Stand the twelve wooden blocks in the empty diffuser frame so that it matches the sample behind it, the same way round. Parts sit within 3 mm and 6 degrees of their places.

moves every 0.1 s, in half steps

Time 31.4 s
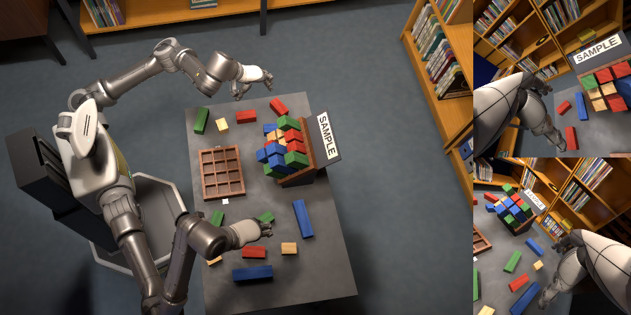C565 R496798323500600500590500543104t509490633i525612635m507613635r489613631e432813270 L504804454500600500410500457104t509510633i525388635m507387635r489387631e425800496

R496498502 L496498502
R496496502 L496496502
R496490500e500492500 L496490502e502494496
R498482500e500484500 L496482500e502486496
R496474502e500476500 L496476500e502476496
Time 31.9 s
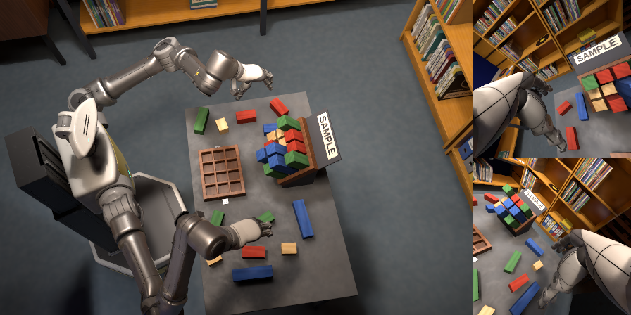C565 R496796323500600500590500543104t509490633i525612635m507613635r489613631e432811270 L504802454500600500410500457104t509510633i525388635m507387635r489387631e425798495

R496468502e500470500 L498468500e502470496
R496460502e500462500 L498460502e502464496
R498454500e500456500 L496454502e502458496
R496448500e500450502 L496450502e500454496
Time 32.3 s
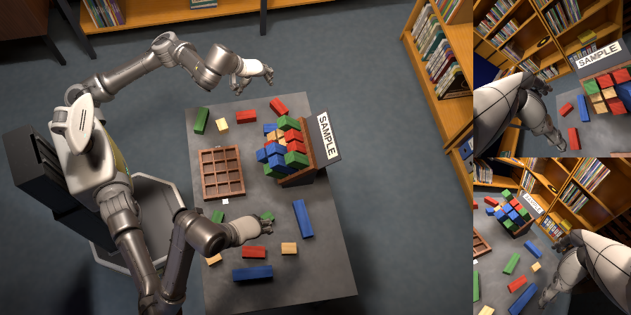C565 R496788323500600500590500543104t509490633i525612635m507613635r489613631e432803270 L504794454500600500410500457104t509510633i525388635m507387635r489387631e425790495

R496446502e498448502 L496446502e500450492
R496452502e498452502 L496450500e500456494
R498456500e500458500 L496456500e502460496
R498454500e500456500 L498456500e502458496
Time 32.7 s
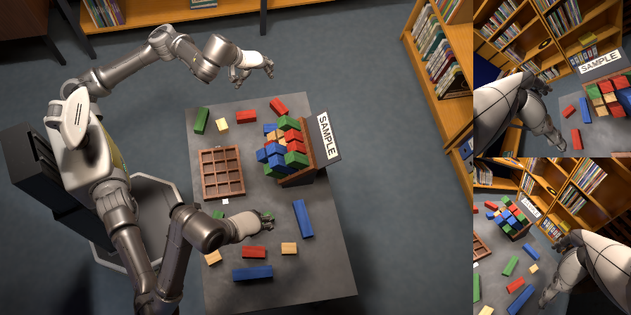C565 R496778323500600500590500544104t509490633i525612635m507613635r489613631e432793271 L504784454500600500410500457104t509510633i525388635m507387635r489387631e425780495

R496454502e500456500 L498456502e502458496
R496458502e500460500 L496458502e502460498
R496456502e500460500 L496456502e502460498
R496454502e500456500 L496454502e502458496
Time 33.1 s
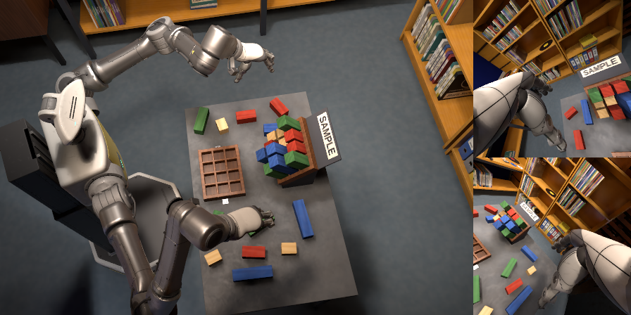C565 R496769323500600500590500543104t509490633i525612635m507613635r489613631e432784271 L504775454500600500410500457104t509510633i525388635m507387635r489387631e425771495

R496452500e500454500 L496452500e502456496
R496452500e500452500 L496452500e502454496
R496454502e500456500 L496454502e502456496
R496454502e500454500 L496454502e502456496
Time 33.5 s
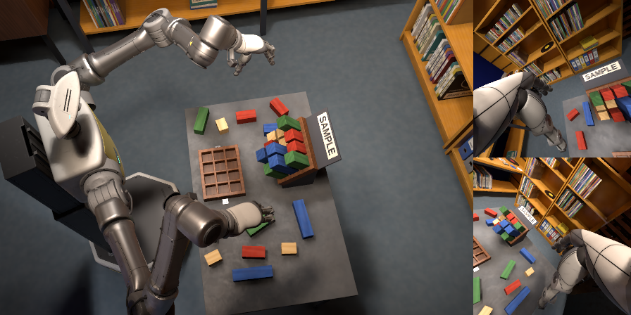C565 R496759323500600500590500543104t509490633i525612635m507613635r489613631e432774271 L504765454500600500410500457104t509510633i525388635m507387635r489387631e425761495

R498454502e500456500 L496456502e502458496
R496452502e500454500 L496454500e502456496
R496452500e500454500 L496452502e502456496
R496454500e500456500 L496454502e502456496
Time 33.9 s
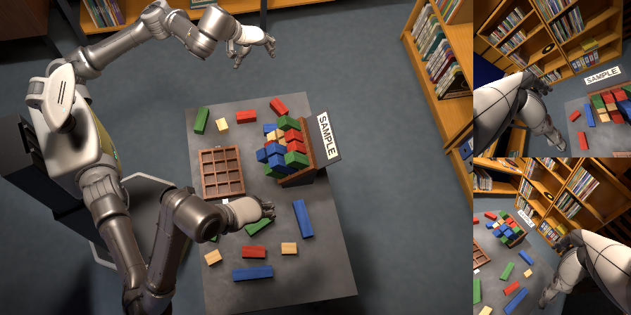C565 R496750323500600500590500543104t509490633i525612635m507613635r489613631e432765271 L504755454500600500410500457104t509510633i525388635m507387635r489387631e425752495

R496454502e500456500 L496454502e502456496
R496454502e500454500 L496454500e502456496
R496452502e500454500 L496452500e502454496
R496450500e500452500 L496452502e502454496
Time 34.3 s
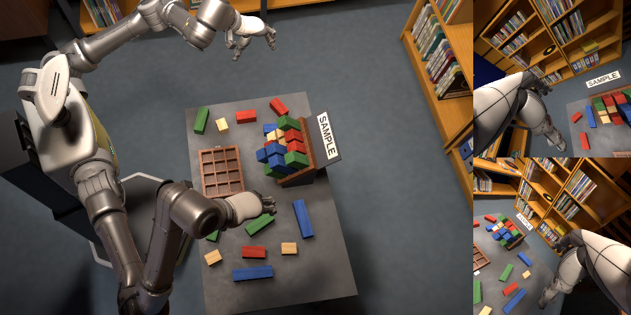C565 R496740323500600500590500543104t509490633i525612635m507613635r489613631e432755271 L504746454500600500410500457104t509510633i525388635m507387635r489387631e425742495

R496452500e500452500 L496452502e502454496
R496452502e500452500 L496452502e502454496
R496452502e500454500 L496452502e502456496
R496450502e500452500 L496450502e502454494
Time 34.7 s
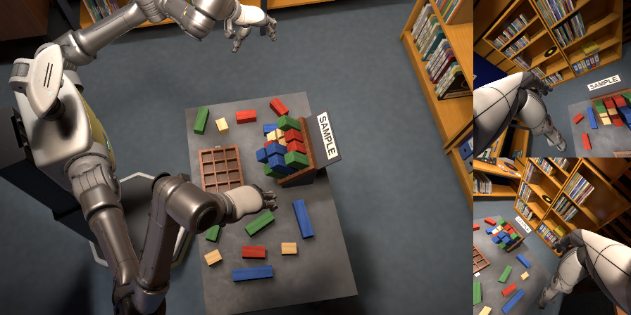C565 R496730323500600500590500543104t509490633i525612635m507613635r489613631e432745271 L504736454500600500410500457104t509510633i525388635m507387635r489387631e425732495

R496452502e500452500 L496452500e502454494
R496452502e500452500 L496452500e502454496
R496452502e500452500 L496452502e502454496
R496454500e500456500 L496456502e502456498
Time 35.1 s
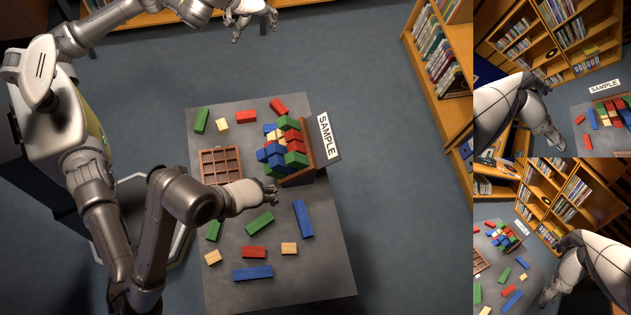C565 R496720323500600500590500543104t509490633i525612635m507613635r489613631e432735271 L504726454500600500410500457104t509510633i525388635m507387635r489387631e425722495

R496460500e500462498 L496462502e502460500
R496468502e500468498 L496468502e502468500
R496476502e500476500 L496476502e502478496
R496484502e500484500 L496484500e502486496
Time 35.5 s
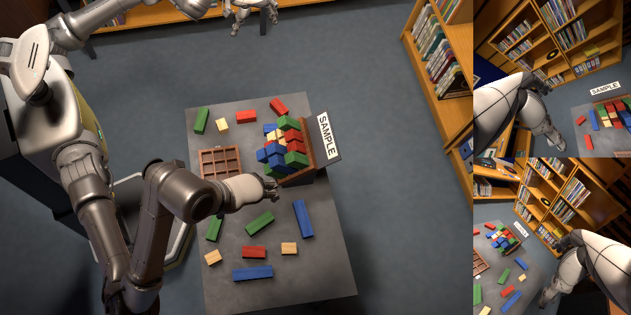C565 R496714323500600500590500543104t509490633i525612635m507613635r489613631e433729270 L504720454500600500410500456104t509510633i525388635m507387635r489387631e425715496

hold
hold
hold
hold
hold
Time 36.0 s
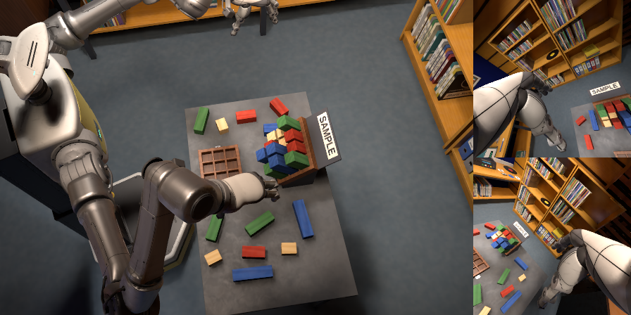C565 R496713323500600500590500543104t509490633i525612635m507613635r489613631e433728270 L504719454500600500410500457104t509510633i525388635m507387635r489387631e425715496

Rr500499500
Rr499481501
Rr499449488
Ri501500500r500434456
Rr501452446
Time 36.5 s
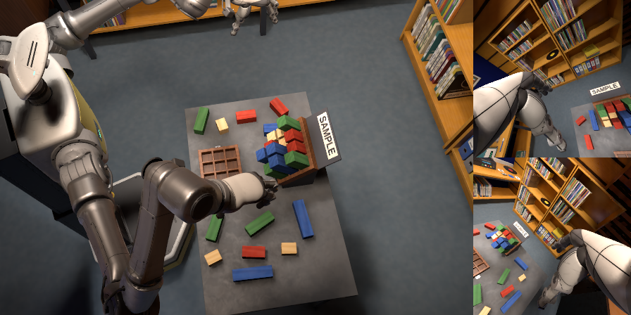C565 R496713323500600500590500543104t509490633i525612635m507613635r488561618e433728270 L504719454500600500410500457104t509510633i525388635m507387635r489387631e425714496

Rr502481458
hold
Rr501499493
Rt500503501i500498501m500499500r500501495
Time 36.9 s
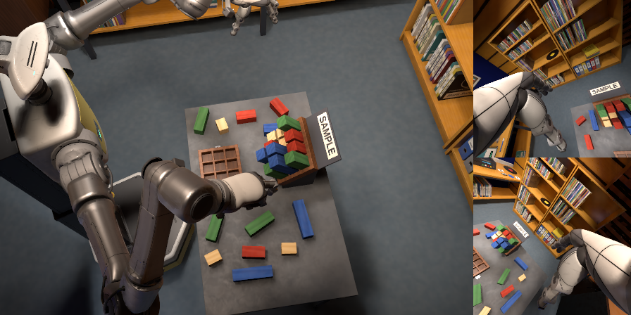C565 R496713323500600500590500543104t509490633i526612635m507613635r489542576e433728270 L504719454500600500410500457104t509510633i525388635m507387635r489387631e425714496

R498512502502508500500t501507501i500495501m500495500
R502530502506520502500t502510501i500491501m500492500
R508548500508528502500t502511500i500492499m500490500r500500499 L496498502
R512560500510534504500t502509499i500497498m500489500
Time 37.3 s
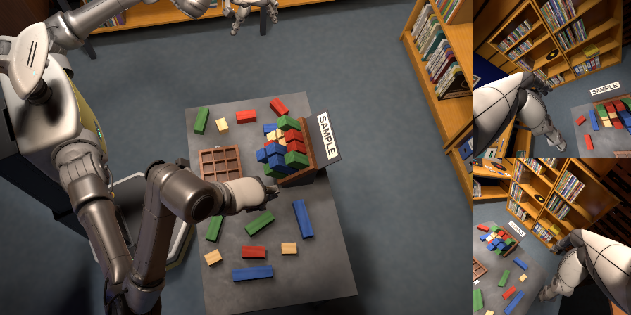C565 R497718323499600503594500535089t510499634i525602638m507607635r489543572e433733269 L504719454500600500410500457104t509510633i525388635m507387635r489387631e425714496

R512572502510536502500t501509500m500489500
R514580504510536502500t501505500i500497499m500489500
R514588504512536500500t501506500i500493500m500495500
R516594504512536500500i500490500m500495500
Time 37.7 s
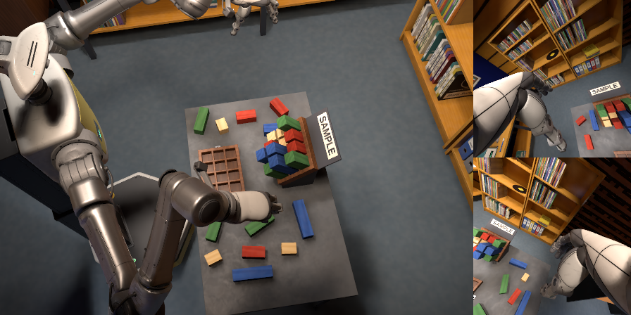C565 R501736324499599512600500506070t512509634i525597635m506592635r489543571e431746267 L504719454500600500410500457104t509510633i525388635m507387635r489387631e425714496

R518600504512536498500t501504500i500495500
R518604504510536498500i500495500
R518606504510536498500t500505500i500498500m500497500
R518606504510536496500t500500501i500499500m500499500e480550498
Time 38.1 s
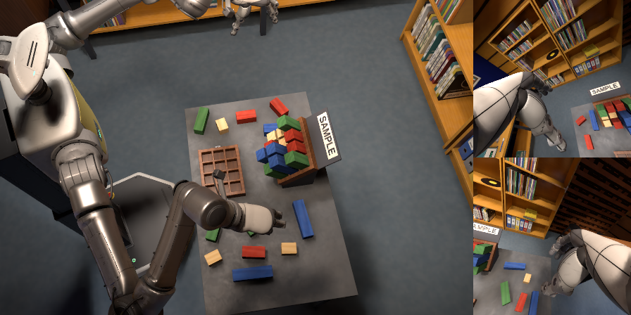C565 R506759325504598520598500479060t512513634i525590635m506589635r489543571e427759266 L504719454500600500410500457104t509510633i525388635m507387635r489387631e425714496

R518606504512536494500t500499500i500499500e480548500
R518606504512536494500
R518606506510536494500
R518608506508536494500
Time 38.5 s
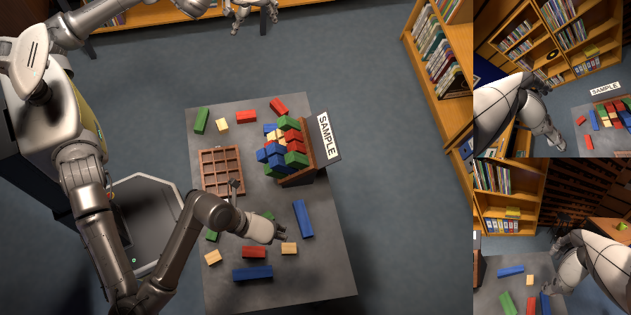C565 R511782326513596526589500454060t512512634i525589635m506589635r489543571e423770266 L504719454500600500410500457104t509510633i525388635m507387635r489387631e425715496

R518608506508536492500
R518606504510536492500
R518606506510538492500
R518608506508538490500
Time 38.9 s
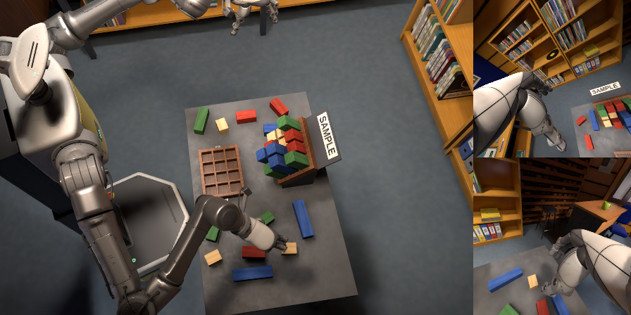C565 R516805327525593528573501432061t512512634i525589635m506589635r489543571e423785271 L504719454500600500410500457104t509510633i525388635m507387635r489387631e425715496

R518608506506536490500e503582546
R518606506506536490500e501580550
R518604508506536490500e501580556
R516604508504536490500e501580562
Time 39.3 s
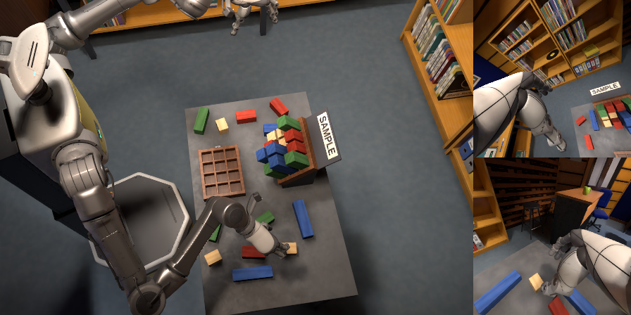C565 R521825328537590524555500416061t512512634i525589635m506589635r489543571e423802281 L504719454500600500410500457104t509510633i525388635m507387635r489387631e425715496

R516600506504538488500e501576566
R516594506504538488500e503570568
R516588506504536488500e505562570
R512580506502536488500e507554572
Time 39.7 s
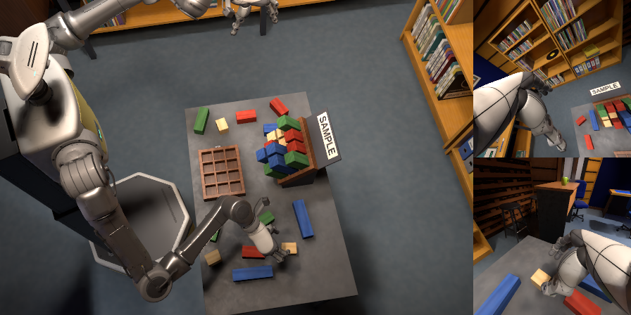C565 R526849329550585515528500404061t512512634i525589635m506589635r489543571e422817295 L504719454500600500410500457104t509510633i525388635m507387635r489387631e425715495

R510570506500538488500e511546572
R508558506500536488500e515540568
R506542504500528490500e513530556
R504528502500520494500e511518540
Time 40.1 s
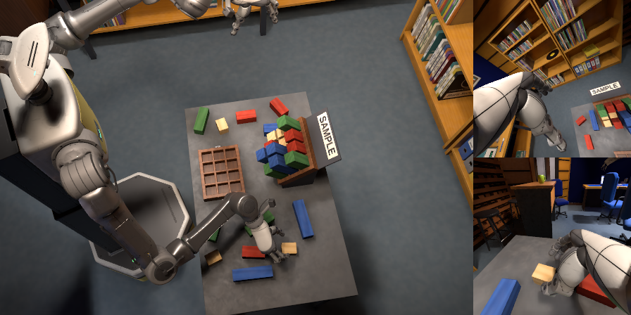C565 R528862330559581502503500400061t512512634i525589635m506589635r489543571e424825308 L504719454500600500410500457104t509510633i525388635m507387635r489387631e425715495

R500514500500512496500
hold
R496498502500500500500
hold
hold
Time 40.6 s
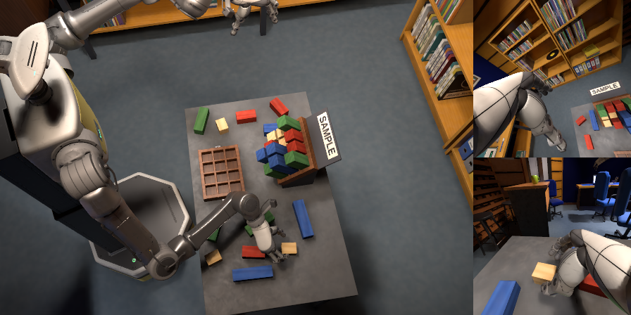C565 R529864330560580499499500400061t512512634i525589635m506589635r489543571e424826311 L504719454500600500410500457104t509510633i525388635m507387635r489387631e425714495

hold
R498496500
R496494500
hold
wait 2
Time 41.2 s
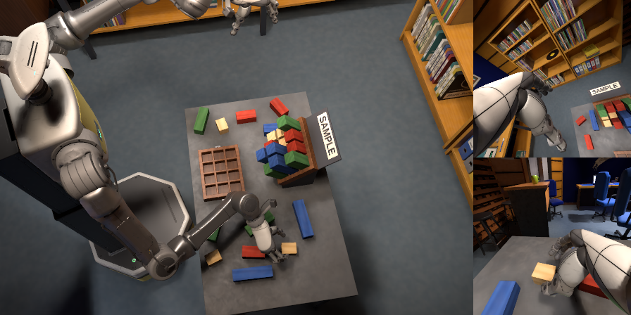C565 R528863330560580499499500400061t512512634i525589635m506589635r489543571e424826311 L504719454500600500410500457104t509510633i525388635m507387635r489387631e425714495

R498518500t501503500i500497500m500497500
R500538498t501505500i500495500m500495500
R498540498500498500500t501505500i500495500
R498530498t501504500i500495500m500495500
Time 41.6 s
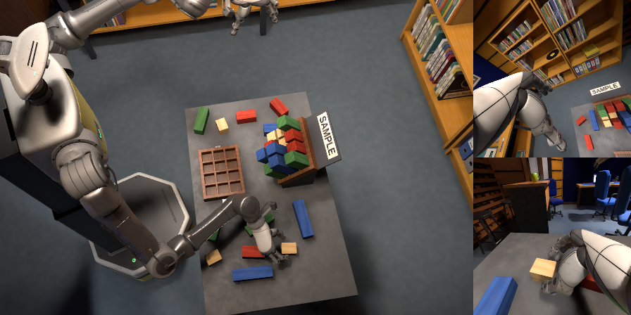C565 R529870330560580499499500400052t513516634i525585636m506585635r489543571e423827312 L504719454500600500410500457104t509510633i525388635m507387635r489387631e425714495

R498520498t501504500i500495500m500495500
R498512500t501504500i500495500m500495500e506498502
R496506502t501504500i500495500m500495500
Rt501504500i500495500m500495500
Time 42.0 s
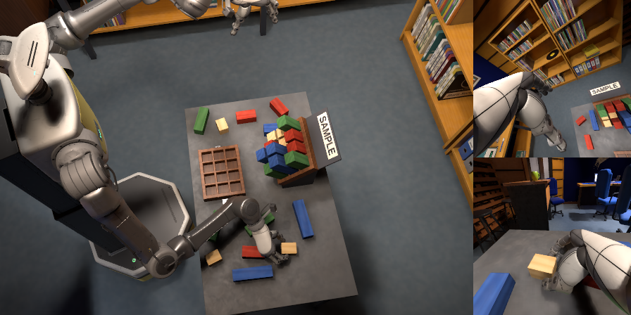C565 R529874330560580499499500400042t514521634i525579636m506579635r489543571e423827312 L504719454500600500410500457104t509510633i525388635m507387635r489387631e425714495

Ri500495500m500495500
R498498500t501504500i500495500m500495500
Rt500505499i500497499m500498499
Rt501517496i499493498m500493497r500501497
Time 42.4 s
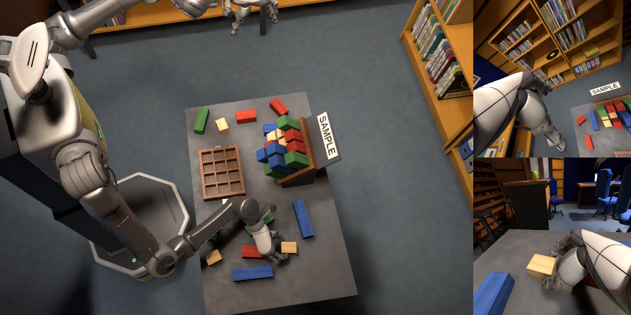C565 R529874330560580500499500400037t514522634i526575635m506575635r489543571e423827312 L504719454500600500410500457104t509510633i525388635m507387635r489387631e425714495

R498492502t503529492i498488496m500488495r500500497
R498486502t503531491i498485496m500486495r500500497
R498472500t503531491i498484496m500485495r500500497
R496460500500498500500t503530491r500500497
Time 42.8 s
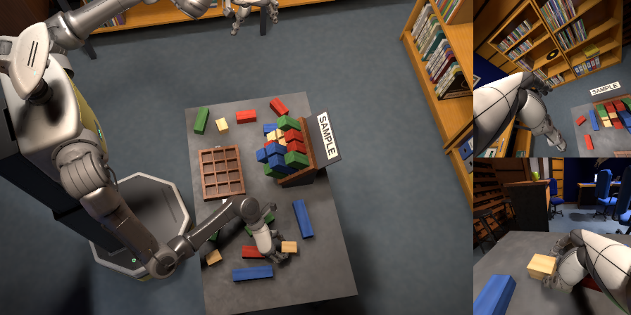C565 R529870330560580500500500400034t514524634i525575635m507575635r489544567e423827312 L504719454500600500410500457104t509510633i525388635m507387635r489387631e425714495

R494456506500490504500t503530491r500500497
R492458508500482508500t503530491r500501497
R490464512498474514500t503530491r500501497e507476464
R488470516498470514500t503531491r500501497e507474460
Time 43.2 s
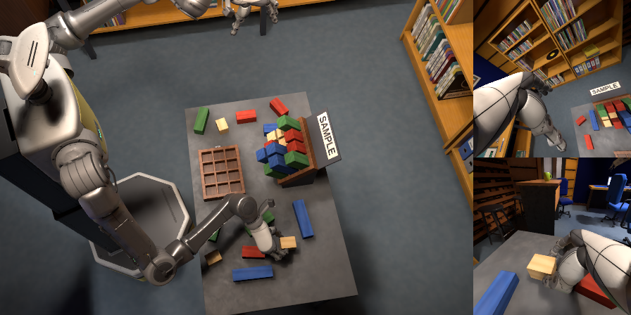C565 R527863332553584507514499401034t514524634i525574635m507574635r489545563e423824306 L504719454500600500410500457104t509510633i525388635m507387635r489387631e425714495

R492482512500478510500t503531491r500501497
Rt503531491
Rt503530491r500501499
Rt503530491r500501499
R496496502500498500500t503530491
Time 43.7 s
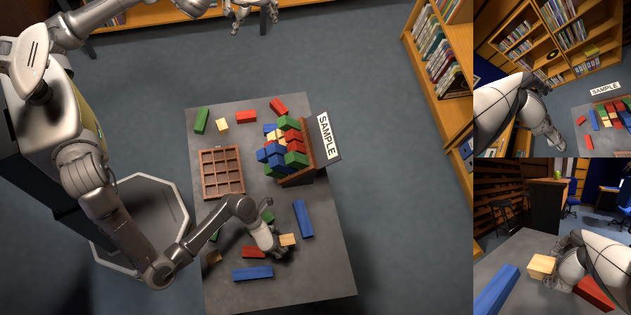C565 R526862333550586511521500402034t514524634i525574635m507575635r489546561e423822302 L504719454500600500410500457104t509510633i525388635m507387635r489387631e425715495

R490488510498486506500t503530491
R484480520496472512500t503530491
R482478526494466516500t503530491
R480480530494464516500t503530491
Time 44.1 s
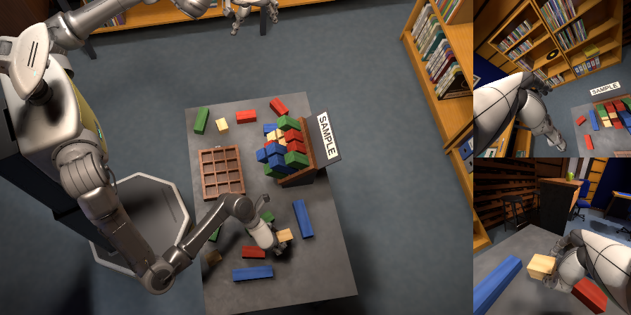C565 R524859336541590516537499407034t514524634i525574635m507575635r489546560e423819298 L504719454500600500410500457104t509510633i525388635m507387635r489387631e425715495

R479482534494464516500t503530491e514470474
R477482536494464516500t503530491e516470476
R477482536492464514500t503530491i499485496e516472480
R475486536490464514500t503530491e518474484
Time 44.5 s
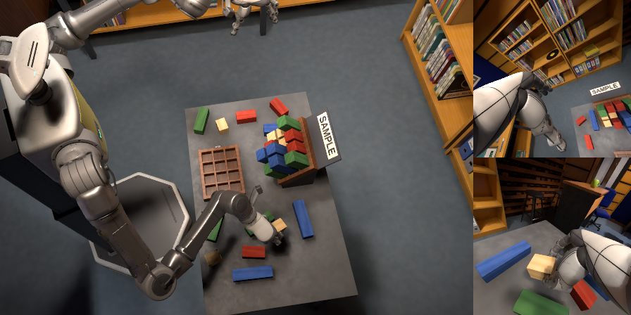C565 R519856344526594519560500420034t514524634i525574635m507575635r489546560e426813293 L504719454500600500410500457104t509510633i525388635m507387635r489387631e425715496

R475488538490464514500t503530491e520476488
R473490540490466512500t503530491e520478492
R473490542488466512500t503530491
R473490542488464510500t503530491
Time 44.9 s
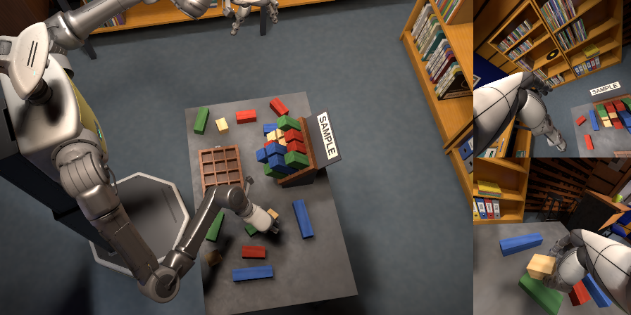C565 R513855352513598516578500438034t514524634i526574635m508575635r489546560e429808291 L504719454500600500410500457104t509510633i525388635m507387635r489387631e425714496

R473492544488464510500t503530491
R471492544486464510500t503530491
R471492544486464508500t503530491
R471494546486464508500t503530491
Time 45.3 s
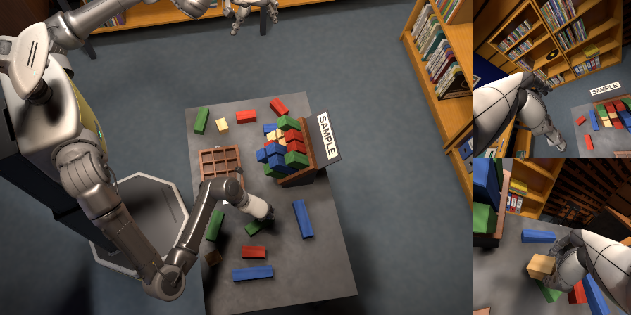C565 R507854361504600507592500461034t514524634i526574635m508575635r489546560e434805291 L504719454500600500410500457104t509510633i525388635m507387635r489387631e425714496

R471494546486466506500t503530491e530488510
R469494546484466504500t503530491e532488513
R469494546484464504500t503531491
R469496548484464504500t503531491
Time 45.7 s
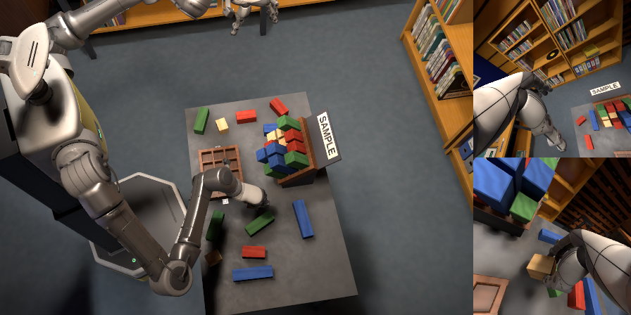C565 R501853370500600495599499486034t514524634i526574635m508575635r489546560e440803294 L504719454500600500410500457104t509510633i525388635m507387635r489387631e425715495

R467496547484464502500t503531491
R467496549484464502500t503530490m498485494
R467498547484466500500t503530490
R467498547484466498500t503530490
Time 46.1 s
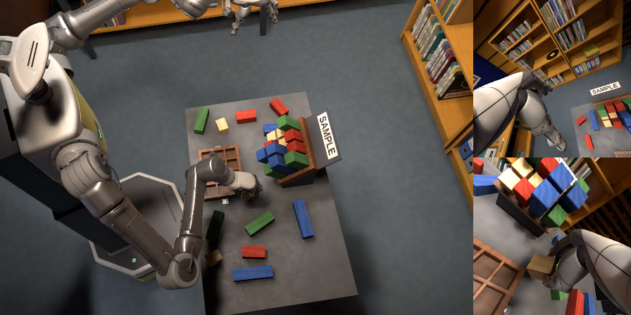C565 R495853379502598483599500512034t514524634i526574635m506575635r489546560e444804299 L504719454500600500410500457104t509510633i525388635m507387635r489387631e425714495

R467496547484464498500t503530491
R467498547486464498500t503530491e526498526
R467498545486466496500t503530491m500485495e526498526
R469498546486466494500t503531491
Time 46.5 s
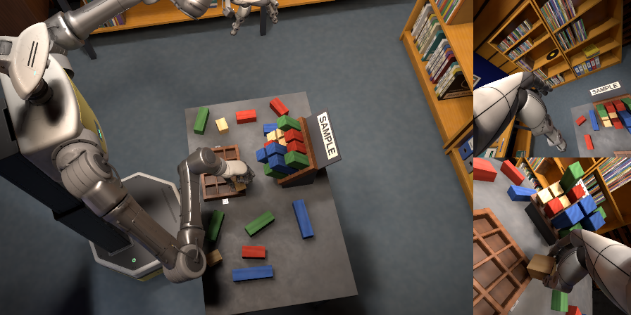C565 R488853388511596473593500537034t514524634i526574635m506574635r489546560e449804304 L504719454500600500410500457104t509510633i525388635m507387635r489387631e425715495

R467498545486464494500t503531491
R467500545486464494500t503530491
R467498545486466492500t503530490
R467500543486466490500t503530490
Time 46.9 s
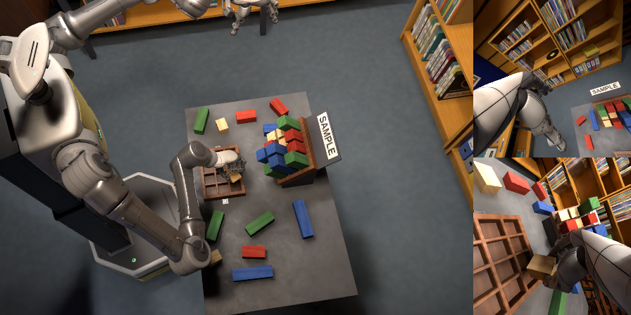C565 R483853398524591467580500560034t514524634i526574635m507575635r489546560e452806311 L504719454500600500410500457104t509510633i525388635m507387635r489387631e425715495

R467500543488464490500t503530490
R469500542488464490500t503530490e518496524
R469500542490464488500t503530490m499485494e518496524
R469502539490466488500t503530491e514498522
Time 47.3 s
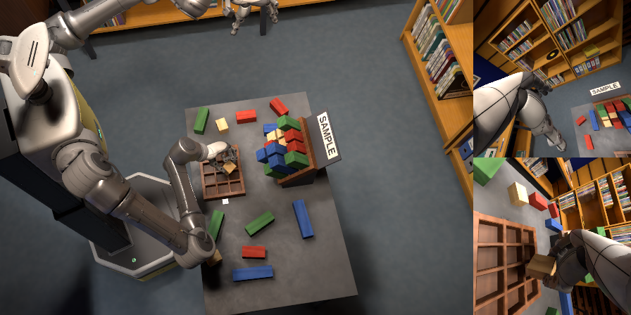C565 R477853407541585468561500579034t514524634i526575635m507575635r489546560e455806316 L504719454500600500410500457104t509510633i525388635m507387635r489387631e425714495

R469504538490466488500t503530491e512498520
R471504538492464486500t503530491e512496518
R471504536494464486500t503530491
R471504534494464486500t503530491
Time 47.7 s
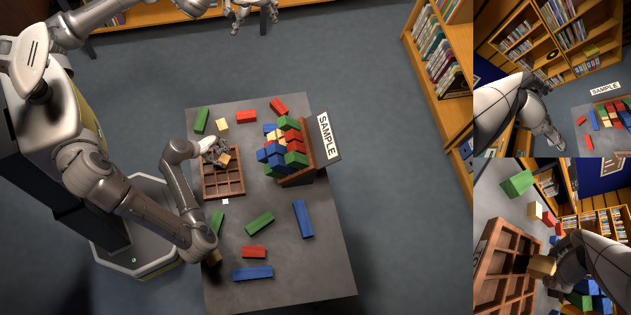C565 R472854415557578476539500592034t514524634i526574635m507575635r489546560e457806320 L504719454500600500410500456104t509510633i525388635m507387635r489387631e425714495

R473506532494464484500t503530491
R476508528496466484500t503530491
R478510524498466486500t503530491
R482510522498464484500t504530491e512482496
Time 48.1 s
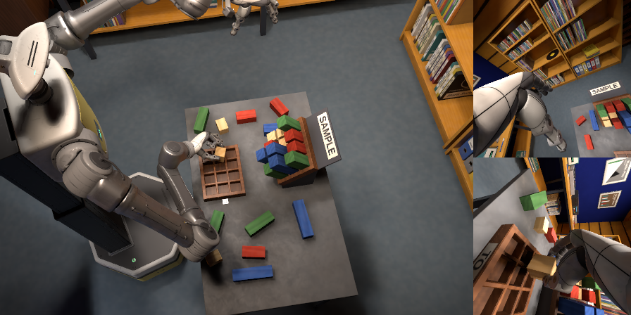C565 R467855422571570490514500599034t514524634i526574635m507575635r489546560e458806321 L504719454500600500410500457104t509510633i525388635m507387635r489387631e425714495

R484512518498464484500t504530491e514478492
R486512514500466484500t504530491e510480488
R490510510502472488500t504530491
R494506506502482494500t504530491
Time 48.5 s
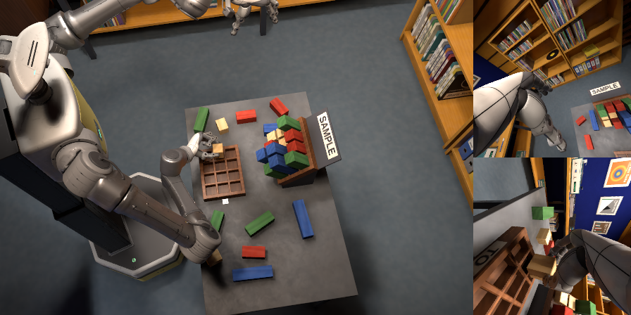C565 R465857425579561508490500599034t514524634i526574635m507575635r489546560e460803319 L504719454500600500410500457104t509510633i525388635m507387635r489387631e425714495

R496502504500492498500t504530491
Rt504530491
Rt504530491
Rt504530491
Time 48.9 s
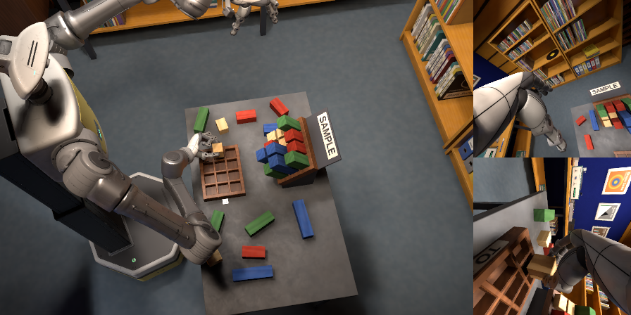C565 R465858426579560511486500599034t514524634i526574635m507575635r489546560e460802319 L504719454500600500410500457104t509510633i525388635m507387635r489387631e425714495

Rt504530491
R498502500500498498500t504530491
R498508502t504530491
R498512502t504530491
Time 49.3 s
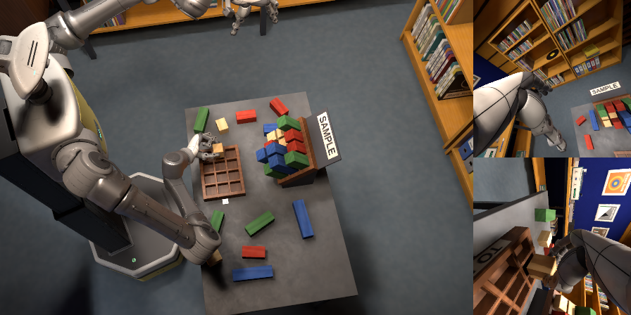C565 R465859426579560511486500599034t514524634i526574635m507575635r489546560e460802319 L504719454500600500410500457104t509510633i525388635m507387635r489387631e425714495

R496510502t504530491
R496510500t504530491
R498510500t504530491
R498510500t504530491
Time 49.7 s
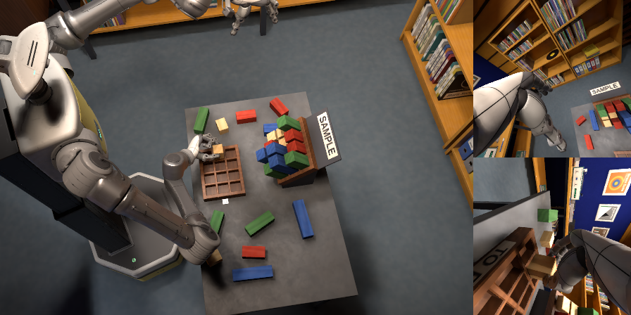C565 R465861426579560511486500599034t514524634i526574635m507574635r489546560e459803319 L504719454500600500410500457104t509510633i525388635m507387635r489387631e425714495

R498510500t504531491
R498510502t504531491
R498510502t504531491
R498510500t504531491
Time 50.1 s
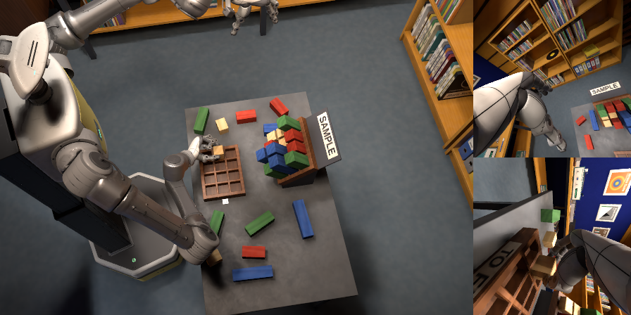C565 R465864426579560511486500599034t514524634i526574635m507574635r489546560e458805319 L504719454500600500410500457104t509510633i525388635m507387635r489387631e425714495

R498510500t504531491
R498510502t504531491
R498510502t504531491
R498508502t504531491
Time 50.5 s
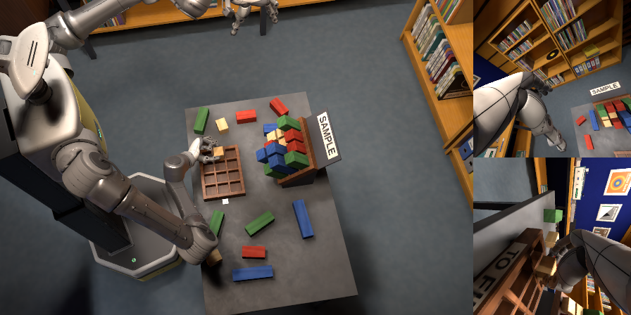C565 R465866426579560511486500599034t514524634i526574635m507574635r489546560e457806319 L504719454500600500410500457104t509510633i525388635m507387635r489387631e425714495

Rt504531490
R498504500t504531490
Rt504531490
Rt504531490
R498498502t504531490
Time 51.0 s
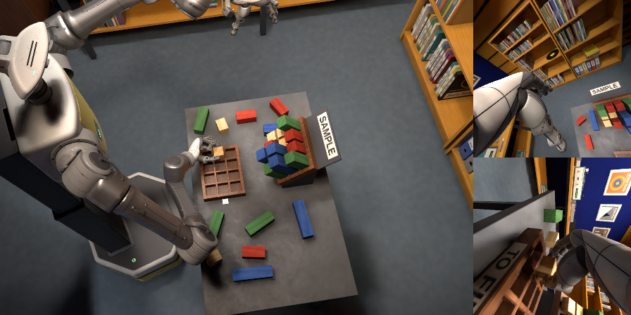C565 R465866426579560511486500599034t514524634i526574635m506574635r489546560e457806319 L504719454500600500410500457104t509510633i525388635m507387635r489387631e425714495

Rt504531490
Rt504531491
Rt504531490m499486495
Rt504531490
Rt504531490
Rt502521495i499490498m500491497
Rt500505499i500498499m500498499
R498496502t500499500i500501500m500501500
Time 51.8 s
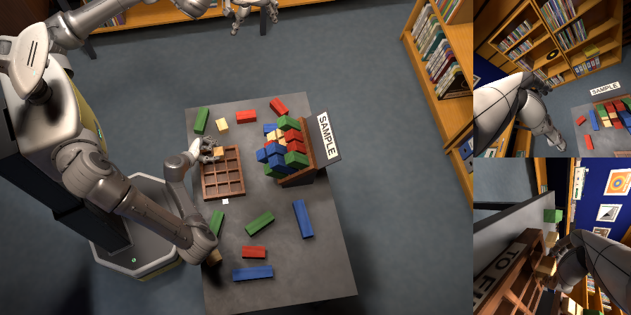C565 R465866426579560511486500599036t514523634i526575635m506575635r489546560e457806319 L504719454500600500410500457104t509510633i525388635m507387635r489387631e425714495

R498494502
R498490500i500501500m500501500
R498480500t500500499i500501500m500501500
R498468500t500497500i500504500m500504500
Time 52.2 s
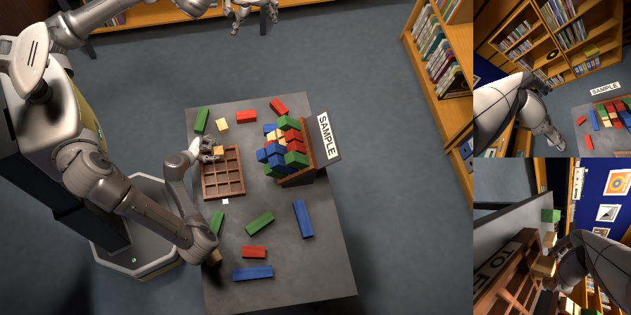C565 R465863426579560511485500599039t514522634i526577635m506577635r489546560e457805319 L504719454500600500410500457104t509510633i525388635m507387635r489387631e425714495

R498454500t499494500i500507500m500508500r500498504
R496450494498498498500t499492500i500510500m500510500r500497507
R496456476t499493500i500509500m500509500r500498508e516464474
R495466452500496500500r500499506
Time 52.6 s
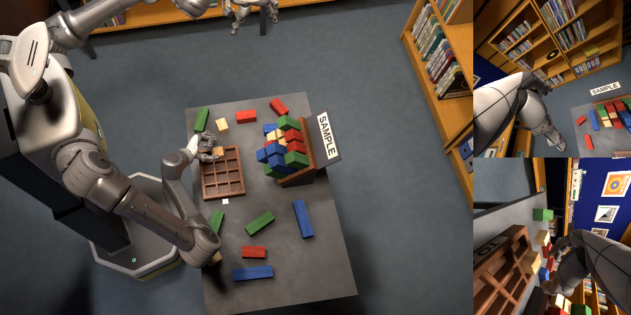C565 R465854423579560512484501599058t513514634i526587636m506588635r489544567e460800316 L504719454500600500410500457104t509510633i525388635m507387635r489387631e425714495

R493476430500492500500r500500504
R493486414500492500500r500500503
R494494404500492500500e473434410
R492500396500492500500e467426409
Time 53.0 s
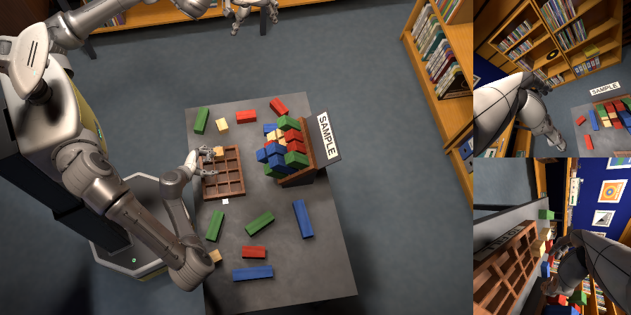C565 R464851404578560517478501598060t512512634i526589636m506589635r489543571e456788298 L504719453500600500410500457104t509510633i525388635m507387635r489387631e425714495

R492504392500490498500e459420411
R494508390500490500500e455418419
R494510388500492500500e457416429
R492512388500492500500e463418445
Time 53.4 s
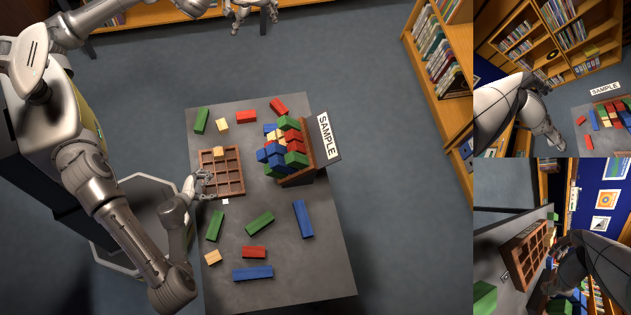C565 R462853381577559523472500596060t512512634i526589636m506589635r489544571e447771281 L504719454500600500410500457104t509510633i525388635m507387635r489387631e425714496

R492516388500490500500
R494518388498490500500
R494520388498492502500
R494518388498492502500
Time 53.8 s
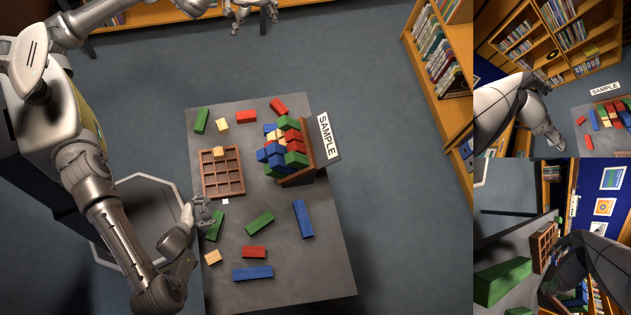C565 R461857357575559528465500594060t512512634i526589636m506589635r489544571e441755273 L504719454500600500410500457104t509510633i525388635m507387635r489387631e425714496

R494518388498492500500
R494520390500492500500
R494520394500490502500
R494518400498490502500
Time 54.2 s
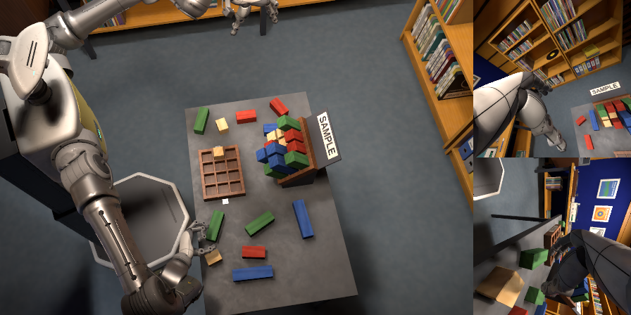C565 R460861334573560533459500591060t512512634i526589636m506589635r489544571e438747271 L504719454500600500410500457104t509510633i525388635m507387635r489387631e425714496

R493518412498492500500
R495516428498494500500
R495512448498494500500
R497506466
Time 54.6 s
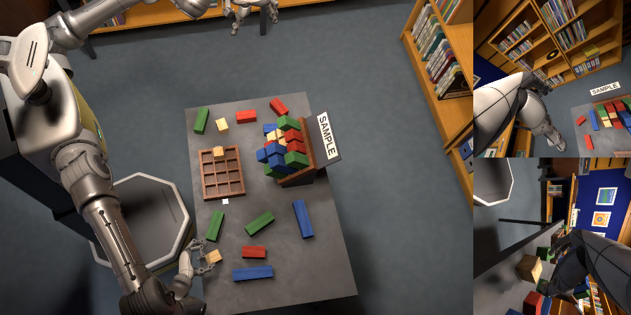C565 R459864320571560537454500589060t512512634i526589636m506589635r489544571e437746271 L504719454500600500410500457104t509510633i525388635m507387635r489387631e425714496

R498502484
hold
R498498502500500500500
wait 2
R498518500t500503500i499497500m501498500
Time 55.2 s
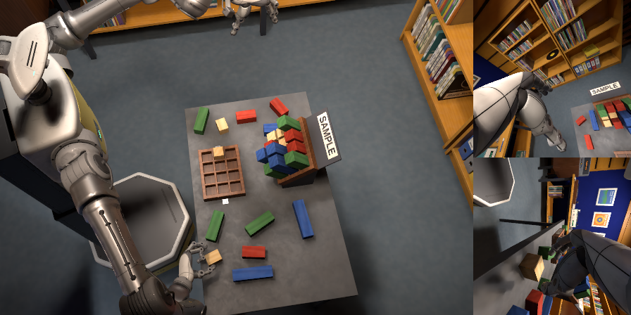C565 R459864319571560537454500589060t512512634i526589636m506589635r489544571e437746271 L504719454500600500410500457104t509510633i525388635m507387635r489387631e425714496

R496538500t501506500i499495500m501495500
R496542502
R496532500t501505500i500495500m500495500
R496522500t501504500i500495500m500495500
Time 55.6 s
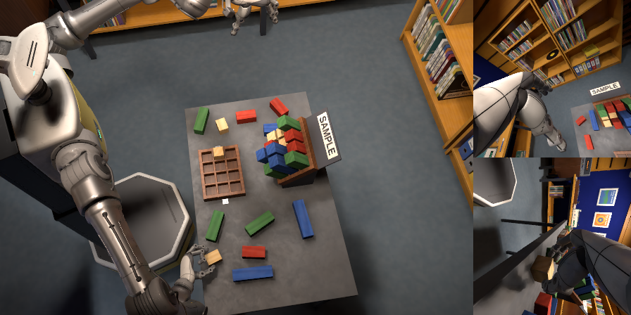C565 R459872319571560537454500589050t513518634i525583636m507584635r489544571e438754271 L504719454500600500410500457104t509510633i525388635m507387635r489387631e425714496

R496514502i500495500m500495500
R498506502t500503500i500495500m500495500
R498502502t501503500i500495500m500495500
Rt501503500i500495500m500495500
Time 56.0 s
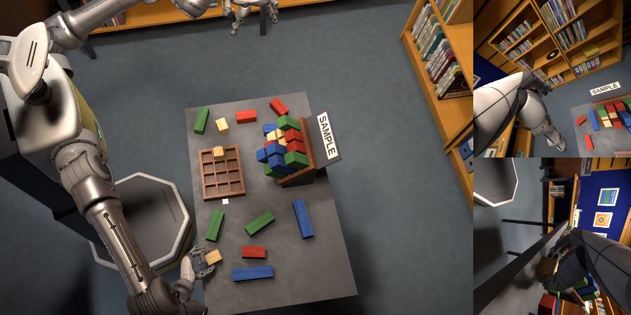C565 R459874319571560537454500589040t514521634i525577636m507578635r489544571e439757272 L504719454500600500410500457104t509510633i525388635m507387635r489387631e425714496

Rt501503500i500494500m500495500
Rt500500501i500499500m500499500
Rt501512498i500495498m499495498r500500499
Rt502525494i499490497m499490496r500500497
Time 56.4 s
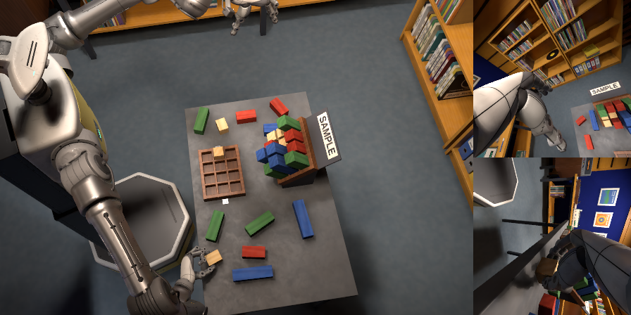C565 R459874319571560537454500589037t514522634i525575636m507575635r489544571e439757272 L504719454500600500410500457104t509510633i525388635m507387635r489387631e425714496

R498494500t503533490i498485496m499486495
R498486500t503531491i498485496r500500497
R496472502t503531490i498483495m500484494r500500497
R498460502500500502500t503531490r500500497
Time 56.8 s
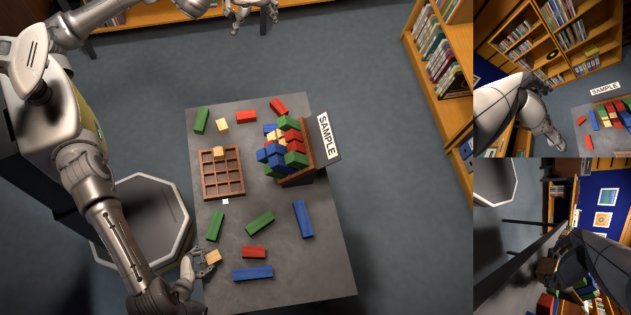C565 R459872319571560537454500589034t514524634i525574635m507575635r489544567e438754271 L504719454500600500410500457104t509510633i525388635m507387635r489387631e425714496

R500456510498508506500t503531490r500500497
R502458518494516512500t503531490r500501497
R502462528494524518500t503531490r500501497
R503466534494528522500t503531490r500501497
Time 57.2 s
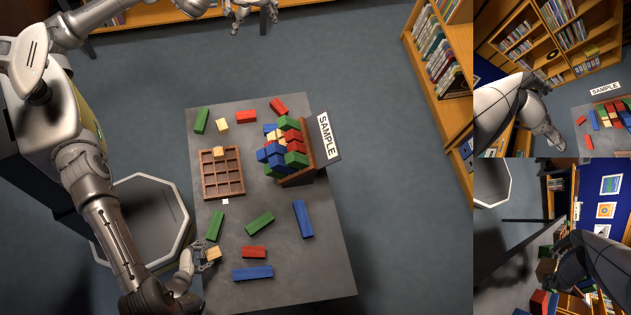C565 R460864321570566529461501592034t514524634i526574635m508575635r489544564e437744270 L504719454500600500410500457104t509510633i525388635m507387635r489387631e425714496

R503470540494528522500t503531490
R505472546494530522500t503531490r500501498
R505474548496530524500t503531490
R505476552500530524500t503531490r500502499
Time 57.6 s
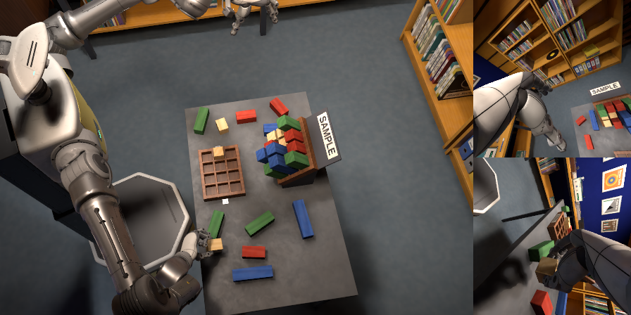C565 R461859331560580508485501599034t514524634i526574635m508575635r489545561e436737270 L504719454500600500410500457104t509510633i525388635m507387635r489387631e425714496

R507478554500530524500t503531490
R507480558500528524500t503531490
R507482560502528524500t503531490e516510508
R509484560504530522500t503531490
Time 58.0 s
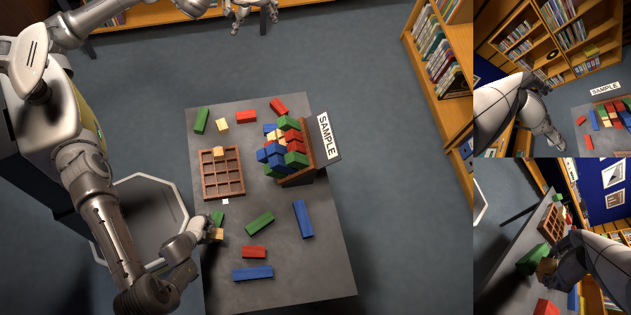C565 R462855342544590496507501600034t514524634i526574635m508575635r489547560e438738271 L504719454500600500410500457104t509510633i525388635m507387635r489387631e425714496

R509486562506530522500t503531490
R507488562508530522500t503531490
R509488562508530522500t503531490
R507490562508532522500t503531490
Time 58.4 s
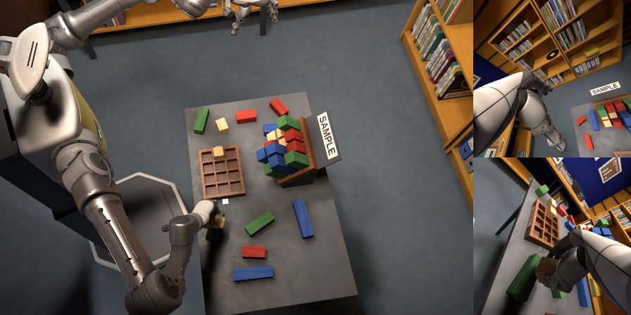C565 R464853354526596492529500596034t514524634i526574635m508575635r489547560e443742274 L504719454500600500410500457104t509510633i525388635m507387635r489387631e425715496

R507492562508530522500t503531490
R507494560510530520500t503531490
R507494560512530520500t503531490
R507494560514532518500t503531490
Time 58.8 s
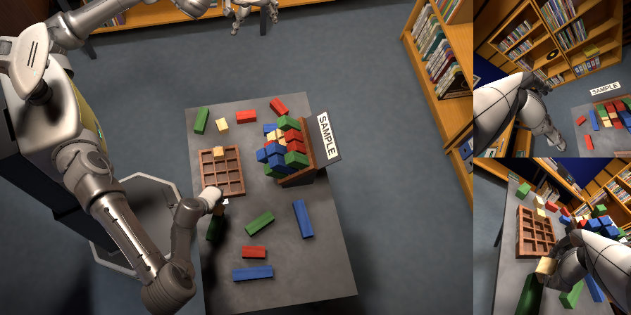C565 R465853367508600495549501587034t514524634i526574635m508575635r489547560e450748279 L504719454500600500410500457104t509510633i525388635m507387635r489387631e425715496

R507494560514530518500t503531490e535528533
R507496560516530518500t503531490
R509498558516530516500t503531490
R507498556516530516500t503531490
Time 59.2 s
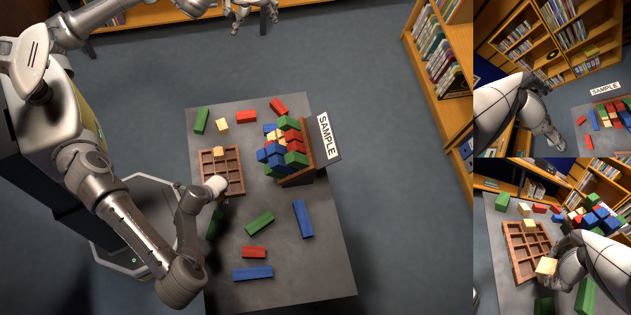C565 R467852380494600505568500574034t514524634i526574635m508575635r489547560e456755285 L504719454500600500410500457104t509510633i525388635m507387635r489387631e425715495

R505498556518530516500t503531490
R505500554520530514500t503531490
R505502550520530512500t503531490
R503504548522530512500t503531490
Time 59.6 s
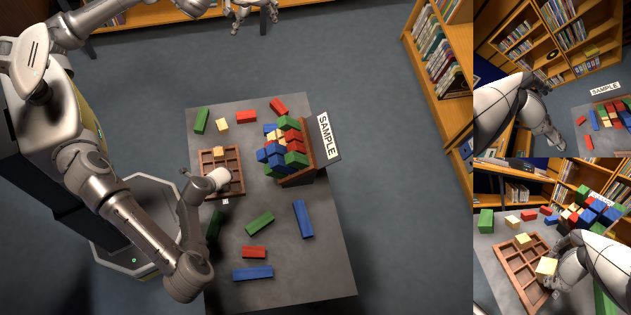C565 R468853393485596521582501557034t514524634i526574635m508575635r489547560e458764289 L504719454500600500410500457104t509510633i525388635m507387635r489387631e425715495

R501506546522532510500t503531490
R501508542522530510500t503531490
R501510538524530508500t503531490e488556512
R499510536524530506500t503531490e482560512
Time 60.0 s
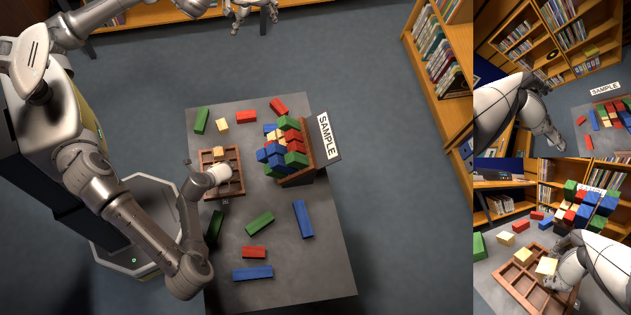C565 R469854402483590540593501537034t514524634i526574635m508575635r489547560e456776291 L504719454500600500410500457104t509510633i525388635m507387635r489387631e425714495

R500512530524530506500t503531490
R498514524524530504500t503531490
R498510518518524502500t503531490
R498506512512516500500t503531490i498484496
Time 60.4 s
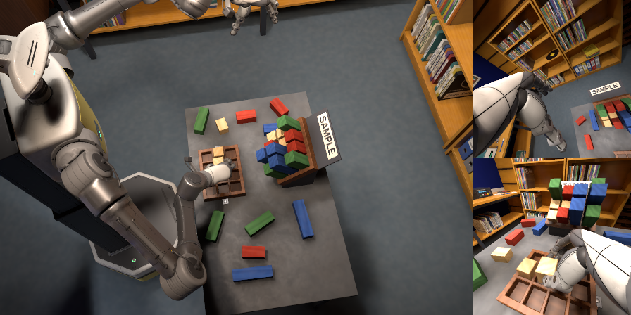C565 R469857408490582557598500518034t514524634i526574635m508575635r489547560e450789292 L504719454500600500410500457104t509510633i525388635m507387635r489387631e425714496

R498502506506508500500t503531490
R496500504t503531490
Rt503531490
Rt503531490
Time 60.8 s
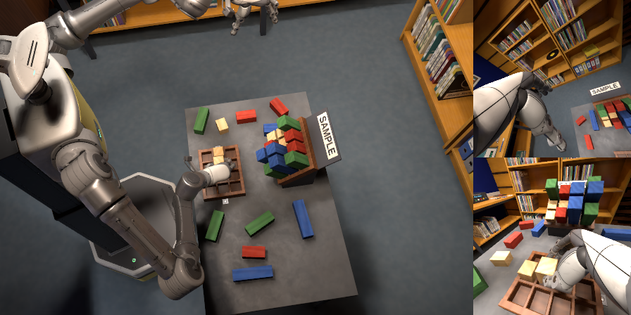C565 R469857409492580559599500514034t514524634i526574635m508575635r489547560e449791293 L504719454500600500410500457104t509510633i525388635m507387635r489387631e425714496

R498498500t503531490
R498500504t503531490
R498502508500500502500t503531490
R498504512t503531490
R498504512500500502500t503531490
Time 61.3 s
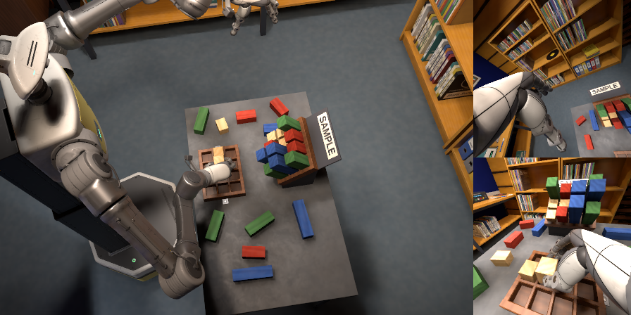C565 R469858411491580559599501514034t514524634i526574635m508575635r489547560e449792294 L504719454500600500410500457104t509510633i525388635m507387635r489387631e425714496

R498506508t503531490
R498506504t503531490
R498508502t503531490
R498510500t503531490e504502506
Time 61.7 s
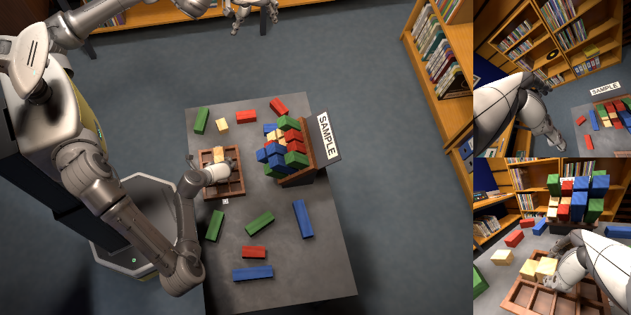C565 R470860412490580559599502514034t514524634i526574635m508575635r489547560e449794295 L504719454500600500410500457104t509510633i525388635m507387635r489387631e425714496

R498510500t503531490
R498510500t503531490
R496510502t503531490
R496508502t503531490
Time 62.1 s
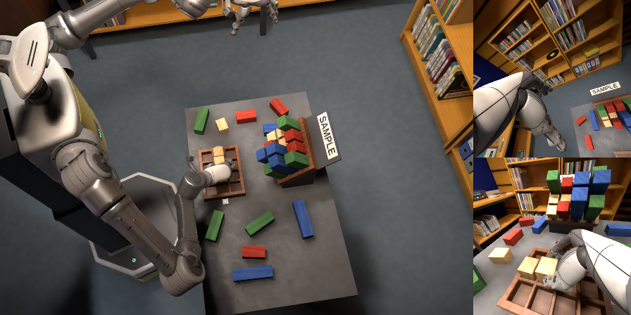C565 R470863412490580559599502514034t514524634i526574635m508575635r489547560e449795295 L504719454500600500410500457104t509510633i525388635m507387635r489387631e425714496

R496508500t503531490
R498510500t503531490
R498510500t503531490
R498510500t503531490
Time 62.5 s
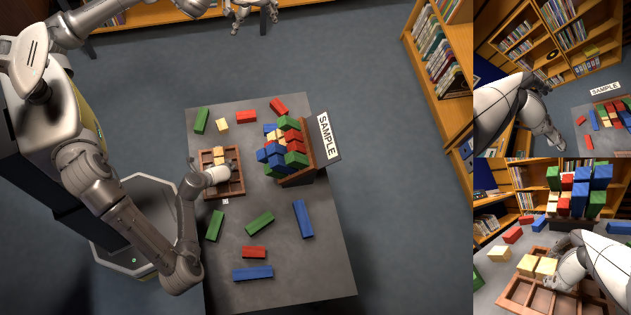C565 R469865412490580559599502514034t514524634i526574635m508575635r489547560e448796296 L504719454500600500410500457104t509510633i525388635m507387635r489387631e425714496

R498506500t503531490
Rt503531490
Rt503531490m498485495
Rt503531490
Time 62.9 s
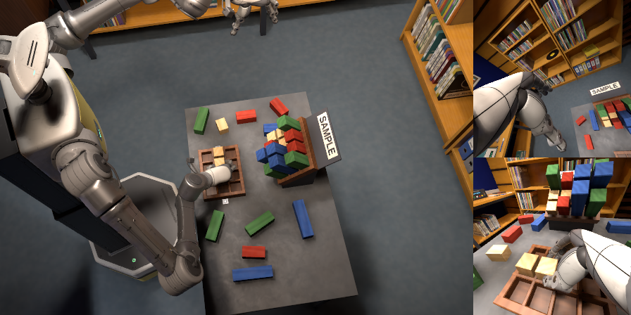C565 R470866411490580559599502514034t514524634i526574635m507575635r489547560e447797296 L504719454500600500410500457104t509510633i525388635m507387635r489387631e425714496

Rt503531490
Rt501516496i499491498m500492497
Rt500499500i500499500m501500500
R498496502i500501500
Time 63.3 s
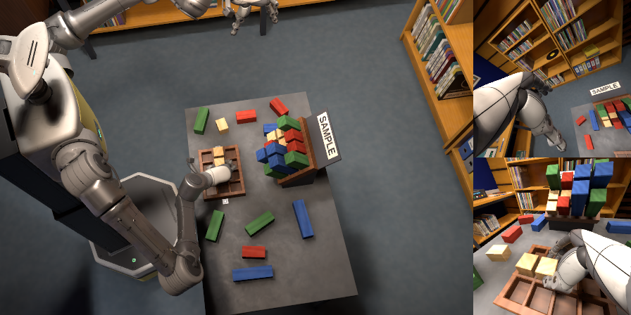C565 R470866411490580559599502514037t514522634i526575636m507575635r489547560e447797296 L504719454500600500410500457104t509510633i525388635m507387635r489387631e425714496

R498494502m500501500
R498486502t500501500i500501500m500501500
R498476500t500500499i500501500m500501500
R498464500t499496500i500505500m500505500e516476496
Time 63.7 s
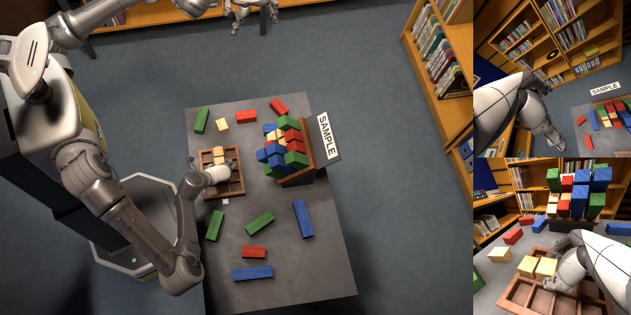C565 R470863411490580559599502514039t514521634i526577636m507577636r489547560e448796295 L504719454500600500410500457104t509510633i525388635m507387635r489387631e425714496

R496452500t499493500i500509500m500508500r500498505e522468496
R496452514500498500500t499491500i500511499m500510499e524476504
R499466534500494500500i500508500m500508500r500499506
R501482556500492500500r500499506
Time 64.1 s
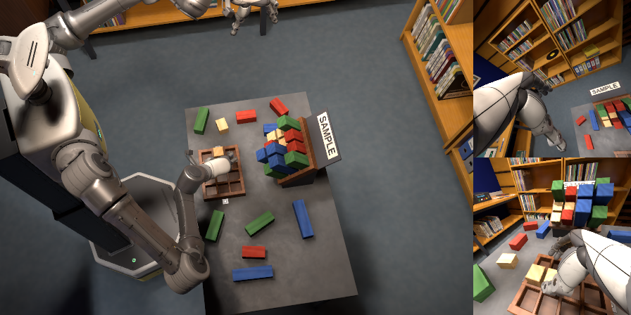C565 R470855416489580559599502517059t512513634i526588635m507588635r489545566e452791297 L504719454500600500410500457104t509510633i525388635m507387635r489387631e425714495

R501494572500490500500i500502500r500499505
R501504586500488498500r500499504e537526573
R502514592500488498500r500499502e537528583
R502520594500488498500e531530587
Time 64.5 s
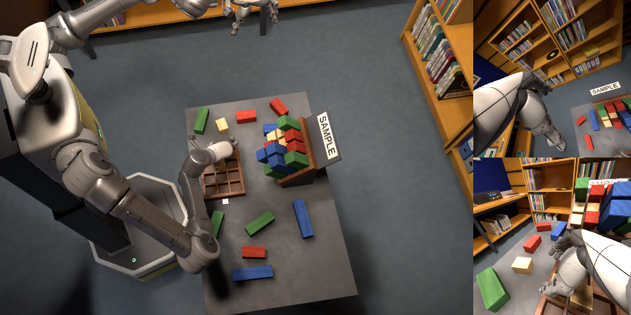C565 R470857434484580558597501525061t512512634i526589635m507589636r489544571e459797311 L504719454500600500410500457104t509510633i525388635m507387635r489387631e425714495

R502522594500488498500e525528586
R501522588500490498500e521524584
R501520580500490498500
R501518564500490500500
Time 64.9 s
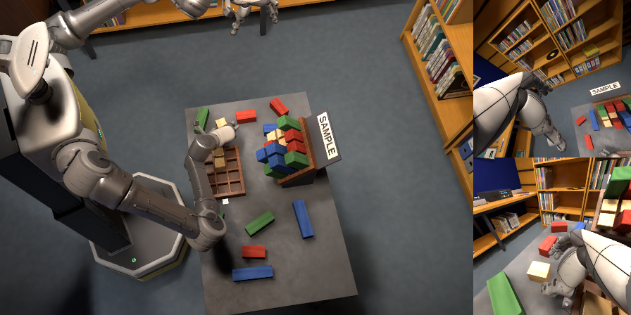C565 R471862452480580557594500533061t512512634i526589635m507589636r489543571e464802328 L504719454500600500410500457104t509510633i525388635m507387635r489387631e425714495

R499514546500492500500
R500508528
hold
hold
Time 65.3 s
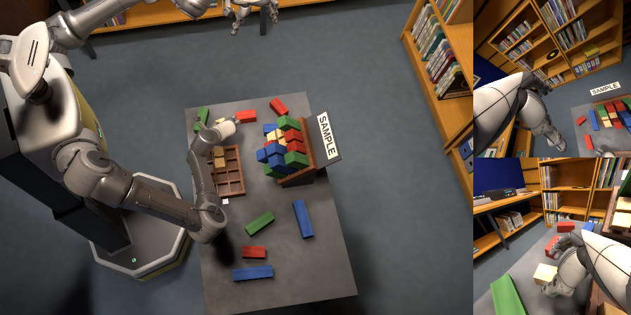C565 R471864457478580556594501535061t512512634i526589635m507589636r489543571e464804335 L504719454500600500410500457104t509510633i525388635m507387635r489387631e425714495

hold
hold
hold
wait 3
R498520500t501504500i500496500m499496499
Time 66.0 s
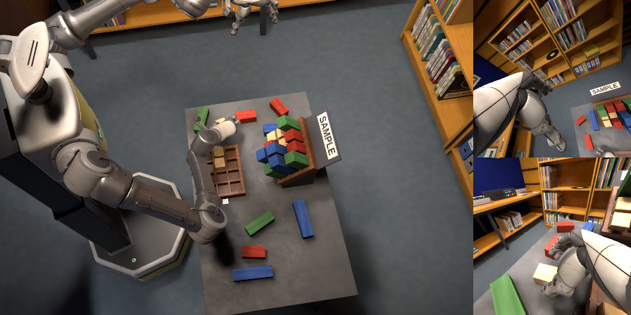C565 R471864457479580556594500535061t512512634i526589635m507589636r489543571e464804334 L504719454500600500410500457104t509510633i525388635m507387635r489387631e425714495

R498540500500498498500t501506500i500495500m499494499
R498540500i500495500m500495500e486520506
R498530500t501504500i500495500m500496500e490514506
R498522500t501503500i500495500m500496500e492512506
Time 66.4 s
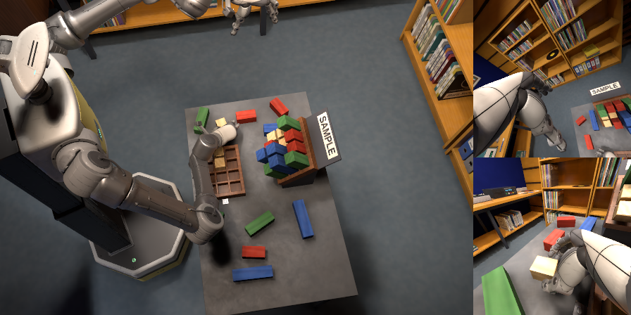C565 R471872457479580556593500536048t513518634i526583635m507582635r489543571e461808335 L504719454500600500410500457104t509510633i525388635m507387635r489387631e425714495

R498514500t500503500i500495500m500495500e494508504
R498506500t500503500i500495500m500496500
R498504500t500503500i500495500m500496500
Rt501503500i500495500m500495500
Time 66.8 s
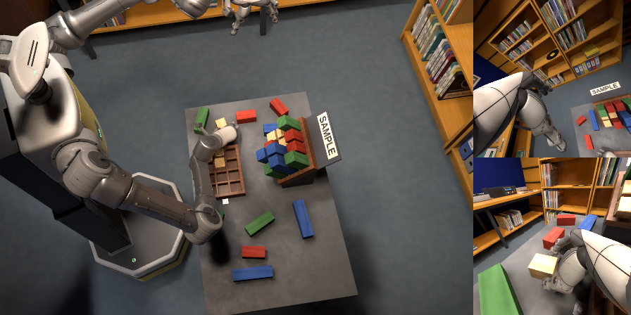C565 R471874457479580556593500536039t514521634i526577635m507577635r489543571e460809335 L504719454500600500410500457104t509510633i525388635m507387635r489387631e425714495

Rt500503500i500495500
Rt500499500i499500500m500495500
Rt500506499i499498499m500498499
R496492502t501519496i499492498m500493497r500500497
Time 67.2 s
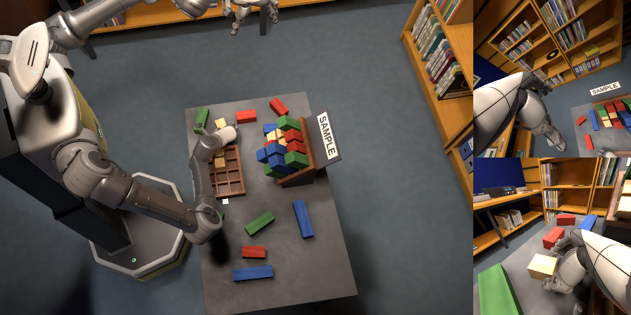C565 R471874457479580556593500536038t514521634i525575635m507574635r489543571e460810335 L504719454500600500410500457104t509510633i525388635m507387635r489387631e425714495

R496486502t503530492i499486496m500489495
R498472500t503531491i499485496m499487495r500500497
R498462500t503530492i498484496m499485495r500500497
R496458498492494496500t503530492r500500497
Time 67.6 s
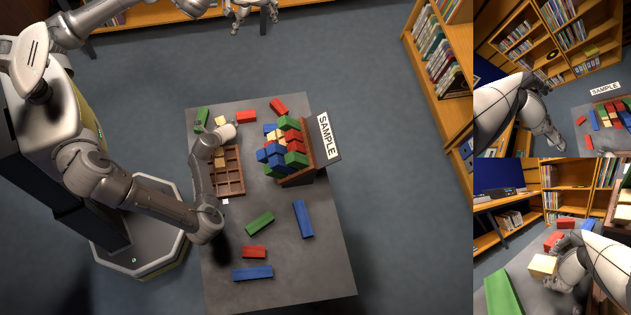C565 R471868457479580556593500536034t514524634i526574635m507574635r489543567e461807334 L504719454500600500410500457104t509510633i525388635m507387635r489387631e425714495

R492460498484486494500t503530491r500500497e550440515
R490464494478478492500t503530491r500501497e558424523
R488468492474474488500t503530491r500501497e556420527
R484470488472474486500t503530491r500501497e550424531
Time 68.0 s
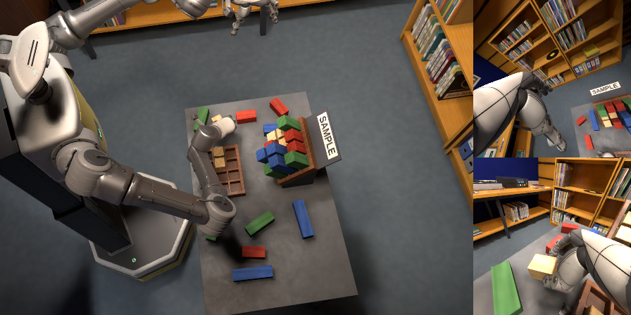C565 R470862455478588541588499548034t514524634i526574635m507574635r489544564e472794338 L504719454500600500410500457104t509510633i525388635m507387635r489387631e425714495

R482472486472474484500t503530491e543428531
R480476484474474484500t503530491r500501498e537434533
R478480484474474482500t503530491
R476482482474472482500t503530491r500501499
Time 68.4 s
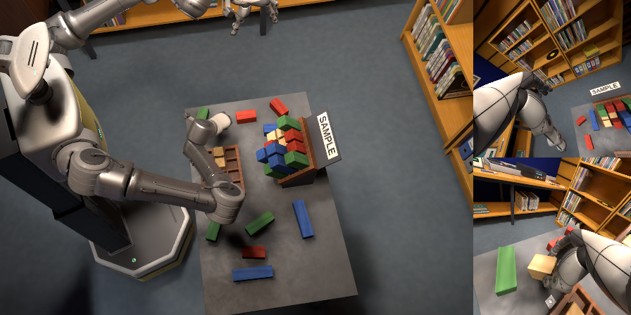C565 R466858450486597518576499565034t514524634i526574635m507574635r489545561e479781344 L504719454500600500410500457104t509510633i525388635m507387635r489387631e425714495

R476482480476472480500t503530491r499501499
R476484478476474478500t502530491
R474488478478474478500t502530491
R474490478478474478500t502530491e511466532
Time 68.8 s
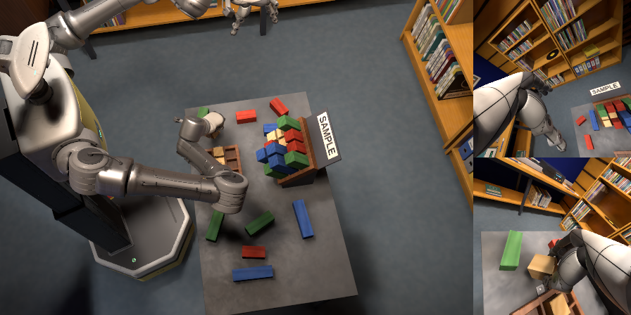C565 R462855444500600501561499579034t514524634i526574635m507574635r488546560e482773349 L504719454500600500410500457104t509510633i525388635m507387635r489387631e425714495

R472490478480474476500t502530491e509470534
R472490478482474476500t502530491e508474530
R474494476482474476500t502530491e506480528
R474496474484474474500t502530491e504488524
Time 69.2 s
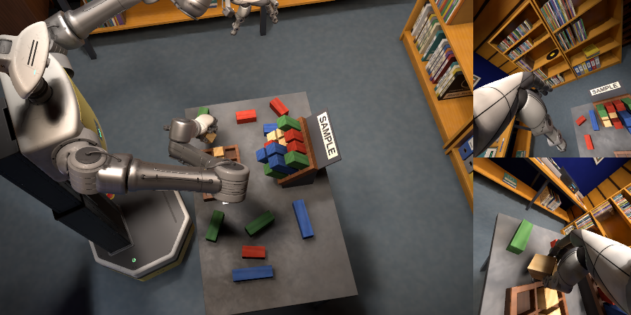C565 R458854438519598491545499589034t514524634i526574635m507574635r488546560e484767355 L504719454500600500410500457104t509510633i525388635m507387635r489387631e425714495

R474496474486474472500t502530491e502494526
R474498474486476472500t502530491
R474500474488474472500t502530491
R476502476490474472500t502530491
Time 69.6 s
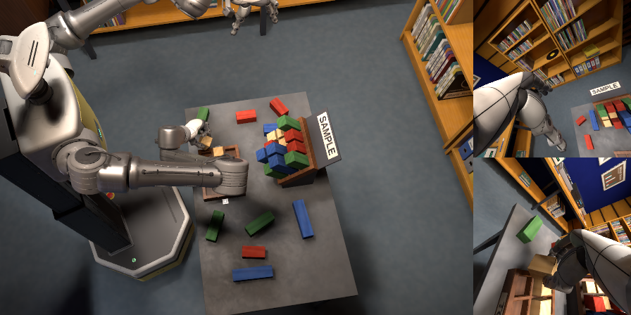C565 R454853433542590490526499596034t514524634i526574635m507574635r488546560e484768359 L504719454500600500410500457104t509510633i525388635m507387635r489387631e425714495

R480504476490474472500t502530491
R480508476492476472500t502530491e492530498
R482510476494476470500t502530491e484552476
R484512476496474470500t502530491e479560462
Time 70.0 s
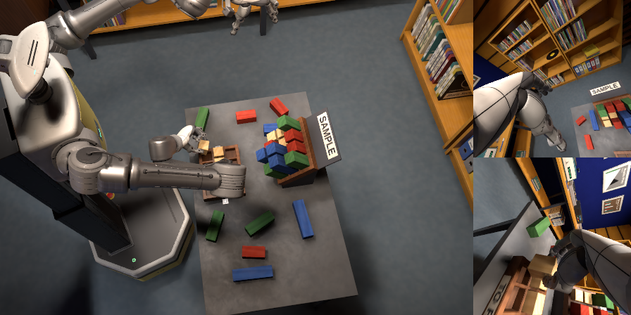C565 R451855428561579495508500600034t514524634i526574635m507574635r488546560e482775359 L504719454500600500410500457104t509510633i525388635m507387635r489387631e425714495

R486514478496474470500t502530491e479558452
R488516480498474470500t502530491e475556450
R488516482500476470500t502530491e475550450
R490514486502480476500t502530491e481534460
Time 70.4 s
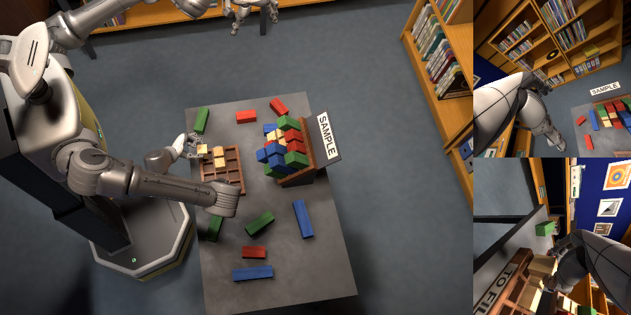C565 R450857424577564508490500599034t514524634i526574635m507574635r488546560e477787348 L504719454500600500410500457104t509510633i525388635m507387635r489387631e425714495

R494510492502486484500t502530491e488520472
Rt502530491
R496500500t502530491
Rt502530491
Rt502530491
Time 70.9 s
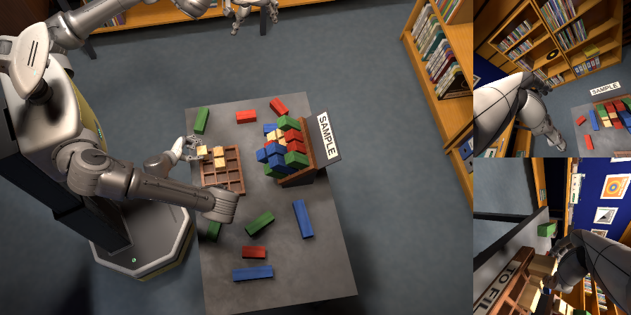C565 R450858423579560512485500599034t514524634i526574635m507574635r488546560e475790345 L504719454500600500410500457104t509510633i525388635m507387635r489387631e425714495

Rt502530491
R502500502t502530491
R508502504500502502500t502530491
R510502504498502504500t502530491
R510502504498500506500t502530491
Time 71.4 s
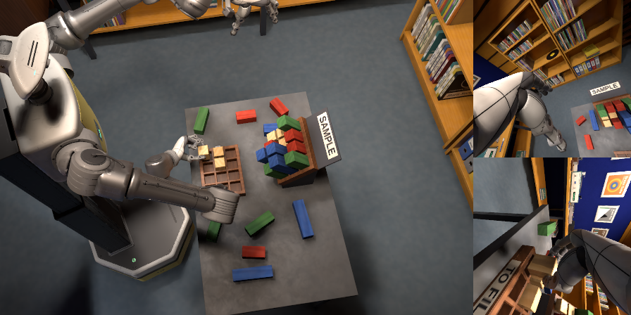C565 R451859424578561511486500599034t514524634i526574635m507574635r488546560e476789344 L504719454500600500410500457104t509510633i525388635m507387635r489387631e425714495

R508502504500500506500t502530491
R506502502500502504500t502530491
R504506500t502530491
R500508502t502530491
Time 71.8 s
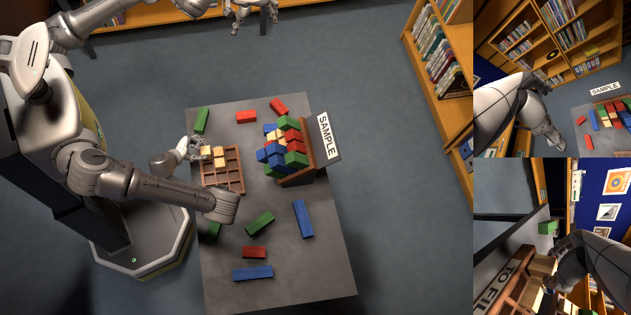C565 R453860424576564510487500599034t514524634i526574635m507574635r488546560e476787344 L504719454500600500410500457104t509510633i525388635m507387635r489387631e425714495

R496510502t502530491
R496510502t502530491m500486495
R498510500t502530491
R498510500t502530491
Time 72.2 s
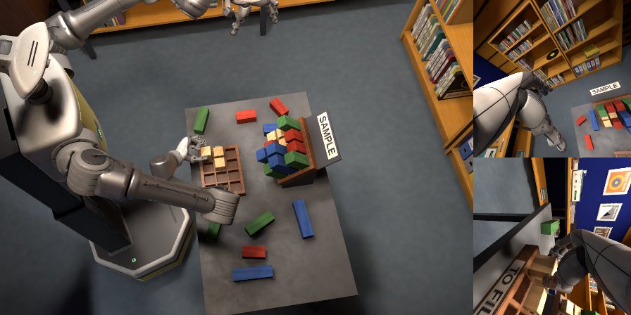C565 R453863424577564510487500599034t514524634i526574635m507574635r488546560e475789344 L504719454500600500410500457104t509510633i525388635m507387635r489387631e425714495

R498510500t502530491m499486495e502498506
R498508500t502530491
R498508502t502530491
R496510502t502530491
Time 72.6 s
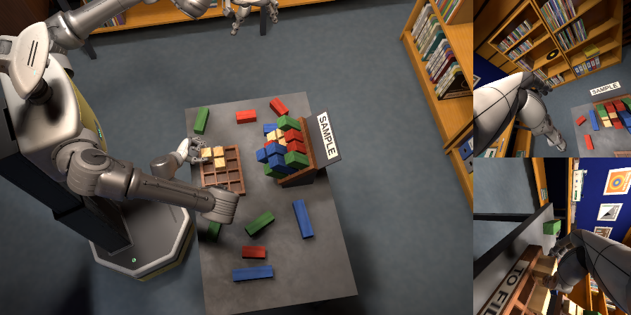C565 R453865424576564510487500599034t514524634i526574635m507574635r488546560e475790344 L504719454500600500410500457104t509510633i525388635m507387635r489387631e425714495

R496510500t502530491
R496510500t502530491
Rt502530491
Rt502531491
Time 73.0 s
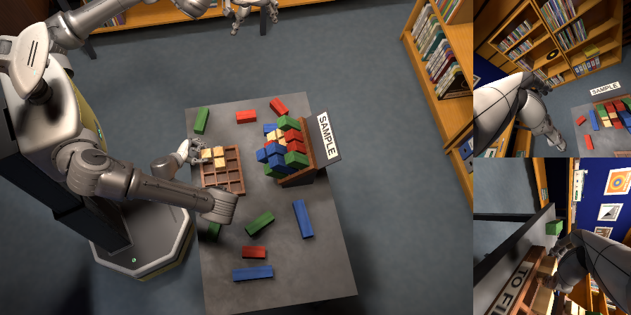C565 R453867424577564510487500599034t514524634i526574635m507574635r488546560e474791344 L504719454500600500410500457104t509510633i525388635m507387635r489387631e425714495

Rt502531491
Rt502531491
Rt501526493i498487497m499488496
Rt500511498i499494499m500495499
Rt500499500i501500500m501500500
R498496500i500501500m500501500
R498494500
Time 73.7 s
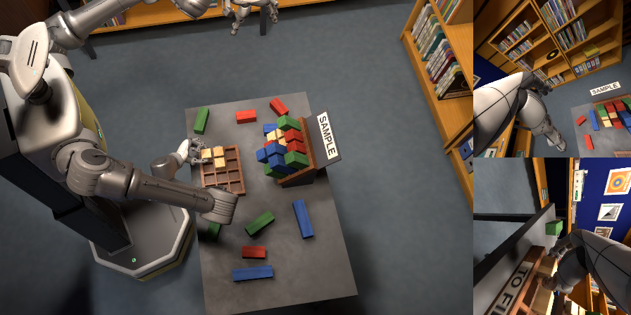C565 R453867424576564510487500599038t514521634i526576636m508576635r488546560e474791344 L504719454500600500410500457104t509510633i525388635m507387635r489387631e425714495

R498484502t500500499i500501500m500501500
R498474502t500499500i500502500m500502500
R498460500t499495500i500507500m500507500r500499502e512474500
R500450502t499492500i500509500m500509500r500499506e516468498
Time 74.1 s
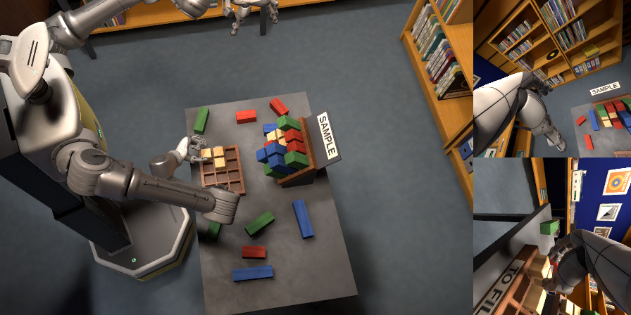C565 R453860424576564510487500599045t513519634i526580636m507580635r488546561e476788344 L504719454500600500410500457104t509510633i525388635m507387635r489387631e425714495

R508454516t499491500i500511500m500511500r500499507e518466506
R519466532498498502500t499495500r501499506e518466518
R533480551r501499505e518466528
R543490563500500504500r501499504e515470534
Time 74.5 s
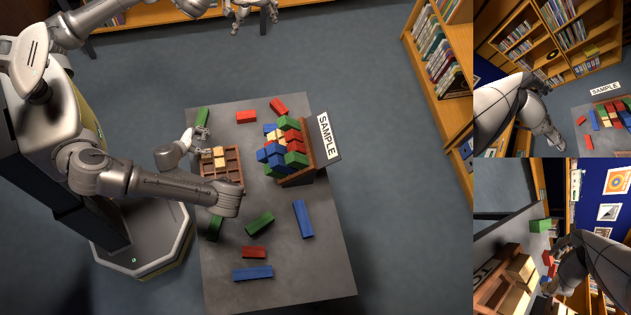C565 R457855430576565510486501599061t512512634i526589636m507589635r489544568e479782347 L504719454500600500410500457104t509510633i525388635m507387635r489387631e425714495

R549500575500500504500r500499503e513474542
R553508579500498504500m499500500e511476546
R557510583500498504500e507480548
R559514585500498506500e503488548
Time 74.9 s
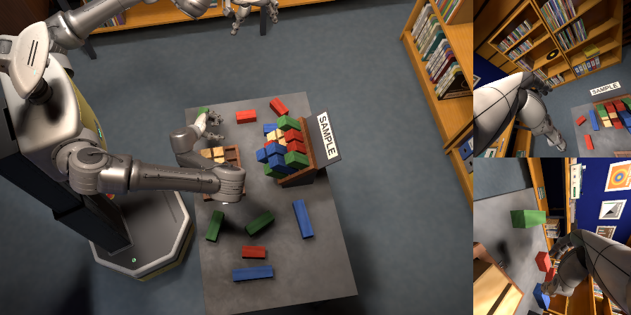C565 R471857449573567510486501599061t512512634i526589636m507589635r489543571e481777357 L504719454500600500410500457104t509510633i525388635m507387635r489387631e425714495

R557520583500498506500e499494550
R555520579502498504500e497498550
R549520571502498504500
R543518563500498506500
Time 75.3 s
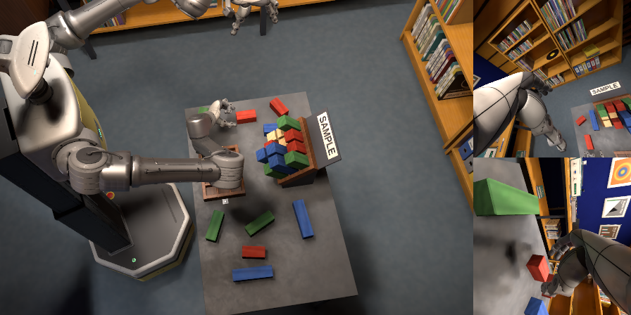C565 R482862465571570510485501599061t512512634i526589636m506589635r489543571e480777368 L504719454500600500410500457104t509510633i525388635m507387635r489387631e425714495

R533516547
R523512532502498502500
R510508514
R502502504
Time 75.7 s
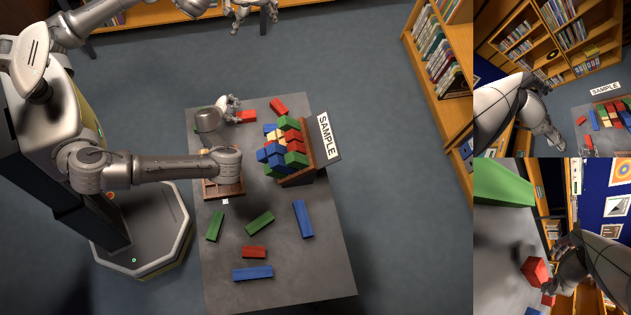C565 R486864471570571511484500599061t512512634i526589636m506589635r489543571e479778372 L504719454500600500410500457104t509510633i525388635m507387635r489387631e425714495

hold
hold
R496518500t500501500i500499500m500499500e494512506
R498536498t501505500i500496500m500495500e488526508
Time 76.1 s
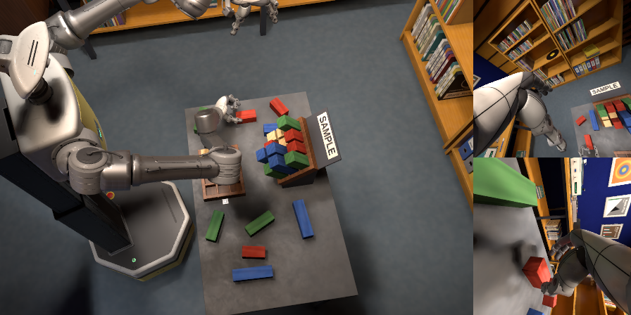C565 R486867471570571511484500599060t512512634i526589636m506589636r489543571e479779373 L504719454500600500410500457104t509510633i525388635m507387635r489387631e425714495

R498540498i500495500
R498532498t501505500i500495500m500495500
R498520498t501504500i500495500m500495500
R496512498t501504500i500494500m500495500
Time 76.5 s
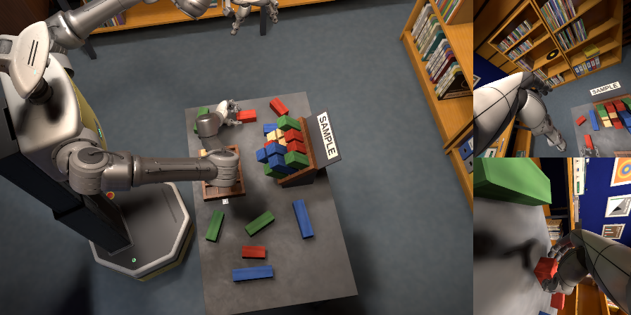C565 R487873471570571511484500599047t513518634i526582636m506582636r489543571e476785373 L504719454500600500410500457104t509510633i525388635m507387635r489387631e425714495

R498506500i500494500m500495500
R498504500t501503501i500494500m500495500
Rt501503501i500494500m500495500
Rt501504500i500494500m500495500
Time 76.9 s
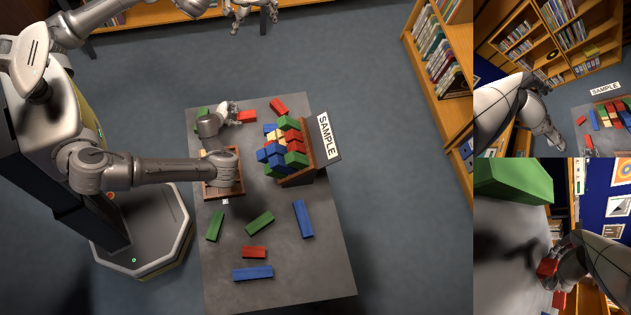C565 R487874471570571511484500599038t514521635i526575636m506576636r489543571e476786373 L504719454500600500410500457104t509510633i525388635m507387635r489387631e425714495

R498498500t500501500i500499500m500495500
Rt501507499i499496499m500497499
Rt502520496i499491497m500493497r500501498
R498494500t503531491i498485496m500488495r500500497
R498486500t503534489i498484495m500486494r500500497
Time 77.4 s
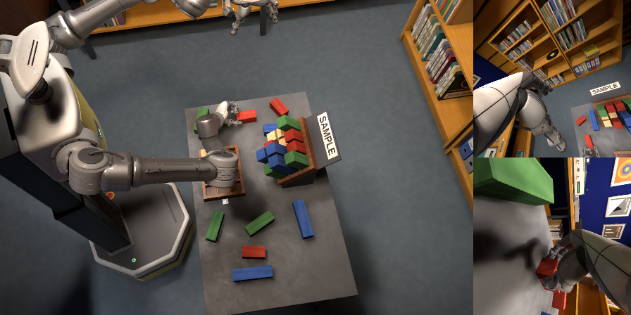C565 R487874471570571511484500599035t514523634i526574635m507574635r489544569e476786373 L504719454500600500410500457104t509510633i525388635m507387635r489387631e425714495

R498472500t503533489i498483495m499485494r500500497
R498460500500502502500t503532490m499485494r500500497
R494452496498508508500t503532490r500500497e518456504
R490454488498514514500t503532490r500501497e518454502
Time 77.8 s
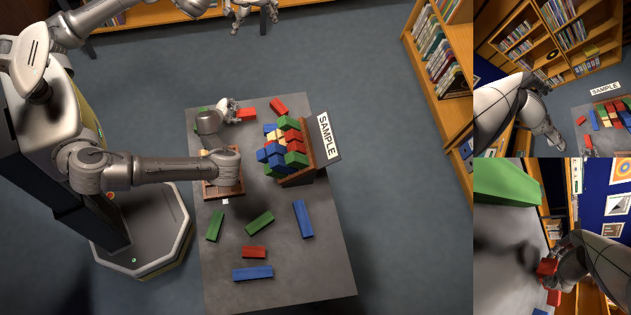C565 R486867470568573509486500599034t514524634i526574635m506574635r489544566e478780372 L504719454500600500410500457104t509510633i525388635m507387635r489387631e425714495

R488456482498520520500t503532490r500501497
R486456478498526524500t503532490r500501497
R482458472500528524500t503532490r500501497
R479458468502526526500t503532490
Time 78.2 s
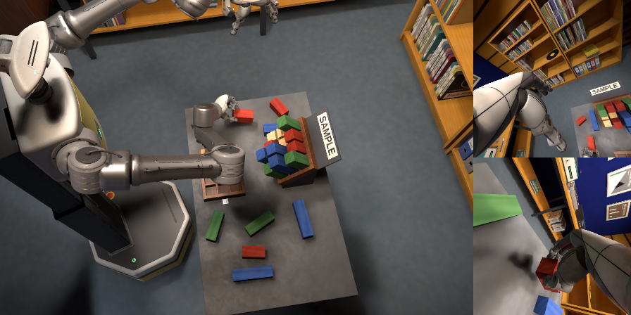C565 R483859465556583498503500600034t514524634i526574635m507574635r489545562e482772369 L504719454500600500410500457104t509510633i525388635m507387635r489387631e425714495

R477462462502526526500t503532490r500501498
R477462460502528526500t503532490r500501499e510472470
R477464458504528524500t503532490e509478464
R477464456506526524500t503532490e507482456
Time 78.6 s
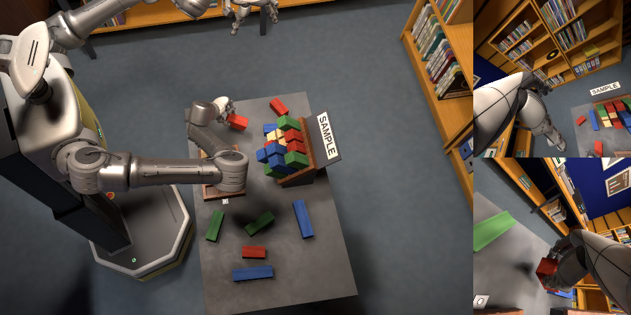C565 R478851456538592491523500597034t514524634i526574635m507574635r489546560e484767362 L504719454500600500410500457104t509510633i525388635m507387635r489387631e425714495

R475468452508526524500t503532490e505486450
R473470450508528524500t503532490
R473472450510528524500t503532490
R473472450510526524500t503532490
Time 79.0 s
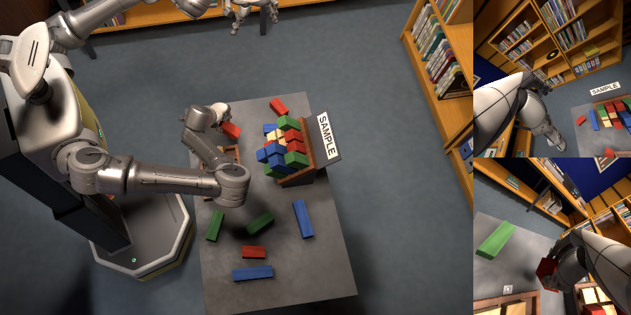C565 R472845445518598492542500591034t514524634i526574635m507574635r489546560e484765349 L504719454500600500410500457104t509510633i525388635m507387635r489387631e425714495

R473474450512526524500t503532490
R471478448512526522500t502532490
R471482446514526520500t502532490e485502434
R473484448516528520500t502532490e481506430
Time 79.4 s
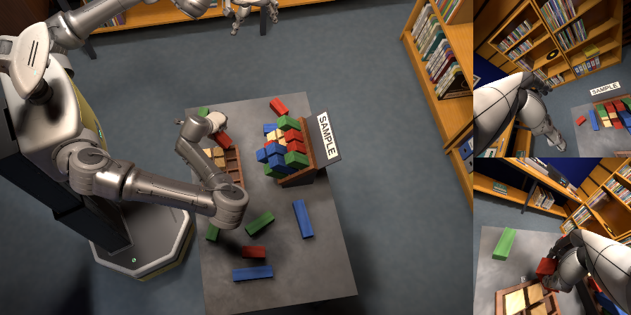C565 R466841434501600500558500581034t514524634i526574635m507574635r489546560e482766334 L504719454500600500410500457104t509510633i525388635m507387635r489387631e425714495

R473488450516528520500t502532490
R473492450516526520500t502532490
R473494450518526518500t502532490
R475498452520526516500t502532490
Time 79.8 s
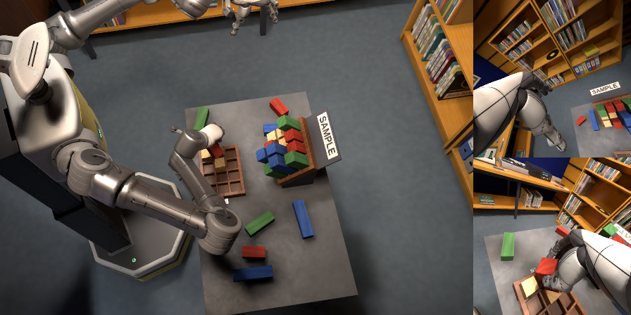C565 R461839425488599511572500570034t514524634i526574635m507574635r489546560e476769317 L504719454500600500410500457104t509510633i525388635m507387635r489387631e425714495

R477502454520526516500t502532490
R477506456520526516500t502532490
R479510460522526514500t502532490
R483516464524526512500t502532490e445526439
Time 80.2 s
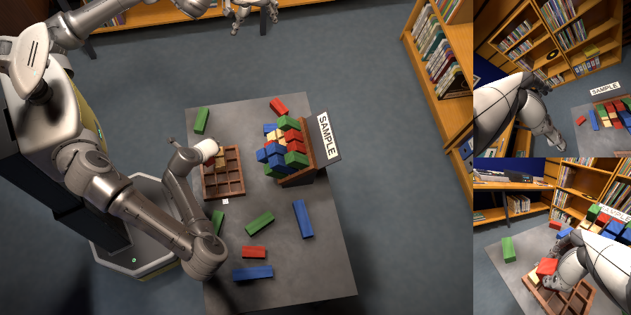C565 R456840415480593531585500552034t514524634i526574635m507574635r489546560e465775302 L504719454500600500410500457104t509510633i525388635m507387635r489387631e425714495

R487520468524526512500t502532490
R488522472524526510500t502532490
R490526476524528508500t502532490
R494528480524528508500t502532490
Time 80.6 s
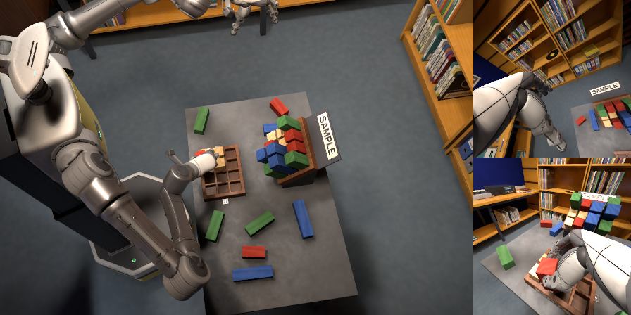C565 R454844409481584551594500535034t514524634i526574635m507574635r489546560e452782290 L504719454500600500410500457104t509510633i525388635m507387635r489387631e425714496

R496528482526526508500t502532490
R498524486526524506500t502532490
R498518490520520502500t502532490e450536483
R498512494512514500500t502532490e470524494
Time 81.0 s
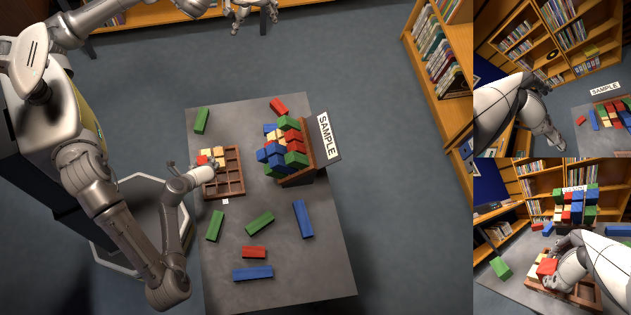C565 R455849407487573567598500518034t514524634i526574635m507574635r489546560e440791284 L504719454500600500410500457104t509510633i525388635m507387635r489387631e425714496

R498506500506508500500t502532490e486514498
Rt502532490
Rt502532490
Rt502532490
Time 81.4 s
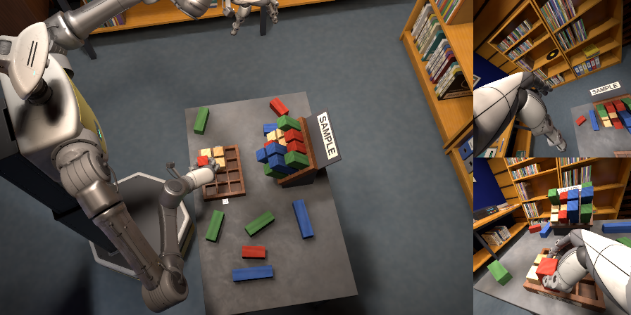C565 R455850407490571570599500515034t514524634i526574635m507574635r489546560e438793284 L504719454500600500410500457104t509510633i525388635m507387635r489387631e425714496

R496498500t502532490
Rt502532490
R496498500t502532490
Rt502532490
Rt502532490
Rt502532490
Rt502532490
Rt502532490
R498498504t501532490
R500500506t501532490
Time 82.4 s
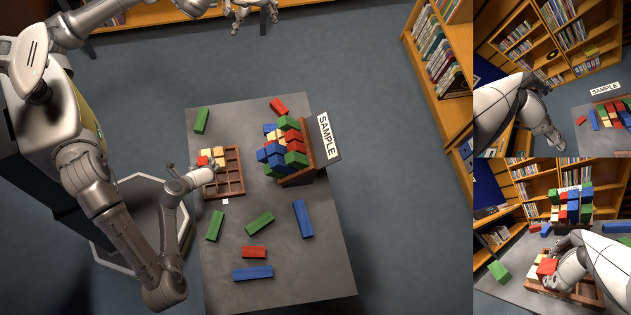C565 R455850407490571569599500515034t514524634i526574635m507574635r489546560e438793284 L504719454500600500410500457104t509510633i525388635m507387635r489387631e425714495

R504500508502500500500t501532490
R506500510t501532490
R504500510t501532490
R504500510500502502500t501532490
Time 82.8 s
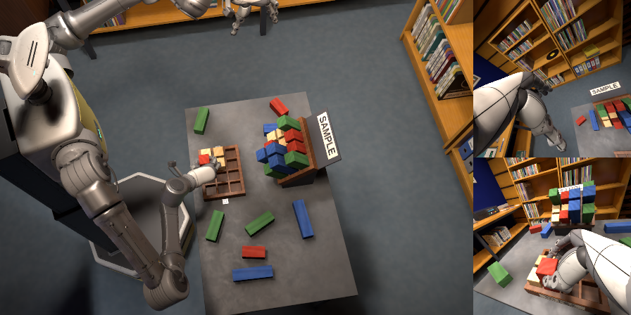C565 R456851409489570570599500515034t514524634i526574635m507574635r489546560e438794285 L504719454500600500410500457104t509510633i525388635m507387635r489387631e425714495

R504500510t501532490
R504502508t501532490
R502504506t501532490
R500508502t501532490
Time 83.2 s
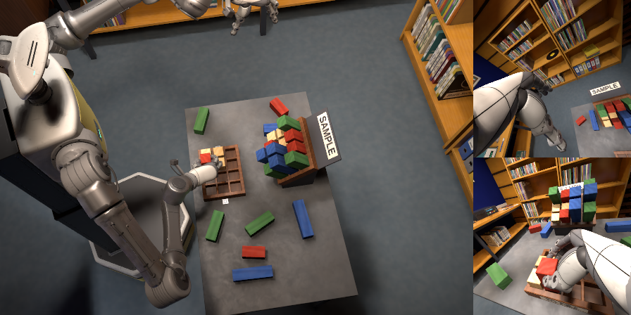C565 R457852410489570570599501514034t514524634i526574635m507574635r489546560e439795287 L504719454500600500410500457104t509510633i525388635m507387635r489387631e425714495

R498510500t501532490
R496510500t501532490
R496508502t501532490
R498508502t501532490
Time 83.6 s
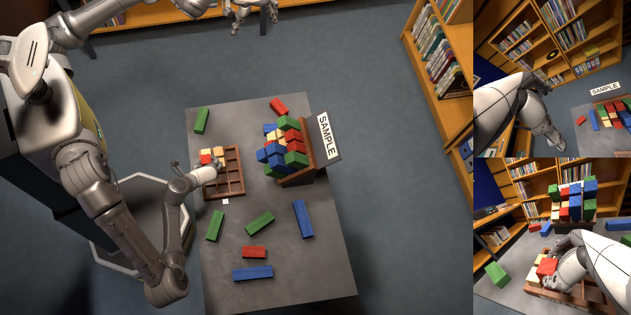C565 R457854410489570570599501514034t514524634i526574635m507574635r489546560e438797287 L504719454500600500410500457104t509510633i525388635m507387635r489387631e425714495

R498512500t501532490e504502504
R498510500t501532490
R498510500t501532490
R496510500t501532490
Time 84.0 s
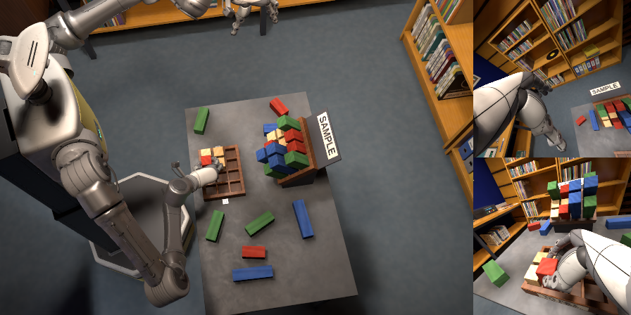C565 R457857410489570570599501514034t514524634i526574635m507574635r489546560e438798288 L504719454500600500410500457104t509510633i525388635m507387635r489387631e425714495

R496510500t501532490
R496508502t501532490
R498506502t501532490
Rt501532490
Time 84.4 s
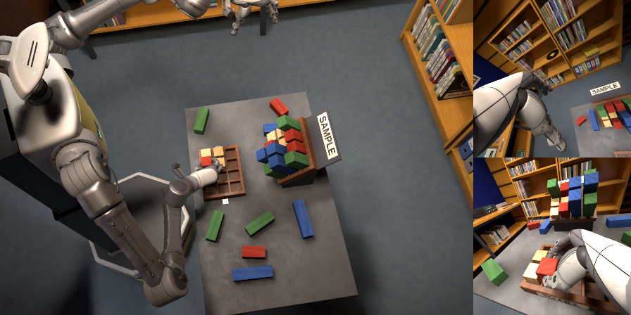C565 R457859410489570570599501514034t514524634i526574635m507574635r489546560e437799288 L504719454500600500410500457104t509510633i525388635m507387635r489387631e425714495

Rt501532490
Rt501532490
Rt501532490
Rt501532490
Rt501532490
Rt501532490
Rt501532490
Rt501532490
Rt501532490
Rt501532490
Rt500521495i499489498m500490497
R498496502t500505499i500497499m500498499
R498494502t500499500i500501500m500501500
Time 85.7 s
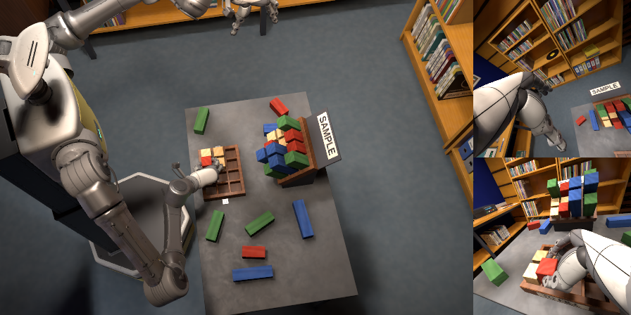C565 R457858410489570570599501514036t514523634i526574636m507575635r489546560e437799288 L504719454500600500410500457104t509510633i525388635m507387635r489387631e425714495

R498494500
R498490500i500501500m500501500
R498480500t500500499i500501500m500501500
R498468502t500497500i500504500m500504500
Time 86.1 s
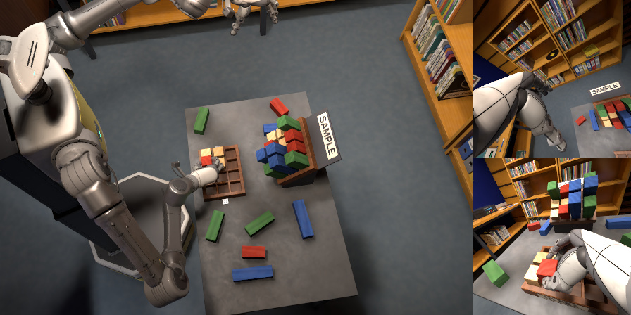C565 R457856410489570570599501514039t514521634i526576636m507577635r489546560e437798288 L504719454500600500410500457104t509510633i525388635m507387635r489387631e425714495

R496456502t499494500i500508500m500507500r500498504e520474496
R500450502498498500500t499492500i500510500m500510500r500497507e530466498
R506452510492490498500t499493500i499510500m500510500r500497507e544460509
R512460516484484498500m500506500r500499506e560452519
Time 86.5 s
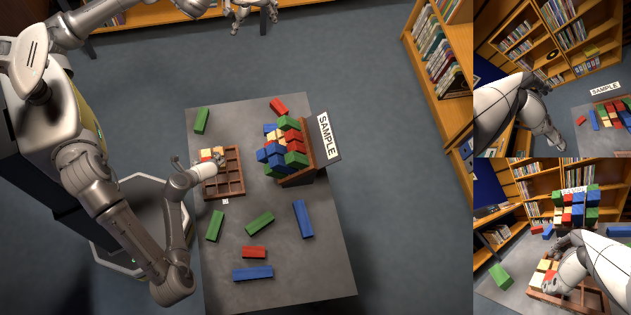C565 R458846411487573567598501518058t512513634i526588636m507588635r489543567e443792288 L504719454500600500410500457104t509510633i525388635m507387635r489387631e425715495

R518470522476478496500r500500504
R524478526472474494500r500500503
R527482532472472494500r500500502
R529488534472472492500
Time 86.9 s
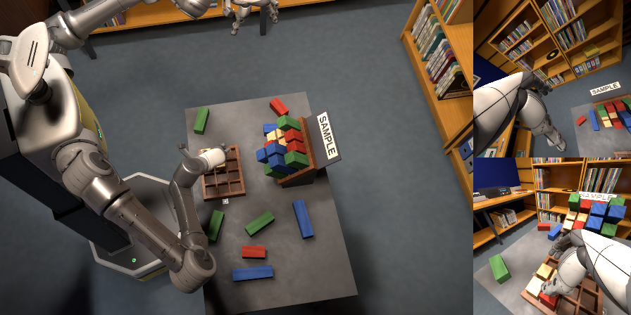C565 R463843416480584551594502533061t512512634i525589636m507589635r489543571e458781296 L504719454500600500410500457104t509510633i525388635m507387635r489387631e425714496

R531494537472472490500
R533498539474472490500t500501500e565452569
R535502541474472488500e561452573
R539504543474474486500e555458577
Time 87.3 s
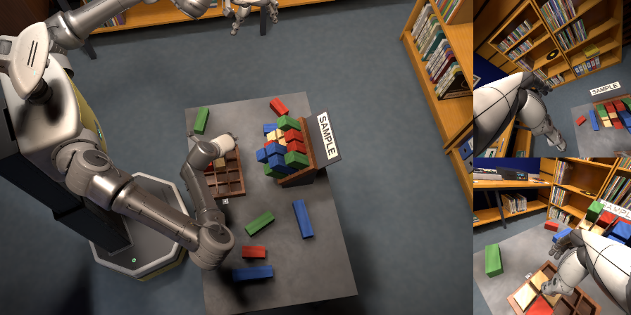C565 R471844424479594527584503554061t512512634i525589636m507589635r489543571e471772310 L504719454500600500410500457104t509510633i525388635m507387635r489387631e425714496

R539508545476474486500e549462579
R537510545476472484500e543466579
R537512545476472482500
R539512545478472482500
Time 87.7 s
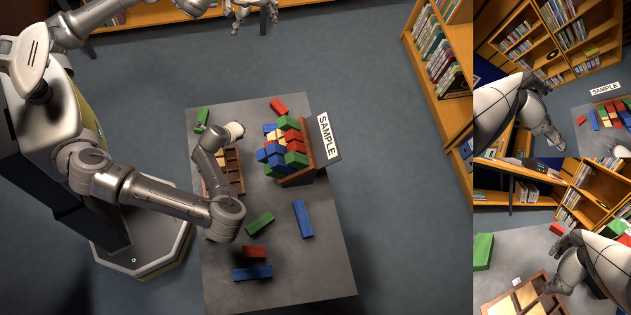C565 R479847431486599509574504567060t512513634i525589636m507589635r489543571e480765327 L504719454500600500410500457104t509510633i525388635m507387635r489387631e425714495

R539514545480472482500
R539516545480472480500
R539518545480474478500
R537518543482474478500e513486576
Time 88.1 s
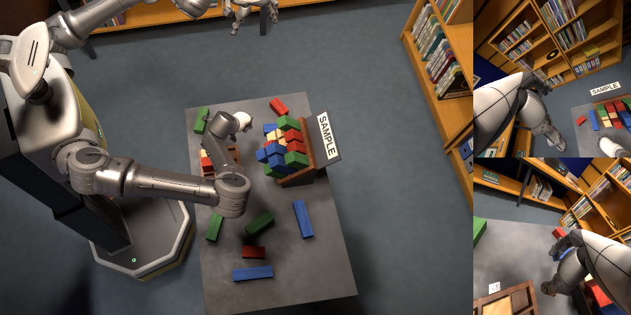C565 R490852441502600491557506582060t512513634i525589636m507589635r489543571e484761343 L504719454500600500410500457104t509510633i525388635m507387635r489387631e425714495

R537518543484472476500e509488572
R537518541486472476500
R535520539486472474500
R533520537486472474500
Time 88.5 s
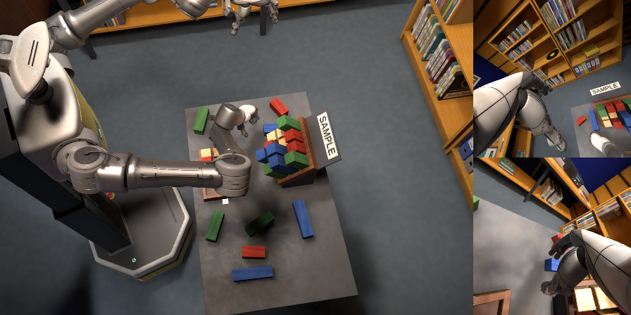C565 R498855448520597484542506591060t512513634i525589636m507589635r489543571e486760357 L504719454500600500410500457104t509510633i525388635m507387635r489387631e425714495

R531520533488472474500
R531518533490472474500
R532518529492470474500
R530516524494470472500
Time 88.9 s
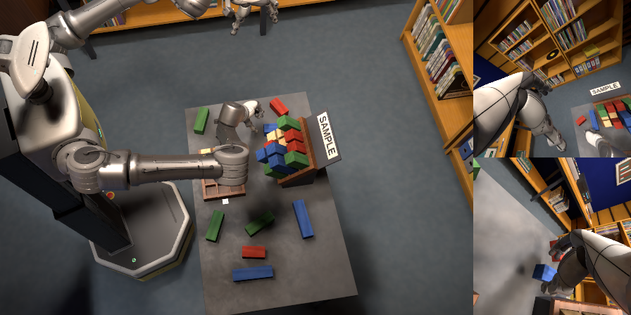C565 R508860456544588484521508598060t512513634i525589636m507589635r489543571e484763366 L504719454500600500410500457104t509510633i525388635m507387635r489387631e425714495

R526516516494472472500e494520522
R522514512496472472500e494522516
R522512508496472472500e492532498
R516510502498472474500e492536488
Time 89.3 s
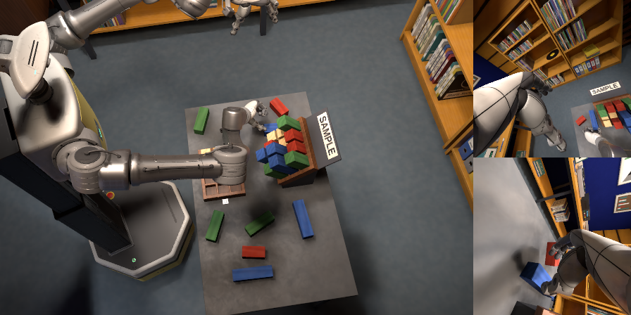C565 R514863459564577492502509600060t512513634i525589636m507589635r489543571e483767368 L504719454500600500410500457104t509510633i525388635m507387635r489387631e425714495

R512506498500480480500e494528488
R508502496500488488500e496518492
R504500498500494494500
hold
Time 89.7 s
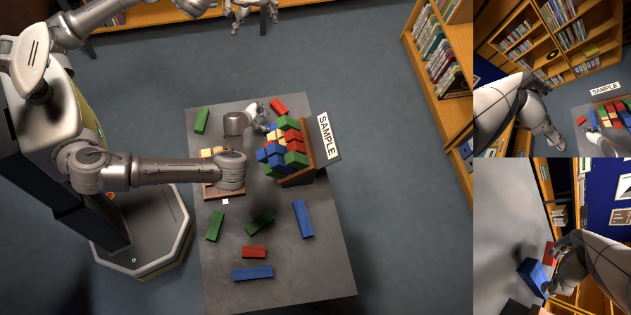C565 R516863459570571498494509599060t512513634i525589636m507589635r489543571e483771365 L504719454500600500410500457104t509510633i525388635m507387635r489387631e425714495

hold
hold
R496520492t500502500i500498500m500497500
R496540484t501505500i500495500m500495500
R496542484m500495500
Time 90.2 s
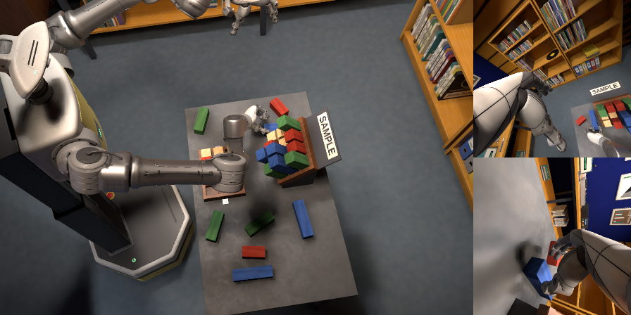C565 R516867457570572498494509599058t512513634i525588636m507588635r489543571e481775364 L504719454500600500410500457104t509510633i525388635m507387635r489387631e425714495

R498530488500500502500t501504500i500495500m500495500
R496520494t501504500i500495500m500495500
R496514500t501504500i500495500m500495500
R498508502t501504500i500494500m500495500
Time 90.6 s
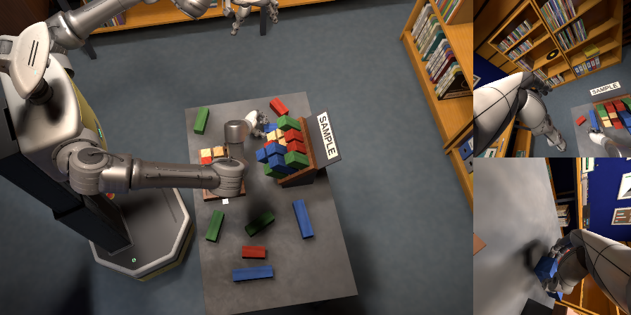C565 R516873455569572498494509599045t513520634i525581636m507580635r489543571e480780363 L504719454500600500410500457104t509510633i525388635m507387635r489387631e425714495

R498502500t501504500i500494500m500495500
Rt501504500i500494500m500495500
Rt501504500i500499500m500495500
R498498500t500501500i500498500m500499500
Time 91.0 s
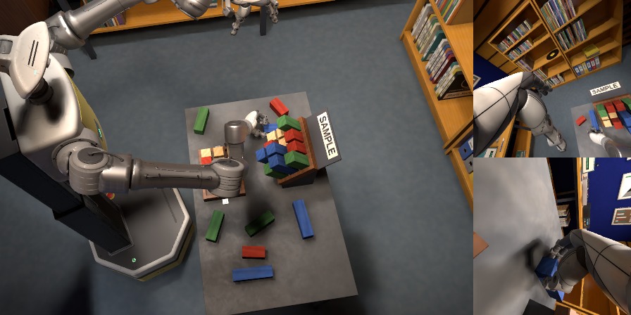C565 R516874455569572498494509599038t514522634i525577636m507575636r489543571e480780363 L504719454500600500410500457104t509510633i525388635m507387635r489387631e425714495

Rt501513498i500493498m500495498r500501499
Rt502524494i499487497m500489496r500500497
Rt503532490i498483495m499485494
Rt503531490r500500497
R498494500t503532490i498482495m499484494r500500497
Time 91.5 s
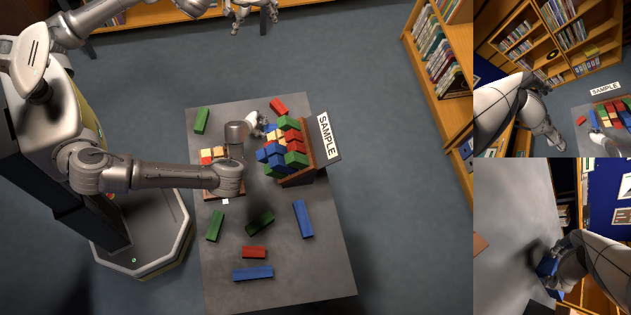C565 R516874455569572498494509599034t514524634i525575635m506574635r489543568e480780363 L504719454500600500410500457104t509510633i525388635m507387635r489387631e425714495

R498486502t503531490r500500497
R498470506t503531490r500500497
R494460512t503531490r500501497e510466512
R486456518500506506500t503531490r500501497e512458526
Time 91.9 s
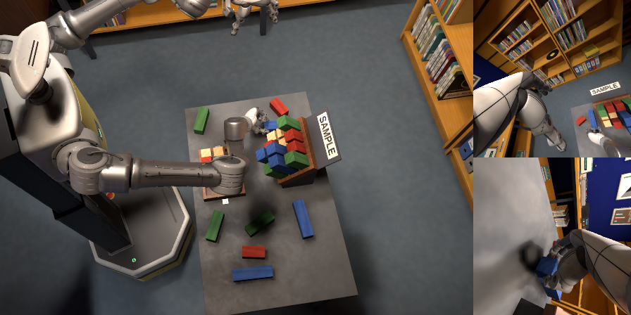C565 R516868457569573498494509599034t514524634i526575635m507574635r489544564e481776363 L504719454500600500410500457104t509510633i525388635m507387635r489387631e425714495

R474460524500514514500t503531490r500501497
R464464527500522522500t503531490
R456468529502526526500t503531490r500501498
R450470527504528526500t503531490
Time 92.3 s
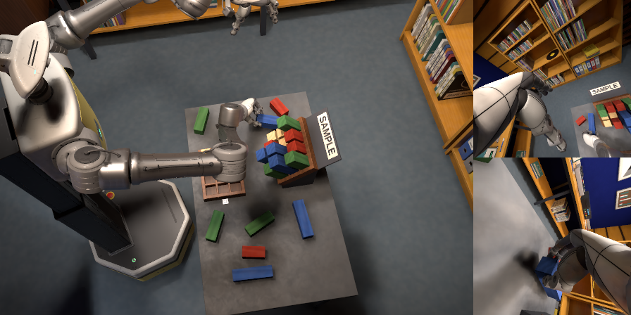C565 R507862462554583489509508599034t514524634i526575635m507574635r489545561e483767370 L504719454500600500410500457104t509510633i525388635m507387635r489387631e425714495

R446470523504528526500t503531490r500502499
R444470517506528526500t503531490
R444470511508526526500t503531490e502482512
R448470497510526526500t503531490e504484496
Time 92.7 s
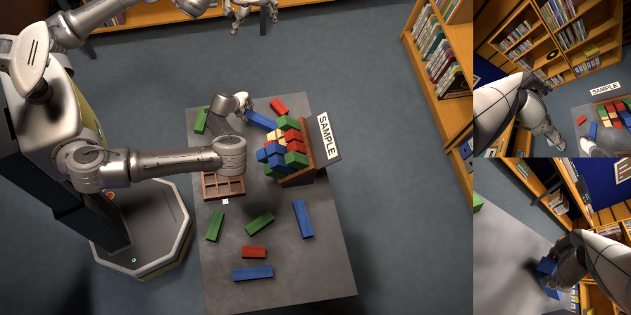C565 R495857465534593484527506596034t514524634i526575635m507574635r489547560e483763373 L504719454500600500410500457104t509510633i525388635m507387635r489387631e425714495

R452466487510528526500t503531490e506484480
R460462469510528526500t503531490e509486460
R467456455512526524500t503531490e509486442
R475452442514526522500t503531490e509480424
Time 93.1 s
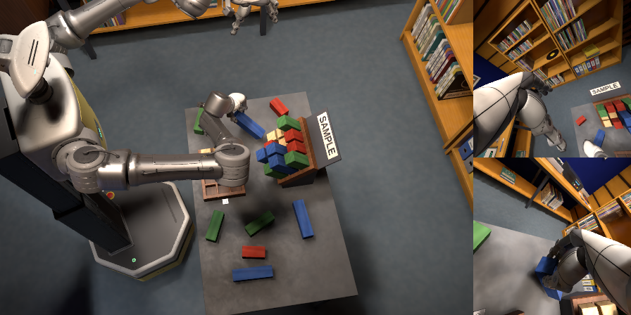C565 R487849458513598488545505589034t514524634i526575635m507574635r489547560e485759364 L504719454500600500410500457104t509510633i525388635m507387635r489387631e425714495

R479454432514526524500t503531490
R481454422516526524500t503531490
R483452418516526522500t503531490
R483458412516526520500t503531490
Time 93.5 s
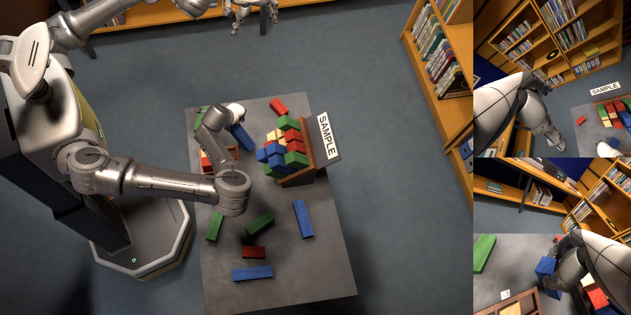C565 R482839441495600499560504580034t514524634i526575635m507574635r489547560e485756342 L504719454500600500410500457104t509510633i525388635m507387635r489387631e425714495

R481462410518526520500t503531490e476484384
R480468408520526520500t503531490
R480472408520526520500t503531490
R475478410522526518500t503531490
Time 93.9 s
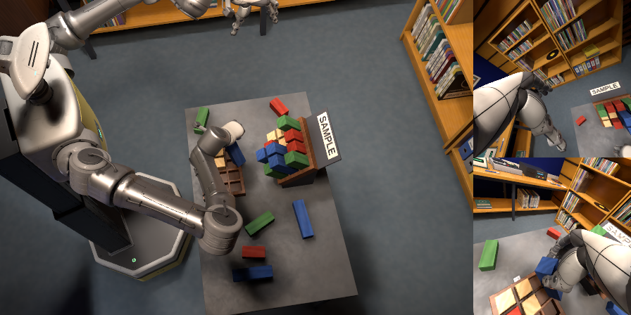C565 R478832423481597516574503567034t514524634i526575635m507574635r489547560e478754317 L504719454500600500410500457104t509510633i525388635m507387635r489387631e425714495

R471484414522526516500t503531490
R467492421522526516500t503531490
R463496429524524514500t503531490
R461504437524524512500t503531490
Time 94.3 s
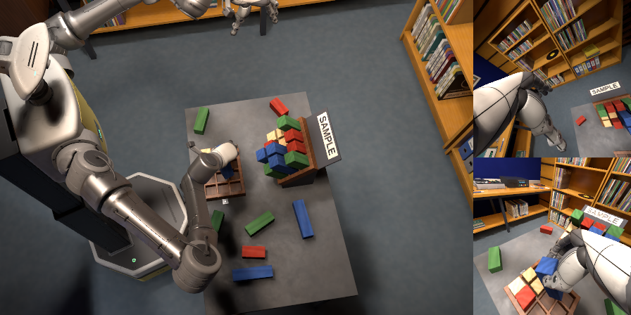C565 R471830407476590536585502552034t514524634i526575635m507574635r489547560e464756294 L504719454500600500410500457104t509510633i525388635m507387635r489387631e425715495

R459510443526526512500t503531490
R459514451526526512500t503531490e429528439
R459516459526524510500t503531490e431532447
R463516467528524508500t503531490e429542453
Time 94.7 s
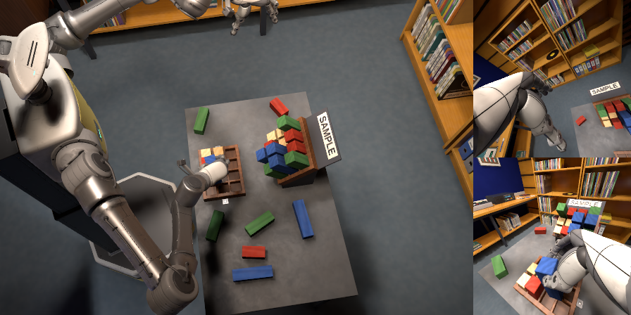C565 R464833398478579557593501535034t514524634i526575635m507574635r489547560e449762280 L504719454500600500410500457104t509510633i525388635m507387635r489387631e425714496

R466518473528524508500t503531490
R472514482522520506500t503531490
R480510488514514502500t503531490
R488504496t503531490
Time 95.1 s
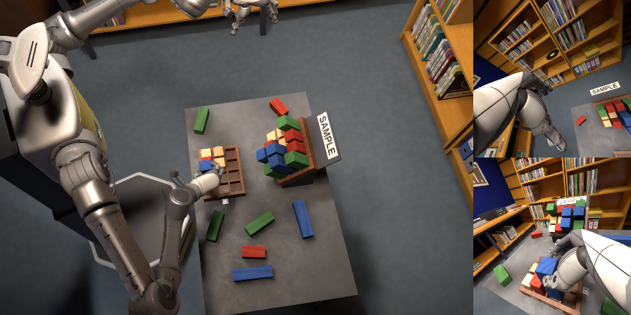C565 R459835395483570570597500523034t514524634i526575635m507574635r489547560e436771273 L504719454500600500410500457104t509510633i525388635m507387635r489387631e425714496

Rt503531490
R498500502t503531490
Rt503531490
Rt503531490
Rt503531490
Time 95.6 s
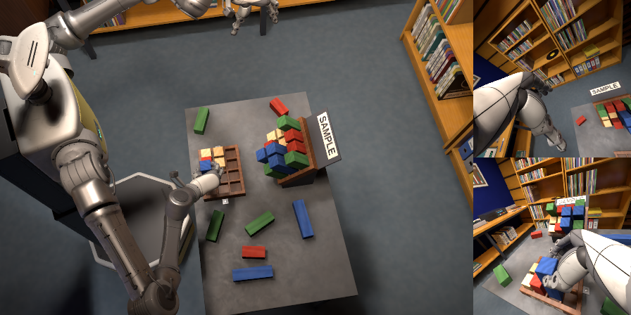C565 R459835395483570570597500523034t514524634i526575635m507574635r489547560e435771273 L504719454500600500410500457104t509510633i525388635m507387635r489387631e425714496

R496498500t503531490
R496498500t503531490
R496498500t503531490
Rt503531490
Rt503531490
Rt502531490
R496498504502500500500t502531490
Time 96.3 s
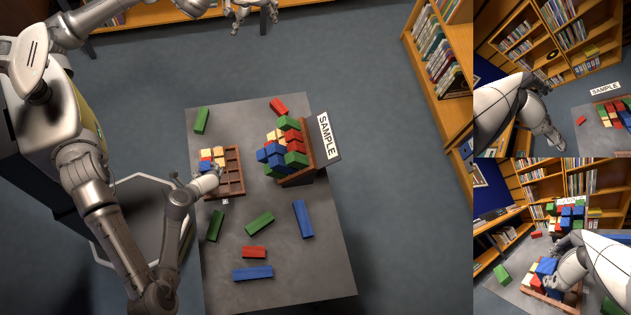C565 R459835395483570570597500523034t514524634i526575635m507574635r489547560e435771272 L504719454500600500410500457104t509510633i525388635m507387635r489387631e425714496

R498500508502502500500t502531490
R498502510t502531490
R498504510500502500500t502531490
R496504510502502500500t502531490
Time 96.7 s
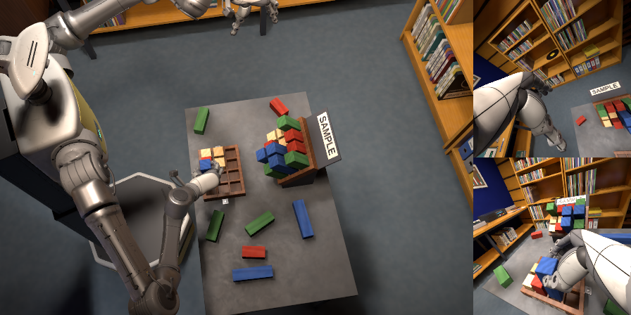C565 R459836396484569570598500522034t514524634i526575635m507574635r489547560e435774273 L504719454500600500410500457104t509510633i525388635m507387635r489387631e425714496

R496504510502502500500t502531490
R496506506t502531490
R498508502t502531490
R498510500t502531490
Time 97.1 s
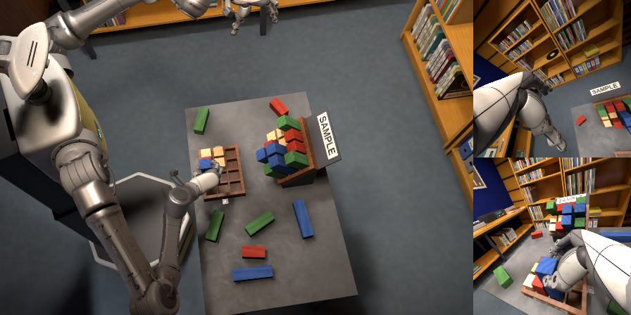C565 R459838397484568571598500521034t514524634i526575635m507574635r489547560e434777274 L504719454500600500410500457104t509510633i525388635m507387635r489387631e425714496

R496510500t502531490
R496508502t502531490
R498508502t502531490
R498510500t502531490
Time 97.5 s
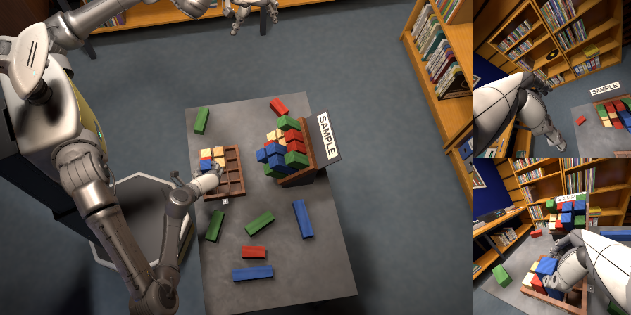C565 R459840398484568571598500521034t514524634i526575635m507574635r489547560e434779274 L504719454500600500410500457104t509510633i525388635m507387635r489387631e425714496

R498510500t502531490
R498508500t502531490
R498508502t502531490
R496510502t502531490
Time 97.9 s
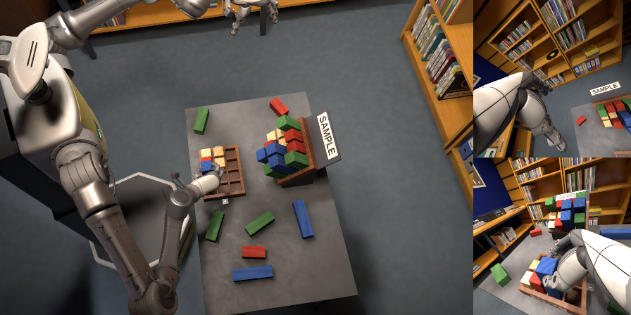C565 R459843397484568571598500521034t514524634i526575635m507574635r489547560e433781275 L504719454500600500410500457104t509510633i525388635m507387635r489387631e425714496

R496510500t502531490
Rt502531490
Rt502531490
R498498502t502531490
Rt502531490
Rt502531490
Rt502531490m500485494
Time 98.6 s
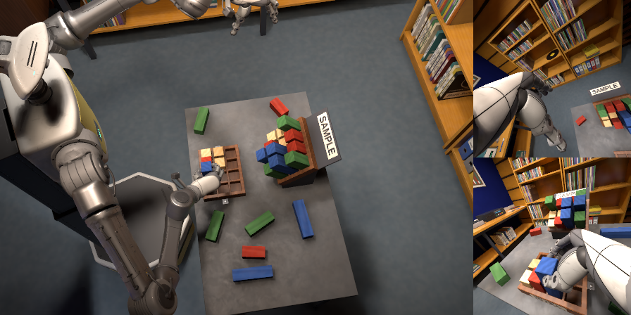C565 R459844398484568571598500521034t514524634i526575635m507574635r489547560e432783275 L504719454500600500410500457104t509510633i525388635m507387635r489387631e425714496

Rt502531490
Rt502531490
Rt502531490
R500498502t502532490
Rt502532490
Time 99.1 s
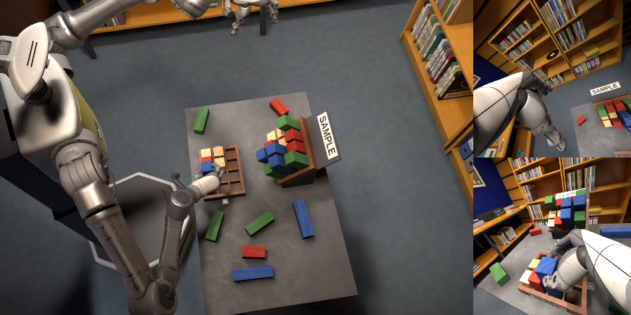C565 R459844398484568571598500521034t514524634i526575635m508574635r489547560e432783275 L504719454500600500410500457104t509510633i525388635m507387635r489387631e425714496

Rt502532490
Rt501518496i498490498m499491497
R496496500t500502500i500499500m500499500
Rt500499500i500501500m500501500e508494502
R498494502
R498488502t500500499i500501500m500501500
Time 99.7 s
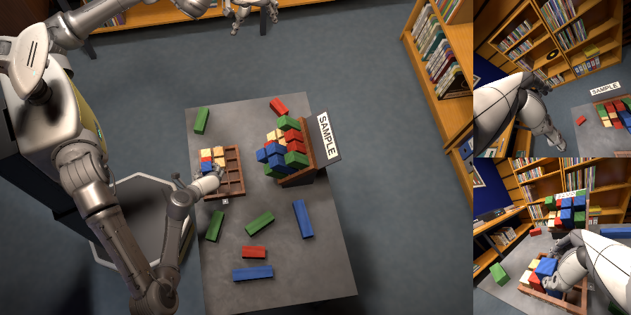C565 R459844398484568571598500521038t514522634i526577636m508576636r489547560e433782275 L504719454500600500410500457104t509510633i525388635m507387635r489387631e425714496

R496476500i500501500m500501500
R496464500t499497500i500505500m500504500
R496454502t499493500i500507500m500509500r500498505
R494452512500502500500t499491500i500510500m499511500r500497507
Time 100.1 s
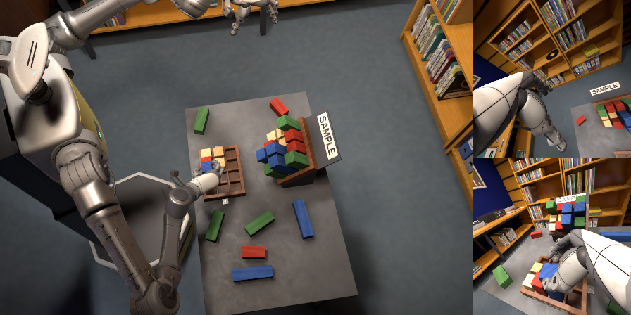C565 R459837398484568571598500521045t513519634i526581636m508580636r489546561e435777274 L504719454500600500410500457104t509510633i525388635m507387635r489387631e425714496

R492466530498508498500t499493500i500508500m499509500r500497507
R487482552496512498500r500499506e537546543
R481500568494514498500t500499500r500500504
R479512582492514500500r500500503
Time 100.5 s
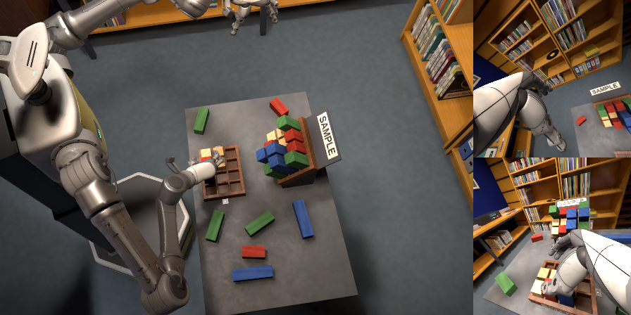C565 R458833405489570571599500515060t512512634i526589636m507589636r489543569e441785282 L504719454500600500410500456104t509510633i525388635m507387635r489387631e425714496

R475526590492514500500e526620606
R472536596492516498500e518620620
R472544598492516498500e504614628
R474550598494516500500e492600628
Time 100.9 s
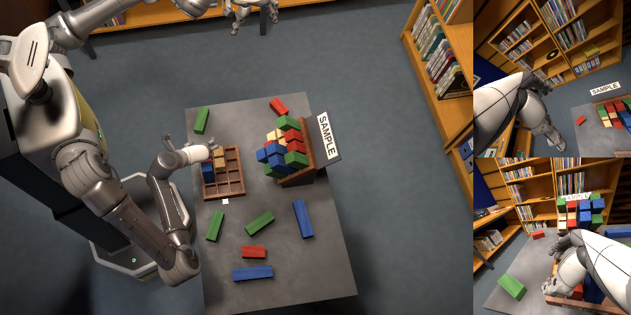C565 R453841426498574567600500503060t512512634i526589636m507589636r489543571e444810306 L504719454500600500410500457104t509510633i525388635m507387635r489387631e425714495

R474556594494516500500e482586626
R475558590492516500500e474572620
R477556586492518500500e470560616
R479554578494518500500e468548605
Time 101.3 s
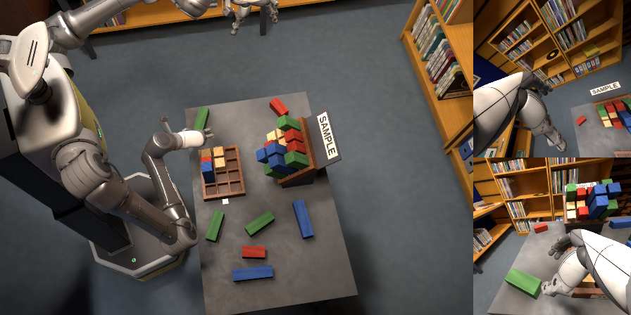C565 R448853445506577563600500490060t512512634i526589636m507589636r489543571e438827332 L504719454500600500410500457104t509510633i525388635m507387635r489387631e425714495

R481550568494516500500e468538593
R483540554494514500500e471528576
R487528540496510500500e479516556
R492516524496506500500
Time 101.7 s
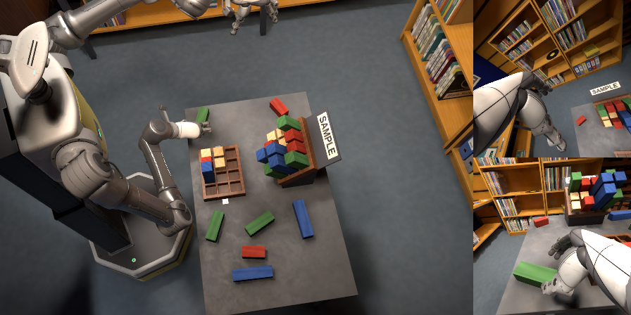C565 R445863457513579560598499480060t512512634i526589636m507589636r489543571e432833348 L504719454500600500410500457104t509510633i525388635m507387635r489387631e425714495

R496506510
hold
hold
hold
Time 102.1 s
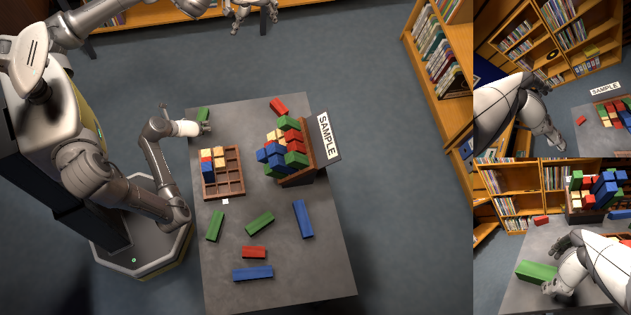C565 R445864459513580559598499479060t512512634i526589636m507589636r489543571e431833350 L504719454500600500410500457104t509510633i525388635m507387635r489387631e425714495

hold
R498520498t501504501i500497500m500497500
R498540496500500502500t501505501i500495500m500495500
R498542498t501505500m500495500
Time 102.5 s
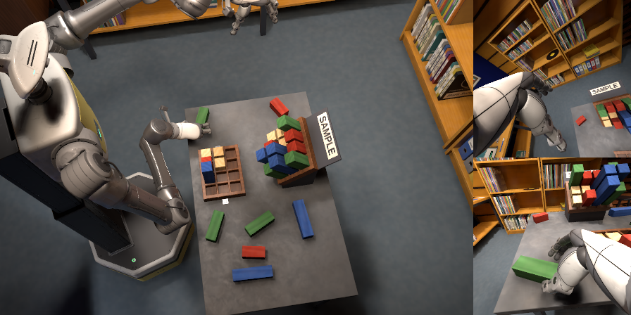C565 R445869458512580559598500479053t513516635i526585636m507586636r489543571e430834349 L504719454500600500410500457104t509510633i525388635m507387635r489387631e425714495

R498532498t501504500i500495500m500494500e500500496
R498522498t501504500i500494500m500494500
R498514500t501504500i500494500m500494500
R496506500t501504500i500494500m500494500
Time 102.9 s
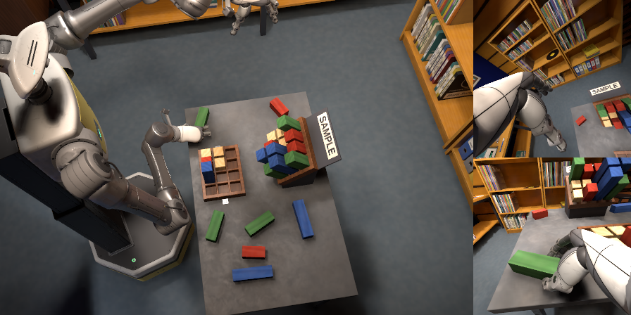C565 R445874458512580559598500479042t514521634i526579636m507579636r489543571e429834349 L504719454500600500410500457104t509510633i525388635m507387635r489387631e425714495

R496502500t501504500i500493500m500494500
Rt501504500i500493500m500494500
R498500500t500505499i499496499m500497499
Rt501517496i498492498m500493497r500500498
Rt503529492i498487496m499488495r500500497
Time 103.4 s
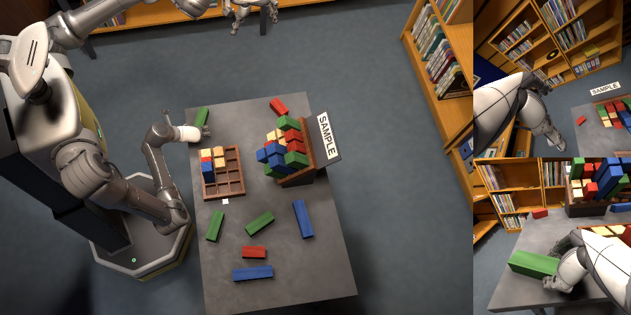C565 R445874458512580559598500479035t514523634i525575636m507575635r489543570e429834349 L504719454500600500410500457104t509510633i525388635m507387635r489387631e425714495

Rt503532490i498485495m499486494r500500497
Rt503532490i498483495m499485494r500500497
Rt503532490r500500497
R498494500t503532490r500500497
R498486500t503532490r500501497
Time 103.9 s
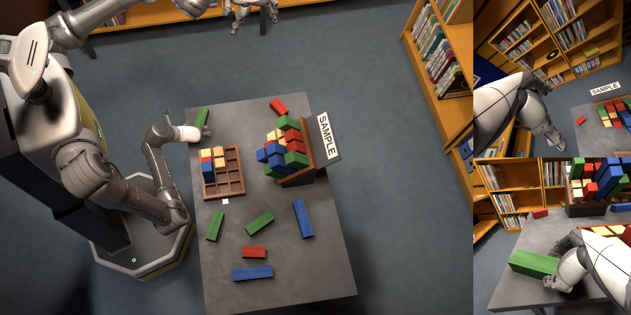C565 R445874458512580559598500479034t514524634i525574635m506574635r489544566e429834349 L504719454500600500410500457104t509510633i525388635m507387635r489387631e425714495

R498472500t503532490r500501497
R500460500500498500500t503532490m500485495r500501497e516492502
R506456500494492500500t503532490r500501497e530484500
R512458498488484502500t502532490e542478501
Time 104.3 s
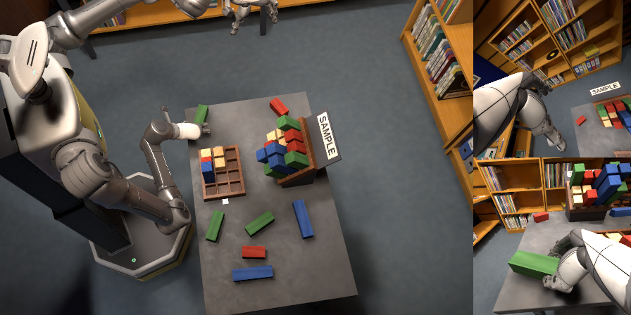C565 R446867458511581557598500482034t514524634i525574635m507574635r489545562e432833349 L504719454500600500410500457104t509510633i525388635m507387635r489387631e425714495

R516462496482476504500t502532490r500501499e554470499
R522464494478472502500t502532490r500501499e564462499
R526464494476470500500t502532490
R528468492474468500500t502532490
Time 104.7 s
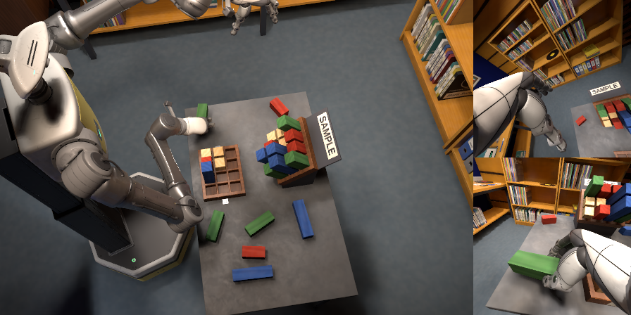C565 R450860456500589545600500501034t514524634i526574635m507574635r489546560e444826348 L504719454500600500410500457104t509510633i525388635m507387635r489387631e425714495

R530470490474468500500t502532490
R532470491476470498500t502532490
R534472491476470496500t502532490e564442501
R534474489476470494500t502532490e562438501
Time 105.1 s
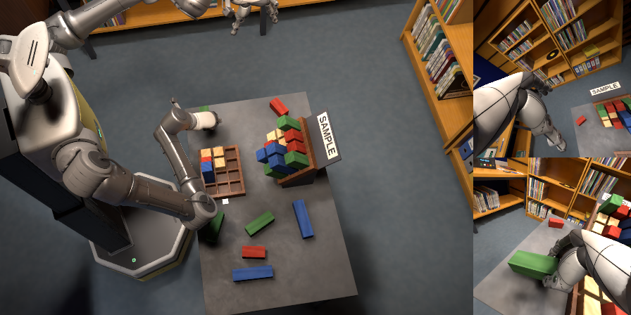C565 R457855454493596527597500523034t514524634i526574635m507574635r489546560e457815348 L504719454500600500410500457104t509510633i525388635m507387635r489387631e425714495

R534474489476470494500t502532490
R536476489476470492500t502532490
R536478487478470490500t502532490
R534478487478470490500t502532490
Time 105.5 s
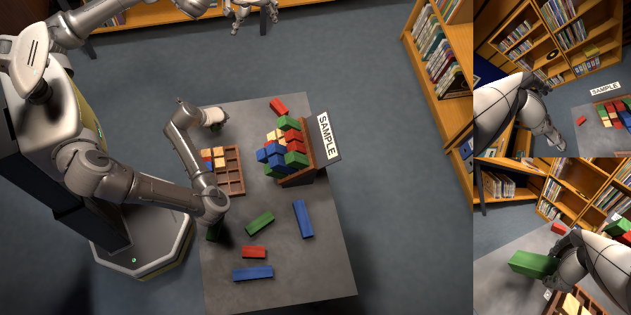C565 R465850450496600509590500545034t514524634i526574635m507574635r489546560e467803348 L504719454500600500410500457104t509510633i525388635m507387635r489387631e425714495

R534478487478470488500t502532490
R534480485480470486500t502532490
R532482485480470486500t502532490e532444497
R532482485480470486500t502532490e530444496
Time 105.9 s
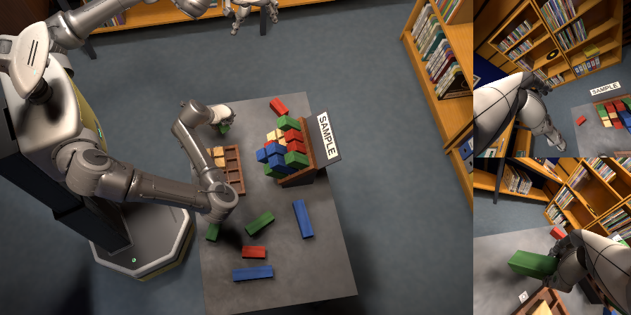C565 R473847446506600493577500563034t514524634i526574635m507574635r489546560e474792348 L504719454500600500410500457104t509510633i525388635m507387635r489387631e425714495

R530482486482470484500t502532490e524452494
R528484484484470482500t502532490e520456490
R524486482484470482500t502532490
R522486482484470482500t502532490
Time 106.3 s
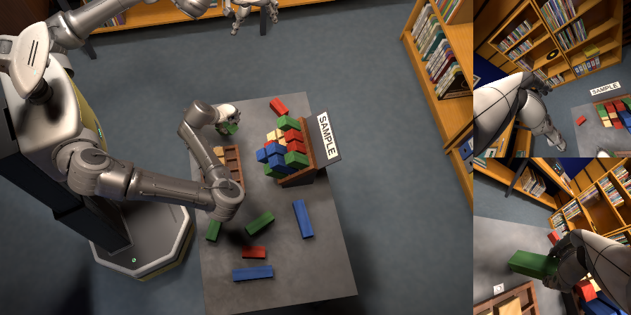C565 R481844443521596484561500579034t514524634i526574635m507574635r489546560e479782346 L504719454500600500410500457104t509510633i525388635m507387635r489387631e425714495

R520488482486470480500t502532490
R516490482488470480500t501532490
R514490482488470478500t501532490
R510494480490470478500t501532490
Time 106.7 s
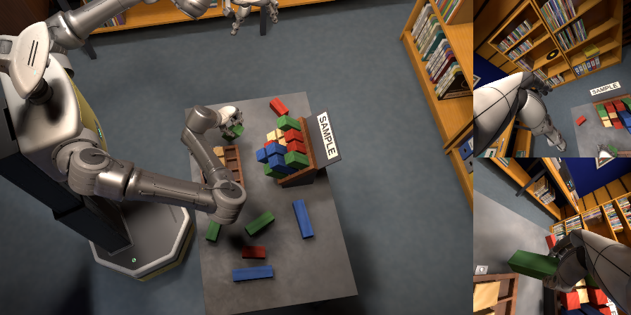C565 R486842439540590482542500591034t514524634i526574635m507574635r489546560e480776342 L504719454500600500410500457104t509510633i525388635m507387635r489387631e425714495

R504496478492470478500t501532490
R496500478492470478500t501532490e500484476
R488504476492470476500t501532490
R482506478494470476500t501532490
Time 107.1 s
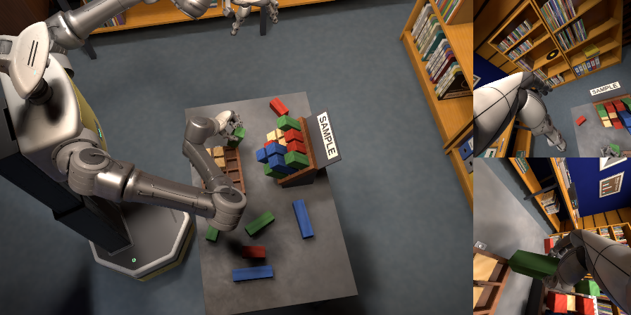C565 R487841434558581488520500598034t514524634i526574635m507574635r489546560e480774336 L504719454500600500410500457104t509510633i525388635m507387635r489387631e425714495

R478508476496470476500t501532490
R474512476498470476500t501532490
R472512478500470476500t501532490
R472514482500472476500t501532490
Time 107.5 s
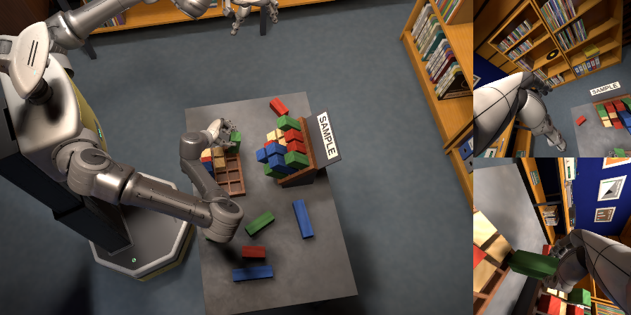C565 R483843430573568502498499600034t514524634i526574635m507574635r489546560e477776328 L504719454500600500410500457104t509510633i525388635m507387635r489387631e425714495

R478512486500478482500t501532490e490506480
R486508490500486488500t501532490e496500488
R490502496500492494500t501532490i499484496
Rt501532490
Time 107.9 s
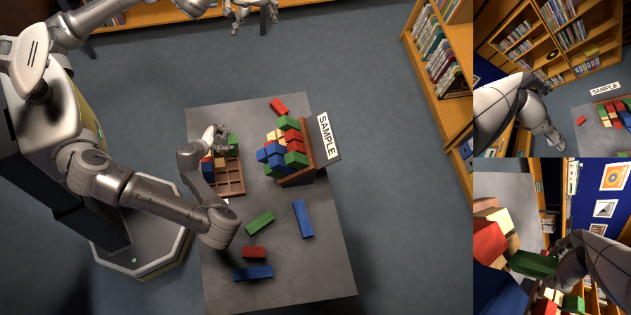C565 R480845427579561511486500599034t514524634i526574635m507574635r489546560e476777325 L504719454500600500410500457104t509510633i525388635m507387635r489387631e425714495

Rt501532490
R498498500t501532490
Rt501532490
R494500502500500498500t501532490
R488504502t501532490
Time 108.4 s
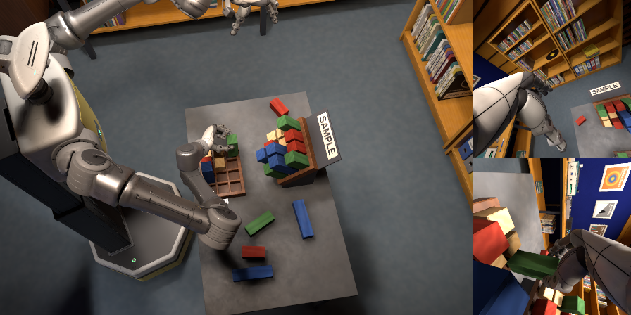C565 R480845427579560512486500599034t514524634i527574636m507574635r489546560e476777325 L504719454500600500410500457104t509510633i525388635m507387635r489387631e425714495

R486504502498500496500t501532490
R486504504t501532490
R486504504500500496500t501532490
R492506502500500498500t501532490
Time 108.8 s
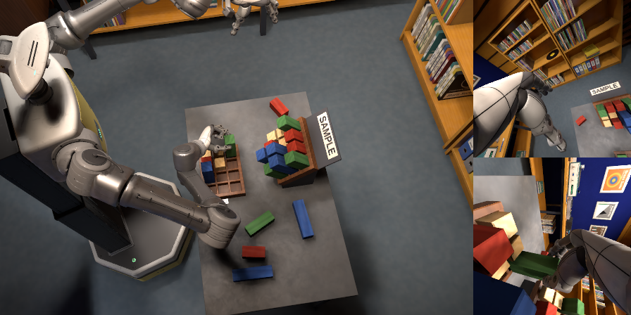C565 R477846428580559511486501599034t514524634i527574636m507574635r489546560e475780326 L504719454500600500410500457104t509510633i525388635m507387635r489387631e425714495

R496508500t501532490
R496510500t501532490
R496510500t501532490
R498510502t501532490
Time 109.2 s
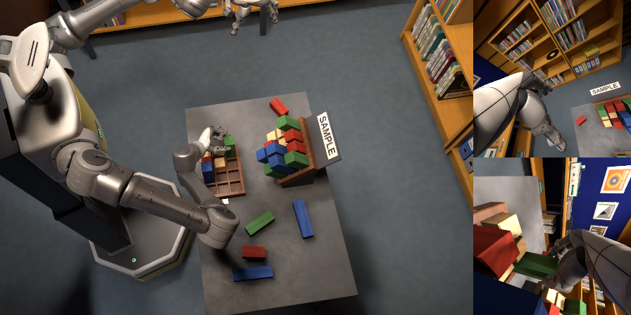C565 R477849428580559511486501599034t514524634i527574636m507574635r489546560e475782326 L504719454500600500410500457104t509510633i525388635m507387635r489387631e425714495

R498510502t501532490
R498510500t501532490
R496508500t502532490
R496508500t502532490
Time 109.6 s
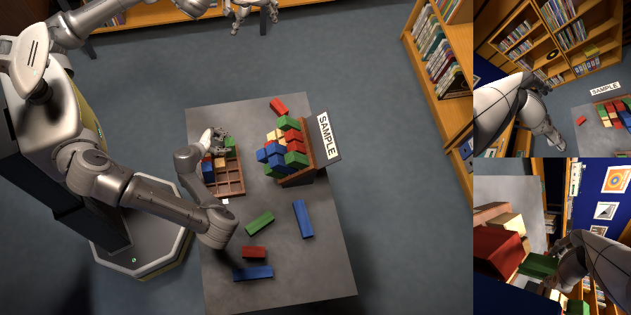C565 R477851428580559511486501599034t514524634i527574636m507574635r489546560e474784326 L504719454500600500410500457104t509510633i525388635m507387635r489387631e425714495

R498510502t502532490
R498510502t502532490
R496510500t502532490
Rt502532490e502498506
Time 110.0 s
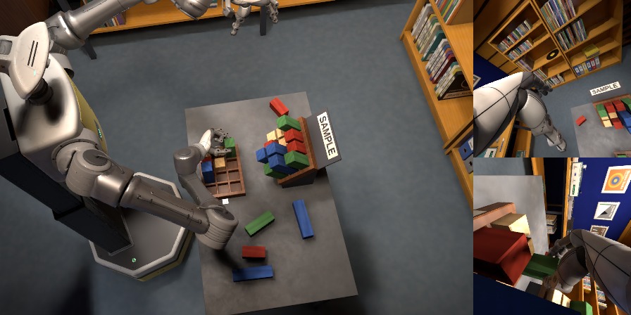C565 R477854428580558511486501599034t514524634i527574636m507574635r489546560e473785326 L504719454500600500410500457104t509510633i525388635m507387635r489387631e425714495

Rt502532490
Rt502532490
R498502502t502532490
Rt502529491i497486496m499487495
R498502500t500514497i499494498m499494498
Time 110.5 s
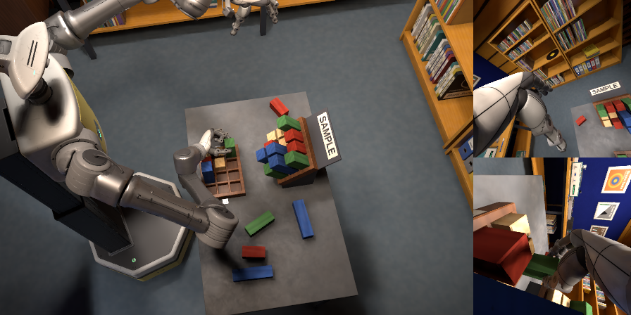C565 R477854428580558511486501599034t514524634i527574636m507574635r489546560e474785327 L504719454500600500410500457104t509510633i525388635m507387635r489387631e425714495

R498500500t500499500i501500500m500500501
R498498500i501501500m500501500
R498496500
R498486500t500501500i500501500m500501499
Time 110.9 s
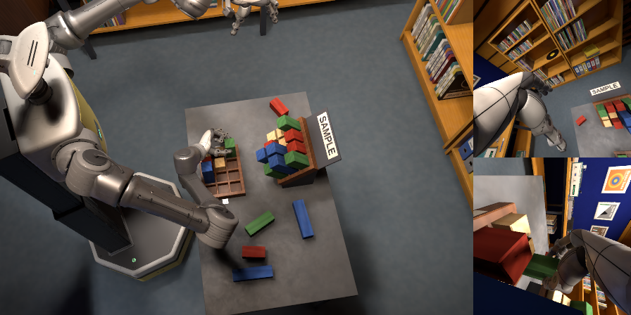C565 R477854428580559511486501599038t514521634i527575636m507576636r489546560e474784327 L504719454500600500410500457104t509510633i525388635m507387635r489387631e425714495

R498474502t500499500i500502500m500502500
R496460502t499496500i499507500m500506500r500499502
R496448502t499492500i499509500m500509500r500499505
R504452510500506502500t499491500i499510500m500510500r500499506e516472512
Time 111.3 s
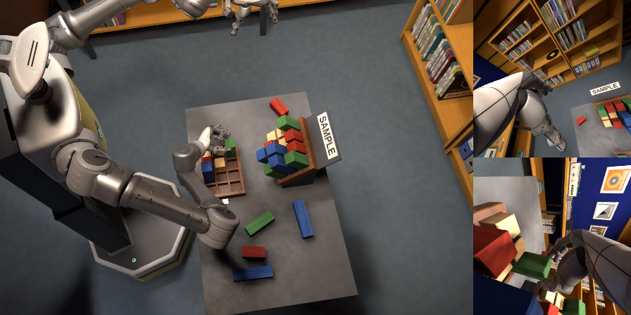C565 R477848428580559511486501599044t513519634i527580636m507580636r489546561e475780326 L504719454500600500410500457104t509510633i525388635m507387635r489387631e425714495

R516466524502516508500i499507500m500508500r500499506
R527478538502524512500t500498500r500499506
R533488549504528516500r500499505
R541500557506530516500
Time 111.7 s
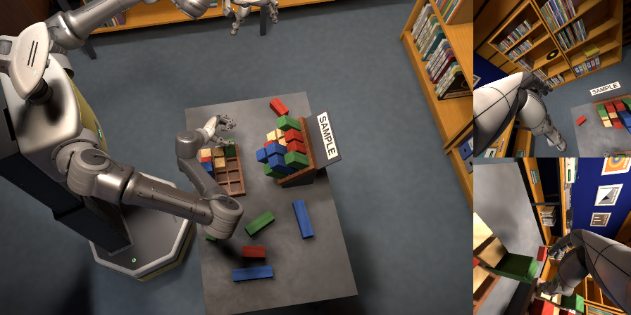C565 R483842434576565500501499600060t512512634i526589636m507589635r489544570e478779334 L504719454500600500410500457104t509510633i525388635m507387635r489387631e425714495

R547508563508532516500e507516570
R551514569508532516500e505518576
R555520573510532514500e499522578
R557526575510532514500e493526578
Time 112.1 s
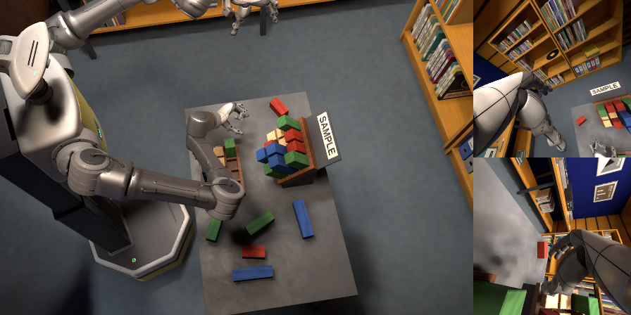C565 R493846448565575487525495597060t512513634i526589636m507589635r489544571e478783349 L504719454500600500410500457104t509510633i525388635m507387635r489387631e425714495

R559528575512530514500e489528580
R559530577514530512500e483530582
R561532577514530512500e479528584
R559532573516530512500e473528586
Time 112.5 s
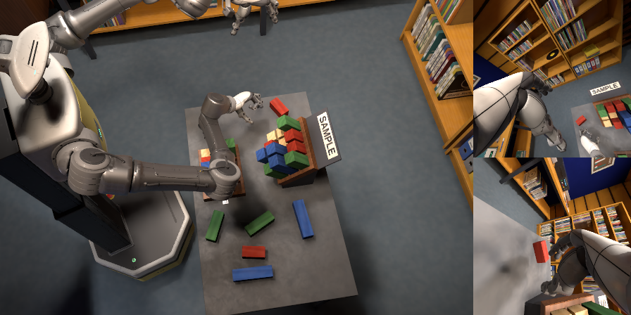C565 R506853464553582480547491588060t512513634i526589636m507589635r489544571e475789367 L504719454500600500410500457104t509510633i525388635m507387635r489387631e425714495

R557532571516528510500e467528587
R553530565516528508500e463524589
R549528561518530506500e458520591
R543526553518530506500
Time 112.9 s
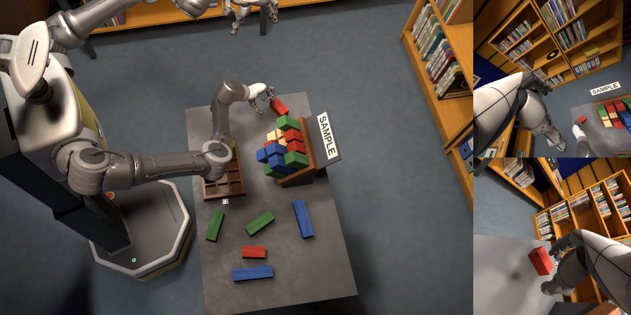C565 R517860478541589478566488574060t512513634i526589636m507589635r489544571e468793385 L504719454500600500410500457104t509510633i525388635m507387635r489387631e425714495

R537522545518528506500
R527516532516522504500
R518510522512516500500
R510504510508510498500
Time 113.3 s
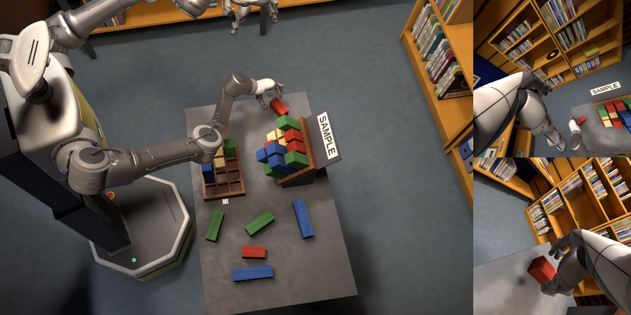C565 R523864486533592480578485561060t512513634i526589636m507589635r489544571e459795399 L504719454500600500410500457104t509510633i525388635m507387635r489387631e425714495

hold
R500498498
hold
Rt500501500m500499500
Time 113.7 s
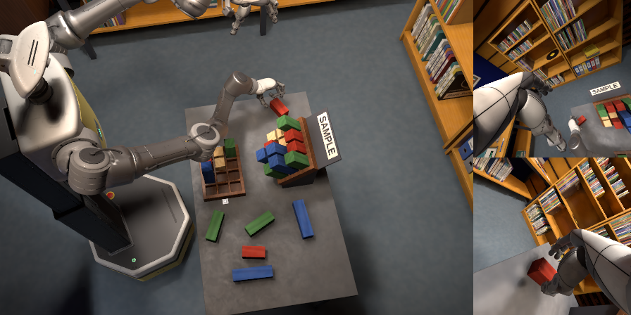C565 R524865487533592482579483558060t512513634i526589636m507589635r489544571e458796400 L504719454500600500410500457104t509510633i525388635m507387635r489387631e425714495

R502510500t501504500i500496500m500496500
R508528504t501505500m500495500
R508534504t501505500i500495500m500495500
R506528504t501504500i500495500m500495500
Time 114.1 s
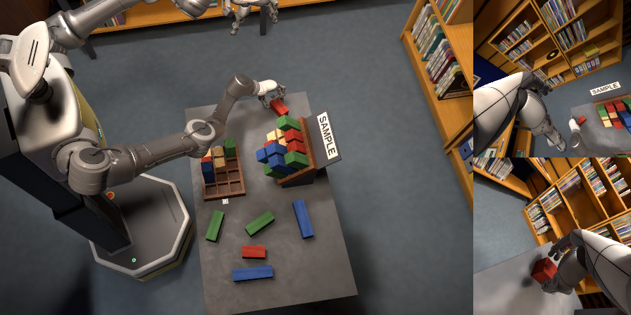C565 R526870488533593482580483558052t513517634i526585636m507585636r489544571e453797406 L504719454500600500410500457104t509510633i525388635m507387635r489387631e425714495

R502520500t501504500i500494500m500495500
R496512498t501504500i500494500m500495500
R496506496t501504500i500494500m500495500e488496512
R494502496t501504500i500494500m500495500e496494508
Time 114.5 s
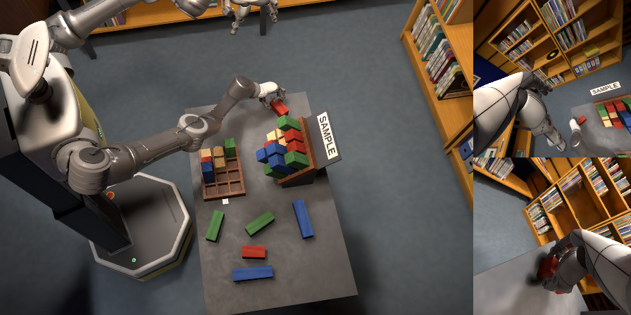C565 R527874489533592482579483558040t514522634i526578636m507578636r489544571e449798411 L504719454500600500410500457104t509510633i525388635m507387635r489387631e425714495

Rt501504500i500494500m500495500e496498506
Rt500501499i500498499m500499499
Rt501514497i499493498m500494498r500500498
Rt502526493i498488496m499489495r500500497
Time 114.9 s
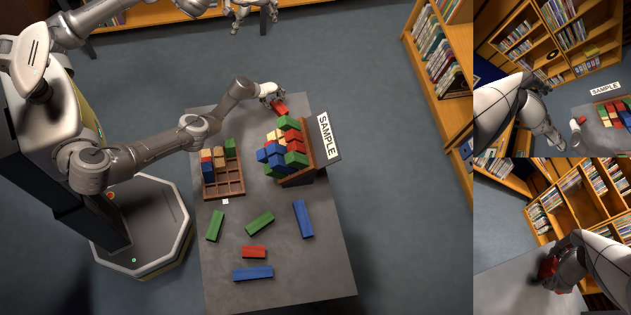C565 R527874488534592482579483558037t514522634i526575635m507576635r489544571e449797411 L504719454500600500410500457104t509510633i525388635m507387635r489387631e425714495

R496492496t503532491i498485496m499485495r500500497
R496486496t503531491i498485496r500500497
R492476494t503531491i499484496r500500497
R488462490t503531491r500500497
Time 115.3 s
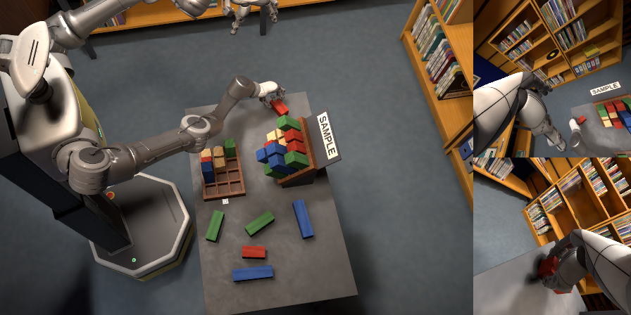C565 R527873489534592482579482558035t514524634i525574635m507575635r489544567e452796408 L504719454500600500410500457104t509510633i525388635m507387635r489387631e425714495

R484450480506500504500t503531490r500500497
R479444468512502510500t503531490r500501497
R471442456516506516500t503531490r500501497
R465438447522508520500t503531490r500501497
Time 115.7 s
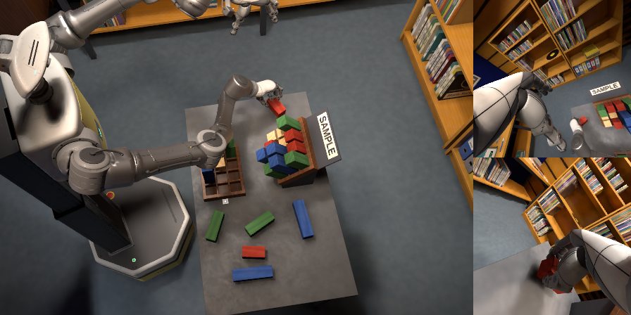C565 R522862483528595489581483555034t514524634i526574635m507575635r489545563e465794390 L504719454500600500410500457104t509510633i525388635m507387635r489387631e425714495

R461436439524508520500t502531491r500501498
R457436431524508520500t502531491
R453436425526510520500t502531491r500502499
R453438421526510520500t502531490
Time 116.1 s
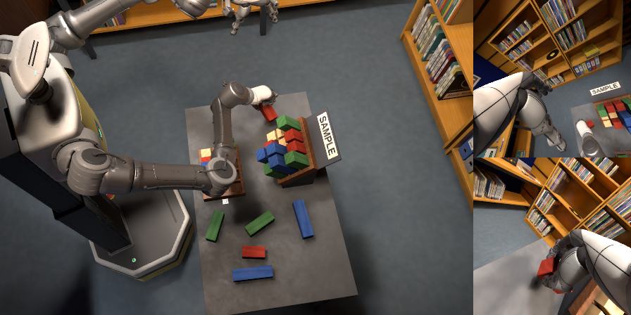C565 R513848469514599506587485547034t514524634i526574635m507575635r489546561e472795366 L504719454500600500410500457104t509510633i525388635m507387635r489387631e425714495

R451444415526510520500t502531490
R451448411526510518500t502531490
R453454409528510518500t502531490
R454460407528510516500t502531490e474504382
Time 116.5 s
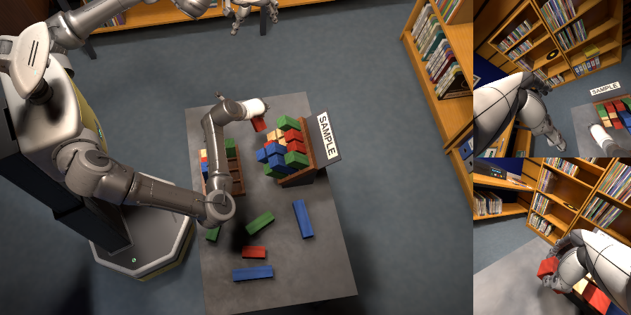C565 R503837452502597525592488538034t514524634i526574635m507575635r489547560e470798340 L504719454500600500410500457104t509510633i525388635m507387635r489387631e425714495

R456468407528510516500t502531490e464502381
R458474407530510516500t502531490e452504381
R457482411530510514500t502531490e442506385
R457488415530510512500t502531490
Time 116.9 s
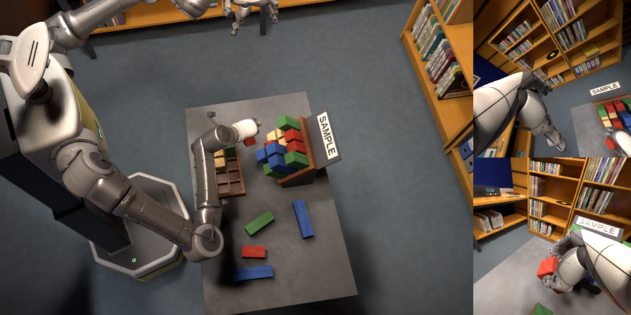C565 R494831433495589546595491528034t514524634i526574635m507575635r489547560e460799315 L504719454500600500410500457104t509510633i525388635m507387635r489387631e425714495

R457498423530510512500t502531490
R459508433530512512500t502531490
R461516445532512511500t502531490
R465526453532512511500t502531490
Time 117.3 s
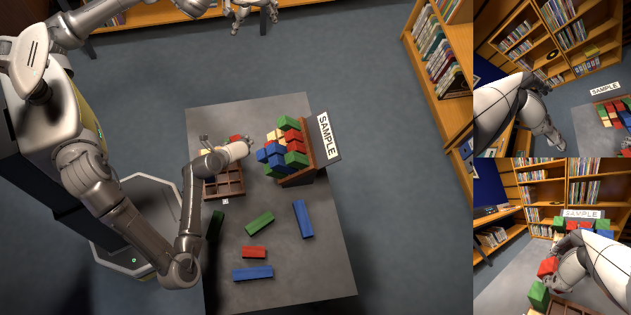C565 R486832419492576565598494519034t514524634i526574635m507575635r489547560e442803296 L504719454500600500410500457104t509510633i525388635m507387635r489387631e425714495

R473534462532512509500t502531490
R483542468534512507500t502531490
R494548476534514507500t502531490
R504550482532514507500t502531490
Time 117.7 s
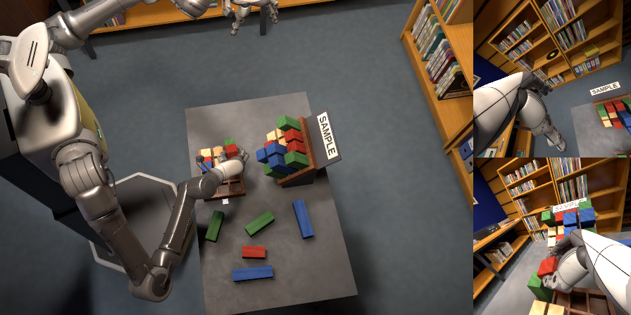C565 R483839413494558581600497509034t514524634i526574635m507575635r489547560e419815291 L504719454500600500410500457104t509510633i525388635m507387635r489387631e425714495

R506552488532514505500t502531490
R504550492534514505500t502531490
R498542494528512502500t502531490
R496532496520510502500t502531490
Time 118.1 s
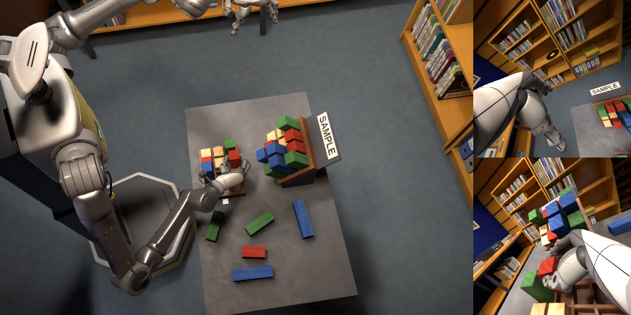C565 R484849411500538592600499500034t514524634i526574635m507575635r489547560e400827300 L504719454500600500410500457104t509510633i525388635m507387635r489387631e425714495

R496518500t502531490
Rt502531490
R498500500500502500500t502531490
Rt502531490
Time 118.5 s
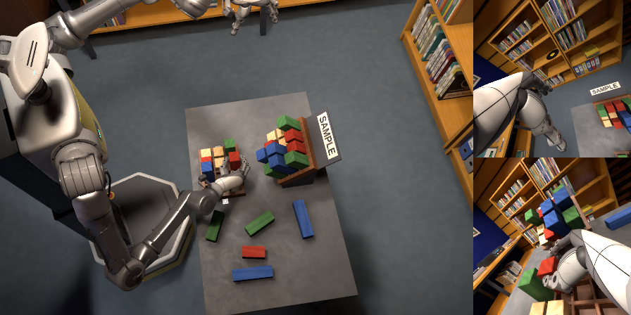C565 R484851411502534594600500497034t514524634i526574635m507575635r489547560e395830303 L504719454500600500410500457104t509510633i525388635m507387635r489387631e425714495

Rt502531490
R494498504t502531490
R492500508t502531490
R490500508500498500500t502531490
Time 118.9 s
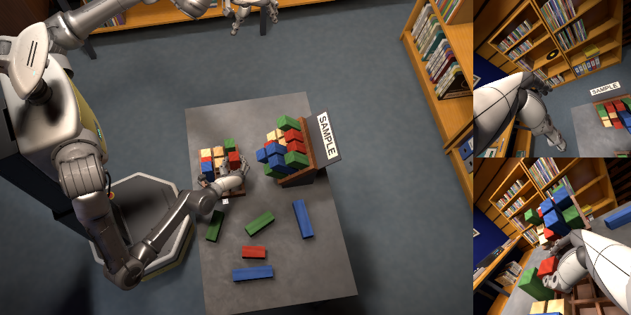C565 R484851411503534594600500497034t514524634i526574635m507575635r489547560e395831304 L504719454500600500410500457104t509510633i525388635m507387635r489387631e425714495

R490502508t502531490i497484495
R490502508t502531490
R490502510t502531490
R490500508t502531490
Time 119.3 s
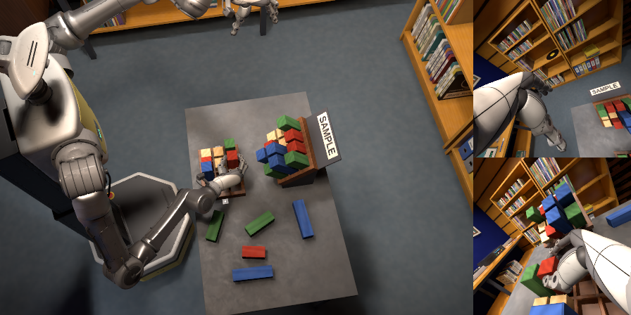C565 R482852413502534594600500498034t514524634i525574635m507575635r489547560e394831305 L504719454500600500410500457104t509510633i525388635m507387635r489387631e425714495

R492502506t502531490
R494506502t502531490
R496510502t502531490
R498510500t502531490
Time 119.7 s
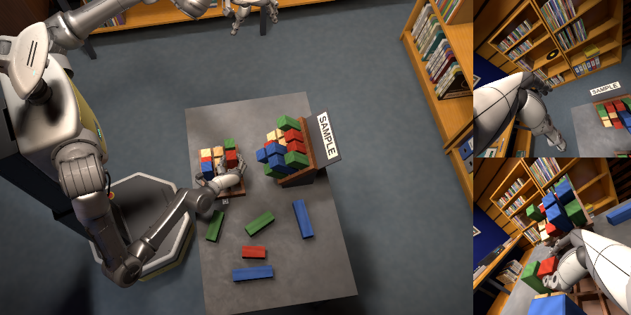C565 R481854414502534594600500498034t514524634i525574635m507575635r489547560e393832306 L504719454500600500410500457104t509510633i525388635m507387635r489387631e425714495

R498510500498498500500t501531490
R498510500t501531490
R498510500500500500500t501531490
R496508502t501531490
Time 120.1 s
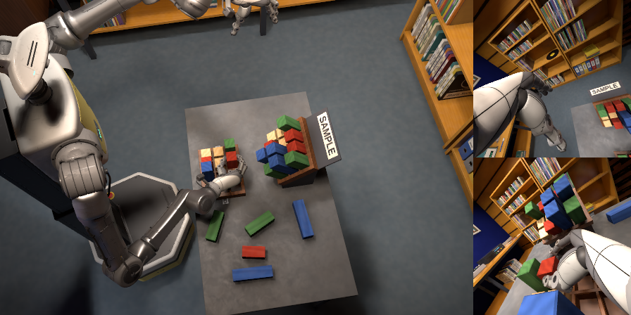C565 R482856413501535594600500499034t514524634i525574635m507575635r489547560e393832306 L504719454500600500410500457104t509510633i525388635m507387635r489387631e425714495

R496508502t501531490
R498510500t501531490
R498510500t501531490
R498510500t501531490
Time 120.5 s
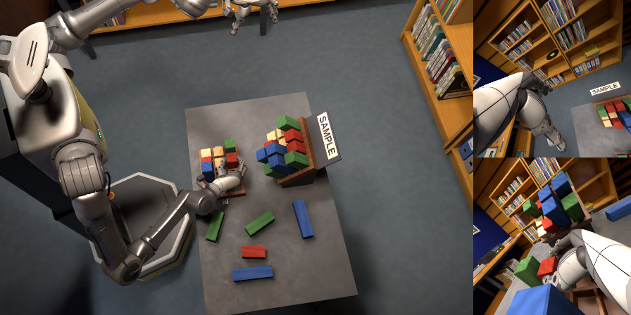C565 R482859413501535594600500498034t514524634i525574635m507575635r489547560e392833307 L504719454500600500410500457104t509510633i525388635m507387635r489387631e425714495

R496506502t501531490
R496502502t501531490
Rt501531490
R498500500t500531490i499484496
Rt500531490
Rt500516496i499492498m500493498
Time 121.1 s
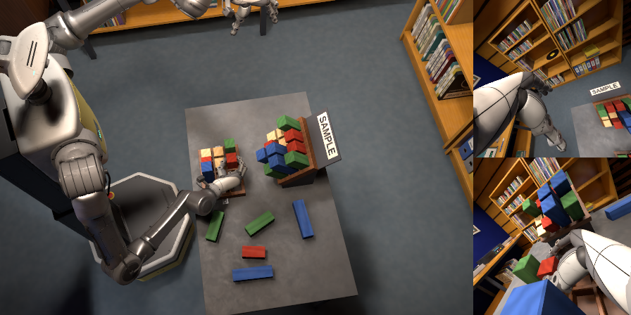C565 R481860414501535594600500498035t514524634i526574635m507575635r489547560e392833308 L504719454500600500410500457104t509510633i525388635m507387635r489387631e425714495

R498498500t500501500i499500500m500499500
R498496500t500499500i499501500m500501500
R498494502
R498488502t500500499i500501500m500501500
R498476500i500501500m500501500
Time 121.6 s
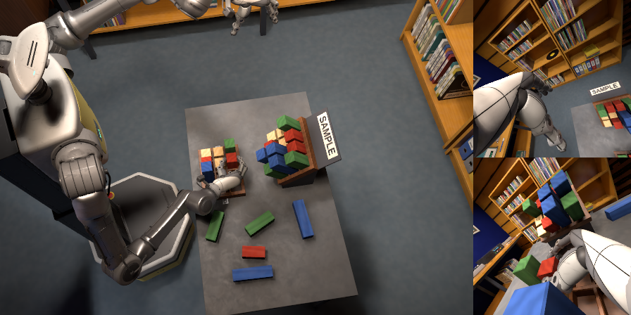C565 R482859414501535594600501498039t514522634i525576636m507577635r489547560e392833308 L504719454500600500410500457104t509510633i525388635m507387635r489387631e425714495

R496462500t499496500i500505500m500505500
R496450502t499493500i500508500m500508500r500498505e522486478
R500448496498496500500t499491501i500511500m500510500
R504456486492486500500t499494500i500509500m500508500r500499506
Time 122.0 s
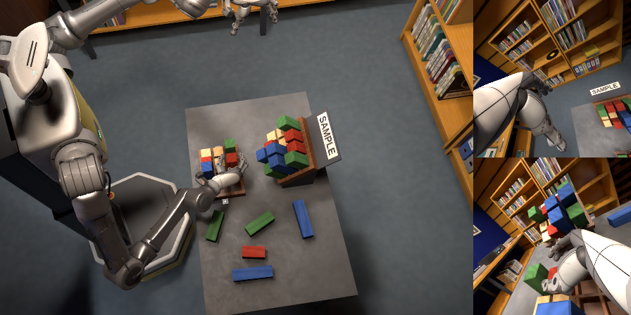C565 R481850413501535594600501499053t513516634i525584636m507585635r489545564e396830302 L504719454500600500410500457104t509510633i525388635m507387635r489387631e425714495

R506468476488478502500r500499506
R509478464486472502500
R513486456482468502500r500498504
R513490450480466500500r500499502
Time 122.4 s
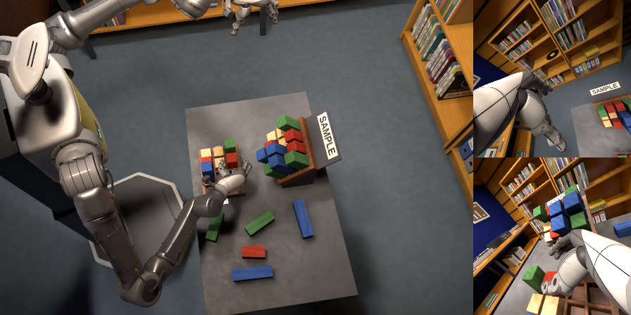C565 R483846406483545588598502518060t512513634i525589636m507589635r489544570e417811286 L504719453500600500410500457104t509510633i525388635m507387635r489387631e425714495

R515496444480466500500
R517500438482466498500
R519504434482466498500
R521508430482466496500
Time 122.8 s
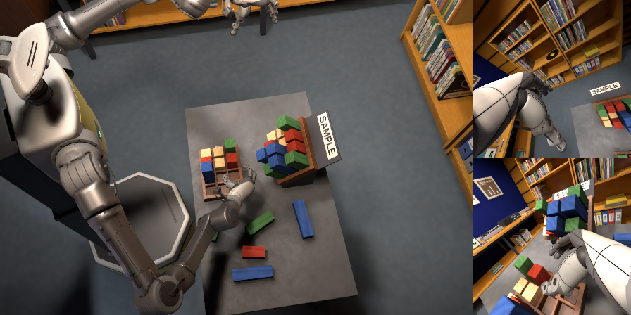C565 R486847393464556575591505540061t512512634i525589636m507589635r489543571e437783278 L504719454500600500410500456104t509510633i525388635m507387635r489387631e425715496

R523510428480466494500
R523510426480466494500e562414519
R525512426482466494500e548436521
R523514426482466494500
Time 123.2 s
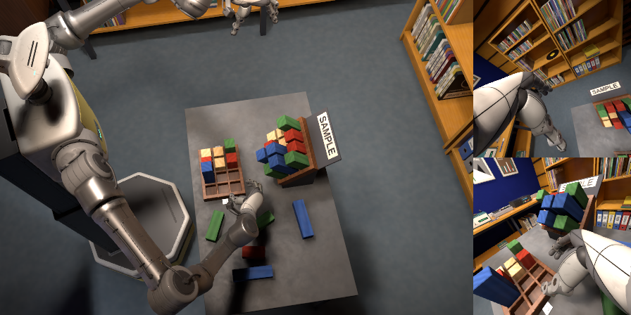C565 R491850377451566557580507560061t512512634i525589636m507589635r489543571e449765281 L504719454500600500410500457104t509510633i525388635m507387635r489387631e425714496

R525514426482464492500
R525516426484464490500
R525516428484464490500
R525516430484464488500
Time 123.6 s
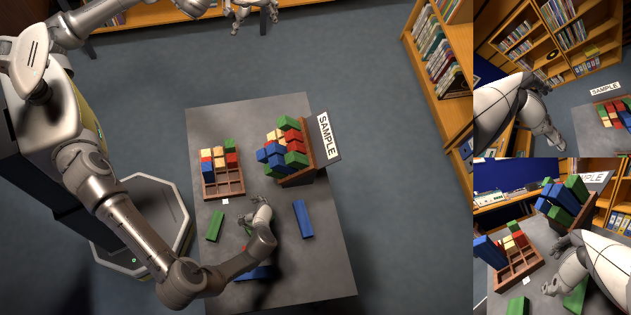C565 R496854361445575536563510577061t512512634i525589636m507589635r489543571e455760285 L504719454500600500410500457104t509510633i525388635m507387635r489387631e425714496

R523516434484464488500
R521518436486464488500
R521516438486464486500
R521516440488464486500
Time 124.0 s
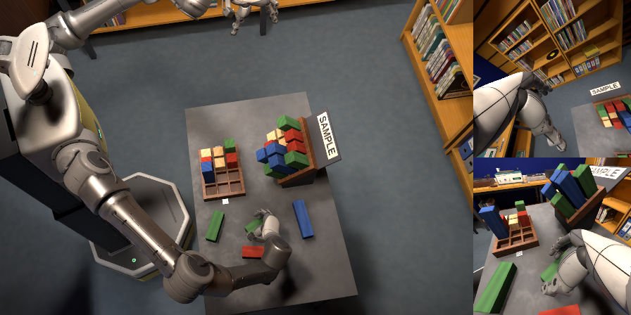C565 R502858346446583514543513589061t512512634i525589636m507589635r489543571e459761289 L504719454500600500410500457104t509510633i525388635m507387635r489387631e425714496

R519514446488464484500
R515512450490464484500
R513512456490464484500
R511510464492464484500
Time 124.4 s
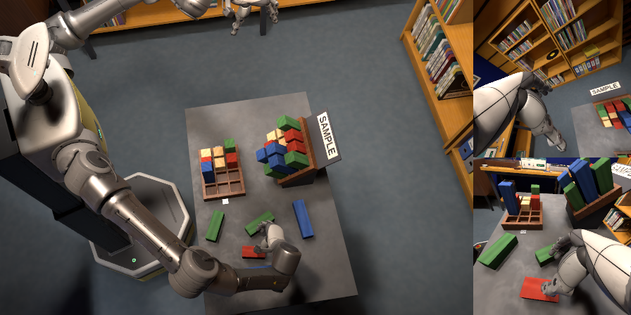C565 R506862334455589496521515597061t512512634i525589636m507589635r489543571e461762292 L504719454500600500410500457104t509510633i525388635m507387635r489387631e425714496

R508506472492470484500
R502502482494478488500
R500500490496486494500
R498498496
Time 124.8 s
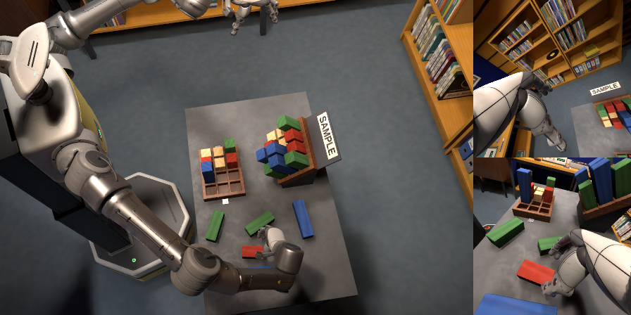C565 R509863329465592485506518598061t512512634i525589636m507589635r489543571e462762293 L504719454500600500410500457104t509510633i525388635m507387635r489387631e425714496

hold
hold
R496518494t500502500i500499500m500498500
R494538486t501505500i500496500m500495500
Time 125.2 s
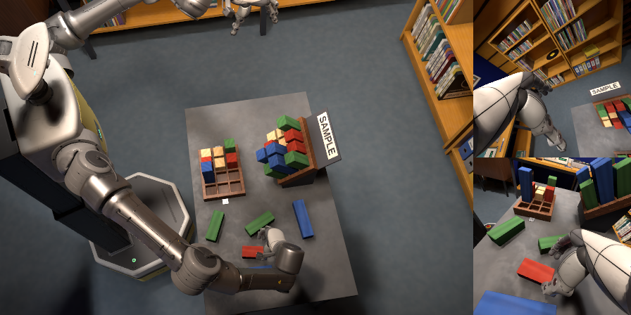C565 R509865328465592485505518598060t512513634i525589636m507589635r489543571e462763294 L504719454500600500410500457104t509510633i525388635m507387635r489387631e425714496

R494542486502498500500t501505500
R498532492t501505500i500495500m500495500
R496522498500500498500t501504500i501495500m500495500
R496512500i501495500m500495500
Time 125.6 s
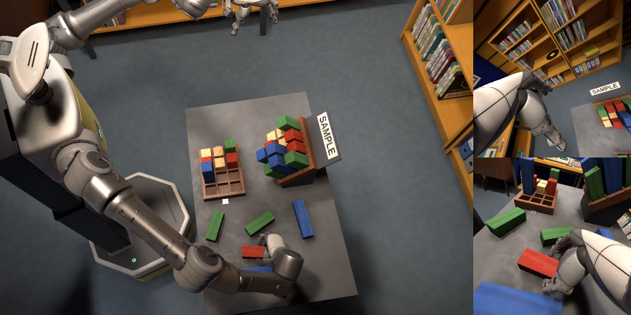C565 R508873326465592486504517598049t513518634i525583636m507583635r489543571e462770296 L504719454500600500410500457104t509510633i525388635m507387635r489387631e425714496

R496504502t501503500i500494500m500495500
R498502502t500503501i500494500m500495500
R498500500t501503501i500494500m500495500
Rt501504500i500494500m500495500
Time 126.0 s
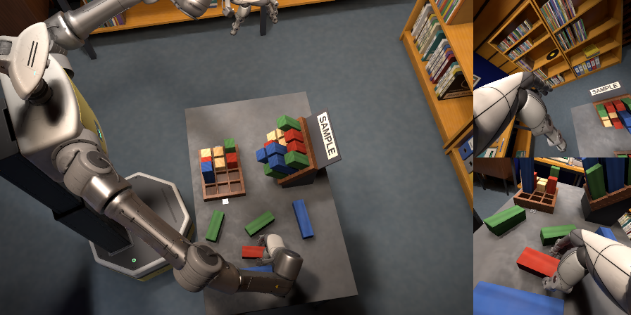C565 R508874326465593486504517598040t514521634i526577636m507578635r489543571e462771296 L504719454500600500410500457104t509510633i525388635m507387635r489387631e425714496

Rt500501500i500497500m500500499
Rt501513497i499494498m500495498r500500499
Rt502525494i498489497m499490496r500500497
Rt503534490i498485495m499485495
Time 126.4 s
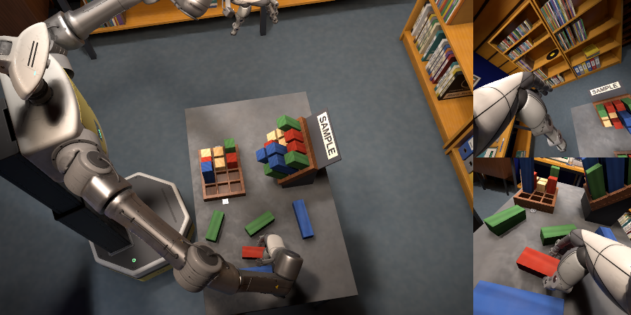C565 R508874326465593486505517598036t514523634i526575635m507576635r489543570e462771296 L504719454500600500410500457104t509510633i525388635m507387635r489387631e425714496

R496496502t503531490i498484495r500500497
Rt503531490i498483495m499484495r500500497
Rt503531490r500500497
Rt503531491r500500497
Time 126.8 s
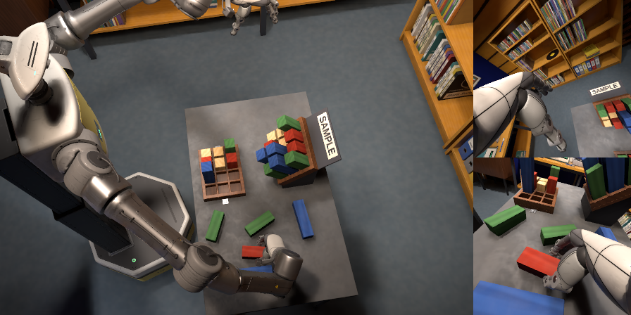C565 R508874326465593486504517598035t514524634i525575635m506575635r489544566e462771296 L504719454500600500410500457104t509510633i525388635m507387635r489387631e425714496

Rt502531490r500501497
Rt502531490r500501497
R496494500t502531490r500501497
R496488500t502531490
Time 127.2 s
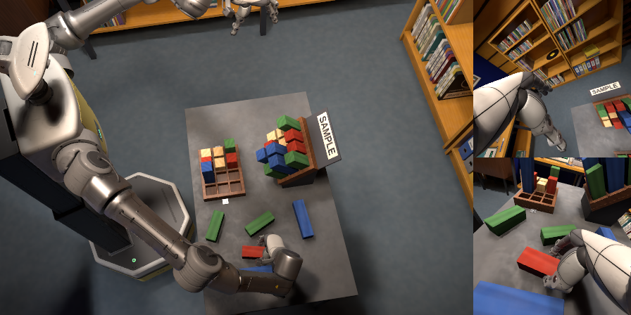C565 R508874326465593485504517598035t514524634i525575635m506575635r489545562e462771296 L504719454500600500410500457104t509510633i525388635m507387635r489387631e425714496

R498478504t502531490r500501498
R498464510t502531490
R496456514500496496500t502531490r500502499
R494454518500488490500t502531490
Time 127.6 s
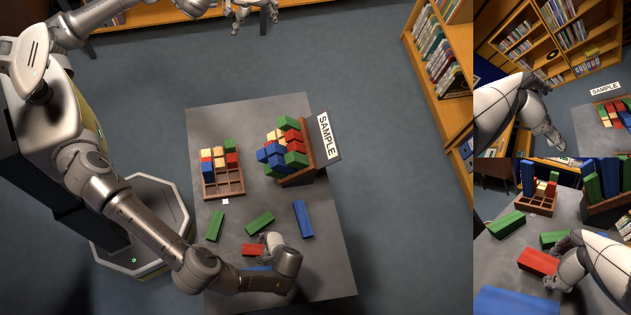C565 R508868328467593485504517598035t514524634i525575635m506575635r489546560e462765294 L504719454500600500410500457104t509510633i525388635m507387635r489387631e425714496

R490458524502480484500t502531490
R488460530504476480500t501531490
R484466530504472478500t501531490
R481468532506470476500t501531490
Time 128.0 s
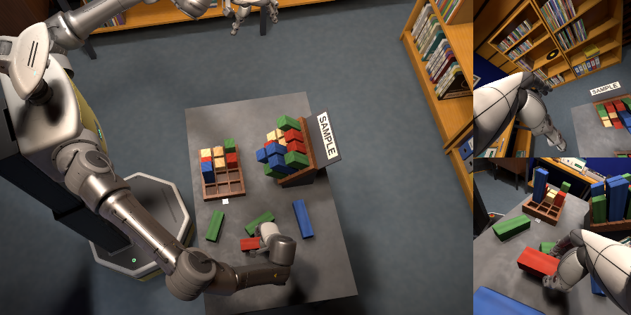C565 R507860333483597482489516598035t514524634i525575635m506575635r489547560e460756289 L504719454500600500410500457104t509510633i525388635m507387635r489387631e425714496

R481468536506472476500t501531490
R481472538508472478500t501531490
R479474540510472478500t501531490
R479476540510472478500t501531490
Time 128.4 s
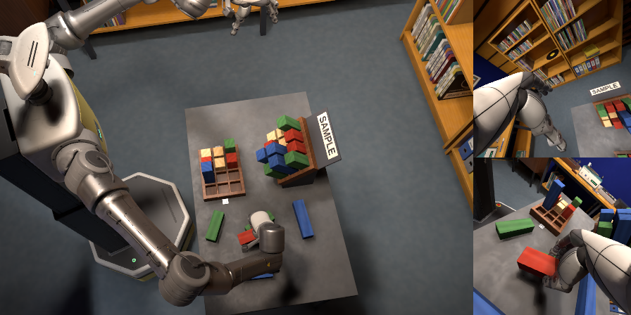C565 R504855341504599487471514595035t514524634i525575635m506575635r489547560e457751285 L504719454500600500410500457104t509510633i525388635m507387635r489387631e425714496

R477478540510472480500t501531490m500485494
R477480540512472480500t500531490
R477482542514472480500t500531490
R479484544514472480500t500531490
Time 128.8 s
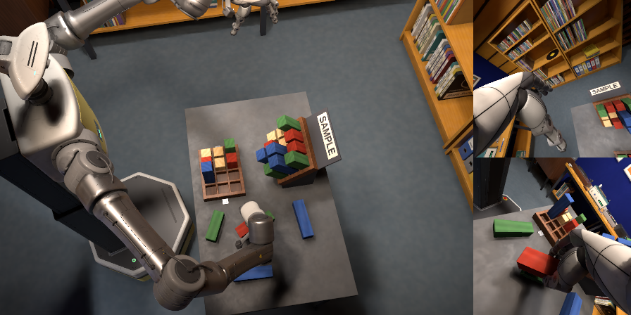C565 R501851350521598498454512588035t514524634i525575635m507575635r489547560e454749283 L504719454500600500410500457104t509510633i525388635m507387635r489387631e425714496

R479486544516472480500t500531490
R479486544516472480500t500531490
R477488542516474482500t500531490
R477490542518474482500t500531490
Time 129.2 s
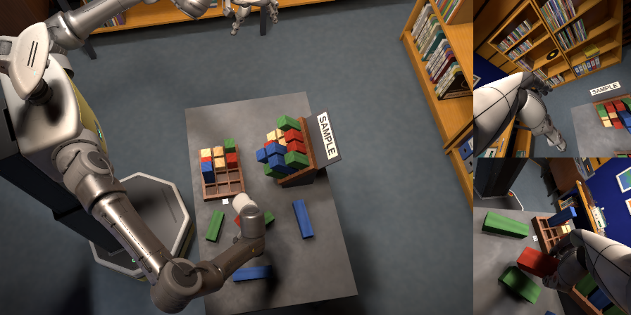C565 R497848360533593514438510578035t514524634i525575635m507575635r489547560e453750282 L504719454500600500410500457104t509510633i525388635m507387635r489387631e425714496

R479492544520472482500t500531490
R479494544520472484500t500531490e500526502
R479494544520474486500t500531490
R481496542520474486500t499531490
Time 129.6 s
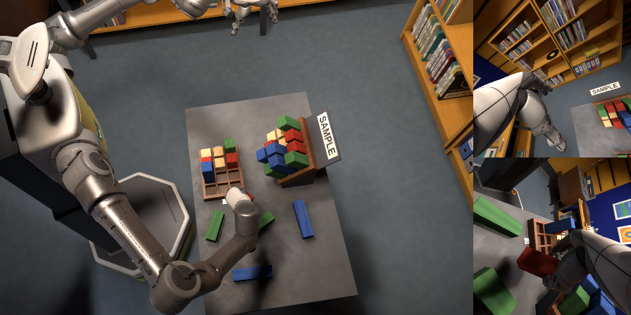C565 R494847370539585535425507565035t514524634i525575635m507575635r489547560e451754281 L504719454500600500410500457104t509510633i525388635m507387635r489387631e425714496

R481496542520474486500t499531490
R481498542522474486500t499531490
R481500540522474488500t499531490
R481502540524474490500t499531490
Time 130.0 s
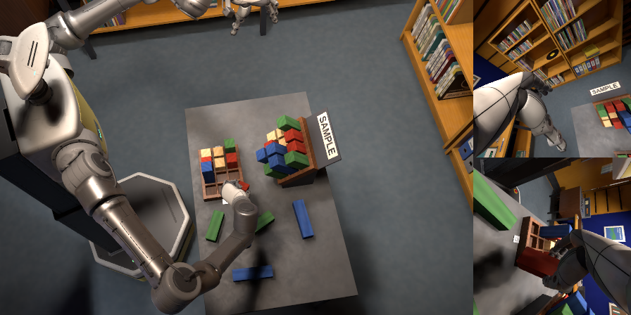C565 R490847379537575555414505550035t514524634i525575635m507575635r489547560e451763282 L504719454500600500410500457104t509510633i525388635m507387635r489387631e425714496

R483502538524474490500t499531490
R483502538524474490500t499531490
R485504536524474492500t499531490
R485506536524474494500t499531490
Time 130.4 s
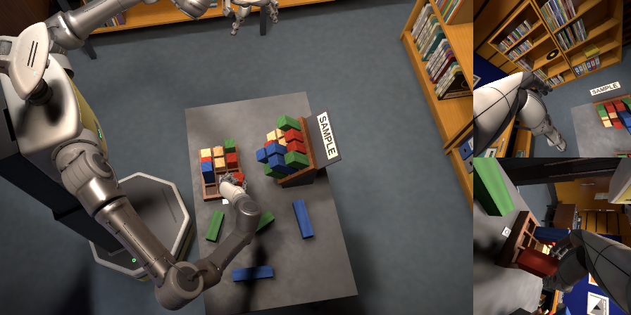C565 R487847388528561574406503534035t514524634i525575635m507575635r489547560e451773285 L504719454500600500410500457104t509510633i525388635m507387635r489387631e425714496

R487508534524474496500t499531490
R488512530524474496500t499531490
R490514528524476496500t499531490
R490514524524476498500t498531490
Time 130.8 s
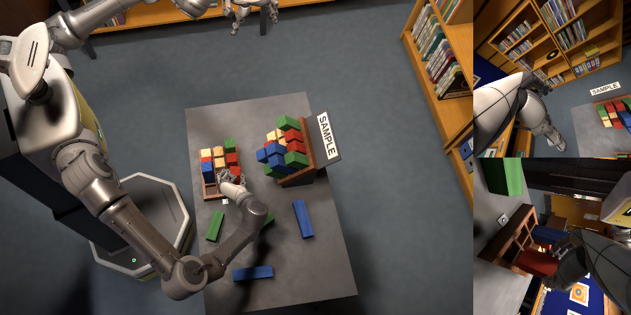C565 R484849394514545588401501515035t514524634i525575635m507575635r489547560e452784291 L504719454500600500410500457104t509510633i525388635m507387635r489387631e425714496

R492512520520478498500t498531490
R494508516514484500500t498531490
R496504510508492500500t498531490
Rt498531490
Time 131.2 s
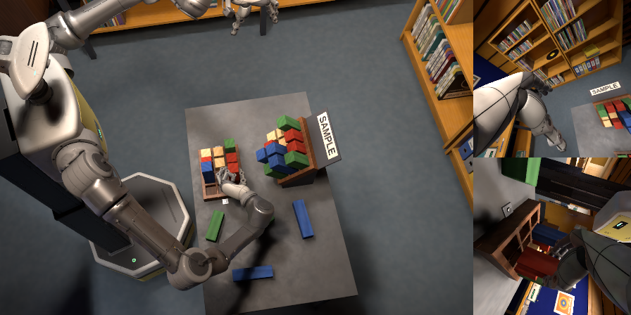C565 R483851398503534594400500503035t514524634i525575635m507575635r489547560e454791298 L504719454500600500410500457104t509510633i525388635m507387635r489387631e425714496

Rt498531490
R496498500t498531490
Rt498531490
Rt498531490
Rt498531490
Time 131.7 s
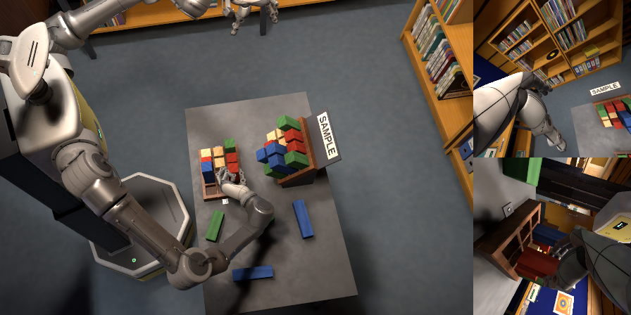C565 R483851398503534594400500503035t514524634i525575635m507575635r489547560e454791298 L504719454500600500410500457104t509510633i525388635m507387635r489387631e425714496

R498500502t498531490
Rt497531490
Rt497531490
Rt497531490
Rt497531490
Rt497531490
R498500504502498500500t497531490
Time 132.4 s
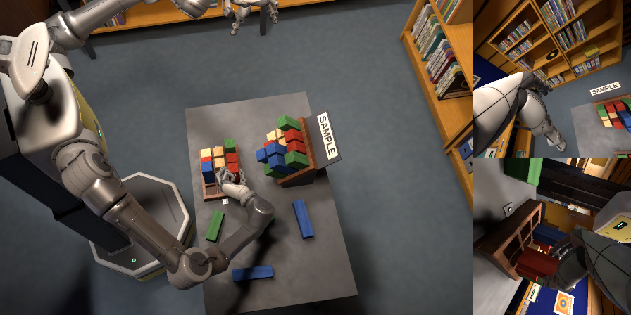C565 R483851398503534594400500503035t514524634i525575635m507575635r489547560e454791298 L504719454500600500410500457104t509510633i525388635m507387635r489387631e425714496

R498504508502496500500t497531490
R498506510502494500500t497531490
R498506510504494500500t497531490
R500504510t497531490
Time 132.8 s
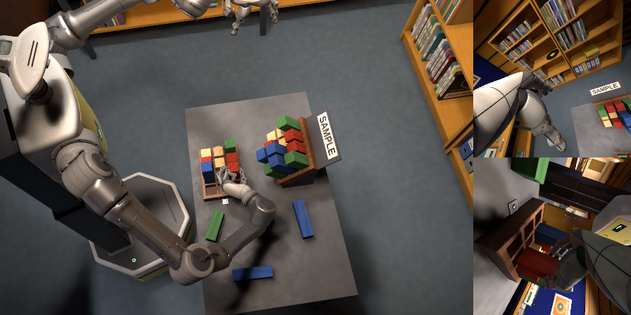C565 R483853400499532595400499499035t514524634i525575635m507575635r489547560e455793301 L504719454500600500410500457104t509510633i525388635m507387635r489387631e425714496

R498504510502498498500t497531490
R498506504t497531490
R496510502t496531490
R496510500t496531490
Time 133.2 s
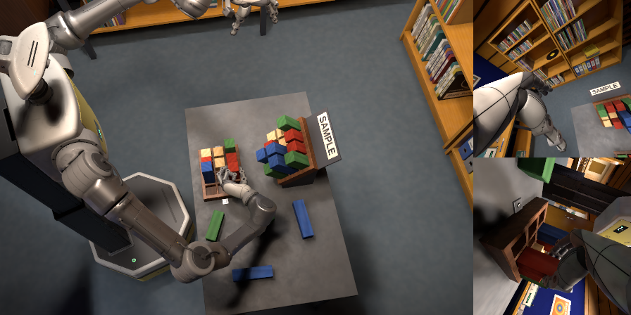C565 R483855401499531595400500499035t514524634i525575635m507575635r489547560e455795303 L504719454500600500410500457104t509510633i525388635m507387635r489387631e425714496

R498510500t496531490
R498508502t496531490
R496508502t496531490i499484496
R496510500t496531490
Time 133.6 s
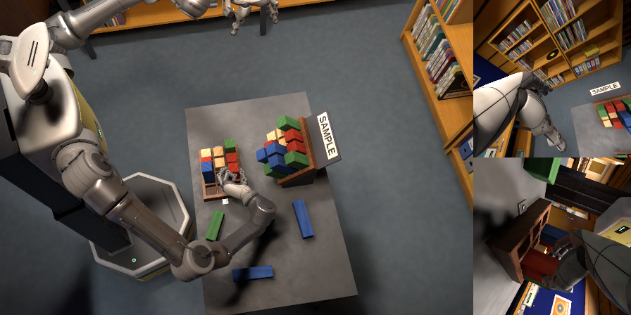C565 R483857401499531595400500499035t514524634i526575635m507575635r489547560e455796304 L504719454500600500410500457104t509510633i525388635m507387635r489387631e425714496

R498510500t496531490
R498508500t496530490
R498508502t496530490
R498510502t496530490
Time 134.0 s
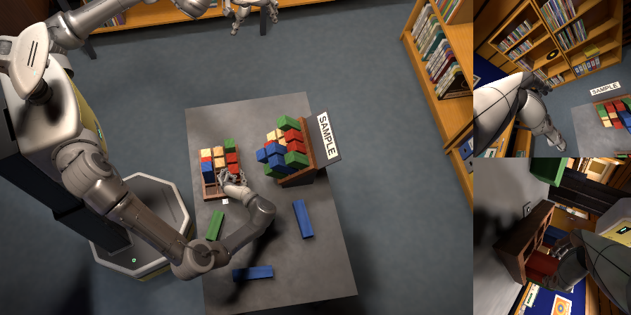C565 R483860401499531595400500499035t514524634i526574636m507575635r489547560e455798305 L504719454500600500410500457104t509510633i525388635m507387635r489387631e425714496

R498508502t496531490
R498504500t496530490
Rt496530490
Rt496530490
R498502500t496531491m500485495
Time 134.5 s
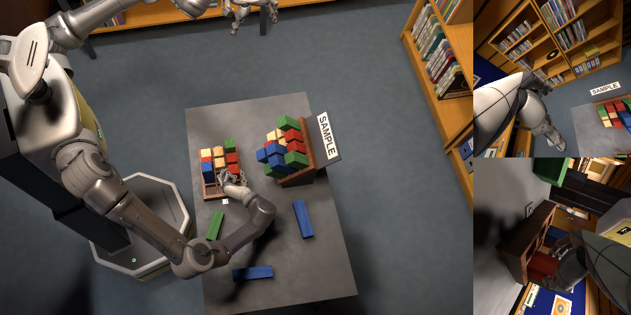C565 R483861401499531595400500499035t514524634i526574636m507575635r489547560e455798306 L504719454500600500410500456104t509510633i525388635m507387635r489387631e425714496

R498502500500500500500t497523494i498488497m500489496
Rt498508499i499496499m500496499
R498500500t500499500i500501500m499500500
R498496500m499501500
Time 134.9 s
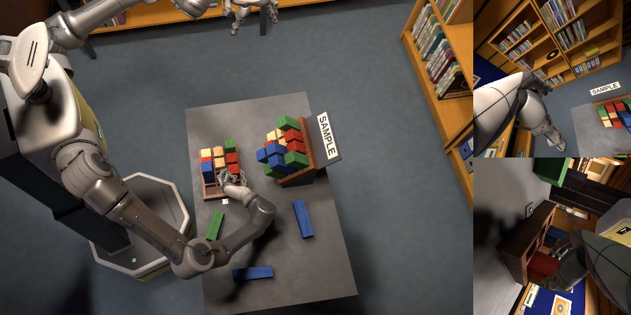C565 R483861401499531595400500499038t514522634i526576636m507576635r489547560e455799306 L504719454500600500410500457104t509510633i525388635m507387635r489387631e425714496

R498492500m500501500
R498482500t500500499i500501500m500501500
R496470500t500498500i500503500m500503500
R496456500t499494500i500508500m500506500r500499503
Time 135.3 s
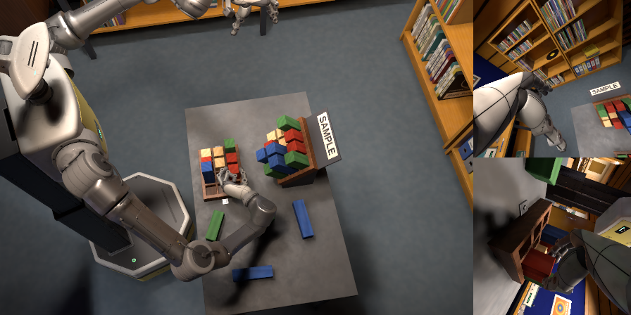C565 R483857401499531595400500499041t514521634i526578636m507579635r489547560e455797304 L504719454500600500410500457104t509510633i525388635m507387635r489387631e425714496

R496448500498500500500t499492500i500511499m500509499r500497506
R502448498490500500500t499492500i499510500m500509500r500497507
R506456494482502500500r500498507e522450486
R506466488474504500500t500498500r500499505
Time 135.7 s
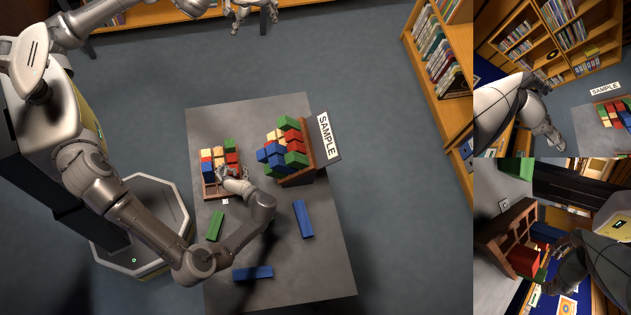C565 R484847400500540592400500500060t512512634i525589636m507588635r489543569e457788300 L504719454500600500410500457104t509510633i525388635m507387635r489387631e425714496

R504472484466506501500
R500480480464506501500r500500502
R496486478464504501500
R492492476464504501500
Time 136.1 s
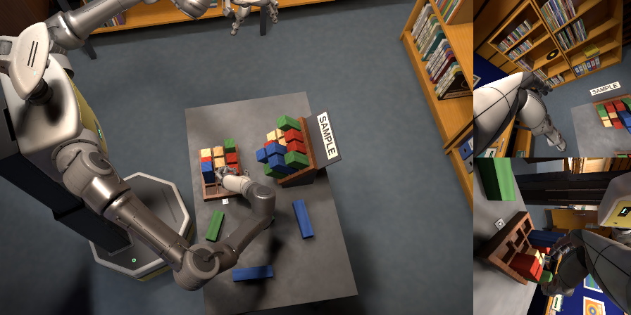C565 R485845395503560580400500504061t512512634i525590636m507589635r489543571e461776297 L504719454500600500410500457104t509510633i525388635m507387635r489387631e425714496

R490496474464506503500
R486502472464506503500
R484506472464504503500
R482508472462504503500
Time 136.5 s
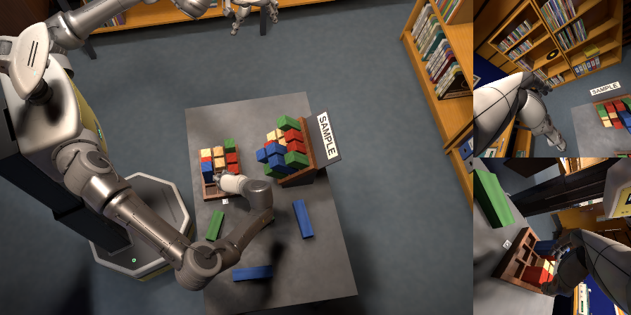C565 R482847388505581558400500509061t512512634i525590636m507589635r489543571e463767296 L504719454500600500410500457104t509510633i525388635m507387635r489387631e425714496

R482510472462506503500
R480512470464506505500
R478514470464506505500
R478516470464506505500
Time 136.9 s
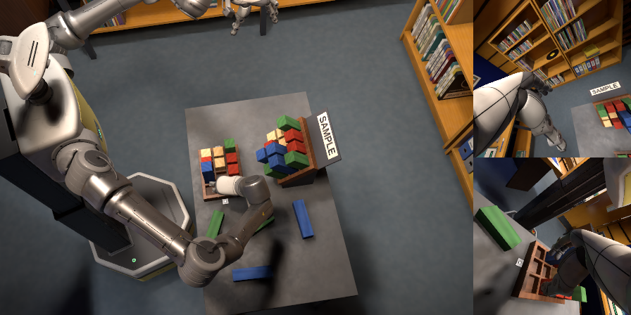C565 R479851380505594534401500514061t512512634i525590636m507589635r489543571e466762298 L504719454500600500410500457104t509510633i525388635m507387635r489387631e425714496

R478518472464504505500
R476520472462504507500
R476520472462506507500
R478518474464506507500
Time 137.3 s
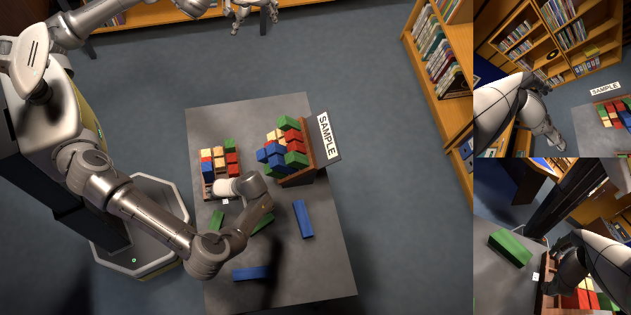C565 R474856372501600508402500518061t512512634i525590636m507589635r489543571e469761302 L504719454500600500410500457104t509510633i525388635m507387635r489387631e425714496

R478518476464506507500
R480518476464506507500
R480520478464506507500
R482518480464506507500
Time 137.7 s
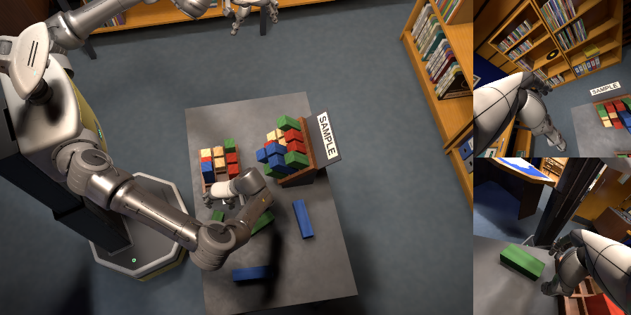C565 R470860366496598482403500522061t512512634i525590636m507589635r489543571e473762308 L504719454500600500410500457104t509510633i525388635m507387635r489387631e425714496

R484516482464506509500
R486514486464506509500
R486512490466504509500
R490510492472504506500
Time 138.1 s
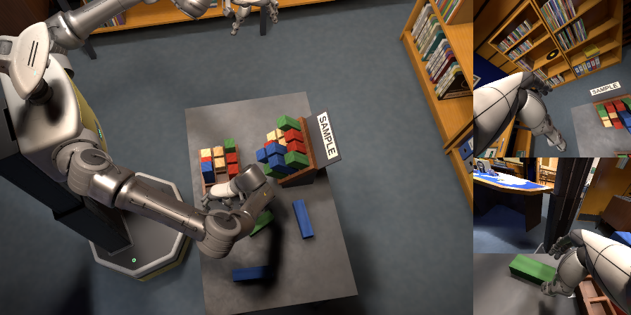C565 R468863362488590459403499526061t512512634i525590636m507589635r489543571e476766317 L504719454500600500410500457104t509510633i525388635m507387635r489387631e425714496

R494506494482502504500
R494502498490502502500
R496498500
R498498500500500500500
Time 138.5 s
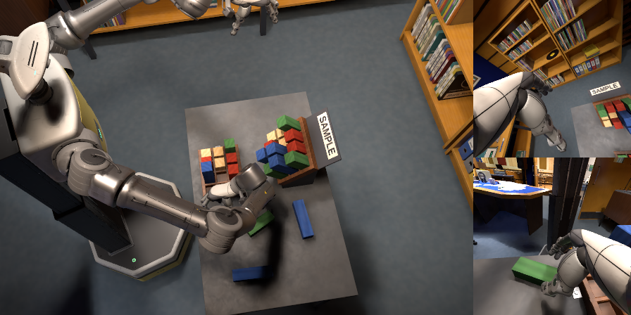C565 R467864361487587453404500527061t512512634i525590636m507589635r489543571e477768320 L504719454500600500410500457104t509510633i525388635m507387635r489387631e425714496

hold
R496498502
R496500502t500502501i500499500m500498500
R498518502t501506501i500495500m500495500
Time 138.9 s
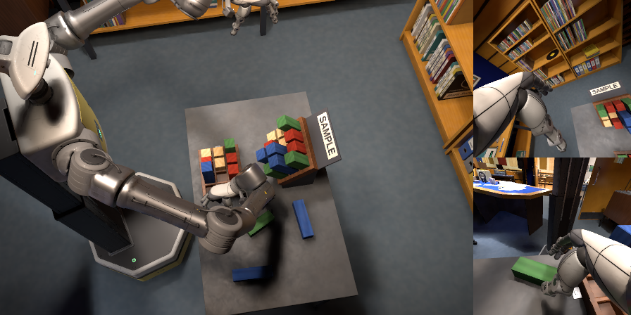C565 R467864361487587453404500527059t512513634i525589636m507588635r489543571e477768320 L504719454500600500410500457104t509510633i525388635m507387635r489387631e425714496

R498534502t501505500m500495500
R496538502500500498500t501504500i500495500m500495500
R496530502t501504500i500495500m500495500
R496520502i500494500m500495500
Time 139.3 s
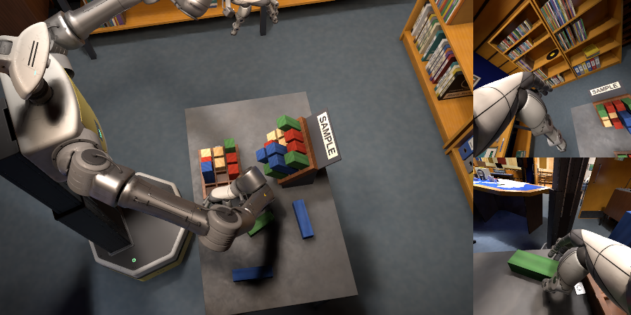C565 R467872361487587453404500527048t513518634i525583636m507582635r489543571e477773323 L504719454500600500410500457104t509510633i525388635m507387635r489387631e425714496

R498512500t501504500i500494500m500495500
R498506500t501504500i500494500m500495500
R498504500t501504500i500494500m500495500
Rt501504500i500494500m500495500
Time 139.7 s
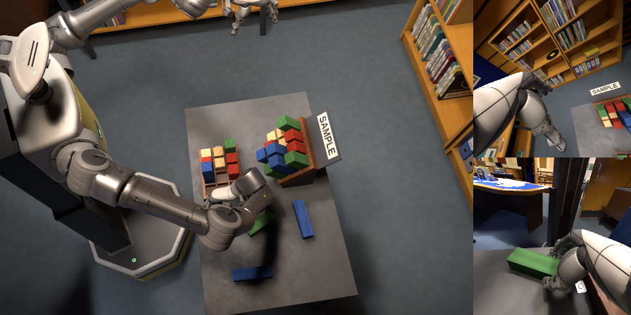C565 R467874361487587453404500527038t514522634i525576636m507576636r489543571e476775324 L504719454500600500410500457104t509510633i525388635m507387635r489387631e425714496

Rt500505499i500497499m500497499
Rt501517496i499492497m500493497r500500498
Rt503529492i498487496m500488495r500500497
Rt503532490i498484495m499486494r500500497
R496496502t503531491m499485495r500500497
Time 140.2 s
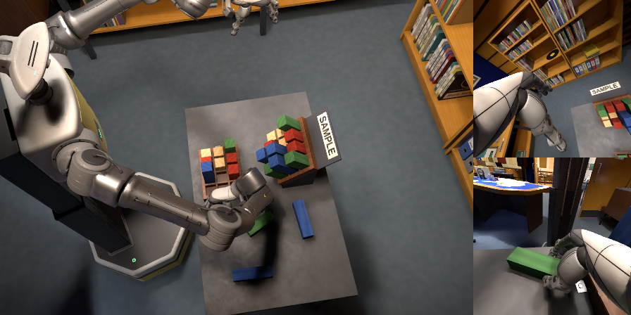C565 R467874361487587453404500527034t514524634i525575635m507575635r489543568e476775324 L504719454500600500410500457104t509510633i525388635m507387635r489387631e425714496

R496492502t503531491i498483496r500500497
R498486502t503531490r500500497
R498472500t503531490r500500497
R498460500502500500500t503531490r500501497e506470492
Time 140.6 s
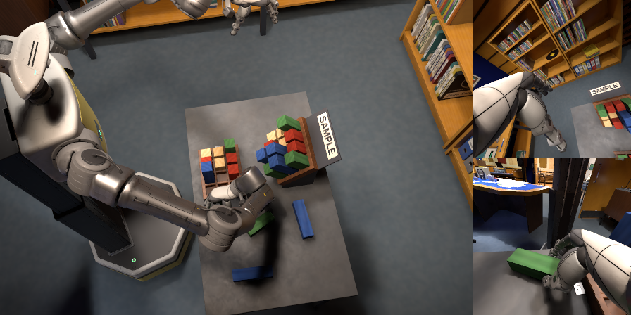C565 R467871361487587453404501527034t514524634i525575636m507575635r489543565e477773323 L504719454500600500410500457104t509510633i525388635m507387635r489387631e425714496

R500454504510498498500t503531490r500501497
R500454506520494494500t503531490r500501497
R504454508528492492500t502531490r500501498
R506456510534492493500t502531490
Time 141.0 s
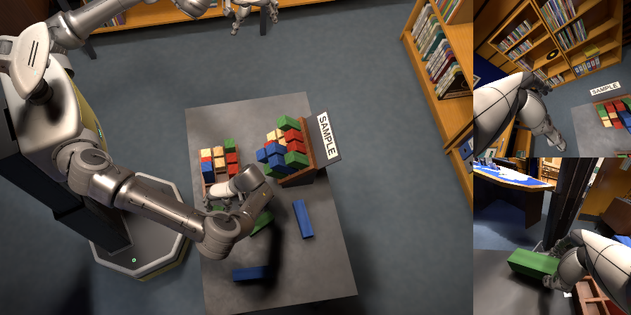C565 R468862363492593465403501524034t514524634i525575636m507575635r489545561e476764316 L504719454500600500410500457104t509510633i525388635m507387635r489387631e425714496

R508458512536490493500t502531490r500502499
R510460514536490493500t502531490
R512462518538490493500t502531490
R514464518538490495500t502531490
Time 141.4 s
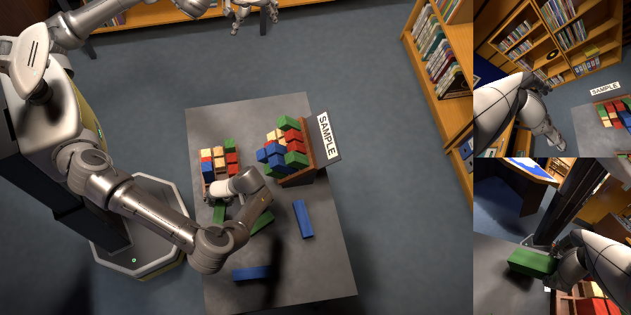C565 R472853367500600495401501515034t514524634i525575636m507575635r489547560e472758305 L504719454500600500410500457104t509510633i525388635m507387635r489387631e425714496

R514468518538490495500t502531490
R516470520538490495500t502531490
R516472520538490497500t502531490
R516472520538490497500t502531490
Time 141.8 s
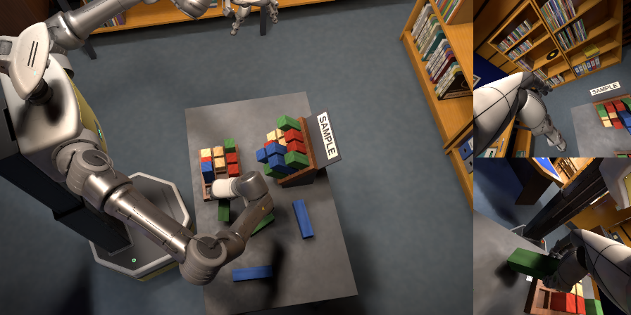C565 R476847373502597523400500508034t514524634i525575636m507575635r489547560e468756298 L504719454500600500410500457104t509510633i525388635m507387635r489387631e425714496

R516476520538490497500t502531490
R516478522538490497500t502531490
R516482522538490499500t502531490
R516488520538490499500t502531490
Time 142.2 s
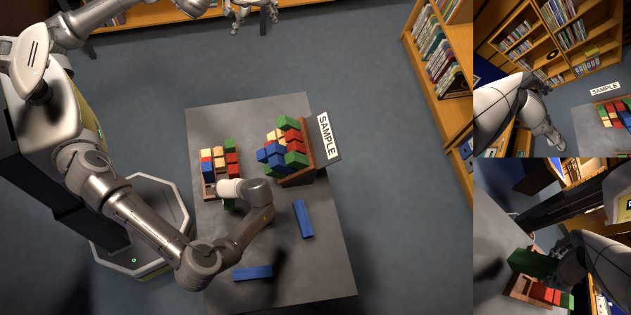C565 R479843378500587550400500500034t514524634i525575636m507575635r489547560e464758295 L504719454500600500410500457104t509510633i525388635m507387635r489387631e425714496

R516492518538490499500t502531490
R516496518538490499500t501531490
R514500518538490501500t501531490
R512506516538490503500t501531490
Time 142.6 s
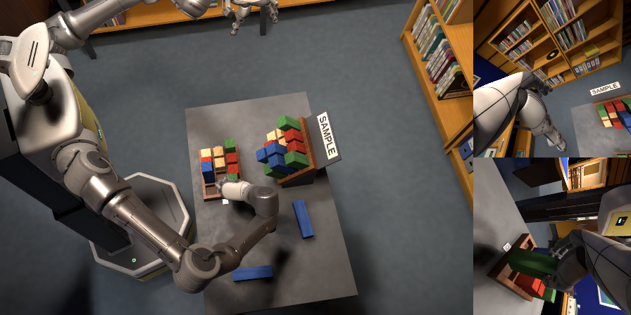C565 R483842383494570572400500492034t514524634i525575636m507575635r489547560e462765294 L504719454500600500410500457104t509510633i525388635m507387635r489387631e425714496

R510512514538490503500t501531490
R508516512538492503500t501531490
R506514508530494500500t501531490
R502508506518496500500t501531490
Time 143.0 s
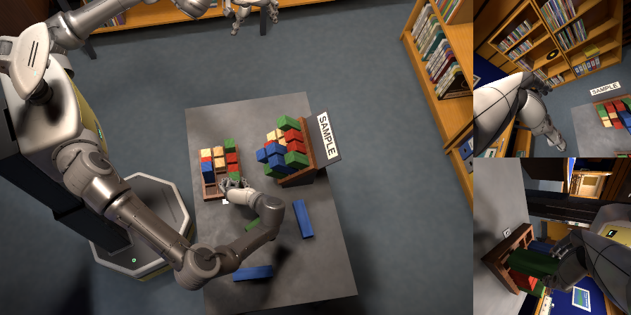C565 R485845385488550586401500486034t514524634i525575636m507575635r489547560e461775297 L504719454500600500410500457104t509510633i525388635m507387635r489387631e425714496

R500504504508498500500t501531490
R498500504t501531490
Rt501531490
Rt501531490
Rt501531490
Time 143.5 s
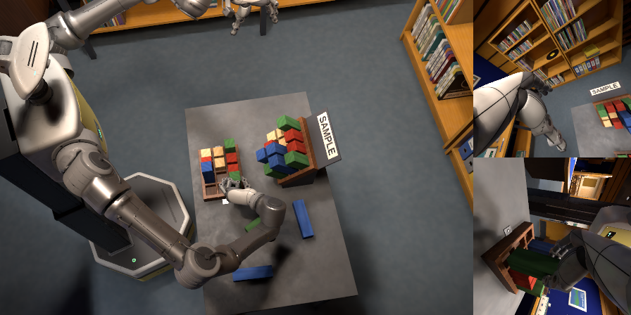C565 R485845386488548587401500486034t514524634i525575636m507575635r489547560e461777298 L504719454500600500410500457104t509510633i525388635m507387635r489387631e425714496

R496500504t501531490
R496504508t501531490
R496506510t501531490
R496504510498498498500t501531490
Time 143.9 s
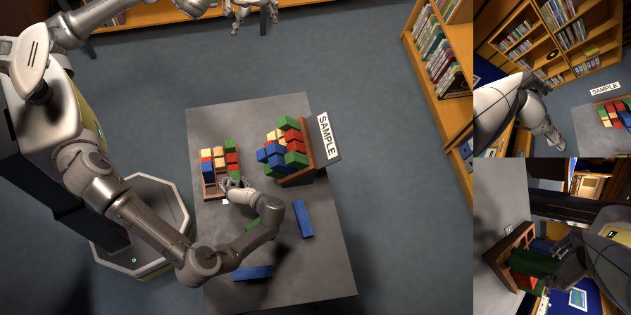C565 R485846387488548587401500486034t514524634i525575636m507575635r489547560e462778299 L504719454500600500410500457104t509510633i525388635m507387635r489387631e425714496

R494504510t500531490i499484495
R496506508t500531490
R496508504t500531490
R496508500t500531490
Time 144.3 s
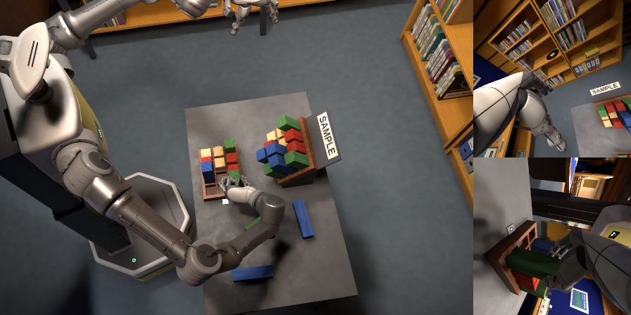C565 R485848389487549586401501485034t514524634i526574635m507575635r489547560e462779300 L504719454500600500410500457104t509510633i525388635m507387635r489387631e425714496

R496510500t500531490
R498510500t500531490
R498510500t500531490
R498508500t500531490
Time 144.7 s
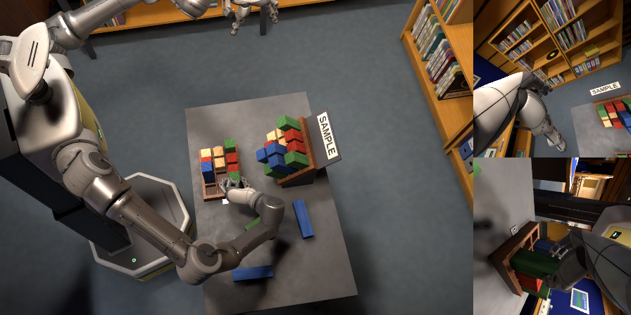C565 R485851388487549586401501485034t514524634i526575635m507575635r489547560e462781301 L504719454500600500410500457104t509510633i525388635m507387635r489387631e425714496

R496508502t500531490
R496510502t500531490
R498510500t500531490
R498508500t500531490
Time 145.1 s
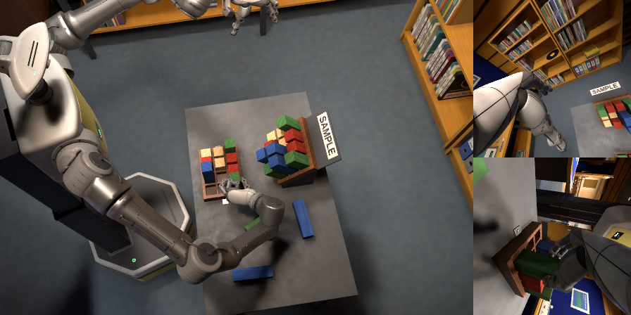C565 R485853388487549586401501485034t514524634i526575635m507575635r489547560e462783302 L504719454500600500410500457104t509510633i525388635m507387635r489387631e425714496

R498508500t500531490
R496506500t500531490
Rt500531490
R496502502t500531490
Rt500531490
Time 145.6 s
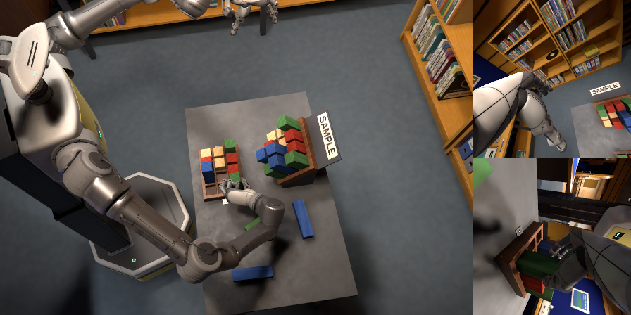C565 R485854388487549586401501485034t514524634i526574635m507575635r489547560e462783302 L504719454500600500410500457104t509510633i525388635m507387635r489387631e425714496

Rt500531490
Rt500516496i499492498m500493497
R496500500t500501500i500500501m500499500
R498498500t500499500i500501500m500501500
R498496502
R498488502i500501499m500501500
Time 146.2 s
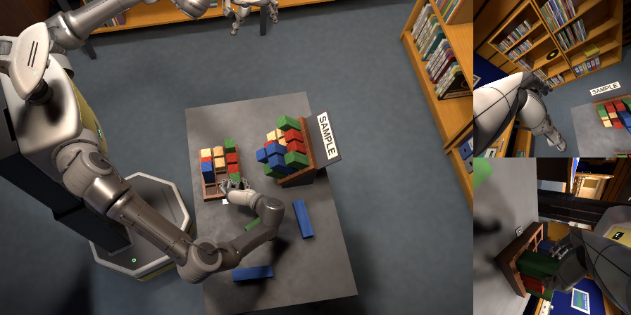C565 R485854388487549586401501485038t514522634i526576636m507576635r489547560e462783302 L504719454500600500410500457104t509510633i525388635m507387635r489387631e425714496

R496476502500500500500t500499500m500501500e508484500
R496462500t499496500i500505500m500505500
R498450500t499493500i500508500m500509500r500498505
R498448500496502500500t499491500i500510500m500511500r500497507
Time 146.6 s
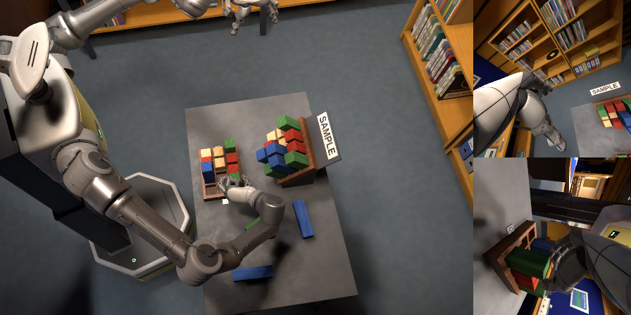C565 R485846388488550586401501485049t513517634i526582635m507583635r489545563e462778300 L504719454500600500410500457104t509510633i525388635m507387635r489387631e425714496

R500454496490508498500i500508500m500508500r500497507
R504464492482516496500i500505500r500499506
R508472488476520496500t500499500
R510480486472522496500r500500503
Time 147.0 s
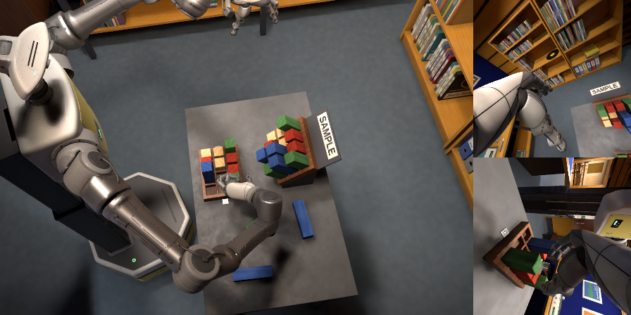C565 R487840387498560580400502495060t512512634i526589635m507589635r489543570e462769294 L504719454500600500410500457104t509510633i525388635m507387635r489387631e425714496

R512488484470524498500
R514494484472524500500
R516498482472524500500
R518504480470524500500
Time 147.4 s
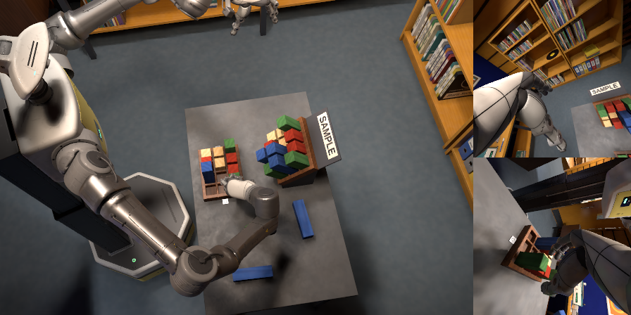C565 R491840382511576565401504512061t512512634i526589635m507589635r489543571e461761292 L504719454500600500410500457104t509510633i525388635m507387635r489387631e425714496

R520506480470524502500
R520512480472524504500
R522514480472524504500
R522516480470526506500
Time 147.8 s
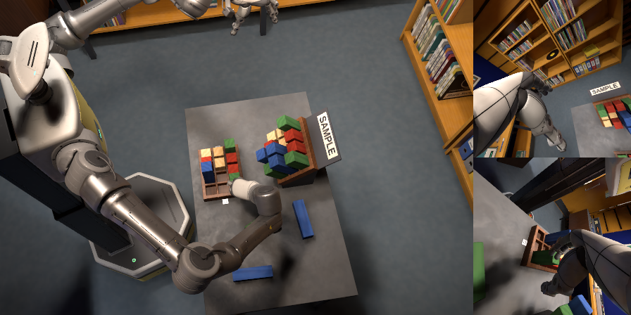C565 R497844376520589541405507531061t512512634i526589635m507589635r489543571e463757293 L504719454500600500410500457104t509510633i525388635m507387635r489387631e425714496

R522518482470526508500
R524522484472524508500
R524524484472524508500
R522524484472526510500
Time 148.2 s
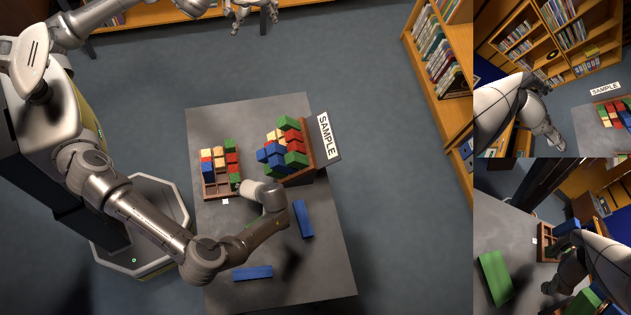C565 R502849372521596521411509544061t512512634i526589635m507589635r489543571e467756298 L504719454500600500410500457104t509510633i525388635m507387635r489387631e425714496

R522524484472526512500
R524526484474526512500
R524526486474526512500
R524526488474526514500
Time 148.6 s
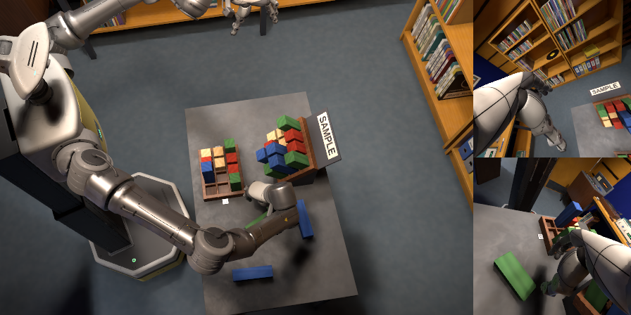C565 R508856367512599496421512560061t512512634i526589635m507589635r489543571e472759305 L504719454500600500410500457104t509510633i525388635m507387635r489387631e425714496

R522524488474526516500
R520524490476528516500
R518522490476528516500
R518520492478526516500
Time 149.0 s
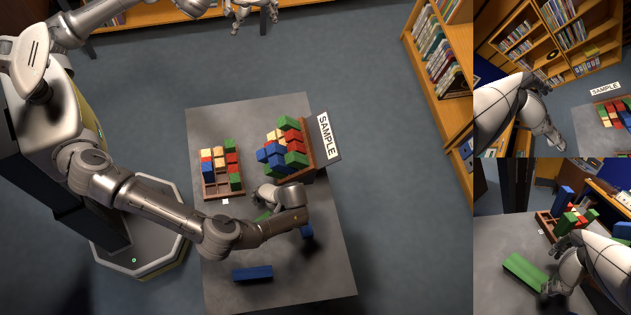C565 R512861364496597477433515573061t512512634i526589635m507589635r489543571e476764315 L504719454500600500410500457104t509510633i525388635m507387635r489387631e425714496

R516516494478526518500
R512512496482524516500
R508508496486518512500
R502504498492510506500
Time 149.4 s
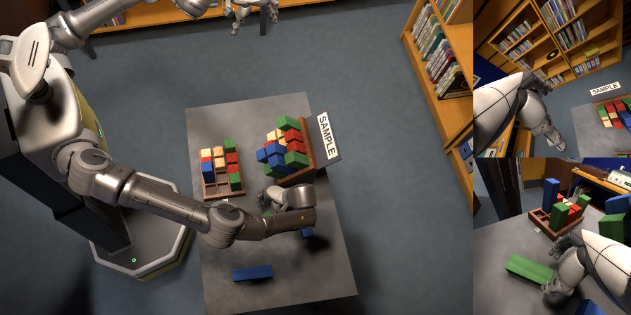C565 R515864363481593468443517581061t512512634i526589635m507589635r489543571e478769324 L504719454500600500410500457104t509510633i525388635m507387635r489387631e425714496

hold
hold
R496498500500500500500
hold
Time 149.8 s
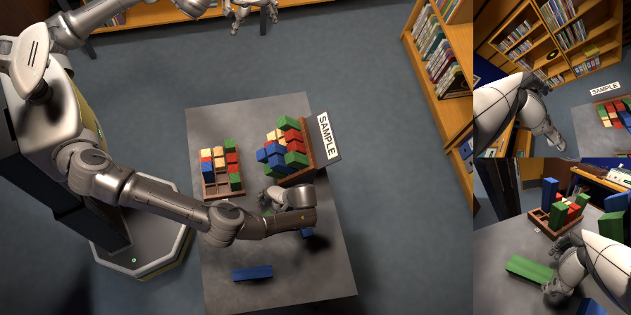C565 R515864363481592467444517581061t512512634i526589635m507589635r489543571e478770325 L504719454500600500410500457104t509510633i525388635m507387635r489387631e425714496

hold
R500516494t501504500i500496500m500496500
R504536488t501505500i500495500m500495500
R504538488i500495500m500495500
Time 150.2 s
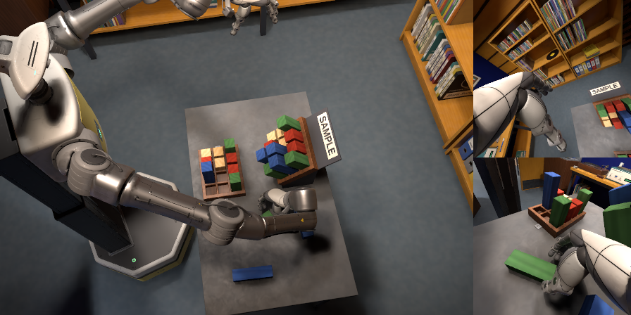C565 R516868361480592467444517581055t513515634i526586635m507586635r489543571e478774327 L504719454500600500410500457104t509510633i525388635m507387635r489387631e425714496

R502528492t501504500i500495500m500495500
R498520496500498498500t501504500i500495500m500495500
R496512500t501504500i500495500m500495500
R496506502t501504500i500495500m500495500
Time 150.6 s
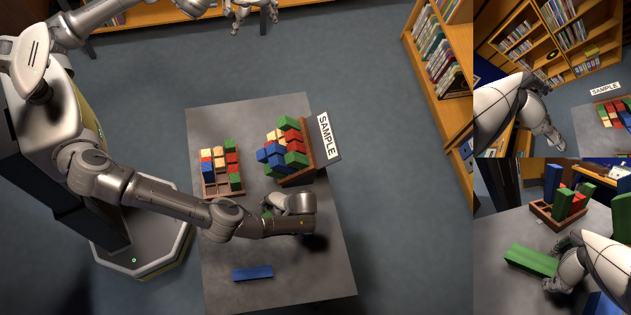C565 R516874360481593467443517581043t514520634i526579635m507579635r489543571e477778330 L504719454500600500410500457104t509510633i525388635m507387635r489387631e425714496

R496502500t501504500i500495500m500495500
Rt501504500i500495500m500495500
Rt500499500i500495500m500500499
Rt500506499i499498500m500497499
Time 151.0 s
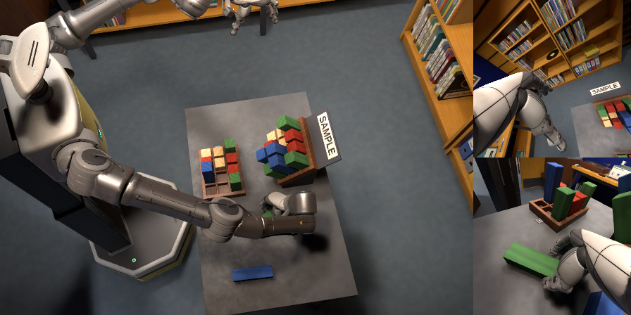C565 R516874360481593467443517581039t514521634i526575636m507577635r489543571e477779331 L504719454500600500410500457104t509510633i525388635m507387635r489387631e425714496

Rt501518496i499493498m500492497r500501497
Rt503530492i498488497m500486496r500500497
Rt503532491i498486496m499485495r500500497
R496492502t503531491i498485496m499484495r500500497
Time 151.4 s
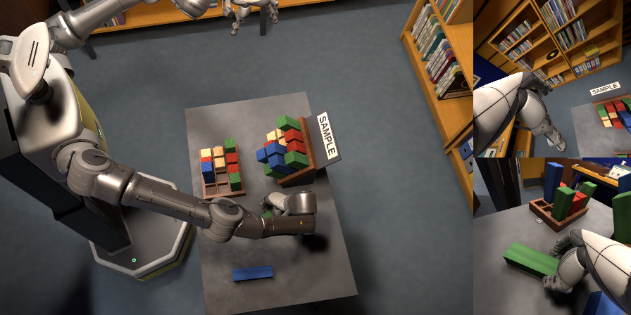C565 R516874360481593467443517581035t514524634i525575635m507575635r489543568e477779330 L504719454500600500410500457104t509510633i525388635m507387635r489387631e425714496

R496486502t503531491r500500497
R494472504t503531491i499484496r500500497
R490458508t503531490m500484494r500500497
R484452512504494494500t503531490r500501497
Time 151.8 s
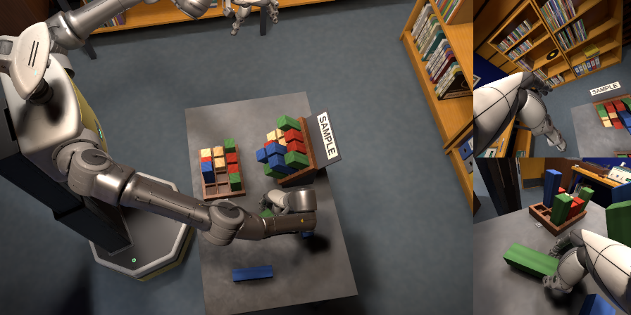C565 R516868361482593467443517580035t514524634i526574636m507575635r489544564e478774327 L504719454500600500410500457104t509510633i525388635m507387635r489387631e425714496

R476454512510488488500t502531490r500501497
R470458510516482484500t502531490
R466460509520480482500t502531490r500501498e485454444
R462462509522478480500t502531490
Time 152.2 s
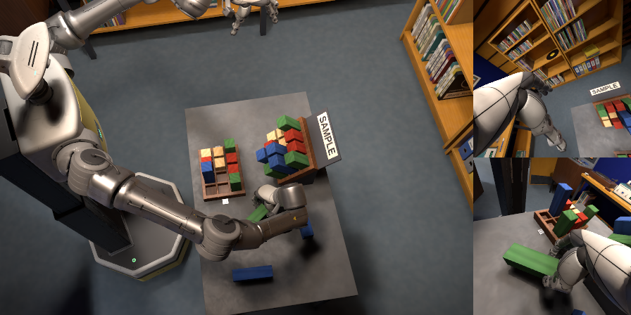C565 R510860364498597477435516574035t514524634i526574636m507575635r489545561e476763315 L504719454500600500410500457104t509510633i525388635m507387635r489387631e425714496

R460462511524478480500t502531490r499501499
R456466511524478482500t502530490r499501499
R456468511524478484500t502530490
R454470511526478484500t502530490
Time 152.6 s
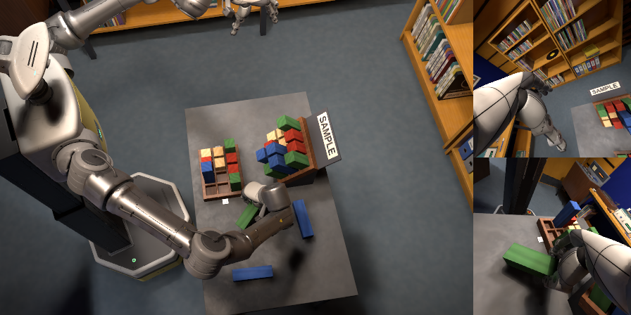C565 R502853367514599496425514565035t514524634i526574636m507575635r488546560e470756302 L504719454500600500410500457104t509510633i525388635m507387635r489387631e425714496

R452472511526478484500t502531491
R452472509526478484500t502531491
R452472511526478486500t502531491
R452476511528478486500t502531491
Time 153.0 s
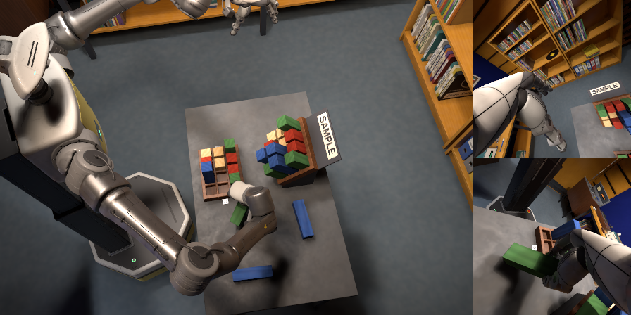C565 R493848370524595518417511555035t514524634i526574636m507575635r488546560e463752292 L504719454500600500410500457104t509510633i525388635m507387635r489387631e425714496

R452478511528480486500t502531490
R452480511528480488500t502531490
R452482511528480490500t502531490
R452484511528480490500t502531491
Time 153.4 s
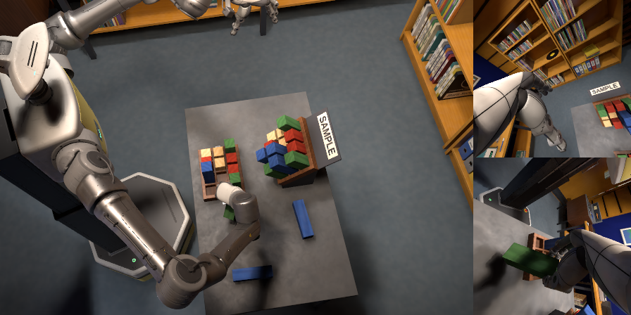C565 R483844373528587541410508544035t514524634i526574636m507575635r488546560e455751284 L504719454500600500410500457104t509510633i525388635m507387635r489387631e425714496

R454486513530480490500t502531491
R456488513530480490500t503531491
R456490513530480492500t503531491
R458492511530480492500t503531491
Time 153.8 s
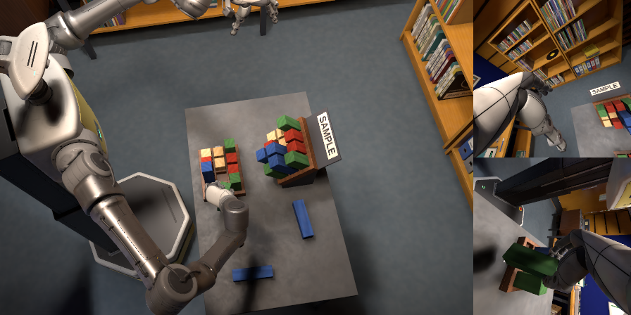C565 R474841376525574562405505531035t514524634i526574636m507575635r488546560e449754279 L504719454500600500410500457104t509510633i525388635m507387635r489387631e425714496

R460496511530480494500t503531491
R462498513530480494500t503531490
R464502513530482496500t503531490
R468506511530482496500t503531491
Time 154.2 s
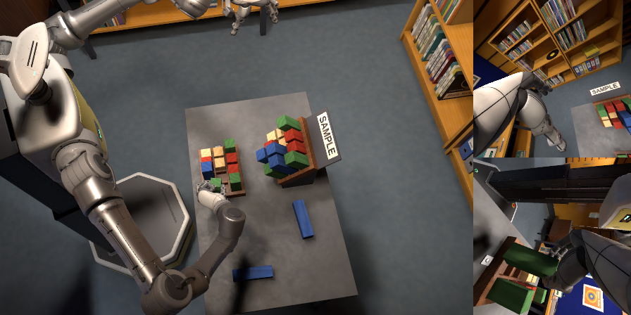C565 R466841379517558580402503519035t514524634i526574636m507575635r488546560e445760277 L504719454500600500410500457104t509510633i525388635m507387635r489387631e425714496

R470510512530482498500t503531491
R474514510530482498500t503531491
R480514508530482500500t503531491e502548514
R484512506522486500500t503531491e504538514
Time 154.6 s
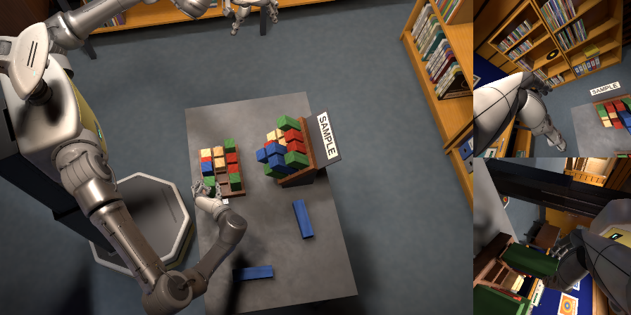C565 R462843381507540591400500507035t514524634i526574636m507575635r488546560e444770278 L504719454500600500410500457104t509510633i525388635m507387635r489387631e425714496

R490508506514490500500t503531491
R492504504506496500500t503531491
Rt503531491
Rt503531491
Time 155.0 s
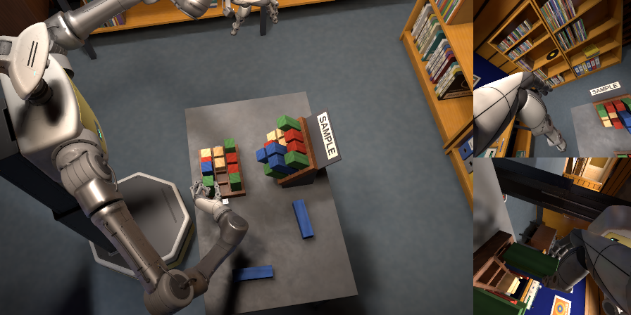C565 R460844382503534594400500503035t514524634i526574636m507575635r488546560e444774279 L504719454500600500410500457104t509510633i525388635m507387635r489387631e425714496

Rt503531491
Rt503531491
R498502504t503531491
R498504508502498500500t503531491
R496504510t503531491
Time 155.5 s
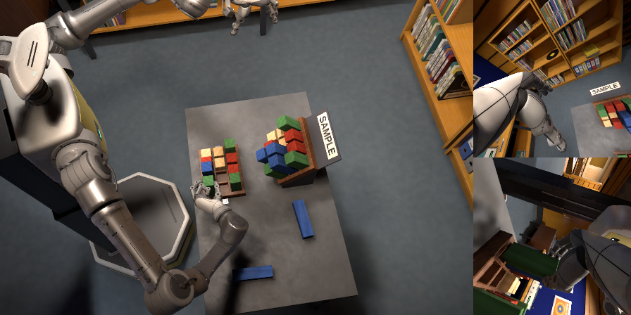C565 R460844383502534594400500503035t514524634i526574636m507575635r488546560e444775280 L504719454500600500410500457104t509510633i525388635m507387635r489387631e425714496

R496504510t503531491
R496506510502500502500t503531491
R496506510t503531491
R496506506t503531491
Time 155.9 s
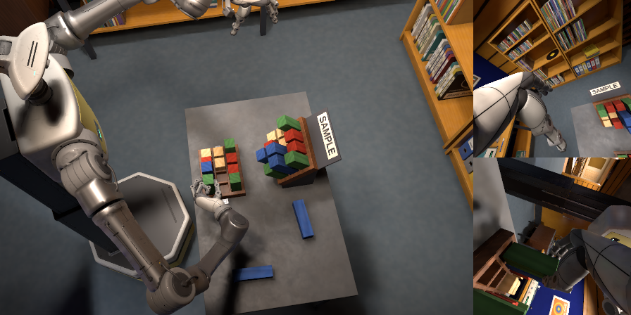C565 R460846385501533595400499502035t514524634i526574636m507575635r488546560e445778281 L504719454500600500410500457104t509510633i525388635m507387635r489387631e425714496

R498508504t503531491
R498510502t503531491
R496510500t503531491
R496510500t503531491
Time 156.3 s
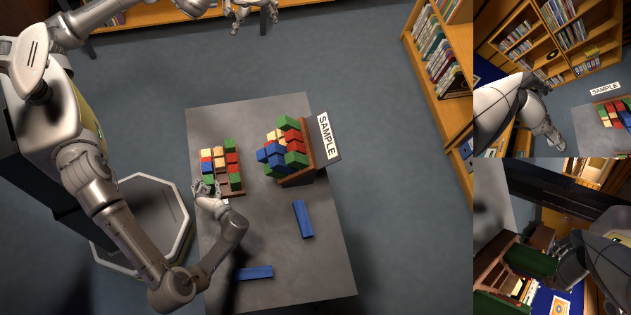C565 R460848385501533595400499502035t514524634i526574636m507575635r488546560e445779282 L504719454500600500410500457104t509510633i525388635m507387635r489387631e425714496

R498510500t503531491
R498508500t503531491
R496508502t503531491
R496510502t503531491
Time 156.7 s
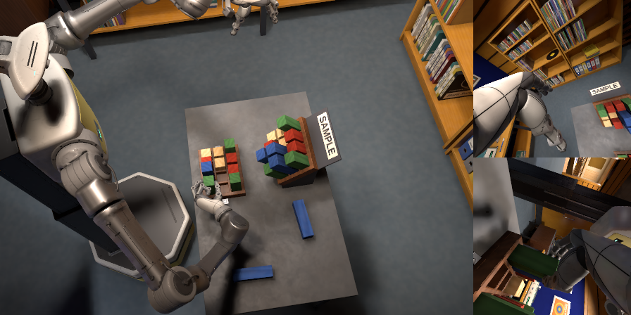C565 R460851385501533594400499502035t514524634i526574636m507575635r488546560e445781283 L504719454500600500410500457104t509510633i525388635m507387635r489387631e425714496

R498510502t503531491
R498510500t503531491
R498508500t503531491
R498506500t503531491
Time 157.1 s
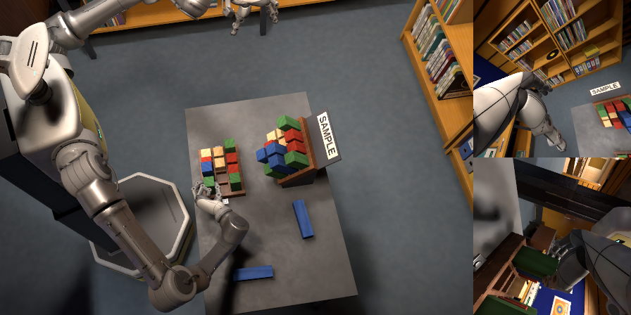C565 R460853385501532595400499502035t514524634i526574636m507575635r488546560e444783284 L504719454500600500410500457104t509510633i525388635m507387635r489387631e425714496

Rt503531491
Rt503531491
Rt503531491
Rt503527493i498487496m499486495
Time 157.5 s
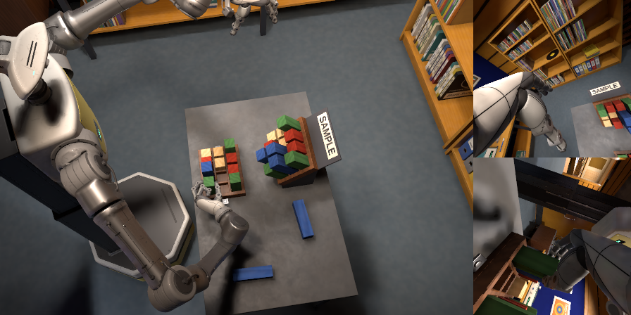C565 R460853385501532595400499502035t514524634i526574636m507575635r488546560e444783284 L504719454500600500410500457104t509510633i525388635m507387635r489387631e425714496

R498502500t501511498i499495499m499494498
R498500500t500499500i501500500m501500500
R498498500i500501500m500501500
R498496502i500501500
R498486502t500500499i500501500m500501500
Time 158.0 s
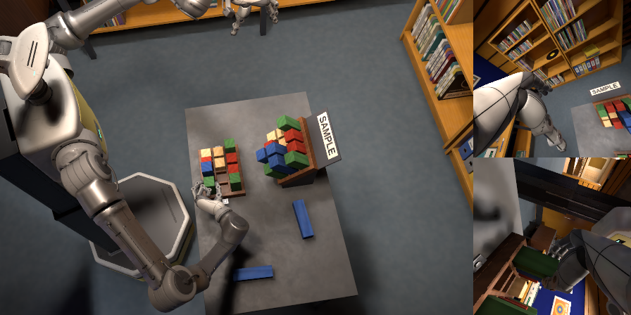C565 R460853385501533594400499502039t514521634i526576636m507577636r488546560e444783284 L504719454500600500410500457104t509510633i525388635m507387635r489387631e425714496

R498472500t500499500i500502500m500502500
R496458500t499495500i500507500m500506500r500499502
R496450500t499493500i500510500m500509500r500499506
R498452490498508500500t499492500i500511500m500510500
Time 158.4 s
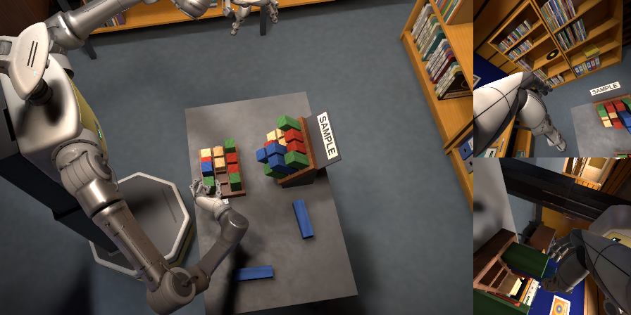C565 R460845385502533594400499502049t513518634i526582636m507583636r489545562e444777281 L504719454500600500410500457104t509510633i525388635m507387635r489387631e425714496

R502464476498518500500r501499506
R505478460498528500500r501499505
R507488448498534500500r501499505
R511498438496538500500r500499503
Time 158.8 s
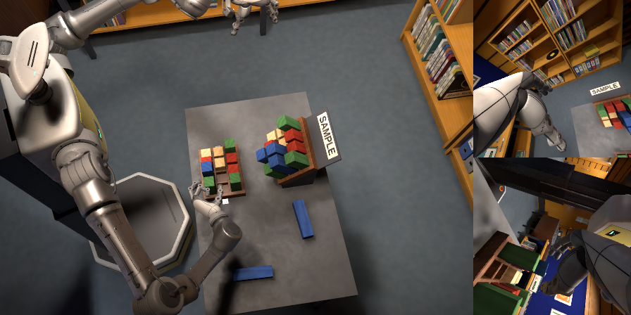C565 R462840377519536592402499521061t512512634i526589636m507589636r490544570e437768273 L504719454500600500410500457104t509510633i525388635m507387635r489387631e425714496

R513508430496540500500e453460465
R515514424496540500500
R517518420496540500500
R519524416496540500500
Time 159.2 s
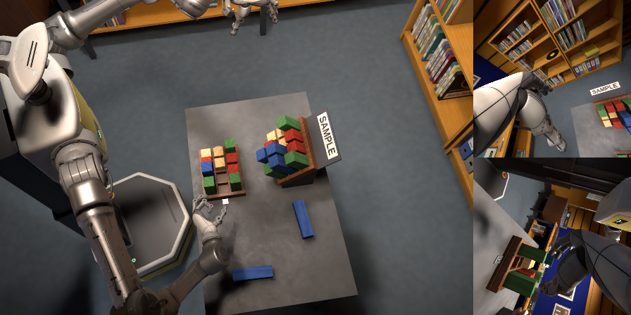C565 R467843361543539581412499547061t512512634i526589636m507589636r489543571e427759266 L504719454500600500410500457104t509510633i525388635m507387635r489387631e425714496

R519528412496540502500
R521528410498540502500
R521530410496540500500
R521534412496540500500
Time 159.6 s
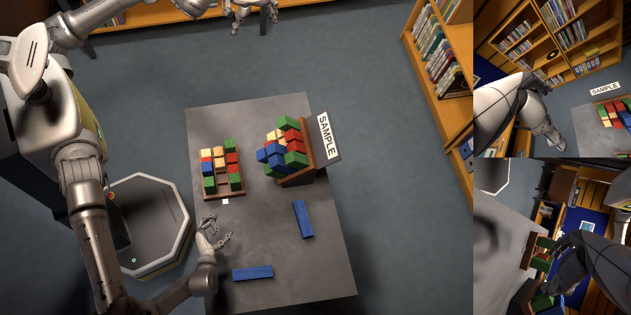C565 R474850341564542565429499570061t512512634i526589636m507589636r489543571e417757262 L504719454500600500410500457104t509510633i525388635m507387635r489387631e425714496

R521534414496540502500e462514489
R521532416498542502500e464516491
R521530422498542502500e458520491
R517530428496540502500e450526491
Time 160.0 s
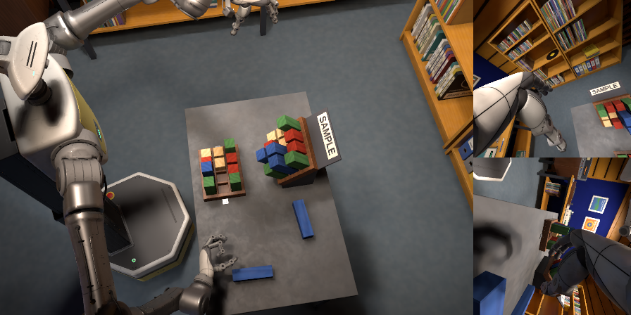C565 R479856325577544547448499586061t512512634i526589636m507589636r489543571e409760259 L504719454500600500410500457104t509510633i525388635m507387635r489387631e425714496

R517528432496540504500e450530493
R515524442498542504500e448532495
R513520452498542502500
R509514466498534502500
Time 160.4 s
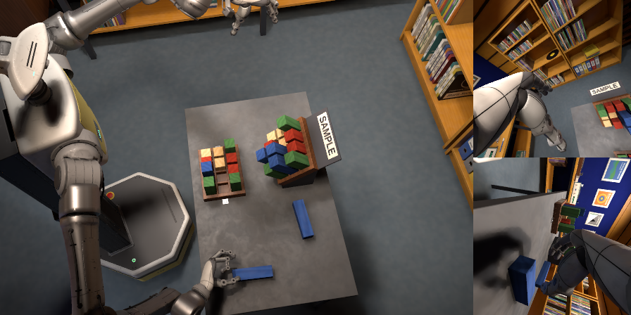C565 R484863309586548519478500598061t512512634i526589636m507589636r489543571e398765258 L504719454500600500410500457104t509510633i525388635m507387635r489387631e425715496

R504510476498522502500
R502504488500512500500
hold
R498498500
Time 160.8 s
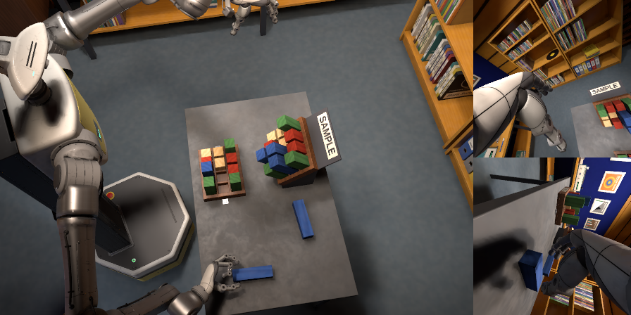C565 R485864305587548510488500599061t512512634i526589636m507589636r489543571e393769258 L504719454500600500410500457104t509510633i525388635m507387635r489387631e425715496

hold
R498500502t500501500i499499500m500499500
R498514502500502500500t501505500i499496500m500495500
R498532502i500495500
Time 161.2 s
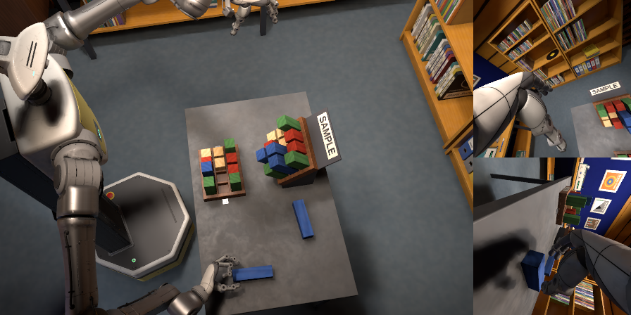C565 R485866305587548509489500599059t512513634i525588636m507588636r489543571e393770258 L504719454500600500410500457104t509510633i525388635m507387635r489387631e425715496

R498538502t501505500m500495500
R498534502t501504500i500495500m500494500
R498522502t501504500i500494500m500494500
R498514502t501504500i500494500m500494500
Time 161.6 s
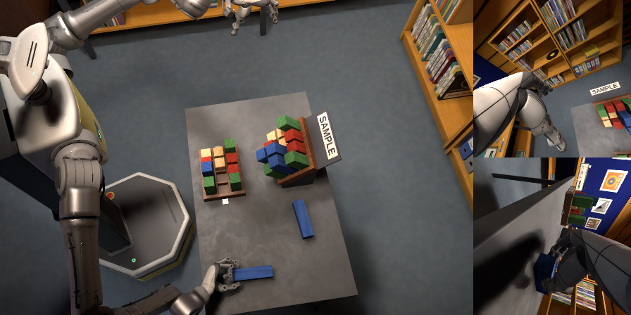C565 R485873306587548509489500599044t514520634i526581636m507579636r489543571e394777260 L504719454500600500410500457104t509510633i525388635m507387635r489387631e425715496

R496508500i500494500m500494500
Rt501504501i500494500m500494500
R498500502i500494500m500500499
Rt500499500i500494500
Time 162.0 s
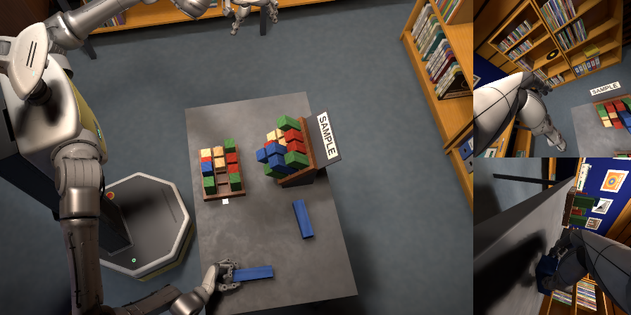C565 R485875306587548509489500599038t514521635i526575636m507576635r489543571e394778261 L504719454500600500410500457104t509510633i525388635m507387635r489387631e425715496

Rt500505499i500497499m500496499
Rt502518496i499492498m499490498r500500498
Rt503530492i498488496m499485496r500500497
Rt503534490i498485496m499485495r500500497
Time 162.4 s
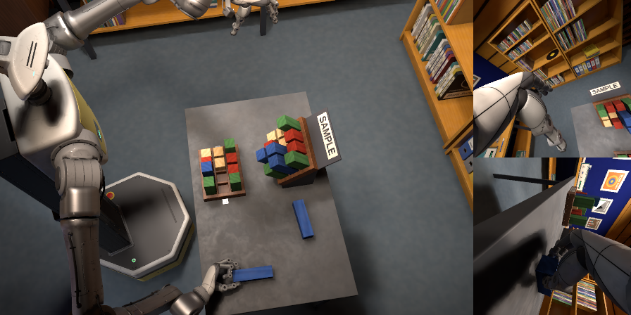C565 R485875306587549509489500599035t514523634i526573635m507574635r489543569e394778261 L504719454500600500410500457104t509510633i525388635m507387635r489387631e425715496

R498492500t503533489i498484495m499484494r500500497
R498486500t503533490r500500497
R498474502t503532490r500500497
R496462504t503532490m500484494r500501497
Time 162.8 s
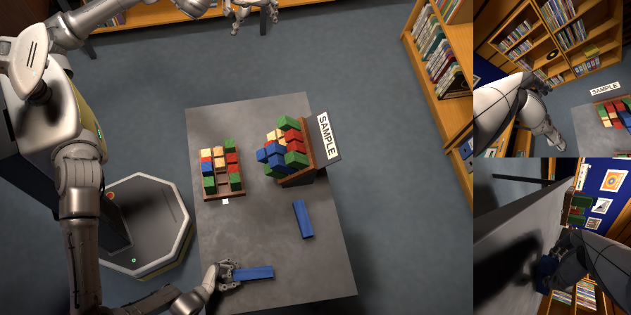C565 R485871305587549509489500599034t514523634i526573635m506574635r489544565e393776260 L504719454500600500410500457104t509510633i525388635m507387635r489387631e425715496

R496446516498500506500t503532490r500501497e502452486
R495436532498500516500t503532490r500501497
R493426552498500526500t503532490r500501497
R493422566498500530500t503532490
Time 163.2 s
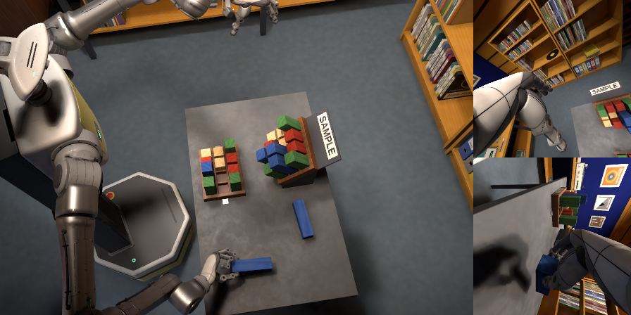C565 R484858313579561508490501599034t514523634i526573635m507574635r489545561e394764257 L504719454500600500410500457104t509510633i525388635m507387635r489387631e425715496

R491420576497500534500t503532490r500501499
R491420582497498534500t503532490r500502499
R491420586497498534500t503532490
R491422588497498534500t503532490
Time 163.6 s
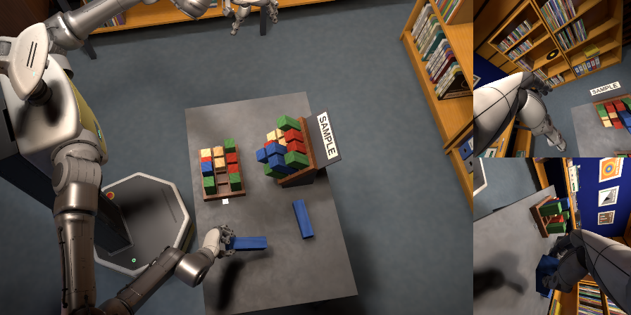C565 R481843330561579506489501599034t514523634i526573635m507574635r489547560e398753256 L504719454500600500410500457104t509510633i525388635m507387635r489387631e425715496

R490426592497500534500t503532490
R492428594497500534500t503532490e590446523
R492430594497498534500t503532490e605428534
R492432594497498536500t503532490e615418548
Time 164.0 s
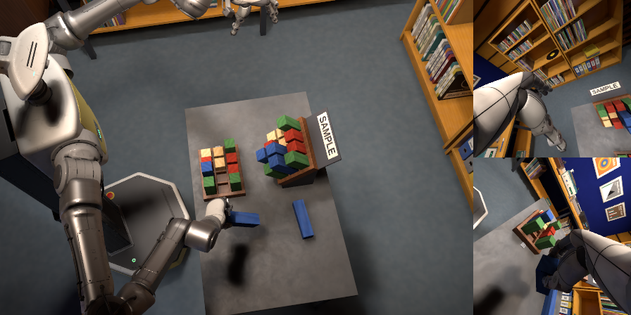C565 R479829350539592504488501599034t514523634i526573635m507574635r489547560e415742260 L504719454500600500410500456104t509510633i525388635m507387635r489387631e425714496

R493442586497500532500t503532490e595450544
R493450576498500528500t503532490e566508527
R493454572500500526500t503532490e550572519
R491454582500500528500t503532490e558620527
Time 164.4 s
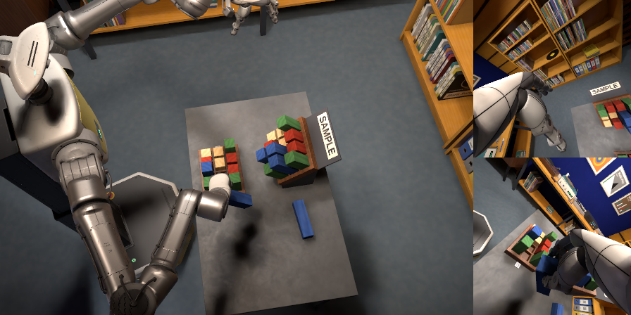C565 R477819366519598501489501599034t514523634i526573635m507574635r489547560e430742267 L504719454500600500410500457104t509510633i525388635m507387635r489387631e425715496

R490454596499498532500t503532490e581624549
R494460606497498536500t503532490e601602572
R496470606497498536500t503532490e601586586
R496480602497500534500t503532490
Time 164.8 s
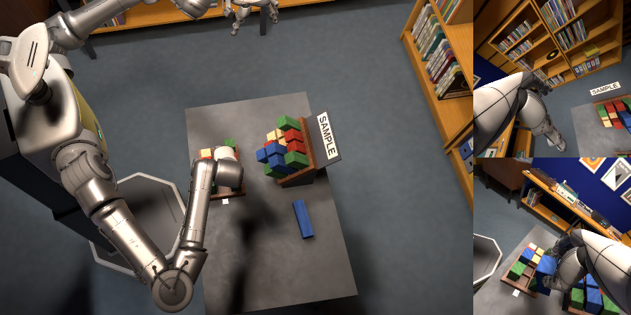C565 R475812387493600498487501599034t514523634i526573635m507574635r489547560e449764280 L505719454500600500410500457104t509510633i525388635m507387635r489387631e425714496

R497490592497500534500t503532490
R497502578497500534500t503532490
R499514564497500534500t503532490m499483493
R505526546497500534500t502532490
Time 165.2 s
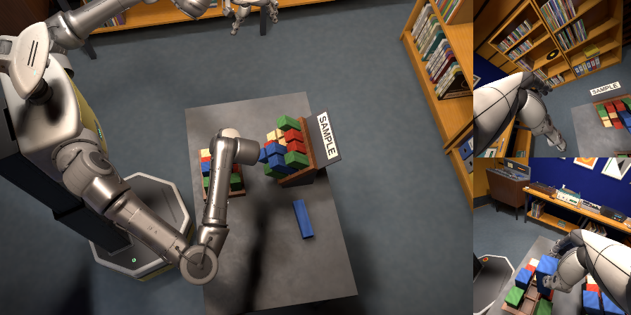C565 R474814403467594495487501599034t514523634i526573635m507574635r489547560e462775298 L504719454500600500410500457104t509510633i525388635m507387635r489387631e425714496

R508532530497500532500t502532490i498485496
R508532514498500524500t502532490
R504526504498500516500t502532490
R500514500t502532490
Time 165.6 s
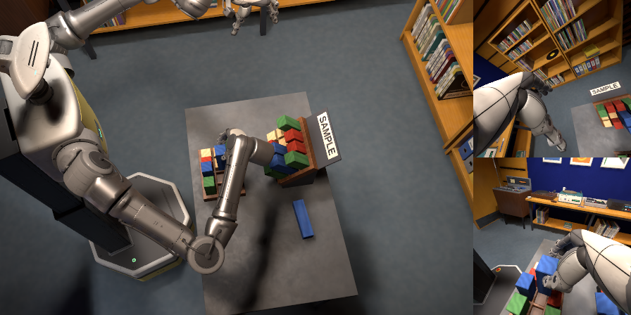C565 R475820405452587493486500599034t514523634i526573636m508574635r489547560e465782306 L504719454500600500410500457104t509510633i525388635m507387635r489387631e425714496

Rt502532490
Rt502532490
Rt502532490
R496498500t502532490
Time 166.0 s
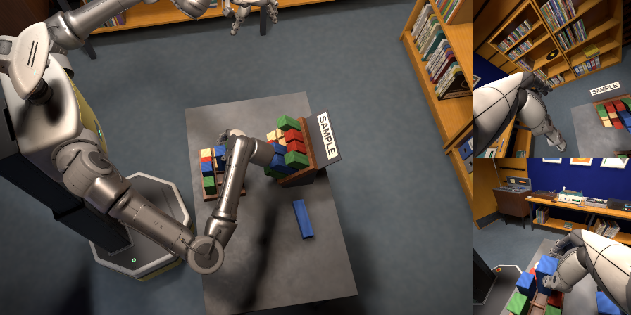C565 R475821405452588493486500599034t514523634i526573636m508574635r489547560e465782306 L504719454500600500410500457104t509510633i525388635m507387635r489387631e425714496

R488506490498500500500t502532490
R478516482496498500500t502532490
R480532484t502532490
R490546494498500500500t502532490
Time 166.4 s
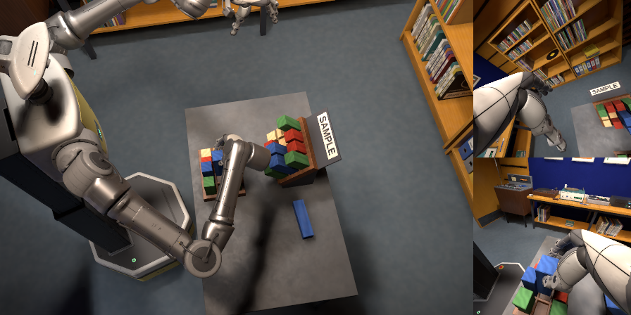C565 R472826402452587491486502599034t514523634i526573636m508574635r489547560e463783304 L504719454500600500410500457104t509510633i525388635m507387635r489387631e425714496

R498554502t502532490
R498554502t502532490
R498540502500500500500t502532490
R496524500t502532490
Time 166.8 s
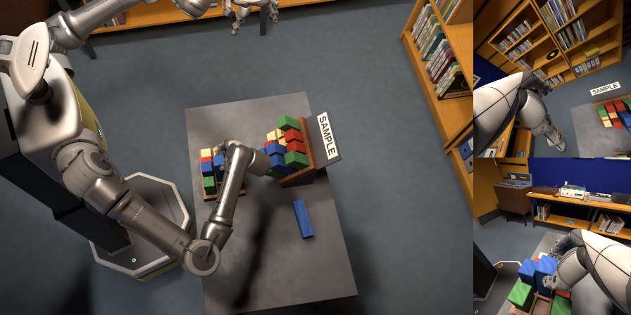C565 R473836402452587491486502599034t514523634i526573636m508574635r489547560e461788305 L504719454500600500410500457104t509510633i525388635m507387635r489387631e425714496

R496510500t502532490
Rt502532490
Rt502532490
Rt502532490
Rt502532490
R498500502502502498500t502532490
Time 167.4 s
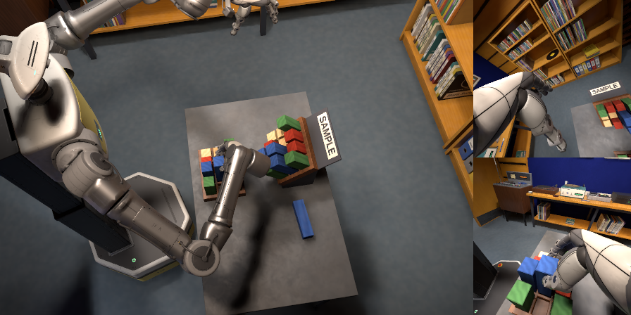C565 R472837402452587491486502599034t514523634i526573636m508574635r489547560e461789305 L504719454500600500410500457104t509510633i525388635m507387635r489387631e425714496

R496502502t502532490
R496506500502502500500t502532490
R496508500t502532490
R498508502t502532490
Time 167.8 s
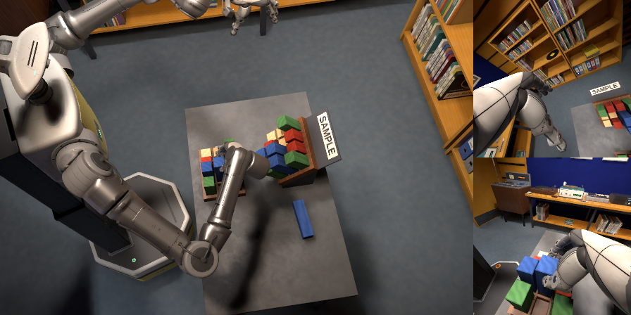C565 R472839402452587493487501599034t514523634i526573636m508574635r489547560e460790305 L504719454500600500410500457104t509510633i525388635m507387635r489387631e425714496

R498510502t502532490
R498510500t502532490
R496510500t502532490
R496508500t502532490
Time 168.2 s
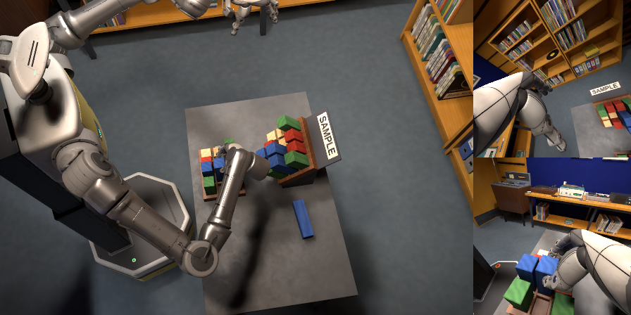C565 R472841402452587493487501599034t514523634i526573636m508574635r489547560e459791305 L504719454500600500410500457104t509510633i525388635m507387635r489387631e425714496

R498508502t502532490
R498508502t502532490
R498510502t502532490
R496510500t502532490
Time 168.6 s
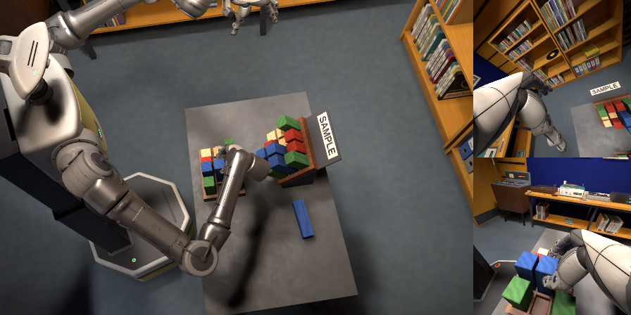C565 R473844402452587493487501599034t514523634i526573636m508574635r489547560e459792306 L504719454500600500410500457104t509510633i525388635m507387635r489387631e425714496

R496506500t502532490
Rt502532490
Rt502532490
Rt502532490
Rt502532490
Rt501517496i499492498m499491497
R498496502t500499500i500499500m500499500
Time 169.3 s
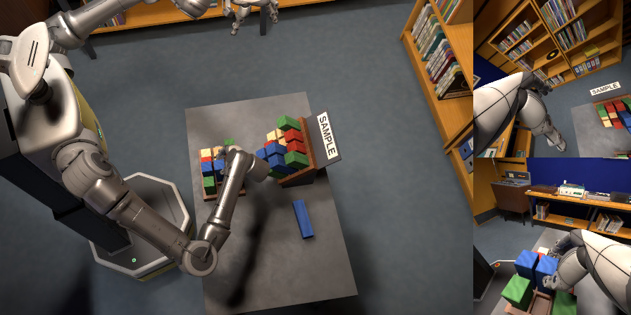C565 R472845402452587493487501599035t514523634i526573636m507574635r489547560e459793306 L504719454500600500410500457104t509510633i525388635m507387635r489387631e425714496

R498494502i500501500m500501500
R498492502
R498486500t500501500i500502500m500501500
R496476500t500500499m500501500
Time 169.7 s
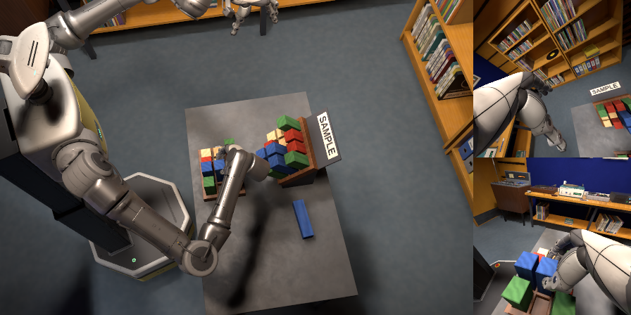C565 R472843402452587493487501599039t514521634i526575636m507576636r489547560e459792306 L504719454500600500410500457104t509510633i525388635m507387635r489387631e425714496

R496464500t499496500i500505500m500505500
R498452500t499494500i500508500m500509500r500498505
R504452494500504500500t499492500i500511500m500511500
R512460482500514502500t499494500i500510500m499509500r500499506
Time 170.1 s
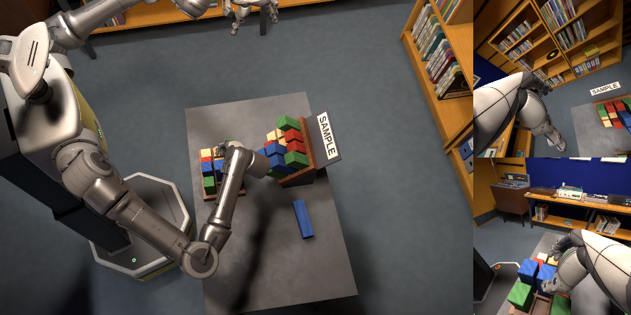C565 R473834401452588494490501599055t513514634i526585636m507586636r489545564e460788304 L504719454500600500410500457104t509510633i525388635m507387635r489387631e425714496

R525474464500524506500t500497500r500499506
R533488453500530508500r500499505
R543500445500536506500r500498504
R551508437502536506500
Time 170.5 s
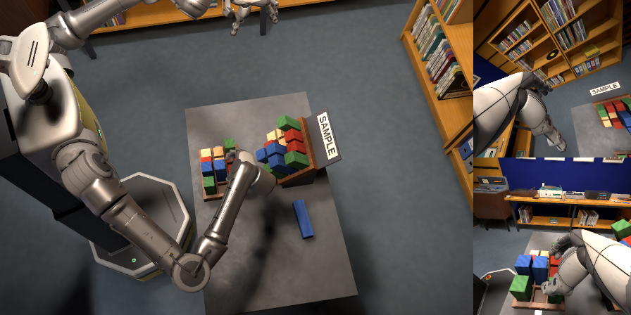C565 R482832391448585506513501599061t512512634i526589636m507589636r489544570e455783294 L504719454500600500410500457104t509510633i525388635m507387635r489387631e425714495

R557514433502536506500
R563520431502536506500r500500501
R567526431502536506500
R571530429502536506500e488498488
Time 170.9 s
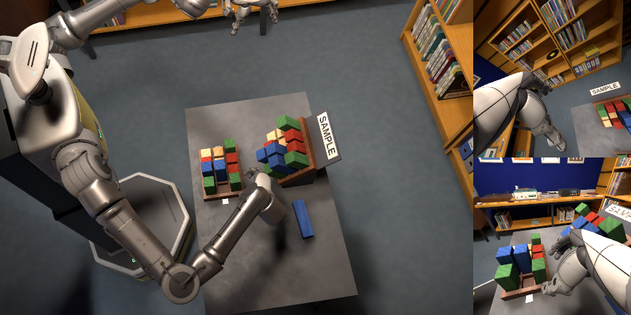C565 R496837377447582522539500592061t512512634i526589636m507589636r489543571e449782287 L504719454500600500410500457104t509510633i525388635m507387635r489387631e425714496

R575532431502536506500
R579534435502536504500
R581538437502536504500
R581538439504536504500
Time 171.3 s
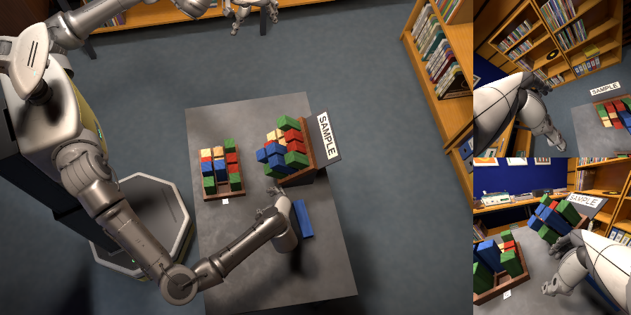C565 R514845364451579538562500579061t512512634i526589636m507589636r489543572e448784287 L504719454500600500410500457104t509510633i525388635m507387635r489387631e425714496

R581538445504536504500
R581540447504536502500
R579540451504536502500
R577536455504536502500
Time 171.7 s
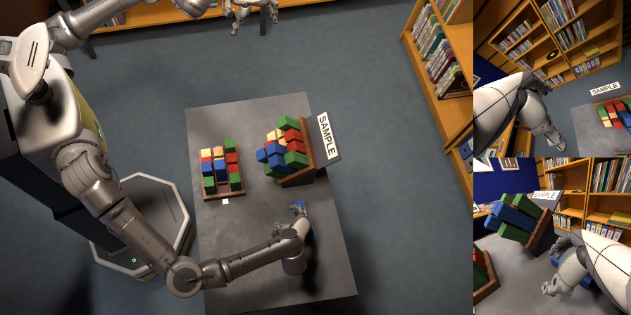C565 R533853353461575553580500560061t512512634i526589636m507589636r489543572e450790293 L504719454500600500410500457104t509510633i525388635m507387635r489387631e425714496

R571534459504536502500
R565534463504536502500
R557530469504536500500
R546526473504536500500
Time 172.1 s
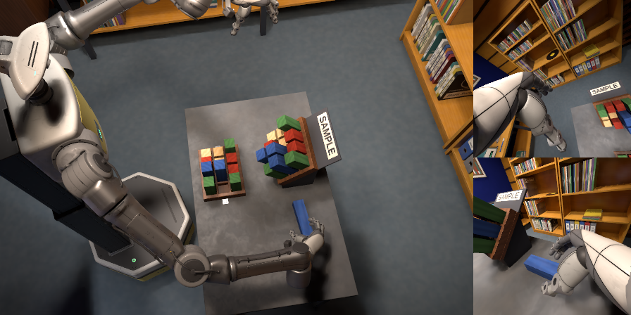C565 R547860345474572564593500537061t512512634i526589636m507589636r489543572e455794301 L504719454500600500410500457104t509510633i525388635m507387635r489387631e425714496

R534520479504532500500e510506520
R524514488502524500500
R514506494500514500500
hold
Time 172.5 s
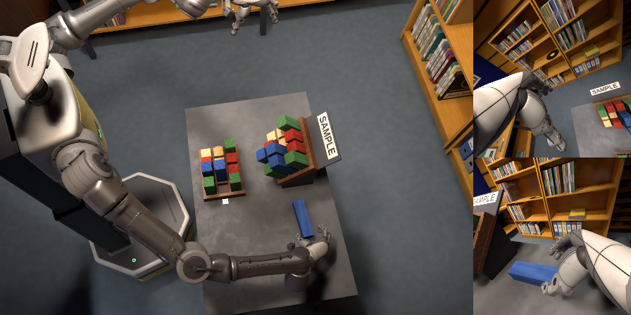C565 R552864342483570569597501523061t512512634i526589636m507589636r489543572e456795304 L504719454500600500410500457104t509510633i525388635m507387635r489387631e425714496

R498498502500502498500
hold
hold
R494516502t501503500i500497500m500496500
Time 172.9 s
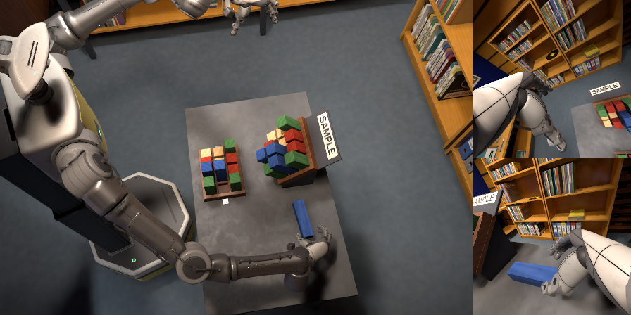C565 R553864342484571569597500523061t512512634i526589636m507589636r489543572e455795303 L504719454500600500410500457104t509510633i525388635m507387635r489387631e425714496

R494536502498502500500t501505500i500495500m500495500
R494540504m500495500
R494530502t501504500i500495500m500495500
R494520502t501504500i500494500m500494500
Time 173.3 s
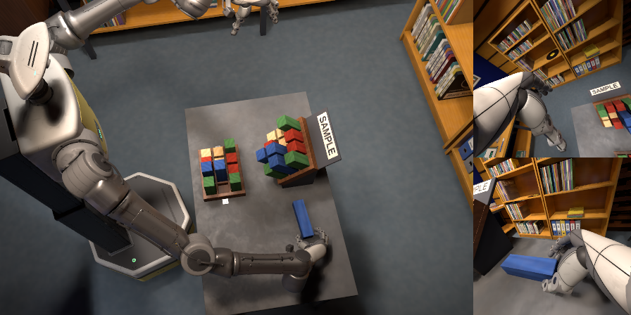C565 R552873342485571569598500522049t513518634i526583636m506582636r489543572e458798310 L504719454500600500410500457104t509510633i525388635m507387635r489387631e425714496

R496510502t501504500i500494500m500495500
R494504502t501504500i500494500m500494500
Rt501504500i500494500m500494500
R494496502t501504500i500494500m500494500
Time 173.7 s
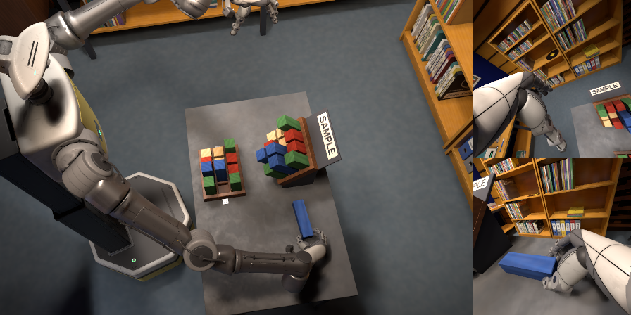C565 R552874342485571569598500522038t514522634i526576636m506576636r489543572e460798313 L504719454500600500410500457104t509510633i525388635m507387635r489387631e425714496

Rt500499500i500493500m500499500
R494496502t500506499i499496499m500497499r500500499
Rt502519496i498492497m500492496r500500497
Rt503531492i498487496m500486495
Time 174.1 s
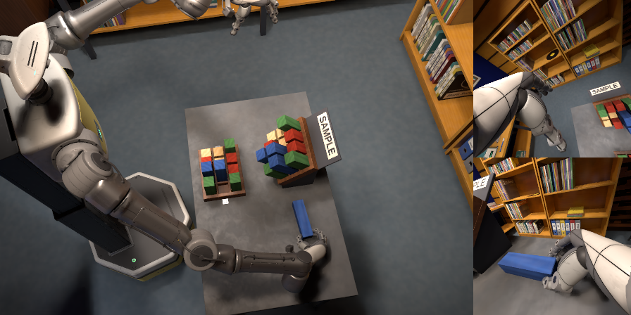C565 R552874342485571569598500522035t514522634i525574635m507574635r489543570e460798313 L504719454500600500410500457104t509510633i525388635m507387635r489387631e425714496

Rt503532490i498485495m500486494r500500497
R494490502t503532491i498484496m499485495r500500497
R496482502t503531491r500500497
R496468500t503531491r500500497
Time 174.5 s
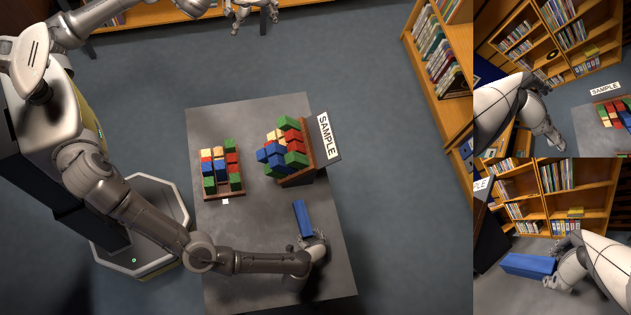C565 R553873342485571569598500522034t514523634i525574636m506574635r489543566e459798312 L504719454500600500410500457104t509510633i525388635m507387635r489387631e425714496

R494456502t503532490r500501497
R490452506496490498500t503532490r500501497
R488454508492484498500t503532490r500501497
R492470506494488498500t503531490r500501497
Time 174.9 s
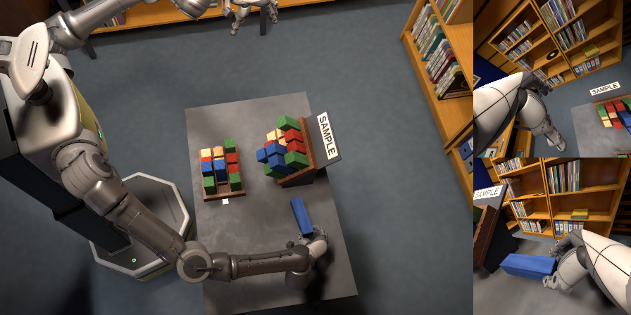C565 R551864343481574564596500529034t514523634i525574636m506574635r489545562e456795304 L504719454500600500410500457104t509510633i525388635m507387635r489387631e425714496

R494488502t502531490
R496494502t502531490r500501499
R496494502502500500500t502531490r500502499
R494492502500498500500t502531491
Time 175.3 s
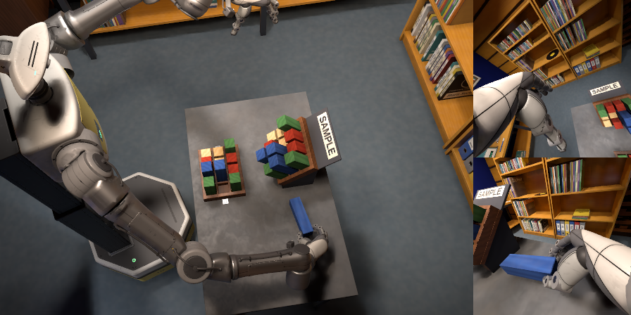C565 R551864343480574564595500530034t514524634i525574636m506574635r489546560e456795304 L504719454500600500410500457104t509510633i525388635m507387635r489387631e425714496

R490480506494486498500t502531491
R484466512488472494500t502531491
R480458518484466492500t502531490
R476460518484466492500t502531490e518470496
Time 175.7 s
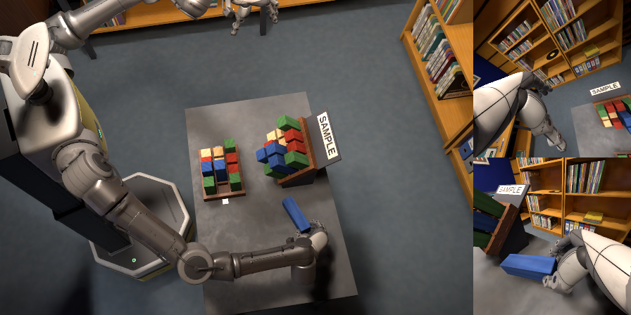C565 R548858345472581552588499548034t514524634i525574636m506574635r489547560e457792303 L504719454500600500410500457104t509510633i525388635m507387635r489387631e425714496

R474462518486466492500t502531490
R472462518486466492500t502531491
R468464519486464490500t502531491
R466466521486464490500t501531490
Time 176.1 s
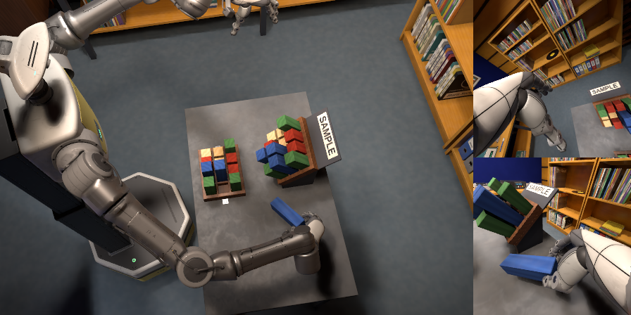C565 R542852348467588535573500569034t514524634i525574636m506574635r489547560e458786299 L504719454500600500410500457104t509510633i525388635m507387635r489387631e425714496

R466466521488466490500t501531490
R466466521490466488500t501531490
R462468521490466486500t501531490
R462468523490466486500t501531490
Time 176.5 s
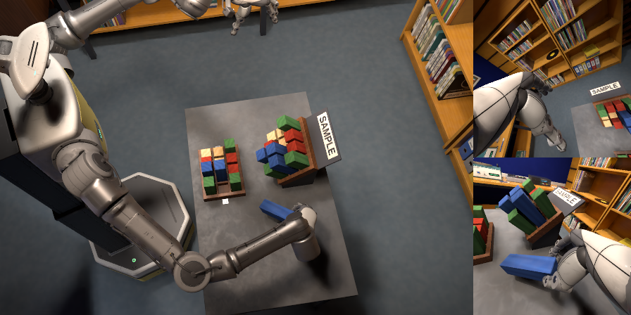C565 R535846352470593519554500584034t514524634i525574636m506574635r489547560e457782295 L504719454500600500410500457104t509510633i525388635m507387635r489387631e425714496

R462468523492466486500t501531490
R460468523494466486500t501531490
R460470521494466486500t501531490
R458470523494466486500t501531490
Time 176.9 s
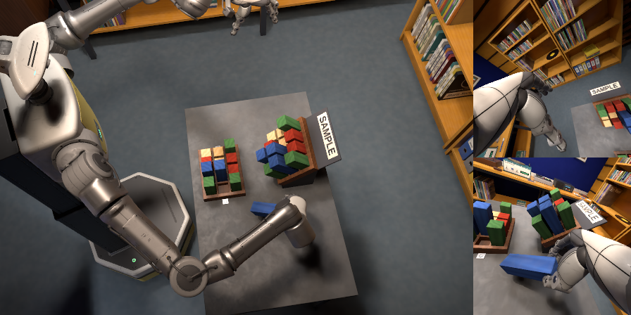C565 R528841355476597509534500594034t514524634i525574636m506574635r489547560e455779292 L504719454500600500410500457104t509510633i525388635m507387635r489387631e425714496

R458470523496466486500t501531490
R458470521496464484500t501531490e500482492
R458470521498466484500t501531490
R458470521500466484500t500531490
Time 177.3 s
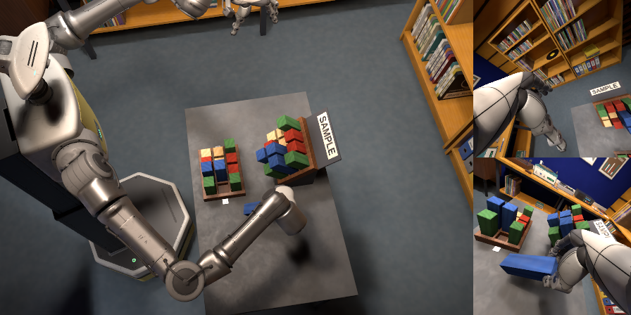C565 R520835360487599501509500600034t514524634i525574636m506574635r489547560e454774288 L504719454500600500410500457104t509510633i525388635m507387635r489387631e425714496

R456472521500466484500t500531490
R458472521500466484500t500531490
R458472521502466484500t500531490
R456472521504466484500t500531490
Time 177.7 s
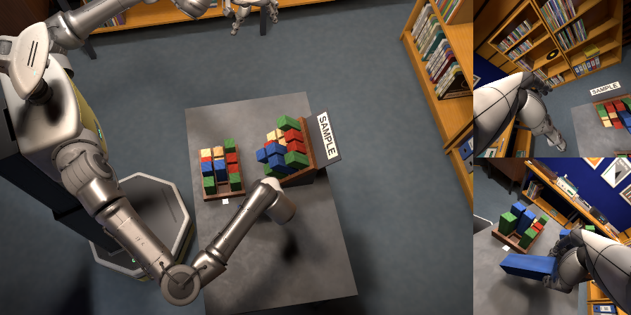C565 R512830364501600500483500599034t514524634i525574636m506574635r489547560e452772285 L504719454500600500410500457104t509510633i525388635m507387635r489387631e425714496

R456472519504466484500t500531490
R456472519504466484500t500531490
R456474519506466486500t500531490
R458474519508466486500t500531490i499484495
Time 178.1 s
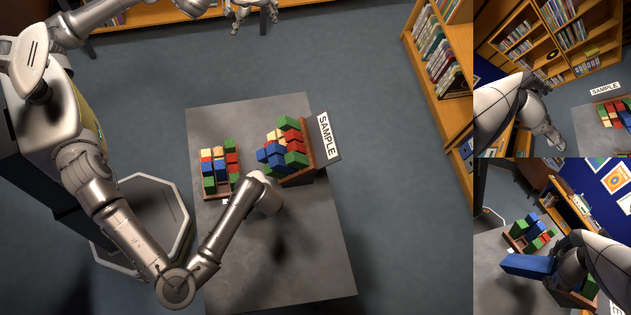C565 R503824369514599506456500590034t514524634i525574636m506574635r489547560e449770282 L504719454500600500410500457104t509510633i525388635m507387635r489387631e425714496

R458474519508466486500t500531490
R458474519508466486500t500531490
R458476519510466488500t500531490
R460476517510464488500t500531490
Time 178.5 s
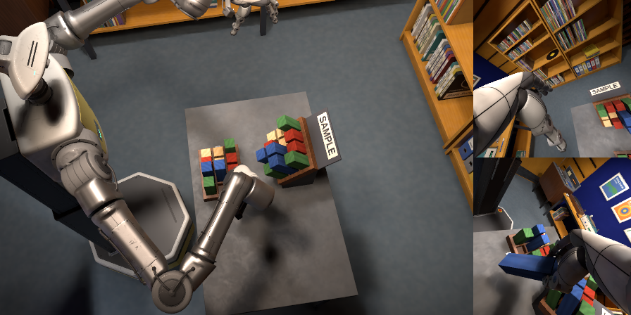C565 R495819373521596517435500576034t514523634i526574636m506574635r489547560e448768281 L504719454500600500410500457104t509510633i525388635m507387635r489387631e425714496

R462478517512466488500t499531490m500486495
R462478517512466488500t499531490
R462480515512466490500t499531490
R464480515514466490500t499531490e504502504
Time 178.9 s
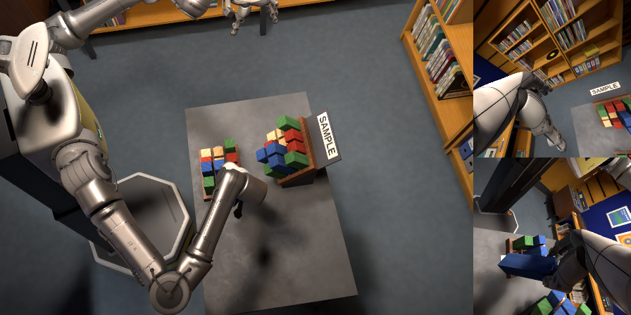C565 R487815377523592532418501557034t514523634i527573636m507574635r489547560e446769280 L504719454500600500410500457104t509510633i525388635m507387635r489387631e425714496

R466482515516466492500t500531490e504508506
R468482515516466492500t500531490
R468484515514466494500t500531490
R468488515514466494500t500531490
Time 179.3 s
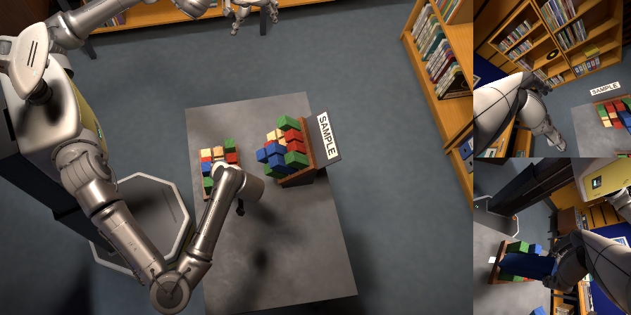C565 R481811380518586547406501535034t514524634i527573636m507574635r489547560e446771280 L504719454500600500410500457104t509510633i525388635m507387635r489387631e425714496

R472490514516464494500t500531490
R476492512518464496500t500531490
R478496512516466498500t500531490
R480498512516466498500t500531490
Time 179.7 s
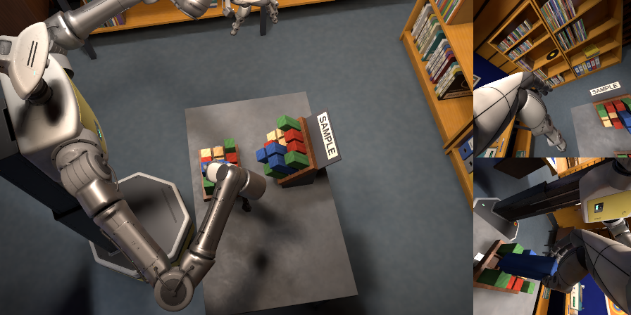C565 R475810383506579561400501510034t514524634i527573636m507574635r489547560e448776283 L504719454500600500410500457104t509510633i525388635m507387635r489387631e425714496

R484502510516466500500t500531490
R486506508516468500500t500531490
R490508508512474500500t500531490
R494506506508482500500t500531490
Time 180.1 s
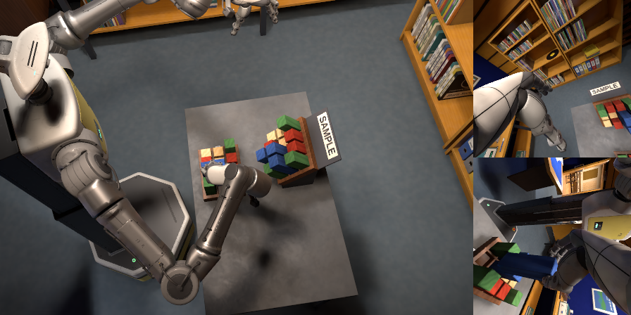C565 R473811385493572569401500490034t514524634i527573636m507574635r489547560e450782288 L504719454500600500410500457104t509510633i525388635m507387635r489387631e425714496

R496502502t500531490
Rt500531490
R496498500t500531490
Rt500531490
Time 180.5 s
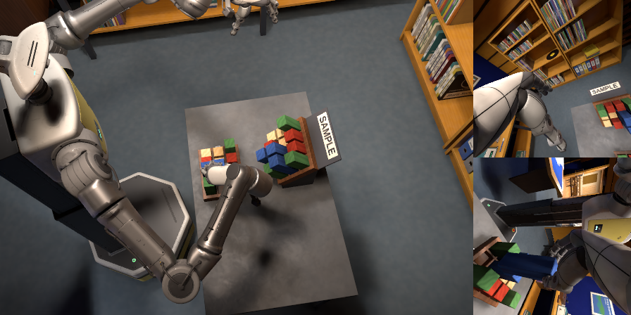C565 R473812385491571570401500486034t514524634i527573636m507574635r489547560e450783289 L504719454500600500410500457104t509510633i525388635m507387635r489387631e425714496

R496498502500500500500t500531490
R496506508504498502500t500531490
R494516512506498506500t500531490
R494536510t500531490
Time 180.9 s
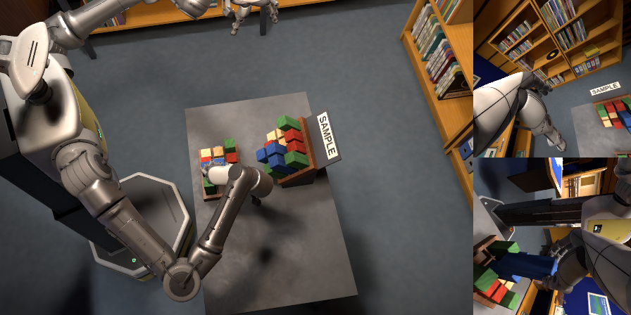C565 R472815387488569572401498485034t514524634i527573636m507574635r489547560e450785290 L504719454500600500410500457104t509510633i525388635m507387635r489387631e425714496

R496554504t500531490
R496562500t500531490e492526508
R496562500t500531490
R498560500t500531490
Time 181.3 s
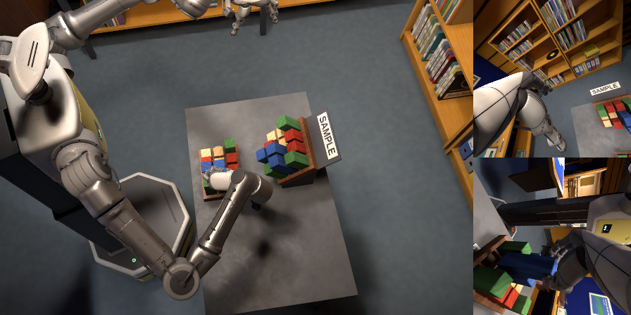C565 R472828387488569572401498485034t514524634i527573636m507574635r489547560e448791292 L504719454500600500410500457104t509510633i525388635m507387635r489387631e425714496

R498558500t500531490
R496542500t500531490
R496524502t500531490
R498508500t500531490
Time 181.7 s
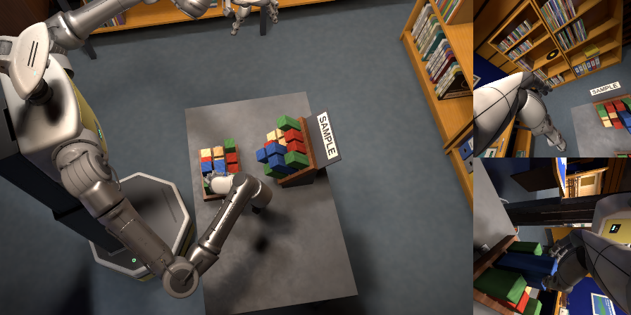C565 R472836387488569572401498485034t514524634i527573636m507574635r489547560e446796293 L504719454500600500410500457104t509510633i525388635m507387635r489387631e425714496

R496500500t500531490
Rt501531490
Rt501531490
R498498502t501531490
R498500502t501531490
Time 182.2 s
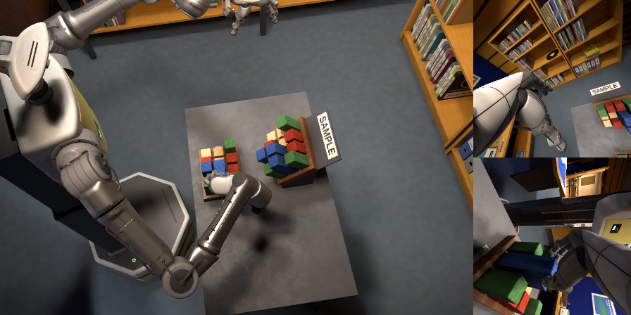C565 R472837387488569572401498485034t514524634i527573636m507574635r489547560e446796293 L504719454500600500410500457104t509510633i525388635m507387635r489387631e425714496

R498504500502500498500t501531490
R498506500t501531490
R498508500t501531490
R498510500t501531490
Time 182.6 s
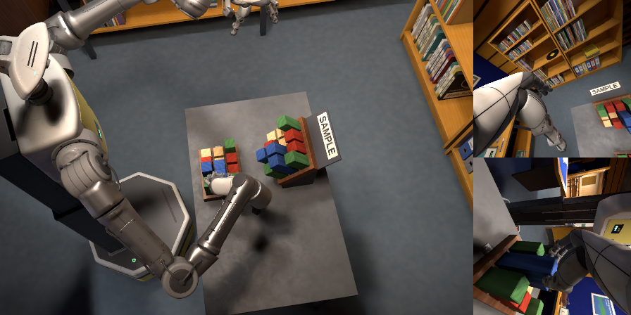C565 R472838387488568572401499485034t514524634i527574636m507574635r489547560e445797293 L504719454500600500410500457104t509510633i525388635m507387635r489387631e425714496

R498510502t501531490
R496508502t501531490
R496508500t501531490
R496510500t501531490
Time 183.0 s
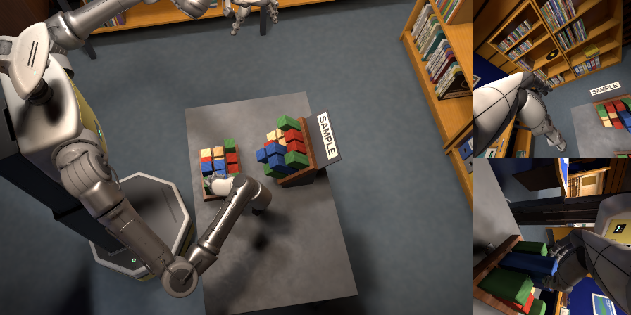C565 R472841387488568572401499485034t514524634i527574636m507574636r489547560e445798294 L504719454500600500410500457104t509510633i525388635m507387635r489387631e425714496

R498510502t501531490
R498508502t501531490
R498508500t501531490
R496510500t501531490
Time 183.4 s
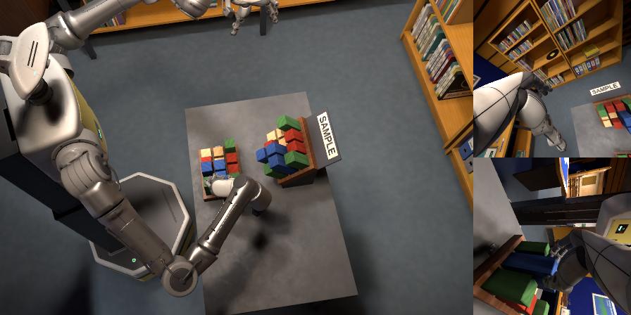C565 R472843387488568572401499485034t514524634i527574636m507574636r489547560e445799295 L504719454500600500410500457104t509510633i525388635m507387635r489387631e425714496

R496508500t501531490
Rt501531490
R498500500t501531490
Rt501531490
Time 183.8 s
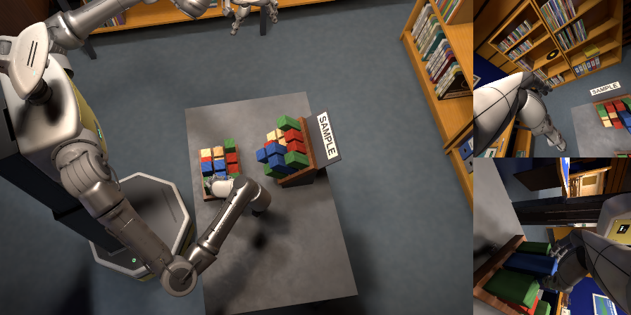C565 R472844387488568572401499485034t514524634i527573636m507574635r489547560e444799295 L504719454500600500410500457104t509510633i525388635m507387635r489387631e425714496

Rt501531490
Rt500518496i498491498m499492498
R498498502t500502500i500499500m500499500
Rt500499500i500501500m500501500
R498494502
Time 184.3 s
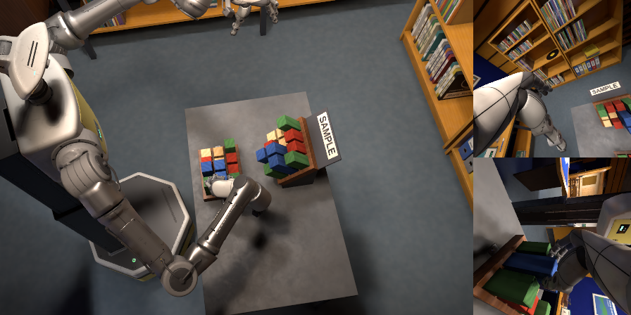C565 R472844387488568572401499485038t514521634i527575636m507575636r489547560e444799295 L504719454500600500410500457104t509510633i525388635m507387635r489387631e425714495

R498488500t500500499i500501500m500501500
R498478500i500501500
R498464500t499496500i500504500m500504500
R496452502t499493500i500510499m500508499r500498505
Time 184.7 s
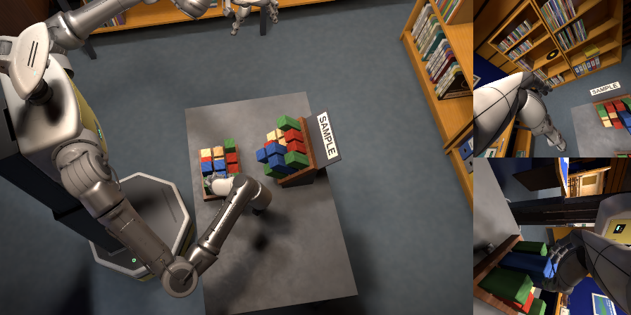C565 R473839387489568572401499486042t514519634i527578636m507578636r489547560e445798294 L504719454500600500410500457104t509510633i525388635m507387635r489387631e425714496

R502446494t499492500i499511499m500511499r500497507
R516446478t499493500i499510499m500510499r500497508
R531450462t499497500i499505500m500506500r500499506
R541456451r500499504e516460488
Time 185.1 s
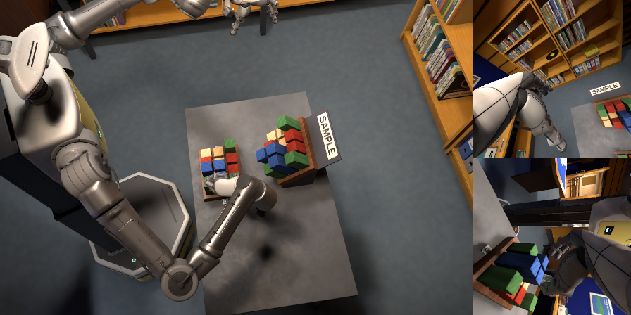C565 R477828381489568572401499486061t512512634i526589635m507589635r489544569e447791291 L504719454500600500410500457104t509510633i525388635m507387635r489387631e425714496

R547460443
R551462439
R549468439r500500501
R545472443
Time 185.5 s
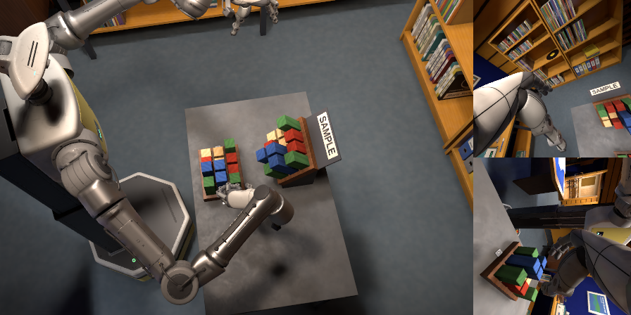C565 R489821368488568572401499485061t512512634i526589635m507589635r489543571e449783288 L504719454500600500410500457104t509510633i525388635m507387635r489387631e425714496

R537480453
R529486464
R516490480
R506494492
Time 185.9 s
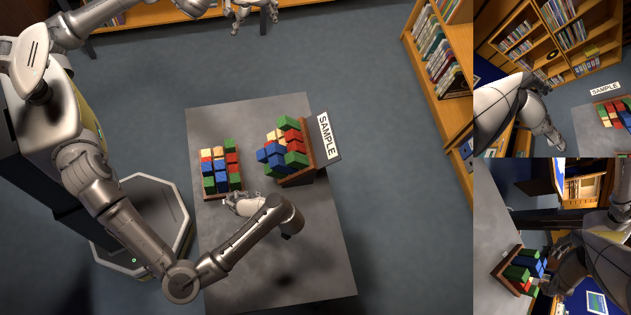C565 R495818361488568572401499485061t512512634i526589635m507589635r489543571e451780288 L504719454500600500410500457104t509510633i525388635m507387635r489387631e425714496

hold
hold
hold
hold
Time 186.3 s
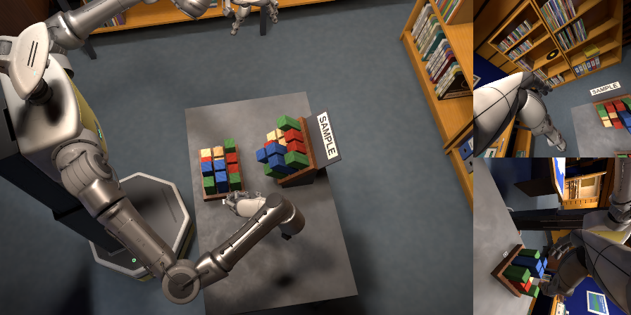C565 R495819361488568572401499485061t512512634i526589635m507589635r489543571e451780288 L504719454500600500410500457104t509510633i525388635m507387635r489387631e425714496

hold
hold
hold
hold
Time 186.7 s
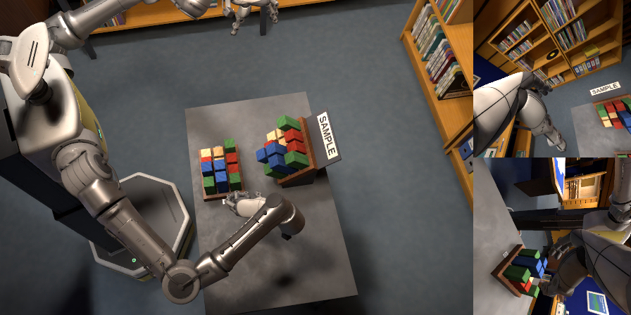C565 R495819361488568572401499485061t512512634i526589635m507589635r489543571e451780288 L504719454500600500410500457104t509510633i525388635m507387635r489387631e425714496

done
